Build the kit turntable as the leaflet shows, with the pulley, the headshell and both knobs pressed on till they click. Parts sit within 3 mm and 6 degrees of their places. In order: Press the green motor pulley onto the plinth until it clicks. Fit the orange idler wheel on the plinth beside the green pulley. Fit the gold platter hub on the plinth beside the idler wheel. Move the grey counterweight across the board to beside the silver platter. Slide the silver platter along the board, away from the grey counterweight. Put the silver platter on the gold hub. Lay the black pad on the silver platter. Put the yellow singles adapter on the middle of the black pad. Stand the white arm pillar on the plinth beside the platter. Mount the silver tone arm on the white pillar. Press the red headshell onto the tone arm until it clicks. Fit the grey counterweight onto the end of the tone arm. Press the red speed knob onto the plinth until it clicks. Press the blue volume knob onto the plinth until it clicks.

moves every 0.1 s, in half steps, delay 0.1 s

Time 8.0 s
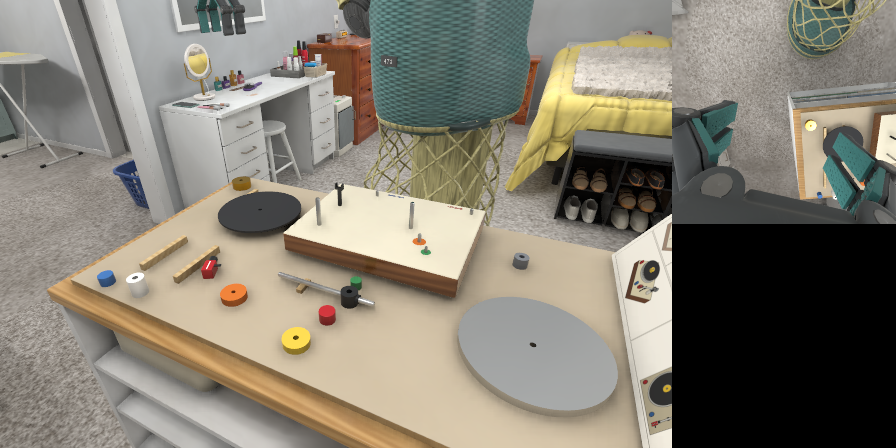C530 R433519507500600500563500422112e440418620

hold
B502500505
B505500517
B510500534
R501502493 B515501549
B519501559
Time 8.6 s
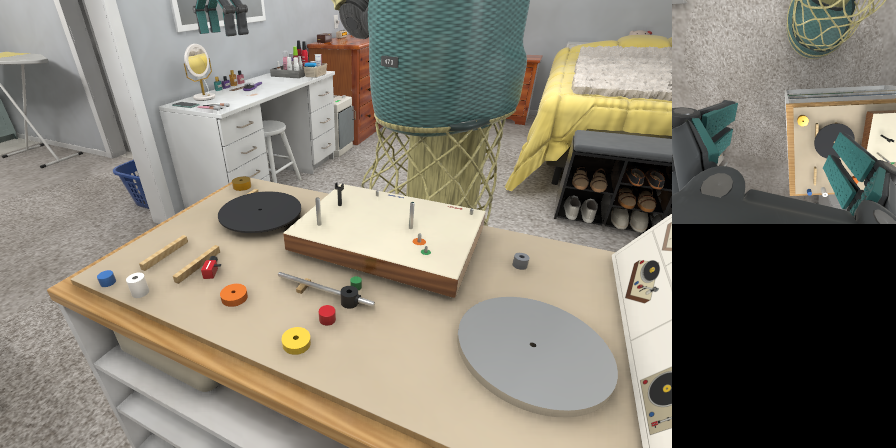C530 R436519495500600500568500427112e437418611

B520501564
R502500499 B520501566
B520501564
B517501555
B513501543
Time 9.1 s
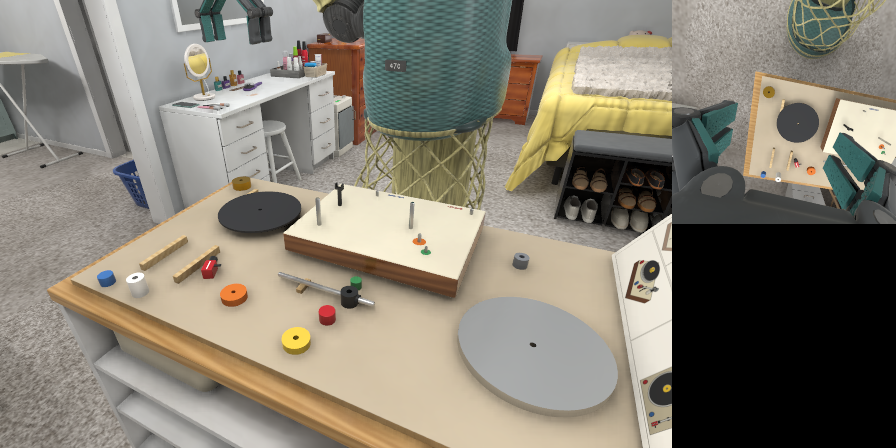C530 R454519456500600500584500445112e426418569

B509500527
R501496506 B505500512
R498498505 B506500513
R499498503 B513501528
B520501544
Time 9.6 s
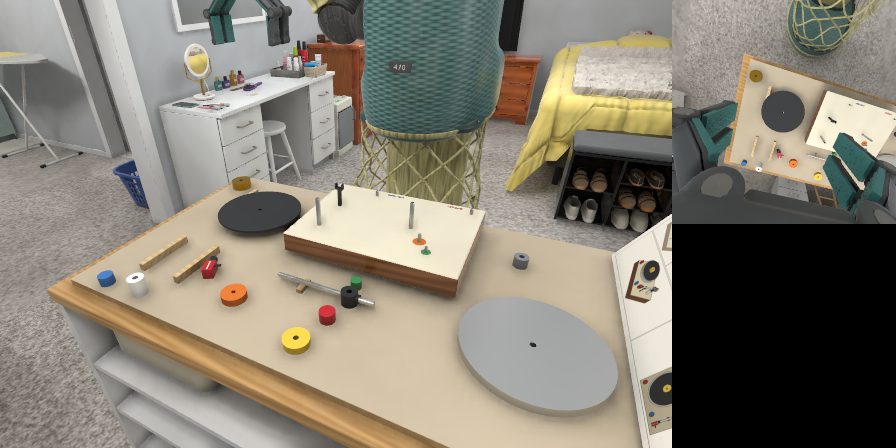C530 R462519443500600500589500454112e424418550

R503506488 B524501553
B526502557
B524501554
B519501542
B512501527
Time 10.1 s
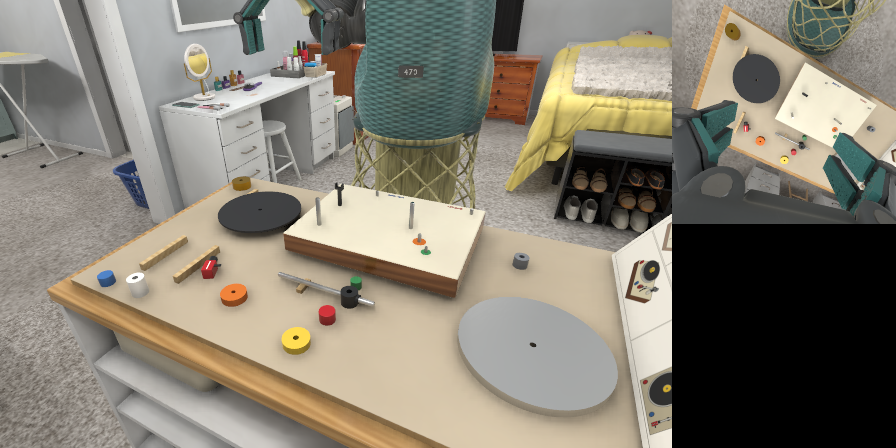C530 R484520412500600500596500472112e426417512

hold
R497496508
hold
hold
hold
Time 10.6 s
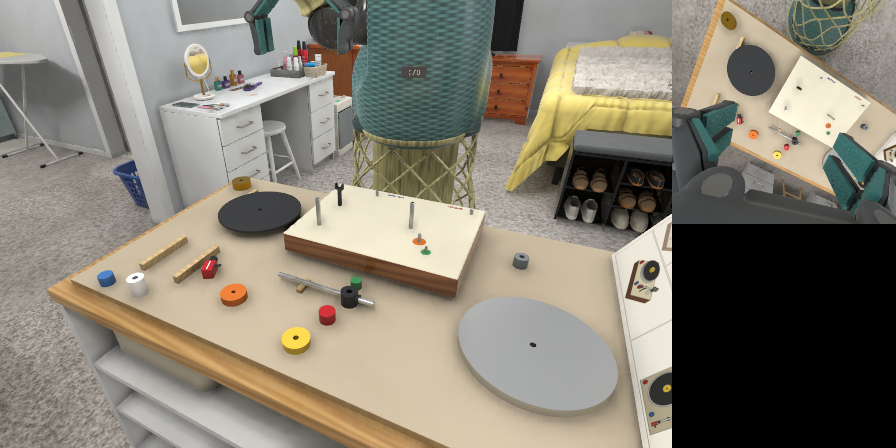C530 R487519409500600500597500475112e427417503

hold
hold
hold
hold
R521502478499496498500
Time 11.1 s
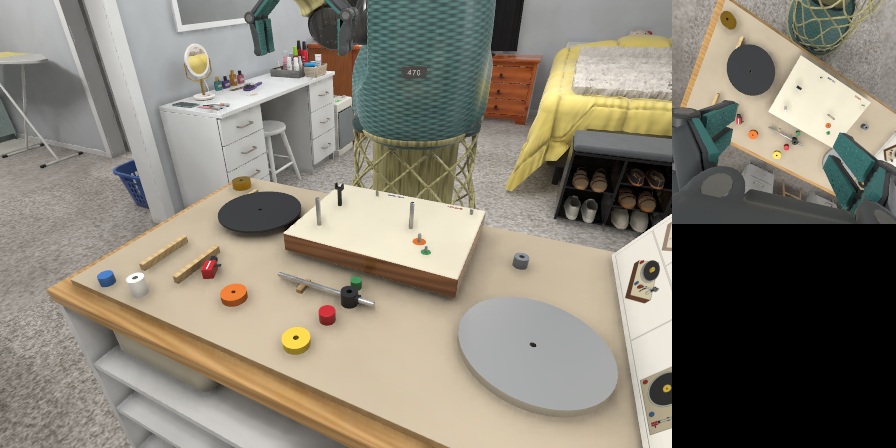C530 R488519408500600500597500475112e427418503

R543504453498492494500
R560508433493486490500e517520438
R570514424491480484500e509532431
R569516423488478483500e505540430
R571516422486476482500
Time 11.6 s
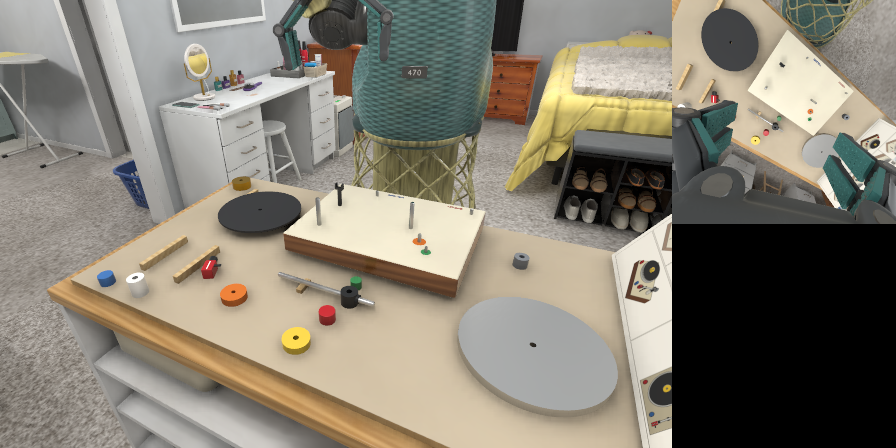C530 R501522393509600496599491488112e431421490

R573518421483474481500
R572518419483472481500
R572516419481472480500e500558435
R572516419481474480500e500562435
R571518422479474481500e507562436
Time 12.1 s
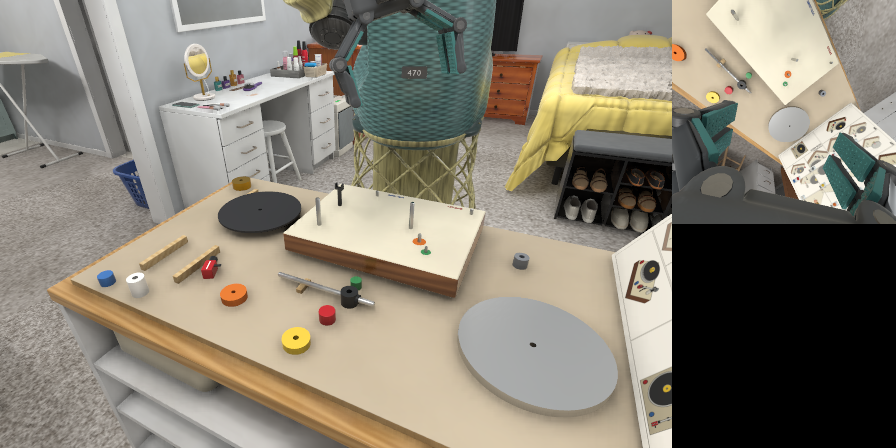C530 R521527371528595487595474515112e433434471

R573518421477474482500e510564437
R575516420478476483500e514566437
R572516419476476484500e519568437
R572518419476478484500e522570440
R571518422476480484500e525572441
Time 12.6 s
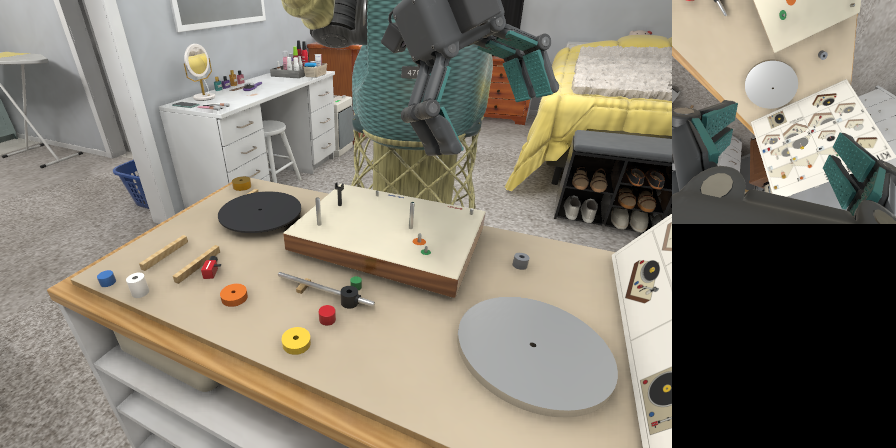C530 R541532349545586478584467543112e438452453

R569520423477482486500
R564520427479484487500
R554518442485490491500
R535514461489496496500
R517504480
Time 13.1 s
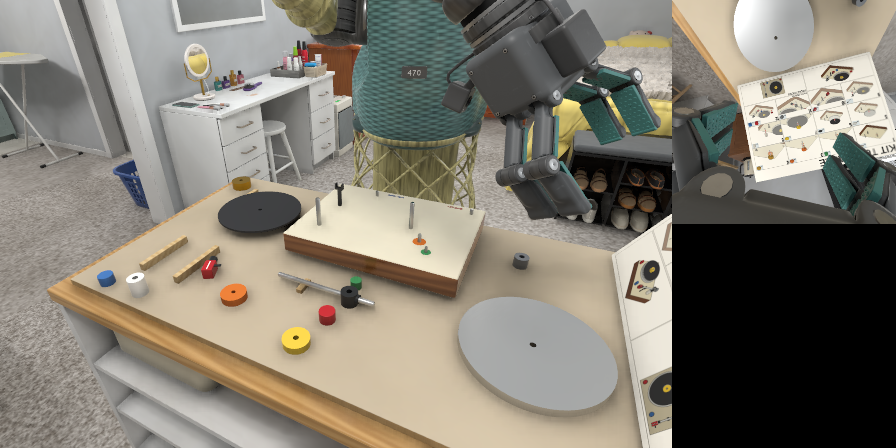C530 R557537331557578473574467559112e447470438

hold
hold
R500500500500500500500
hold
R499498503
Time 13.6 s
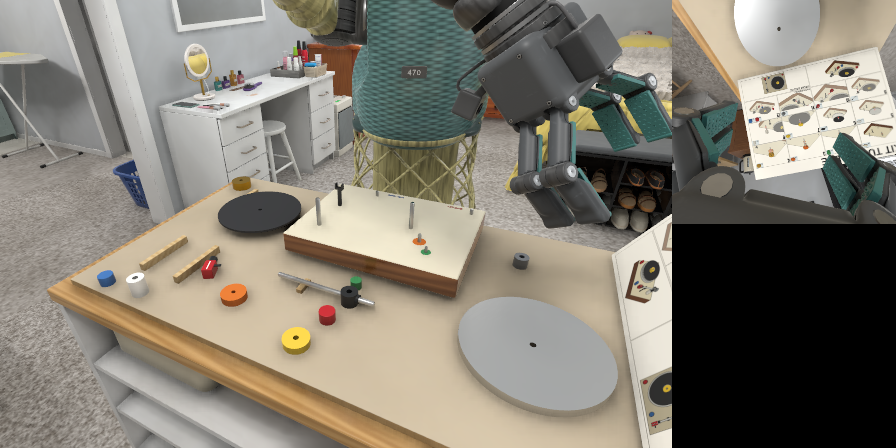C530 R559538329557577471573468560112e449471436

R487488510505506502500
R472484521513512505485e492470517
R454506535521520508500e486462523
R436534545529528512470e486456528
R428550550532532513500e488458527
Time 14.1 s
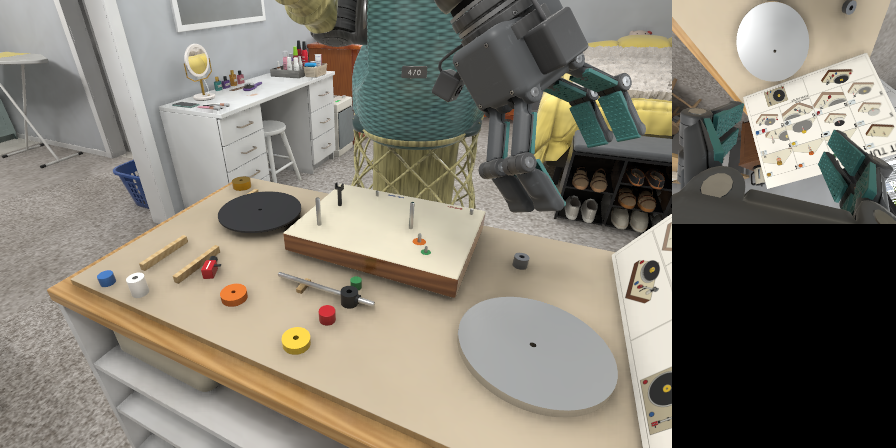C530 R551538335551582474581465547092e447465440

R426556551530534515487e493460525
R428560550527536517500e501460522
R430560550527536517484
R430562550525534518500
R430562550523534518486
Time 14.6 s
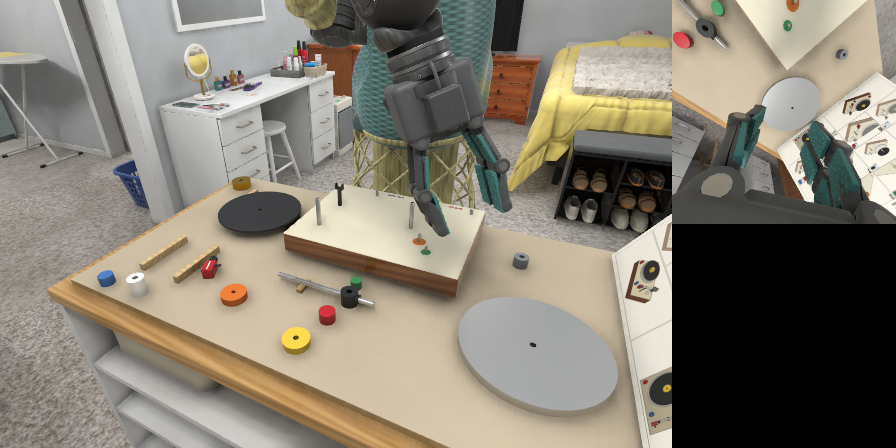C530 R531554349532593484595469508055e445454447

R430562550521536519500e519470509
R432562549521538519500e522474506
R432564549519536520500e527476502
R435566547516534522500e532480497
R442570542513532520500
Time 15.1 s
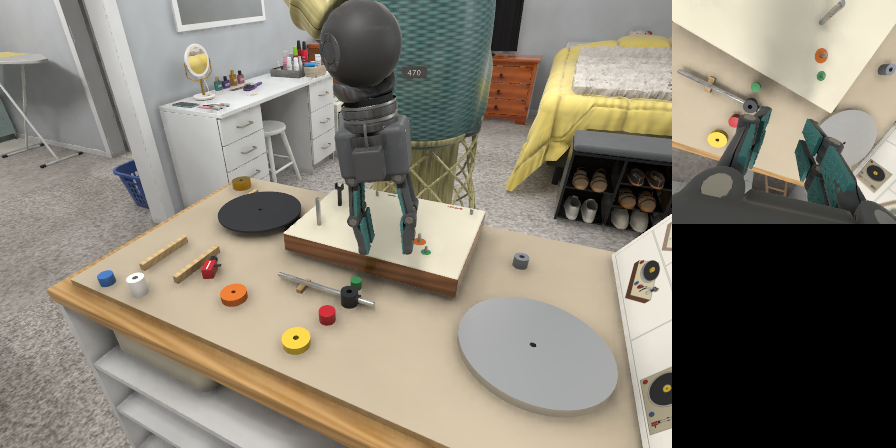C530 R512571362512599494595487471044e450446449

R449570537512528517500
R467560525507520512500
R484546513503510507500
R496526506
hold
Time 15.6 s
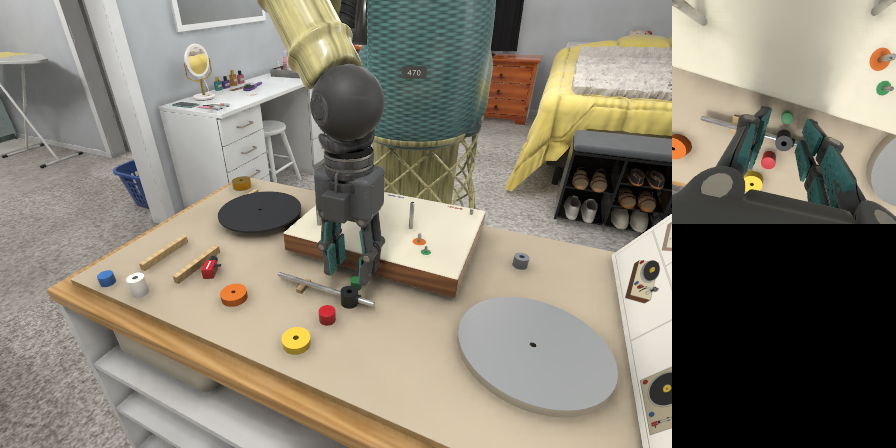C530 R502587370500600500588500453044e458446446

hold
hold
hold
hold
R509512505
R517526508e506512489
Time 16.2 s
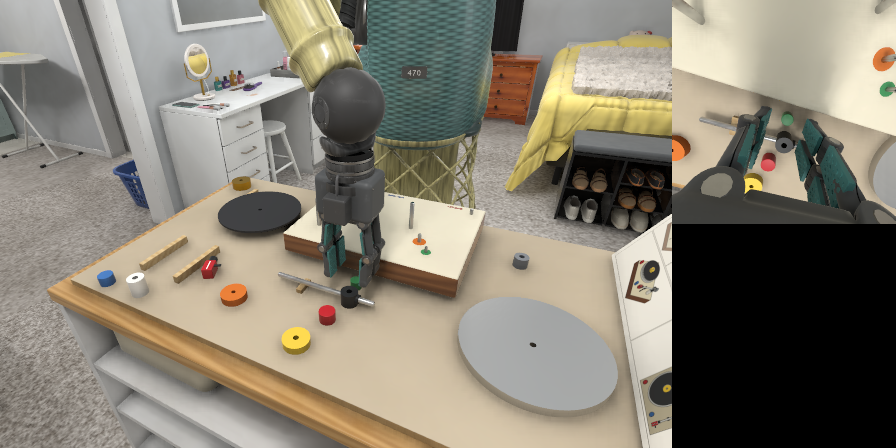C530 R503588370500600500588500453044e458446445

R514534507
R506534504
R502522504
hold
hold
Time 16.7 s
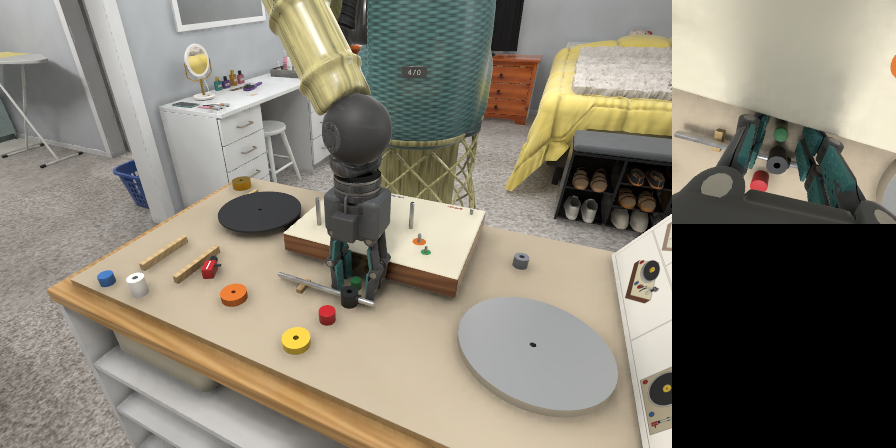C530 R505595371500600500588500453044e460450442

R500498500500500500460
R499500498500500500460
R500500500500500500460
R500500500500500500475
R500500500
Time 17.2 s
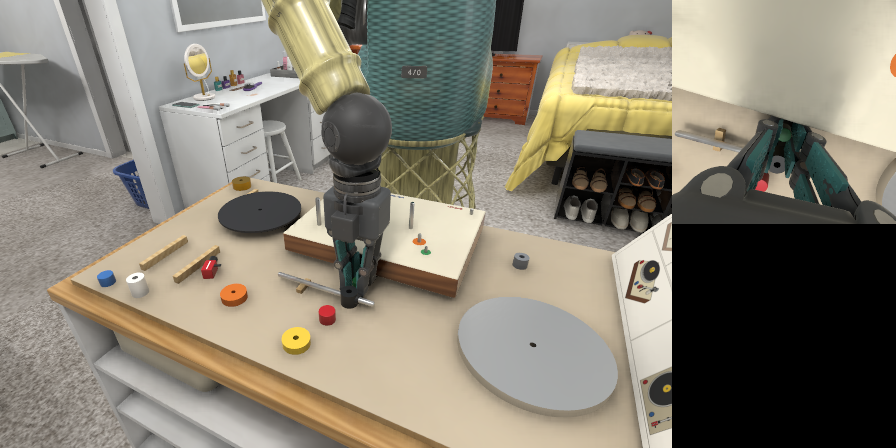C530 R505595371500600500588500453014e460450442

hold
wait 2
R501474502
R503446501
R508426499500496500500e487466530
R520424500500488500500e488470527
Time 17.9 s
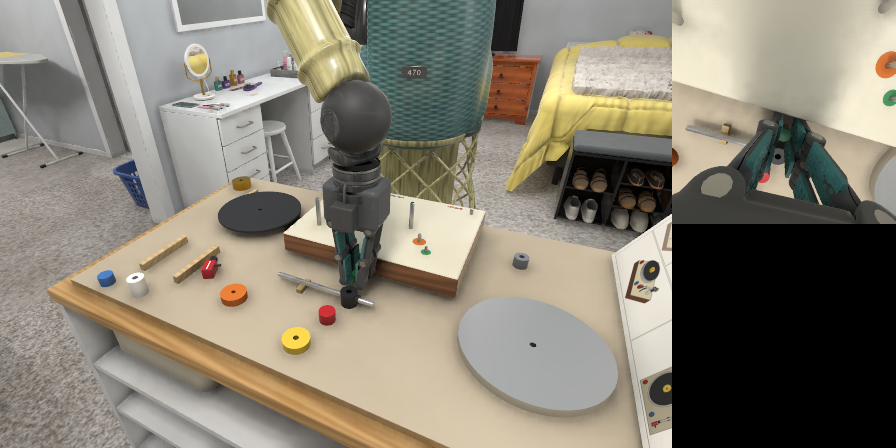C530 R505589371500600500588500453014e460446445

R543432503500478500500
R566446511500468500500
R581466522500462500500
R585482526500462500500e525496493
R575500527502468499500
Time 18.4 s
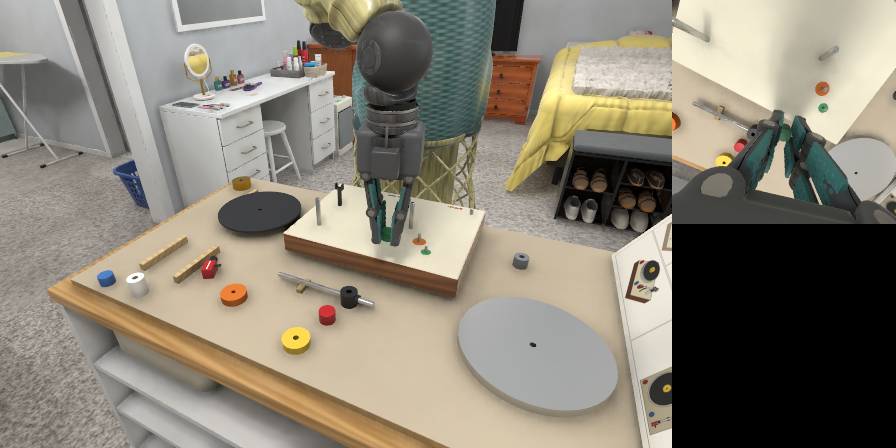C530 R518573373500600499597500475014e462439449

R559516520502474499500
R533528512500484500500
R512534503
R501522502
hold
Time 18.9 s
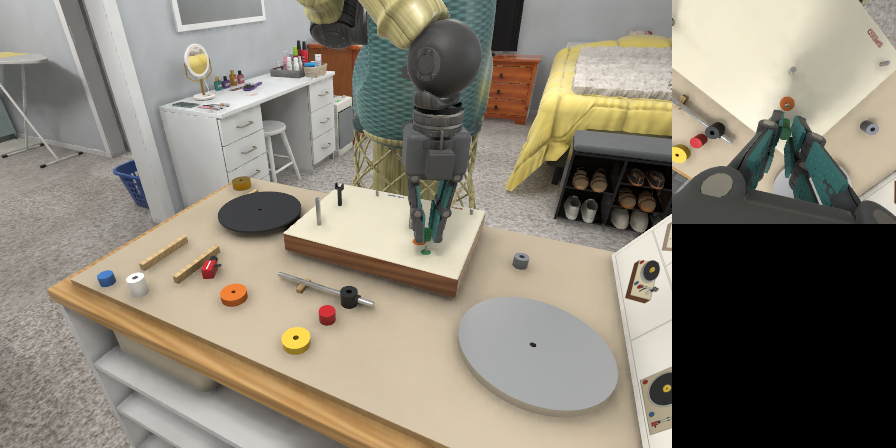C530 R531578378500600500600500495014e469441445

hold
hold
hold
hold
R500500500
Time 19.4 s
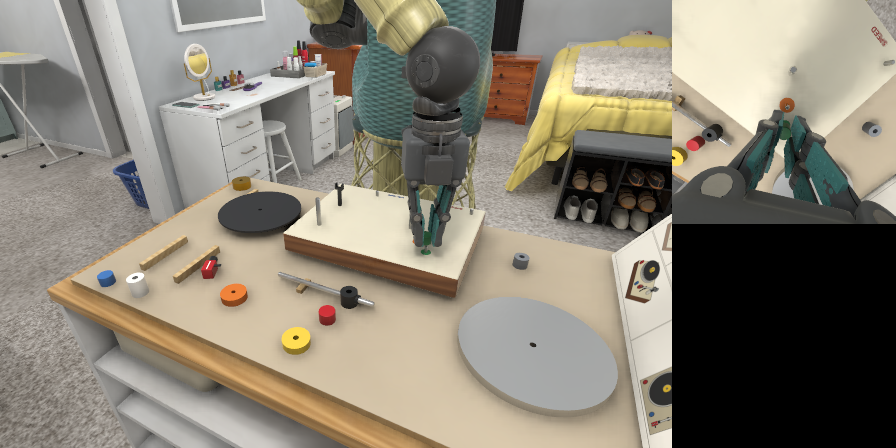C530 R531578378500600500600500495014e469442445

hold
R502502499
R502504499
R502506499
R502508499
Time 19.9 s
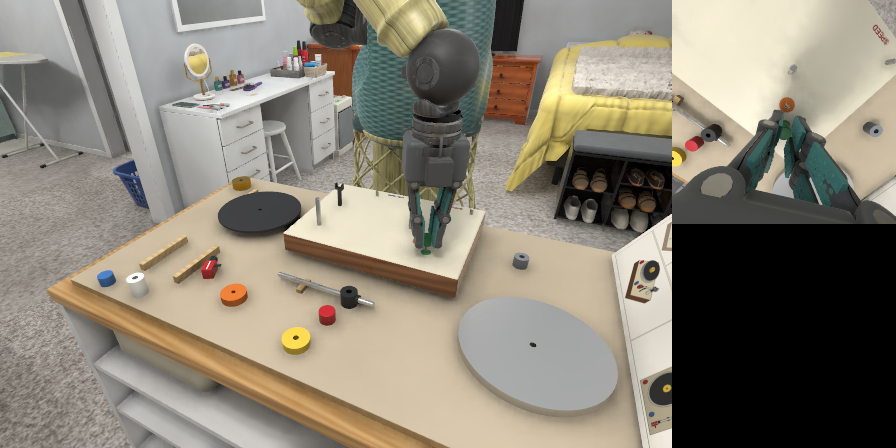C530 R531579378500600500600500495014e469442445

R502508499
R502508499
R502510499
R500510500
R500510500e491510495
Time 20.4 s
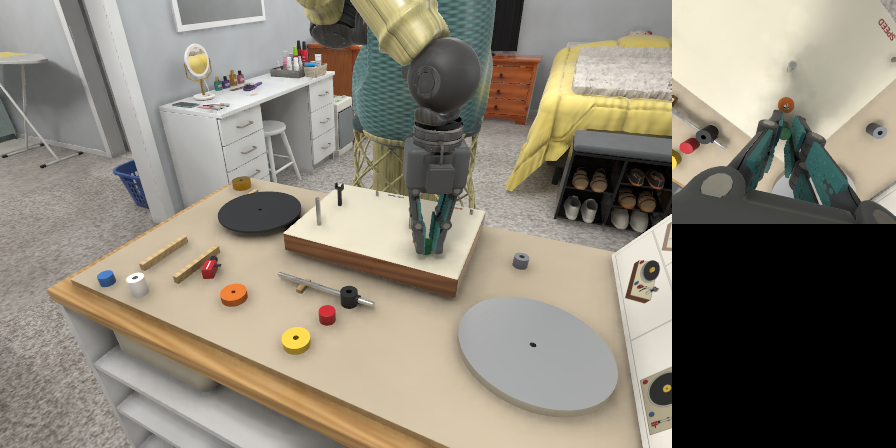C530 R532582377500600500600500495014e470443443

R500510500e491510495
R500510500e498506496
R500500500
hold
hold
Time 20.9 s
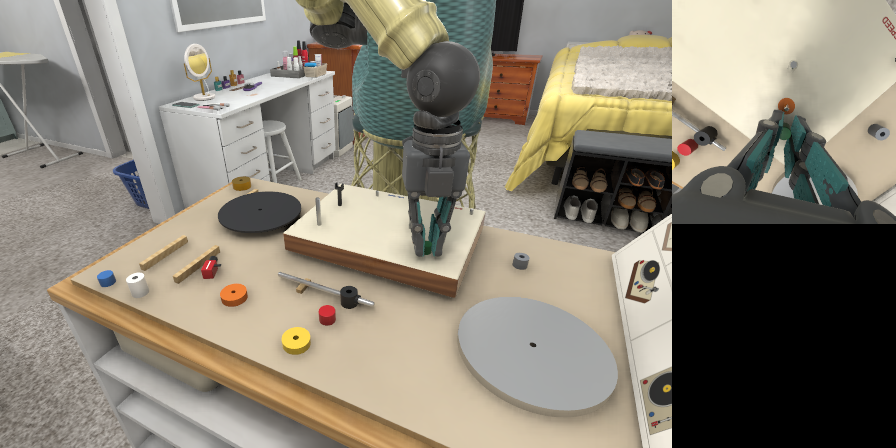C530 R532582377500600500600500495014e469444443

hold
hold
hold
hold
R500504500
hold
R500506500
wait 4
R501506502
hold
R502506499
R501506497
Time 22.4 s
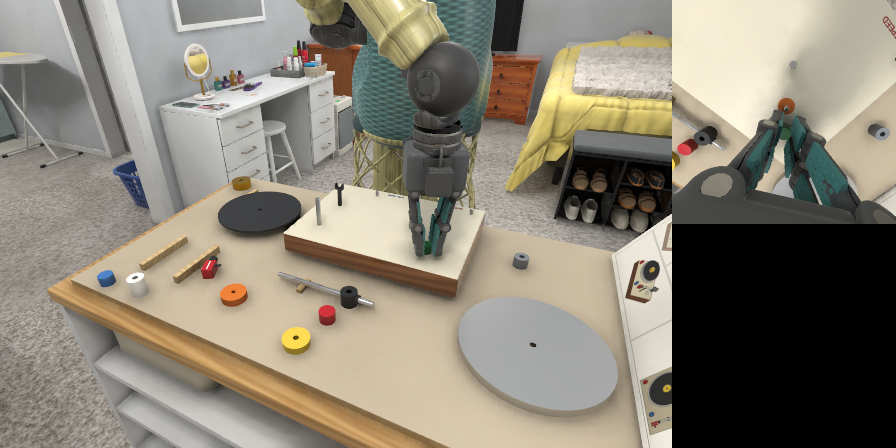C530 R532582377500600500600500495014e469444443

hold
R499506498
R497506497
hold
R496506500
hold
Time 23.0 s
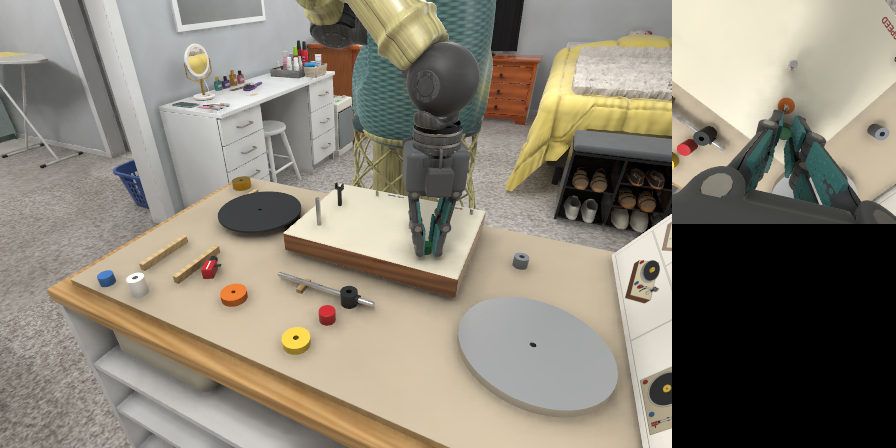C530 R532582377500600500600500495014e469445443

R496506502500500500500
hold
R497508503
hold
R500506504
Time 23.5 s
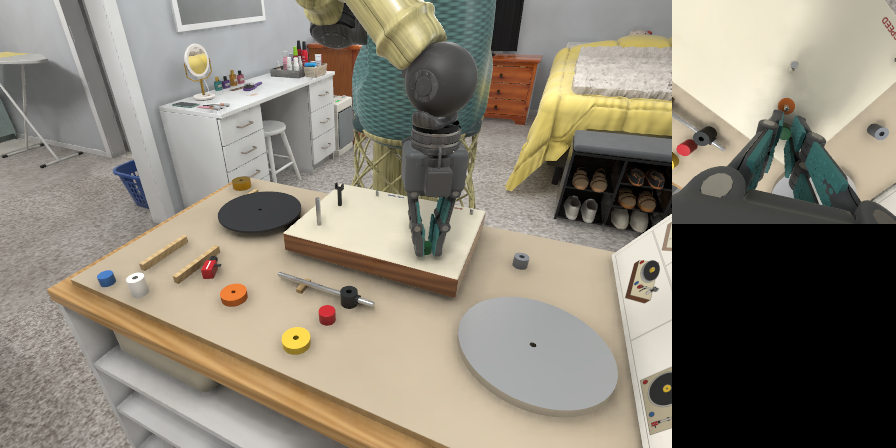C530 R532582377501600500600499495014e468444443

R502506504
hold
R503508501
R504508500
R504506500
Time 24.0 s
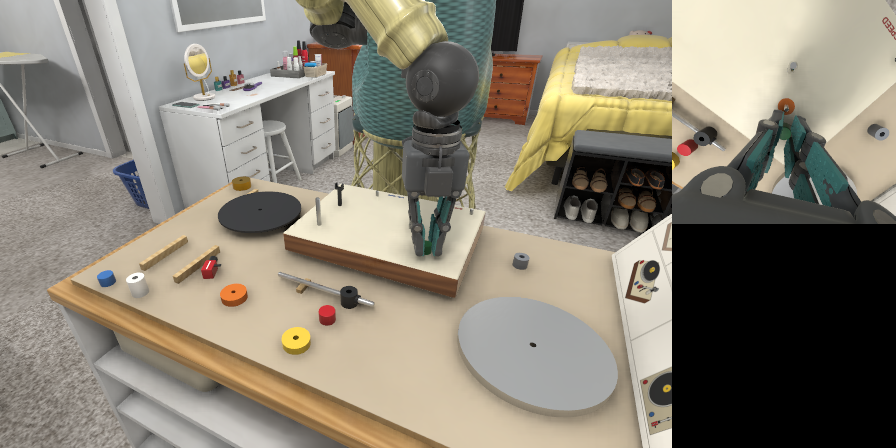C530 R532582378500600500600500495014e469444443

R504506498
R505506496
R502506495
hold
R503506492
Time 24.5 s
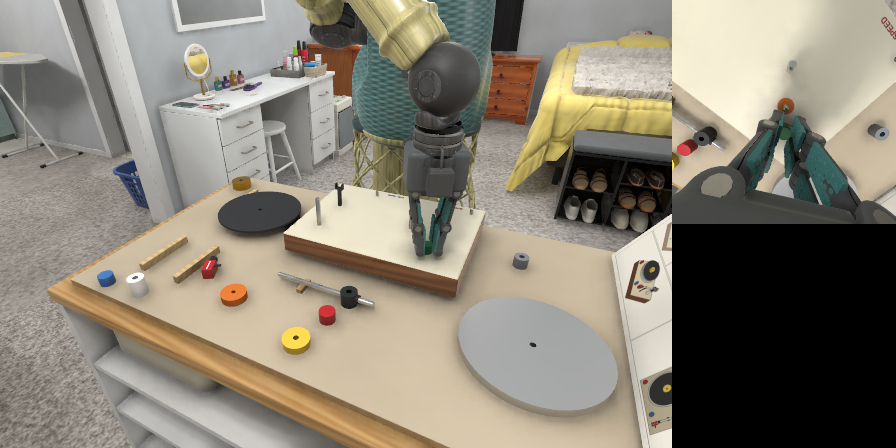C530 R532582377500600500600500495014e470445442

R501506491
R499506492
R498506494
R497506497
R498506501
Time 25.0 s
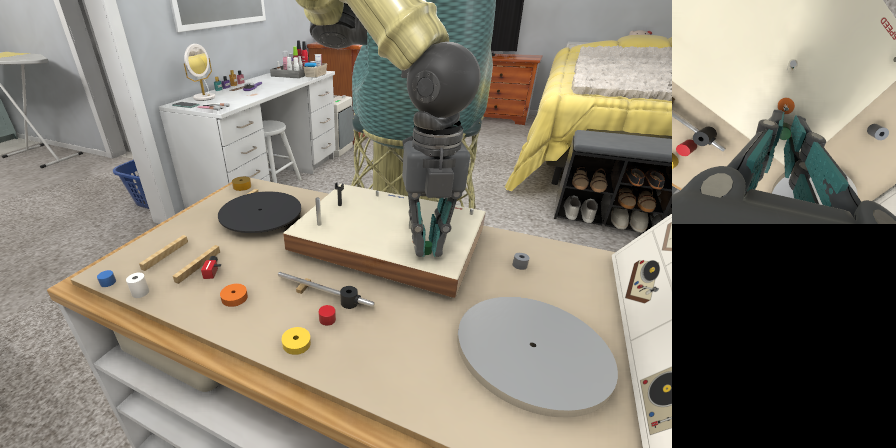C530 R532582377500600501600500495014e469445442

R497506503
R500506504
R500506504
hold
hold
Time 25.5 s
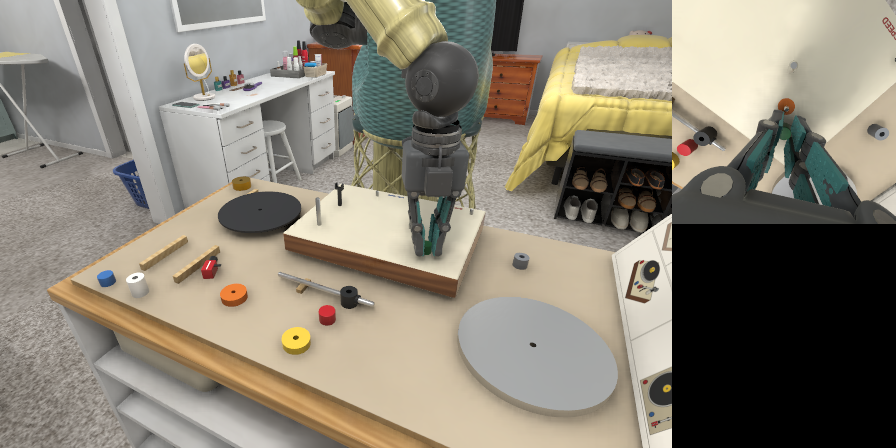C530 R532582377500600499600500495014e469444443

hold
R498508505
R496508506
R494508507
R495506509
R500500500500500500500
hold
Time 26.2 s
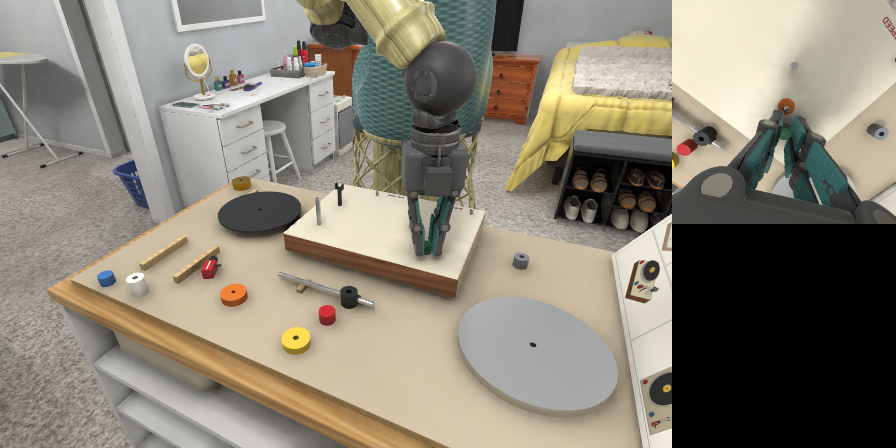C530 R532582378501600499600499495014e469444443

hold
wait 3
R498504501
R498508501
R500512500
R500500500
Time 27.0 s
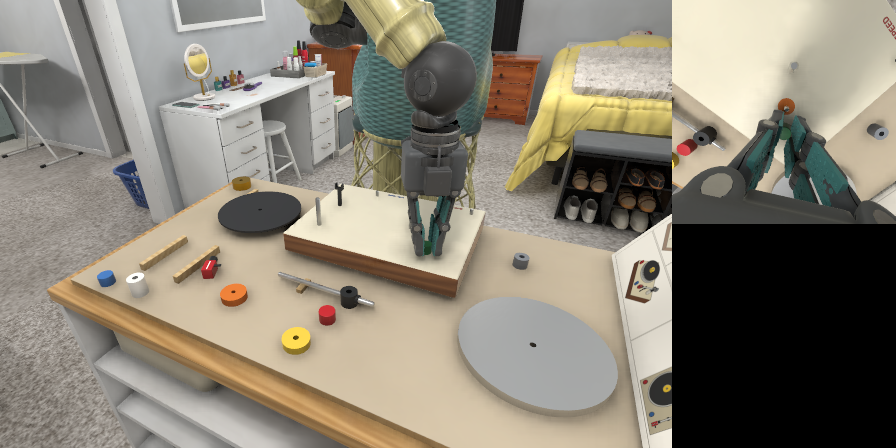C530 R532582377501600499600499495014e469444443

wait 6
R498502501
R498504501
R498506501
hold
hold
hold
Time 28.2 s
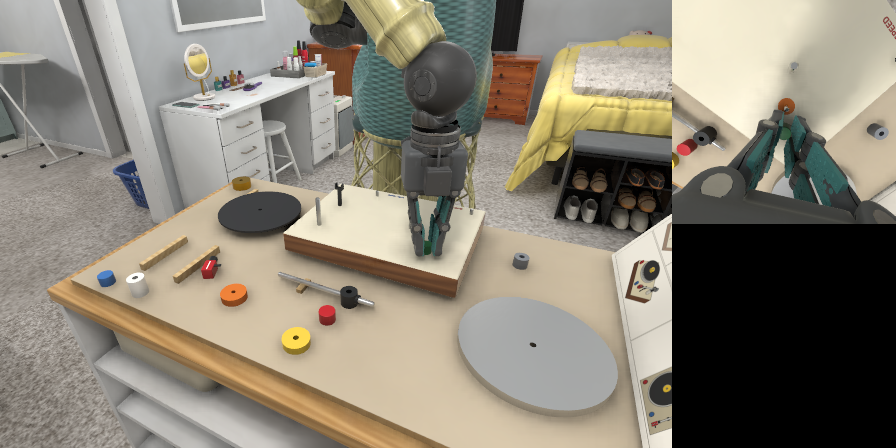C530 R532582377501600499600499495014e469444443

hold
R501506502
R500506500
R499506498
R497506499
hold
R496508500
R496506502
hold
R497506503
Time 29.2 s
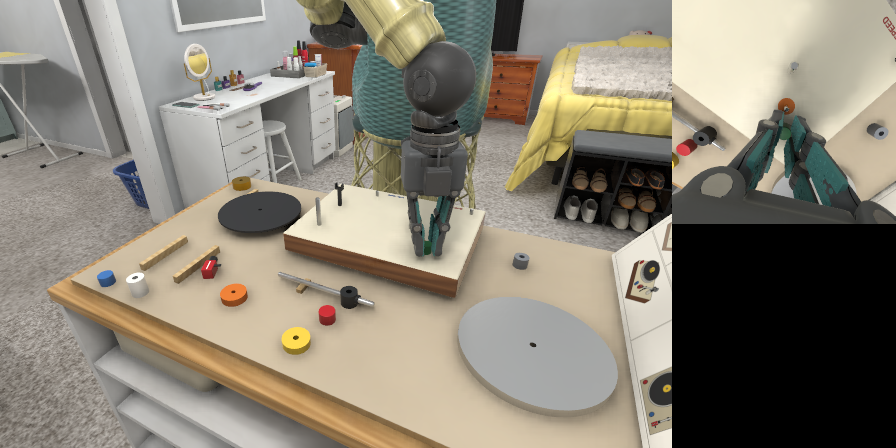C530 R532582377501600499600499495014e469444443

hold
R498508505
R500508504
R502506504
hold
R501506502
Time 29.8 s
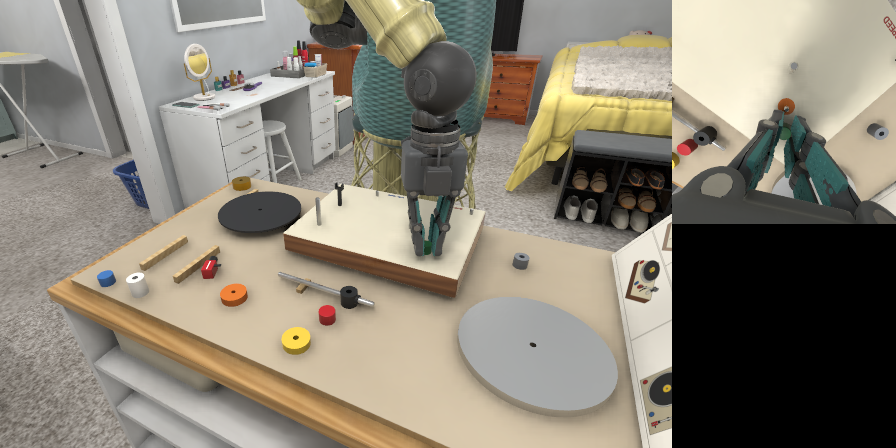C530 R532582378501600498600499495014e470443443

R503506501
R502506499
R501506497
R500506496
hold
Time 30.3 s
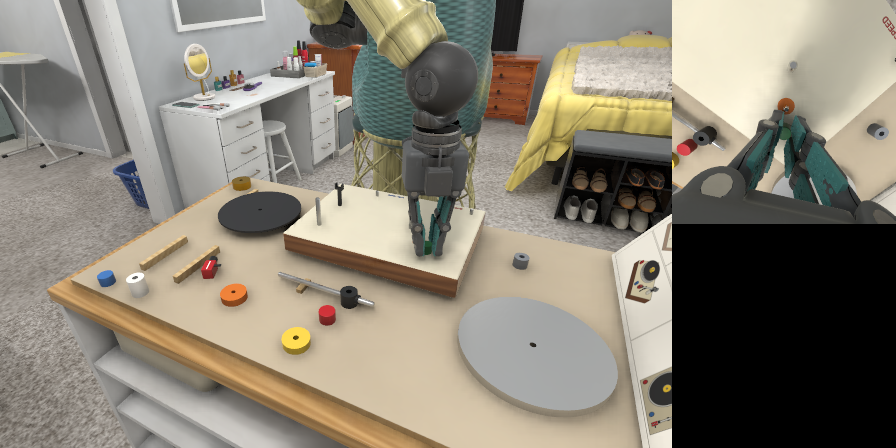C530 R532582377501600499600499495014e470443443

R498506496
R496506495
hold
R494506496
R492506497
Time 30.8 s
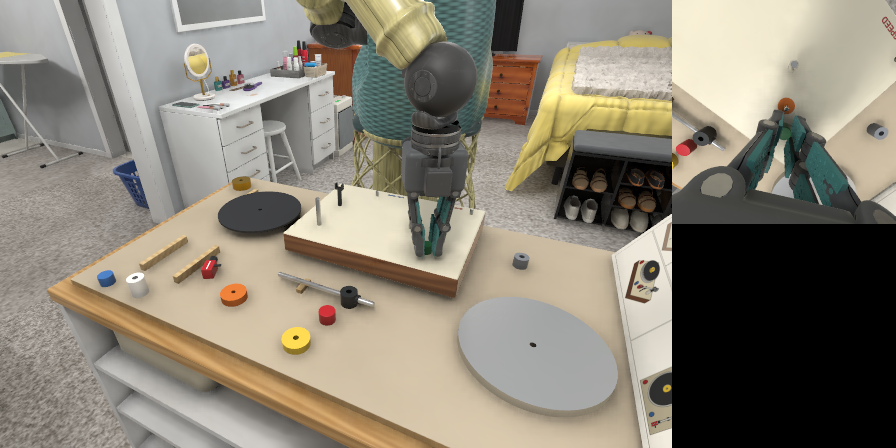C530 R532582377501600499600499495014e469444443

hold
R491506499
R492508501
R496508502
R499506503
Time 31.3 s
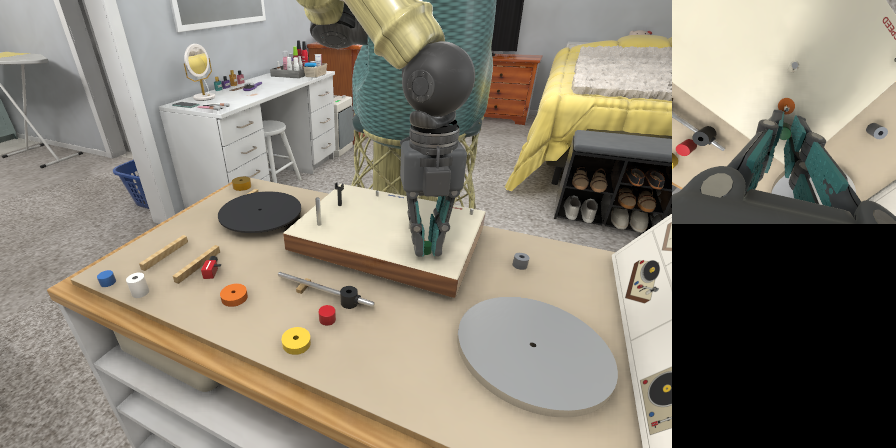C530 R532582377502600499600498495014e469444443

R501506502
R503508501
R504506500
hold
hold
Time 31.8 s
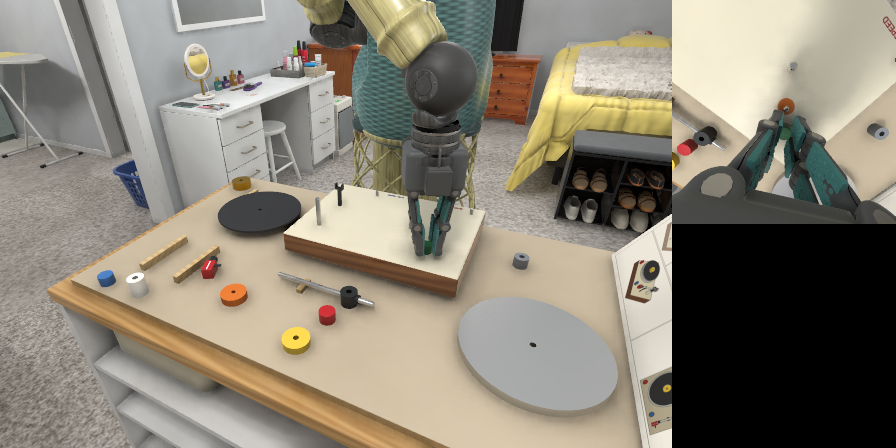C530 R532582377501600499600499495014e470443443

R504506500
R503506501
R503506503
R504506505
R507506506
R509506505
R509506507
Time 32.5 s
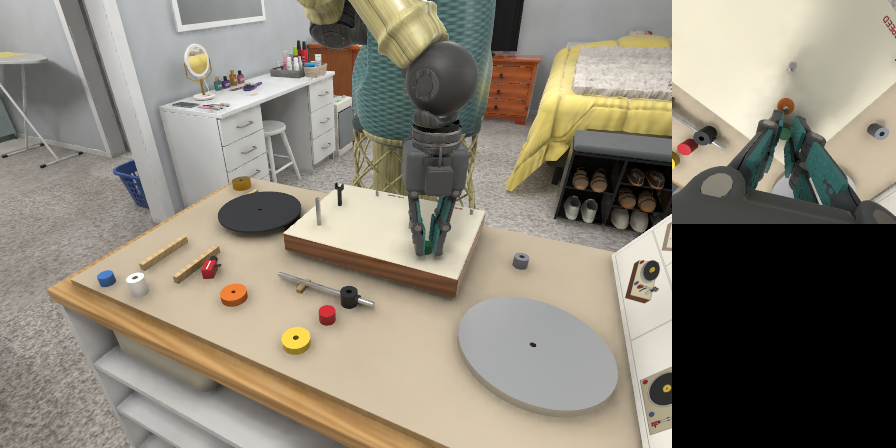C530 R532582378500600498600500495014e471442443

R502500499500500500500
hold
hold
hold
R503500501
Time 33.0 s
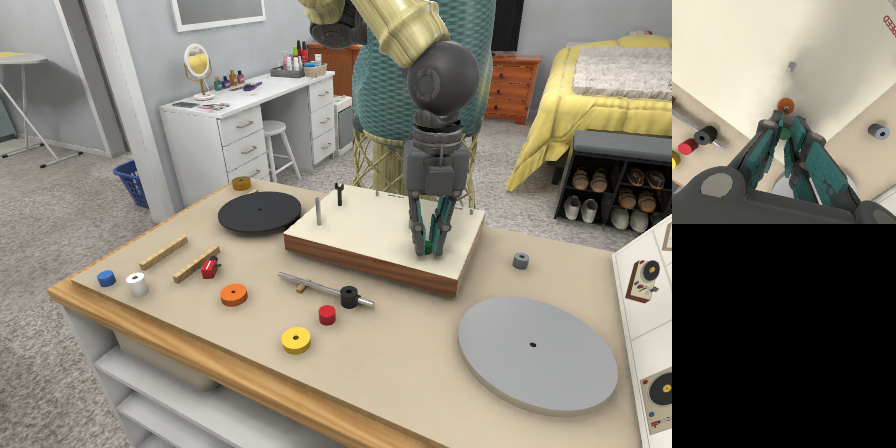C530 R532582377500600498600500495014e472442443

R503502501
R503506501
R503510501
R503514501
R500500500
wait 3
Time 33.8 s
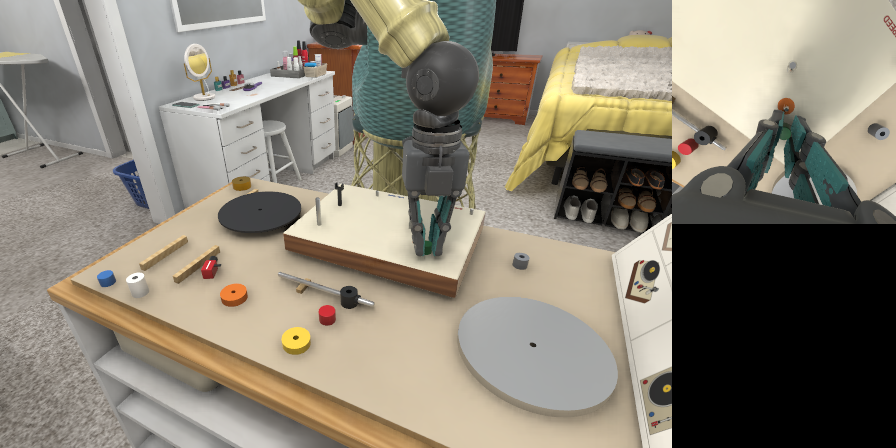C530 R532582377500600498600500495014e471442444

hold
hold
hold
R502502499
R502504499
R501506502
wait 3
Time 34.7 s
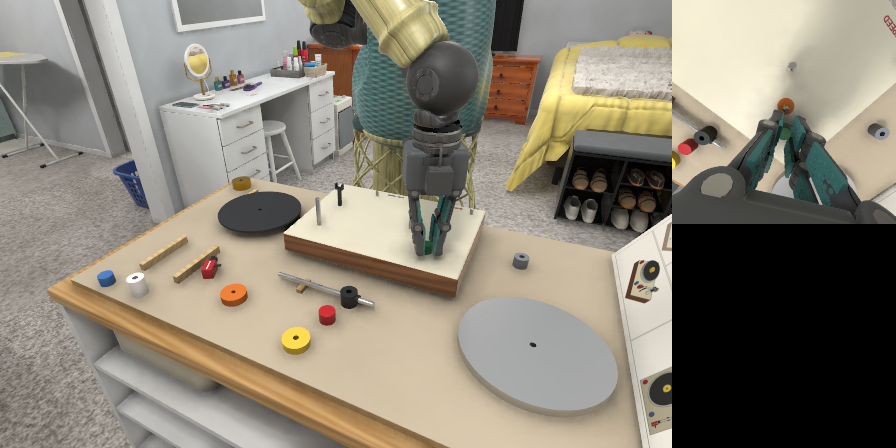C530 R532582378500600498600500495014e472442444

hold
R503506501
R502506499
hold
R499506498
hold
R498506501
R499506503
hold
R500506504
R502506504
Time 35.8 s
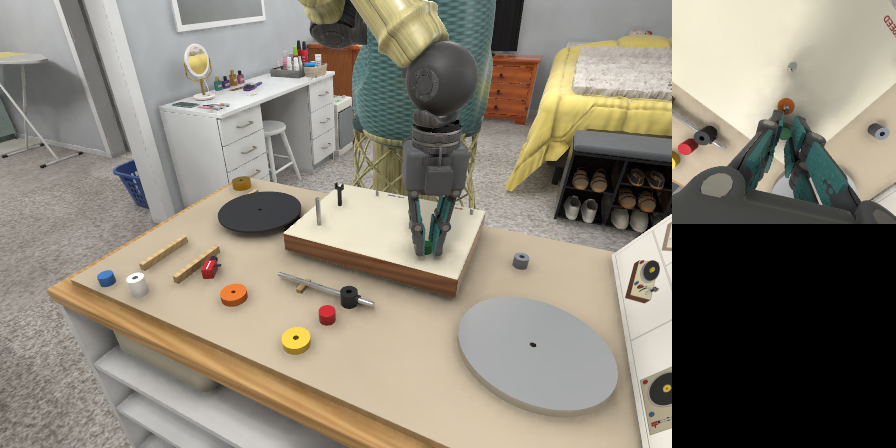C530 R532582378500600498600500495014e472442444

hold
R504508505
R505506502
hold
R507506501
R506508499
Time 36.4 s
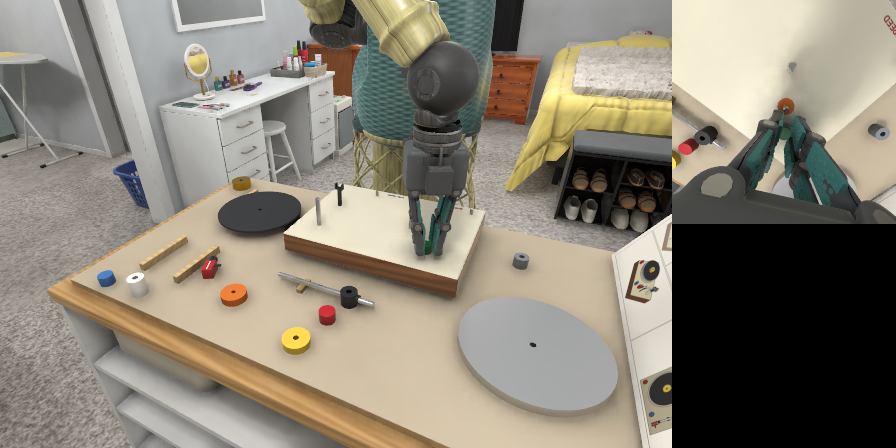C530 R532582378500600498600500494014e472442444

R506506499
R506506498
R507506495
R505506496
R503506497
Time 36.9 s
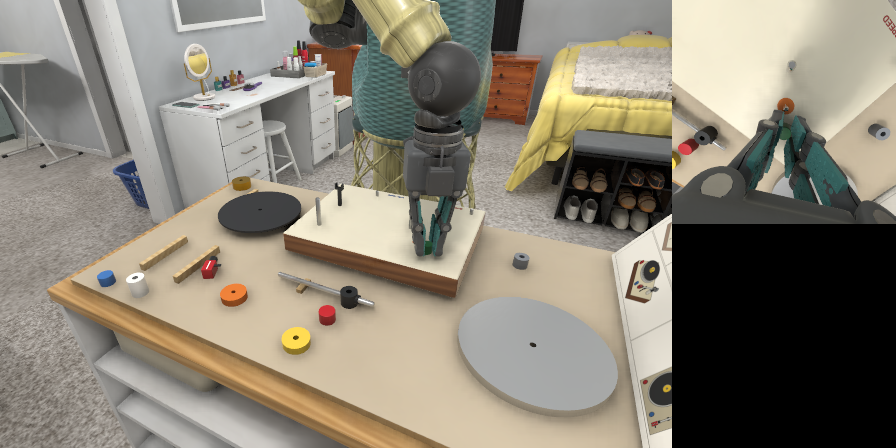C530 R532582377499600499600501494014e473442443

R501506497
R500506500
R498506501
R497506503
R497506503
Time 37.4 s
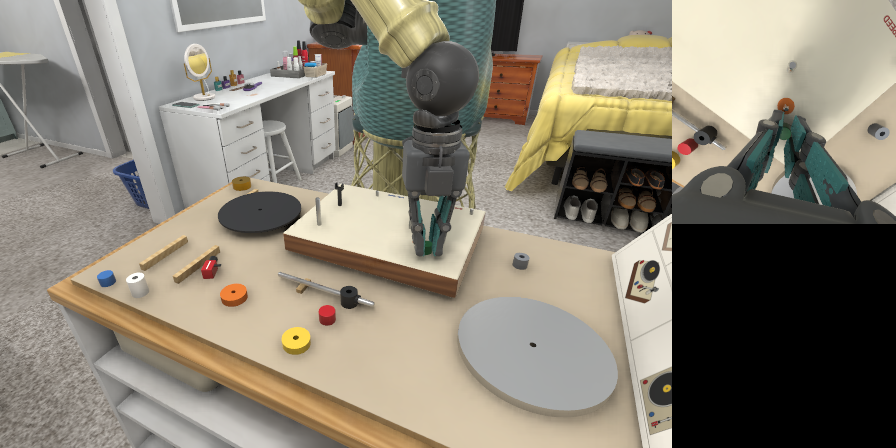C530 R532582377500600498600500495014e472442443

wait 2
R496506502
R495506504
R493508505
R494506507
R492508508
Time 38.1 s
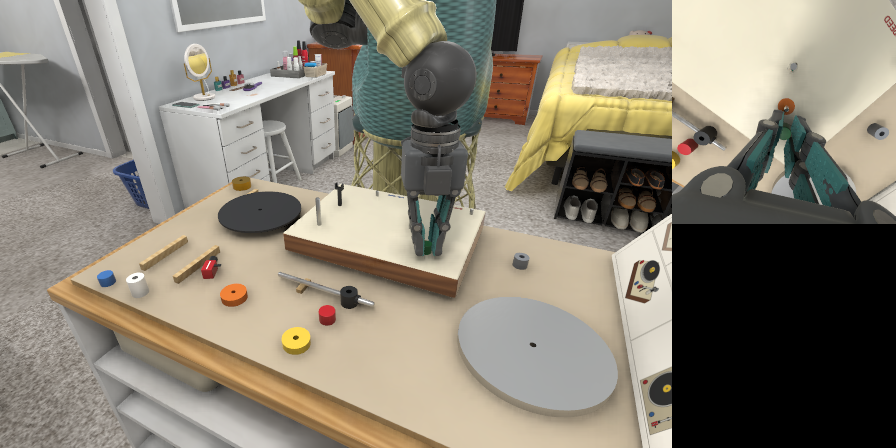C530 R532582378501600497600499495014e471442444

R500500500500500500500
hold
hold
hold
hold
hold
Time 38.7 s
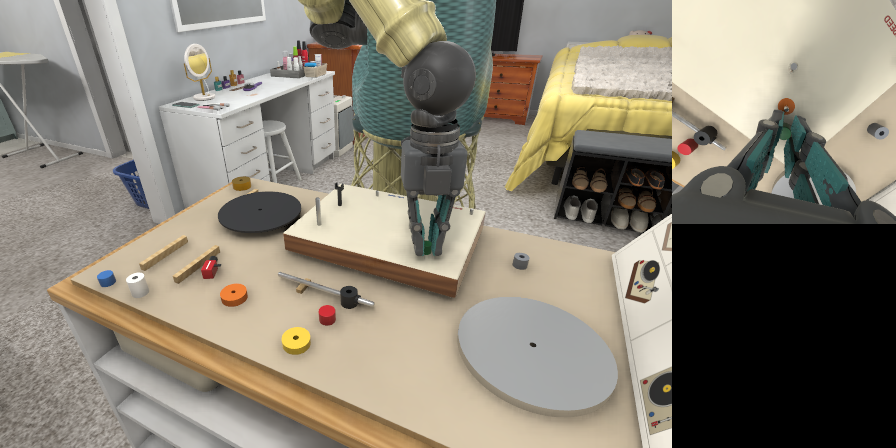C530 R532582378501600497600499495014e471442444

R498504501
R498508501
R500512500
R500516500
R500500500
hold
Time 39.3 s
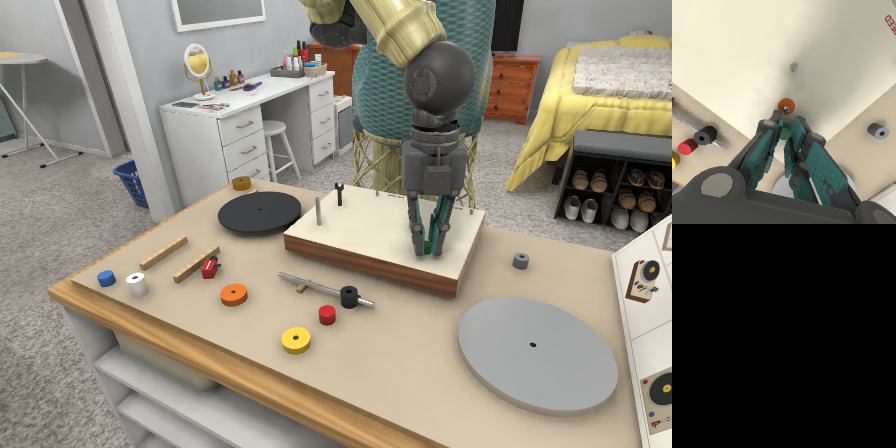C530 R532582378501600497600499495014e472442444

hold
hold
hold
hold
R500506500
R500512500
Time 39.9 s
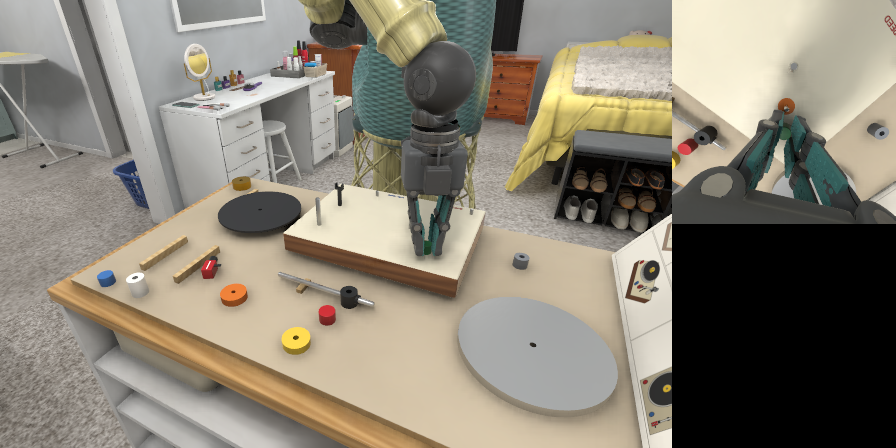C530 R532582378501600497600499495014e472441444

R500516500
R500520500
R500522500
R498520501
R498512501
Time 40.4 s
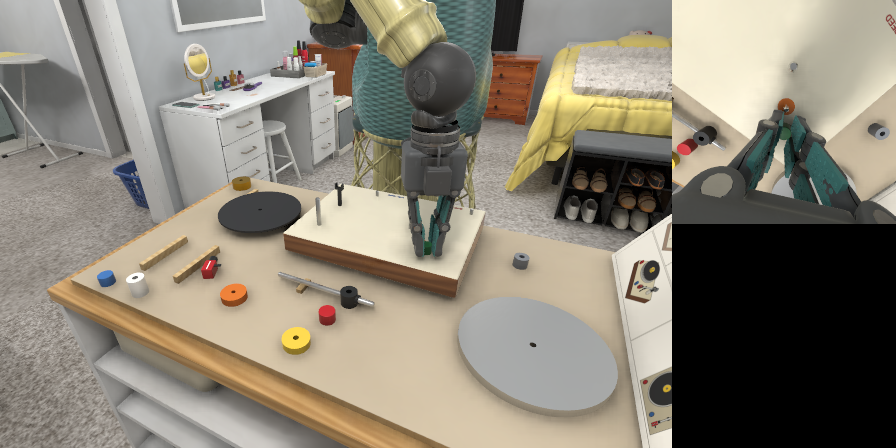C530 R532583378501600497600499495014e472442444

R498506501
R500502500
R500498500
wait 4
R498496501
hold
hold
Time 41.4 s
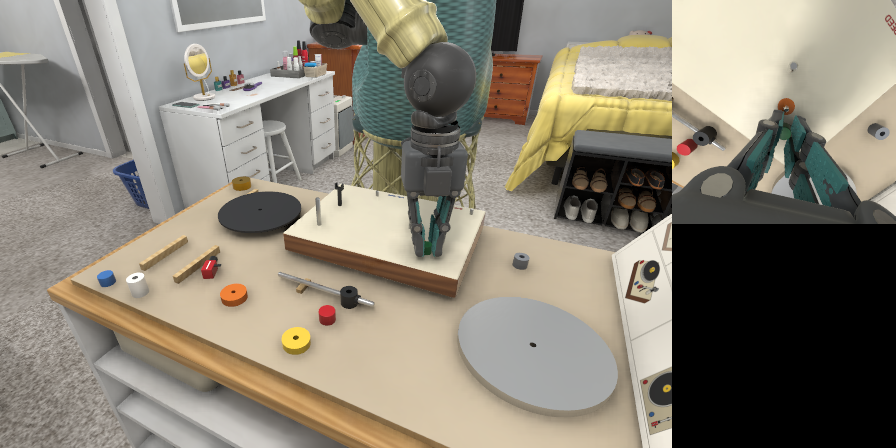C530 R532583378501600497600499495014e472441444

hold
R498498501500500500518
hold
hold
hold
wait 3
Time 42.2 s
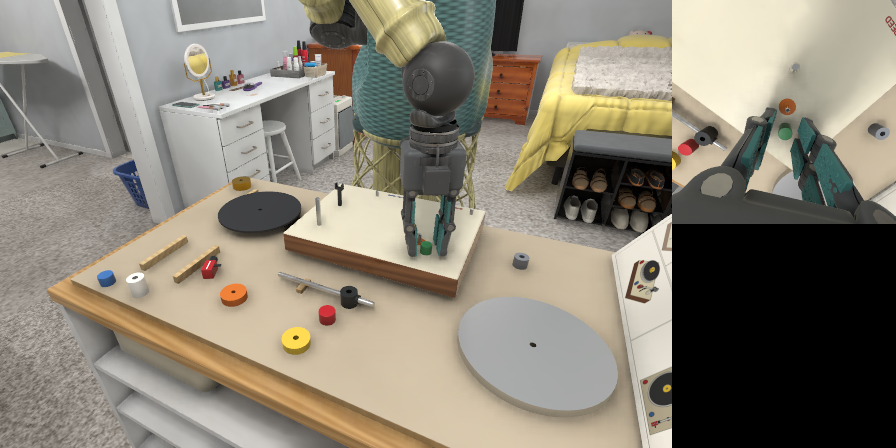C530 R531582378501600498600499495032e472441444

R501474502
R496450502e481478521
R472450497
R442468492500498500508
R418486487502496499500
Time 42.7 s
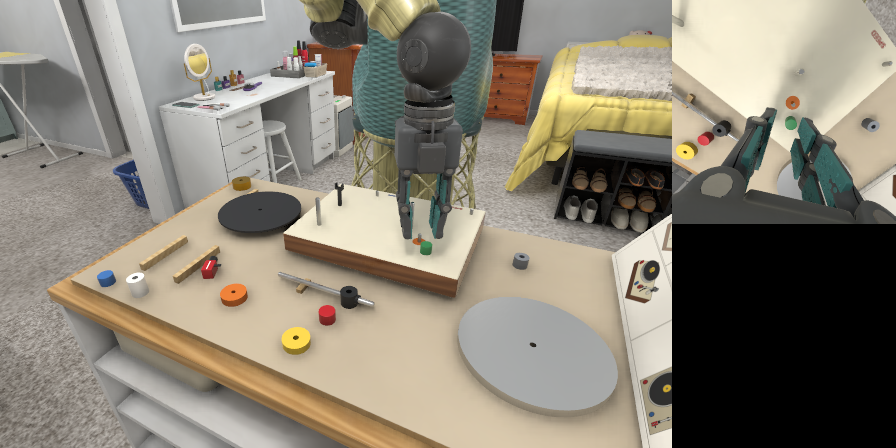C530 R527574377501600497600499495032e468438448

R404498485502496499513e429514517
R400506484501496502500e428520516
R400510486501496502505e433522516
R402512483e438522518
R400514484501498502505e442524516
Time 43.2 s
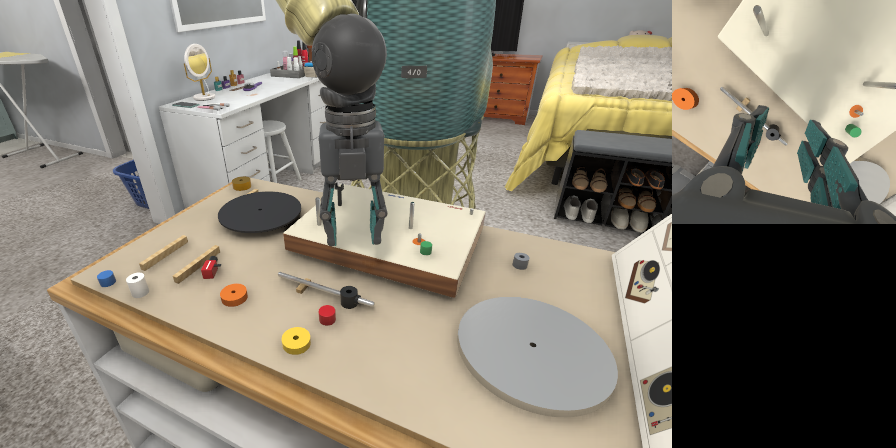C530 R501574373501600498600499499050e450441453

R400516486501496502500
R402516483500496500500
R402518485500496500500
R404522485501496502500e449534513
R409530487
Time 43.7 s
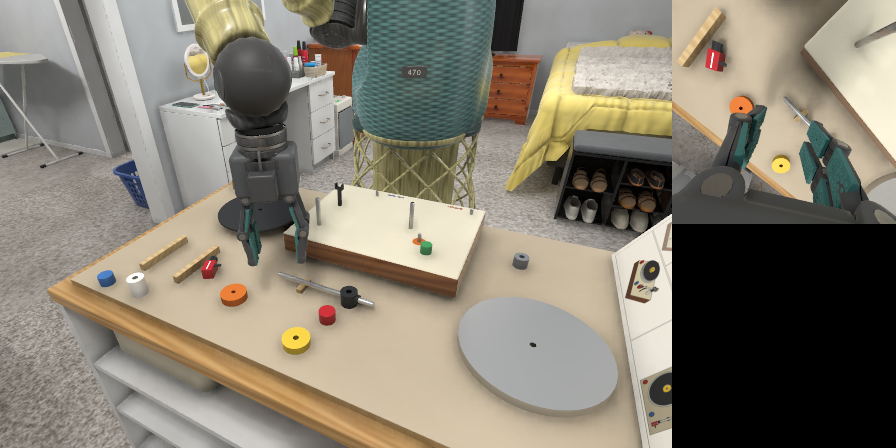C530 R473579369501600499600499502056e434448458

R418536487501498502503
R444536491
R474534496
R492520497
hold
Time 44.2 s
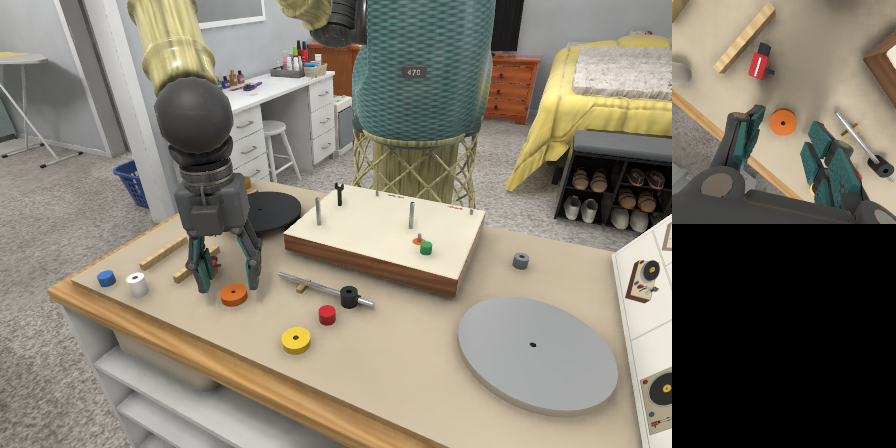C530 R457589367500600500600500504059e426457458

hold
hold
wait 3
R503498501
hold
hold
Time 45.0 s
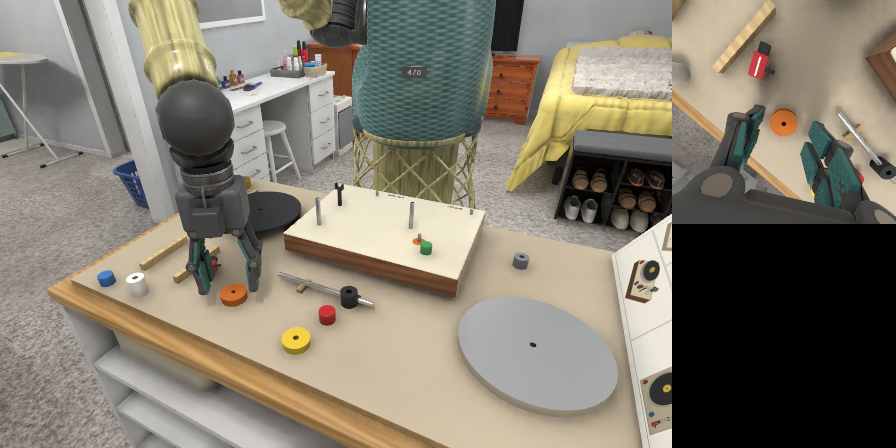C530 R457589367500600500600500503059e426457458

hold
R499514503e491514499
R498530505499498498500e489522496
R497534503e497518493
R498524501500500500500e501512491
R502512499
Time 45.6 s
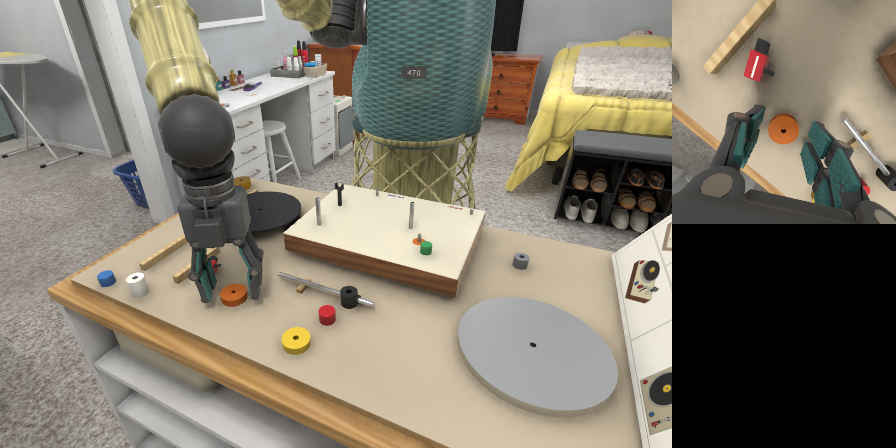C530 R457593368501600500600500504059e425460457

hold
hold
R501500502500500500460
R501500502500500500460
R500498500500500500460
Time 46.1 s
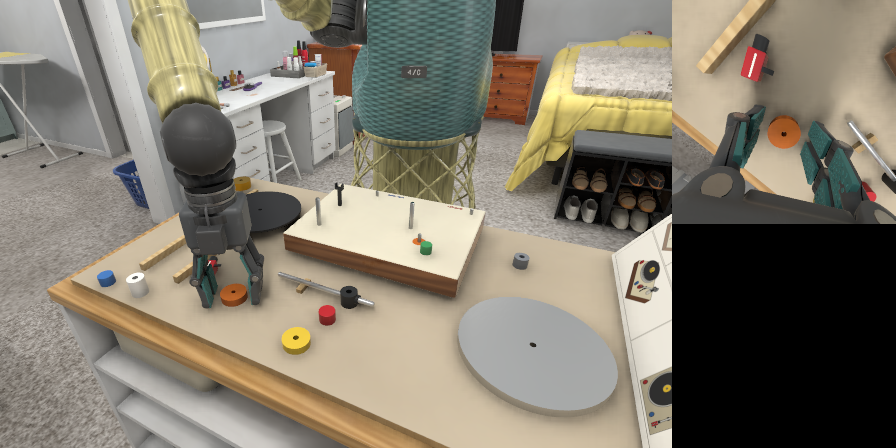C530 R457595368500600500600500504057e425461456

R500498500500500500462
hold
hold
hold
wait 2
R502470499
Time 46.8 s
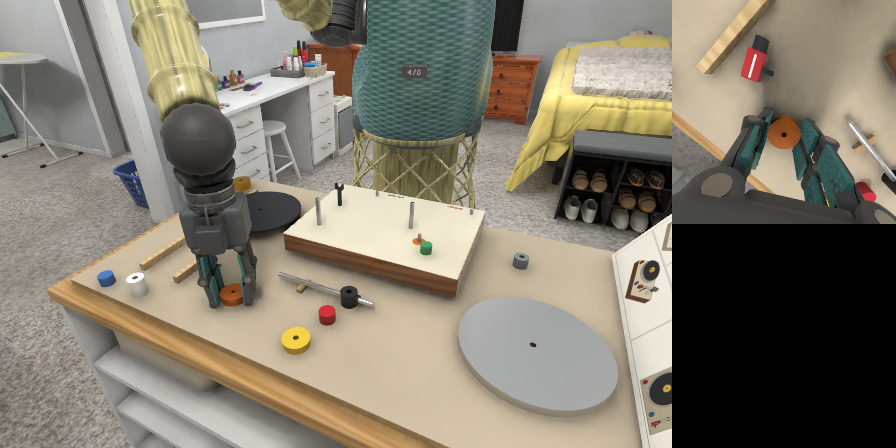C530 R457595368500600500600500504037e425461456

R507440501
R529432507e506462519
R556444515500498500500
R581458517500496500500
R597464519502494499500e543462493
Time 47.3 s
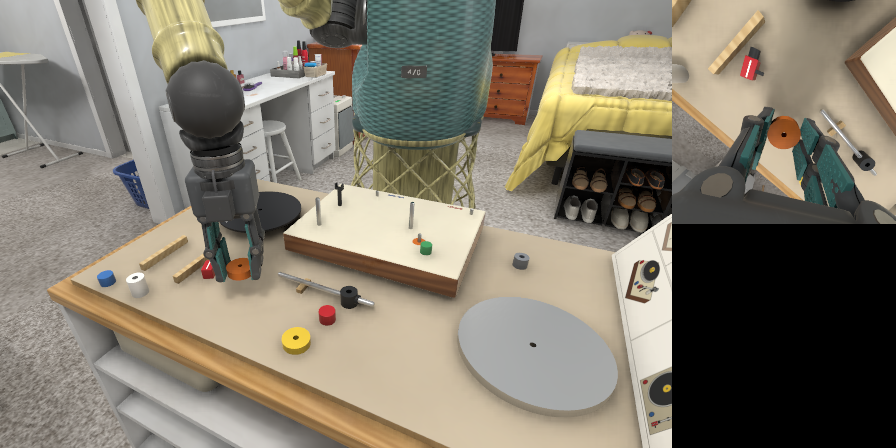C530 R463583369500600499600500505037e427453460

R603470523e545468489
R602476526500496500500e547470488
R602480524500494500500e551472487
R602480524e553474486
R604482525502496499500e555476485
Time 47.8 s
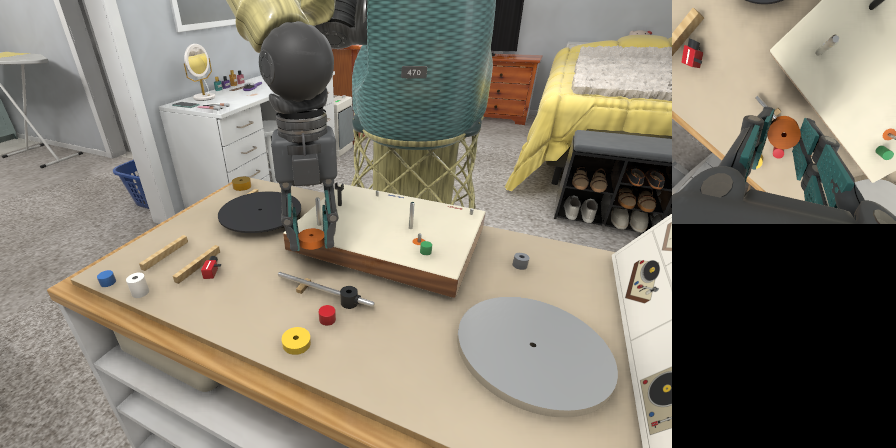C530 R490575375500600499600500509037e440443457

R604482525500494500500e556478484
R604486525500494500500e558480484
R602492526e560484483
R594504527501496497500
R578516525499494498500
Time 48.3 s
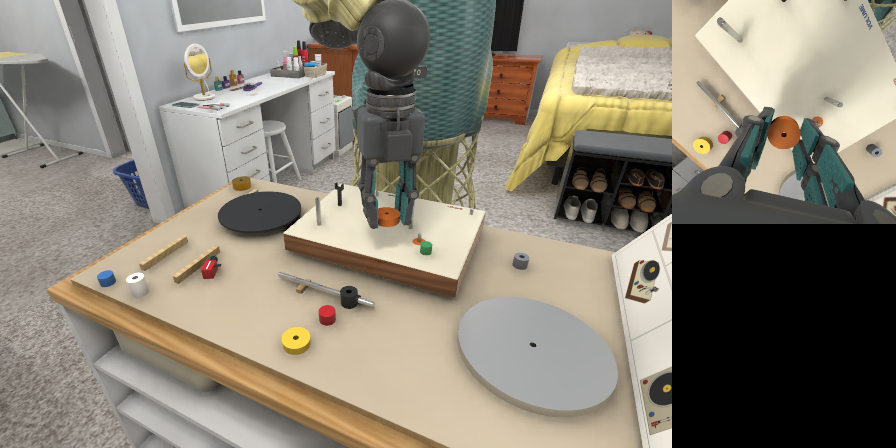C530 R519571382500600500599500513037e457437452

R546530515500496500500
R518538506
R503526501
hold
R498498501
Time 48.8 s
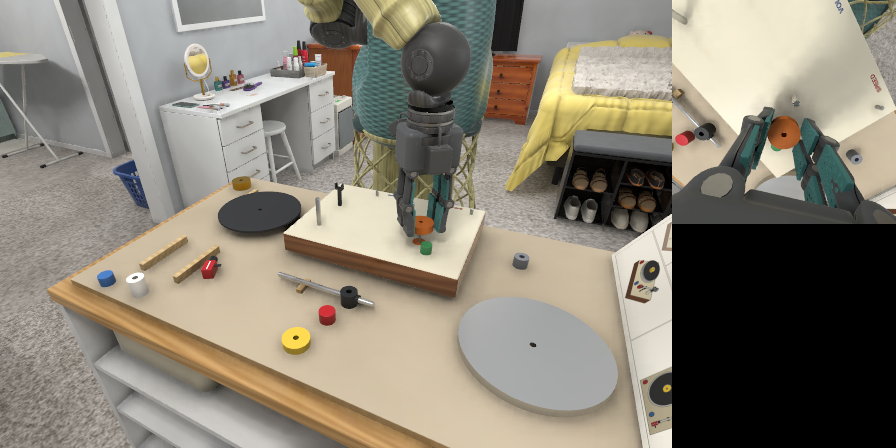C530 R531578385500600500599500516037e467439448

hold
hold
hold
hold
R498500501
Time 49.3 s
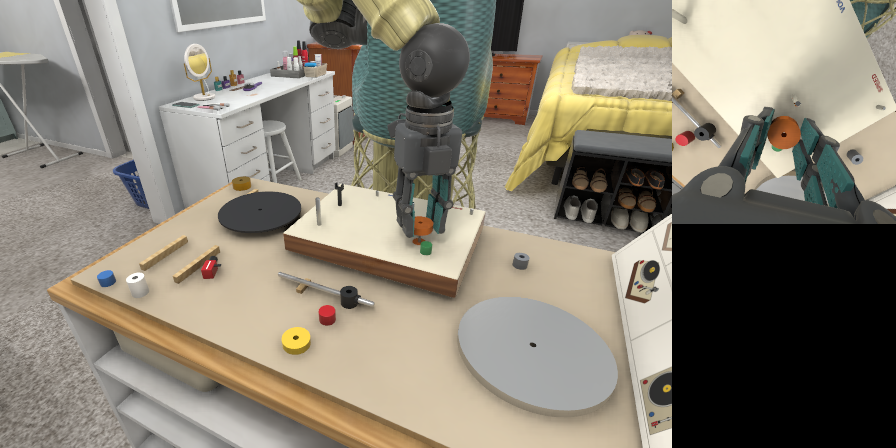C530 R531578385500600500599500516037e467438448

hold
hold
hold
R502500499
R502504499
R502508499
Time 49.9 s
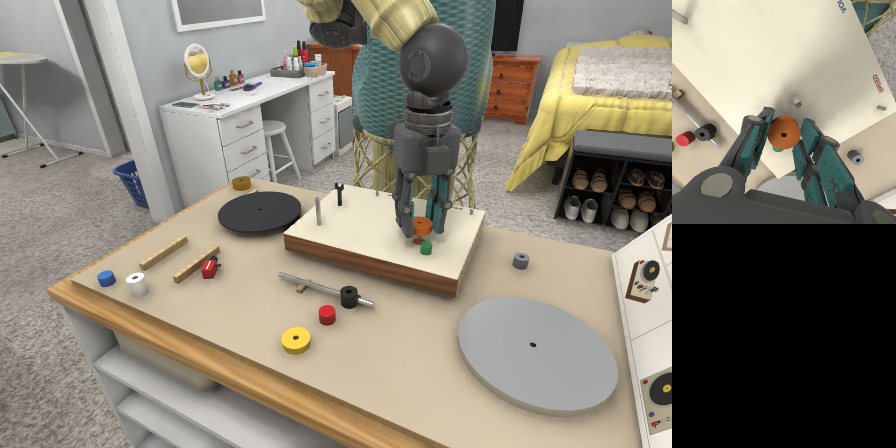C530 R530578385500600500599500516037e466439448

R502510499
R502508499
R500508500e494510496
R501510502e493510494
R501510502e500506496
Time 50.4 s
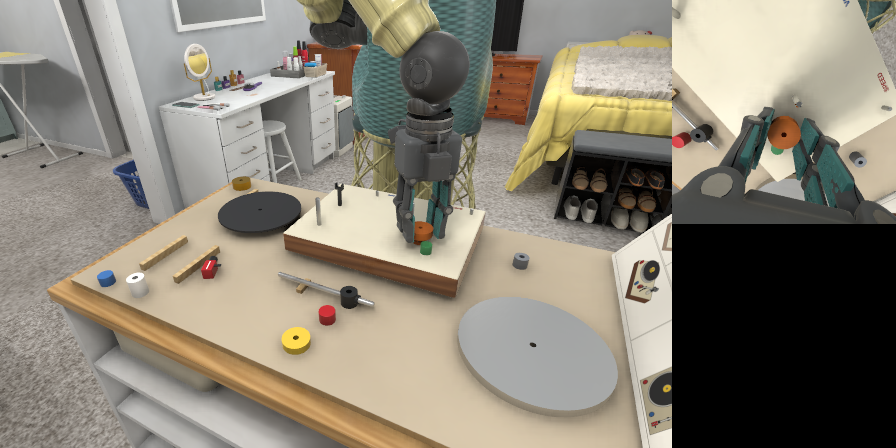C530 R531580385500600500599500516037e467440446

R500510500e505504496
R500510500
R500510500
R500510500
R500508500
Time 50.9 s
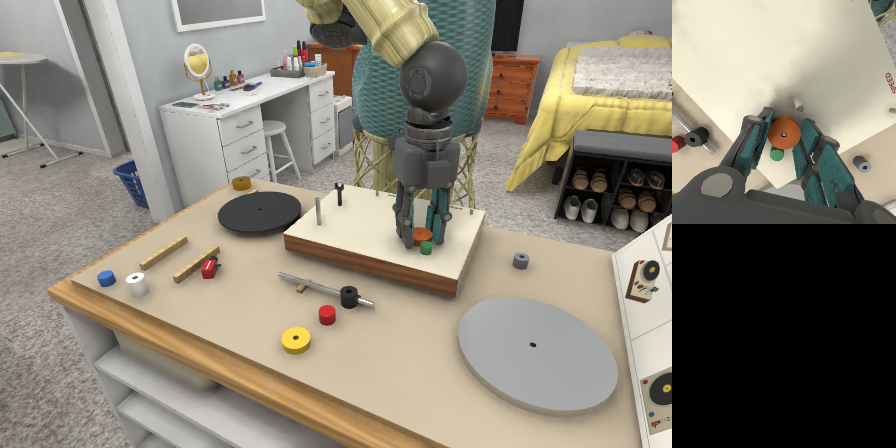C530 R531583385500600500599500516037e467442445

R500500500
hold
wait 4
R500500500500500500516
hold
R500498500
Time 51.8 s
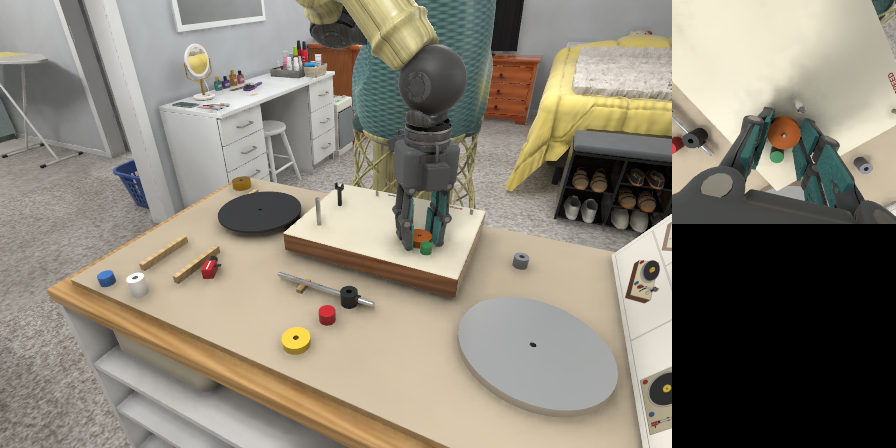C530 R531584385500600500599500516037e467442445

hold
hold
hold
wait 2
R503500501
hold
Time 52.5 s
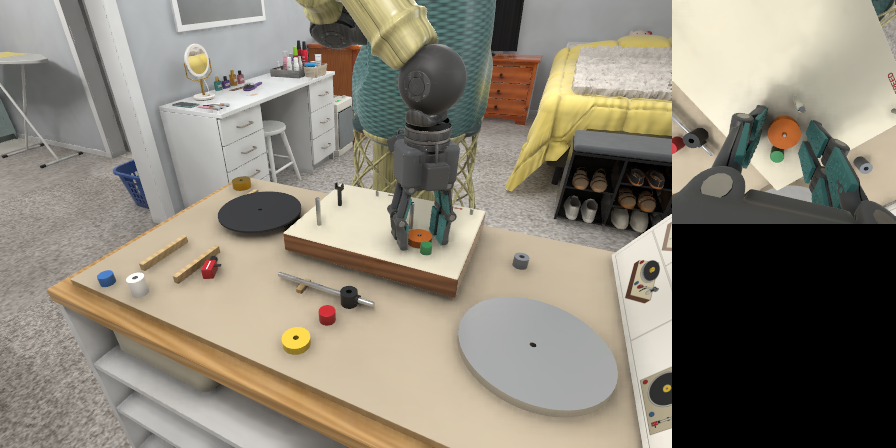C530 R531584385500600500599500516053e467442445

hold
R500494500
R500470500
R501444502
R501424502e479466533
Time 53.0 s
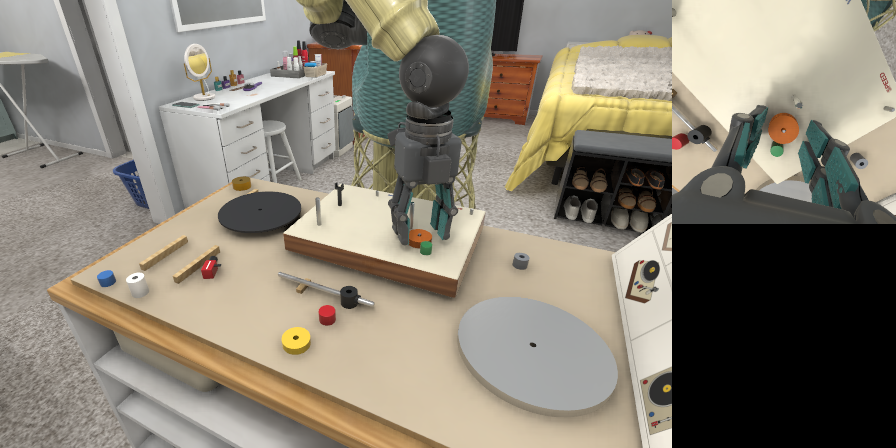C530 R531579385500600500599500516053e467440446

R501416502e476466536
R500428500
R500450500
R503474501
hold
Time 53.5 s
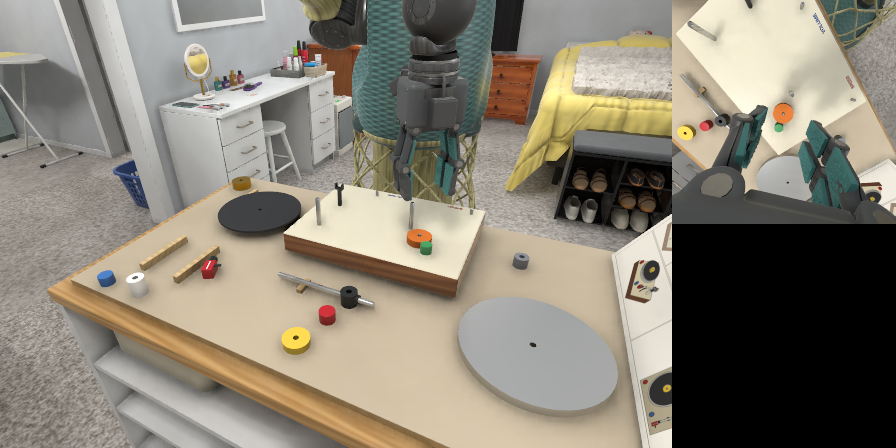C530 R531561385500600500599500516053e463432455

hold
hold
B500500499
R500500500 B500500490
B500500473
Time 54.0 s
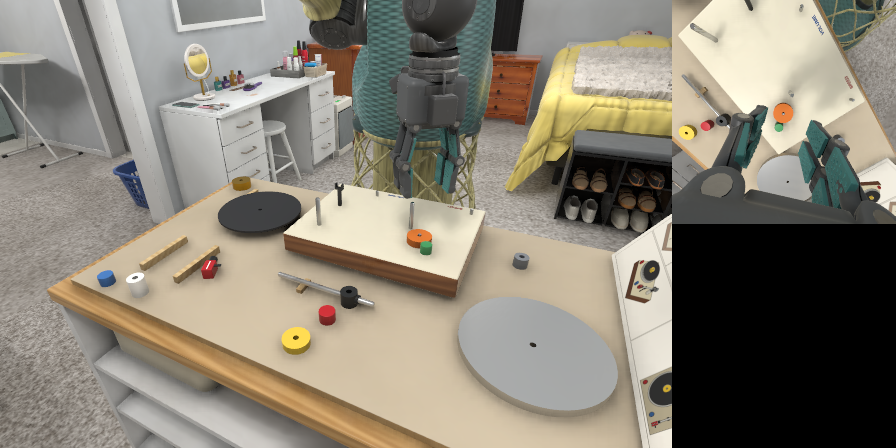C530 R530561385500600500599500516053e463431455

R496500502 B500500456
R494498502 B500500445
R496498502 B500500441
B501500446
B501500457
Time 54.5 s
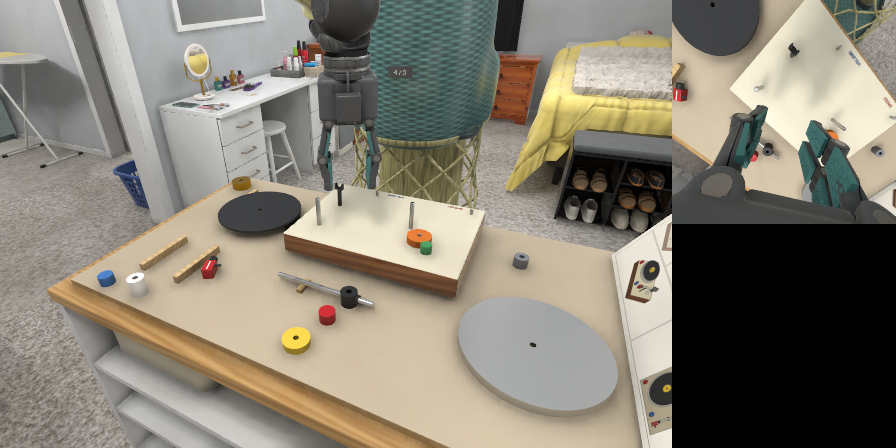C530 R500561394500600500600500497053e448431473

B500500473
R504500498 B498500490
B488500499
B473500502
R503494507 B460500507
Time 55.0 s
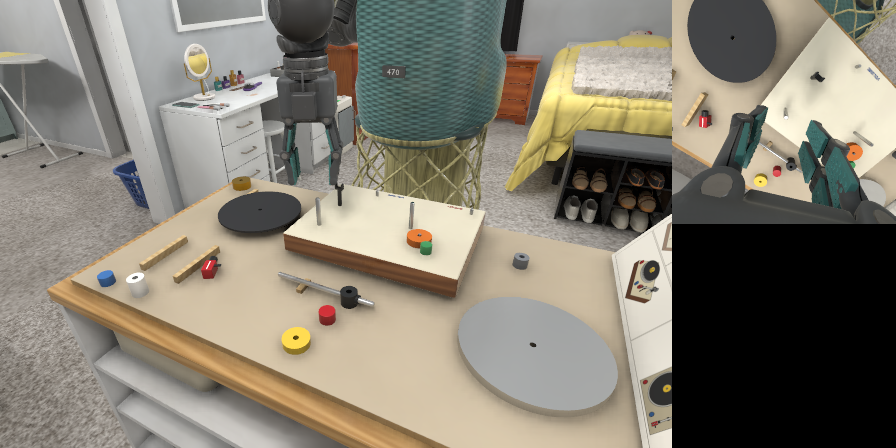C530 R489562401501600501599499489053e442432486

B451499509
B446499508
B448499506
B456499505
B468499504
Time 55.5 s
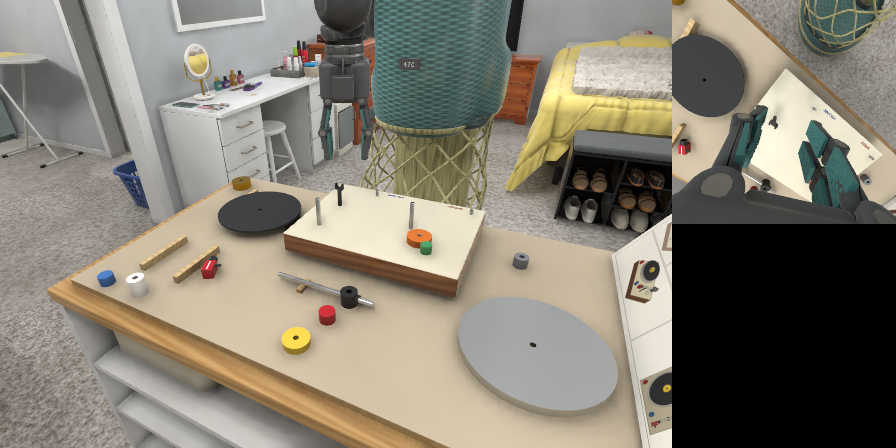C530 R503561423500600500600500490053e455431508

B483499503
hold
hold
hold
hold
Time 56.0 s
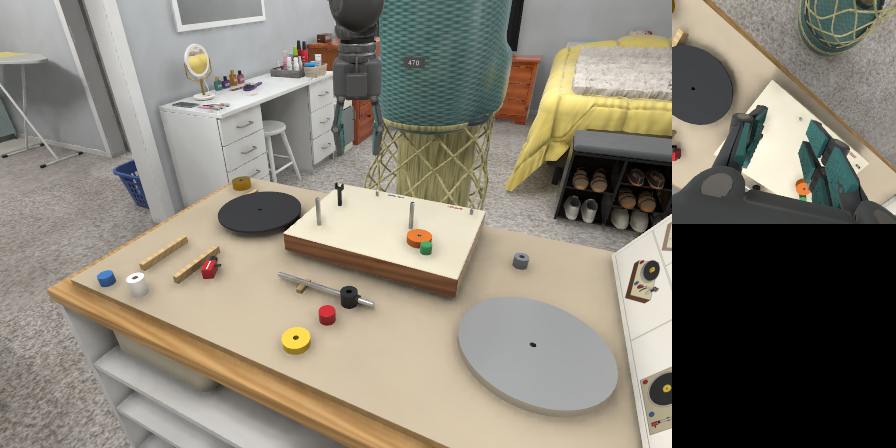C530 R508562429500600500600500491053e460431514

R503498501
hold
hold
hold
hold
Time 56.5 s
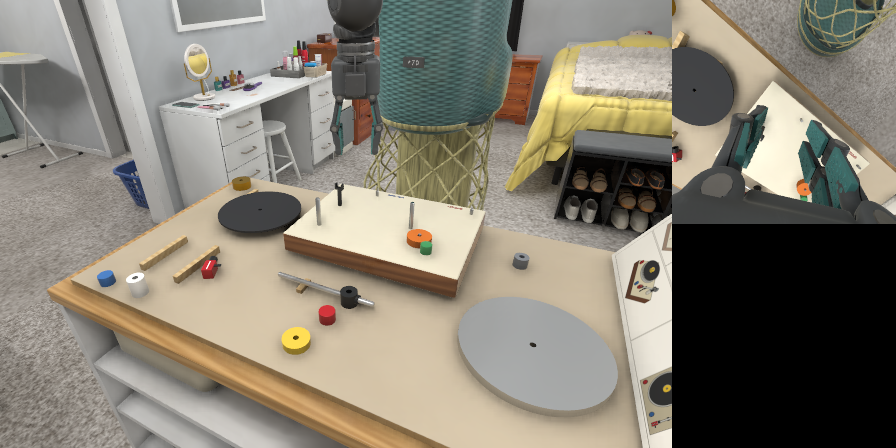C530 R508561430500600500600500491053e460431515

R486486508 B500500500
R468476518500498500503
R444486533500496500503
R425504543500496500503e446502547
R417518544500496500500e438508548
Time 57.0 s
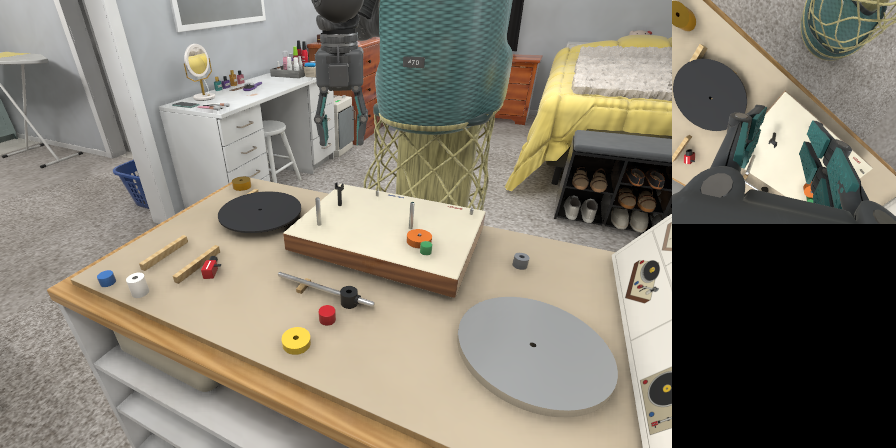C530 R499558435500600500600500493056e455429521

R415526545500496500500e442512547
R418528546500496500500e445512545
R418528546501496502503e448514546
R418530546501496502500
R419532545500496500500
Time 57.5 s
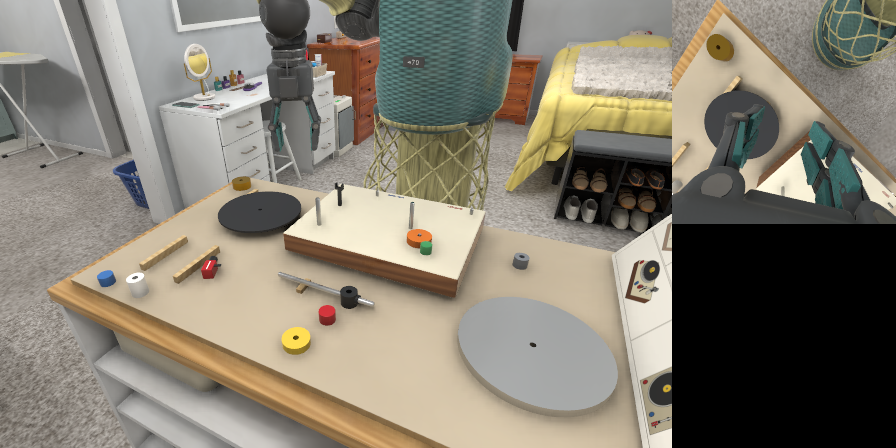C530 R478565447500600500600500496060e439433534

R419532545500494500500e451520547
R419532545501494502500e451524547
R419534544501496502500e455524543
R420538543501496502500e459526542
R428544540e461528536
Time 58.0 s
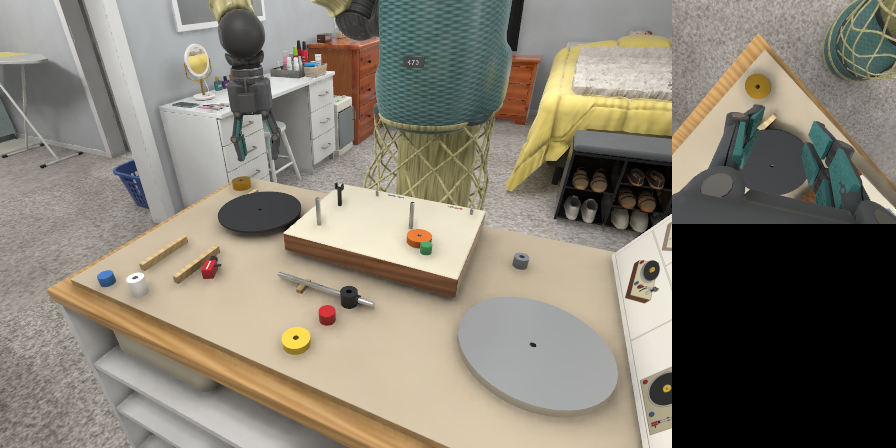C530 R452575461500600500600500501060e425439548

R437546536500498500500
R456544523500498500500
R477536512501498502500
R494520502
R502504499
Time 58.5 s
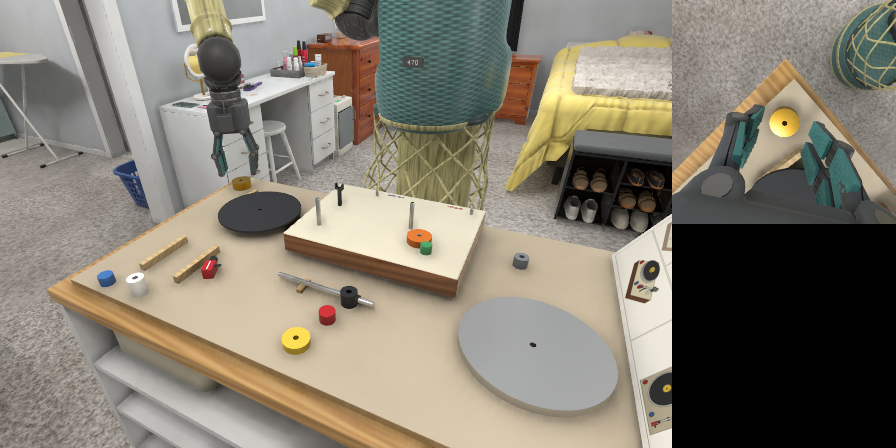C530 R440587468500600500600500504060e417446553

hold
hold
R499518503
R500536504
R502538504e494522485
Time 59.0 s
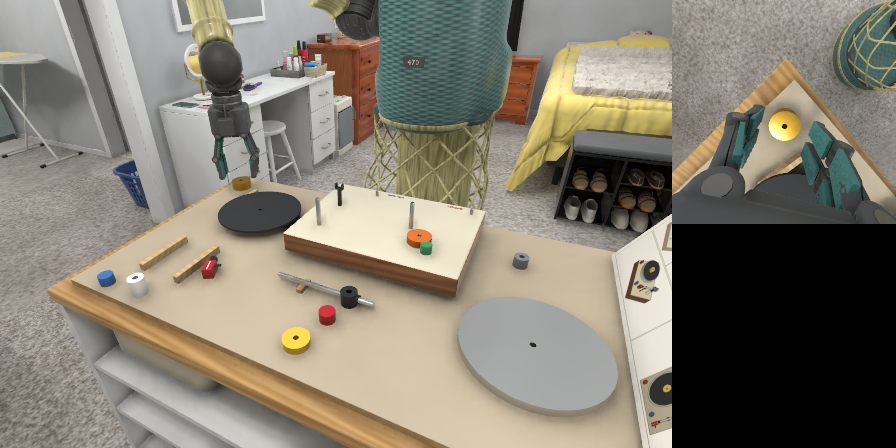C530 R440590468500600500600500504060e418446552

R501530502e493520488
R501518502e497510493
Re499502498
hold
R500498500500500500460
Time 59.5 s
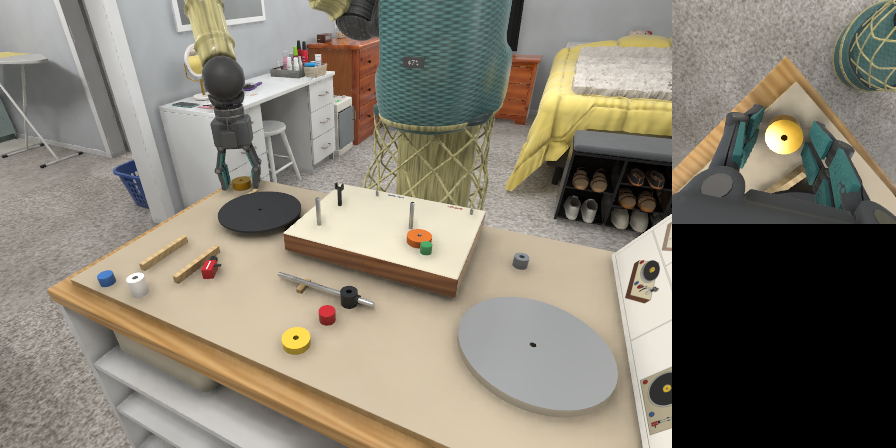C530 R440595469500600500600500504060e417450549

R500500500500500500460
R500500500500500500460
R502500499500500500460
hold
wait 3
R500474500
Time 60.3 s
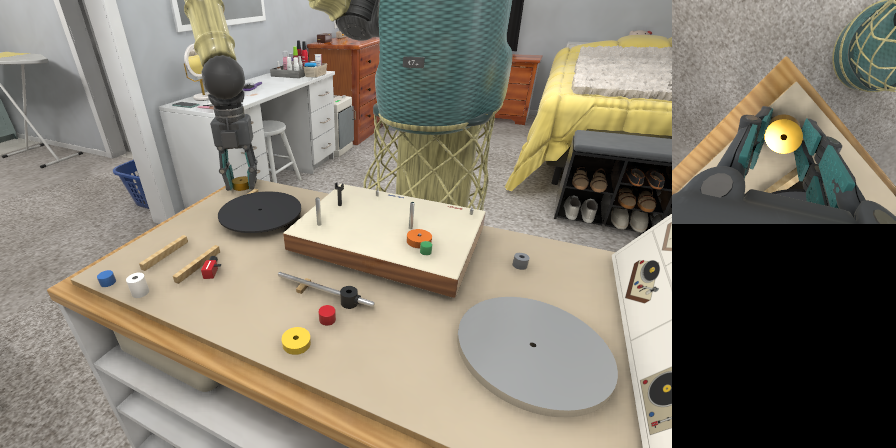C530 R440595469500600500600500504041e417450549

R500448500
R501424502
R503412501e503466549
R503408501
R501416502
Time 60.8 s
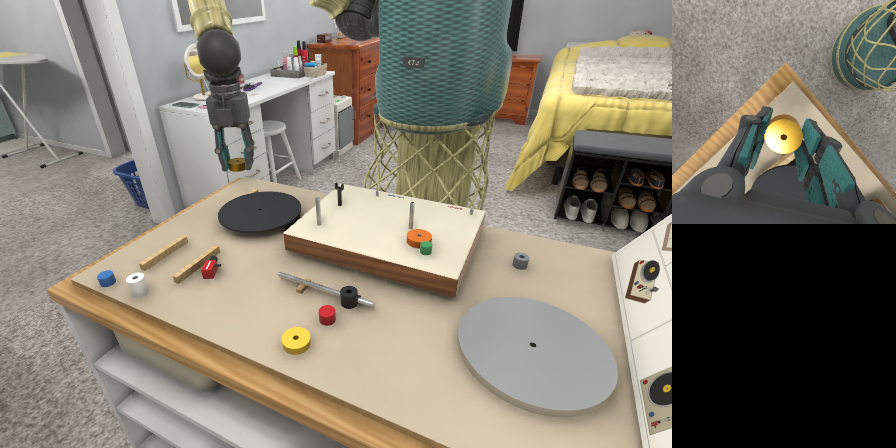C530 R440580469500600500600500504041e418443557

R502436499
R501454497e501490522
R501476497e497498512
Re500500504
hold
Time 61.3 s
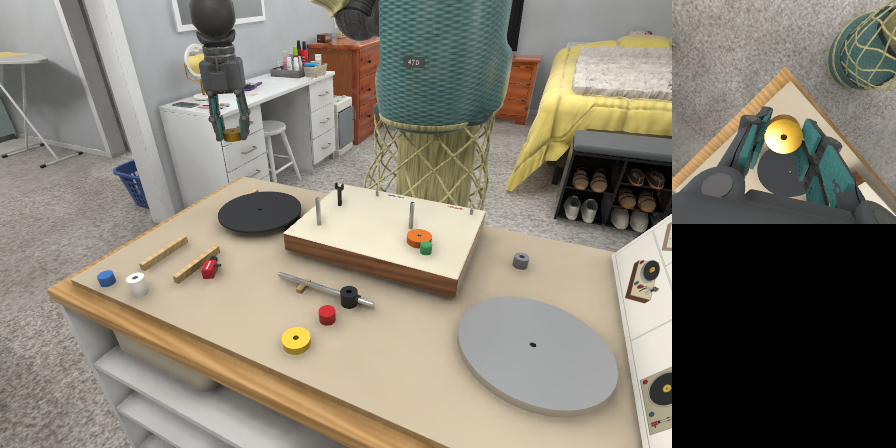C530 R440565468500600500600500503041e419438565

hold
hold
hold
B500500504
B500500514
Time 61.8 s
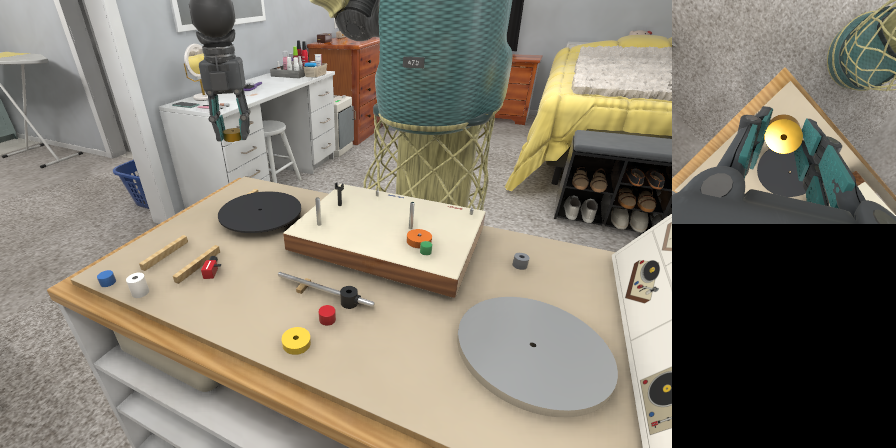C530 R440565469500600500600500503041e419438565

B500500528
B500500543
R505498496 B500500555
B500500563
R504498498 B500500568
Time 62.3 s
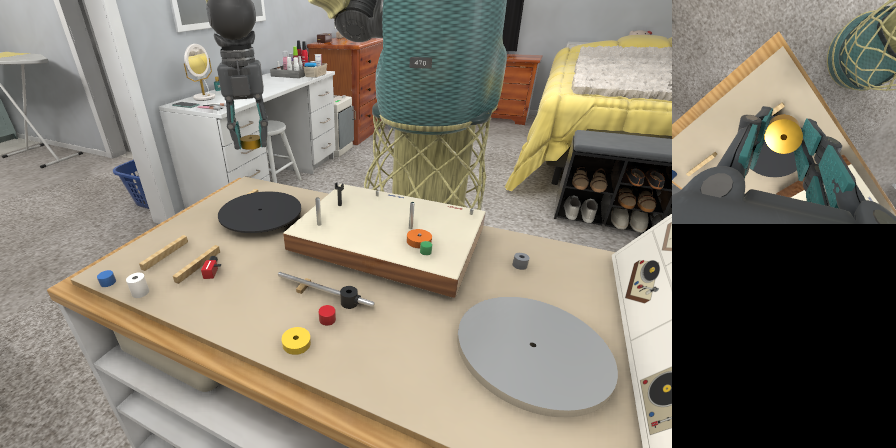C530 R455565452500600500599500516041e423438545

B500500571
B500500570
B500500564
B500500556
B500500546
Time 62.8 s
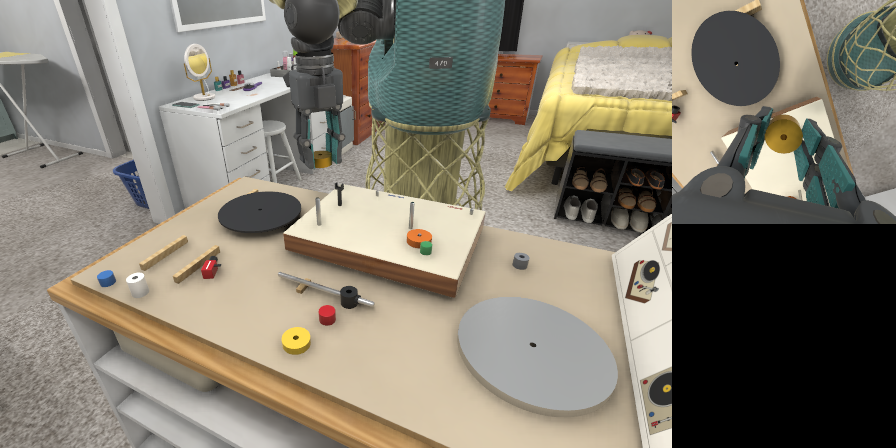C530 R494565425500600500591500541041e438438507

R499498503 B500500532
B500500517
R497498503 B504500505
B514500500
B528500499
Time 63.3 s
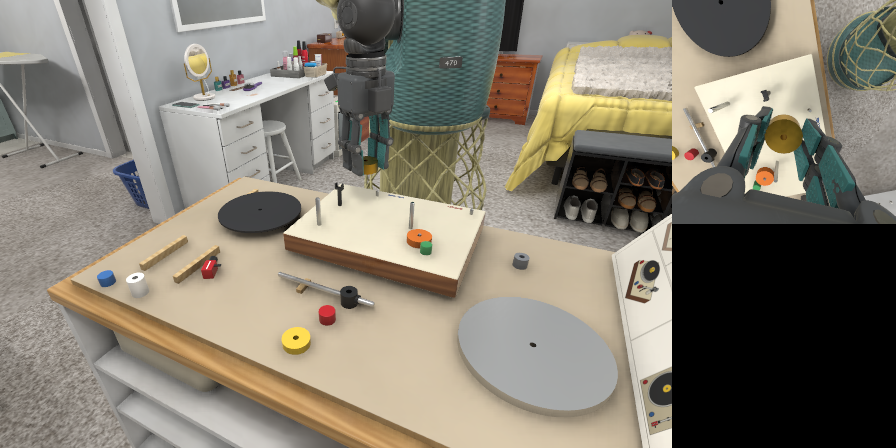C530 R511565417500600500586500550041e447438492

R501502493 B541500499
B549500499
B554500500
B554500500
R500498500 B549500499
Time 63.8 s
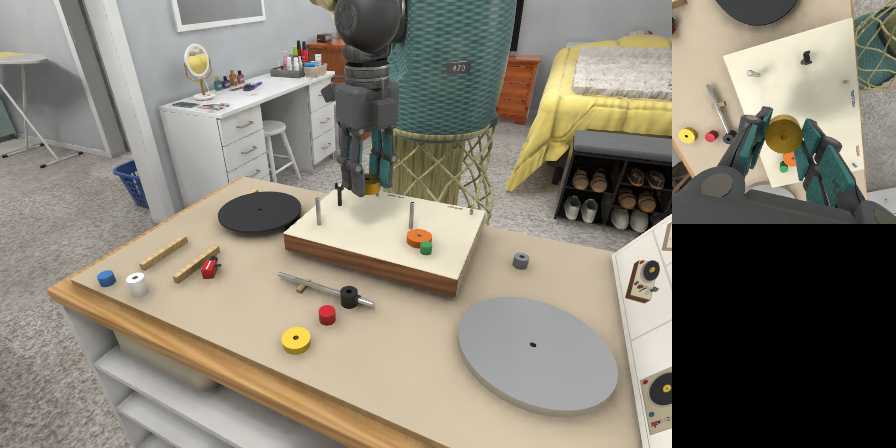C530 R510565397500600500587500550041e446438470

B540500500
B528500500
B514500500
B504500503
B500500506
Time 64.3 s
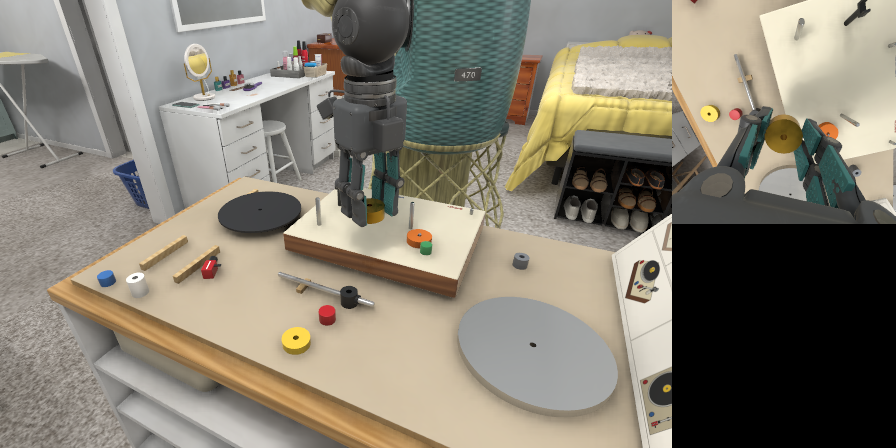C530 R509566375500600500587500550041e446438452

B499500506
hold
hold
hold
hold
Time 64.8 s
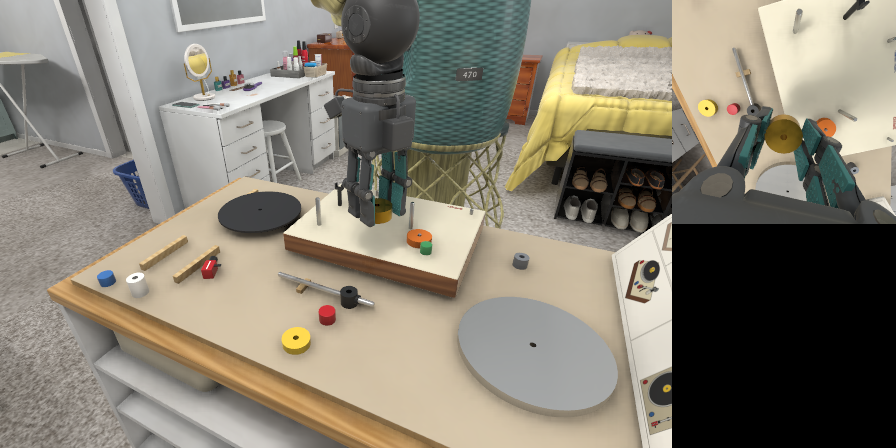C530 R512565375500600500586500551041e447438450

hold
hold
R508482509500502500500
R518468521500506500500
R533470540500512500500
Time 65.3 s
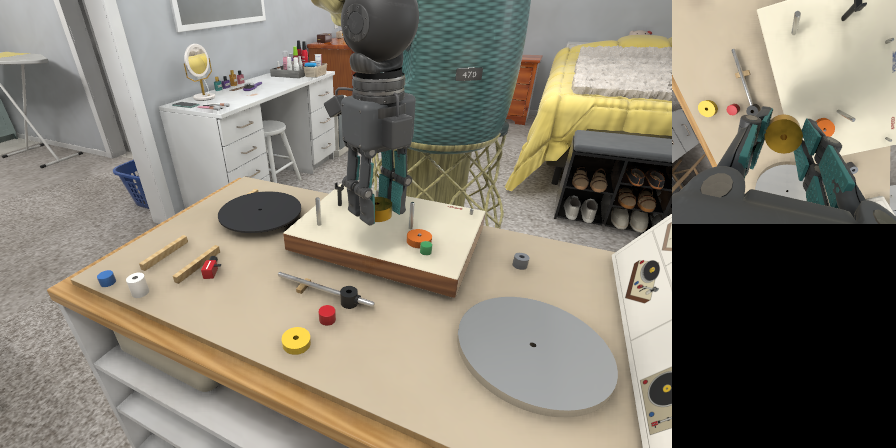C530 R512564376500600500586500551041e447437451

R547482558500518500500e524466516
R554496564501520502500e534466507
R554508564503520501500
R545520555502516499500
R533530540499512498500
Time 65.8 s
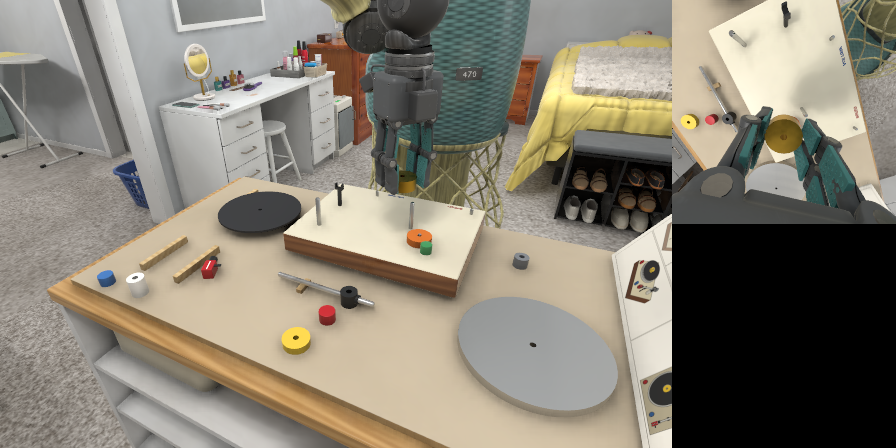C530 R524561390499600500593501536041e455427454

R517534523
R506532508502502499500
R500518500
hold
hold
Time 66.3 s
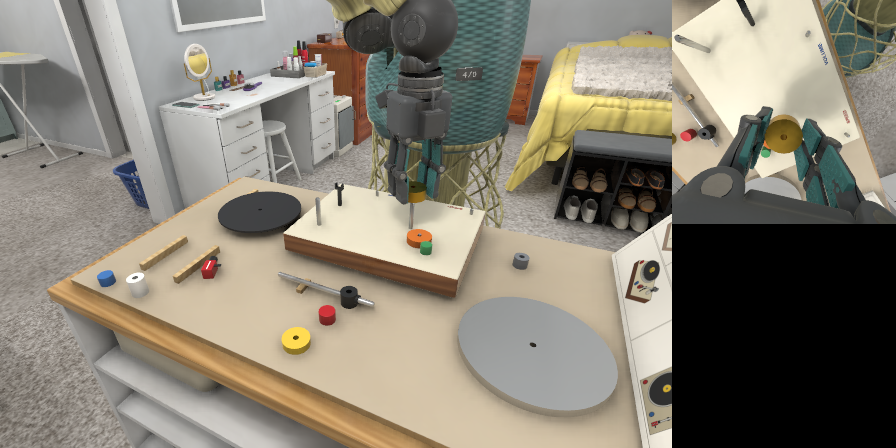C530 R529569396500600501595500531041e462426450

hold
R502500499
R501502497e498504496
R501504497e499506494
R502506499e502504495
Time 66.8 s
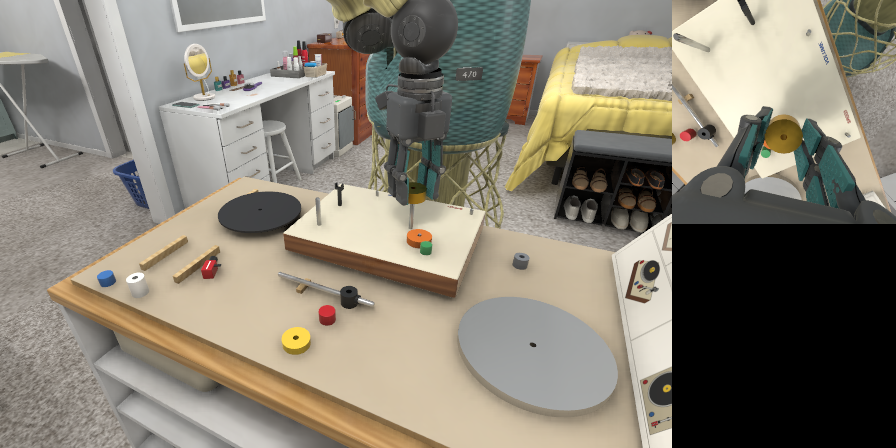C530 R529569396500600500595500531041e461427450

R502508499e504504494
R500508500e504504494
R500508500e504502494
R501508502e504504494
R500510500e504504494
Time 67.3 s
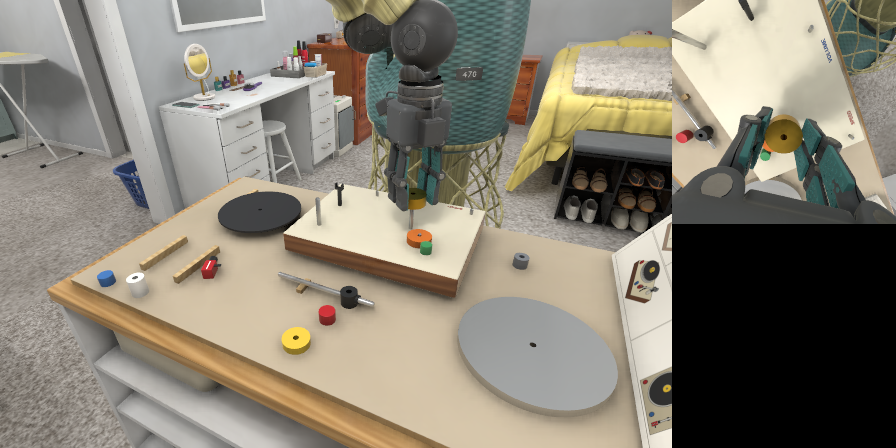C530 R529572396500600500595500531041e462428448

R500510500e504504494
R500510500e503504492
R500510500e505504491
R502510499e504504494
R500508500e504504494
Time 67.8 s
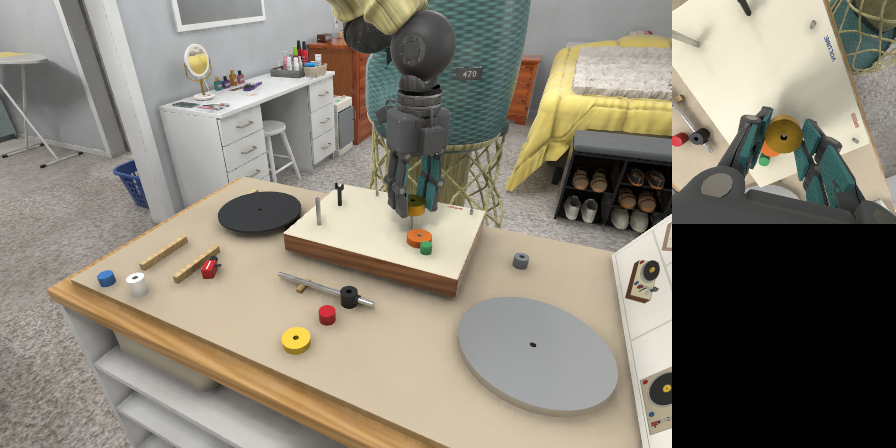C530 R529575396500600500595500531041e463429446

R500508500e504504494
R500508500e504504494
R500510500e504504494
R502510499e503504492
R502510499e503506492
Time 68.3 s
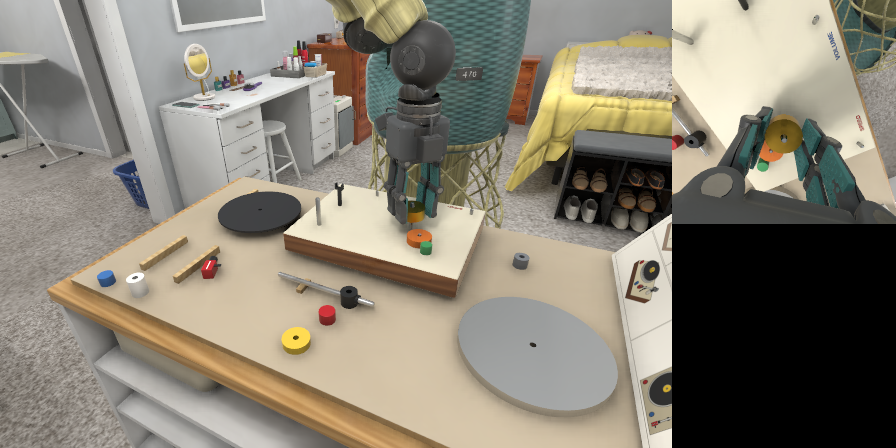C530 R529578396500600500595500531041e465430444

R500510500e504504494
R500508500e504504494
R500508500e506504493
R500510500e506504493
R502510499e506504493
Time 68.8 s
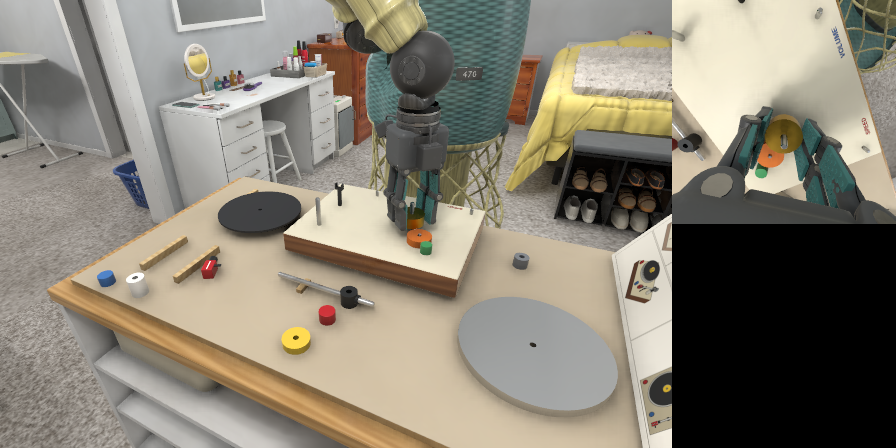C530 R529581396500600500595500531041e466431442

R502508499e506504493
R500508500e504504494
R500508500e504504494
R500506500e502504495
R500498500
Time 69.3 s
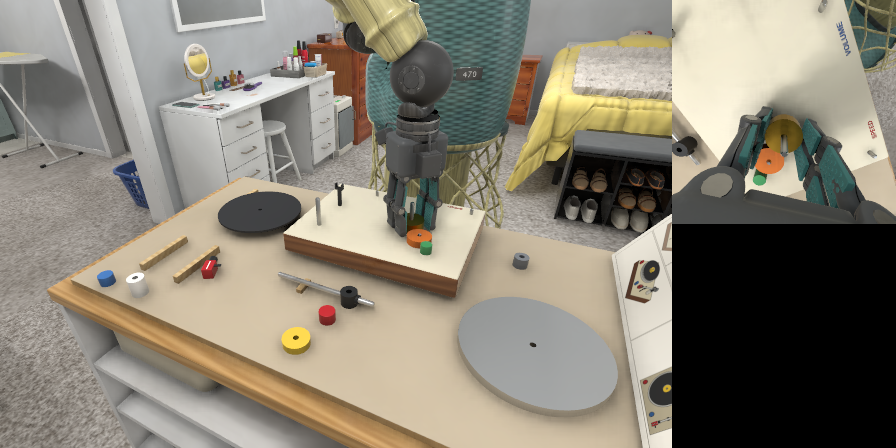C530 R529584396500600500595500531041e467432440

hold
hold
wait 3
R502500499500500500516
hold
hold
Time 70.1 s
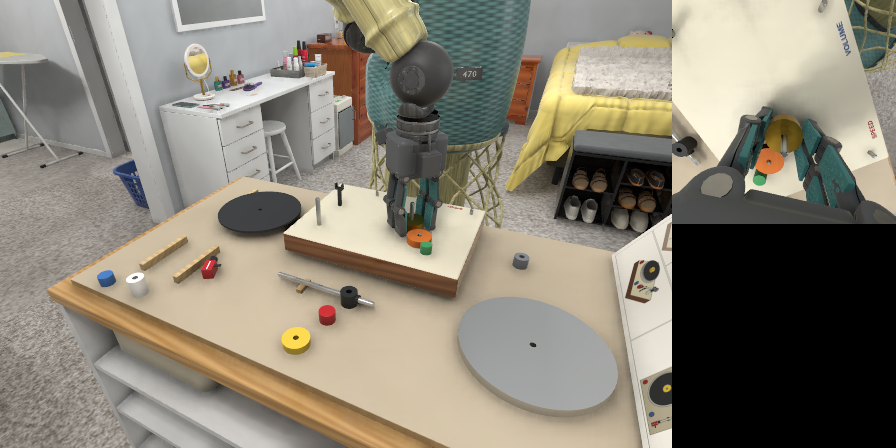C530 R529584396500600500595500531044e467432440

hold
hold
hold
R500470500
R504440498502502499497
R518426490513514494500e460500528
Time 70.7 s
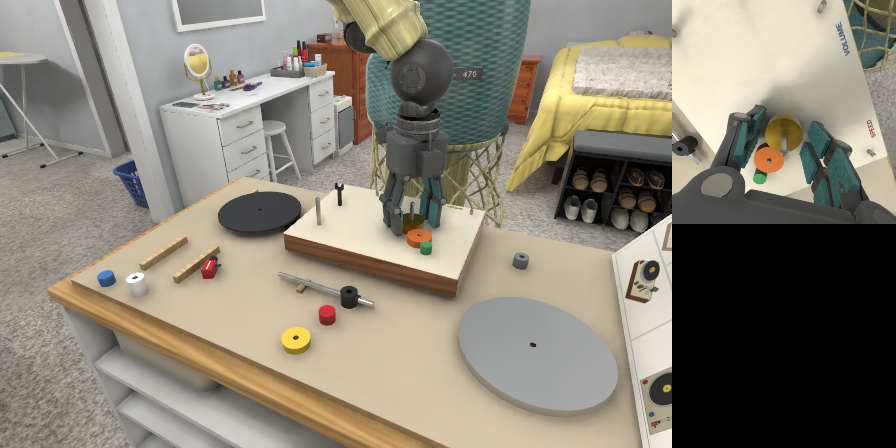C530 R529582395500600500595500531057e466431441

R534430479528528488494e456530504
R555454470539536485500e478550468
R572482471548540486496e505562437
R587504474552542489500e530572418
R592520476553540491497e543580412
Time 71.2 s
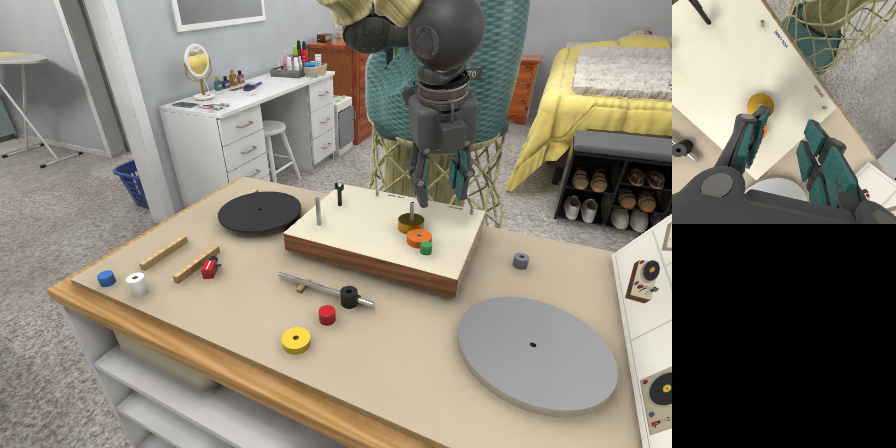C530 R540567390513596526599486504046e460438438

R592530476554538494500e551586411
R590536477556538498500e556592413
R588544477555534501500e560596418
R581550481548528501500e560600426
R556550489533520501500
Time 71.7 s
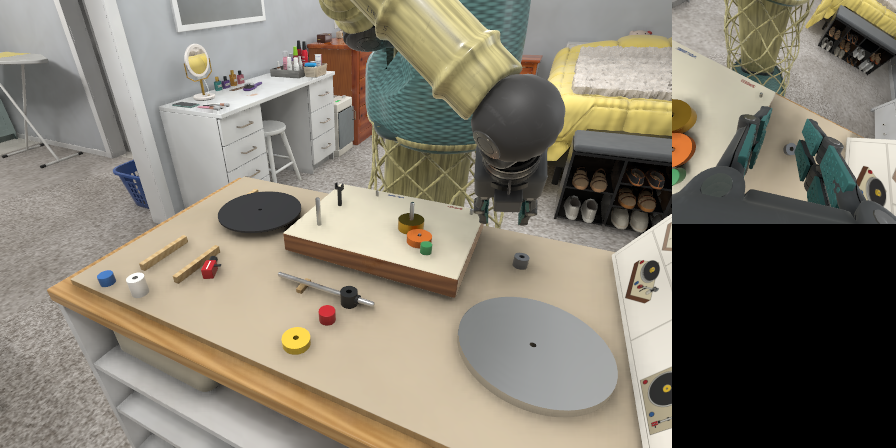C530 R564575384531573561592492462043e475461415

R526544495518512501500
R509526501
R503510501502502499500
hold
hold
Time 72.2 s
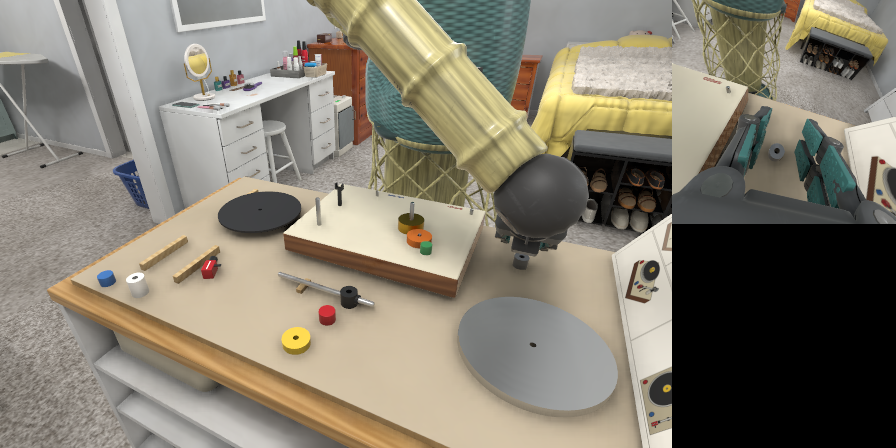C530 R572584382537562569588500453043e482473408

R502518499
R502534499
R502538499
R502532499
R503518501
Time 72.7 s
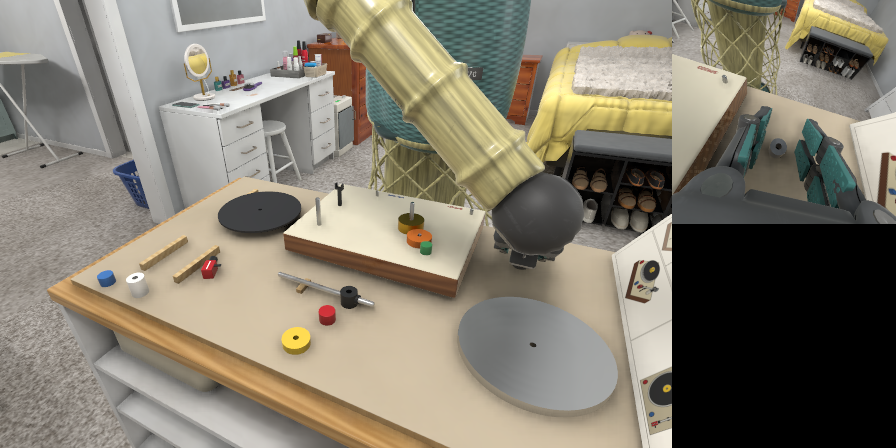C530 R572589382537562569588500453043e483477406

hold
hold
R500500500500498500460
R500500500500498500460
R500500500500500500460
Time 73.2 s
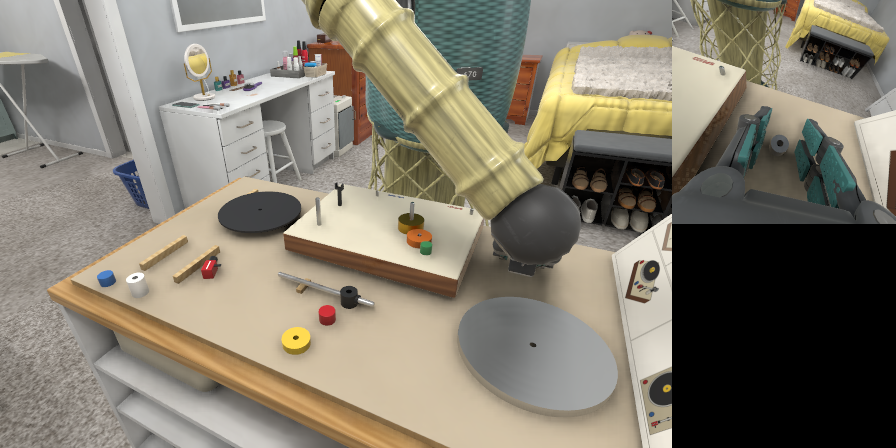C530 R572592382537562570588500453043e484478405

R500498500500500500471
hold
hold
R501500502
hold
hold
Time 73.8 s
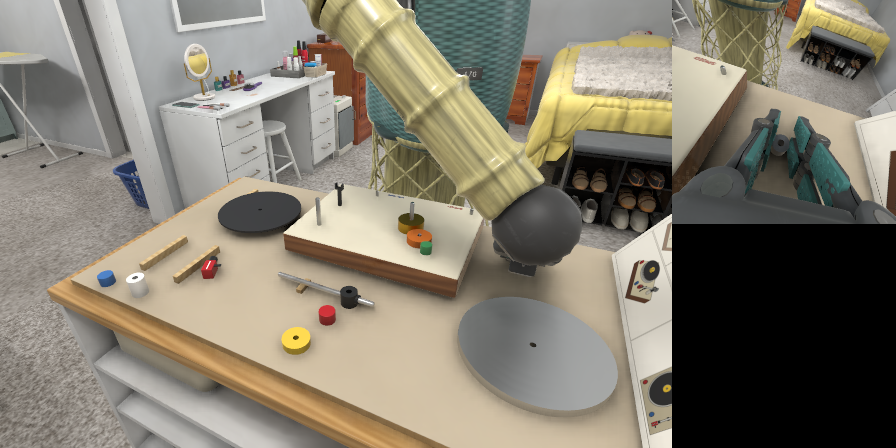C530 R572592382537562570589500454022e484478405

hold
R500472500
R497444497500502500500e485468515
R483436486498510501500e469462524
R463446470499518503500e457468527
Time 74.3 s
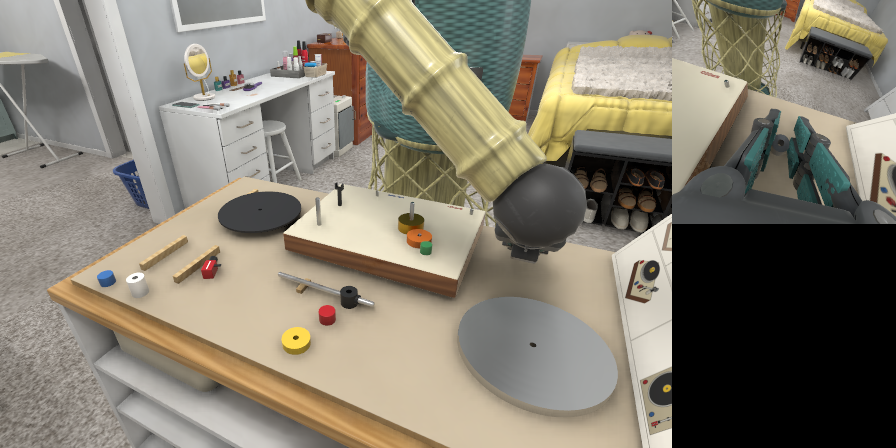C530 R572584381538562569588500452022e482474407

R441460454499526503500e444476531
R427474442496532502500e434486533
R423484437496536502500
R420488436498538501500
R420494436500538500500
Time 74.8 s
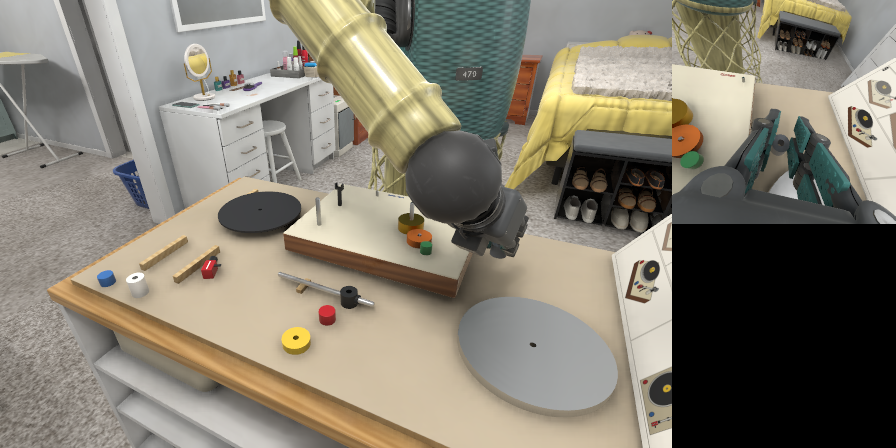C530 R556576368552564556573500432022e467469415

R421500438500538500500
R419510439499536498500e444520526
R420520441501536497500e445532524
R427530446503534497500e451538519
R436538453500530496500
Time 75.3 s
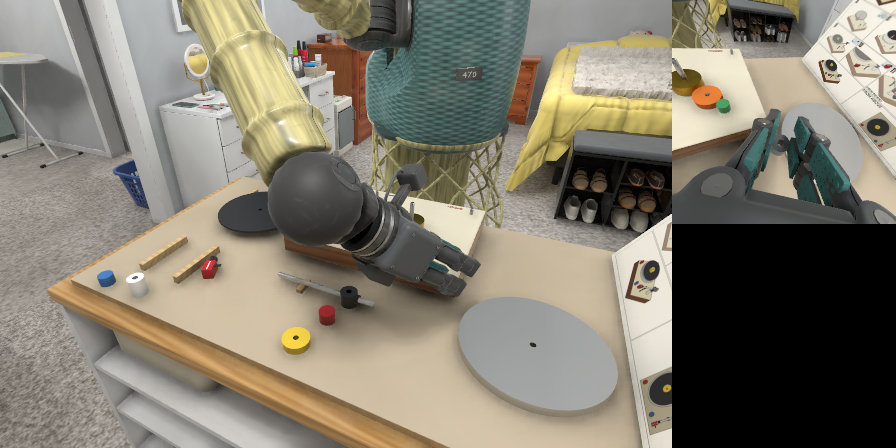C530 R531578350570563532542500409022e452473423

R457542471501520497500
R478538485500512500500
R496522495
hold
R503498501
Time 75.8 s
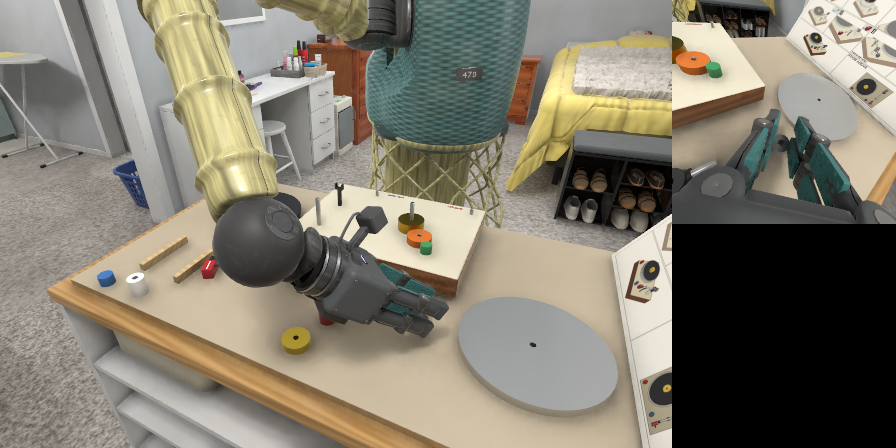C530 R522587344575562523529500404022e446481424

hold
hold
R501504502
R501506502
R502508499
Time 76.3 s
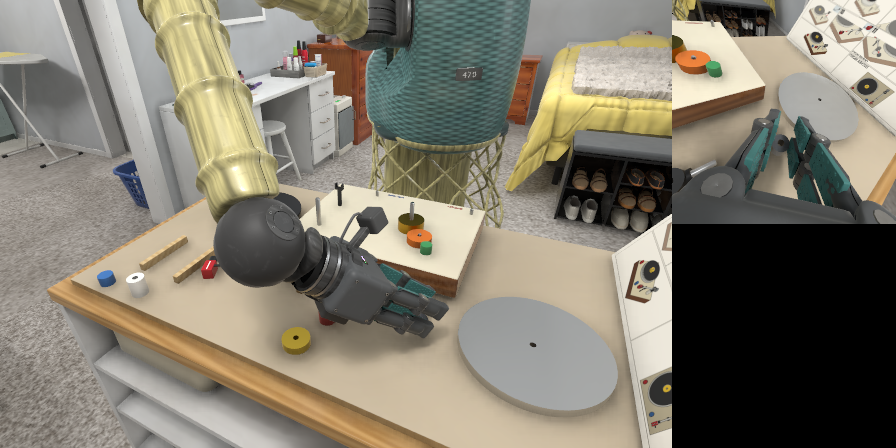C530 R522588344575562523529500404022e446481424

R502508499
R501508502
R501508502
R501508502
R502510499
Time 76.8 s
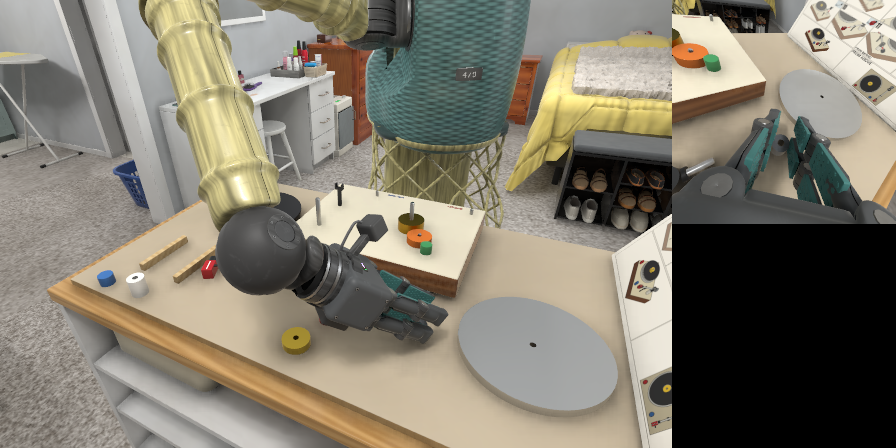C530 R523590344575562523529500404022e446483423

R502510499
R501508502
R501506502
R501498502
hold
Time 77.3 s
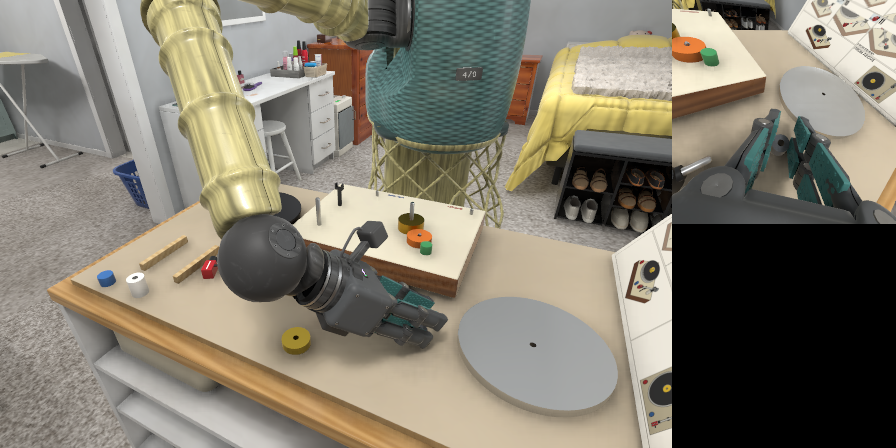C530 R523592344575562523529500404022e447484422

hold
hold
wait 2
R502500499500500500517
hold
hold
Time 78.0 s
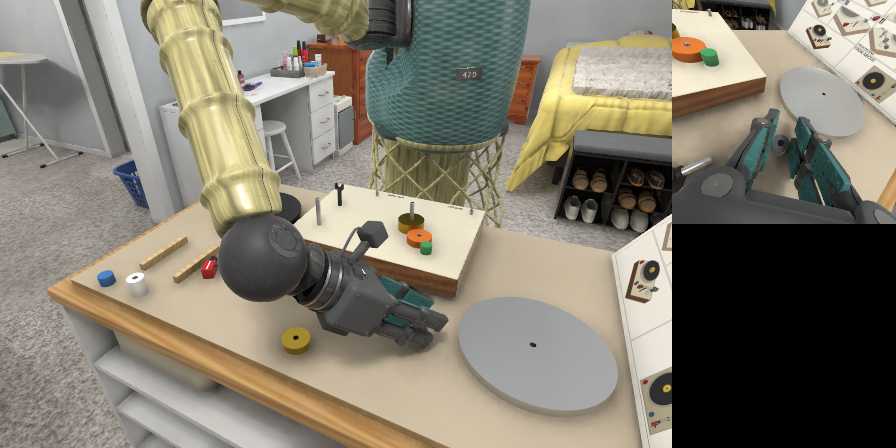C530 R523592344575562523529500404032e447484422

hold
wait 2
R490476498
R482454494498498501497
R495450493485490506500
R517462493473480514489
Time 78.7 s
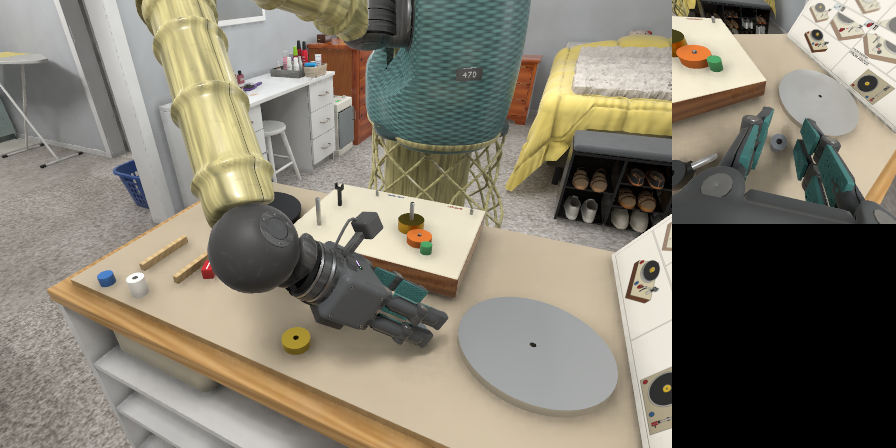C530 R520587343575562523530499405038e446481424

R537474491465470519500
R548484490459466522492
R551492493457462523500
R550496496461460525493
R554498494465458526500e567452484
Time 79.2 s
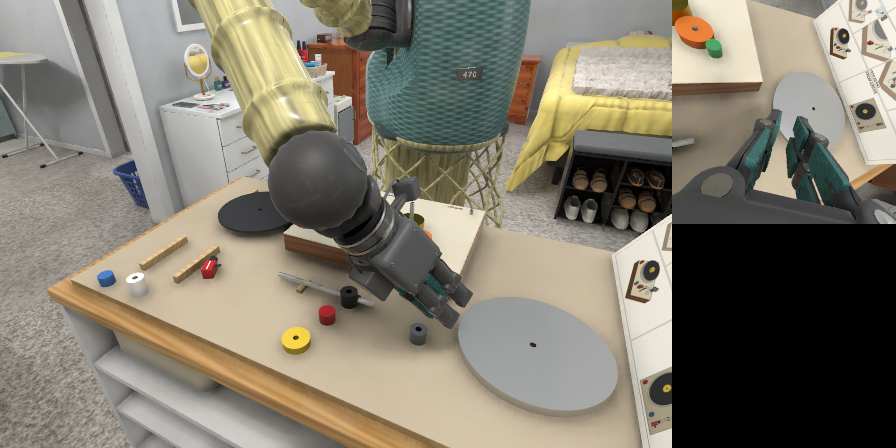C530 R530581341557580518557477421019e456467423

R556500493468456527496e573458482
R554502494471456528500e584456482
R552500495472454527495e593454484
R554502494475452528500e600458483
R553506492478452529500e604466484
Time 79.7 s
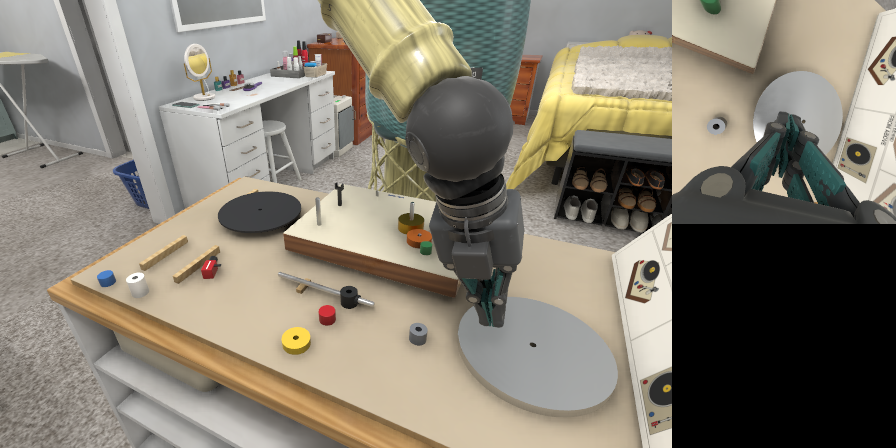C530 R544581339529595510589477460000e477455418

R551514493482454529500e608474484
R548524495486458528500e602486484
R533530497491470519500e574500486
R517532499496484511500e543510488
R504520500e518508492
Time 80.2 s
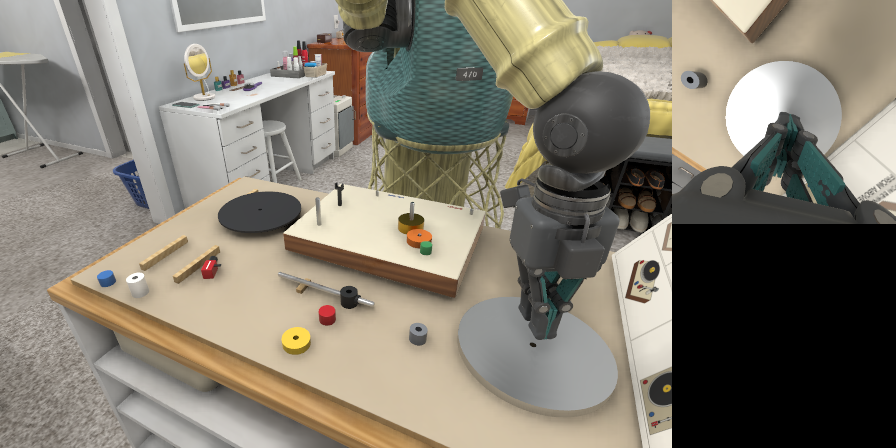C530 R557586337502600501600498501000e503450413

Re504502498
hold
hold
R489508481
R482516462
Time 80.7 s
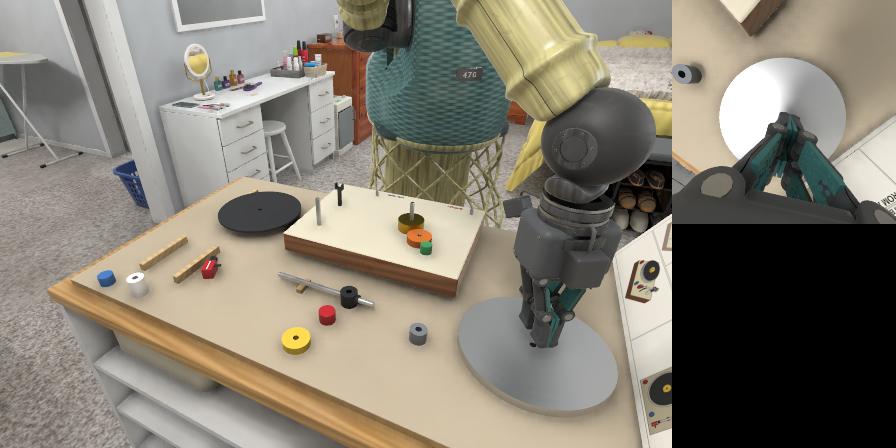C530 R558588337501600500600499504000e505451412

R483524466
R489526481
R497516493498500501500
hold
hold
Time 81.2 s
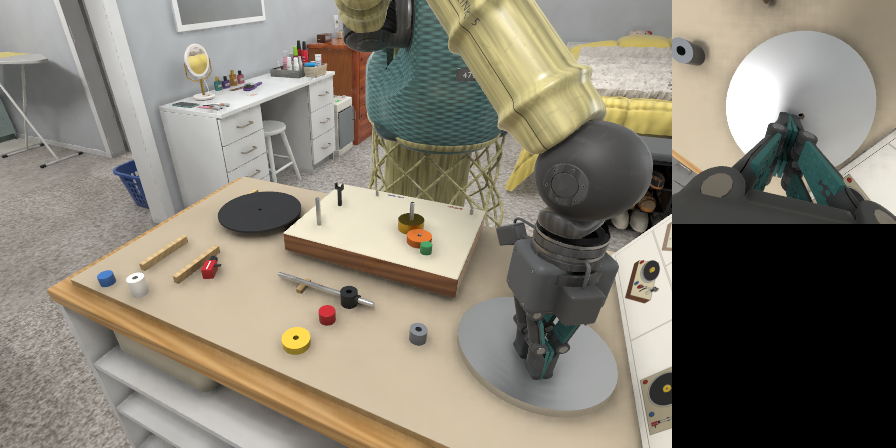C530 R554593331501600500600499504000e505458409

hold
R505502511
R514504529
R524506546
R529506553
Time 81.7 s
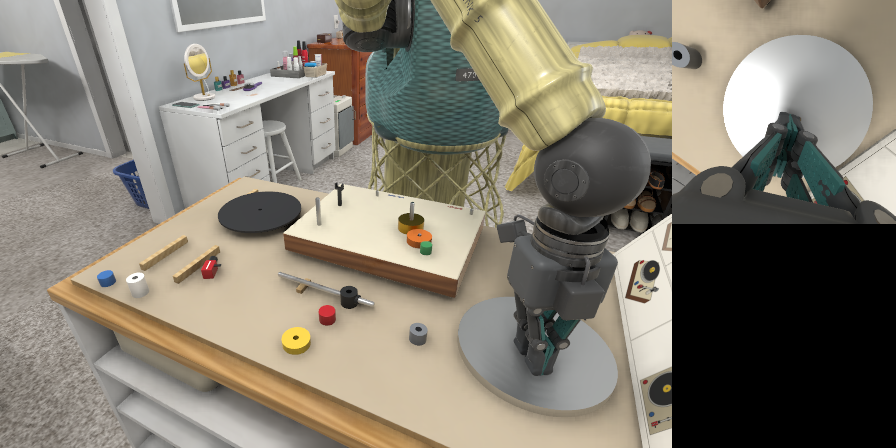C530 R556593333501600500600499504000e506456410

R527508554
R527508552
R527508554
R527508554
R527508554
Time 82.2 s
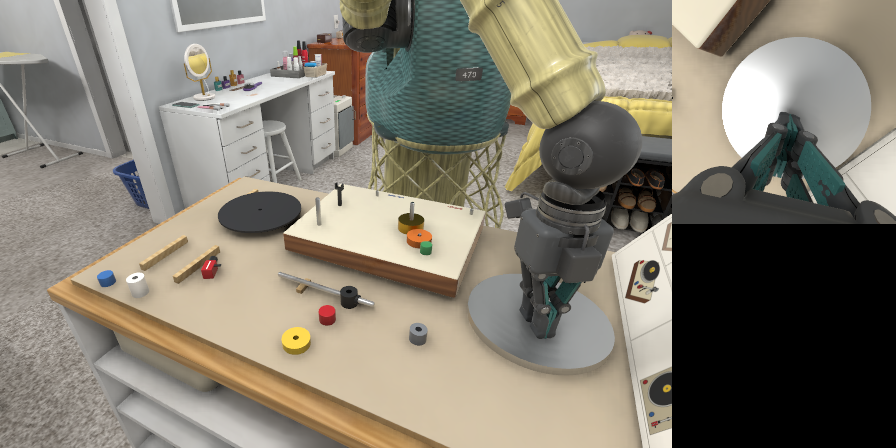C530 R562593346500600500600500504000e512448413

R528508555
R528510555
R525508554
R527508552
R525508553
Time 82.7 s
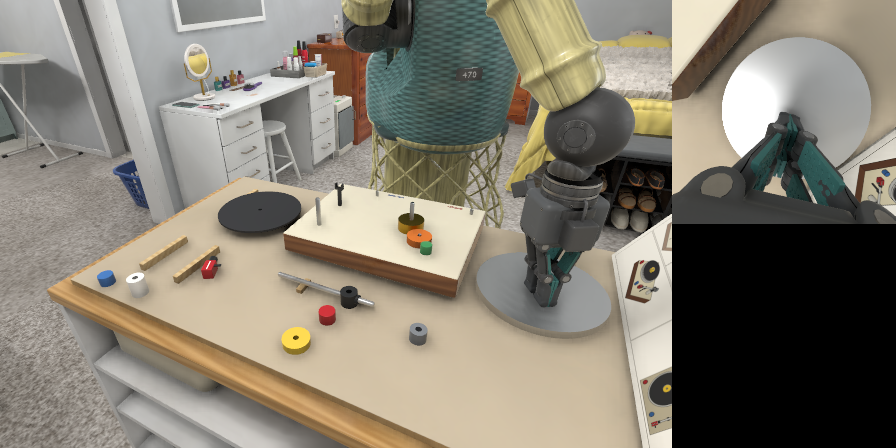C530 R571593361500600500600500504000e520441417

R527508554
R527508554
R527508554
R528508555
R529508557
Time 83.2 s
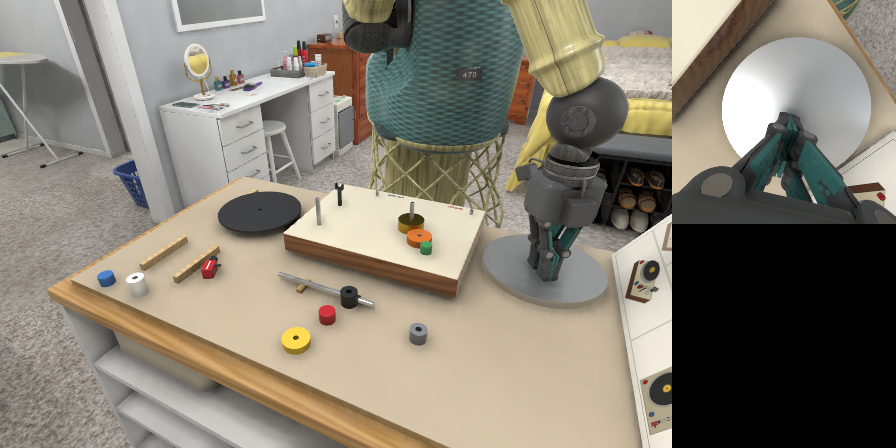C530 R578593375500600499600500504000e529435422

R529508557
R526508550
R523508544
R515508530
R506508515
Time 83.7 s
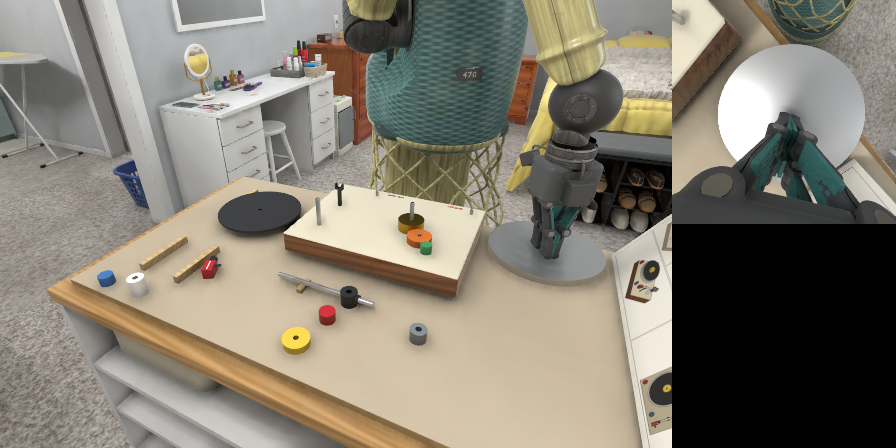C530 R585593388501600500600499504000e539430427

hold
hold
R502508504
R504508509
R509508516
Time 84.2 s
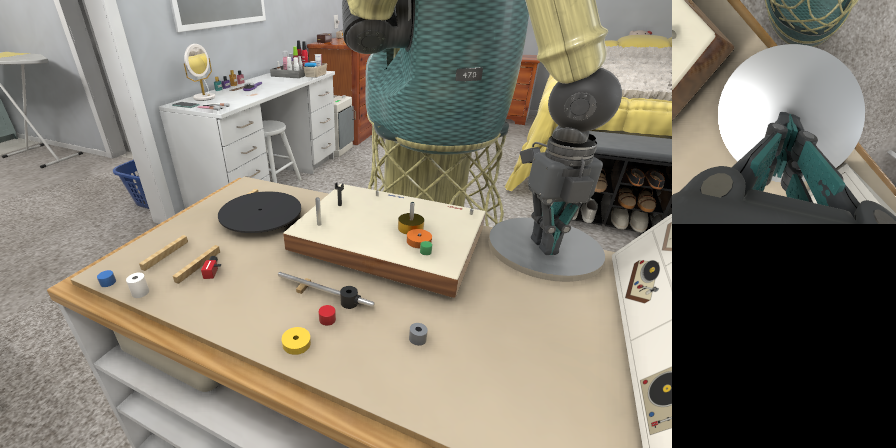C530 R586593390501600500600499504000e540430428

R511508519
R511506519
R509506516
R506506508
hold
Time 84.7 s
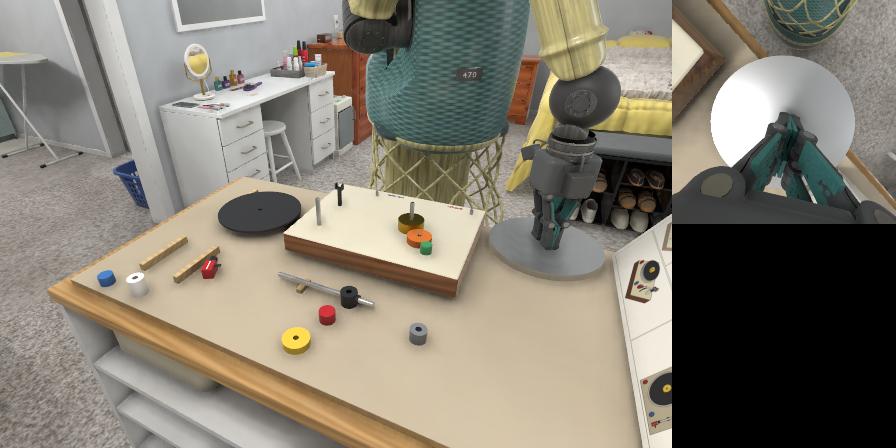C530 R588593394500600500600500504000e543429430

hold
R499500498
R496494491
R487492475
R482496464
R486508471
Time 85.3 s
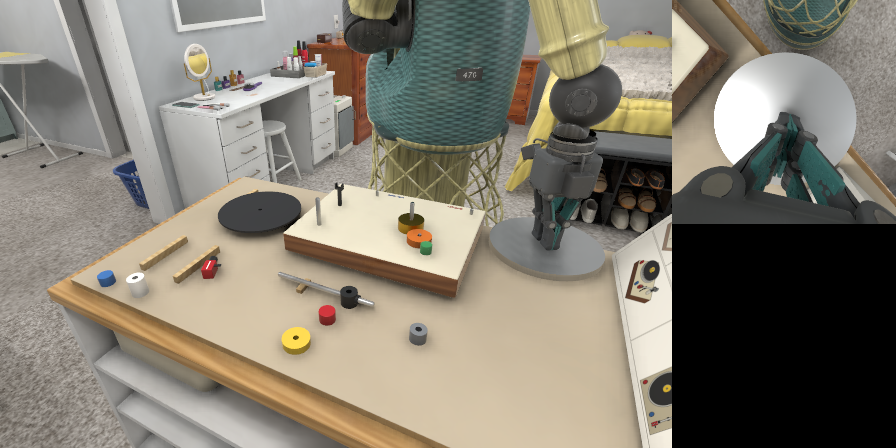C530 R586592392501600500600499504000e541429429

R491516484
R498510494
hold
hold
R500510496
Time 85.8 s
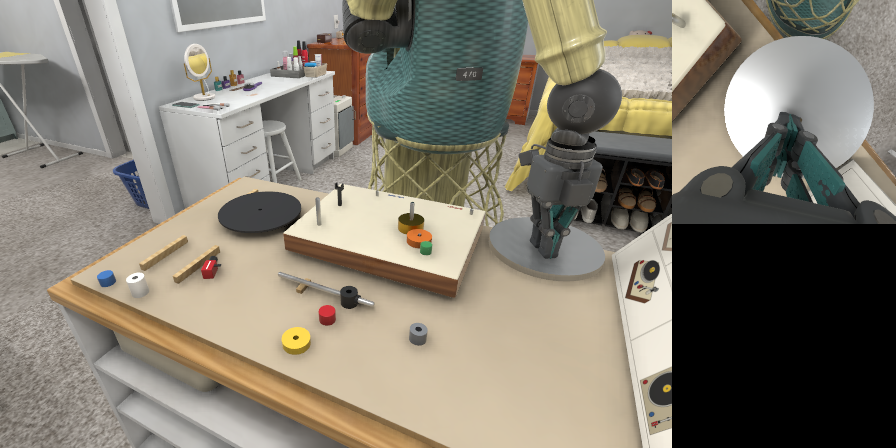C530 R584593388501600500600499504000e538430427

hold
R502512499
R504512505
R507512510
R510512518
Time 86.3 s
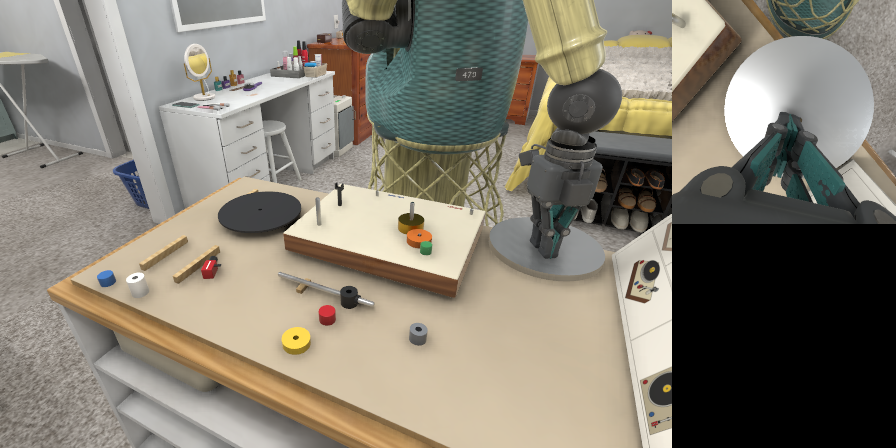C530 R584593388501600500600499504000e539430427

R512512523
R511512519
R506512513
R504512509
hold
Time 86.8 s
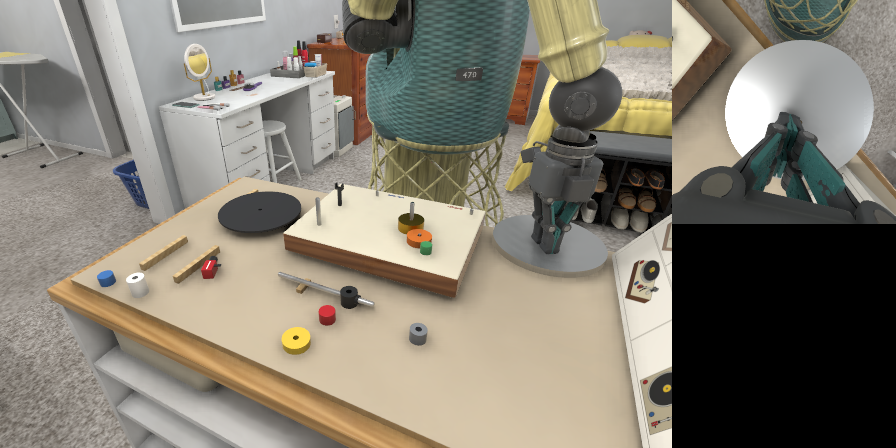C530 R586593391500600500600500504000e542429429

hold
hold
R502514510
R504514514
R505512517
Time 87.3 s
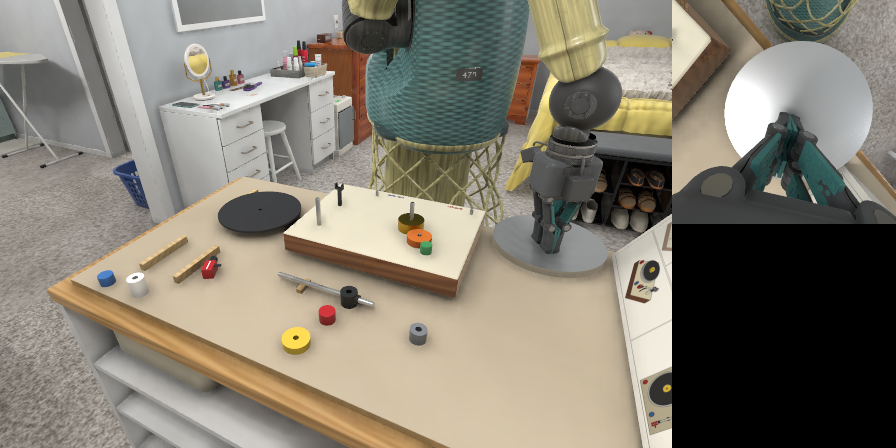C530 R586593391500600500600500504000e542429429

R504512515500500500500
R502512510
hold
hold
R501488508
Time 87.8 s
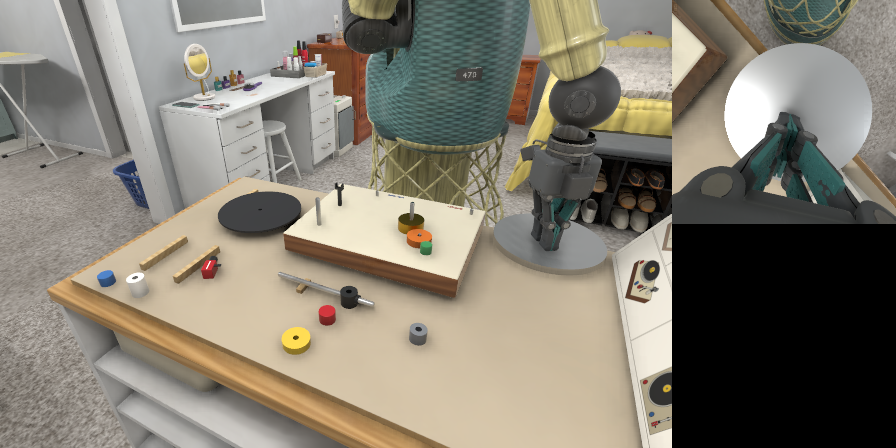C530 R587593393500600500600500504000e543428430

R502460506
R501430502
R499414503
R500412500e449454537
R502418499
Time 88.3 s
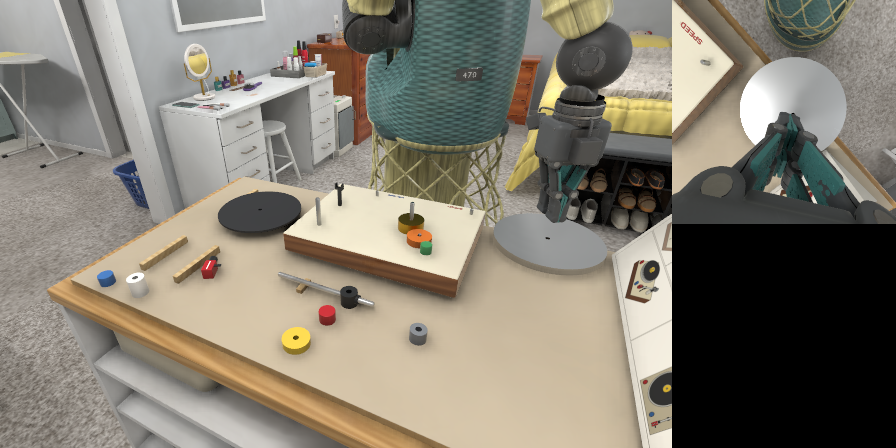C530 R587577394500600500600500504000e537420437

R500436500
R500458500
R500480500
R502494499
hold
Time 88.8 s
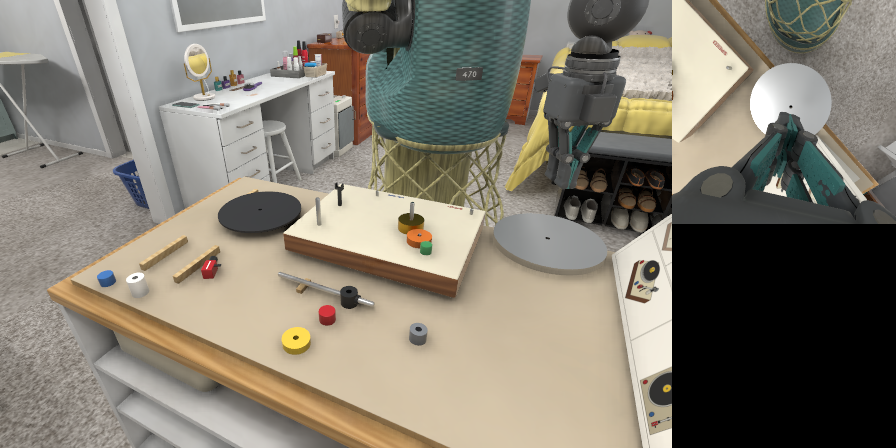C530 R587565394501600500600499504000e529413444

hold
B500500499
B500500492
B500500480
R496500502 B500500465
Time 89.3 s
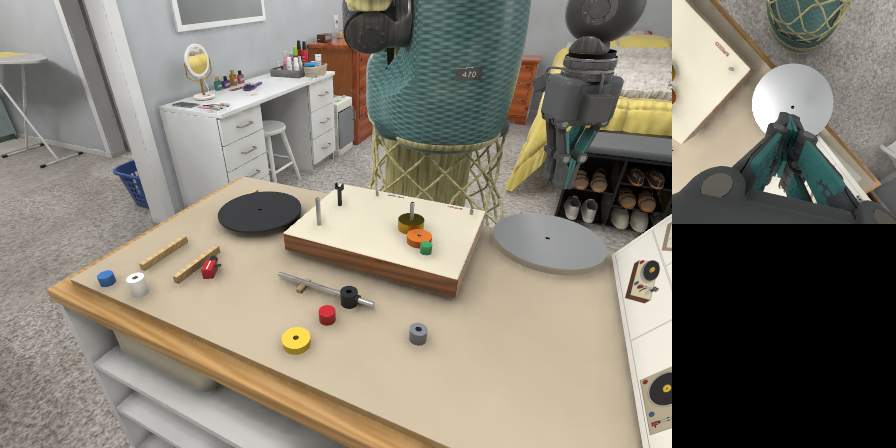C530 R585565394500600500600500502000e528413444

B500500452
R496500500 B500500442
B500500434
B500500429
B500500429
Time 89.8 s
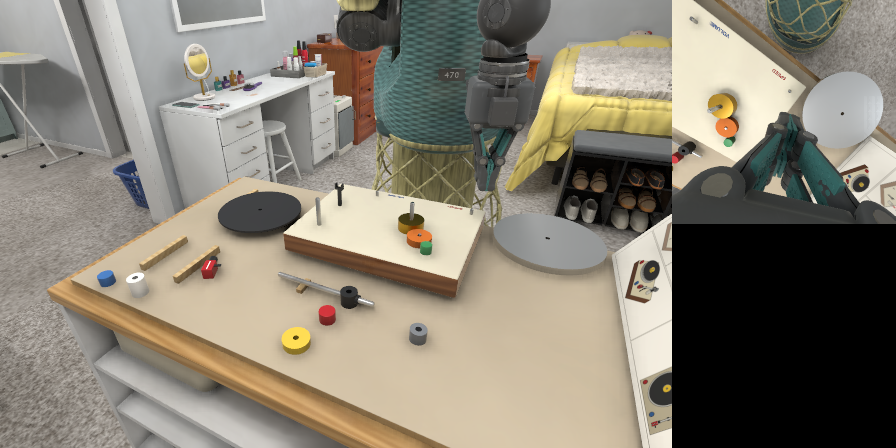C530 R553565395500600500598500481000e510413455

B500500430
B500500435
B500500444
B500500455
B500500467
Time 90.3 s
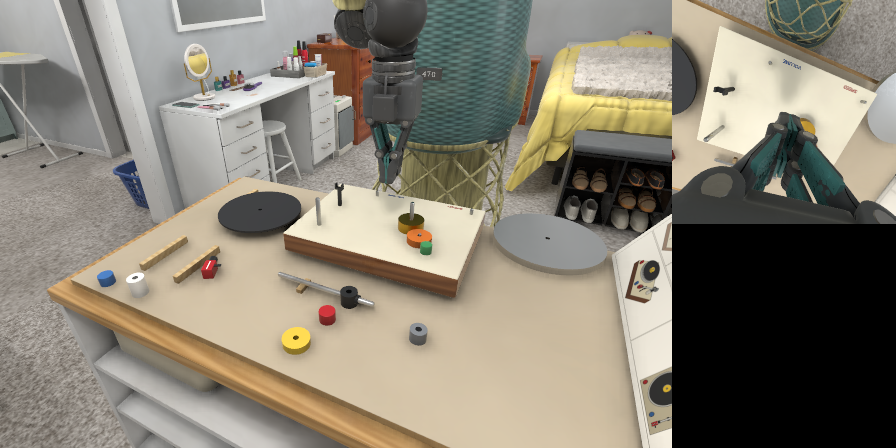C530 R518565405501600500591499458000e490413475

R504500498 B500500482
B497500494
R504500498 B486500500
B471500501
B458500501
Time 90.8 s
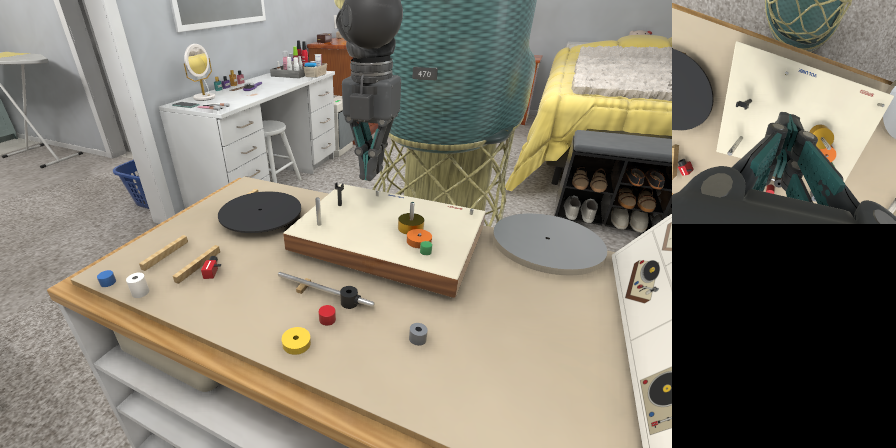C530 R514566411501600500589499454000e487413483

B450500501
B446500501
B448500501
B456500500
B468500500
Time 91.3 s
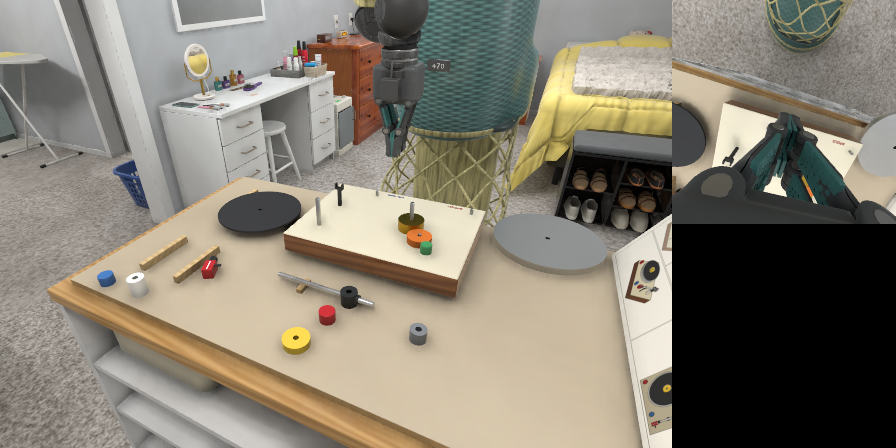C530 R528565435500600500589500454000e501413505

B483500500
B495500503
B500500509
B501500511
hold
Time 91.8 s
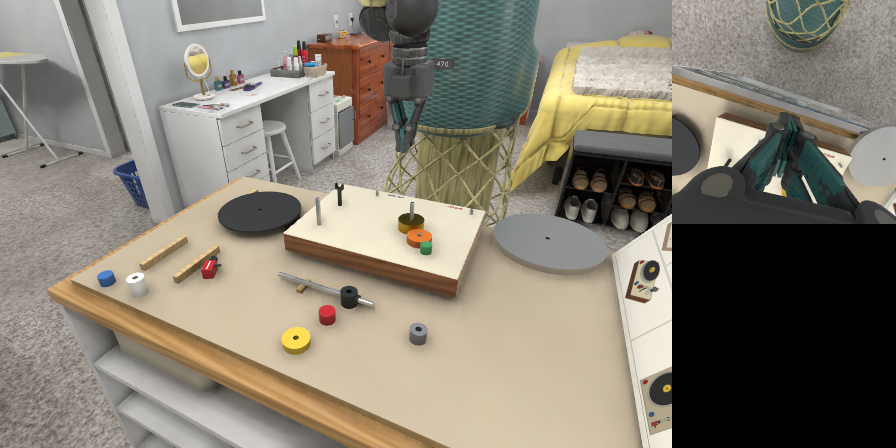C530 R533565439501600500589499455000e506413512

hold
hold
hold
hold
R513484499493490499500
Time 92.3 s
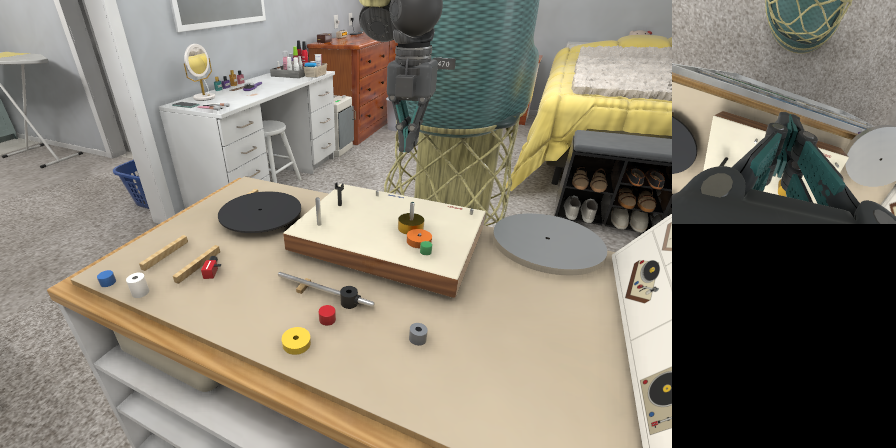C530 R534565439500600500590500456000e506413511

R525472498483478496510
R541482495472464497508
R556504493462452499513
R561516489458446503500
R557520491461450506500
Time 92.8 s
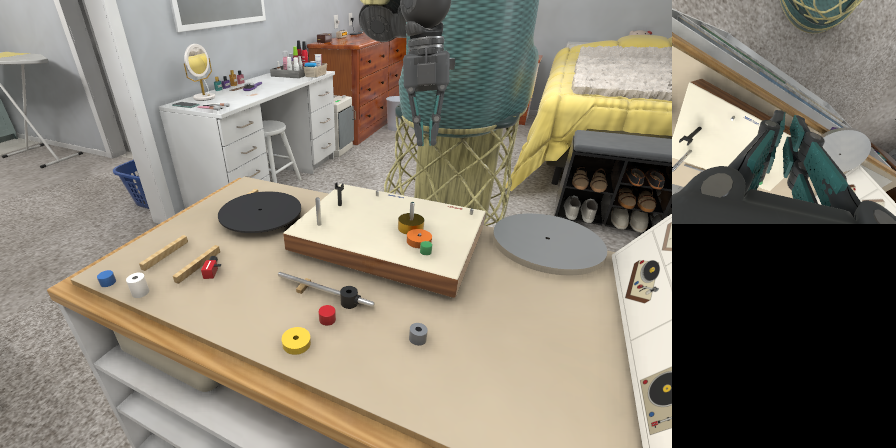C530 R544562438505597477599491487014e511409515

R536512498476470504500e584490497
R512504502492490501500e519498498
Re487502499
Re480504498
Re478504499
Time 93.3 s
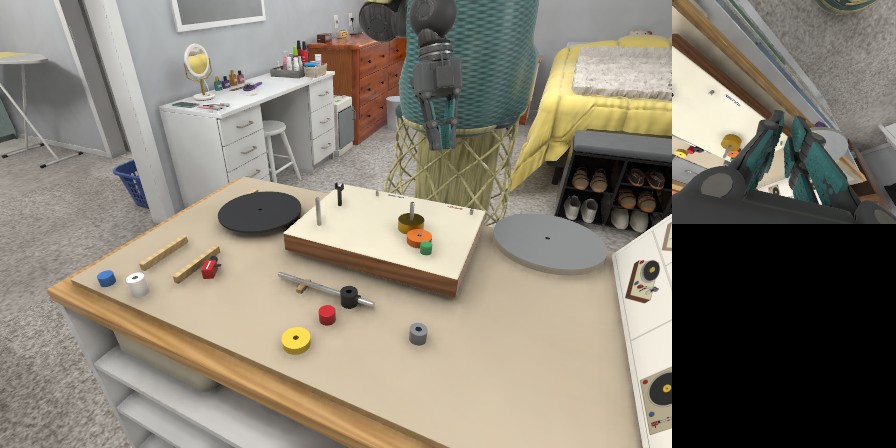C530 R550565437509593465600493507013e526406515

Re475504498
Re469506498
Re462508499
Re455510497
R502498499e448514496
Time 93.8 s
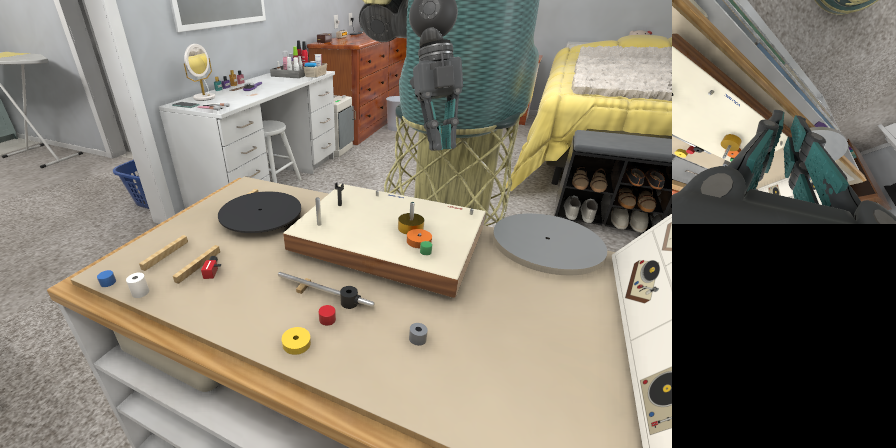C530 R550565437508593465600493507013e518408515

Re441518495
Re432524494
Re425528493
Re421534493
Re419540493
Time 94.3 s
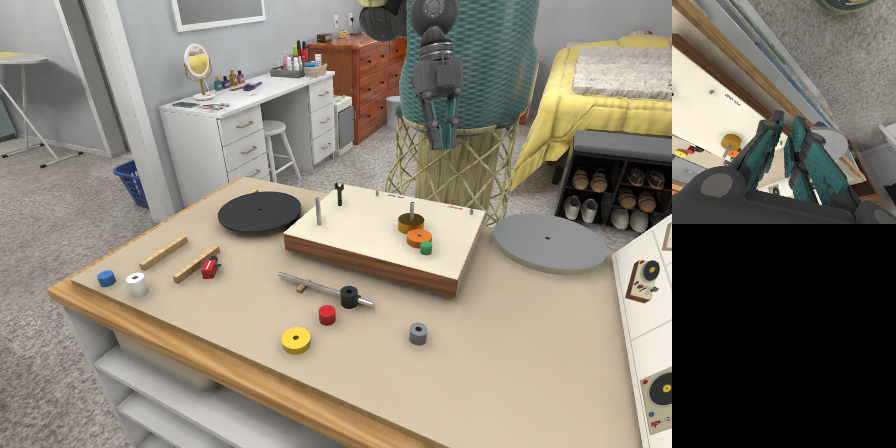C530 R550564437508593465600494506013e500413513

R502500499e419546493
Re419548493
Re421552493
R500500500e423556494
R502500499496496502506e431556492
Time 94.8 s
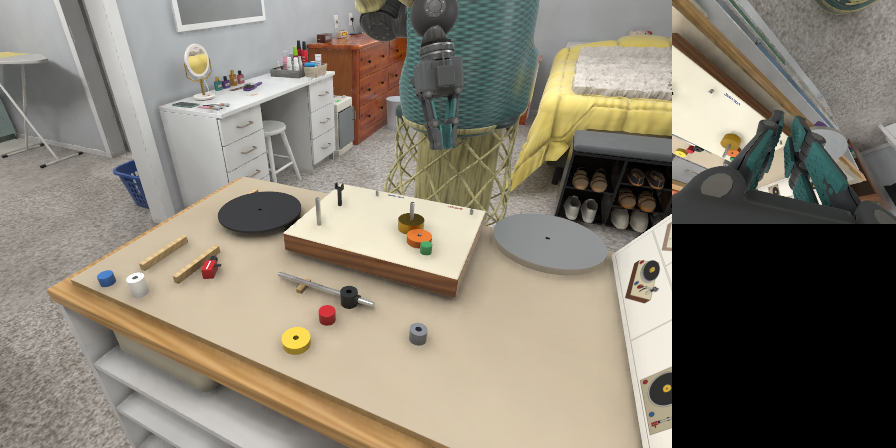C530 R550564437508593465600494506013e478426511

R518508497485482506500e485524485
R539518494471466513509
R557522495463458520500
R560524494461456525506
R555526492461456530500
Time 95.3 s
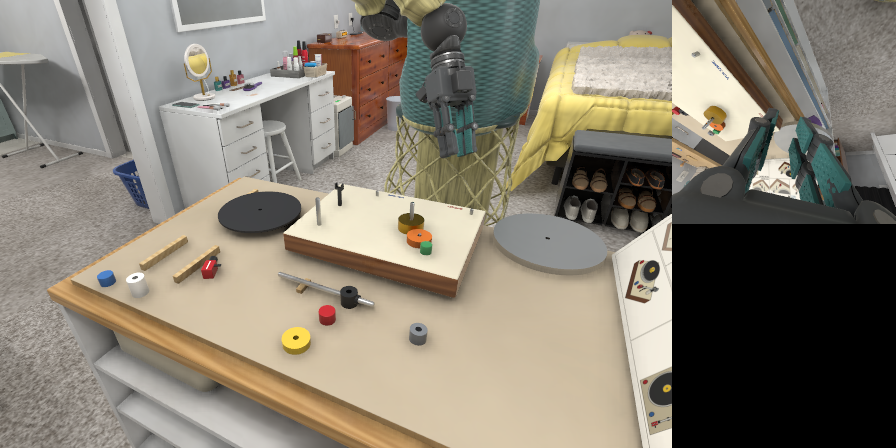C530 R559568436509585447594510531030e475434505

R556524493459458535506
R562524493458462540500
R563526495461468545503
R560526494460472550500e624538423
R558526493461476551500e601570420
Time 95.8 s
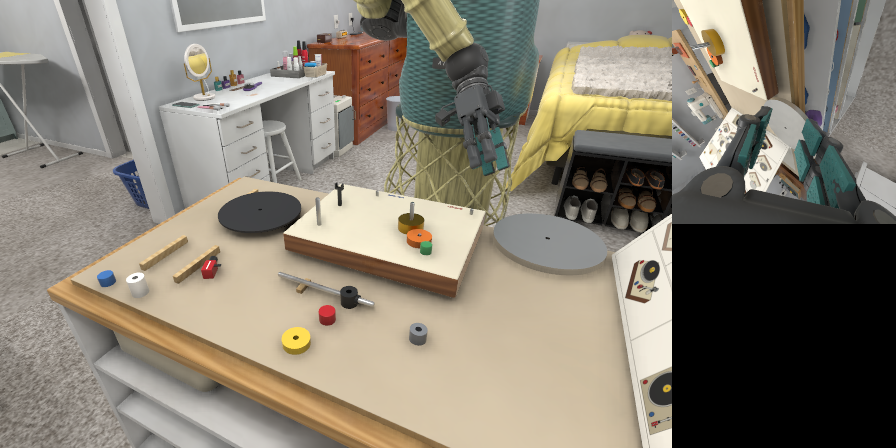C530 R575575433504563422566556549043e495443486

R555528492463482555500e587596419
R555532492464486557500e589608423
R558538488466492558500e589620429
R556544484469496559500e589628438
R540548483476500545500e574608455
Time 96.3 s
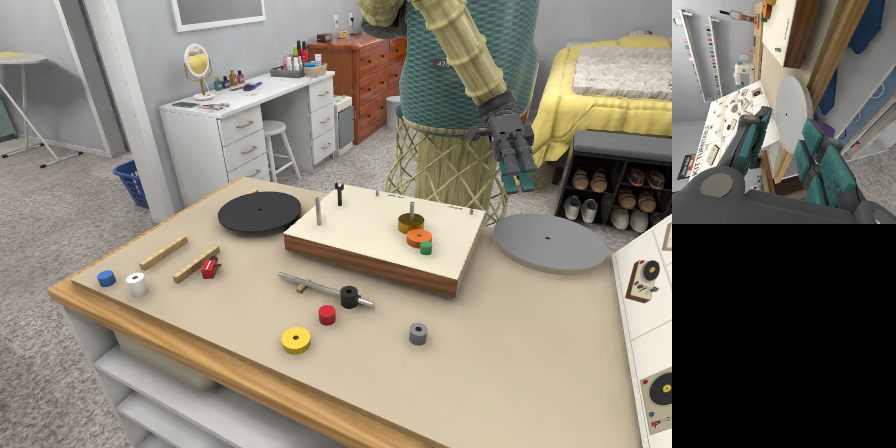C530 R590584430491533406520593531043e519467466

R521546482487500525500e555568476
R507532486494500511500e530534489
hold
R500502500
hold
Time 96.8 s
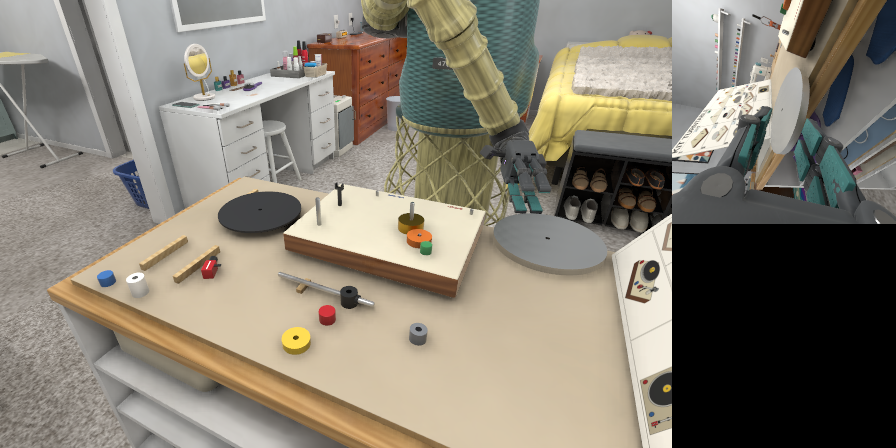C530 R595592427486522403503597522043e531484459

hold
R501508497498500501500
R499518492492500501500e499532492
R499522487490500502500e493542490
R496516486492500501500e499528494
R499508492e506510498
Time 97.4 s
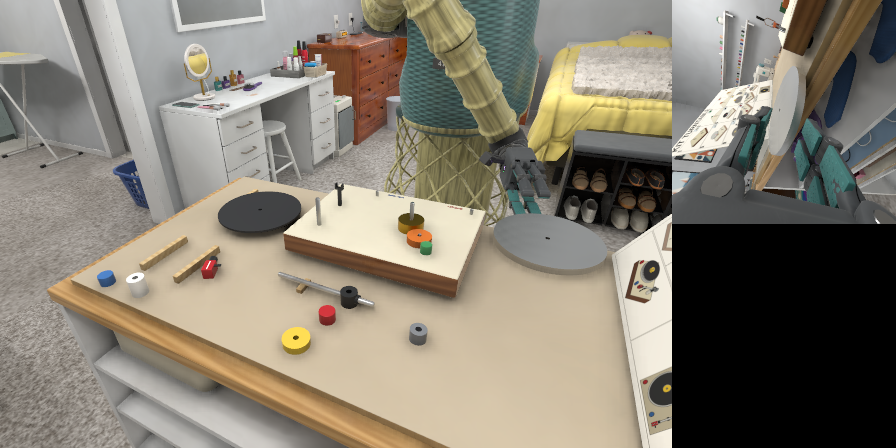C530 R595595425486518403502598518043e531490458

hold
hold
hold
R499500492
R498500486
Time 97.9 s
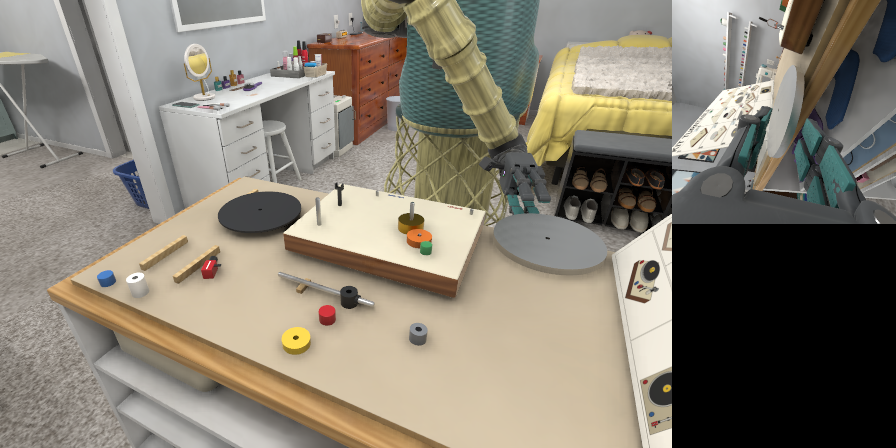C530 R594596424486516402502599516043e532491458

R497502482
R497502482
R499502483
R500502485
R499500492
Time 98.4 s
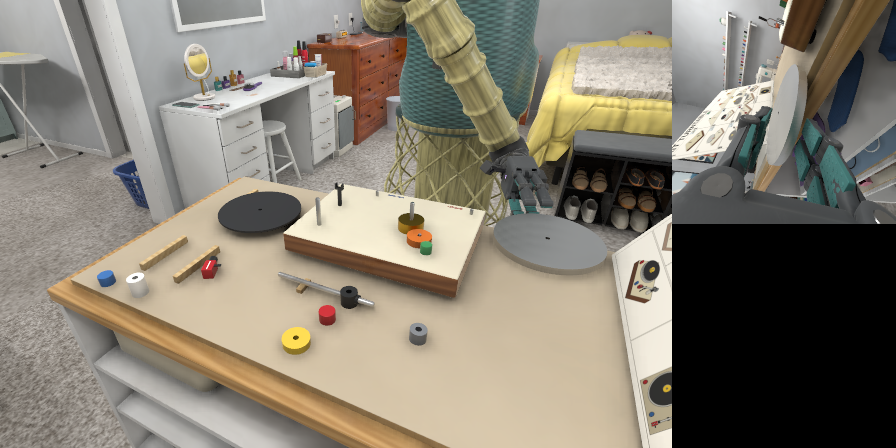C530 R594596419486516402502599516043e531490458

R498500496
R500500500
hold
hold
hold
R499500492
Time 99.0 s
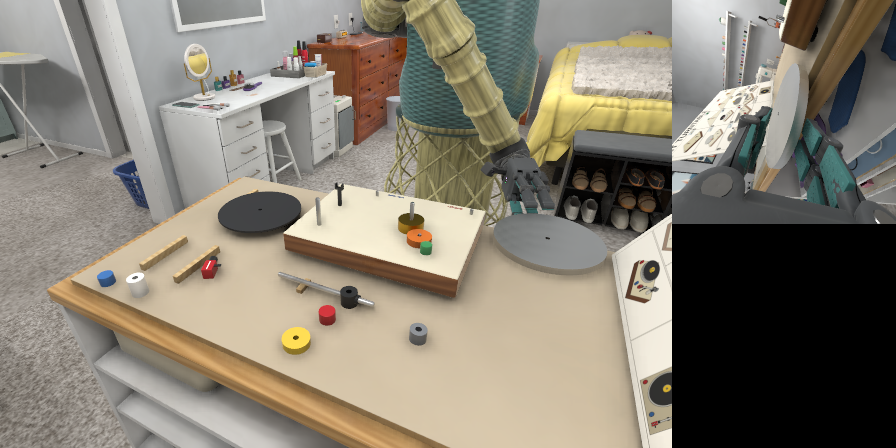C530 R593597418486516402502599516043e531490458

R498502486e507494501
R497502482
R498500481
R497502482
R498502486
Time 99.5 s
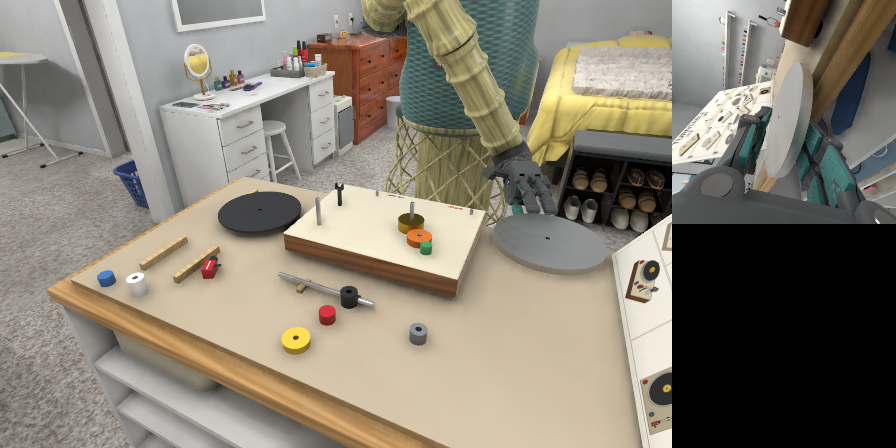C530 R593597414486516402502599516043e532489458

R499502492
hold
hold
R500498500
R500498500500500500460
R500500500500500500460
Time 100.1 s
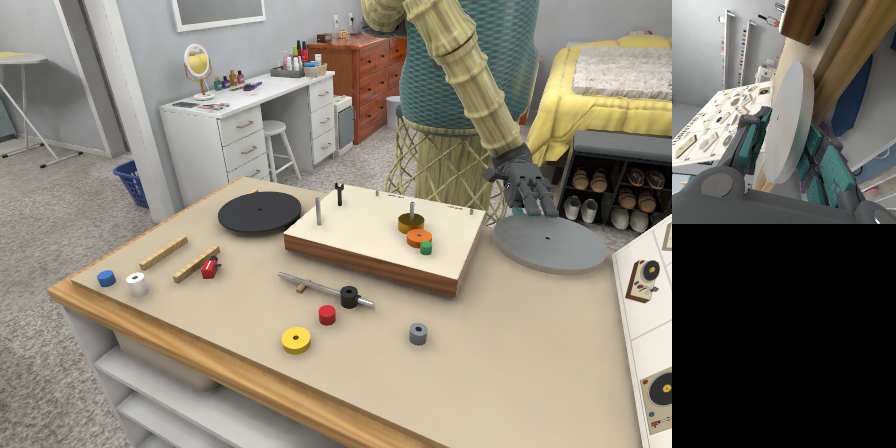C530 R593597412486516402502599516043e532489458

R500500500499500498460
hold
hold
R500504500504500500500
hold
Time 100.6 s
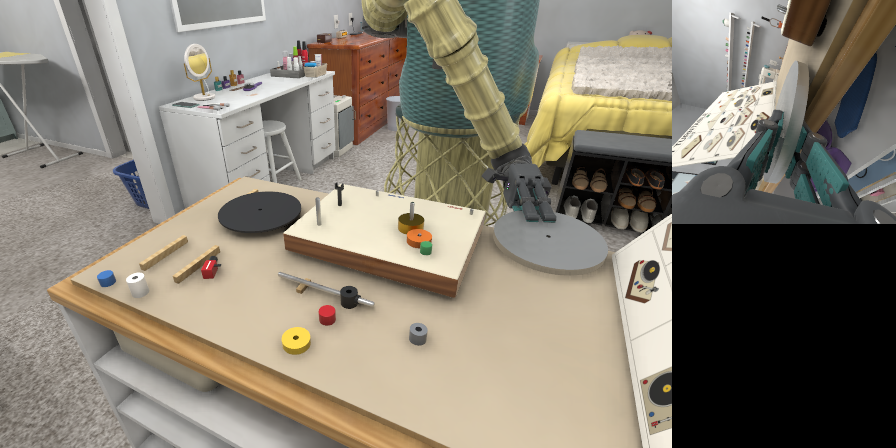C530 R593597412486513402502599513014e532490458

hold
R502476499
R499448498
R492430497506502499500
R481420495502506499500
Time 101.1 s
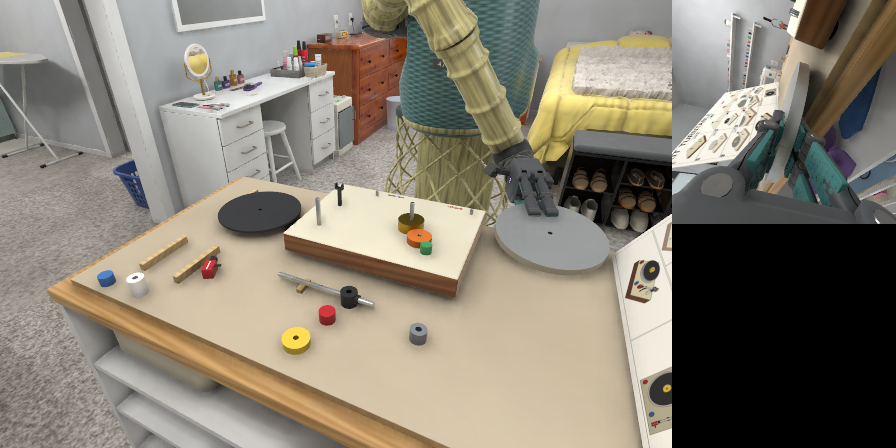C530 R593592412486514402502599514012e531485459

R459426491496510502500
R441442490493514503500e463464516
R429454491489516505500e464480511
R423464494489518505500
R421470495489518505500
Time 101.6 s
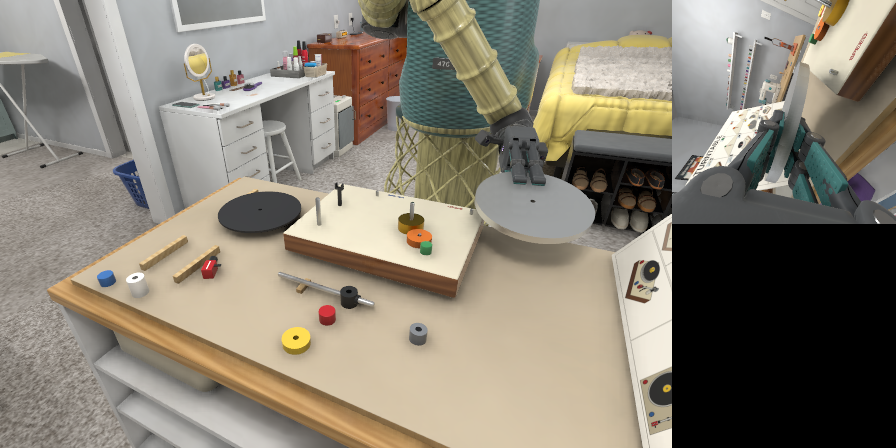C530 R580575410476514404502599514012e520471464

R421474495491518504500
R419476493491518504500e464492511
R419476493489518505500e470492511
R418482496489518505500e500474511
R420484497491518504500e511472510
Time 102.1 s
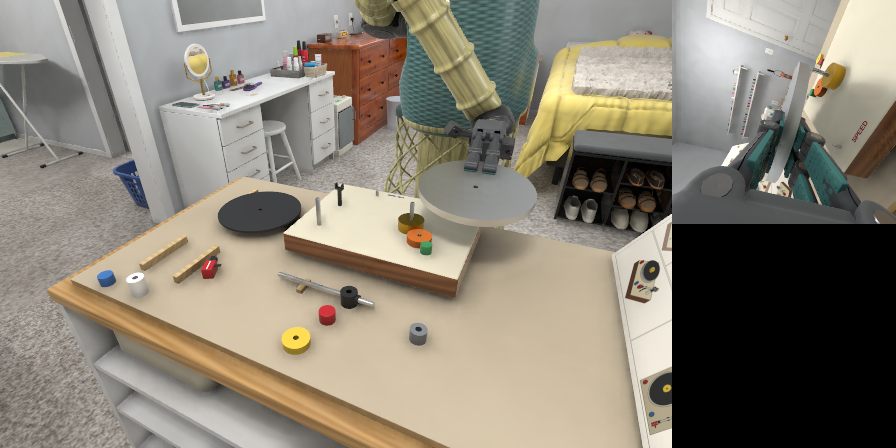C530 R558569408459507409501600508012e510467468

R425492497491518504500
R429506498491516504500e504504498
R452522499493510503500e535504491
R483528501495504504500e538514486
R501518502e523516488
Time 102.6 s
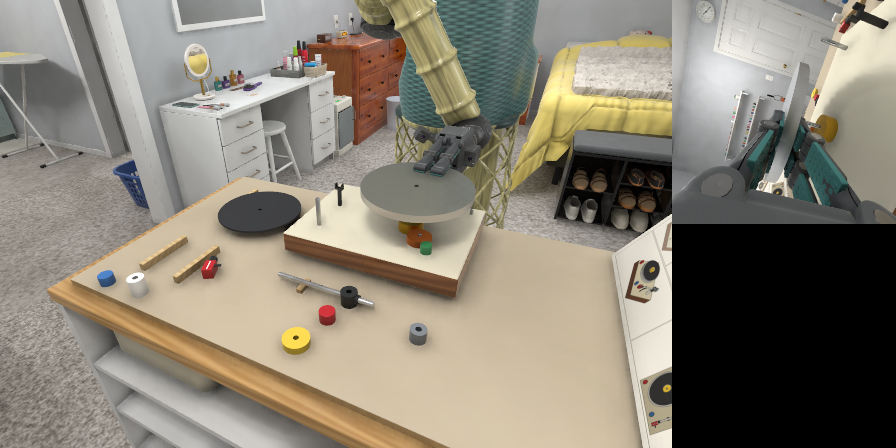C530 R538570407446502416500600502012e512463469

hold
hold
hold
R503496501494500502500
hold
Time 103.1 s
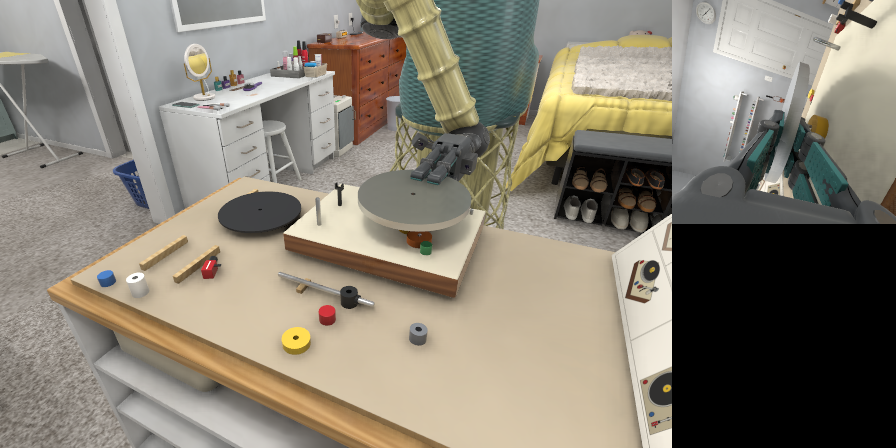C530 R538573408446502416499600502012e514465468

R501496502495500504500
R501496506
R501496508
R501496508
R501496506
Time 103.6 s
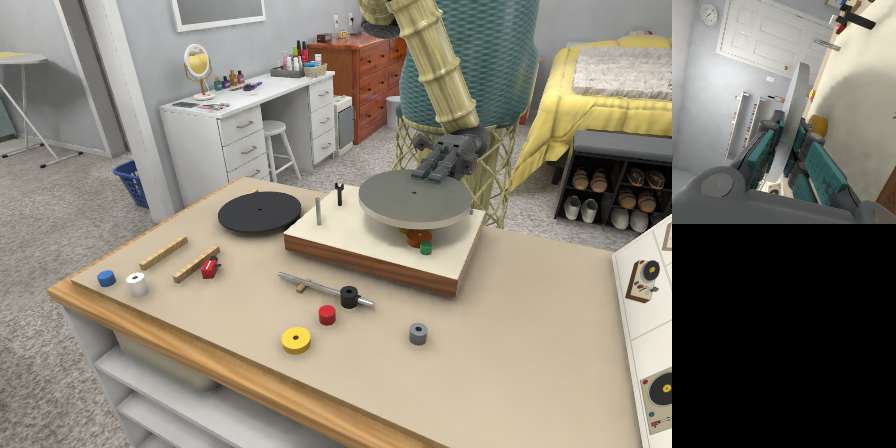C530 R538573408446500416498600501012e515465467

hold
R501498502
R501504502
R500506500
R500506500
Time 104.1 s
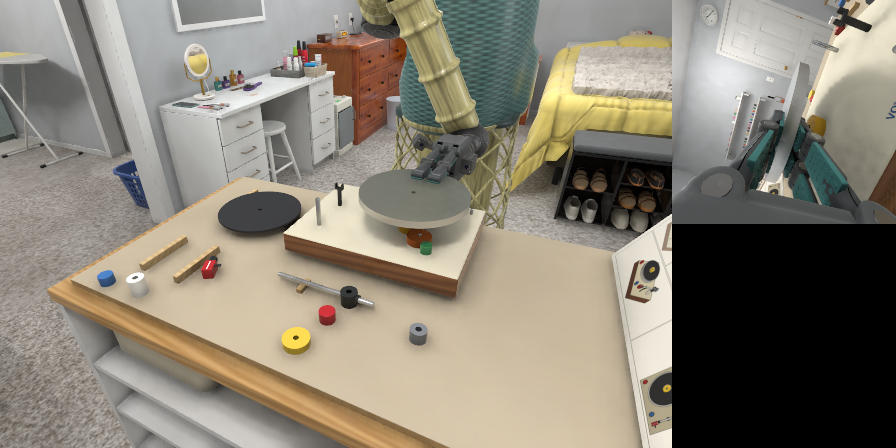C530 R538574409446500416498600501012e515466467

R501506502
R501506502498500501500
R501508502
R501508502500500500500
R501506502
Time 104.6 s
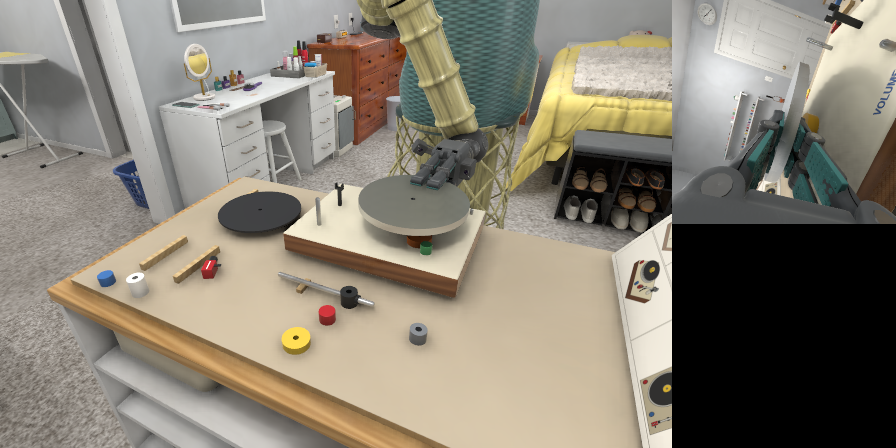C530 R538576409446501416499600502012e515468466

R501504502498500501500
R501506502498500501500
R501506502500500500500
R501506502500500500500
R502504504
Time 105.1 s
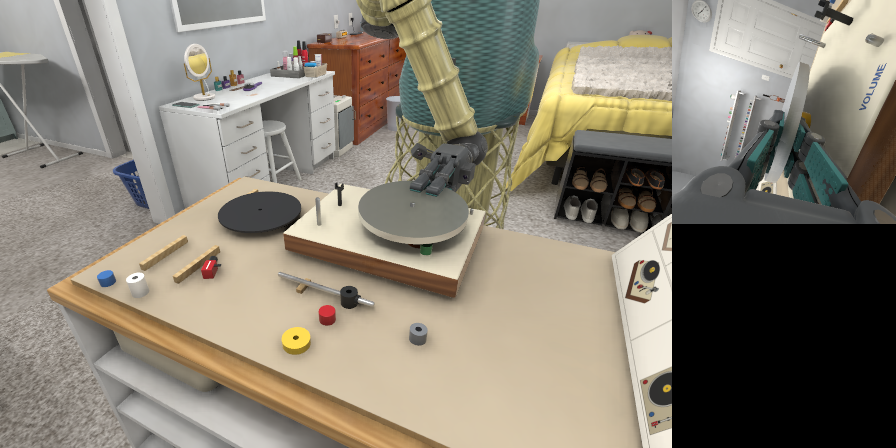C530 R538579409446504416501600504012e515469466

R502502504498500501500e493506499
Re491506499
hold
hold
R504506498504502498510
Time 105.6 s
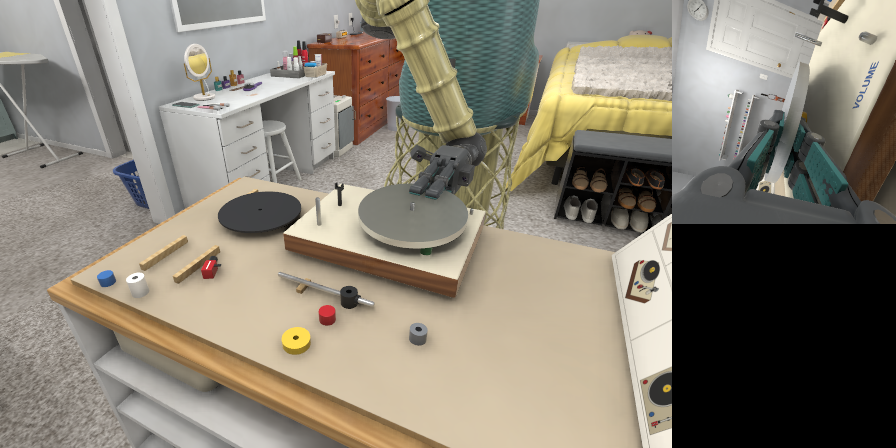C530 R538580409446505416501600505012e513470466

R502512495506500498505
R500508496504500498500
R501502497502500499505
R502498499504500498500
R501496502507500495500
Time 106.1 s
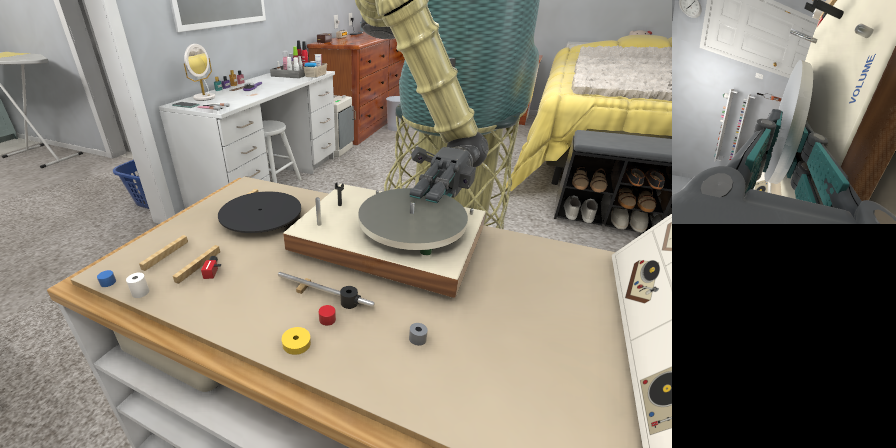C530 R538582408446508416503600508018e513471466

hold
R501498502502500499500
R506500508502500499500
R512498519504500498500
R518498527506500498500
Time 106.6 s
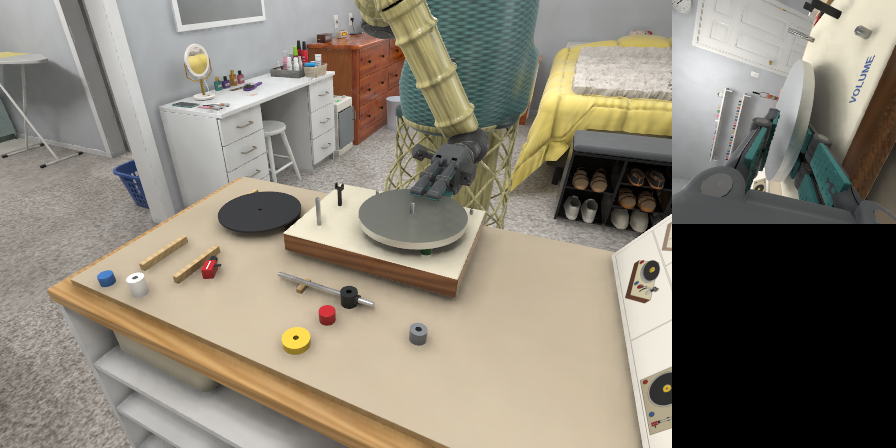C530 R539582409446512417506599511024e511469466

R521498534506500498503
R526496541504500498500
R527492543504500498500e504498500
R522490532
R512492519
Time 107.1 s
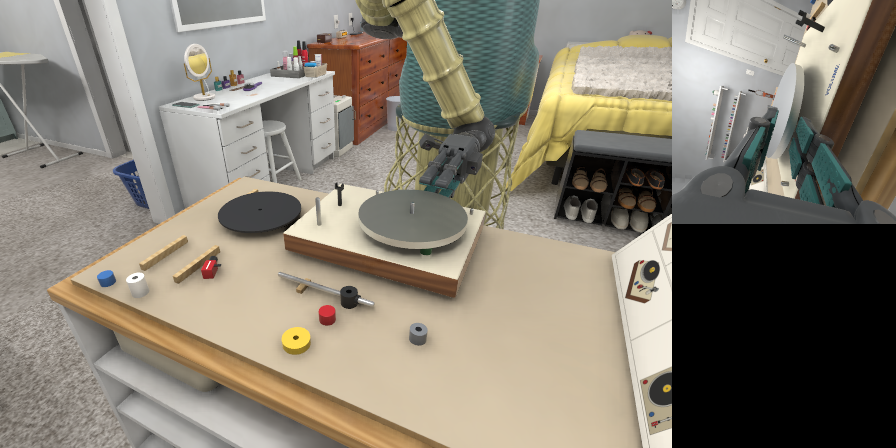C530 R545581419446517417508599515027e513468467

R506496508
hold
R500498500
hold
R501496502
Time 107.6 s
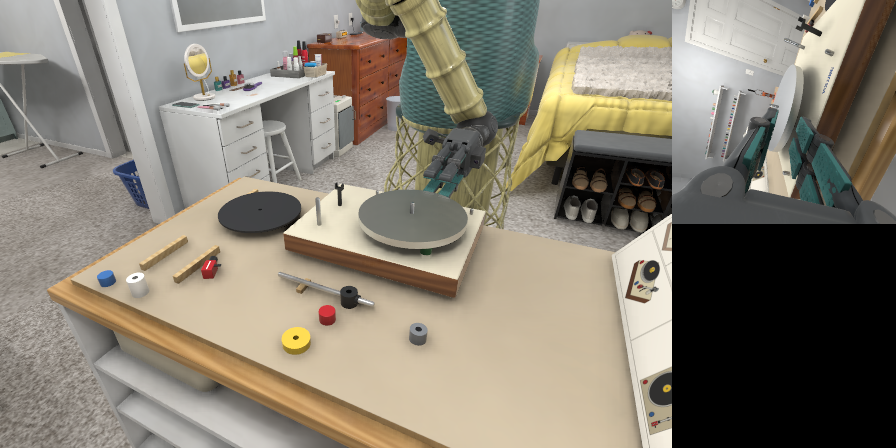C530 R546580421446517417508598516027e513467467

R499480513
R494464527500502500500
R464466537501506497500
R430476541503510497503e482452529
R408488539504512498500e480450530
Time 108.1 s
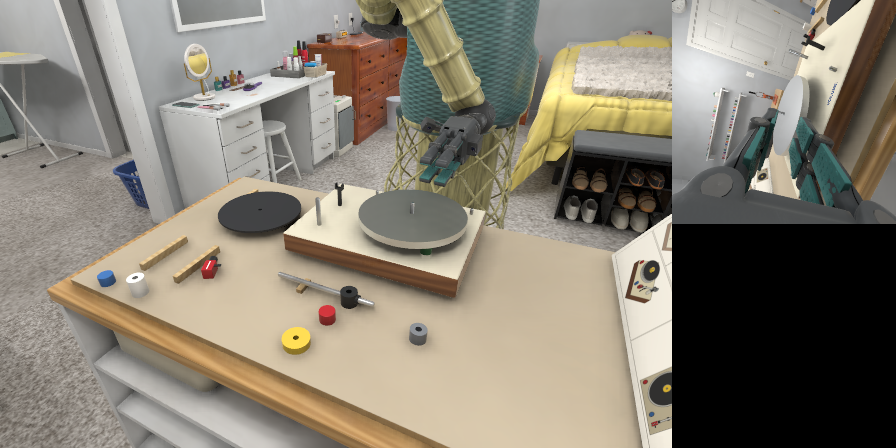C530 R543574427445518419509598516027e510461470

R403494537502514499505e462466527
R401500538504514498500e481462528
R398504537504514498500e481464526
R400504536504514498500
R401510534503514497500
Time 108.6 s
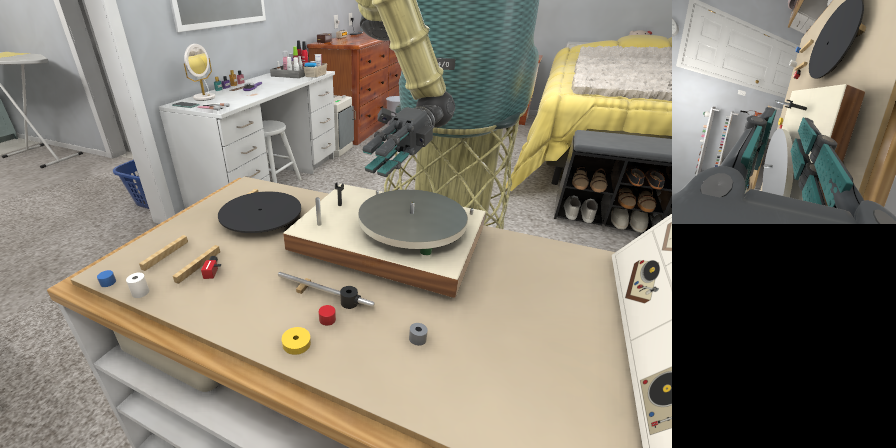C530 R517573437436521426512598518033e504450478

R398518531503514497500
R403526528502514499503e440514517
R414540524502512499500e444530507
R425552517504510498500e454540498
R448552505
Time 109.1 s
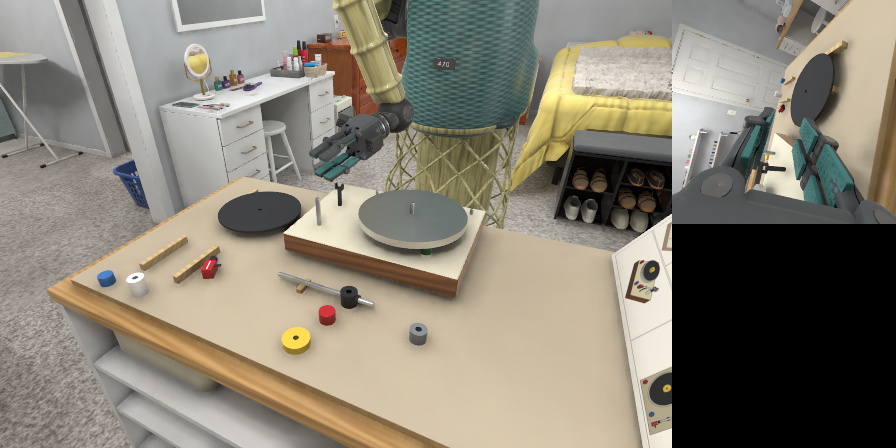C530 R490579445429524434516597518036e488452483

R472542495500504500500
R489522496500502500500
hold
hold
hold
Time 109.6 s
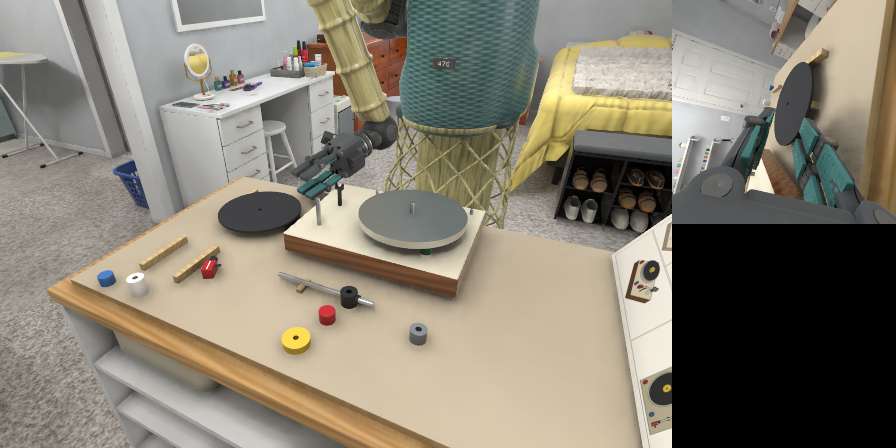C530 R482588446427525437517597518036e484459481

R497510497498500501500
R491522495e518518481
R491524495497500499500e532514478
R496516495496500500500e529510481
Re518506490
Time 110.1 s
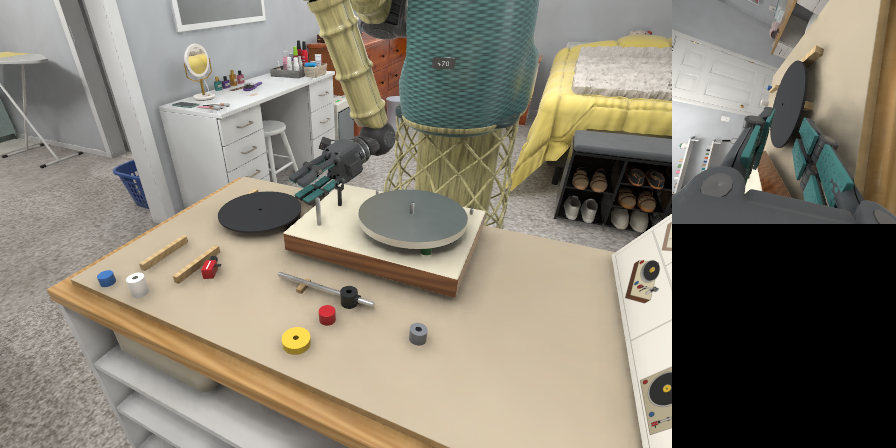C530 R480592445427524436517597517036e487462478

hold
R498502501
hold
hold
R491500493
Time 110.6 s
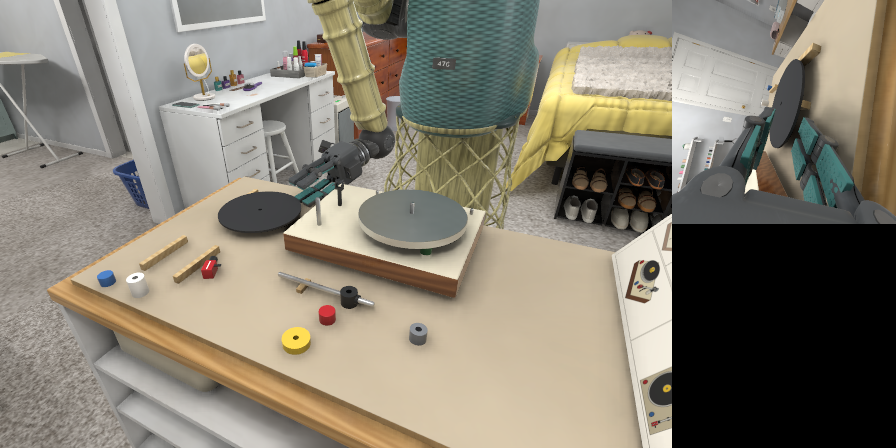C530 R480592445427523436517597515035e489463476

R484498487
R482500484
R485500485
R490500491
hold
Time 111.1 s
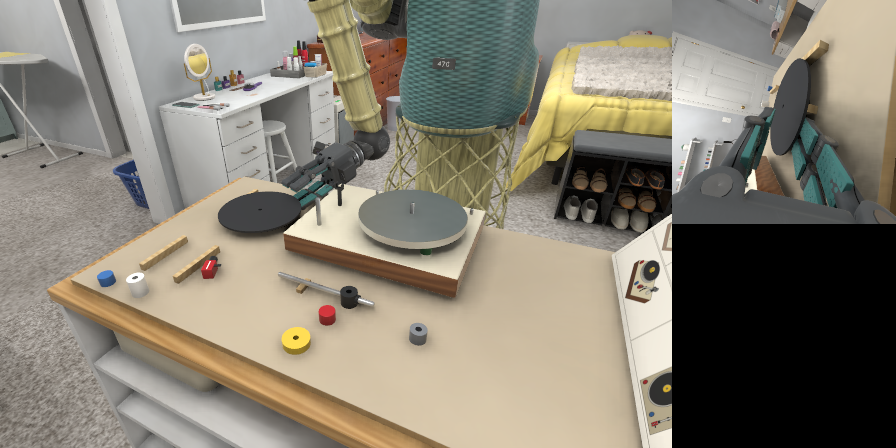C530 R476592442427523436517597516036e488462477

R500500500
hold
R500498500500500500482
R500496500497500503500
R502492499493500509471
R502490499493500509500e526510484
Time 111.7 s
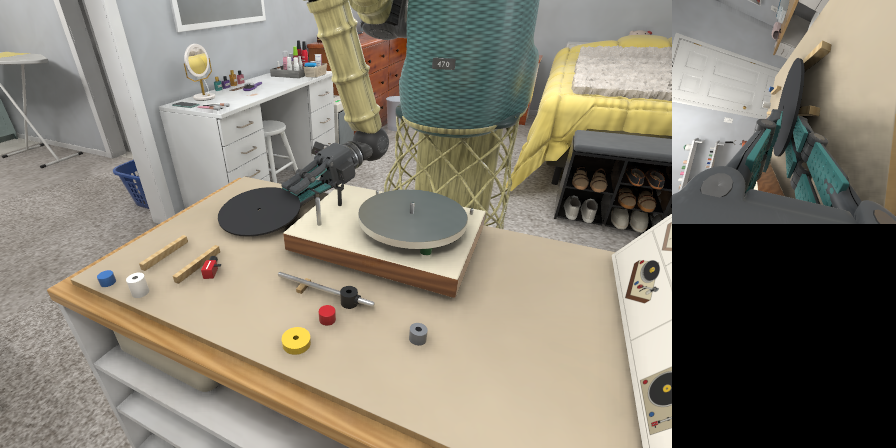C530 R476592442426521436515598514014e488462477

R500490500494502507500e535504485
hold
R502498499499500503500
R500498500
hold
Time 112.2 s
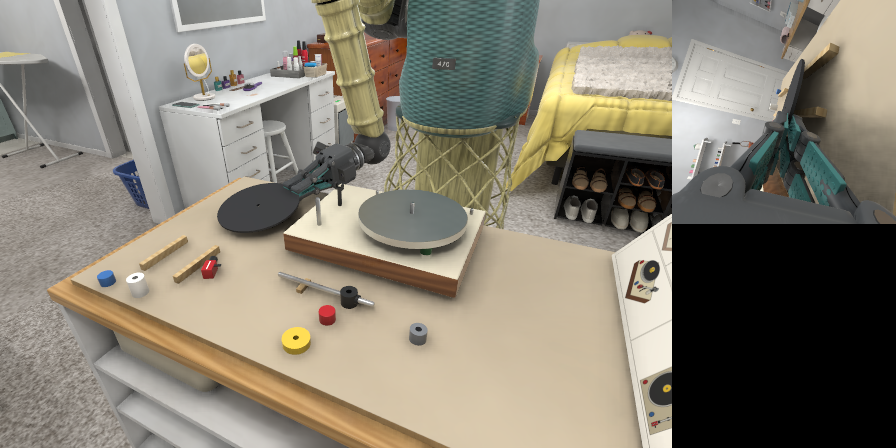C530 R476590441425515435511599511004e494463474

hold
hold
R500472500
R504442498
R530428494498498501500
R557430486495494504500e536444517
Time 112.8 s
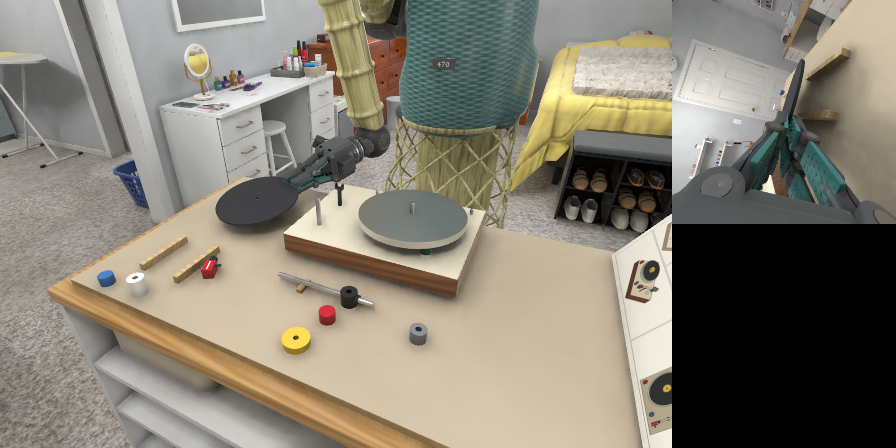C530 R476584441425515435511599511004e495456477

R577438478493492505500e549458507
R588448471494492507500e556468500
R592460467496492506500
R595472462495492504500
R595482457495492504500
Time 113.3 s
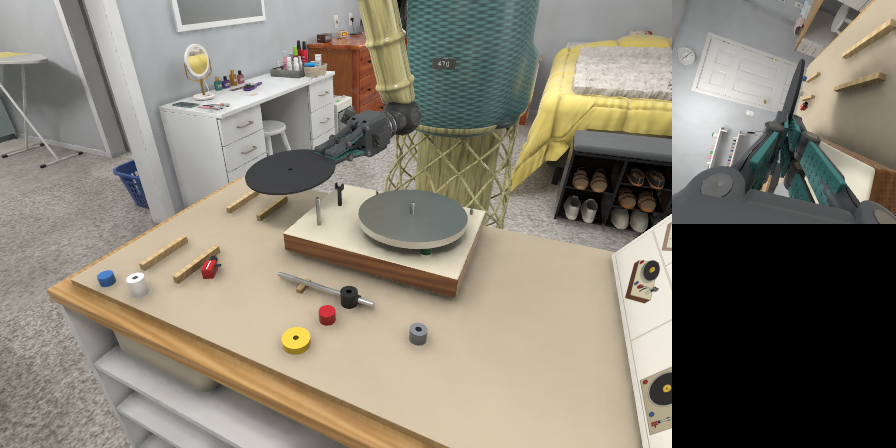C530 R497568435429510430507599508004e508445480

R594488455495492504500e560508483
R596494455495490504500e555514481
R595496453495490504500e559518481
R595500453495492504500e552524480
R594506455495492504500e518540475
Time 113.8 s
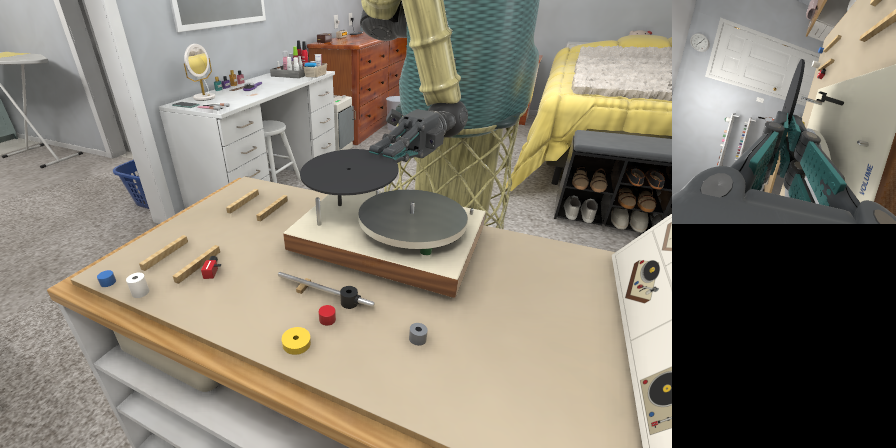C530 R524565422434505425503600504004e525447475

R587516458497492503500e514548472
R575524461497494503500e511556469
R550532474e491562469
R523536488498496501500e488552477
R503524497e495528489
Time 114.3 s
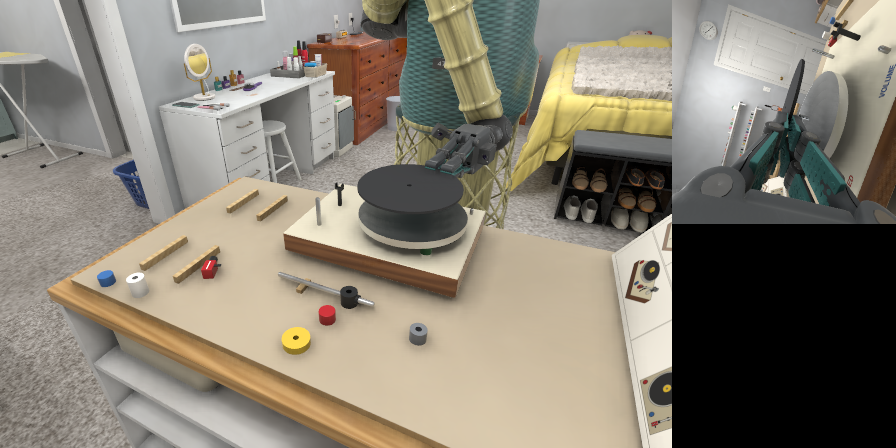C530 R545570412437502422500600502004e528461467

hold
hold
hold
R498500501
R498504501
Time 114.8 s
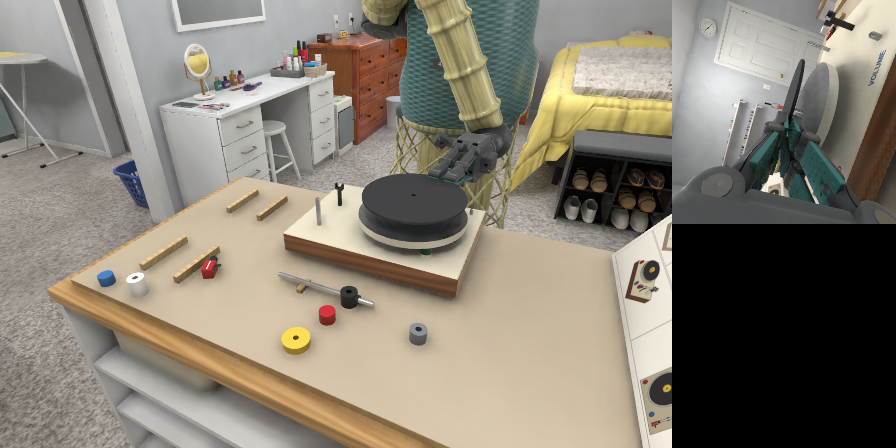C530 R546573411439501421500600501004e528464466

R500508500
R500510500
R500510500
R500510500
R501508502
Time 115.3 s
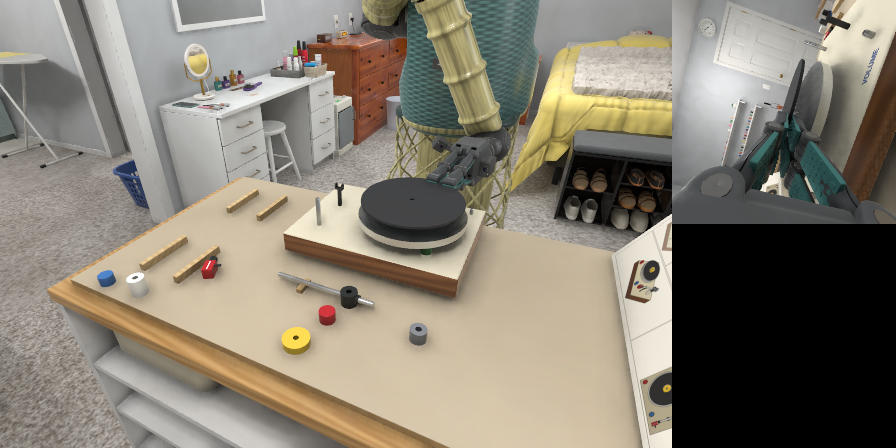C530 R546576411439501421500600501004e528466465

R501506502504500498500
R500500500507502495500
R500498500508502492500
R498498501508500492500
hold
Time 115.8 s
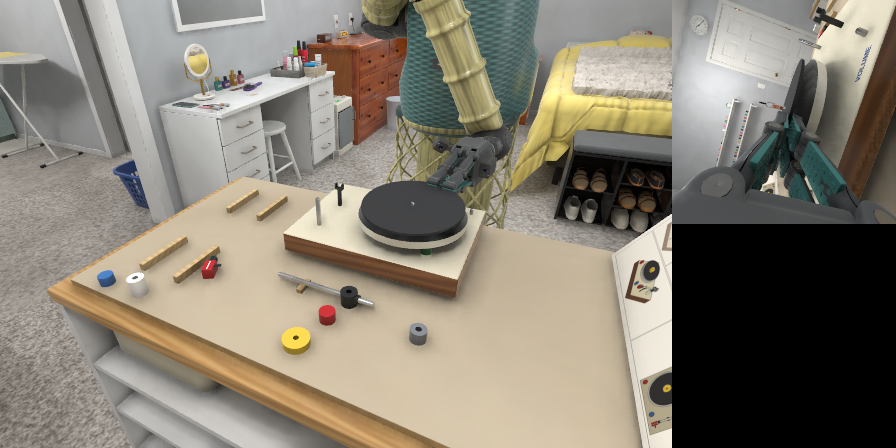C530 R546577411438507422504600505004e526466466

R500498500502500499500
hold
hold
R498496501502502499510
R498494501503502497509
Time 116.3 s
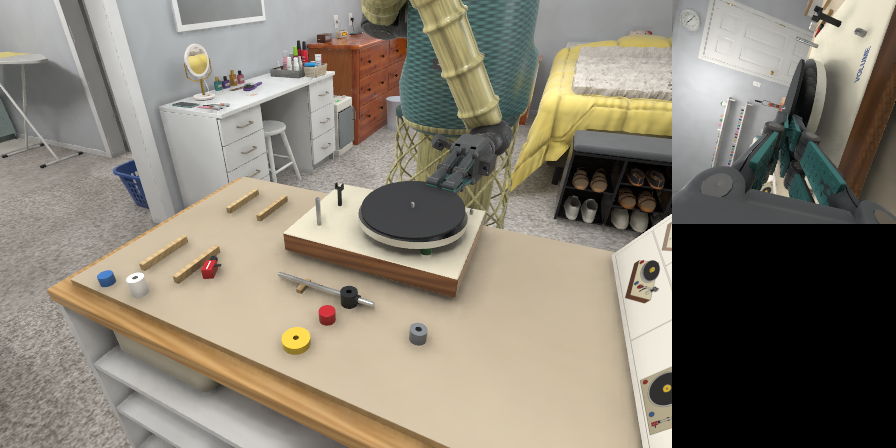C530 R546577411439510421506600508004e525464466

hold
R501498502
R504498505506500498500
R508498509510500493503
R511498515509500492500e476490506
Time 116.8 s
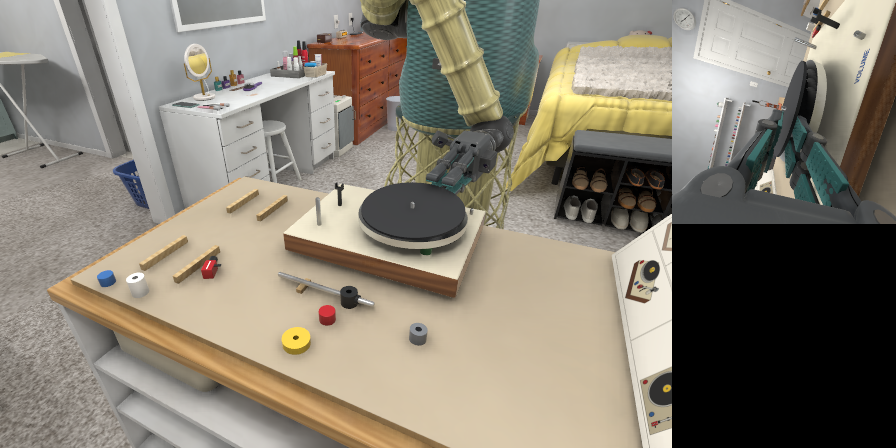C530 R546576412439514422508599511015e523462467

R514498518508500492506
R515492520507500495500
R519486524
R518484521502500499500
R513490514
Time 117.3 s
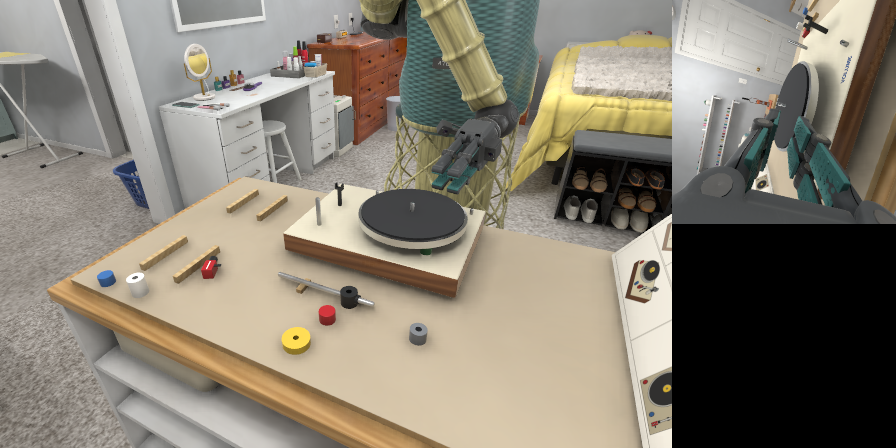C530 R550574417440522423514597517023e520459469

R506494508
hold
hold
hold
R503480503501500497500e484488509
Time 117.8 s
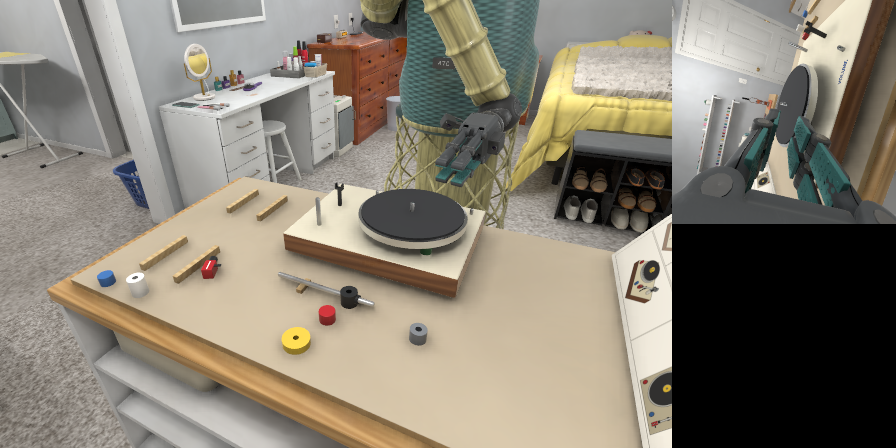C530 R551572419440523424514597518023e521458470

R502462506502502490503
R480460485504508479500
R454468459508512468507
R439478439511514460500e373490544
R431486431512516458504e368508543
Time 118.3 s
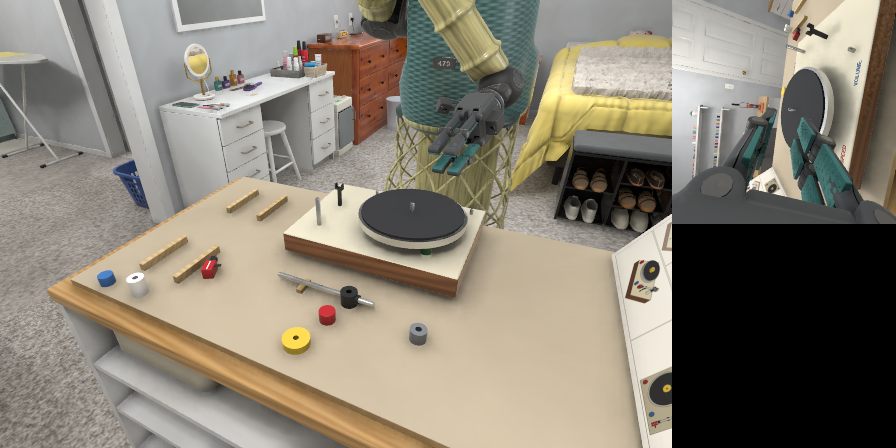C530 R545564413440537429533592521031e507452476

R431490430510516459500e382518540
R432492427510518459505e397524538
R432500427513520460500e410534530
R434504426514520461505e424542522
R434510426513520464500e438548513
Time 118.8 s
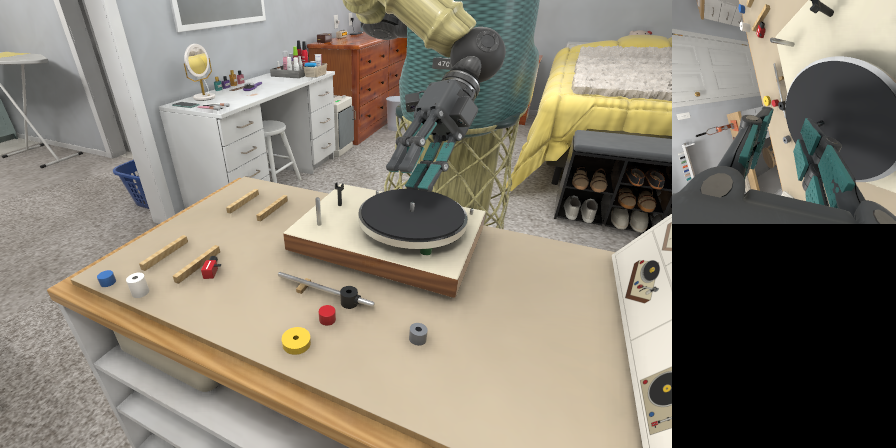C530 R526563394449567446569569521043e477457486

R435514425513520464504e450554506
R438518426514522466500e461558499
R436522427514522466505e470564491
R438528426516524467500e479570487
R438530426516524467500e492576477
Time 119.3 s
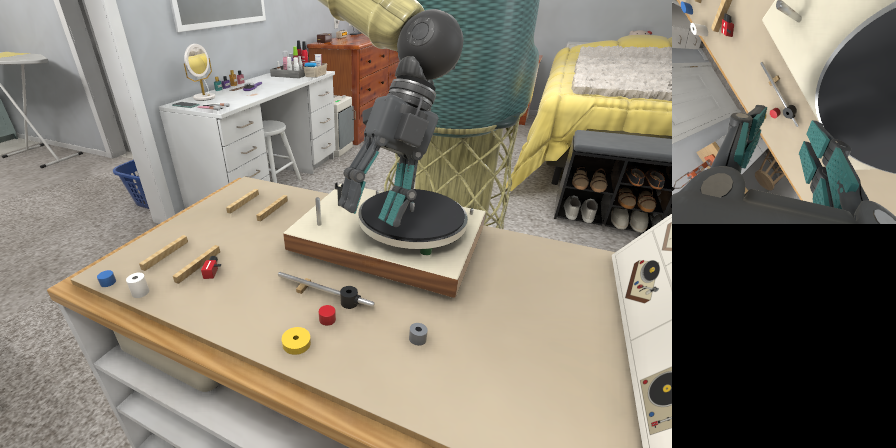C530 R508568374465587466591540511055e464472487

R441534428517524469500e505578472
R441534429516526471500e519582463
R446536434517526473500e536582456
R449536437516524476500e551580452
R460534447514520481500e559570455
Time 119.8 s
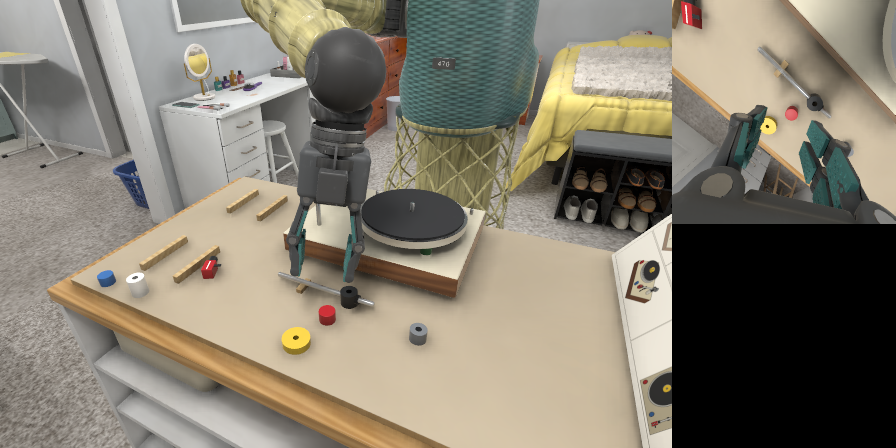C530 R491577355487598488599512491055e468494478

R470534461512516486500e561562461
R474532465510512489500
R478534470509512490500
R487536480507508495500
R494534487502504499500
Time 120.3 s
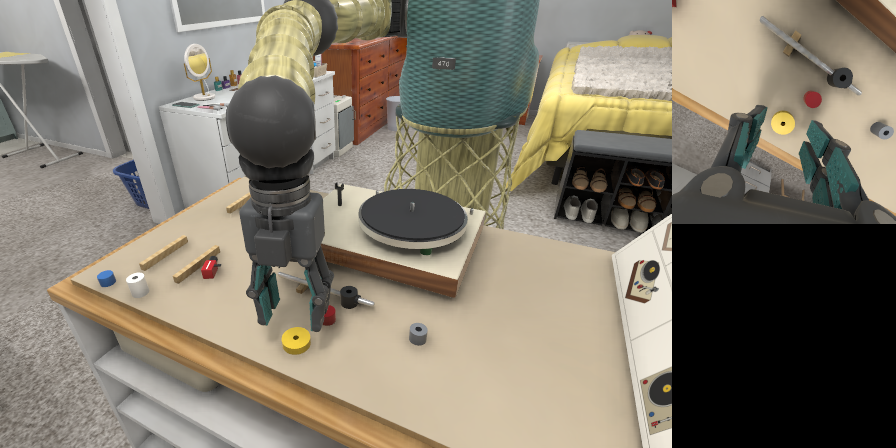C530 R483586345500600499598500478055e487513466

R500518496
R502504499
R502500499501500502500
hold
hold
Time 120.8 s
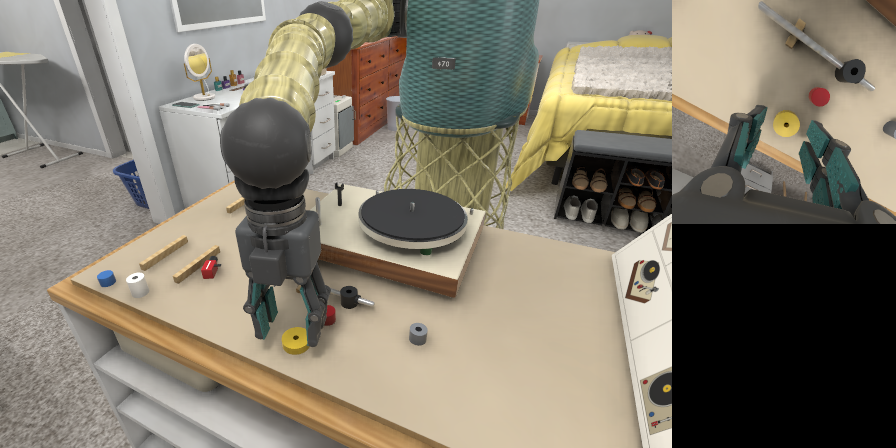C530 R482590344500600500597500477055e494518463

R503512503
R506526504
R505530502
R503524501
hold
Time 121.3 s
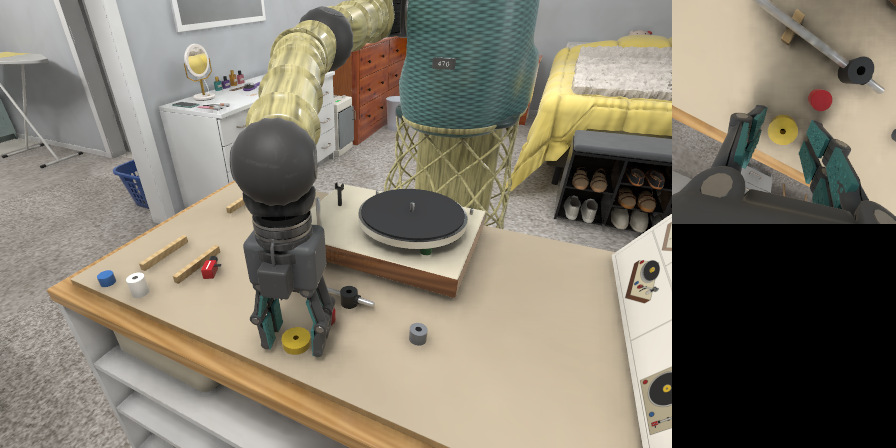C530 R483595344500600500597500477055e494520463

hold
R500500500500500500460
R502500499500500500460
R502500499500500500460
R500500500500500500490
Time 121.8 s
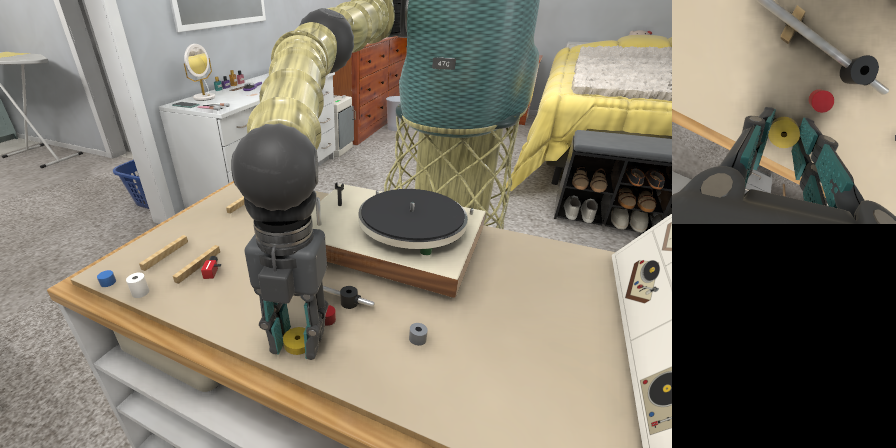C530 R483596344500600500597500477035e494521463

R500500500500500500490
R500500500500500500490
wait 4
R501470502
R503444503
R514432518e443448524
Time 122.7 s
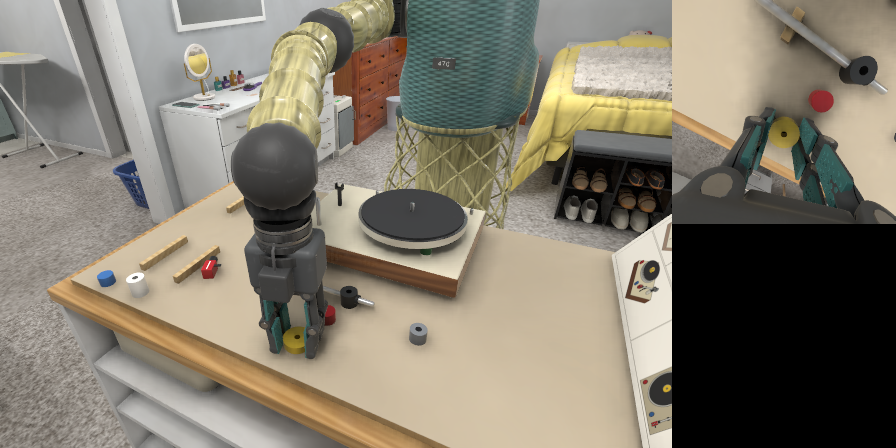C530 R483594344500600500597500477034e494519463

R531442537
R542446552
R554452566
R564456573e429442548
R567460576e442452542
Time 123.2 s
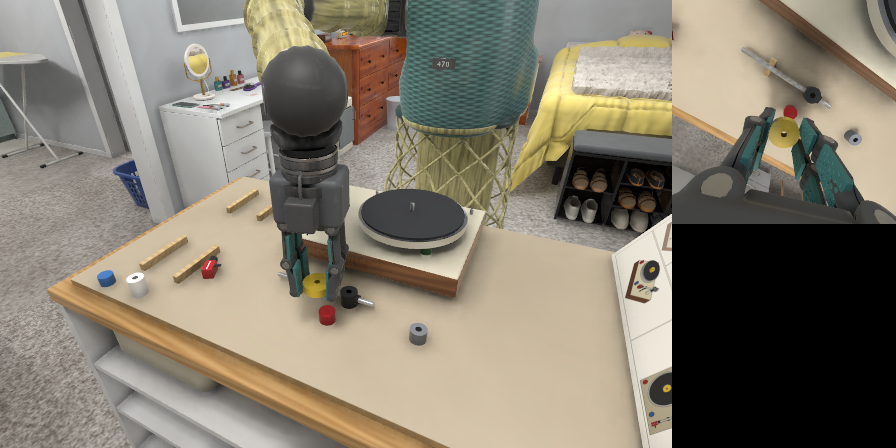C530 R492578354499600499597501477034e474502473

R565464575e453458538
R565466575e462460534
R567468576e469460533
R567470576e475462528
R567472576e479464527
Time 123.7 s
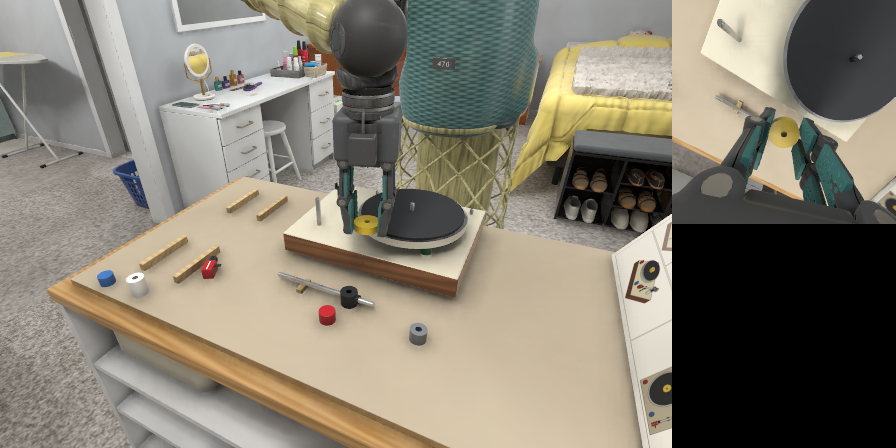C530 R510569375500600499597500477034e461489483

R567476576e483468522
R562490574e488474518
R555502563e492484512
R536520539e495502504
R514536513e498516496
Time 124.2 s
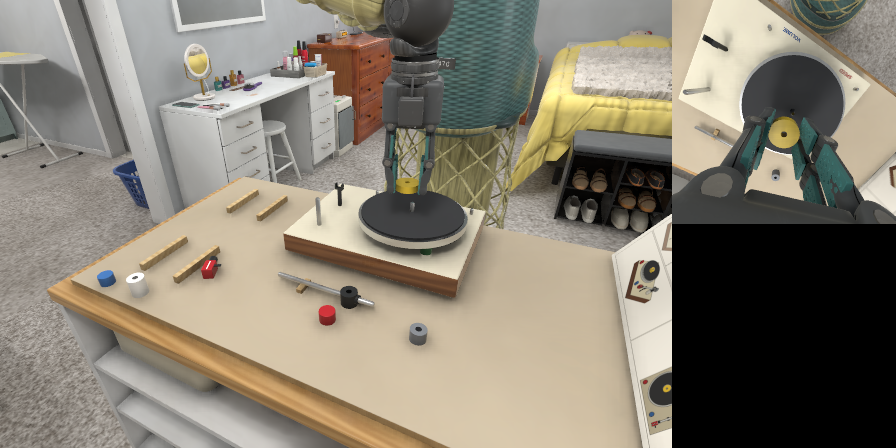C530 R527564394500600499597500477034e457481489

R503532501e497518497
hold
hold
hold
hold
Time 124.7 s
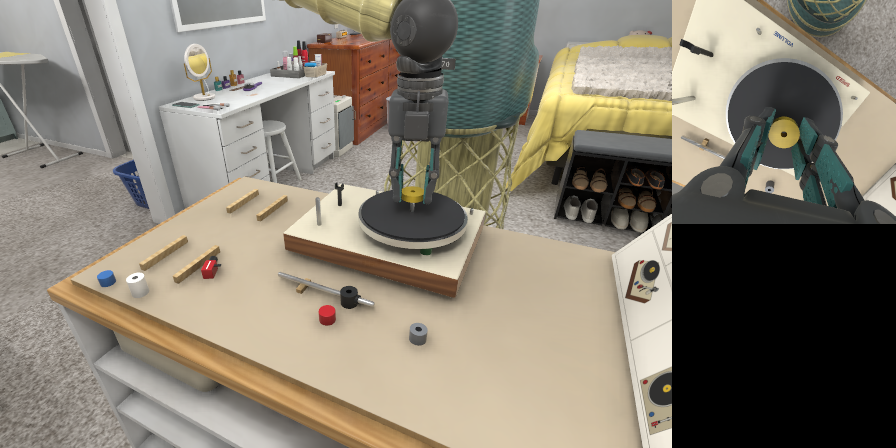C530 R529569396501600500597500477034e457484489

R500504500
R501506502
R503508501
R502510499
R500512500
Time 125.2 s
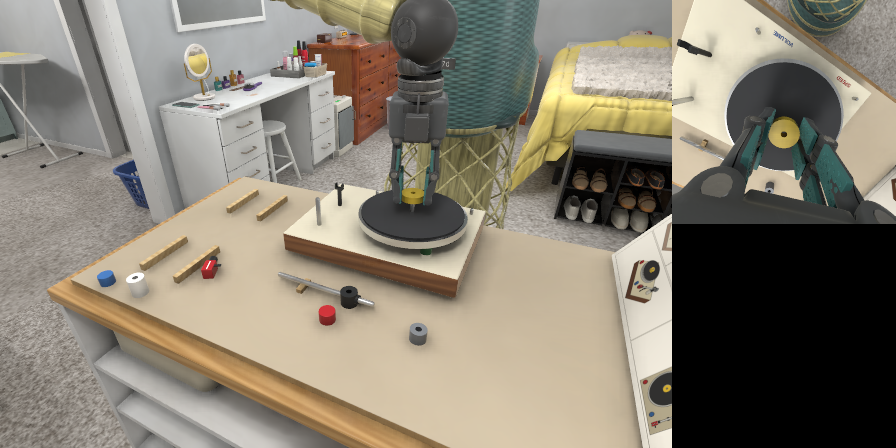C530 R529571396500600500597500477034e457484488

R500510500
R500510500
R500510500
R500512500
R500512500
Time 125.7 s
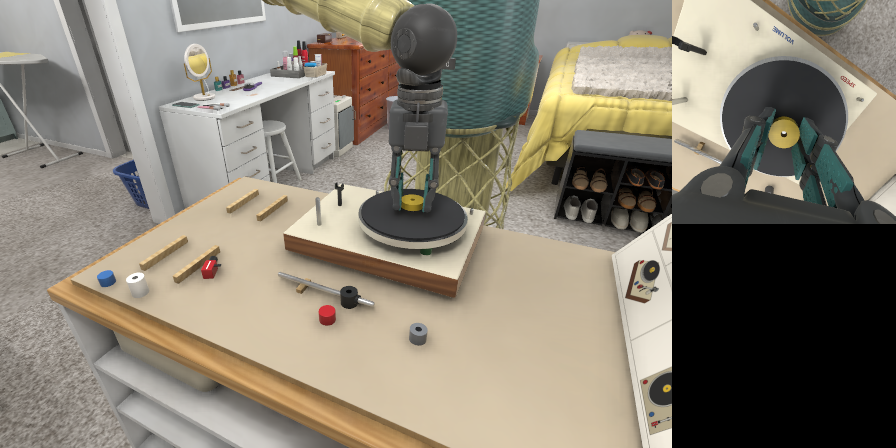C530 R529574396500600500597500477034e457485488

R500512500
R500510500e497510499
R500508500e497510499
hold
hold
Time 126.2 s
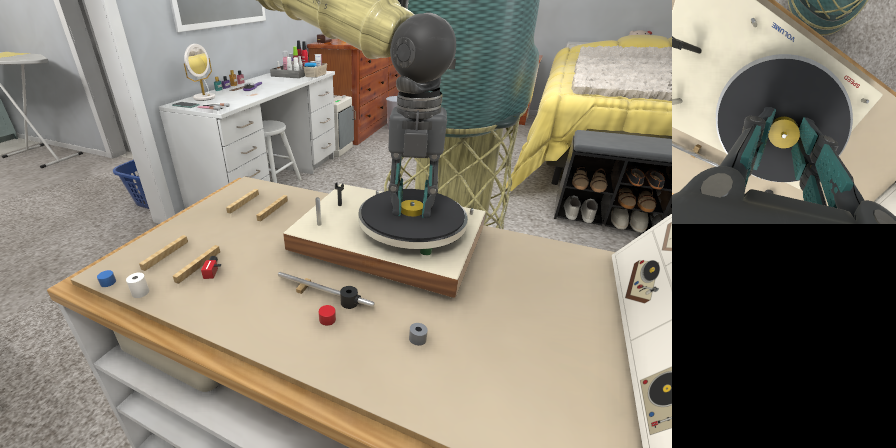C530 R529576396500600500597500477034e457487487

R500502500500500500517
R500500500
hold
hold
hold
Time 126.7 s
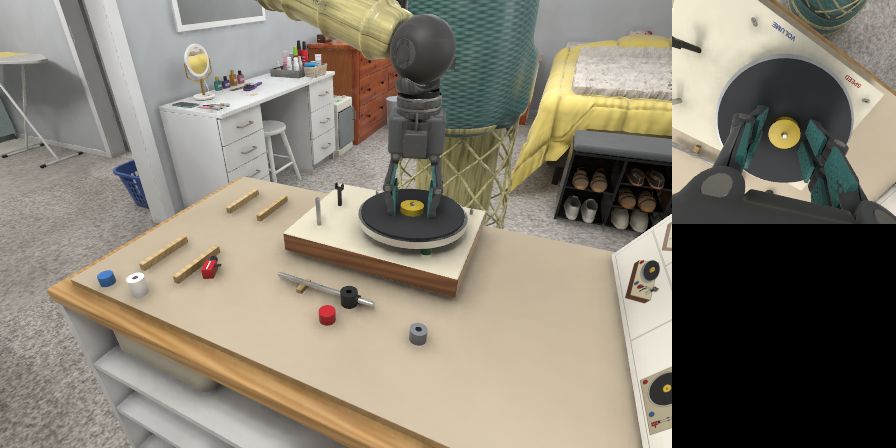C530 R529576396500600500597500477052e457487487

hold
hold
hold
R503472501
R503448501e499474509
R501458502e499482507
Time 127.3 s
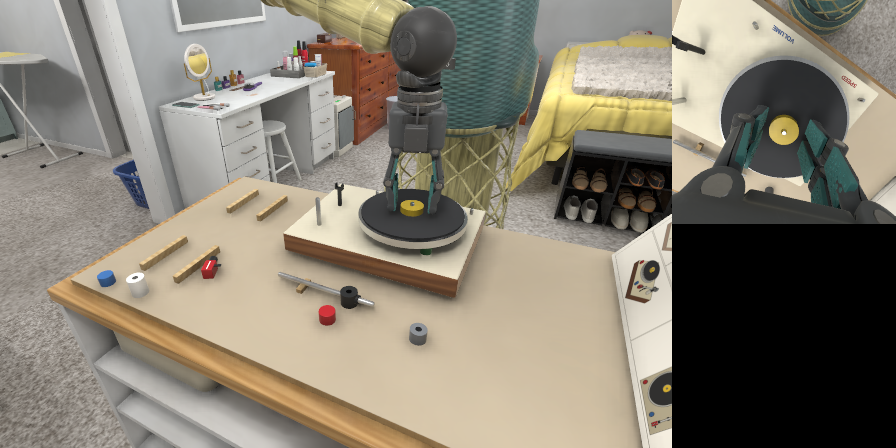C530 R529572396500600500597500477052e457485488

R500484500e499496503
R499498498
hold
hold
hold
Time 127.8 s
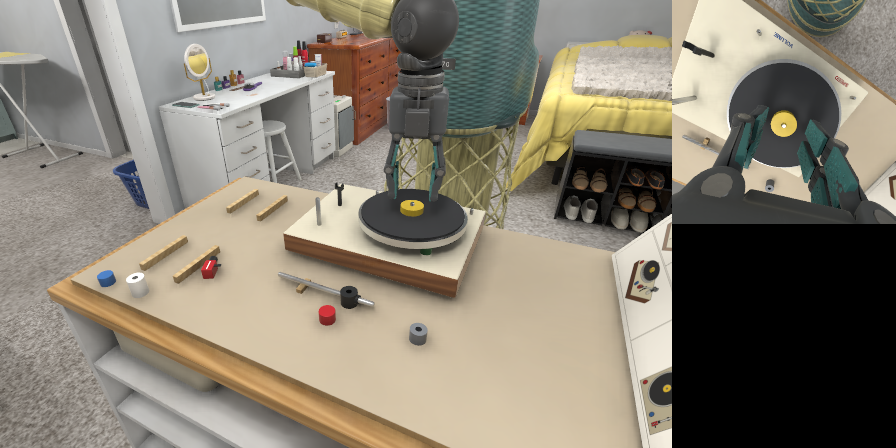C530 R529569396500600500597500477052e457483489

hold
B507500500
B520500500
B533500500
B543500501
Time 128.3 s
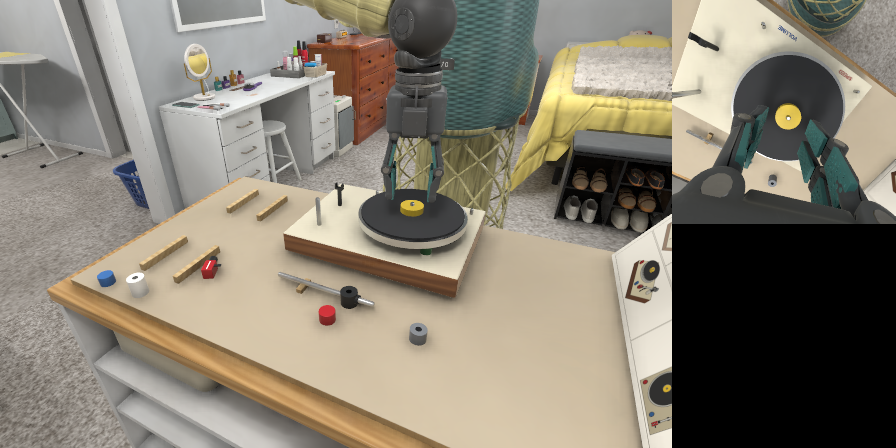C530 R528568393500600500597500477052e455483485

B549500501
B550500500
B547500500
B540500500
B529500500
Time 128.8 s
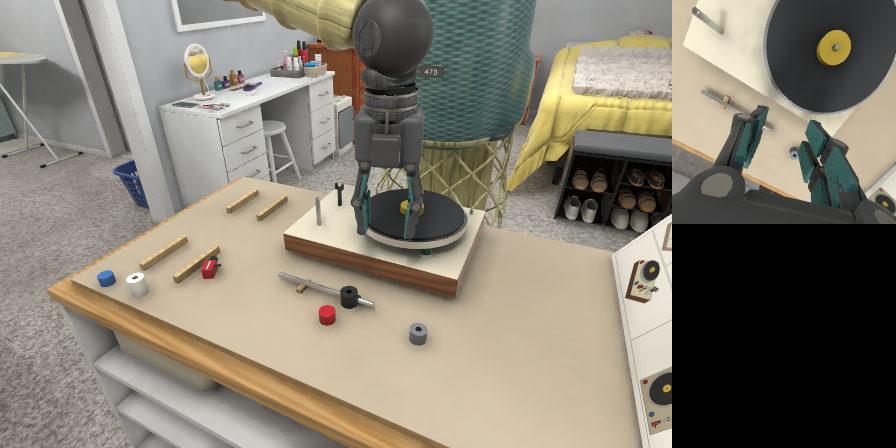C530 R514569368500600500597500477052e443483463

B516500500
hold
hold
hold
hold
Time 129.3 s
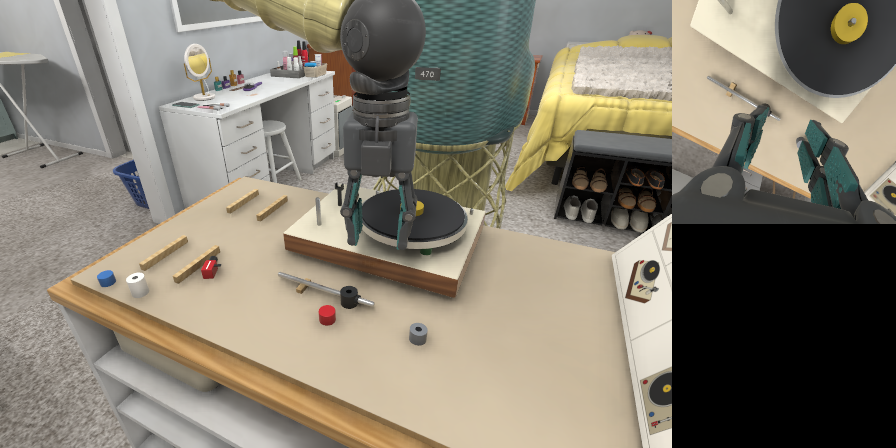C530 R512568363500600500597500477052e439483455

hold
hold
R498496501
R484484503500502500500
R465472504
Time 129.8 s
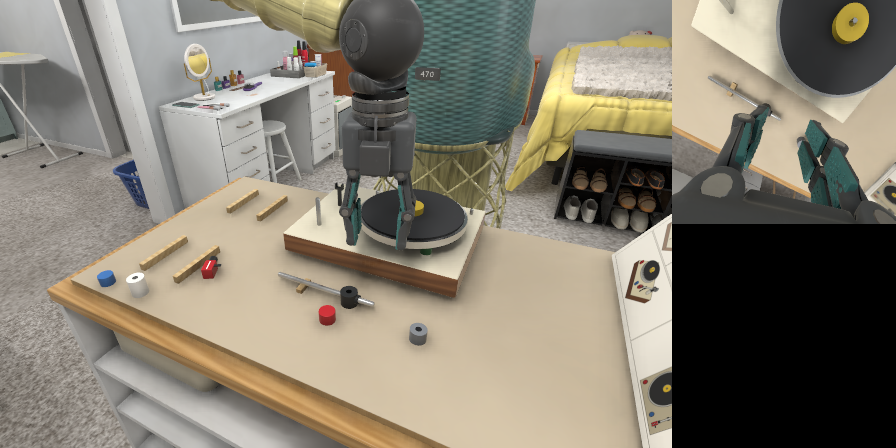C530 R511568363500600500597500477052e439483456

R438476507500504500500e466494532
R413492509500508500497e455504541
R400504510500508500500e452508545
R398510511500508500500e454510544
R402512509500508500500e457510542
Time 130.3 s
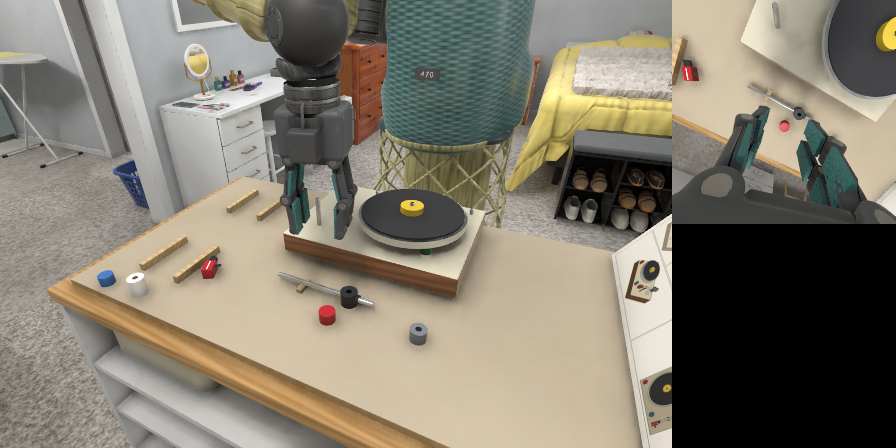C530 R490565365501600500596499471049e429482465

R402514509501508502500e461512541
R400516510501508502500e465512539
R400516510500508500497e466512538
R402514509500508500500e468514538
R402516509499508503500e470514537
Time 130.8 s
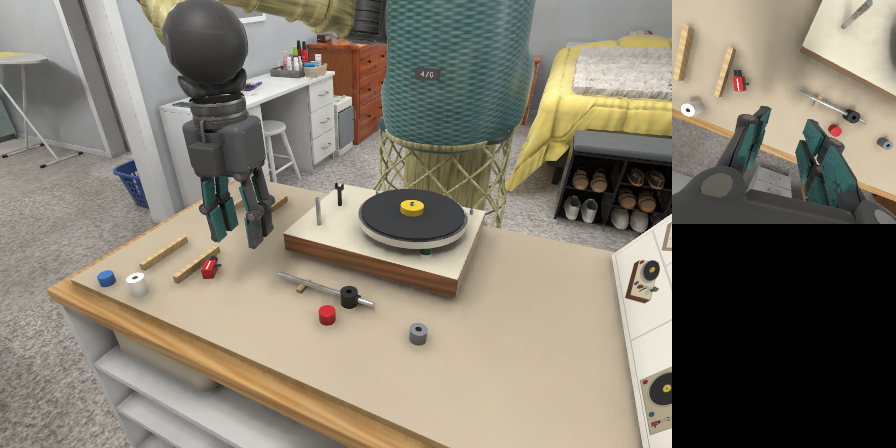C530 R462569368501600500593499464046e418485477

R402518509499508503500e473516533
R402518509500508500500e475516533
R402520509500508500500e478516529
R404524511500508500500e479520527
R411530510501508502500e482524523
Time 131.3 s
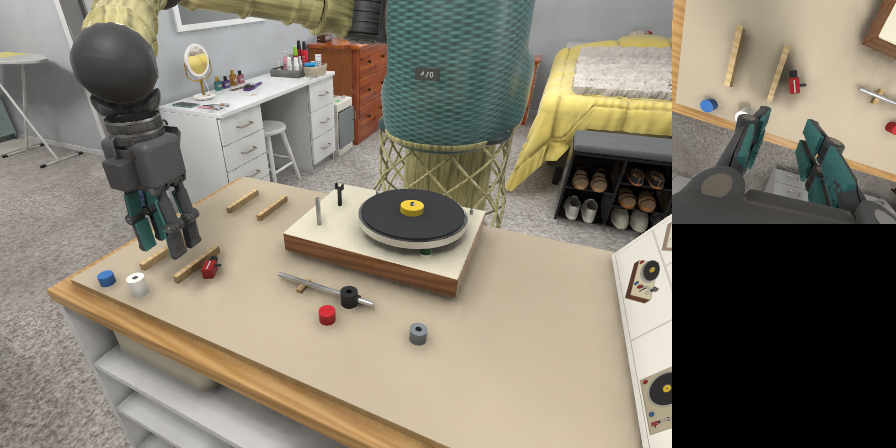C530 R434575371501600500590499457046e411490486

R421534508499508503500e485524520
R445536504
R472534501
R491520499
hold
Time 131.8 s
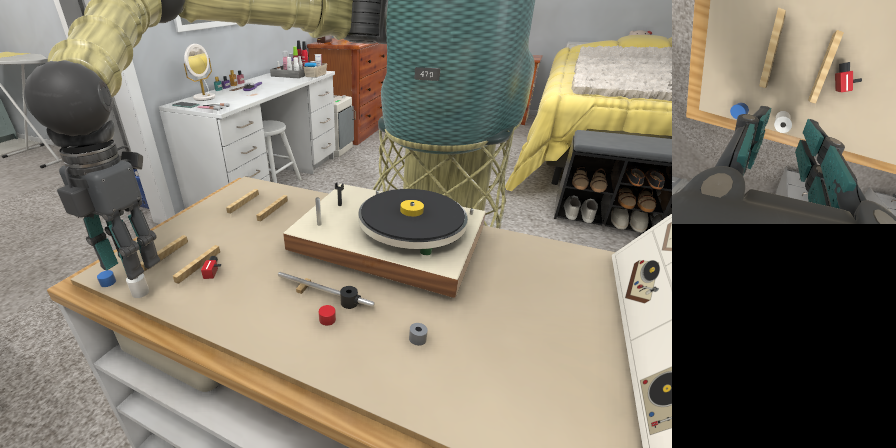C530 R418584373500600500588500453046e408496490

hold
hold
hold
hold
R504498498
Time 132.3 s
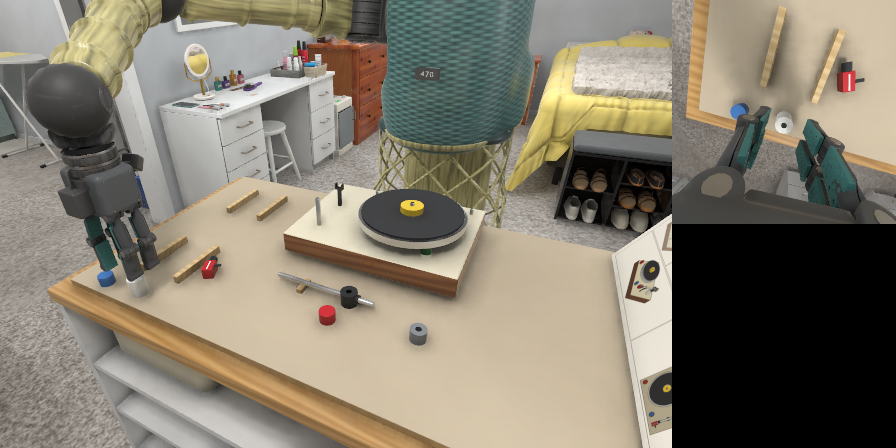C530 R418584373500600500588500453045e408496490

hold
hold
hold
R498524501
R498548501502502499500
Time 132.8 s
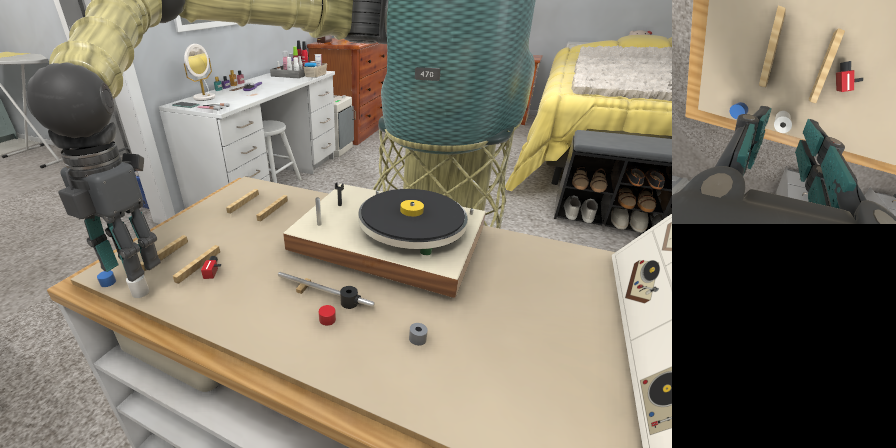C530 R419584373500600500588500453046e408496489

R500556500e501532491
R500546500
R500524500
hold
hold
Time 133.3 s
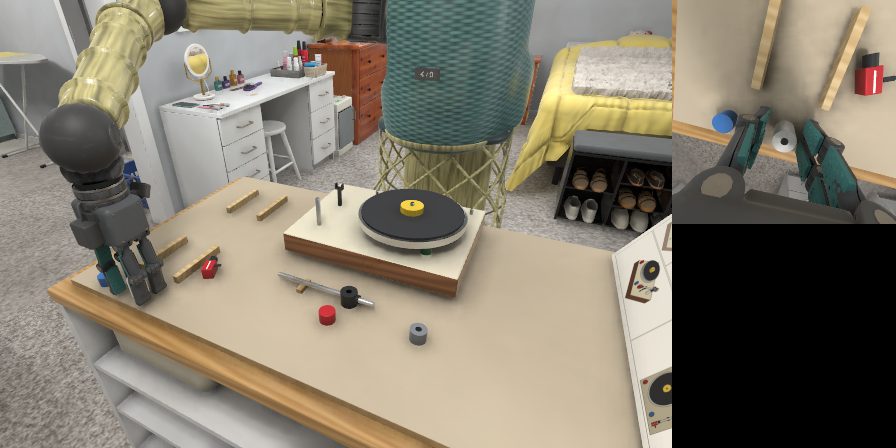C530 R418596373500600501588500452046e408502487

R500500500500500500460
R500500500500500500460
R501500502500500500460
R503498501500500500475
hold
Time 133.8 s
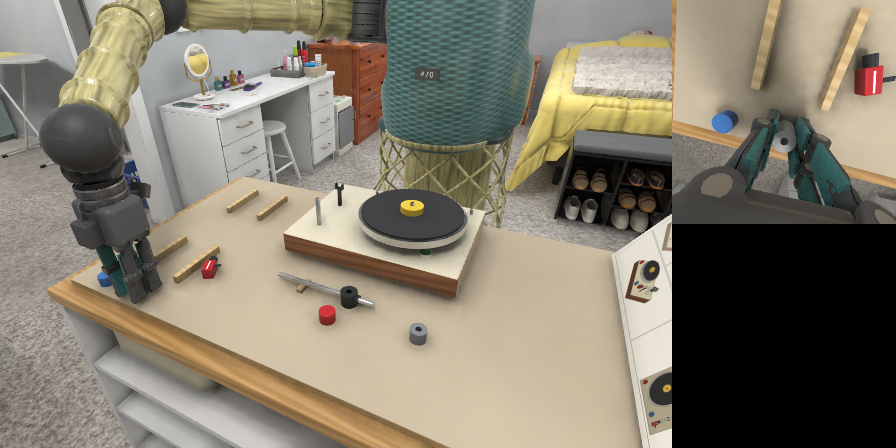C530 R418596373500600501588500452023e408502487

hold
R500500500
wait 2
R500472500
R504446500
R524434509500498500500e496470515
R545440520500494500500e493470520
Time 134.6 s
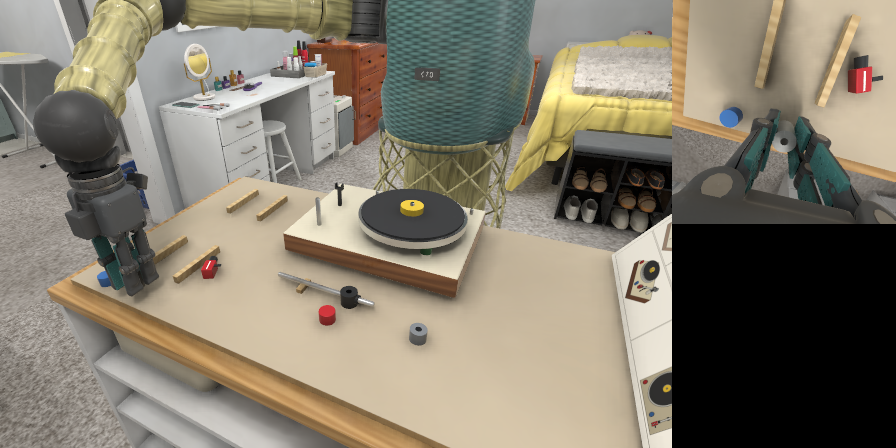C530 R418590373500600500588500452023e408499488

R564448527500492500500e495466519
R577454532500492500500e495470519
R585462535502492499500e496476517
R589466536502490499500
R589468536502490499500
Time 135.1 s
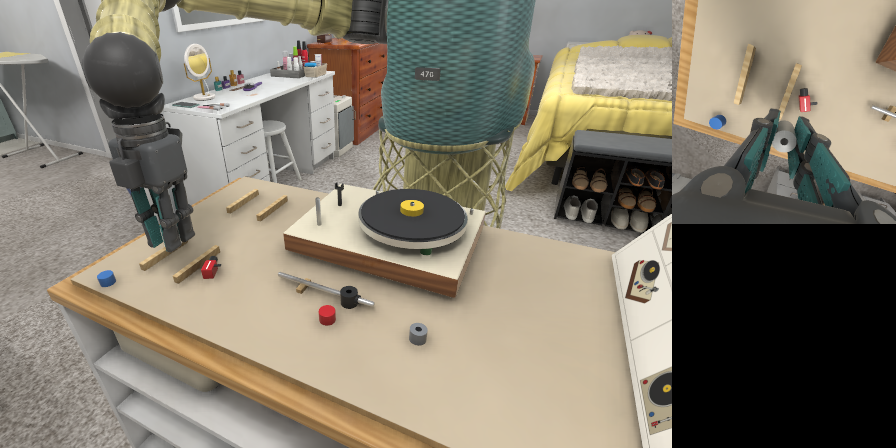C530 R436576380500600500591500458023e406490494

R589468536502490499500e504474505
R589472536501490497500e503482503
R589474536501490497500e507480497
R592474537502492499500e508478494
R592474537500492500500e511478491
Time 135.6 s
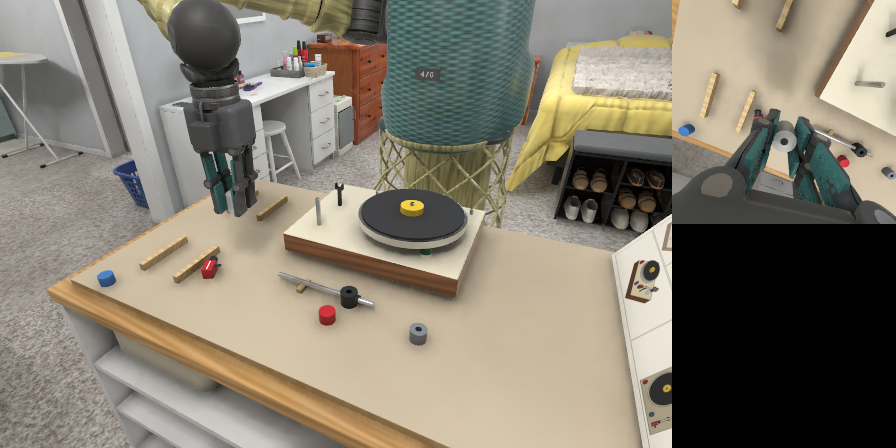C530 R460568390500600500594500467023e408483495

R592476537500490500500e512480488
R589484536502490499500e514484483
R581496533502492499500e514488481
R568508525501492497500
R539524514
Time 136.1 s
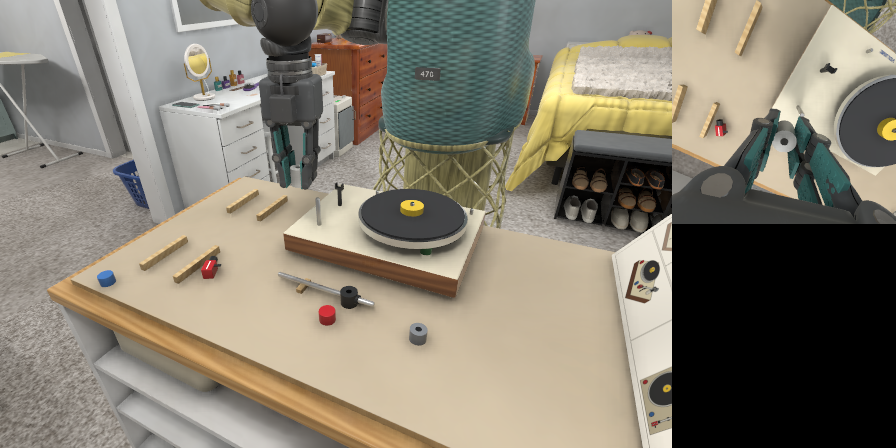C530 R485563400499600500597501475023e411478491

R513534505
R500526500
hold
hold
hold
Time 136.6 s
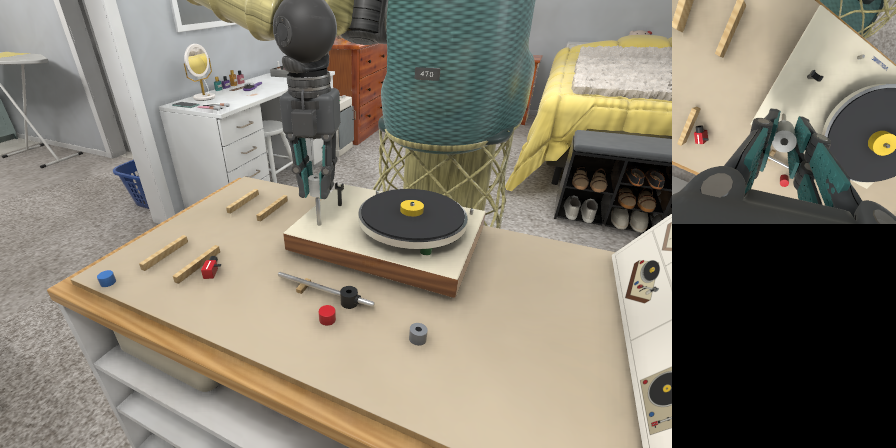C530 R489569401501600500597499477022e412479489

hold
R499504498
R500506500
R500508500
R500510500e497510499
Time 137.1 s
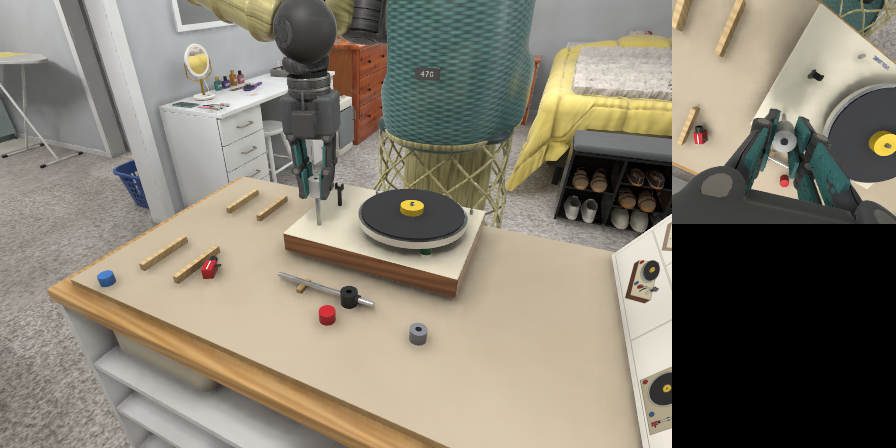C530 R489569401501600500597499477022e412479489

R502512499e498512496
R500510500e502508495
R500508500e501504497
R502510499e501502497
R500510500e502506495
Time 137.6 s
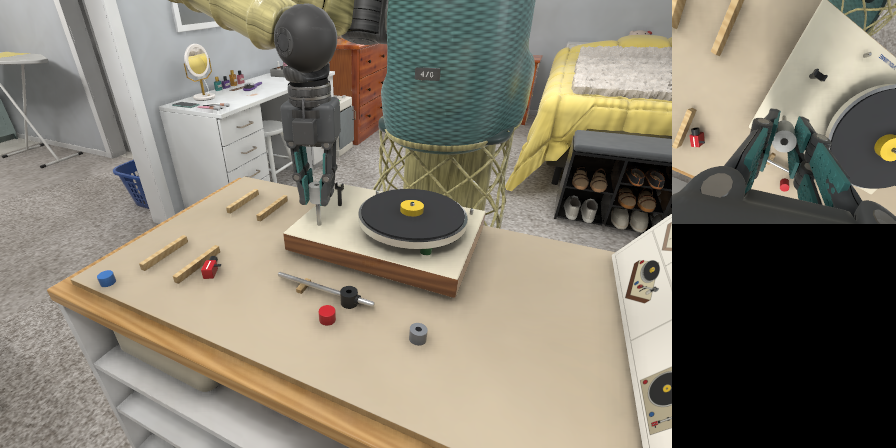C530 R489572401501600500597499477022e412481488

R500510500e499506498
R500510500e499506498
R500510500e501504497
R502510499e499506498
R502510499
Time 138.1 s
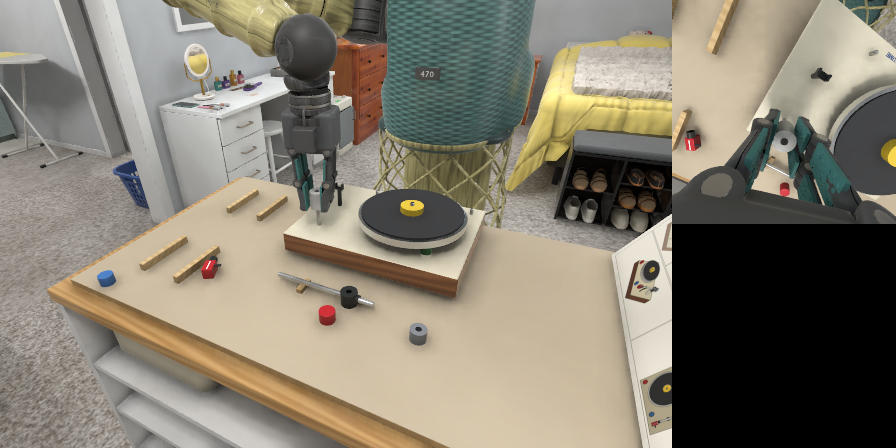C530 R489575401501600500597499477022e412483488

R500510500
R500510500
R500510500
R500510500
R500510500
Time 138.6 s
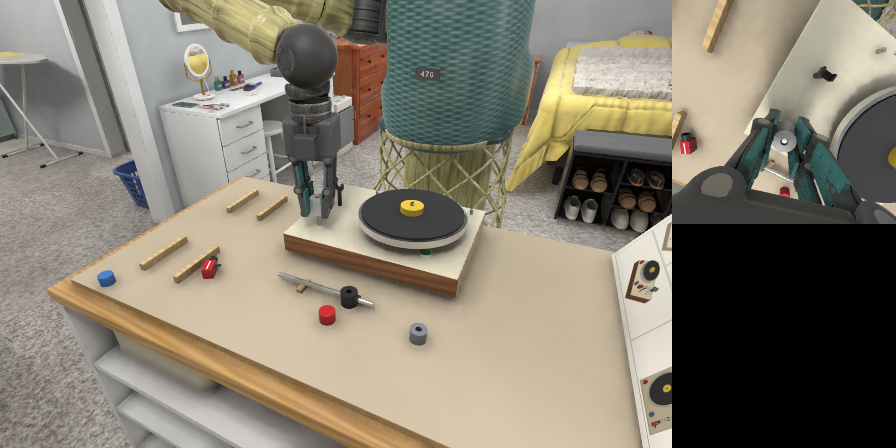C530 R489578401501600500597499477022e412484487

R500510500
R500510500
R500510500
R500508500
R500508500
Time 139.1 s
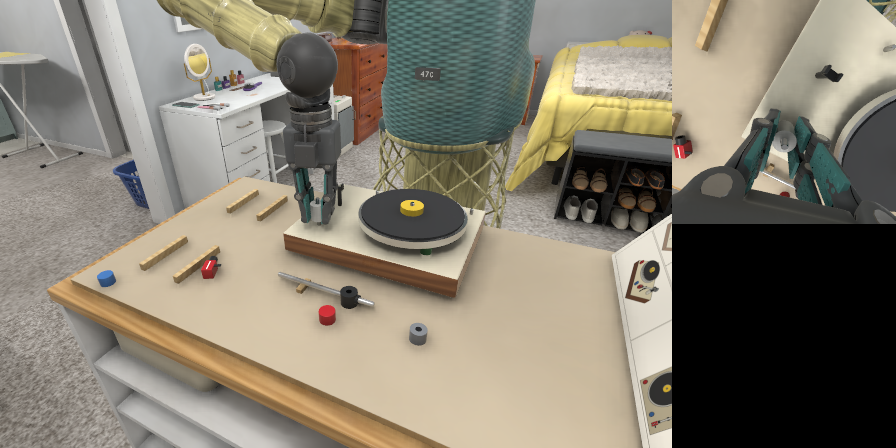C530 R489581401501600500597499477022e412485486

R500510500e499508498
R500512500e500512496
R499510498e500512496
R500510500
hold
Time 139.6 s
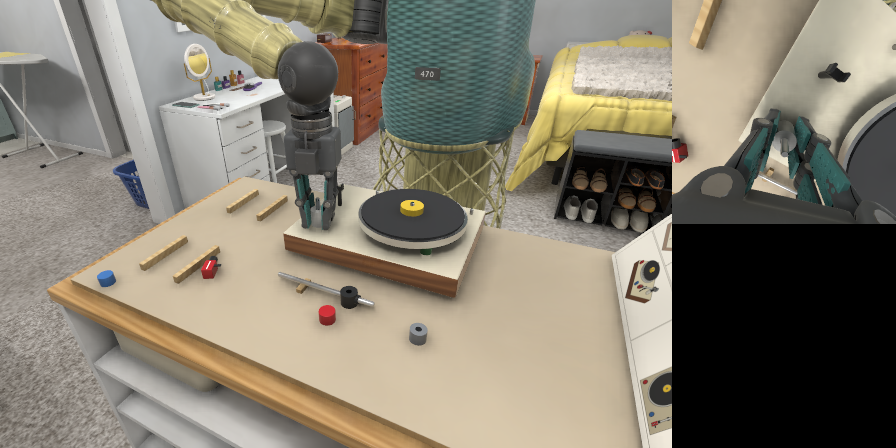C530 R489584402501600500597500477022e412487486

hold
R500502500500500500517
hold
R500500500
hold
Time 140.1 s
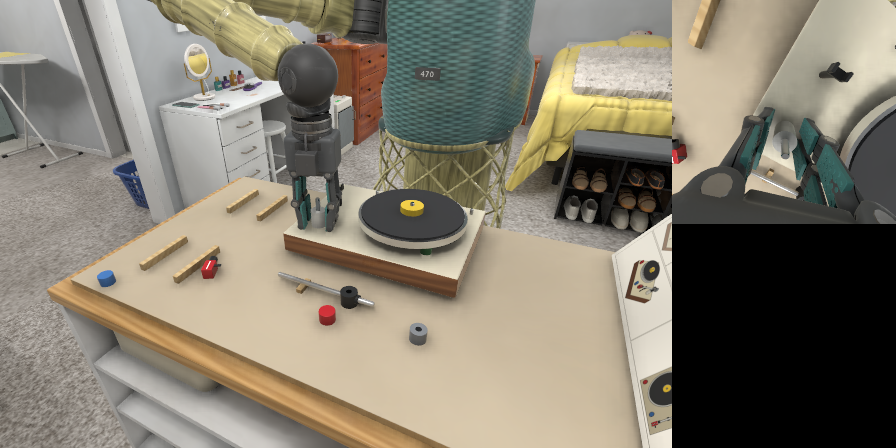C530 R489584401501600500597500477040e412487486

hold
hold
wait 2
R502474499
R501446497500498500500e500474511
R501434487501484502500e504474505
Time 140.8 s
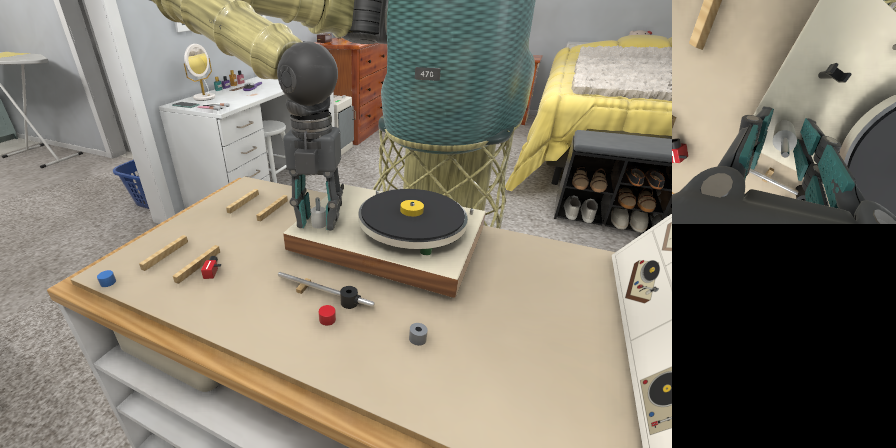C530 R489584402501600500597499477040e412486486

R501438471501468502500e510478493
R506458454500454500500e518490477
R513482444500444500497e525504461
R520500439500440500500e529516451
R523510436500440500500e530522448
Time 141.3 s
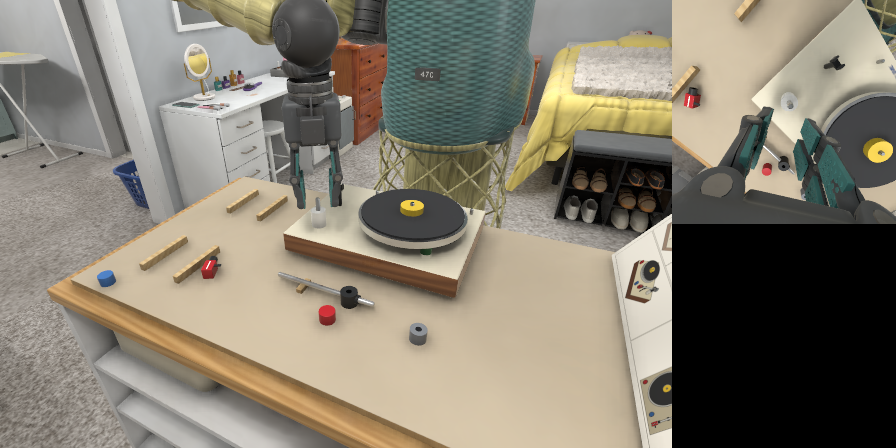C530 R490569392500600500599500511037e416482482

R524518435498438501500e534524446
R525524437498438501500e534526448
R525528437498440501500e536530447
R525530437498440501500e535536450
R526538439498442501500e538536451
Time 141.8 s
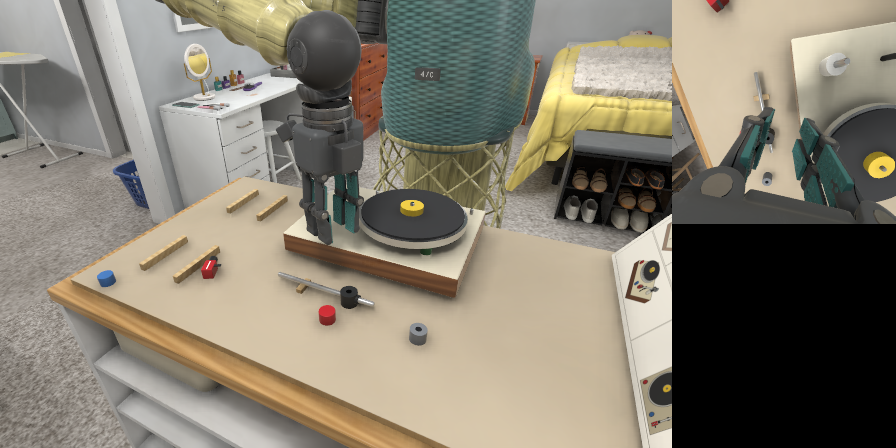C530 R497574375500600501577499564037e425489467

R525546446498448501500e536536456
R515544463498464501500e524530470
R507538482498482501500e513522484
R502522495e504514494
hold
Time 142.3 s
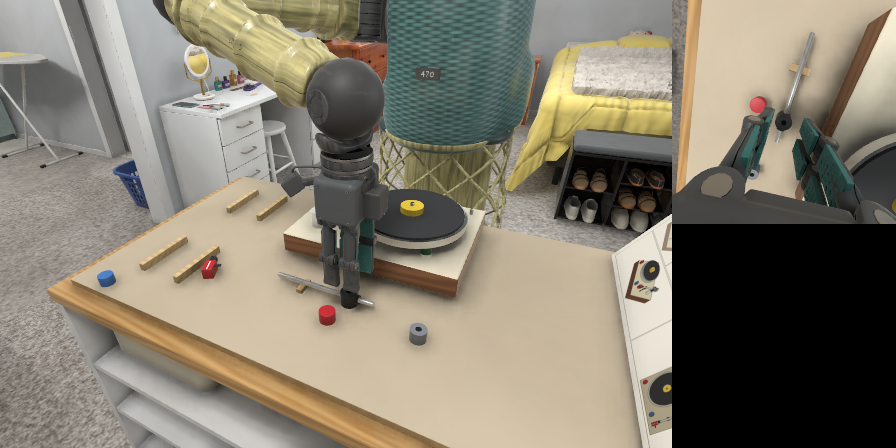C530 R502585363500600501546500589037e433498457

hold
hold
hold
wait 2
R498500501
hold
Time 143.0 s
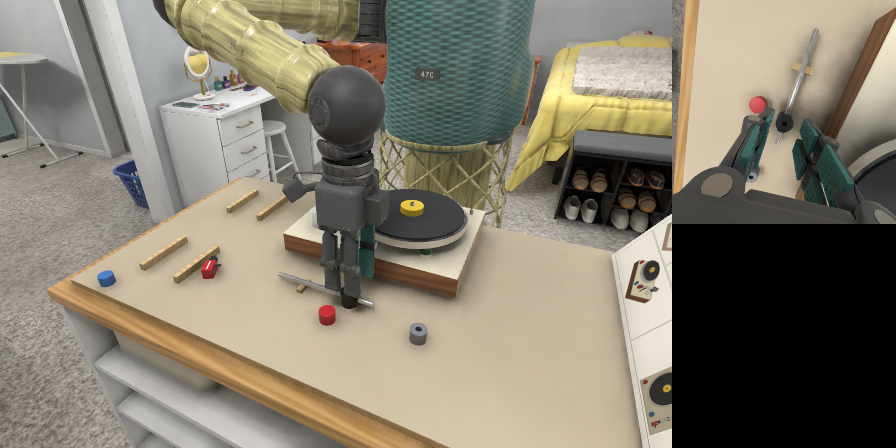C530 R502586362500600500546500589037e433499457

hold
hold
R501520502
R498540501500502500500
R498544501
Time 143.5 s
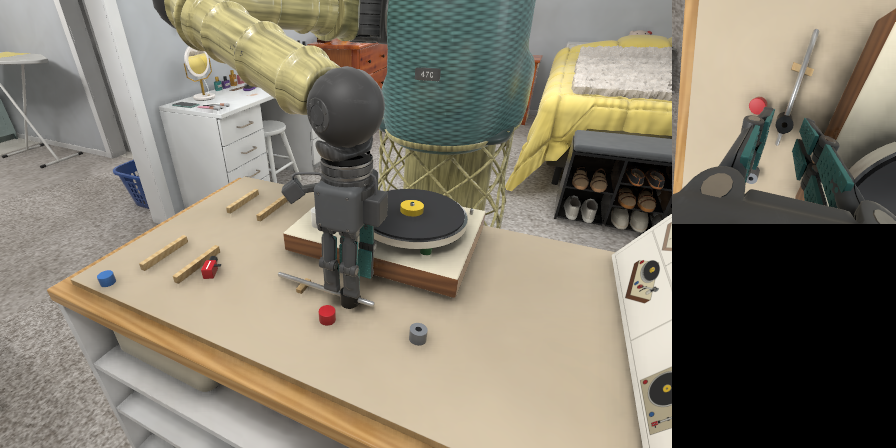C530 R501588363500600500546500589037e433499457

R498534501e497524499
R501518502e499516498
R500506500
hold
R503500501500500500464
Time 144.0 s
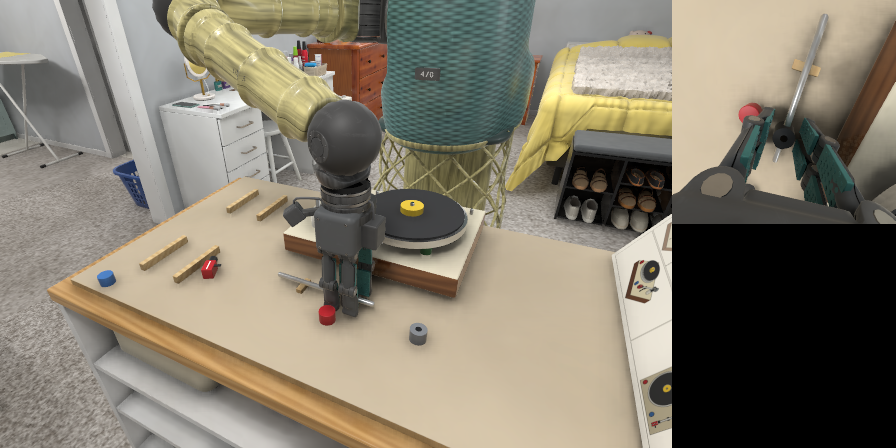C530 R501595363500600500547500588037e433503456

hold
hold
R500498500
hold
hold
R500500500
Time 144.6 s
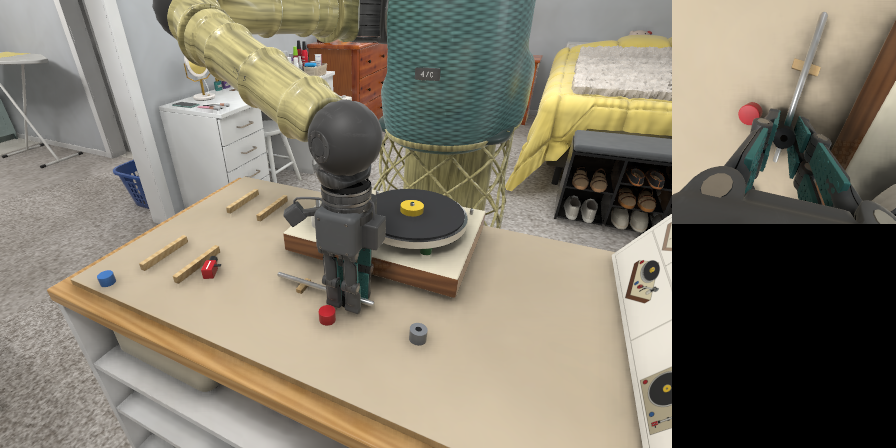C530 R501595363500600500547500588022e433503456

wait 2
R500472500
R499444503500504500500e495470509
R493424518500520500500e482464523
R484422533502538499500
R475428543502550499500
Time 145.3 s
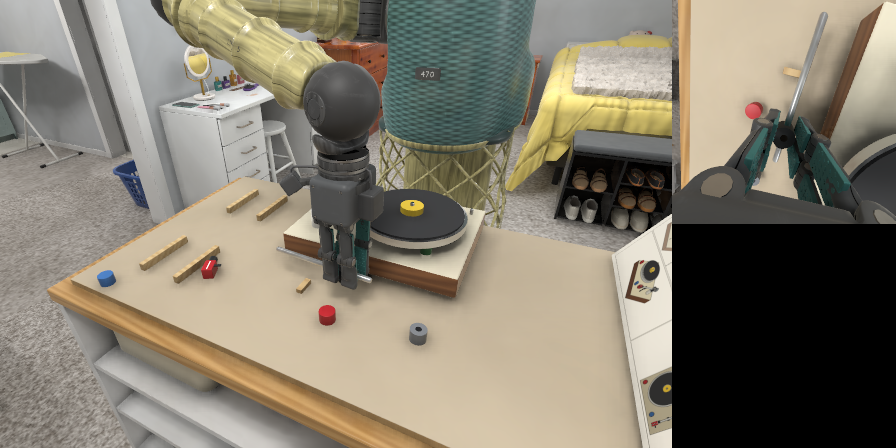C530 R500585364500600500553500585022e431498459

R474438550502558499500e466454547
R475448554500562500500e465462550
R477456553502564499500e469464548
R482462554502564499500e472466547
R486468554502562499500e477468543
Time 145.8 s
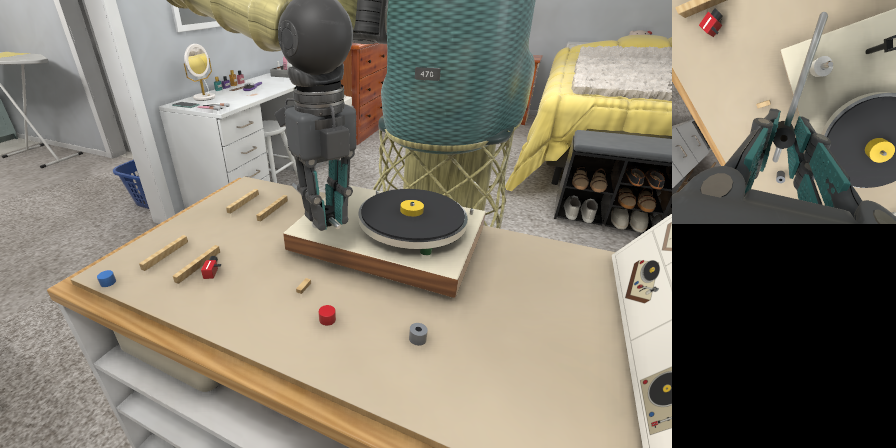C530 R493568379500600499592500540022e422485472

R489476555502562499500e479470542
R491480554502562499500e479474542
R493484555502562499500e482478538
R492488553503562501500e482478538
R495502550503558501500e484484533
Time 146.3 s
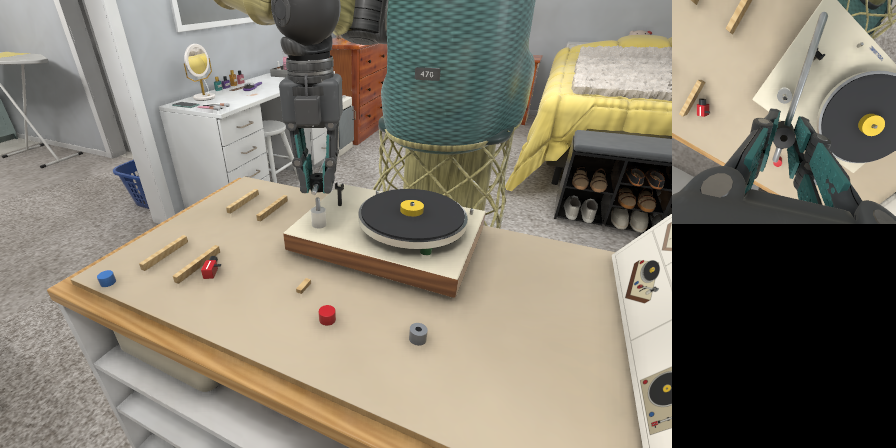C530 R490562394500600500598500481022e416478484

R497516543500550500500e486492528
R498530527500530500500e490506513
R499536509
R502524499502502499500
hold
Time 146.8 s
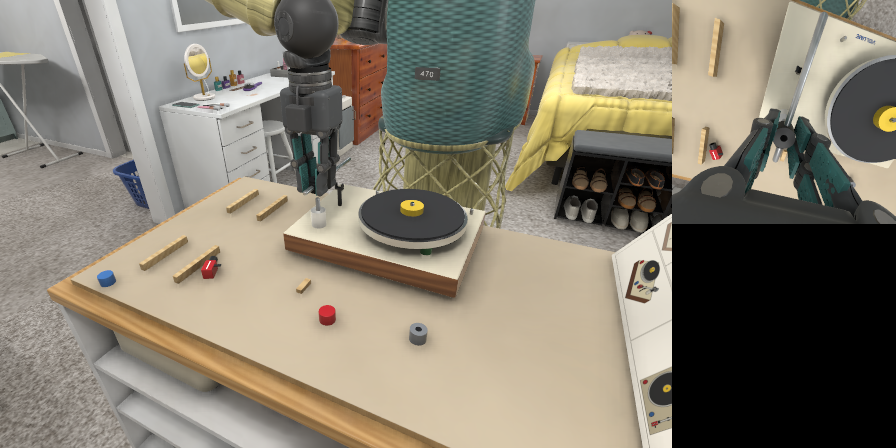C530 R490568402500600500588500453022e413477489

R500498500
hold
hold
R500502500
R500504500
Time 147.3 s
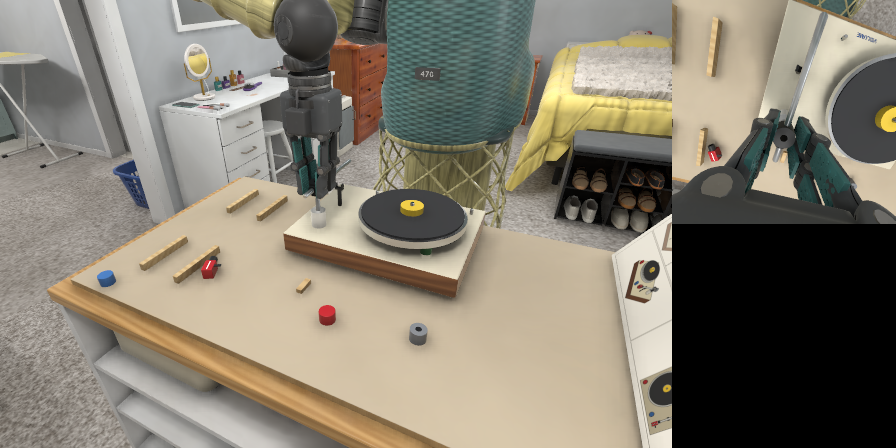C530 R489568402500600500588500453022e413477489

R499504498
R498506496499500503500
R499508498
R500508500
R501508502
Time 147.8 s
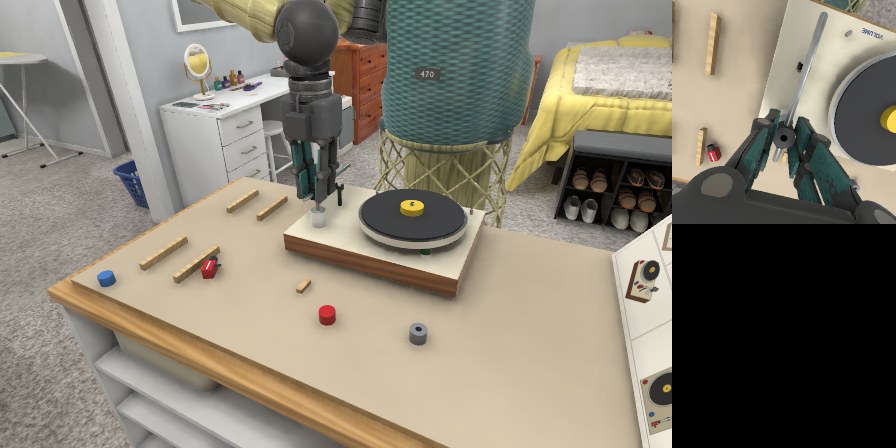C530 R489570401499600500588501453022e413478488

R500508500
R500512500
R502500499
hold
hold
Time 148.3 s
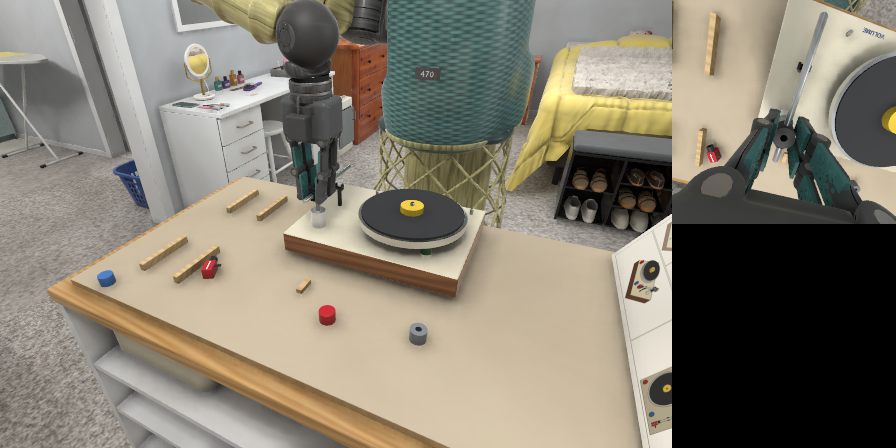C530 R489571401499600500588501453022e413477488

hold
R500500500
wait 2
R500502500
R500504500
R500506500
R499506498
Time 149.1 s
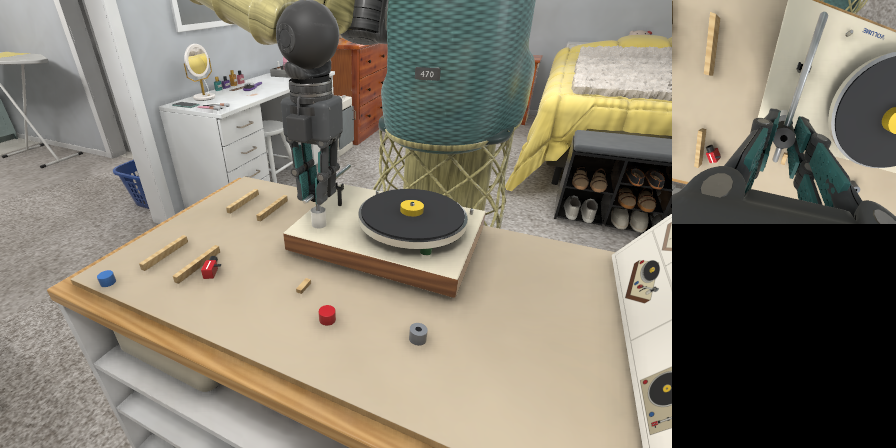C530 R489571401499600500588501453022e413477488

hold
hold
R499502498
R499504498
R499504498
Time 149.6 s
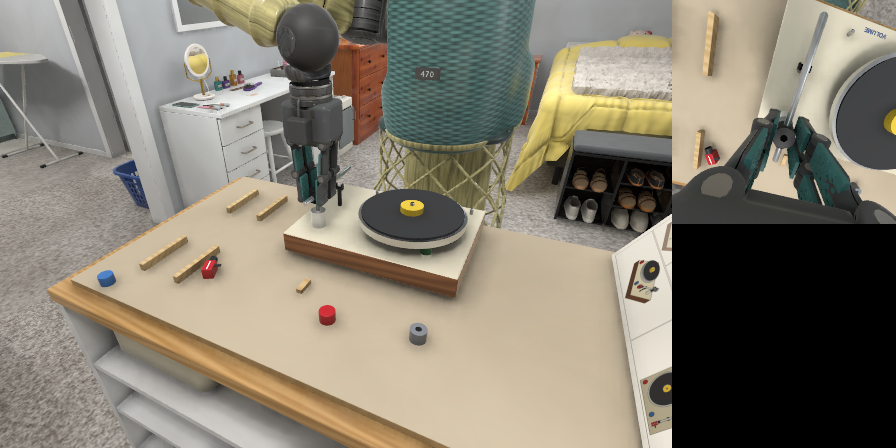C530 R489572402499600500588501453022e413478488

R499504498
hold
R499504498
hold
R499502498
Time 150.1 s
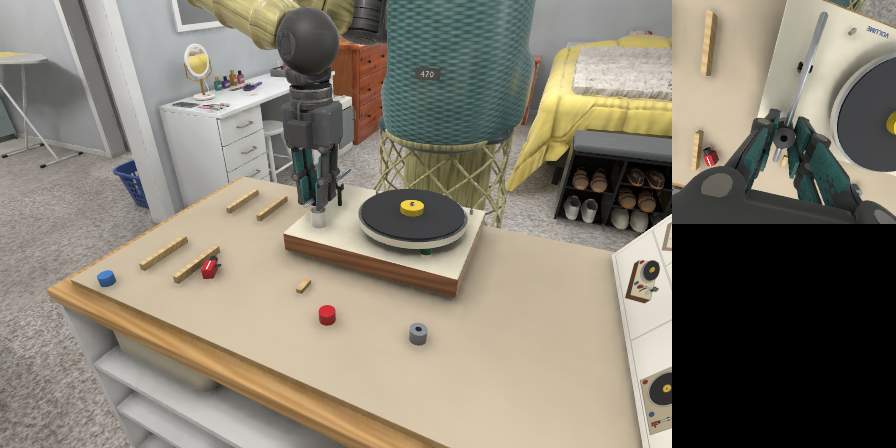C530 R489573402499600500588501453022e413478487

R499502498
R499504498
R499504498
hold
R499502498
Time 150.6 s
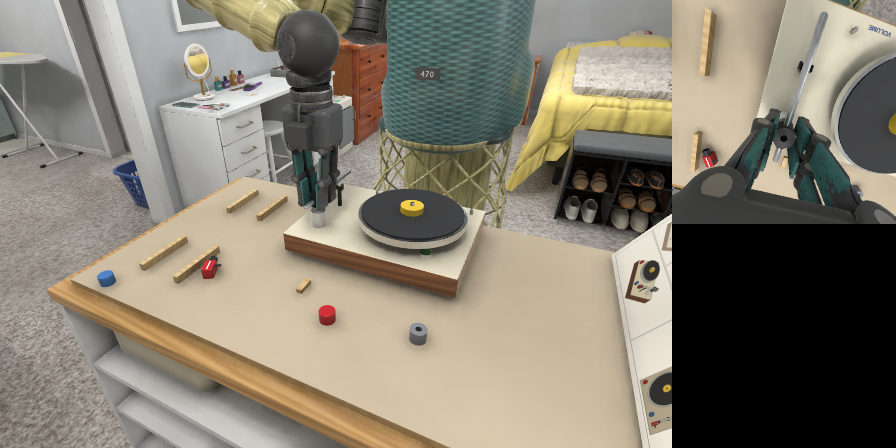C530 R489574402499600500588501453022e414478487

R499504498
R499504498
R499504498
hold
R499504498
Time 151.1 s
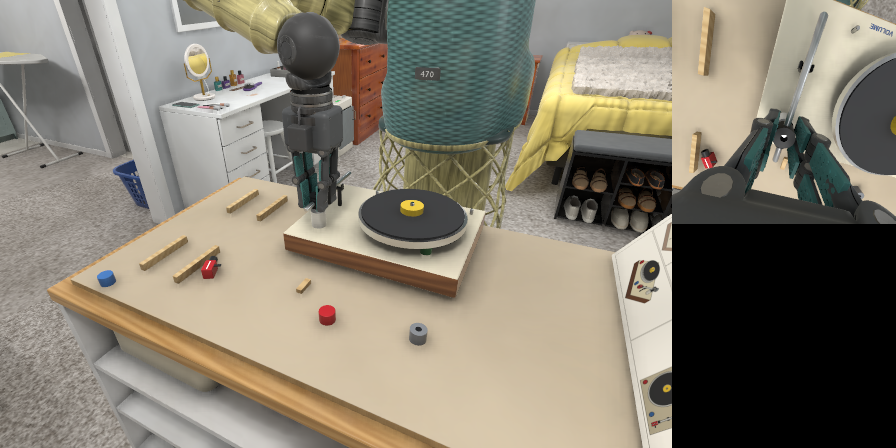C530 R489575402499600500588501453022e414479487

hold
R499504498500500500500
R499504498
R499504498
R499504498
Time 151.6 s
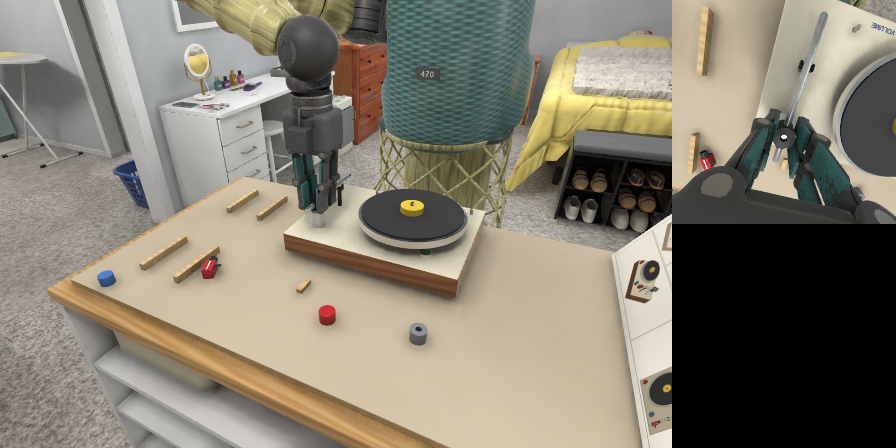C530 R489575402500600500588500453022e414479487

R499504498
R499504498
R499504498
R499504498
R499504498
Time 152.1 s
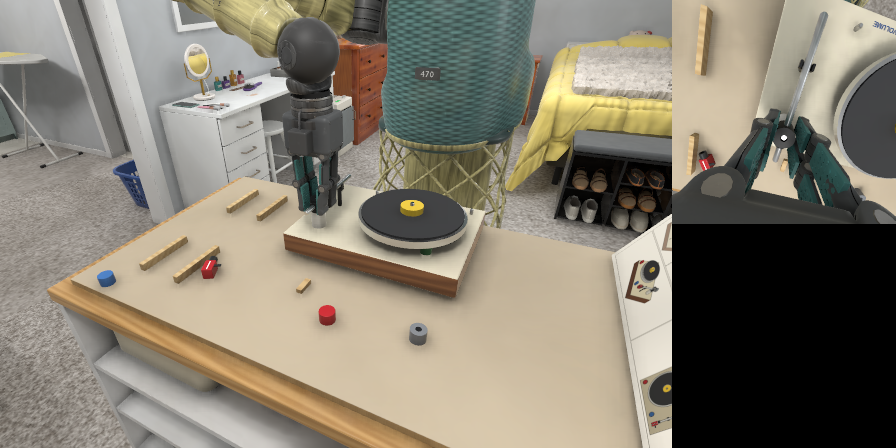C530 R489576402500600500588500453022e414479487

R499504498
R499504498
R499506498
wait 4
R500508500
hold
hold
R500506500
R501506502
hold
R502508499
hold
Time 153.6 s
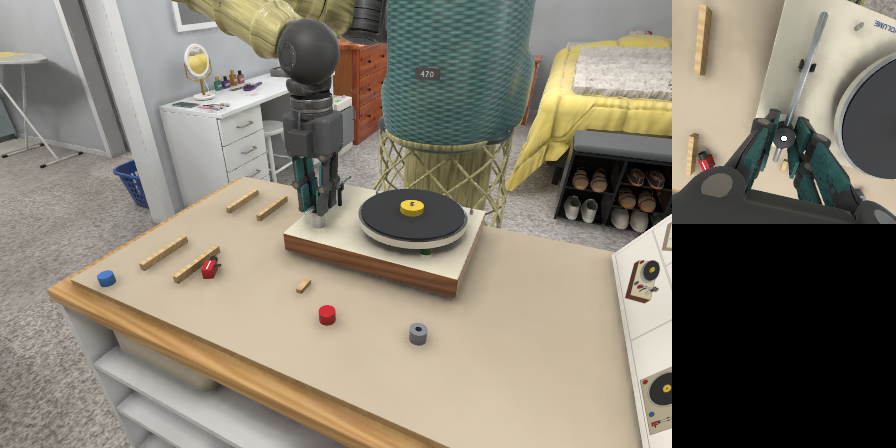C530 R489576402500600500588500453022e414479487

R499506498
hold
R498506501
hold
R498508501
hold
R499506503
R500508504
R502508504
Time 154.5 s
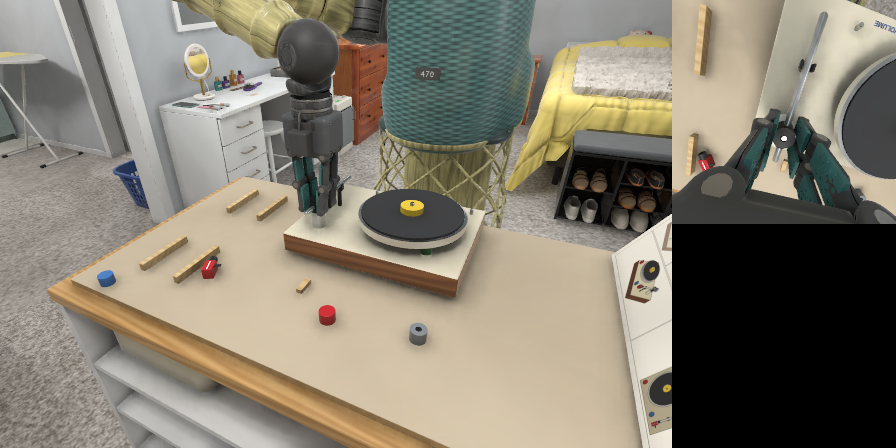C530 R489576402500600500588500453022e414479487

R503506501
R504506500
hold
R506508498
R505506496
hold
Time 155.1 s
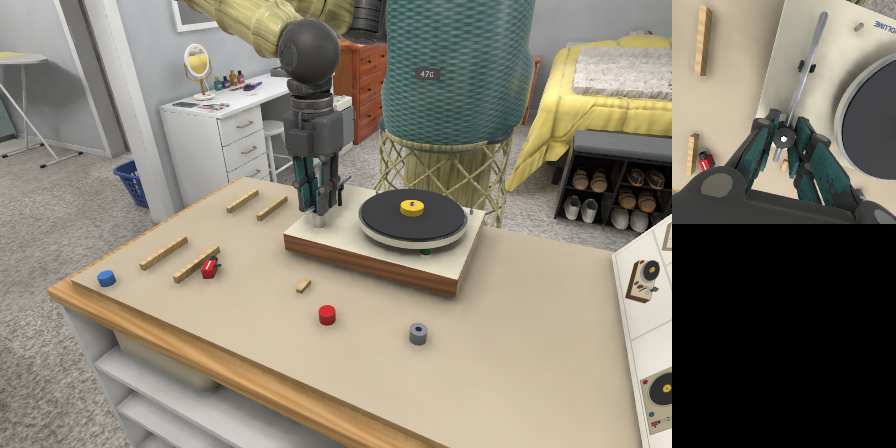C530 R489576402499600500588501453022e414479486

R502506495
R501506493
hold
R499506492
R498506494
R497506497
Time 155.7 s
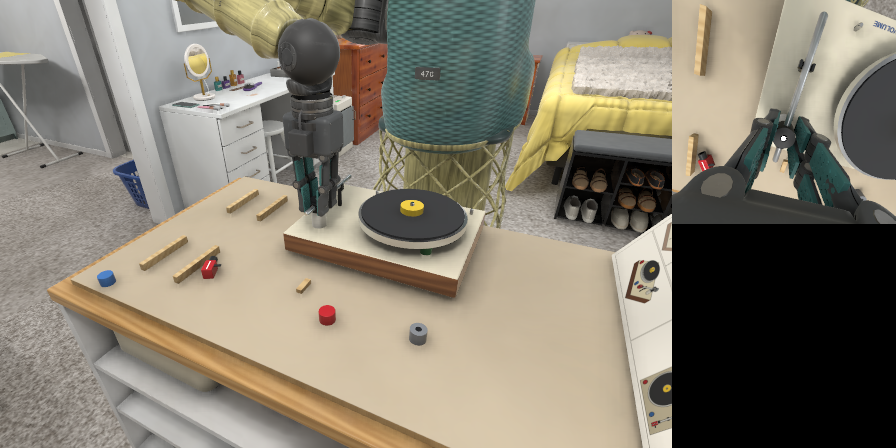C530 R489576401500600501588501453022e414479486

R498506501
R500506504
R502506506
hold
hold
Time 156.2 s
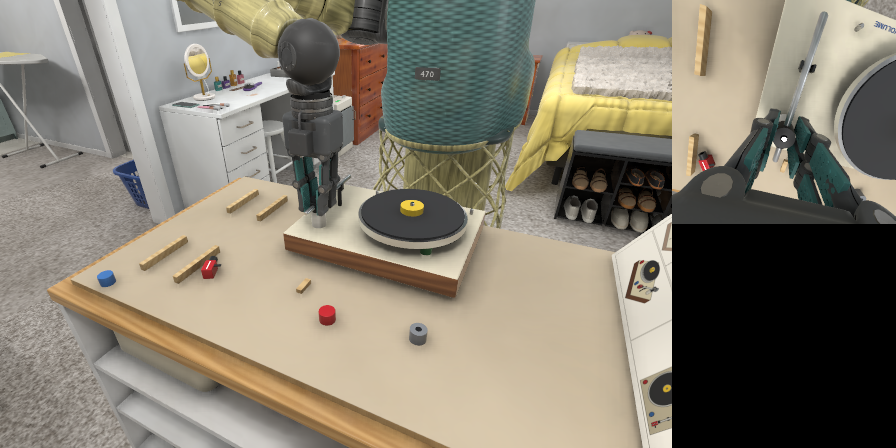C530 R489576402499600500588501453022e414478487

hold
hold
R500508504
R500506504
R499506507
R498506510
hold
R500500500500500500500
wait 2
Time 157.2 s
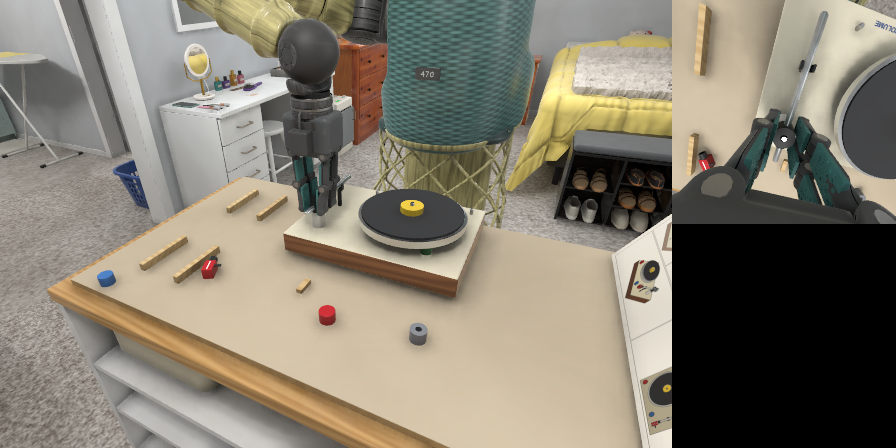C530 R489576402500600499588500453022e414478487

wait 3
R501504502
R501506502
hold
hold
R501504502500500500517
R501502502
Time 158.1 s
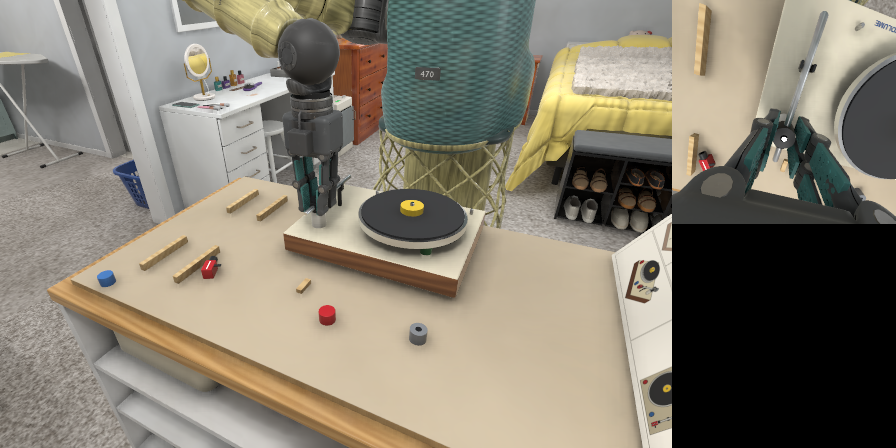C530 R489576402499600499588500453022e414478487

hold
hold
hold
R500500500
hold
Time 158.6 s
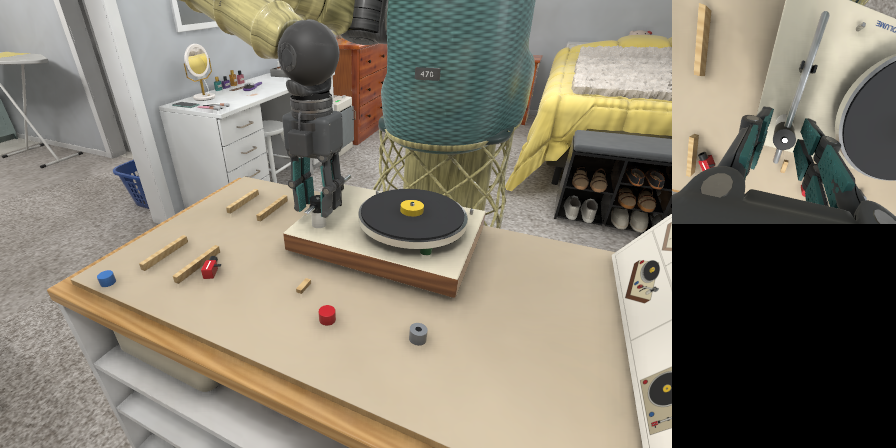C530 R489577402499600499588500453040e414478487

hold
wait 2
R503472501
R497446499500498500500e501478513
R474446485500492500500e494488518
R447468468502486499495e489502515
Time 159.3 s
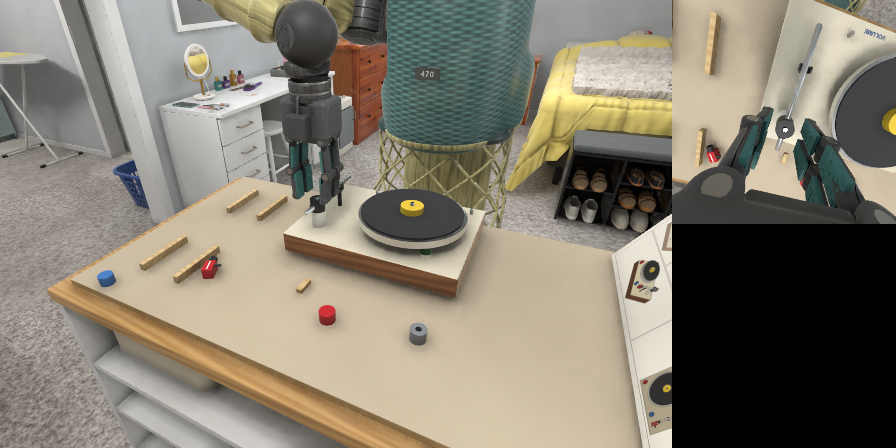C530 R488569401499600499589500454040e414475489

R425492456502482499500e488516512
R413512450500478500494e488524507
R413524448500476500500e489532500
R413530450500476500500e491534495
R413536450499476503500e491538495
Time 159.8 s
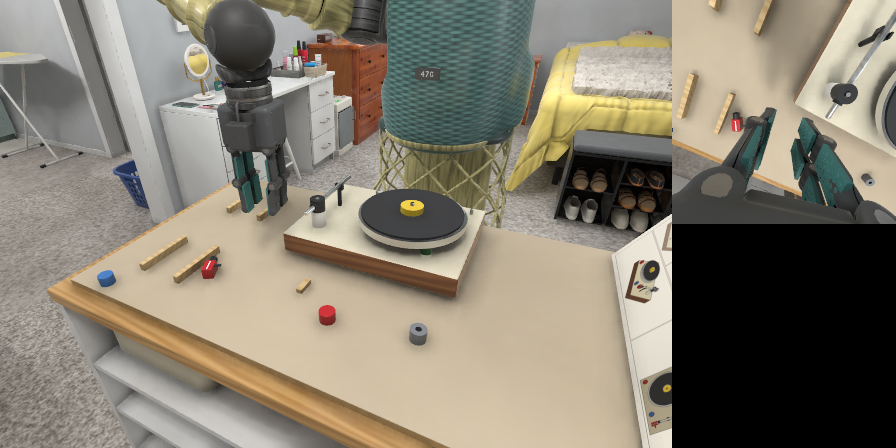C530 R467570389501600501596500472032e411480491

R414542452499476503500
R419548454498478501500
R430550458498482501497
R453550472498488501500e500538485
R474542485499492503500
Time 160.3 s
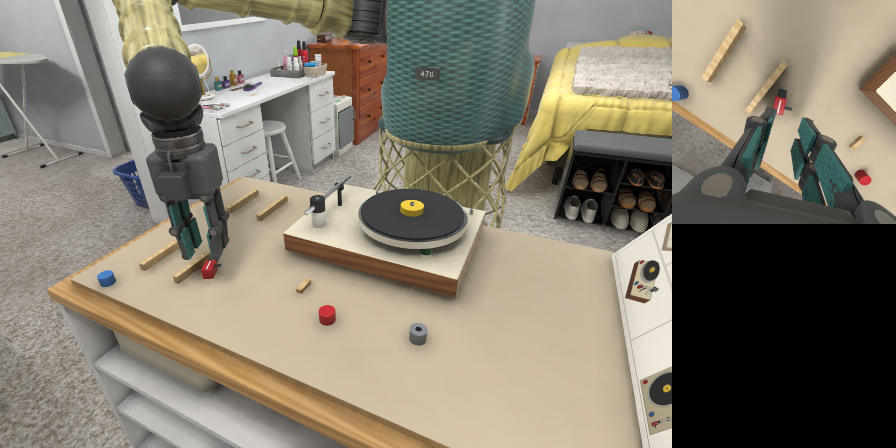C530 R445582377501600501600500492030e410490488

R491526495
hold
R503500501
hold
hold
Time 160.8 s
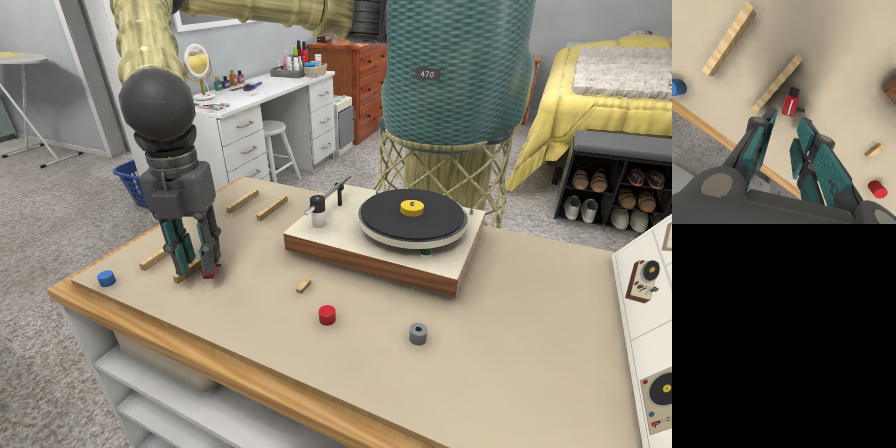C530 R443587376499600500600501494029e410493486

hold
hold
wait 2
R501522497499498498500
R503542497499496498500
R504546498e501528491
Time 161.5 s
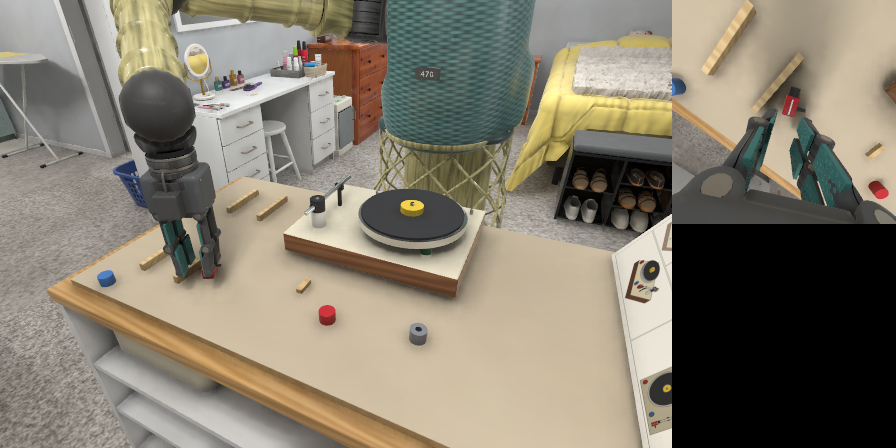C530 R443589376500600500600500495029e410494486

R501536497500498500500
R500520500
hold
hold
R501498502
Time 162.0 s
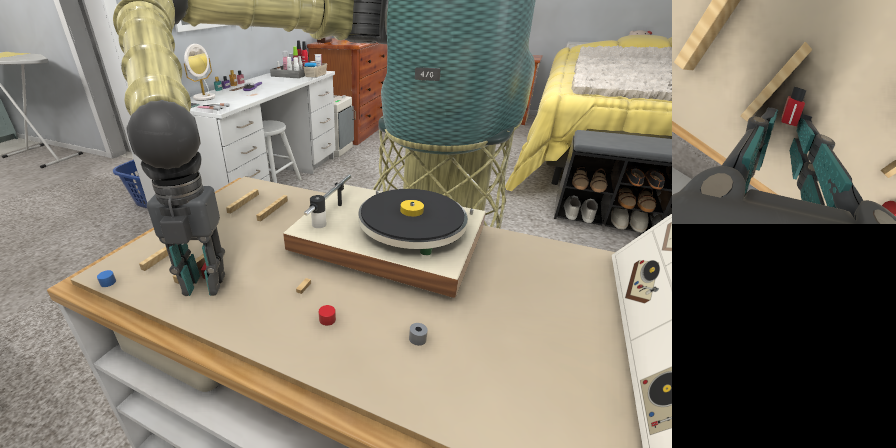C530 R443596376500600500600500496030e410498485

R501496502500500500485
hold
R502496499
hold
hold
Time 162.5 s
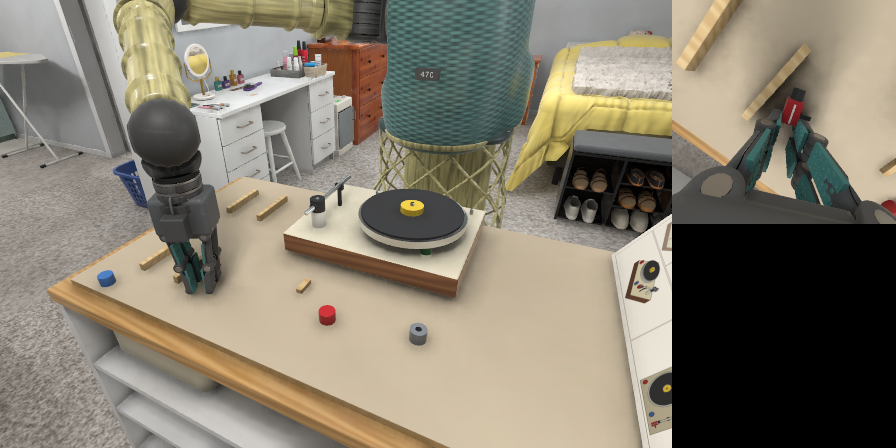C530 R443596376500600500600500496018e410498485

R500500500500500500496
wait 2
R511498495
R520498491
R525500487
R525500487
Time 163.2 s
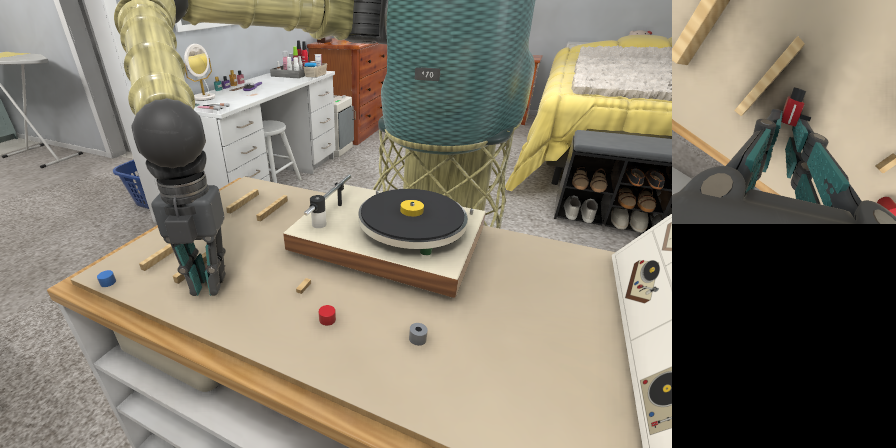C530 R446596374500600500600500496018e411498483

R516500491
R506498498500500500533e499510498
Re495510504
hold
R502500499
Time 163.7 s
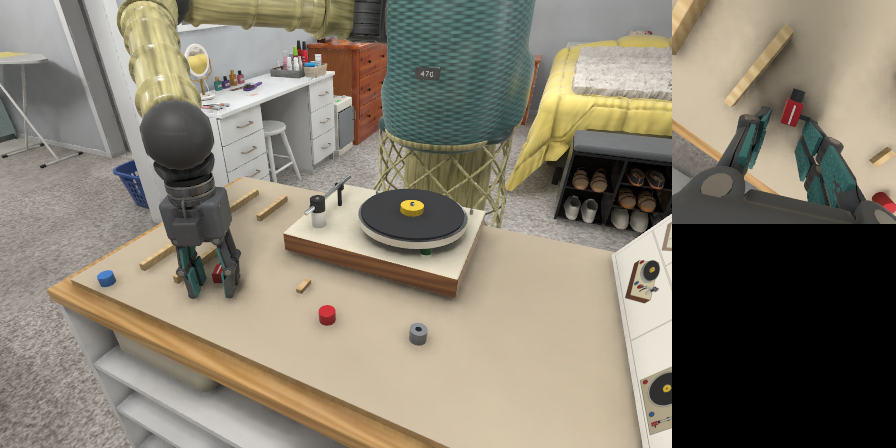C530 R448596373500600500600500496051e412498481

hold
hold
hold
R500500515500502500500
R500500530
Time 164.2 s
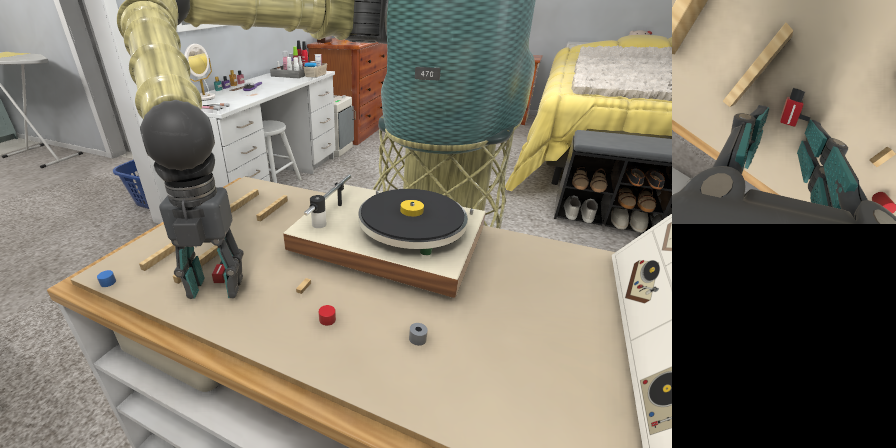C530 R449596373500600500600500496051e412498481

R500500535500502500500
R502500530
R502500514
R502500504
hold
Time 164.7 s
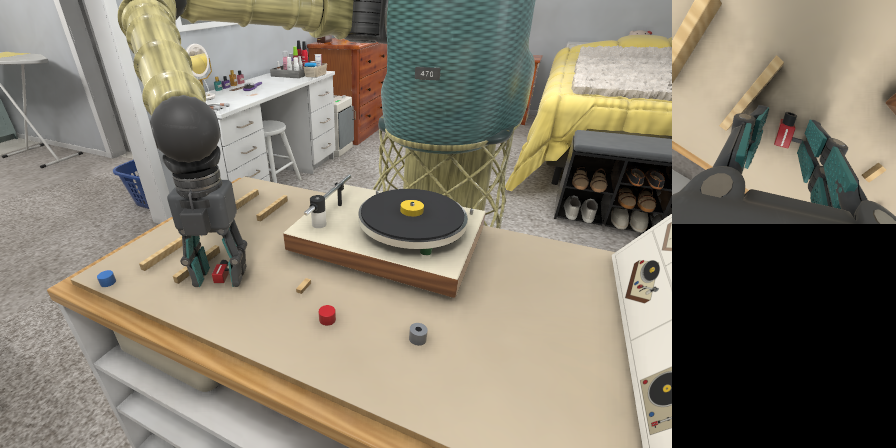C530 R449596380500600500600500495051e409497486

R500500500500500500460
R500498500500500500460
R500498500500500500460
R502500499500500500475
hold
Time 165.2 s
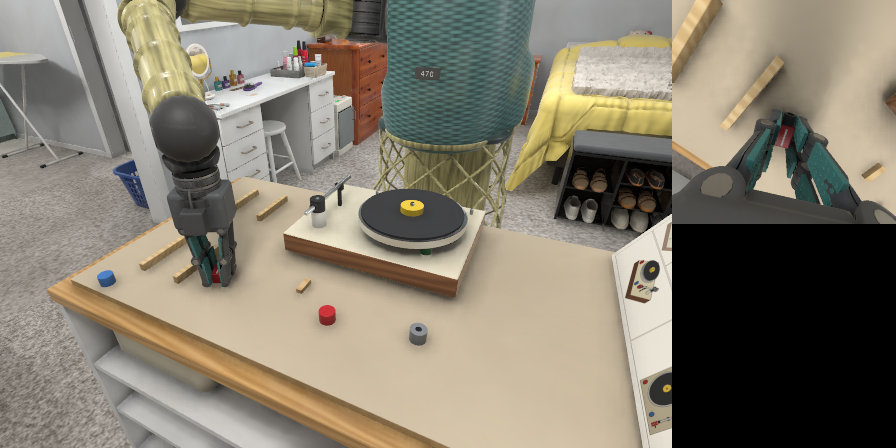C530 R449596380500600500600500495017e409497486

hold
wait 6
R503472501
R504442505500496500500e497478512
R517430519500480500500
R531440537500460500500
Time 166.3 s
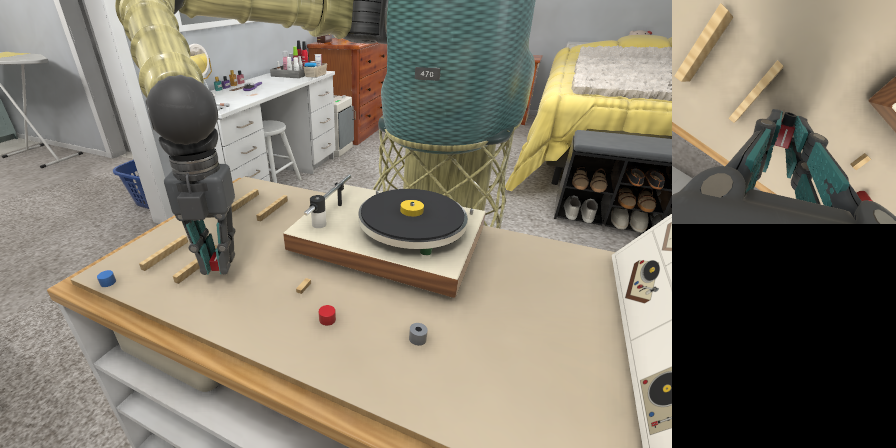C530 R450588381500600500600500498017e409494488

R540454548500446500500e487478532
R547466554500438500500e487490530
R550474555502434499500e490488526
R550478555502434499500e490488526
R550480557500434500500e491492524
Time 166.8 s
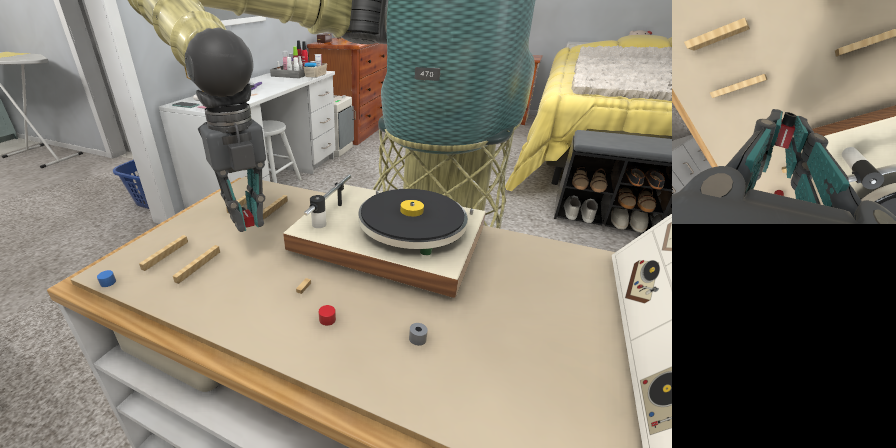C530 R461577394500600500586500551017e406488496

R549480557500434500500e493492520
R550482555502434499500e493496518
R550482555502436499500e496496515
R550482555500436500500e494492518
R551484554500434500500e497494512
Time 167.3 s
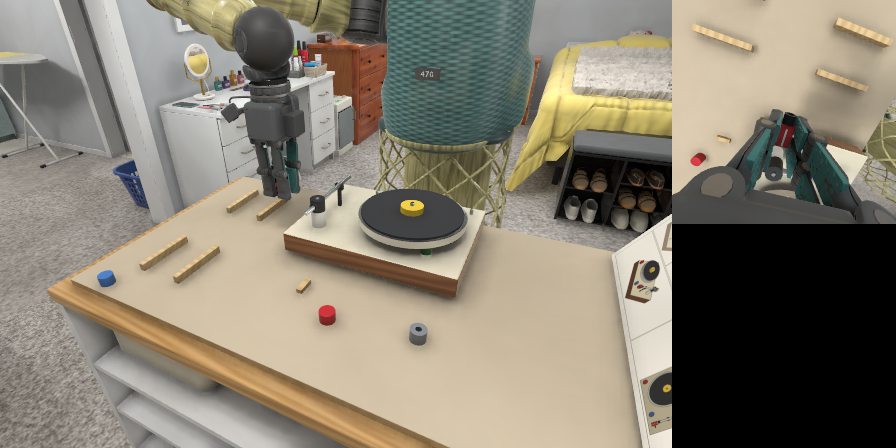C530 R475572410500600500540500592017e403486502

R553484551503434501500e498494505
R554486549503436501500e499492503
R554488549500436500500e502498499
R556492550500434500500e501498497
R556494550502434499500e503498492
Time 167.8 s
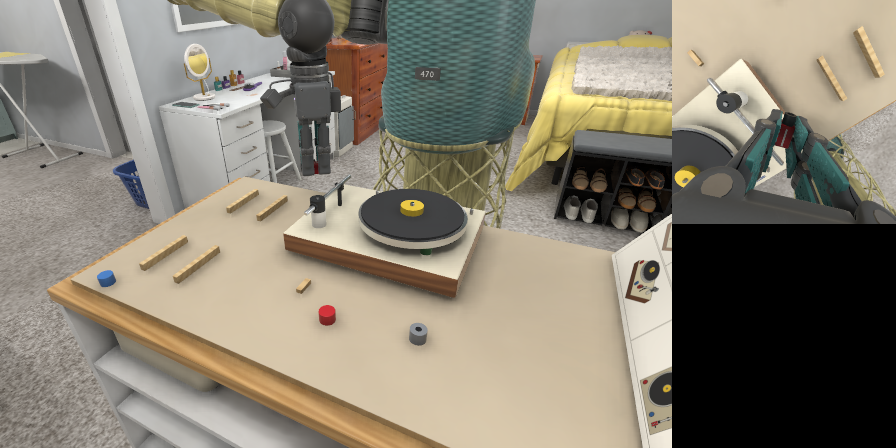C530 R488568422500600500485500599017e403484504

R557498547502436499500e507498486
R556502545502436499500e509500481
R555506542500436500500e509502476
R550518535500438500500e510510472
R539530525502444499500e508518473
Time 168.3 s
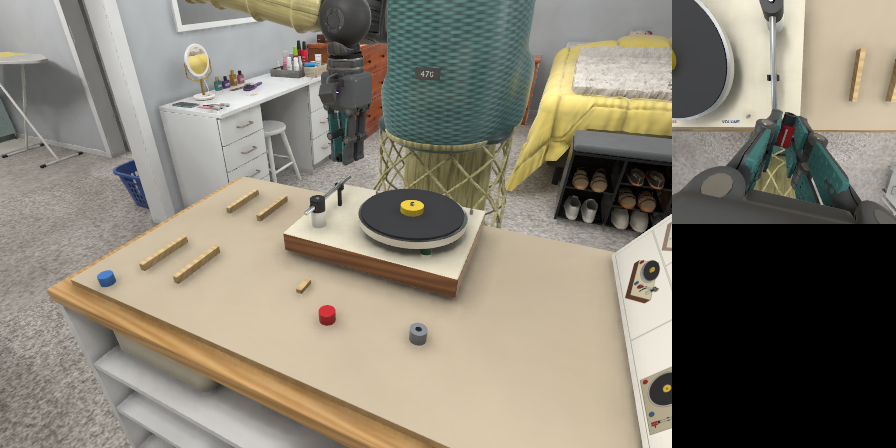C530 R505568436500600499425500567017e405484500

R520538507502464499500e509522475
R506536493500482500500e502522484
R501522491e501514491
hold
R500500500
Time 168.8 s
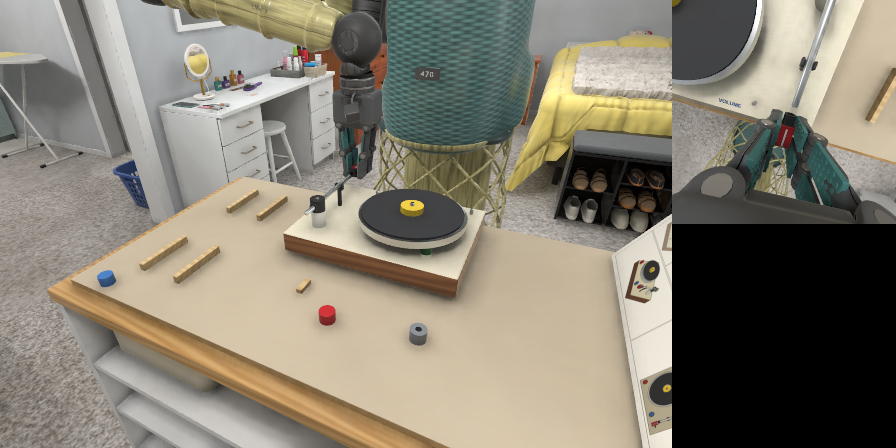C530 R509577437500600500411500546017e407488494

hold
hold
R498500496
R497500493
R496500491
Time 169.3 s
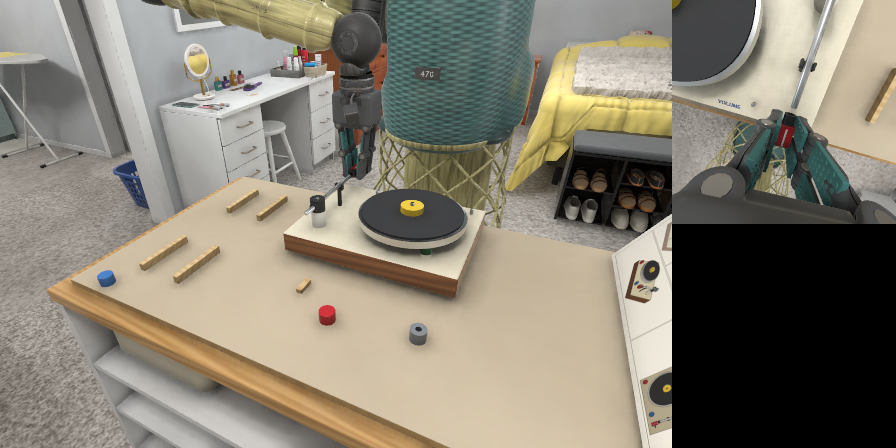C530 R508577437500600500412500547017e407488494

R496500491
R496500491
R496500491
R496500491
R496500491
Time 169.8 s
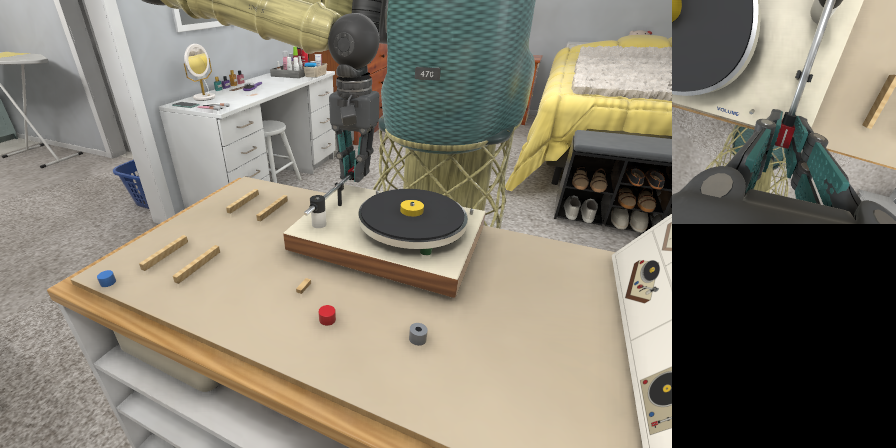C530 R507577434500600500412500547017e407488494

R496500491
R496500491
hold
R500500500
hold
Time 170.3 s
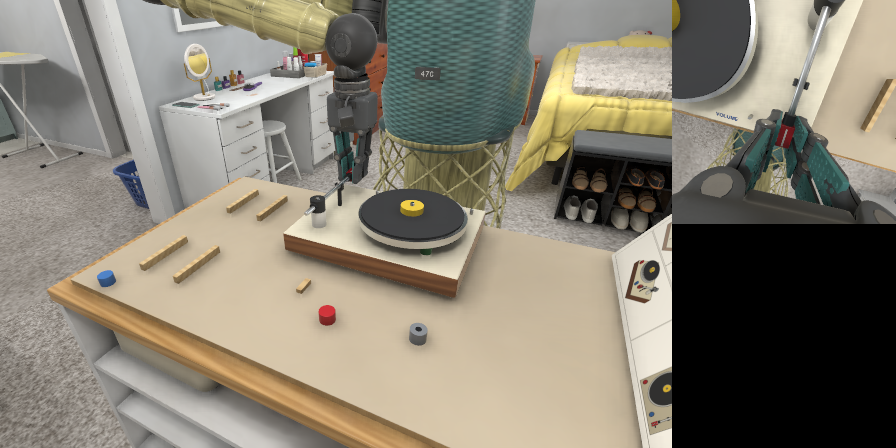C530 R506577433500600500412500547017e407488494

R502500499
hold
hold
hold
R503500501500498500500
R503500503
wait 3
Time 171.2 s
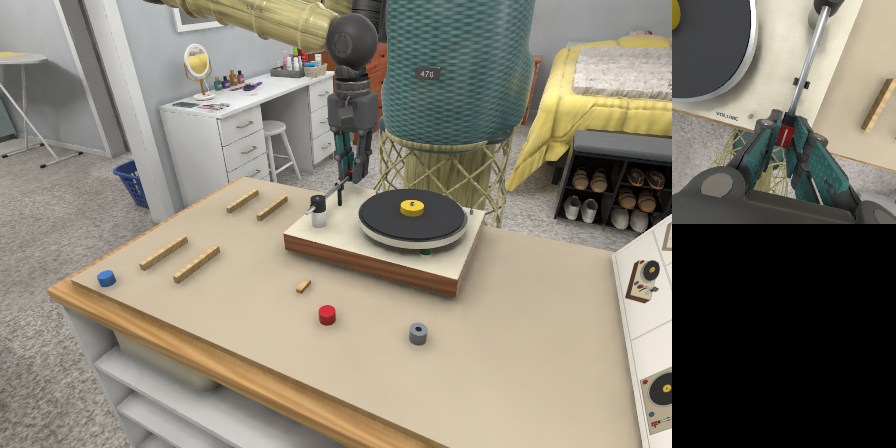C530 R506577433500600500412500547017e407488494

R501500502500498500517
hold
hold
hold
R502486499
R502464499
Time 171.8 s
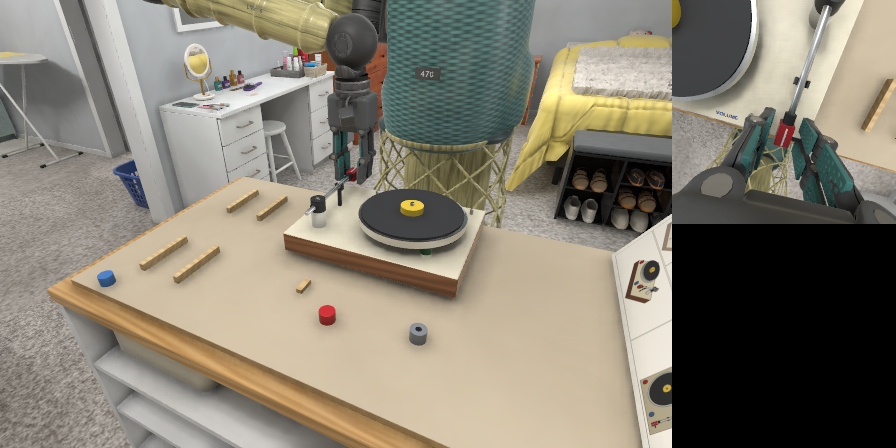C530 R506577433500600500411500547035e407488494

R501462502
R501480502
hold
hold
hold
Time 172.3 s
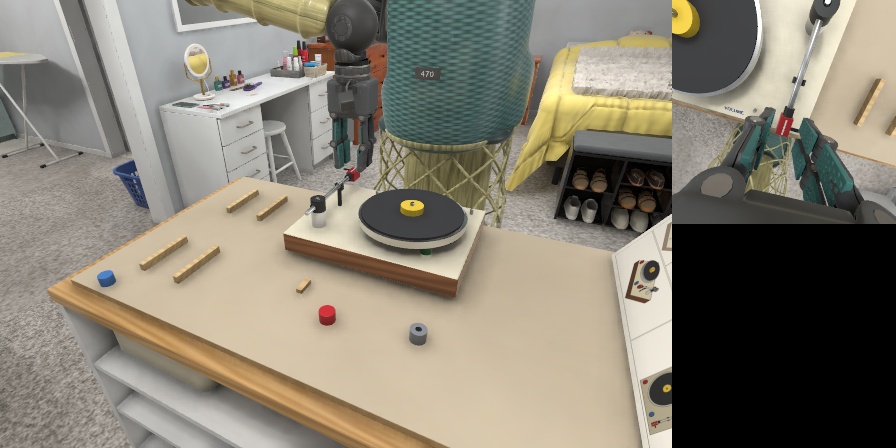C530 R506571433500600500411500546035e407484495

R503480488497496499500e497498503
R507464471494490496500e499496503
R512470442485482491500e501500497
R517484417477474488503e502516488
R517494403476468489500e501526482
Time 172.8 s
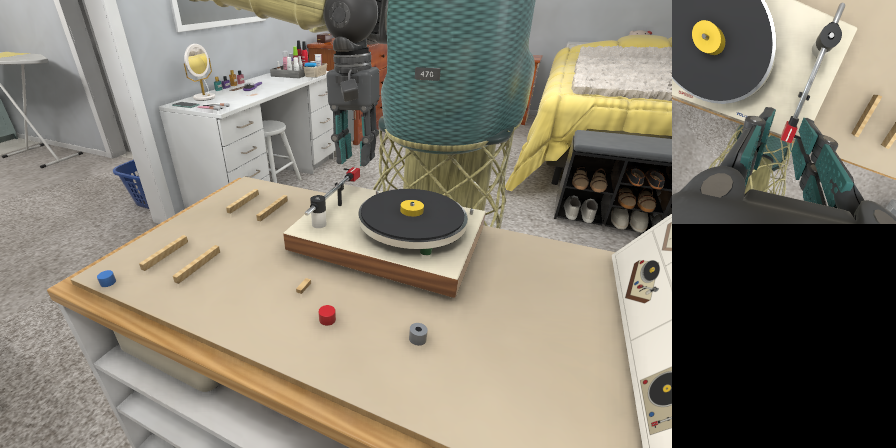C530 R507566428502600496409504541035e408483495

R518502399474466490503e502532480
R519506398470468491500e505536476
R519506398468468492500e505536476
R520508400466468493500e509536475
R519510398465470495503e507540475
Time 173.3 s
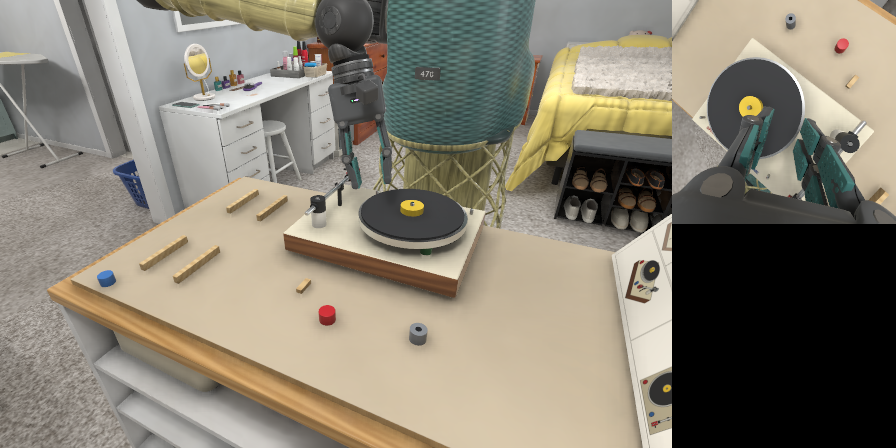C530 R512566402516596476402519510039e409492488

R519512398463470496500e509542475
R520514400463470496500e510540474
R519518403464472498500e513548470
R519520403463474501500e515548470
R520526404461476501500e519548468
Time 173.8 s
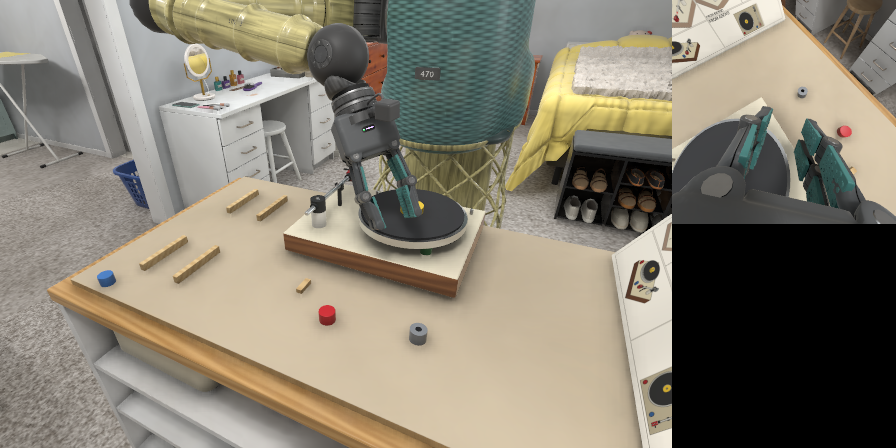C530 R518569372531582452406520472042e413502480

R521532406462476503500e521552467
R519538413465478504500e523558466
R515544424467482503500
R509542450477490501500
R505538476487496501500
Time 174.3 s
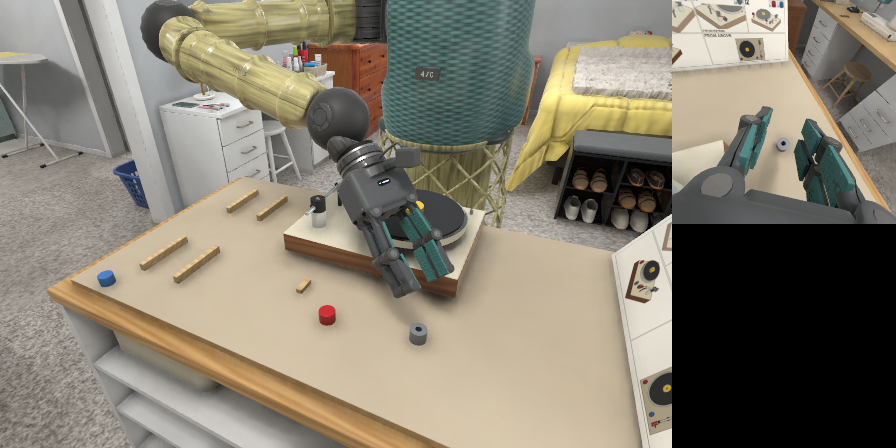C530 R523579347541565436414504449042e419516470

R501522491494498501500
R501508497
hold
hold
R498518501e499520503
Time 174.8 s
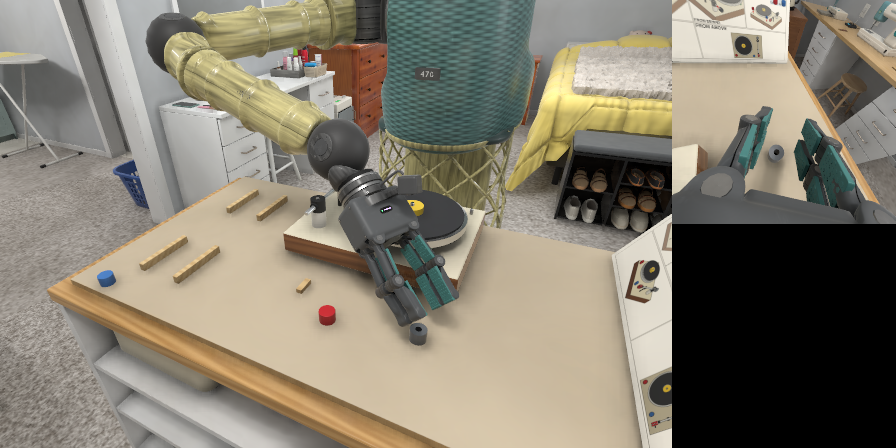C530 R524584344543561434416500446042e420520469

R496536502500502500500e501532502
R496540502e503534501
R500530500
R500518500
R500506500
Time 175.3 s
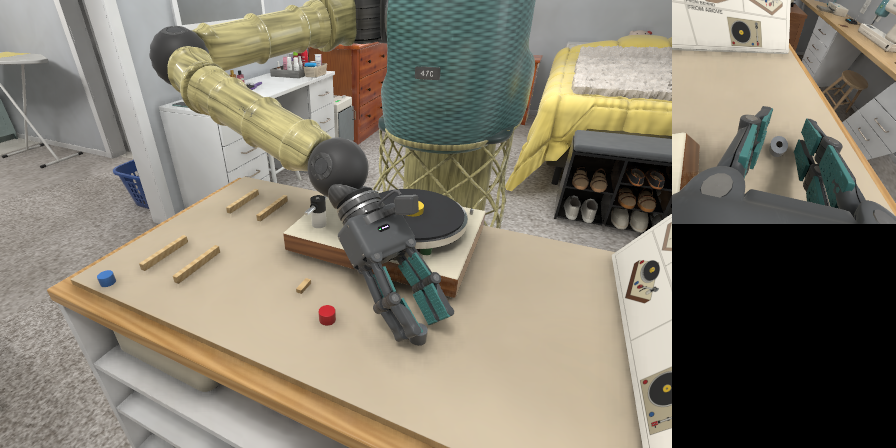C530 R523592344542562433415501447042e420526469

hold
R503500501501500502460
hold
R502498499500500500500
hold
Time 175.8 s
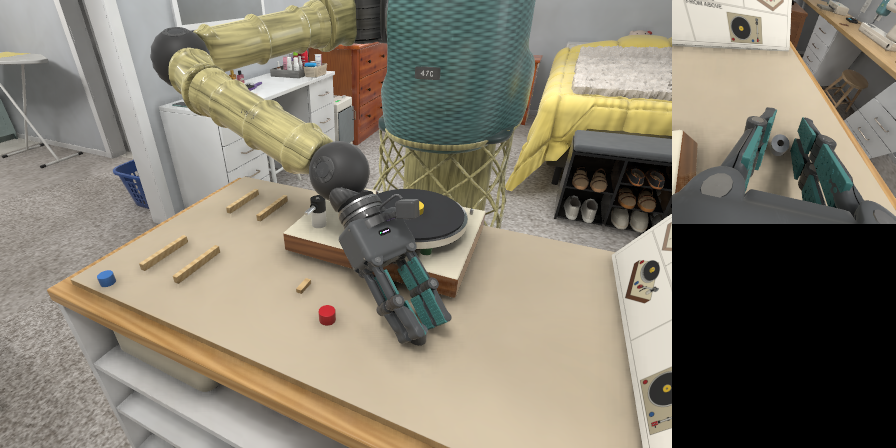C530 R523592344542562433415500447022e421526469

hold
hold
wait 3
R499498503
hold
R500500500
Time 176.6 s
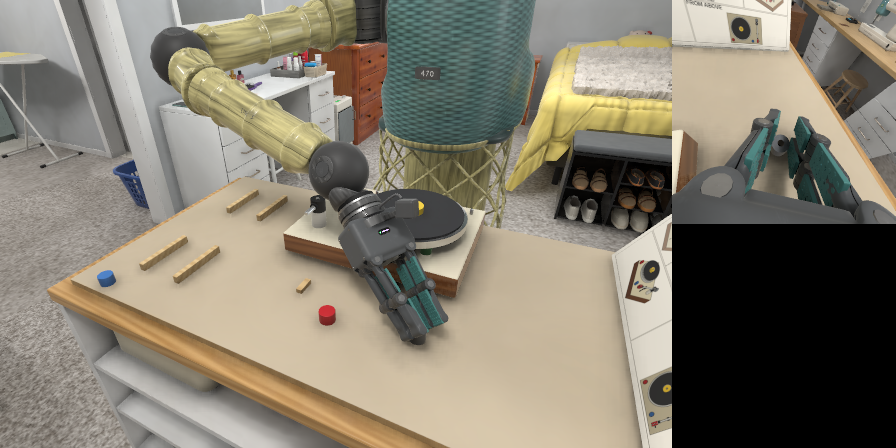C530 R523592344542562433415500447022e421526469

hold
hold
R501472502
R499444503502500499500e494464502
R485438511518504497500
R469448524535510491500
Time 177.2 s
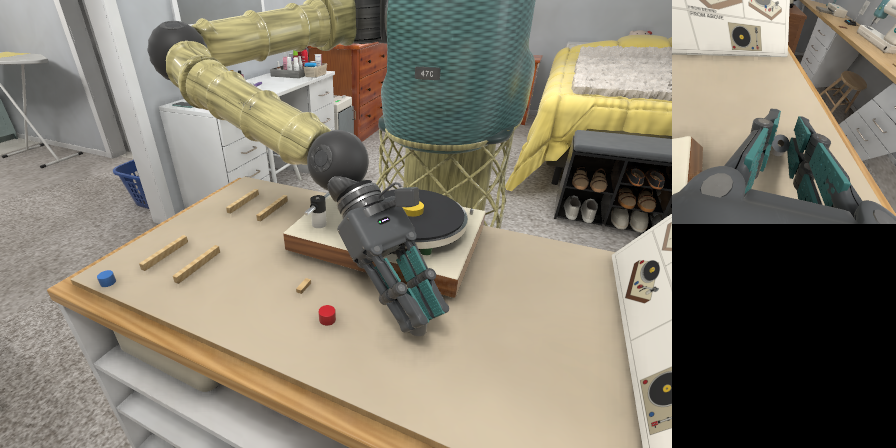C530 R523586344542562434415501447022e420522470

R458460533549514488500
R451476538558516488500e492462512
R447484540561518491500e496486506
R448490542560518494500
R448488542559520496500
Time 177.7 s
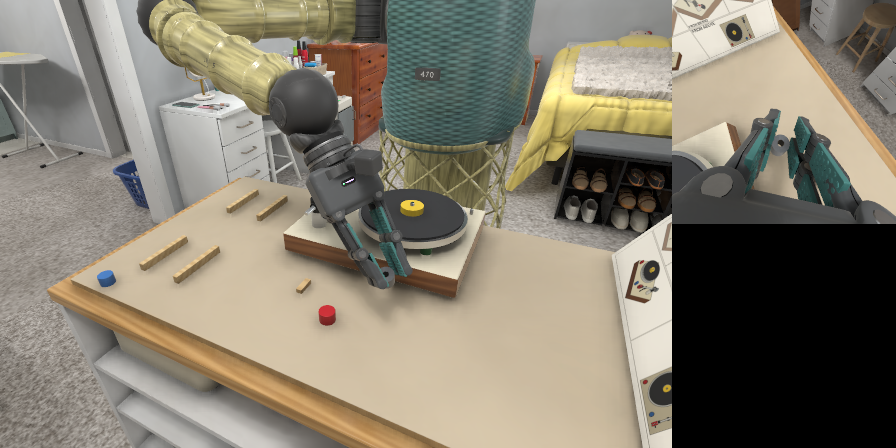C530 R511577353541582460410529467022e418508472

R448490542561522500500
R446492541562522502500e515478485
R446494541561522504500e519484479
R446494543560524509500e521482478
R448494542559524512500
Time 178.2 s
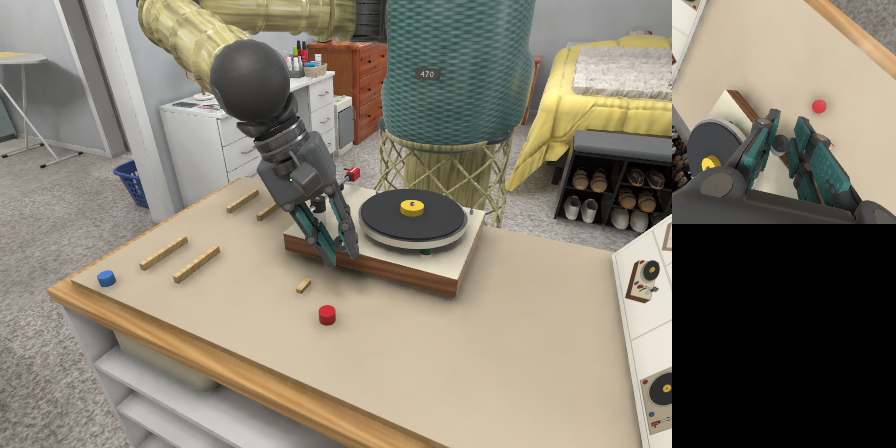C530 R496574365539592502408539505022e420501470

R448496542560522513500
R449498544560522518500
R452506547556520519500
R459516546550518520500
R475526539535512515500e512512486
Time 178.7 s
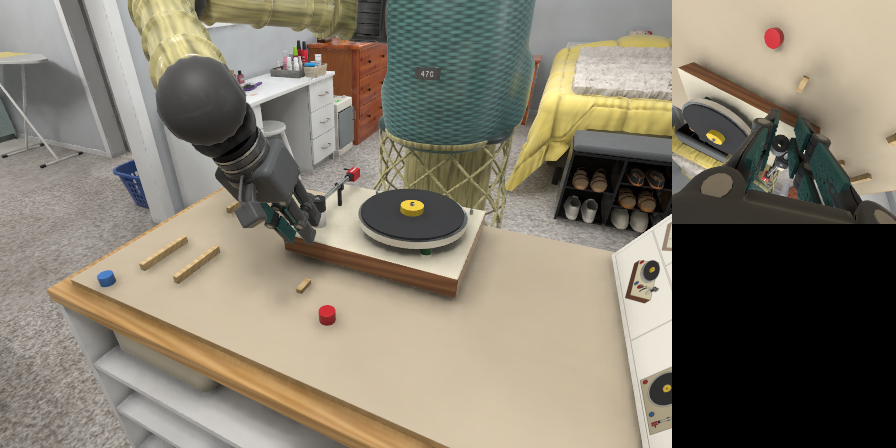C530 R484573376533586539409517538022e426497464

R494530527517506508500e500520496
R502520514506502504500e499512498
hold
hold
R500500500
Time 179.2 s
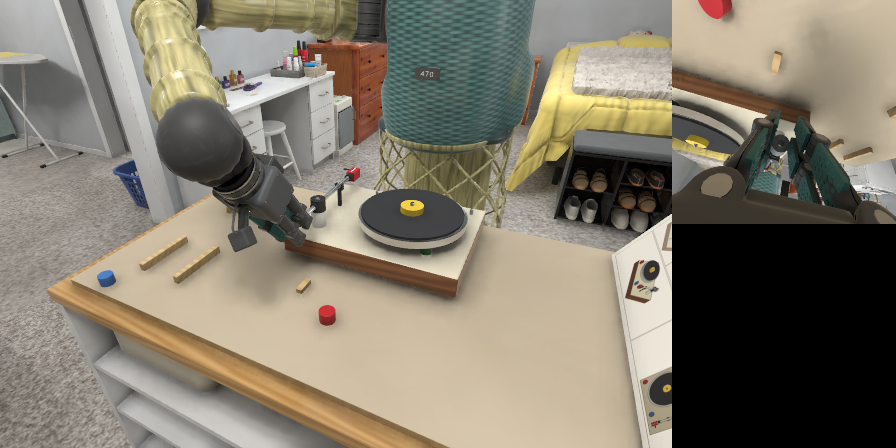C530 R480579383529579554412500547022e427499462

hold
hold
R503500501
R503502503
R502502506
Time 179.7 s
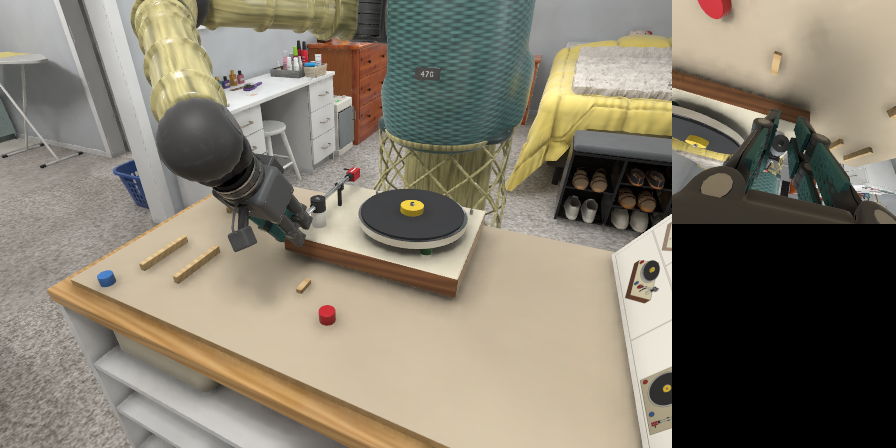C530 R480579383529579554412500547022e427499462

R503502507
R505502507
R505500507
R506498508
R504500509
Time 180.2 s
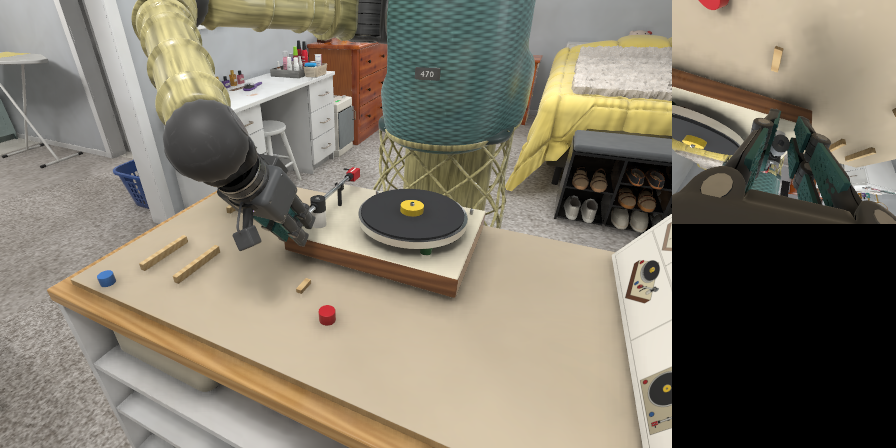C530 R481579385529579554412500547022e427499463

R504500509502500499500
R507500510
R507500510
R504500509
R504500509
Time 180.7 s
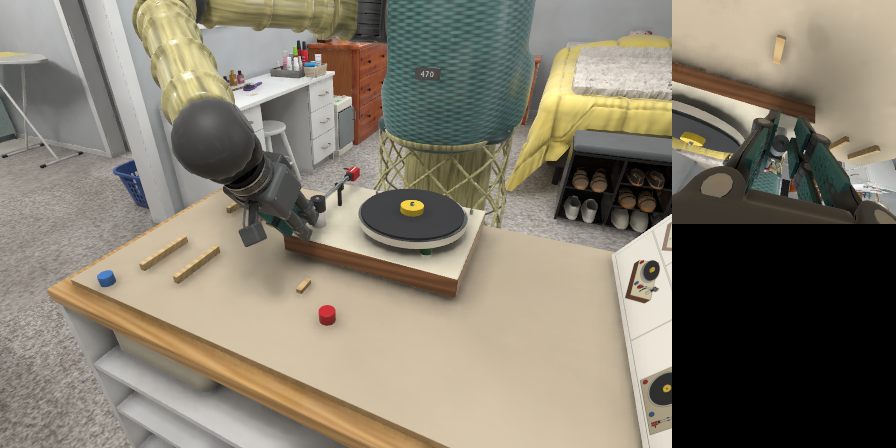C530 R482579387529578555412500547022e426498464

R506500508
R506500508
R507500510
R507500510
R506500508
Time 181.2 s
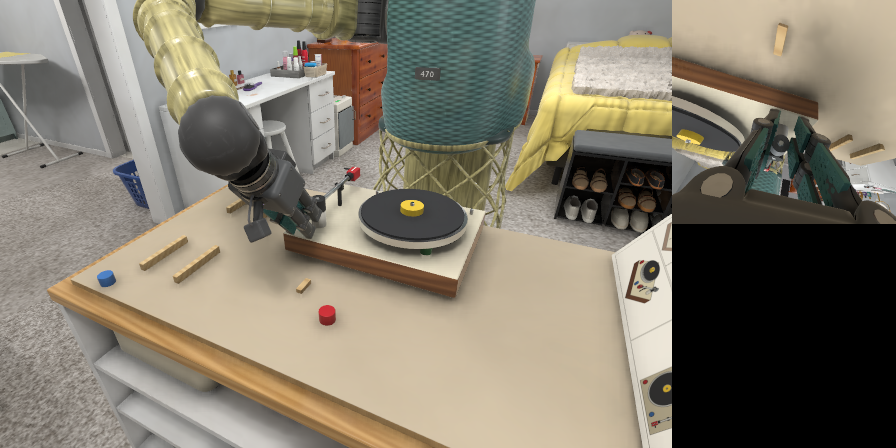C530 R483579390529578555412500547022e425498466

R503500507
R500500500
hold
hold
hold
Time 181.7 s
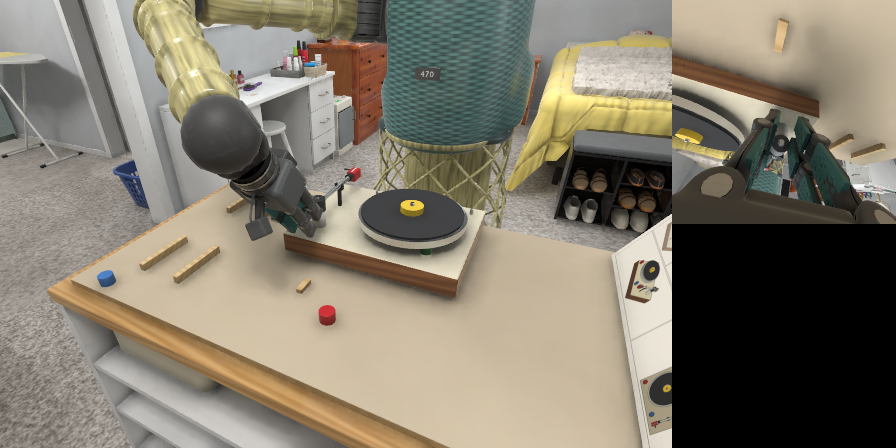C530 R483579391529578555412500547022e424498466

hold
hold
R502500499498500501514
hold
R500500500500500500500
hold
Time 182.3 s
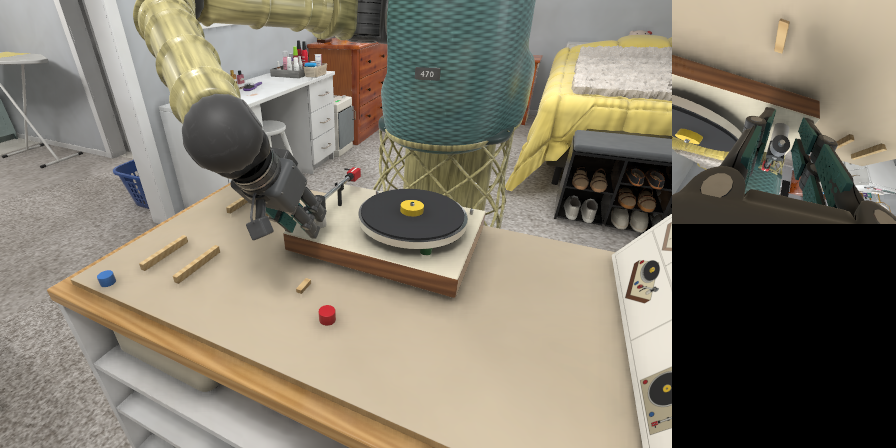C530 R484579390529579554412500547037e424497466

hold
hold
R497476493
R495454483499500503500
R502458464492508512500
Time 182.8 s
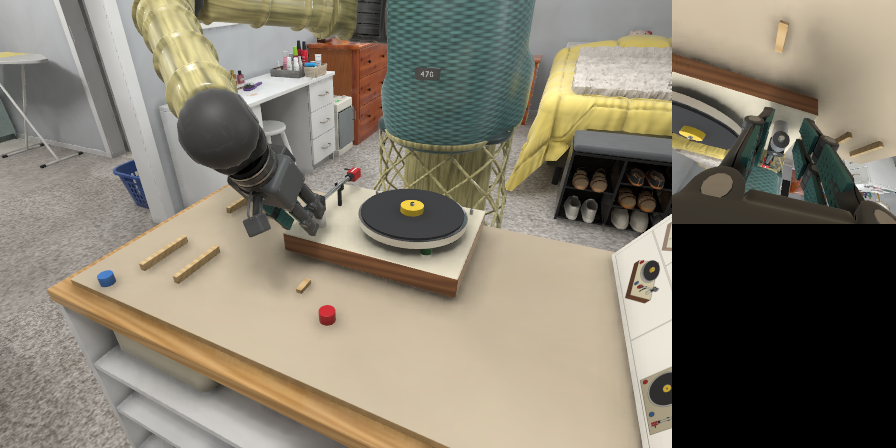C530 R483576389529579554412500547036e424497466

R513478444482518523504
R519500429474526531500e527466482
R525518422467532534506
R528528418462534534500
R531534419461536532500
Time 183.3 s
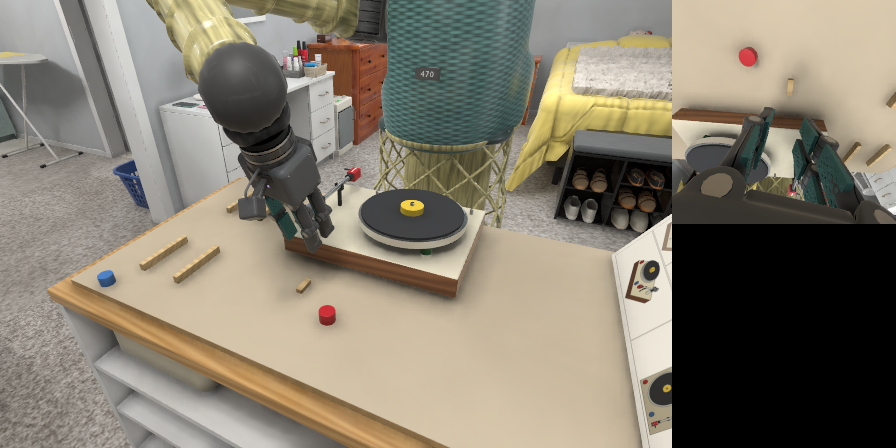C530 R487574372517594531425492566041e431487461

R529544425462536527500e535478476
R524550433465530524500e535488474
R515548454474520516500e526496480
R508538477485510506500e512506488
R504522494494504502500
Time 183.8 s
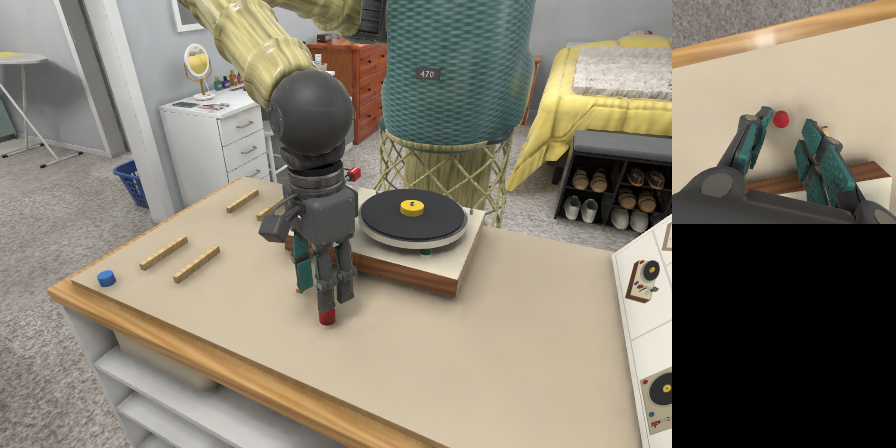C530 R493586355500600501446499584042e441482454

R500508500
hold
hold
R502518499
R502534499499502498500
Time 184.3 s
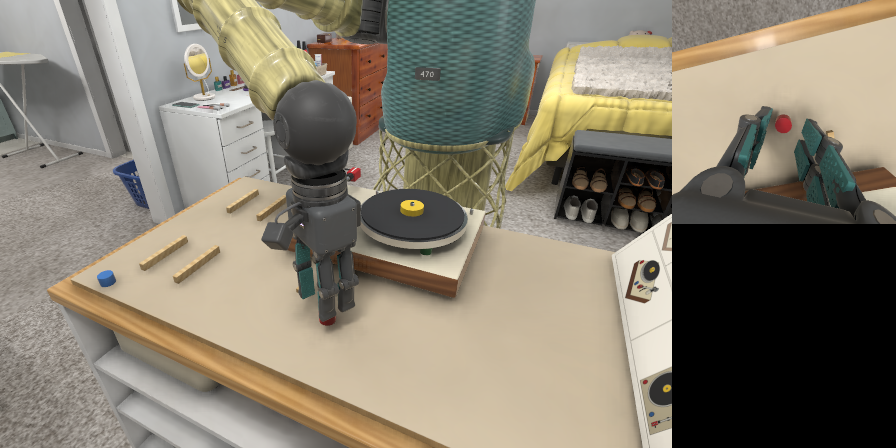C530 R493588355500600500447500585042e442483453

R502538499
R500530500500500500500
R501516502
hold
hold
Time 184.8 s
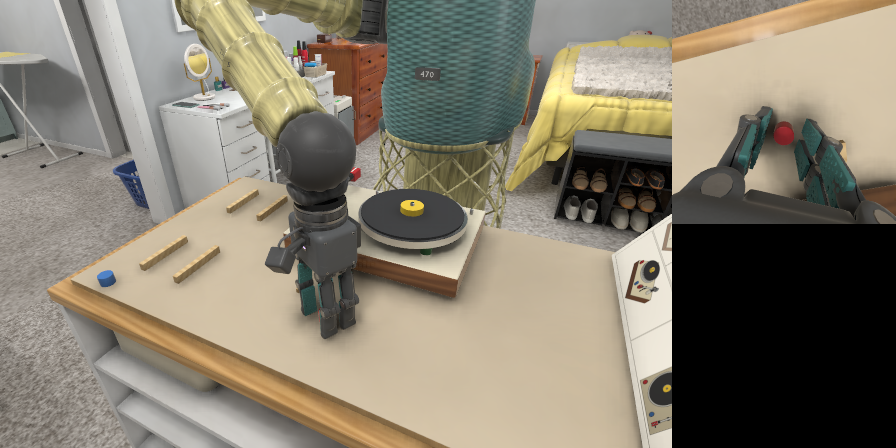C530 R493596355500600500447500585042e443487452

R500500500500500500460
R500500500500500500460
R500500500500500500460
hold
hold
hold
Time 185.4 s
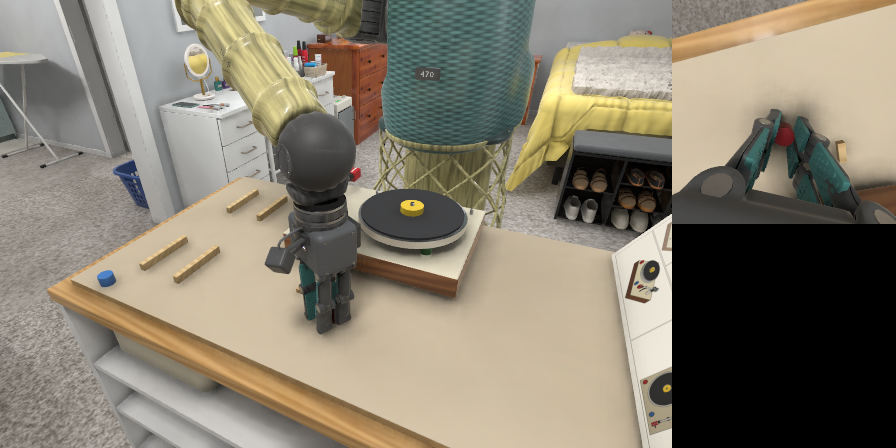C530 R493596355500600500447500585020e443487452

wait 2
R502472499e494492507
R505444502e496474511
R517428514e498456516
R535426526e501450517
R550430535500502500500e504448515
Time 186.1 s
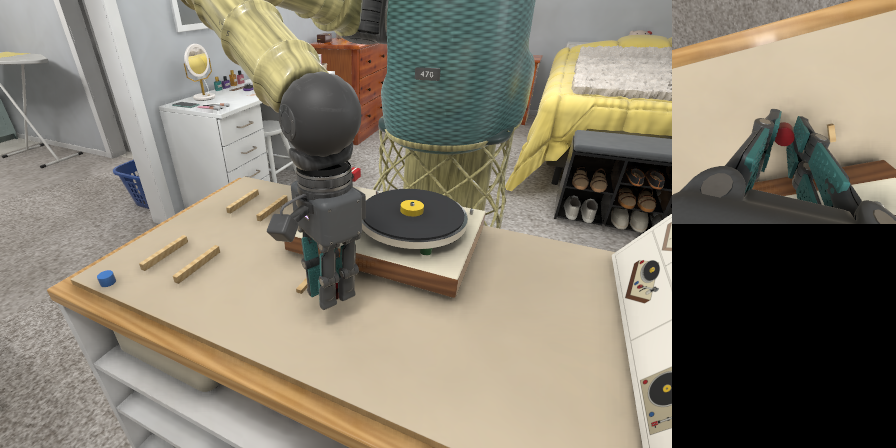C530 R496584356500600499447501585020e442481454

R562438543e508450514
R569448549502502499500e513454510
R572456552502502499500e515456509
R574466555502502499500e518460506
R575474559502504499500e519464505
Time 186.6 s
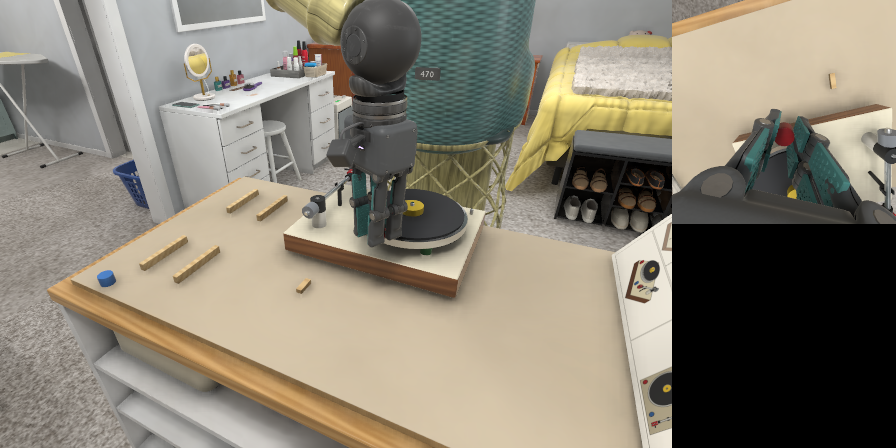C530 R514569369500600499449501586020e444467458

R576482561e522468501
R579488562502502499500e525470498
R579490562500504500500e528472494
R577494563e530474494
R577498563502502499500e534476492
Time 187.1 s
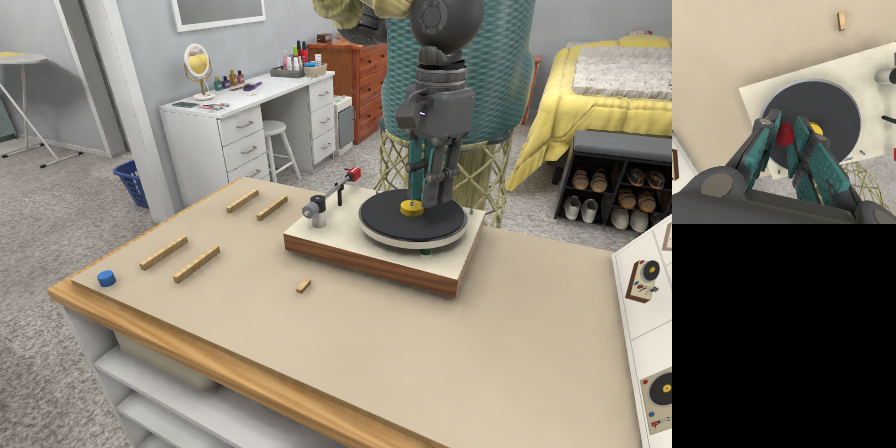C530 R533565384500600499452501588020e451458458

R577504563502502499500e536480489
R574514562502504499500e539486483
R569524560e540488481
R554542551500502500500e536500478
R537556541500502500500
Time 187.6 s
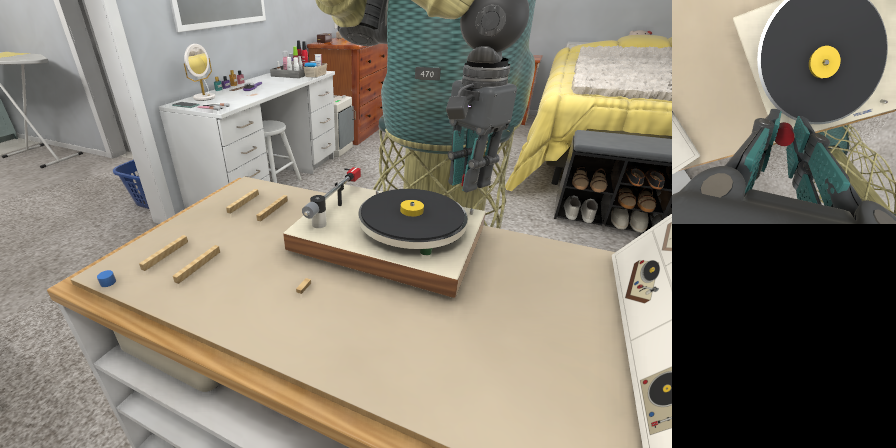C530 R555569403500600500454500589020e462452454

R518554523
R504542505
R500524500
hold
hold
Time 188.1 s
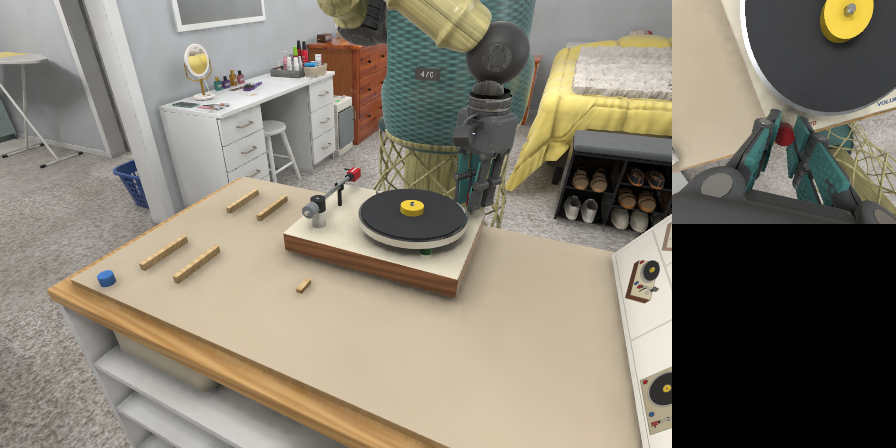C530 R559580407500600500455500589020e467455449

hold
R497500499
R497500497
R498502496
R501506497
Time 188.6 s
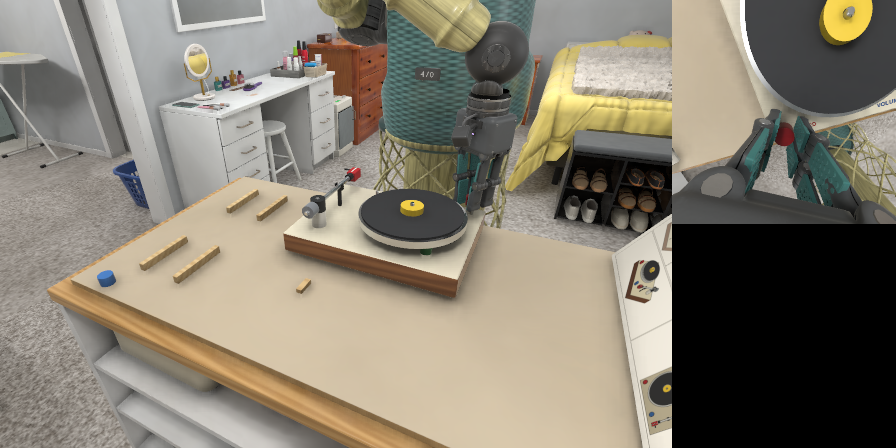C530 R558580406500600500455500589020e467455450

R502510499
R500510500
R500510500
R500510500e496512495
R500510500
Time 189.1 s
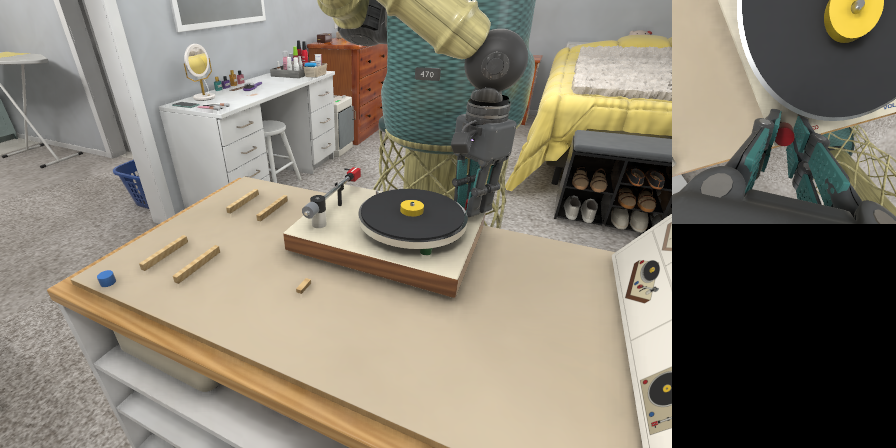C530 R558582406500600500455500589020e468456449

R500510500
R500506500
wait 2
R500506500
R500512500
R500516500
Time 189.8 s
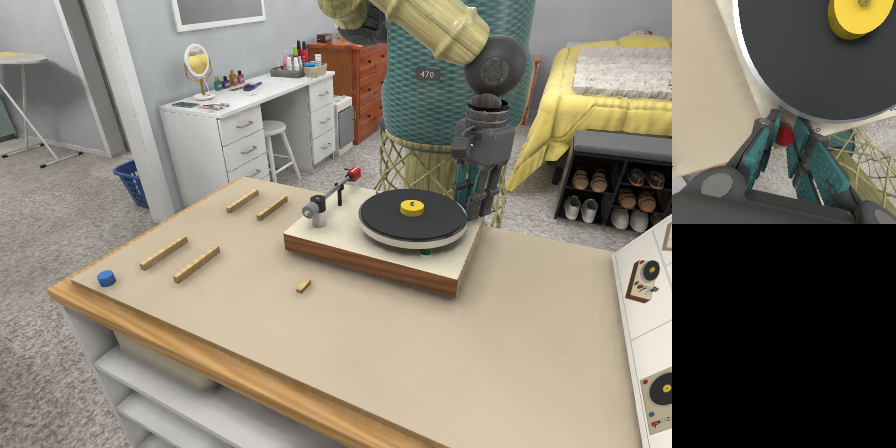C530 R558584406500600500455500589020e468458448

R500520500
R500520500
hold
R500512500
R500506500
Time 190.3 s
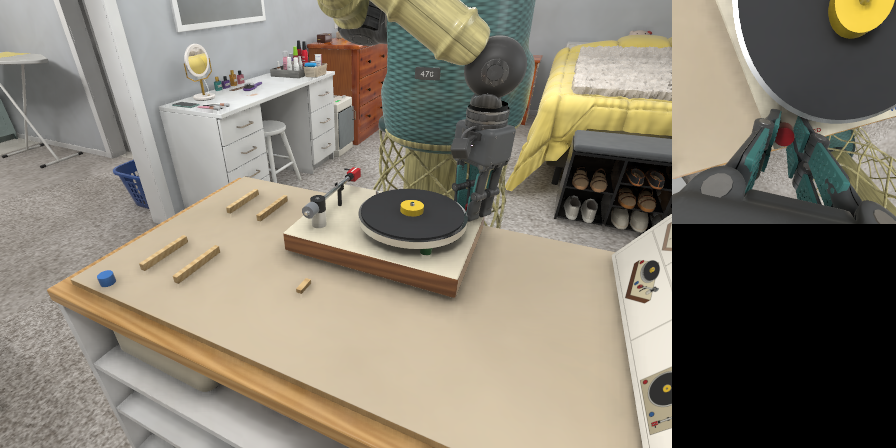C530 R558584406500600500455500589020e468458447

R500502500
R500500500
R500498500
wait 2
R500498500499500498512
R500500500
hold
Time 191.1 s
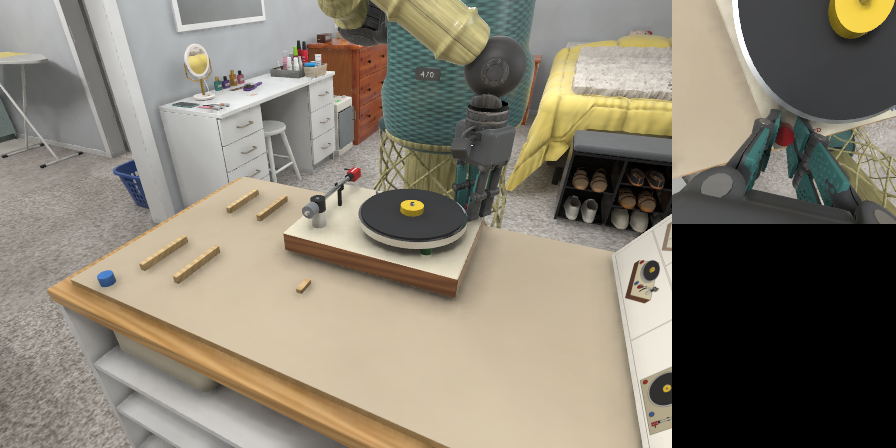C530 R558584406500600499455501589020e468458448

hold
hold
hold
hold
hold
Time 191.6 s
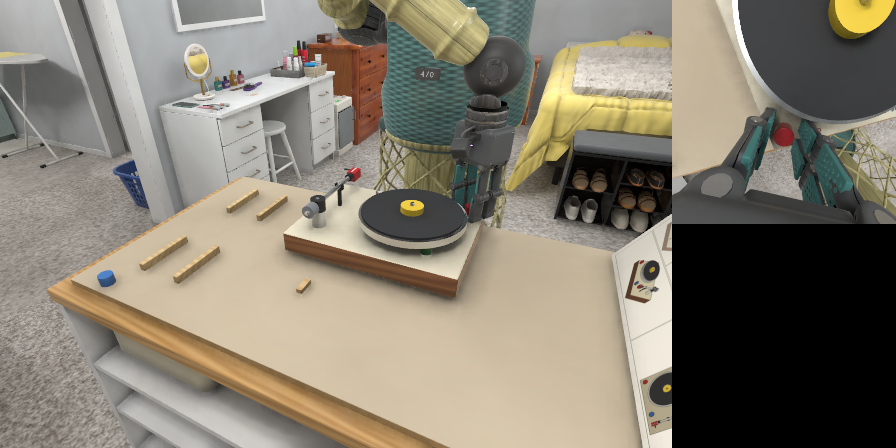C530 R558584406500600499455501589032e468458448

hold
hold
R500470500e491490510
R496440500e483476522
R473430498500504500500e467468536
R450436495503506501500e454472544
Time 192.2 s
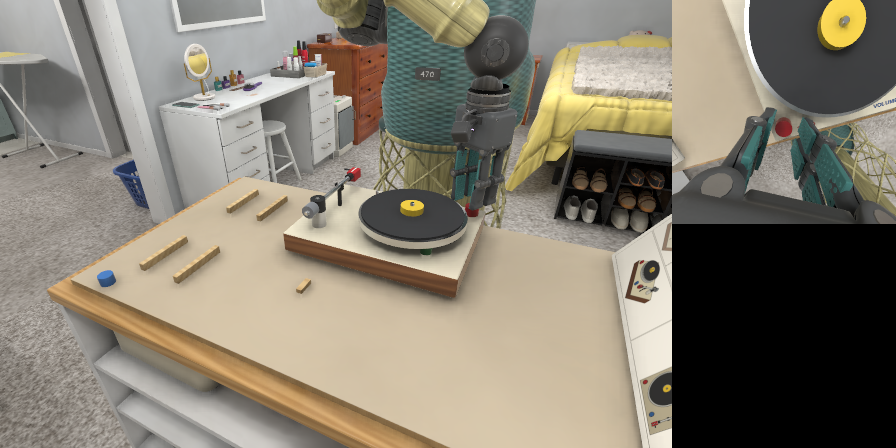C530 R557576406500600499455501589032e466455450

R424452489502506499500e439482550
R406470484500508500503e431494552
R397484483500508500500e430502550
R397490483500508500500e434506548
R398496481501508502500e439510546
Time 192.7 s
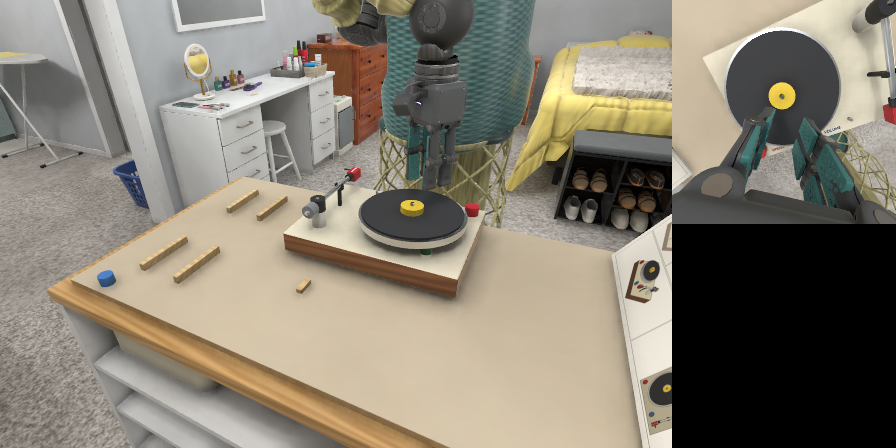C530 R533566402501600500461501592035e449451464

R398498481501508502500e444510546
R396500481500508500500e445514545
R396500481500508500503e449514544
R396500481501508502500e455516541
R398502481501508502500e456516540
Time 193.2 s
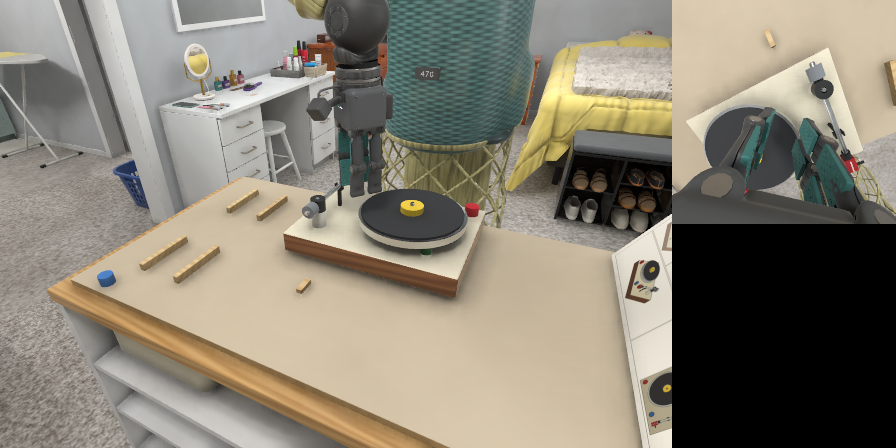C530 R504566397501600500469500595038e433455477

R398504481498508501500e459520537
R396506481498508501500e463518535
R396508481501508502500e466520532
R401510482501508502500e469522529
R400514480501508502503e472524525
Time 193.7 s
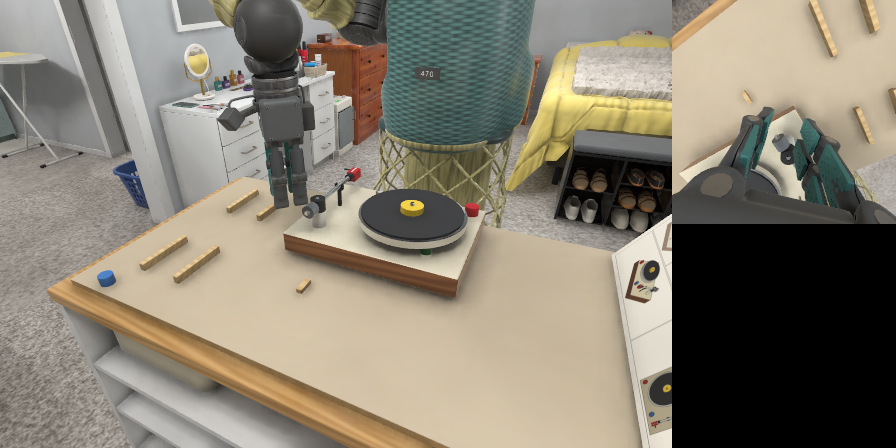C530 R475568392501600500476500597038e421460488

R398514481498508501500e473524524
R398516481498508501500e476524521
R399518482500510500500e478526516
R400518480501510502500e481526512
R398518481499508503500e484526509
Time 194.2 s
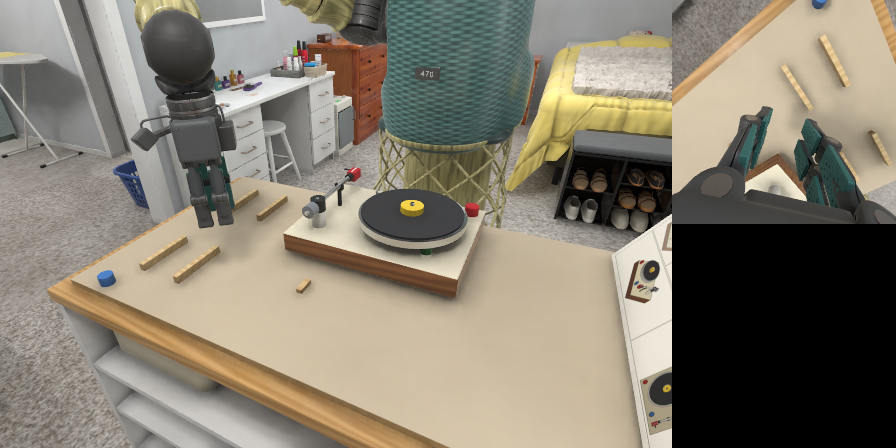C530 R447572387501600500484500599041e414468494

R400520480498508501500e485528506
R400518480498508501500e486530504
R400520480501508502500e490532498
R403526481501508502500
R407532481498508501500
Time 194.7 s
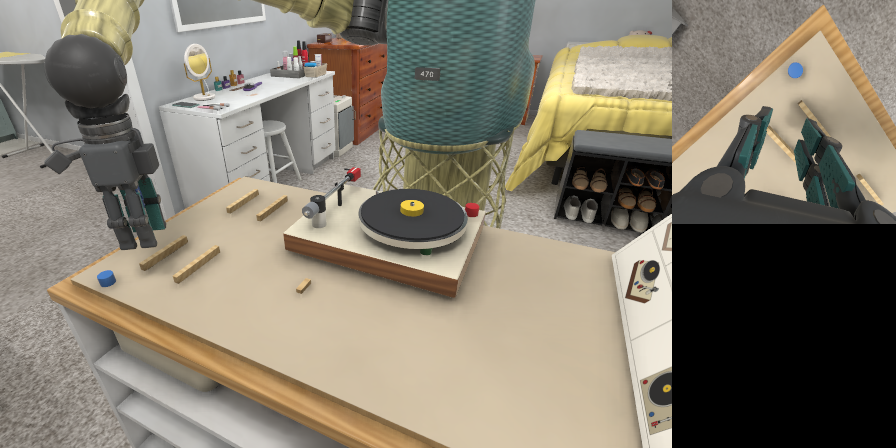C530 R419578382501600501492499600041e410476495

R417536483498508501500
R443540490
R473536492499502503500
R492522497e498516494
hold
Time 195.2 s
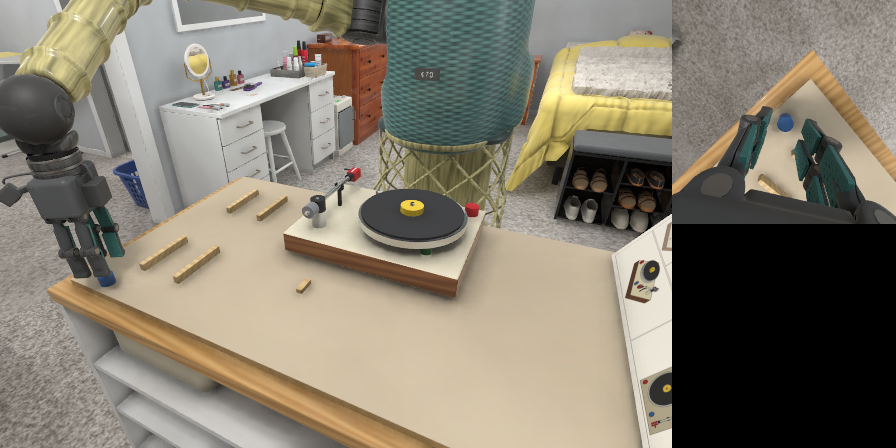C530 R402588379501600500497500600041e409485492

hold
hold
hold
hold
R501514502
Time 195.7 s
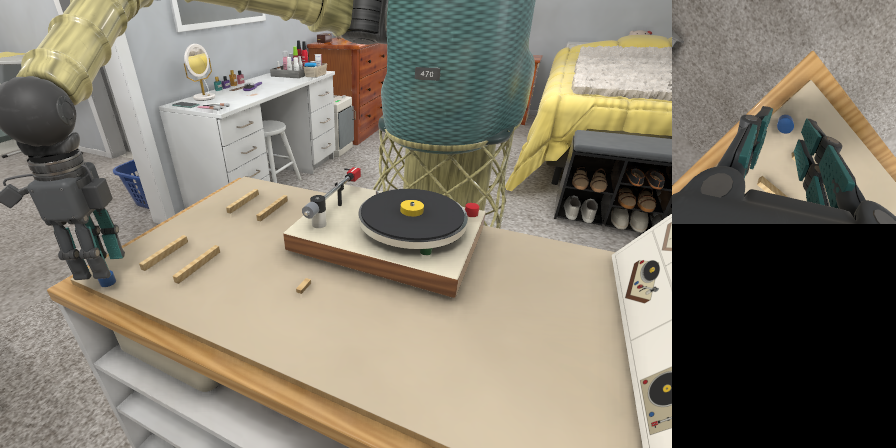C530 R402588379500600500497500600041e409486492

R499530503502500499500
R498536501
R500528500
R503512501
R503502501
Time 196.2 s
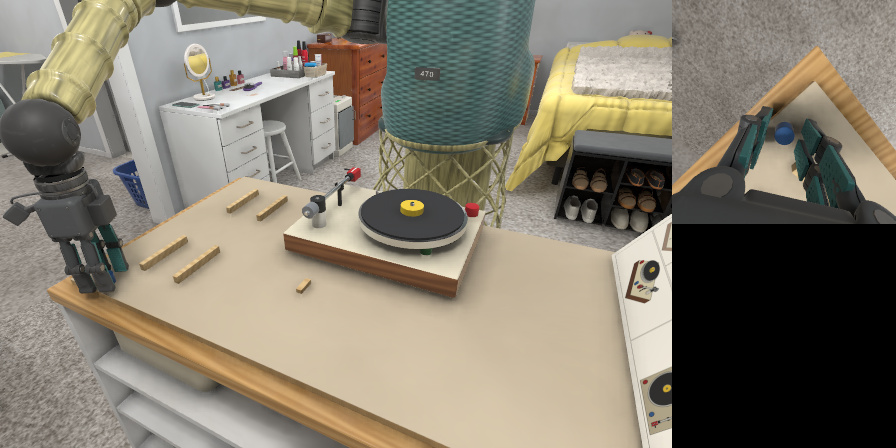C530 R402595380501600501497499600041e409489490

hold
R502500499500500500460
hold
hold
hold
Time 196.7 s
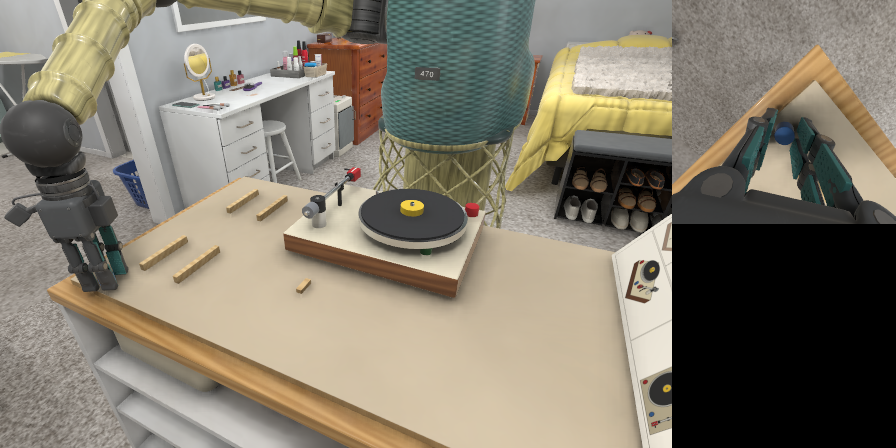C530 R402595380501600501497499600021e409489490

hold
hold
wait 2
R500470500
R505442502e498474516
R526432510500502500500e497464523
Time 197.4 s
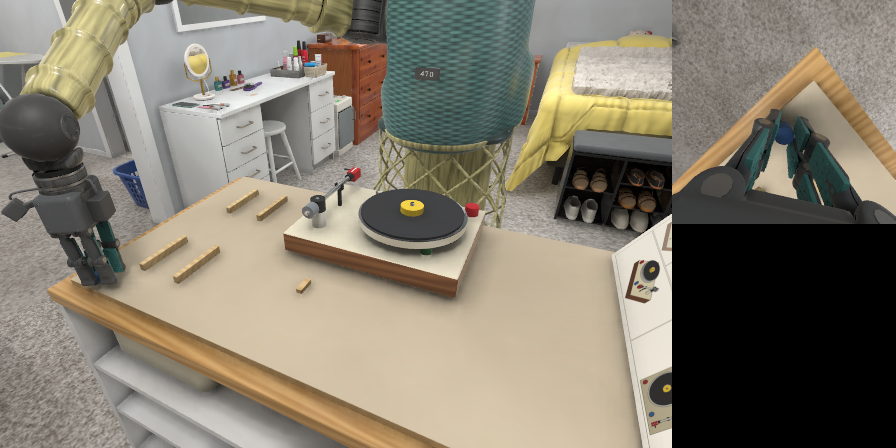C530 R402591380501600500497500600020e409488490

R552442519500504500500e498460525
R575452527500504500500e500454526
R590464533502506499500e503456523
R596468535502506499500e504460520
R596472537502506499500e505462517
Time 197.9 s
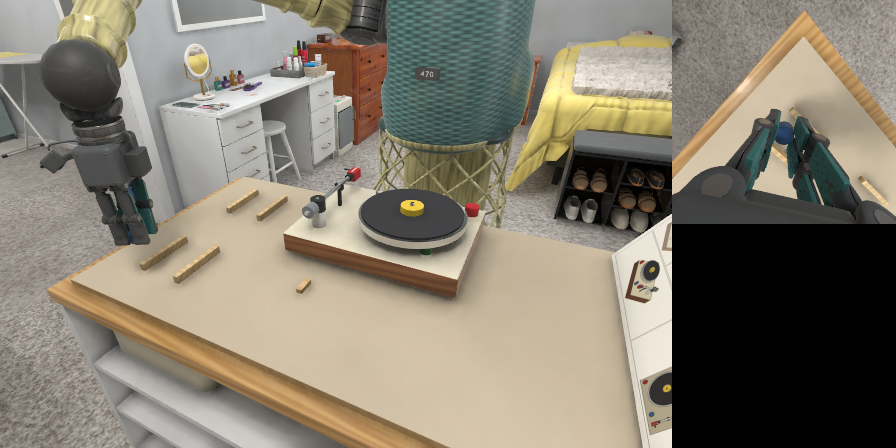C530 R420578386500600500501500600020e409476497

R596476537502506499500e508462514
R598478536502506499500e510466509
R598478536502506499500e511468506
R598478536501506497500e514466503
R598478536501506497500e517466499
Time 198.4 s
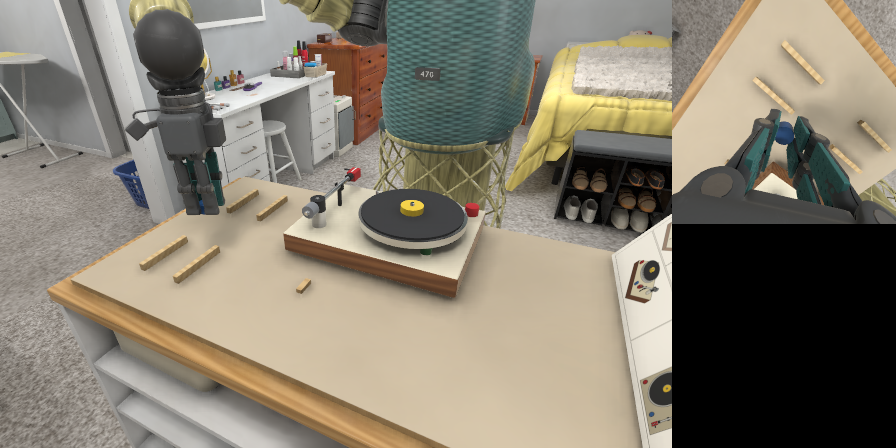C530 R446571396500600500506500600020e411466501

R598480536502506499500e517468495
R598480536502506499500e520468491
R598482536502506499500e525466487
R600482535500506500500e527468486
R600482535499506498500
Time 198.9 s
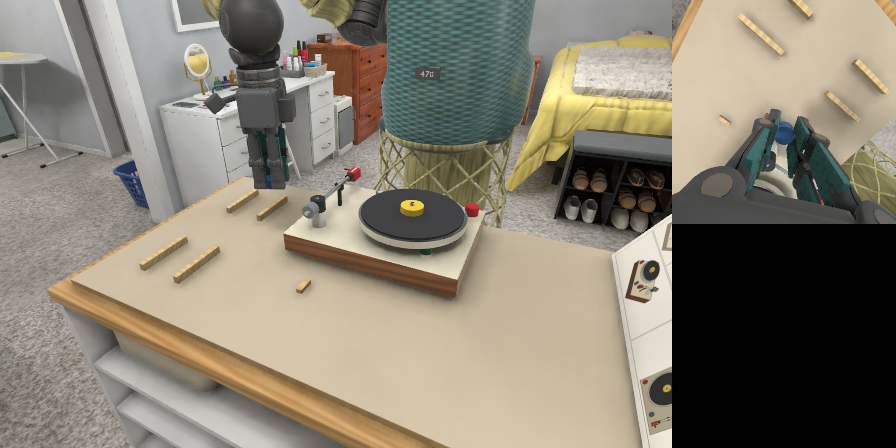C530 R473566406500600500512500599020e417456500

R598486536501508497500
R598490536502508499500e536468472
R598494536502506499500e539472468
R599498538502506499500e541474465
R595508540500506500500e543476462
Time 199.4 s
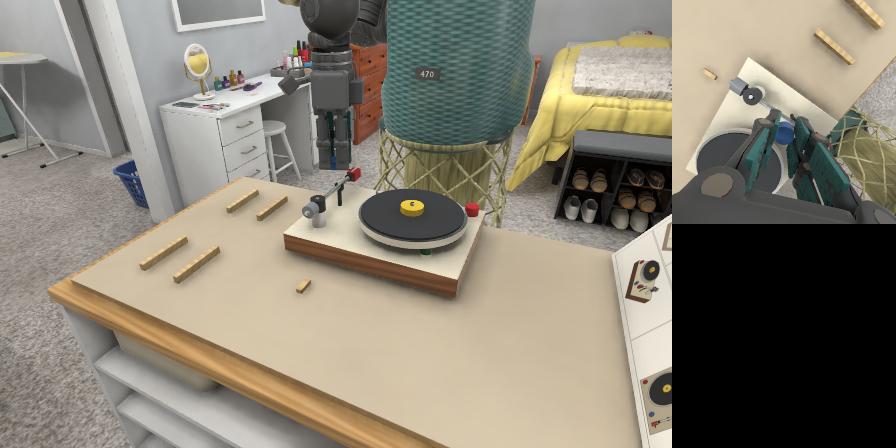C530 R498563415500600500518500598020e426447493

R587520541499506498500
R564542542
R539560540501502497500
R517560523e510520467
R504548509500502500500e504524474
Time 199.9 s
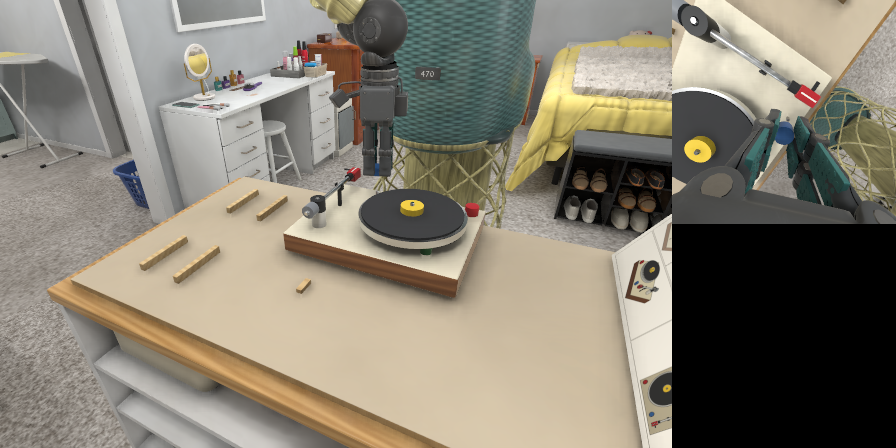C530 R518573427501600500522499597020e437443482

R501526502e501514487
R500506500500500500500e500504496
hold
R500500500
hold
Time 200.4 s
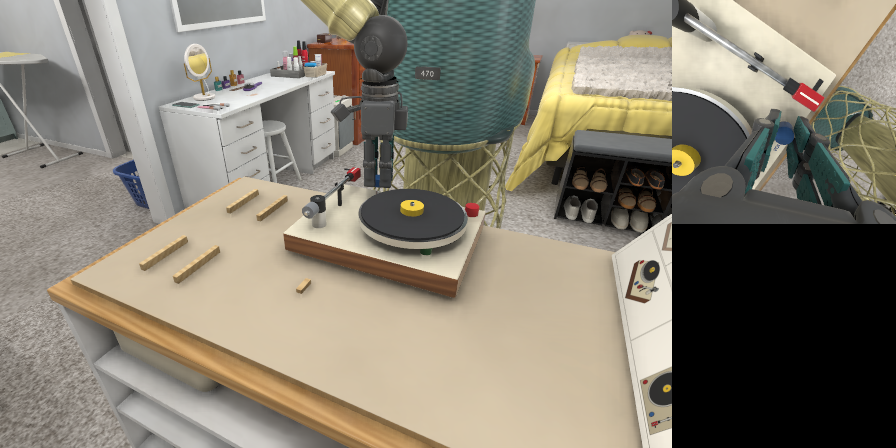C530 R518578427501600500523499597020e438446479

hold
R500502500
R500506500
R500510500
R499510503
R499508503
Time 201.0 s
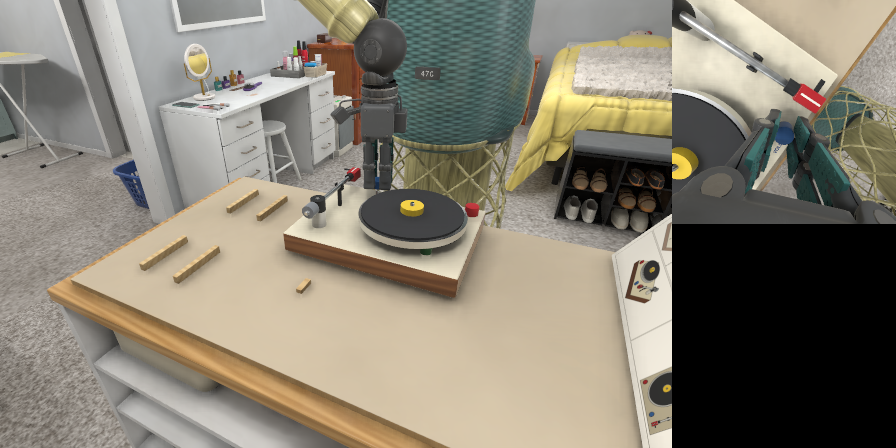C530 R518579427501600501523499597020e438446478

R501508502
R502510499
R502510499
R500510500
R500512500
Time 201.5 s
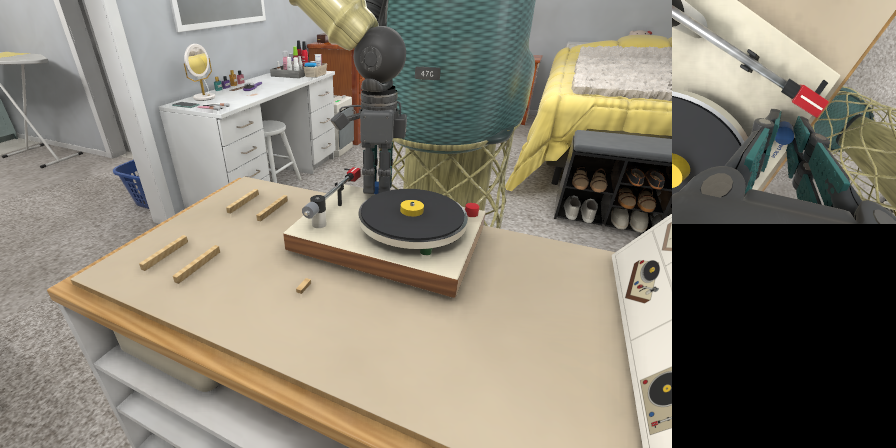C530 R518582428501600501523499597020e438447477

R500510500
R502508499
R500500500
hold
hold
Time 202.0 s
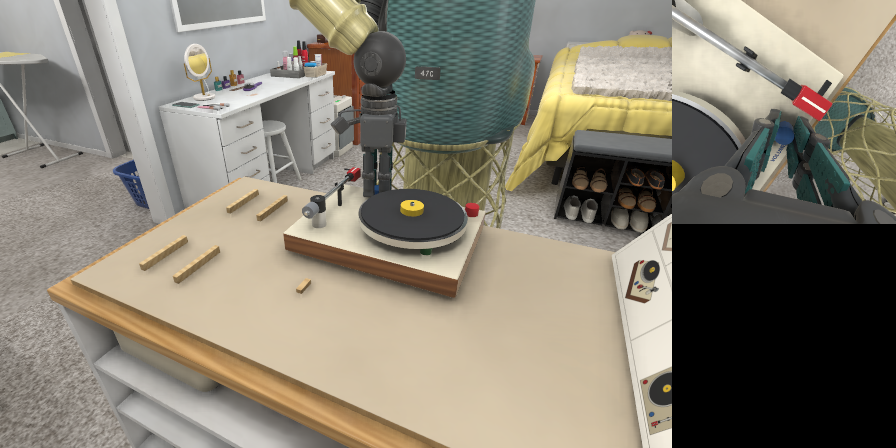C530 R518583428500600500523500597020e439448476

hold
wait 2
R502506499
R502510499
R502516499
R502520499
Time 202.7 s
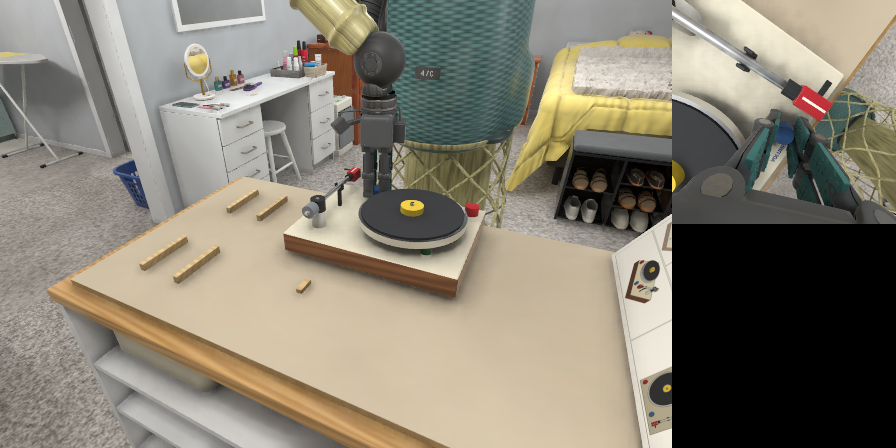C530 R518583428500600500523500597020e439448476

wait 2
R501512497
R502504499
R502500499
R502498499
hold
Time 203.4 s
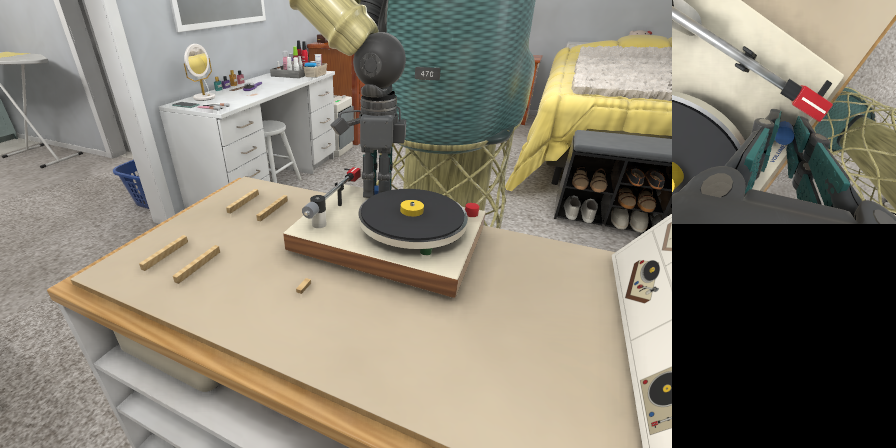C530 R518584428501600500523500597020e439448476

hold
hold
R501496497
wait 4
R502496499500500500512
R502494499
R502474499
R500452500e492482527
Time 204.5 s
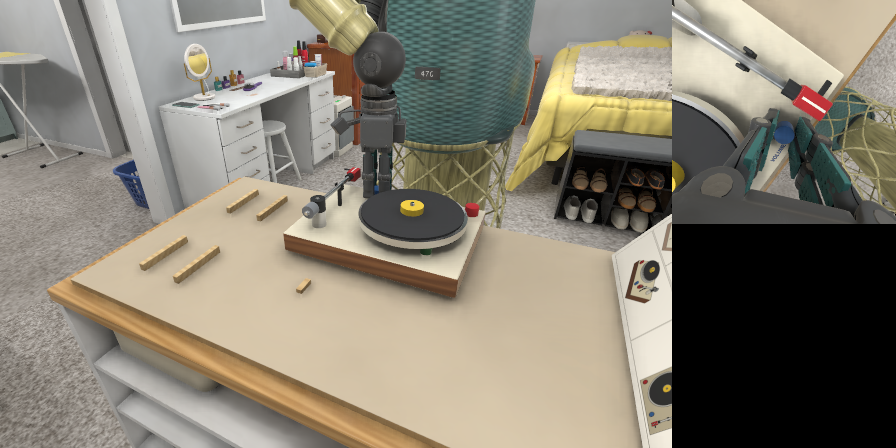C530 R518583428501600500523499597033e439447476

R502430504e487472540
R503416507500500500513e490464548
R510408518e495458554
R517412530501500502517e497458554
R520420537
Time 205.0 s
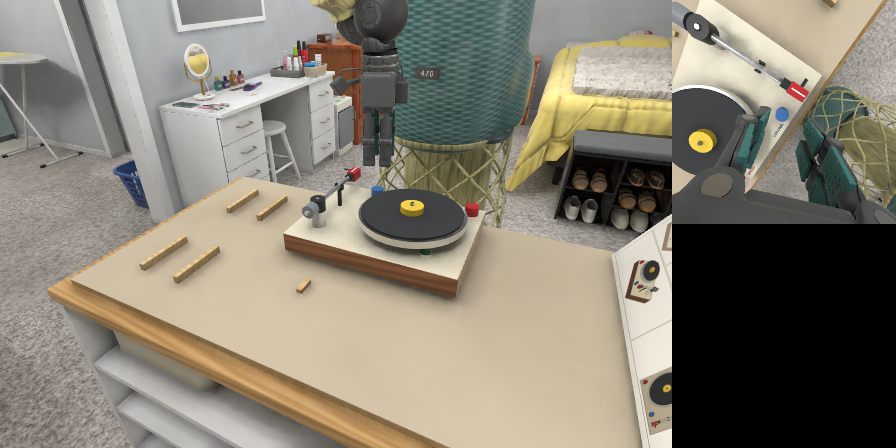C530 R519564429501600500523500597046e437438488

R521432539502500499510
R519450533
R512466523
R507482510
hold
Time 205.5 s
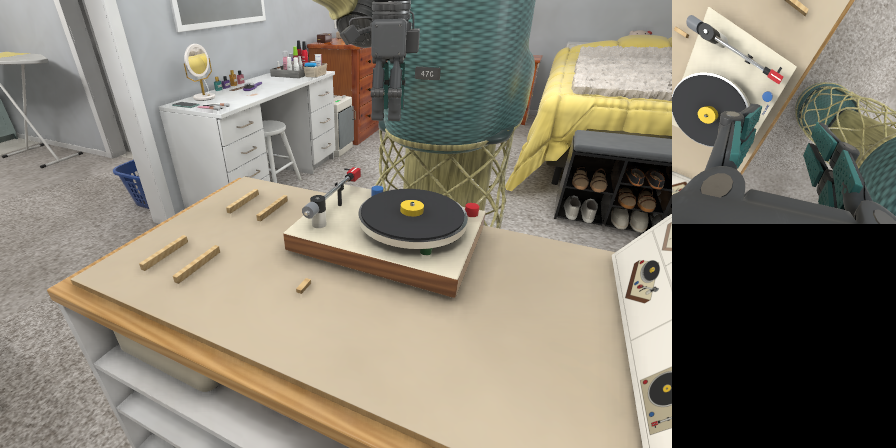C530 R523547438501600500523500597067e437429499

hold
hold
hold
hold
hold
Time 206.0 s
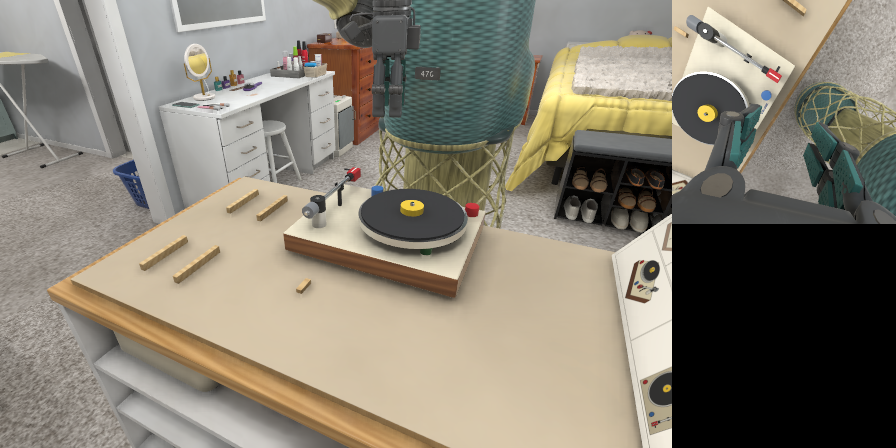C530 R524546438501600501523499597067e438429499

hold
hold
hold
hold
hold
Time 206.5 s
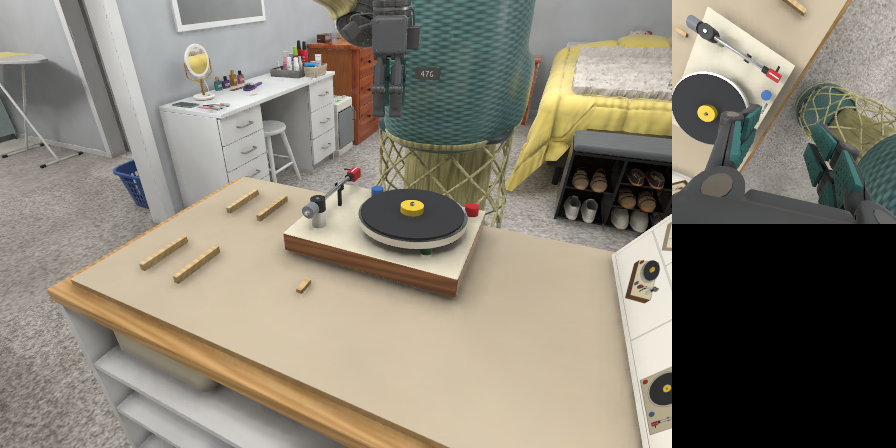C530 R524546438501600501523499597067e438429499

done
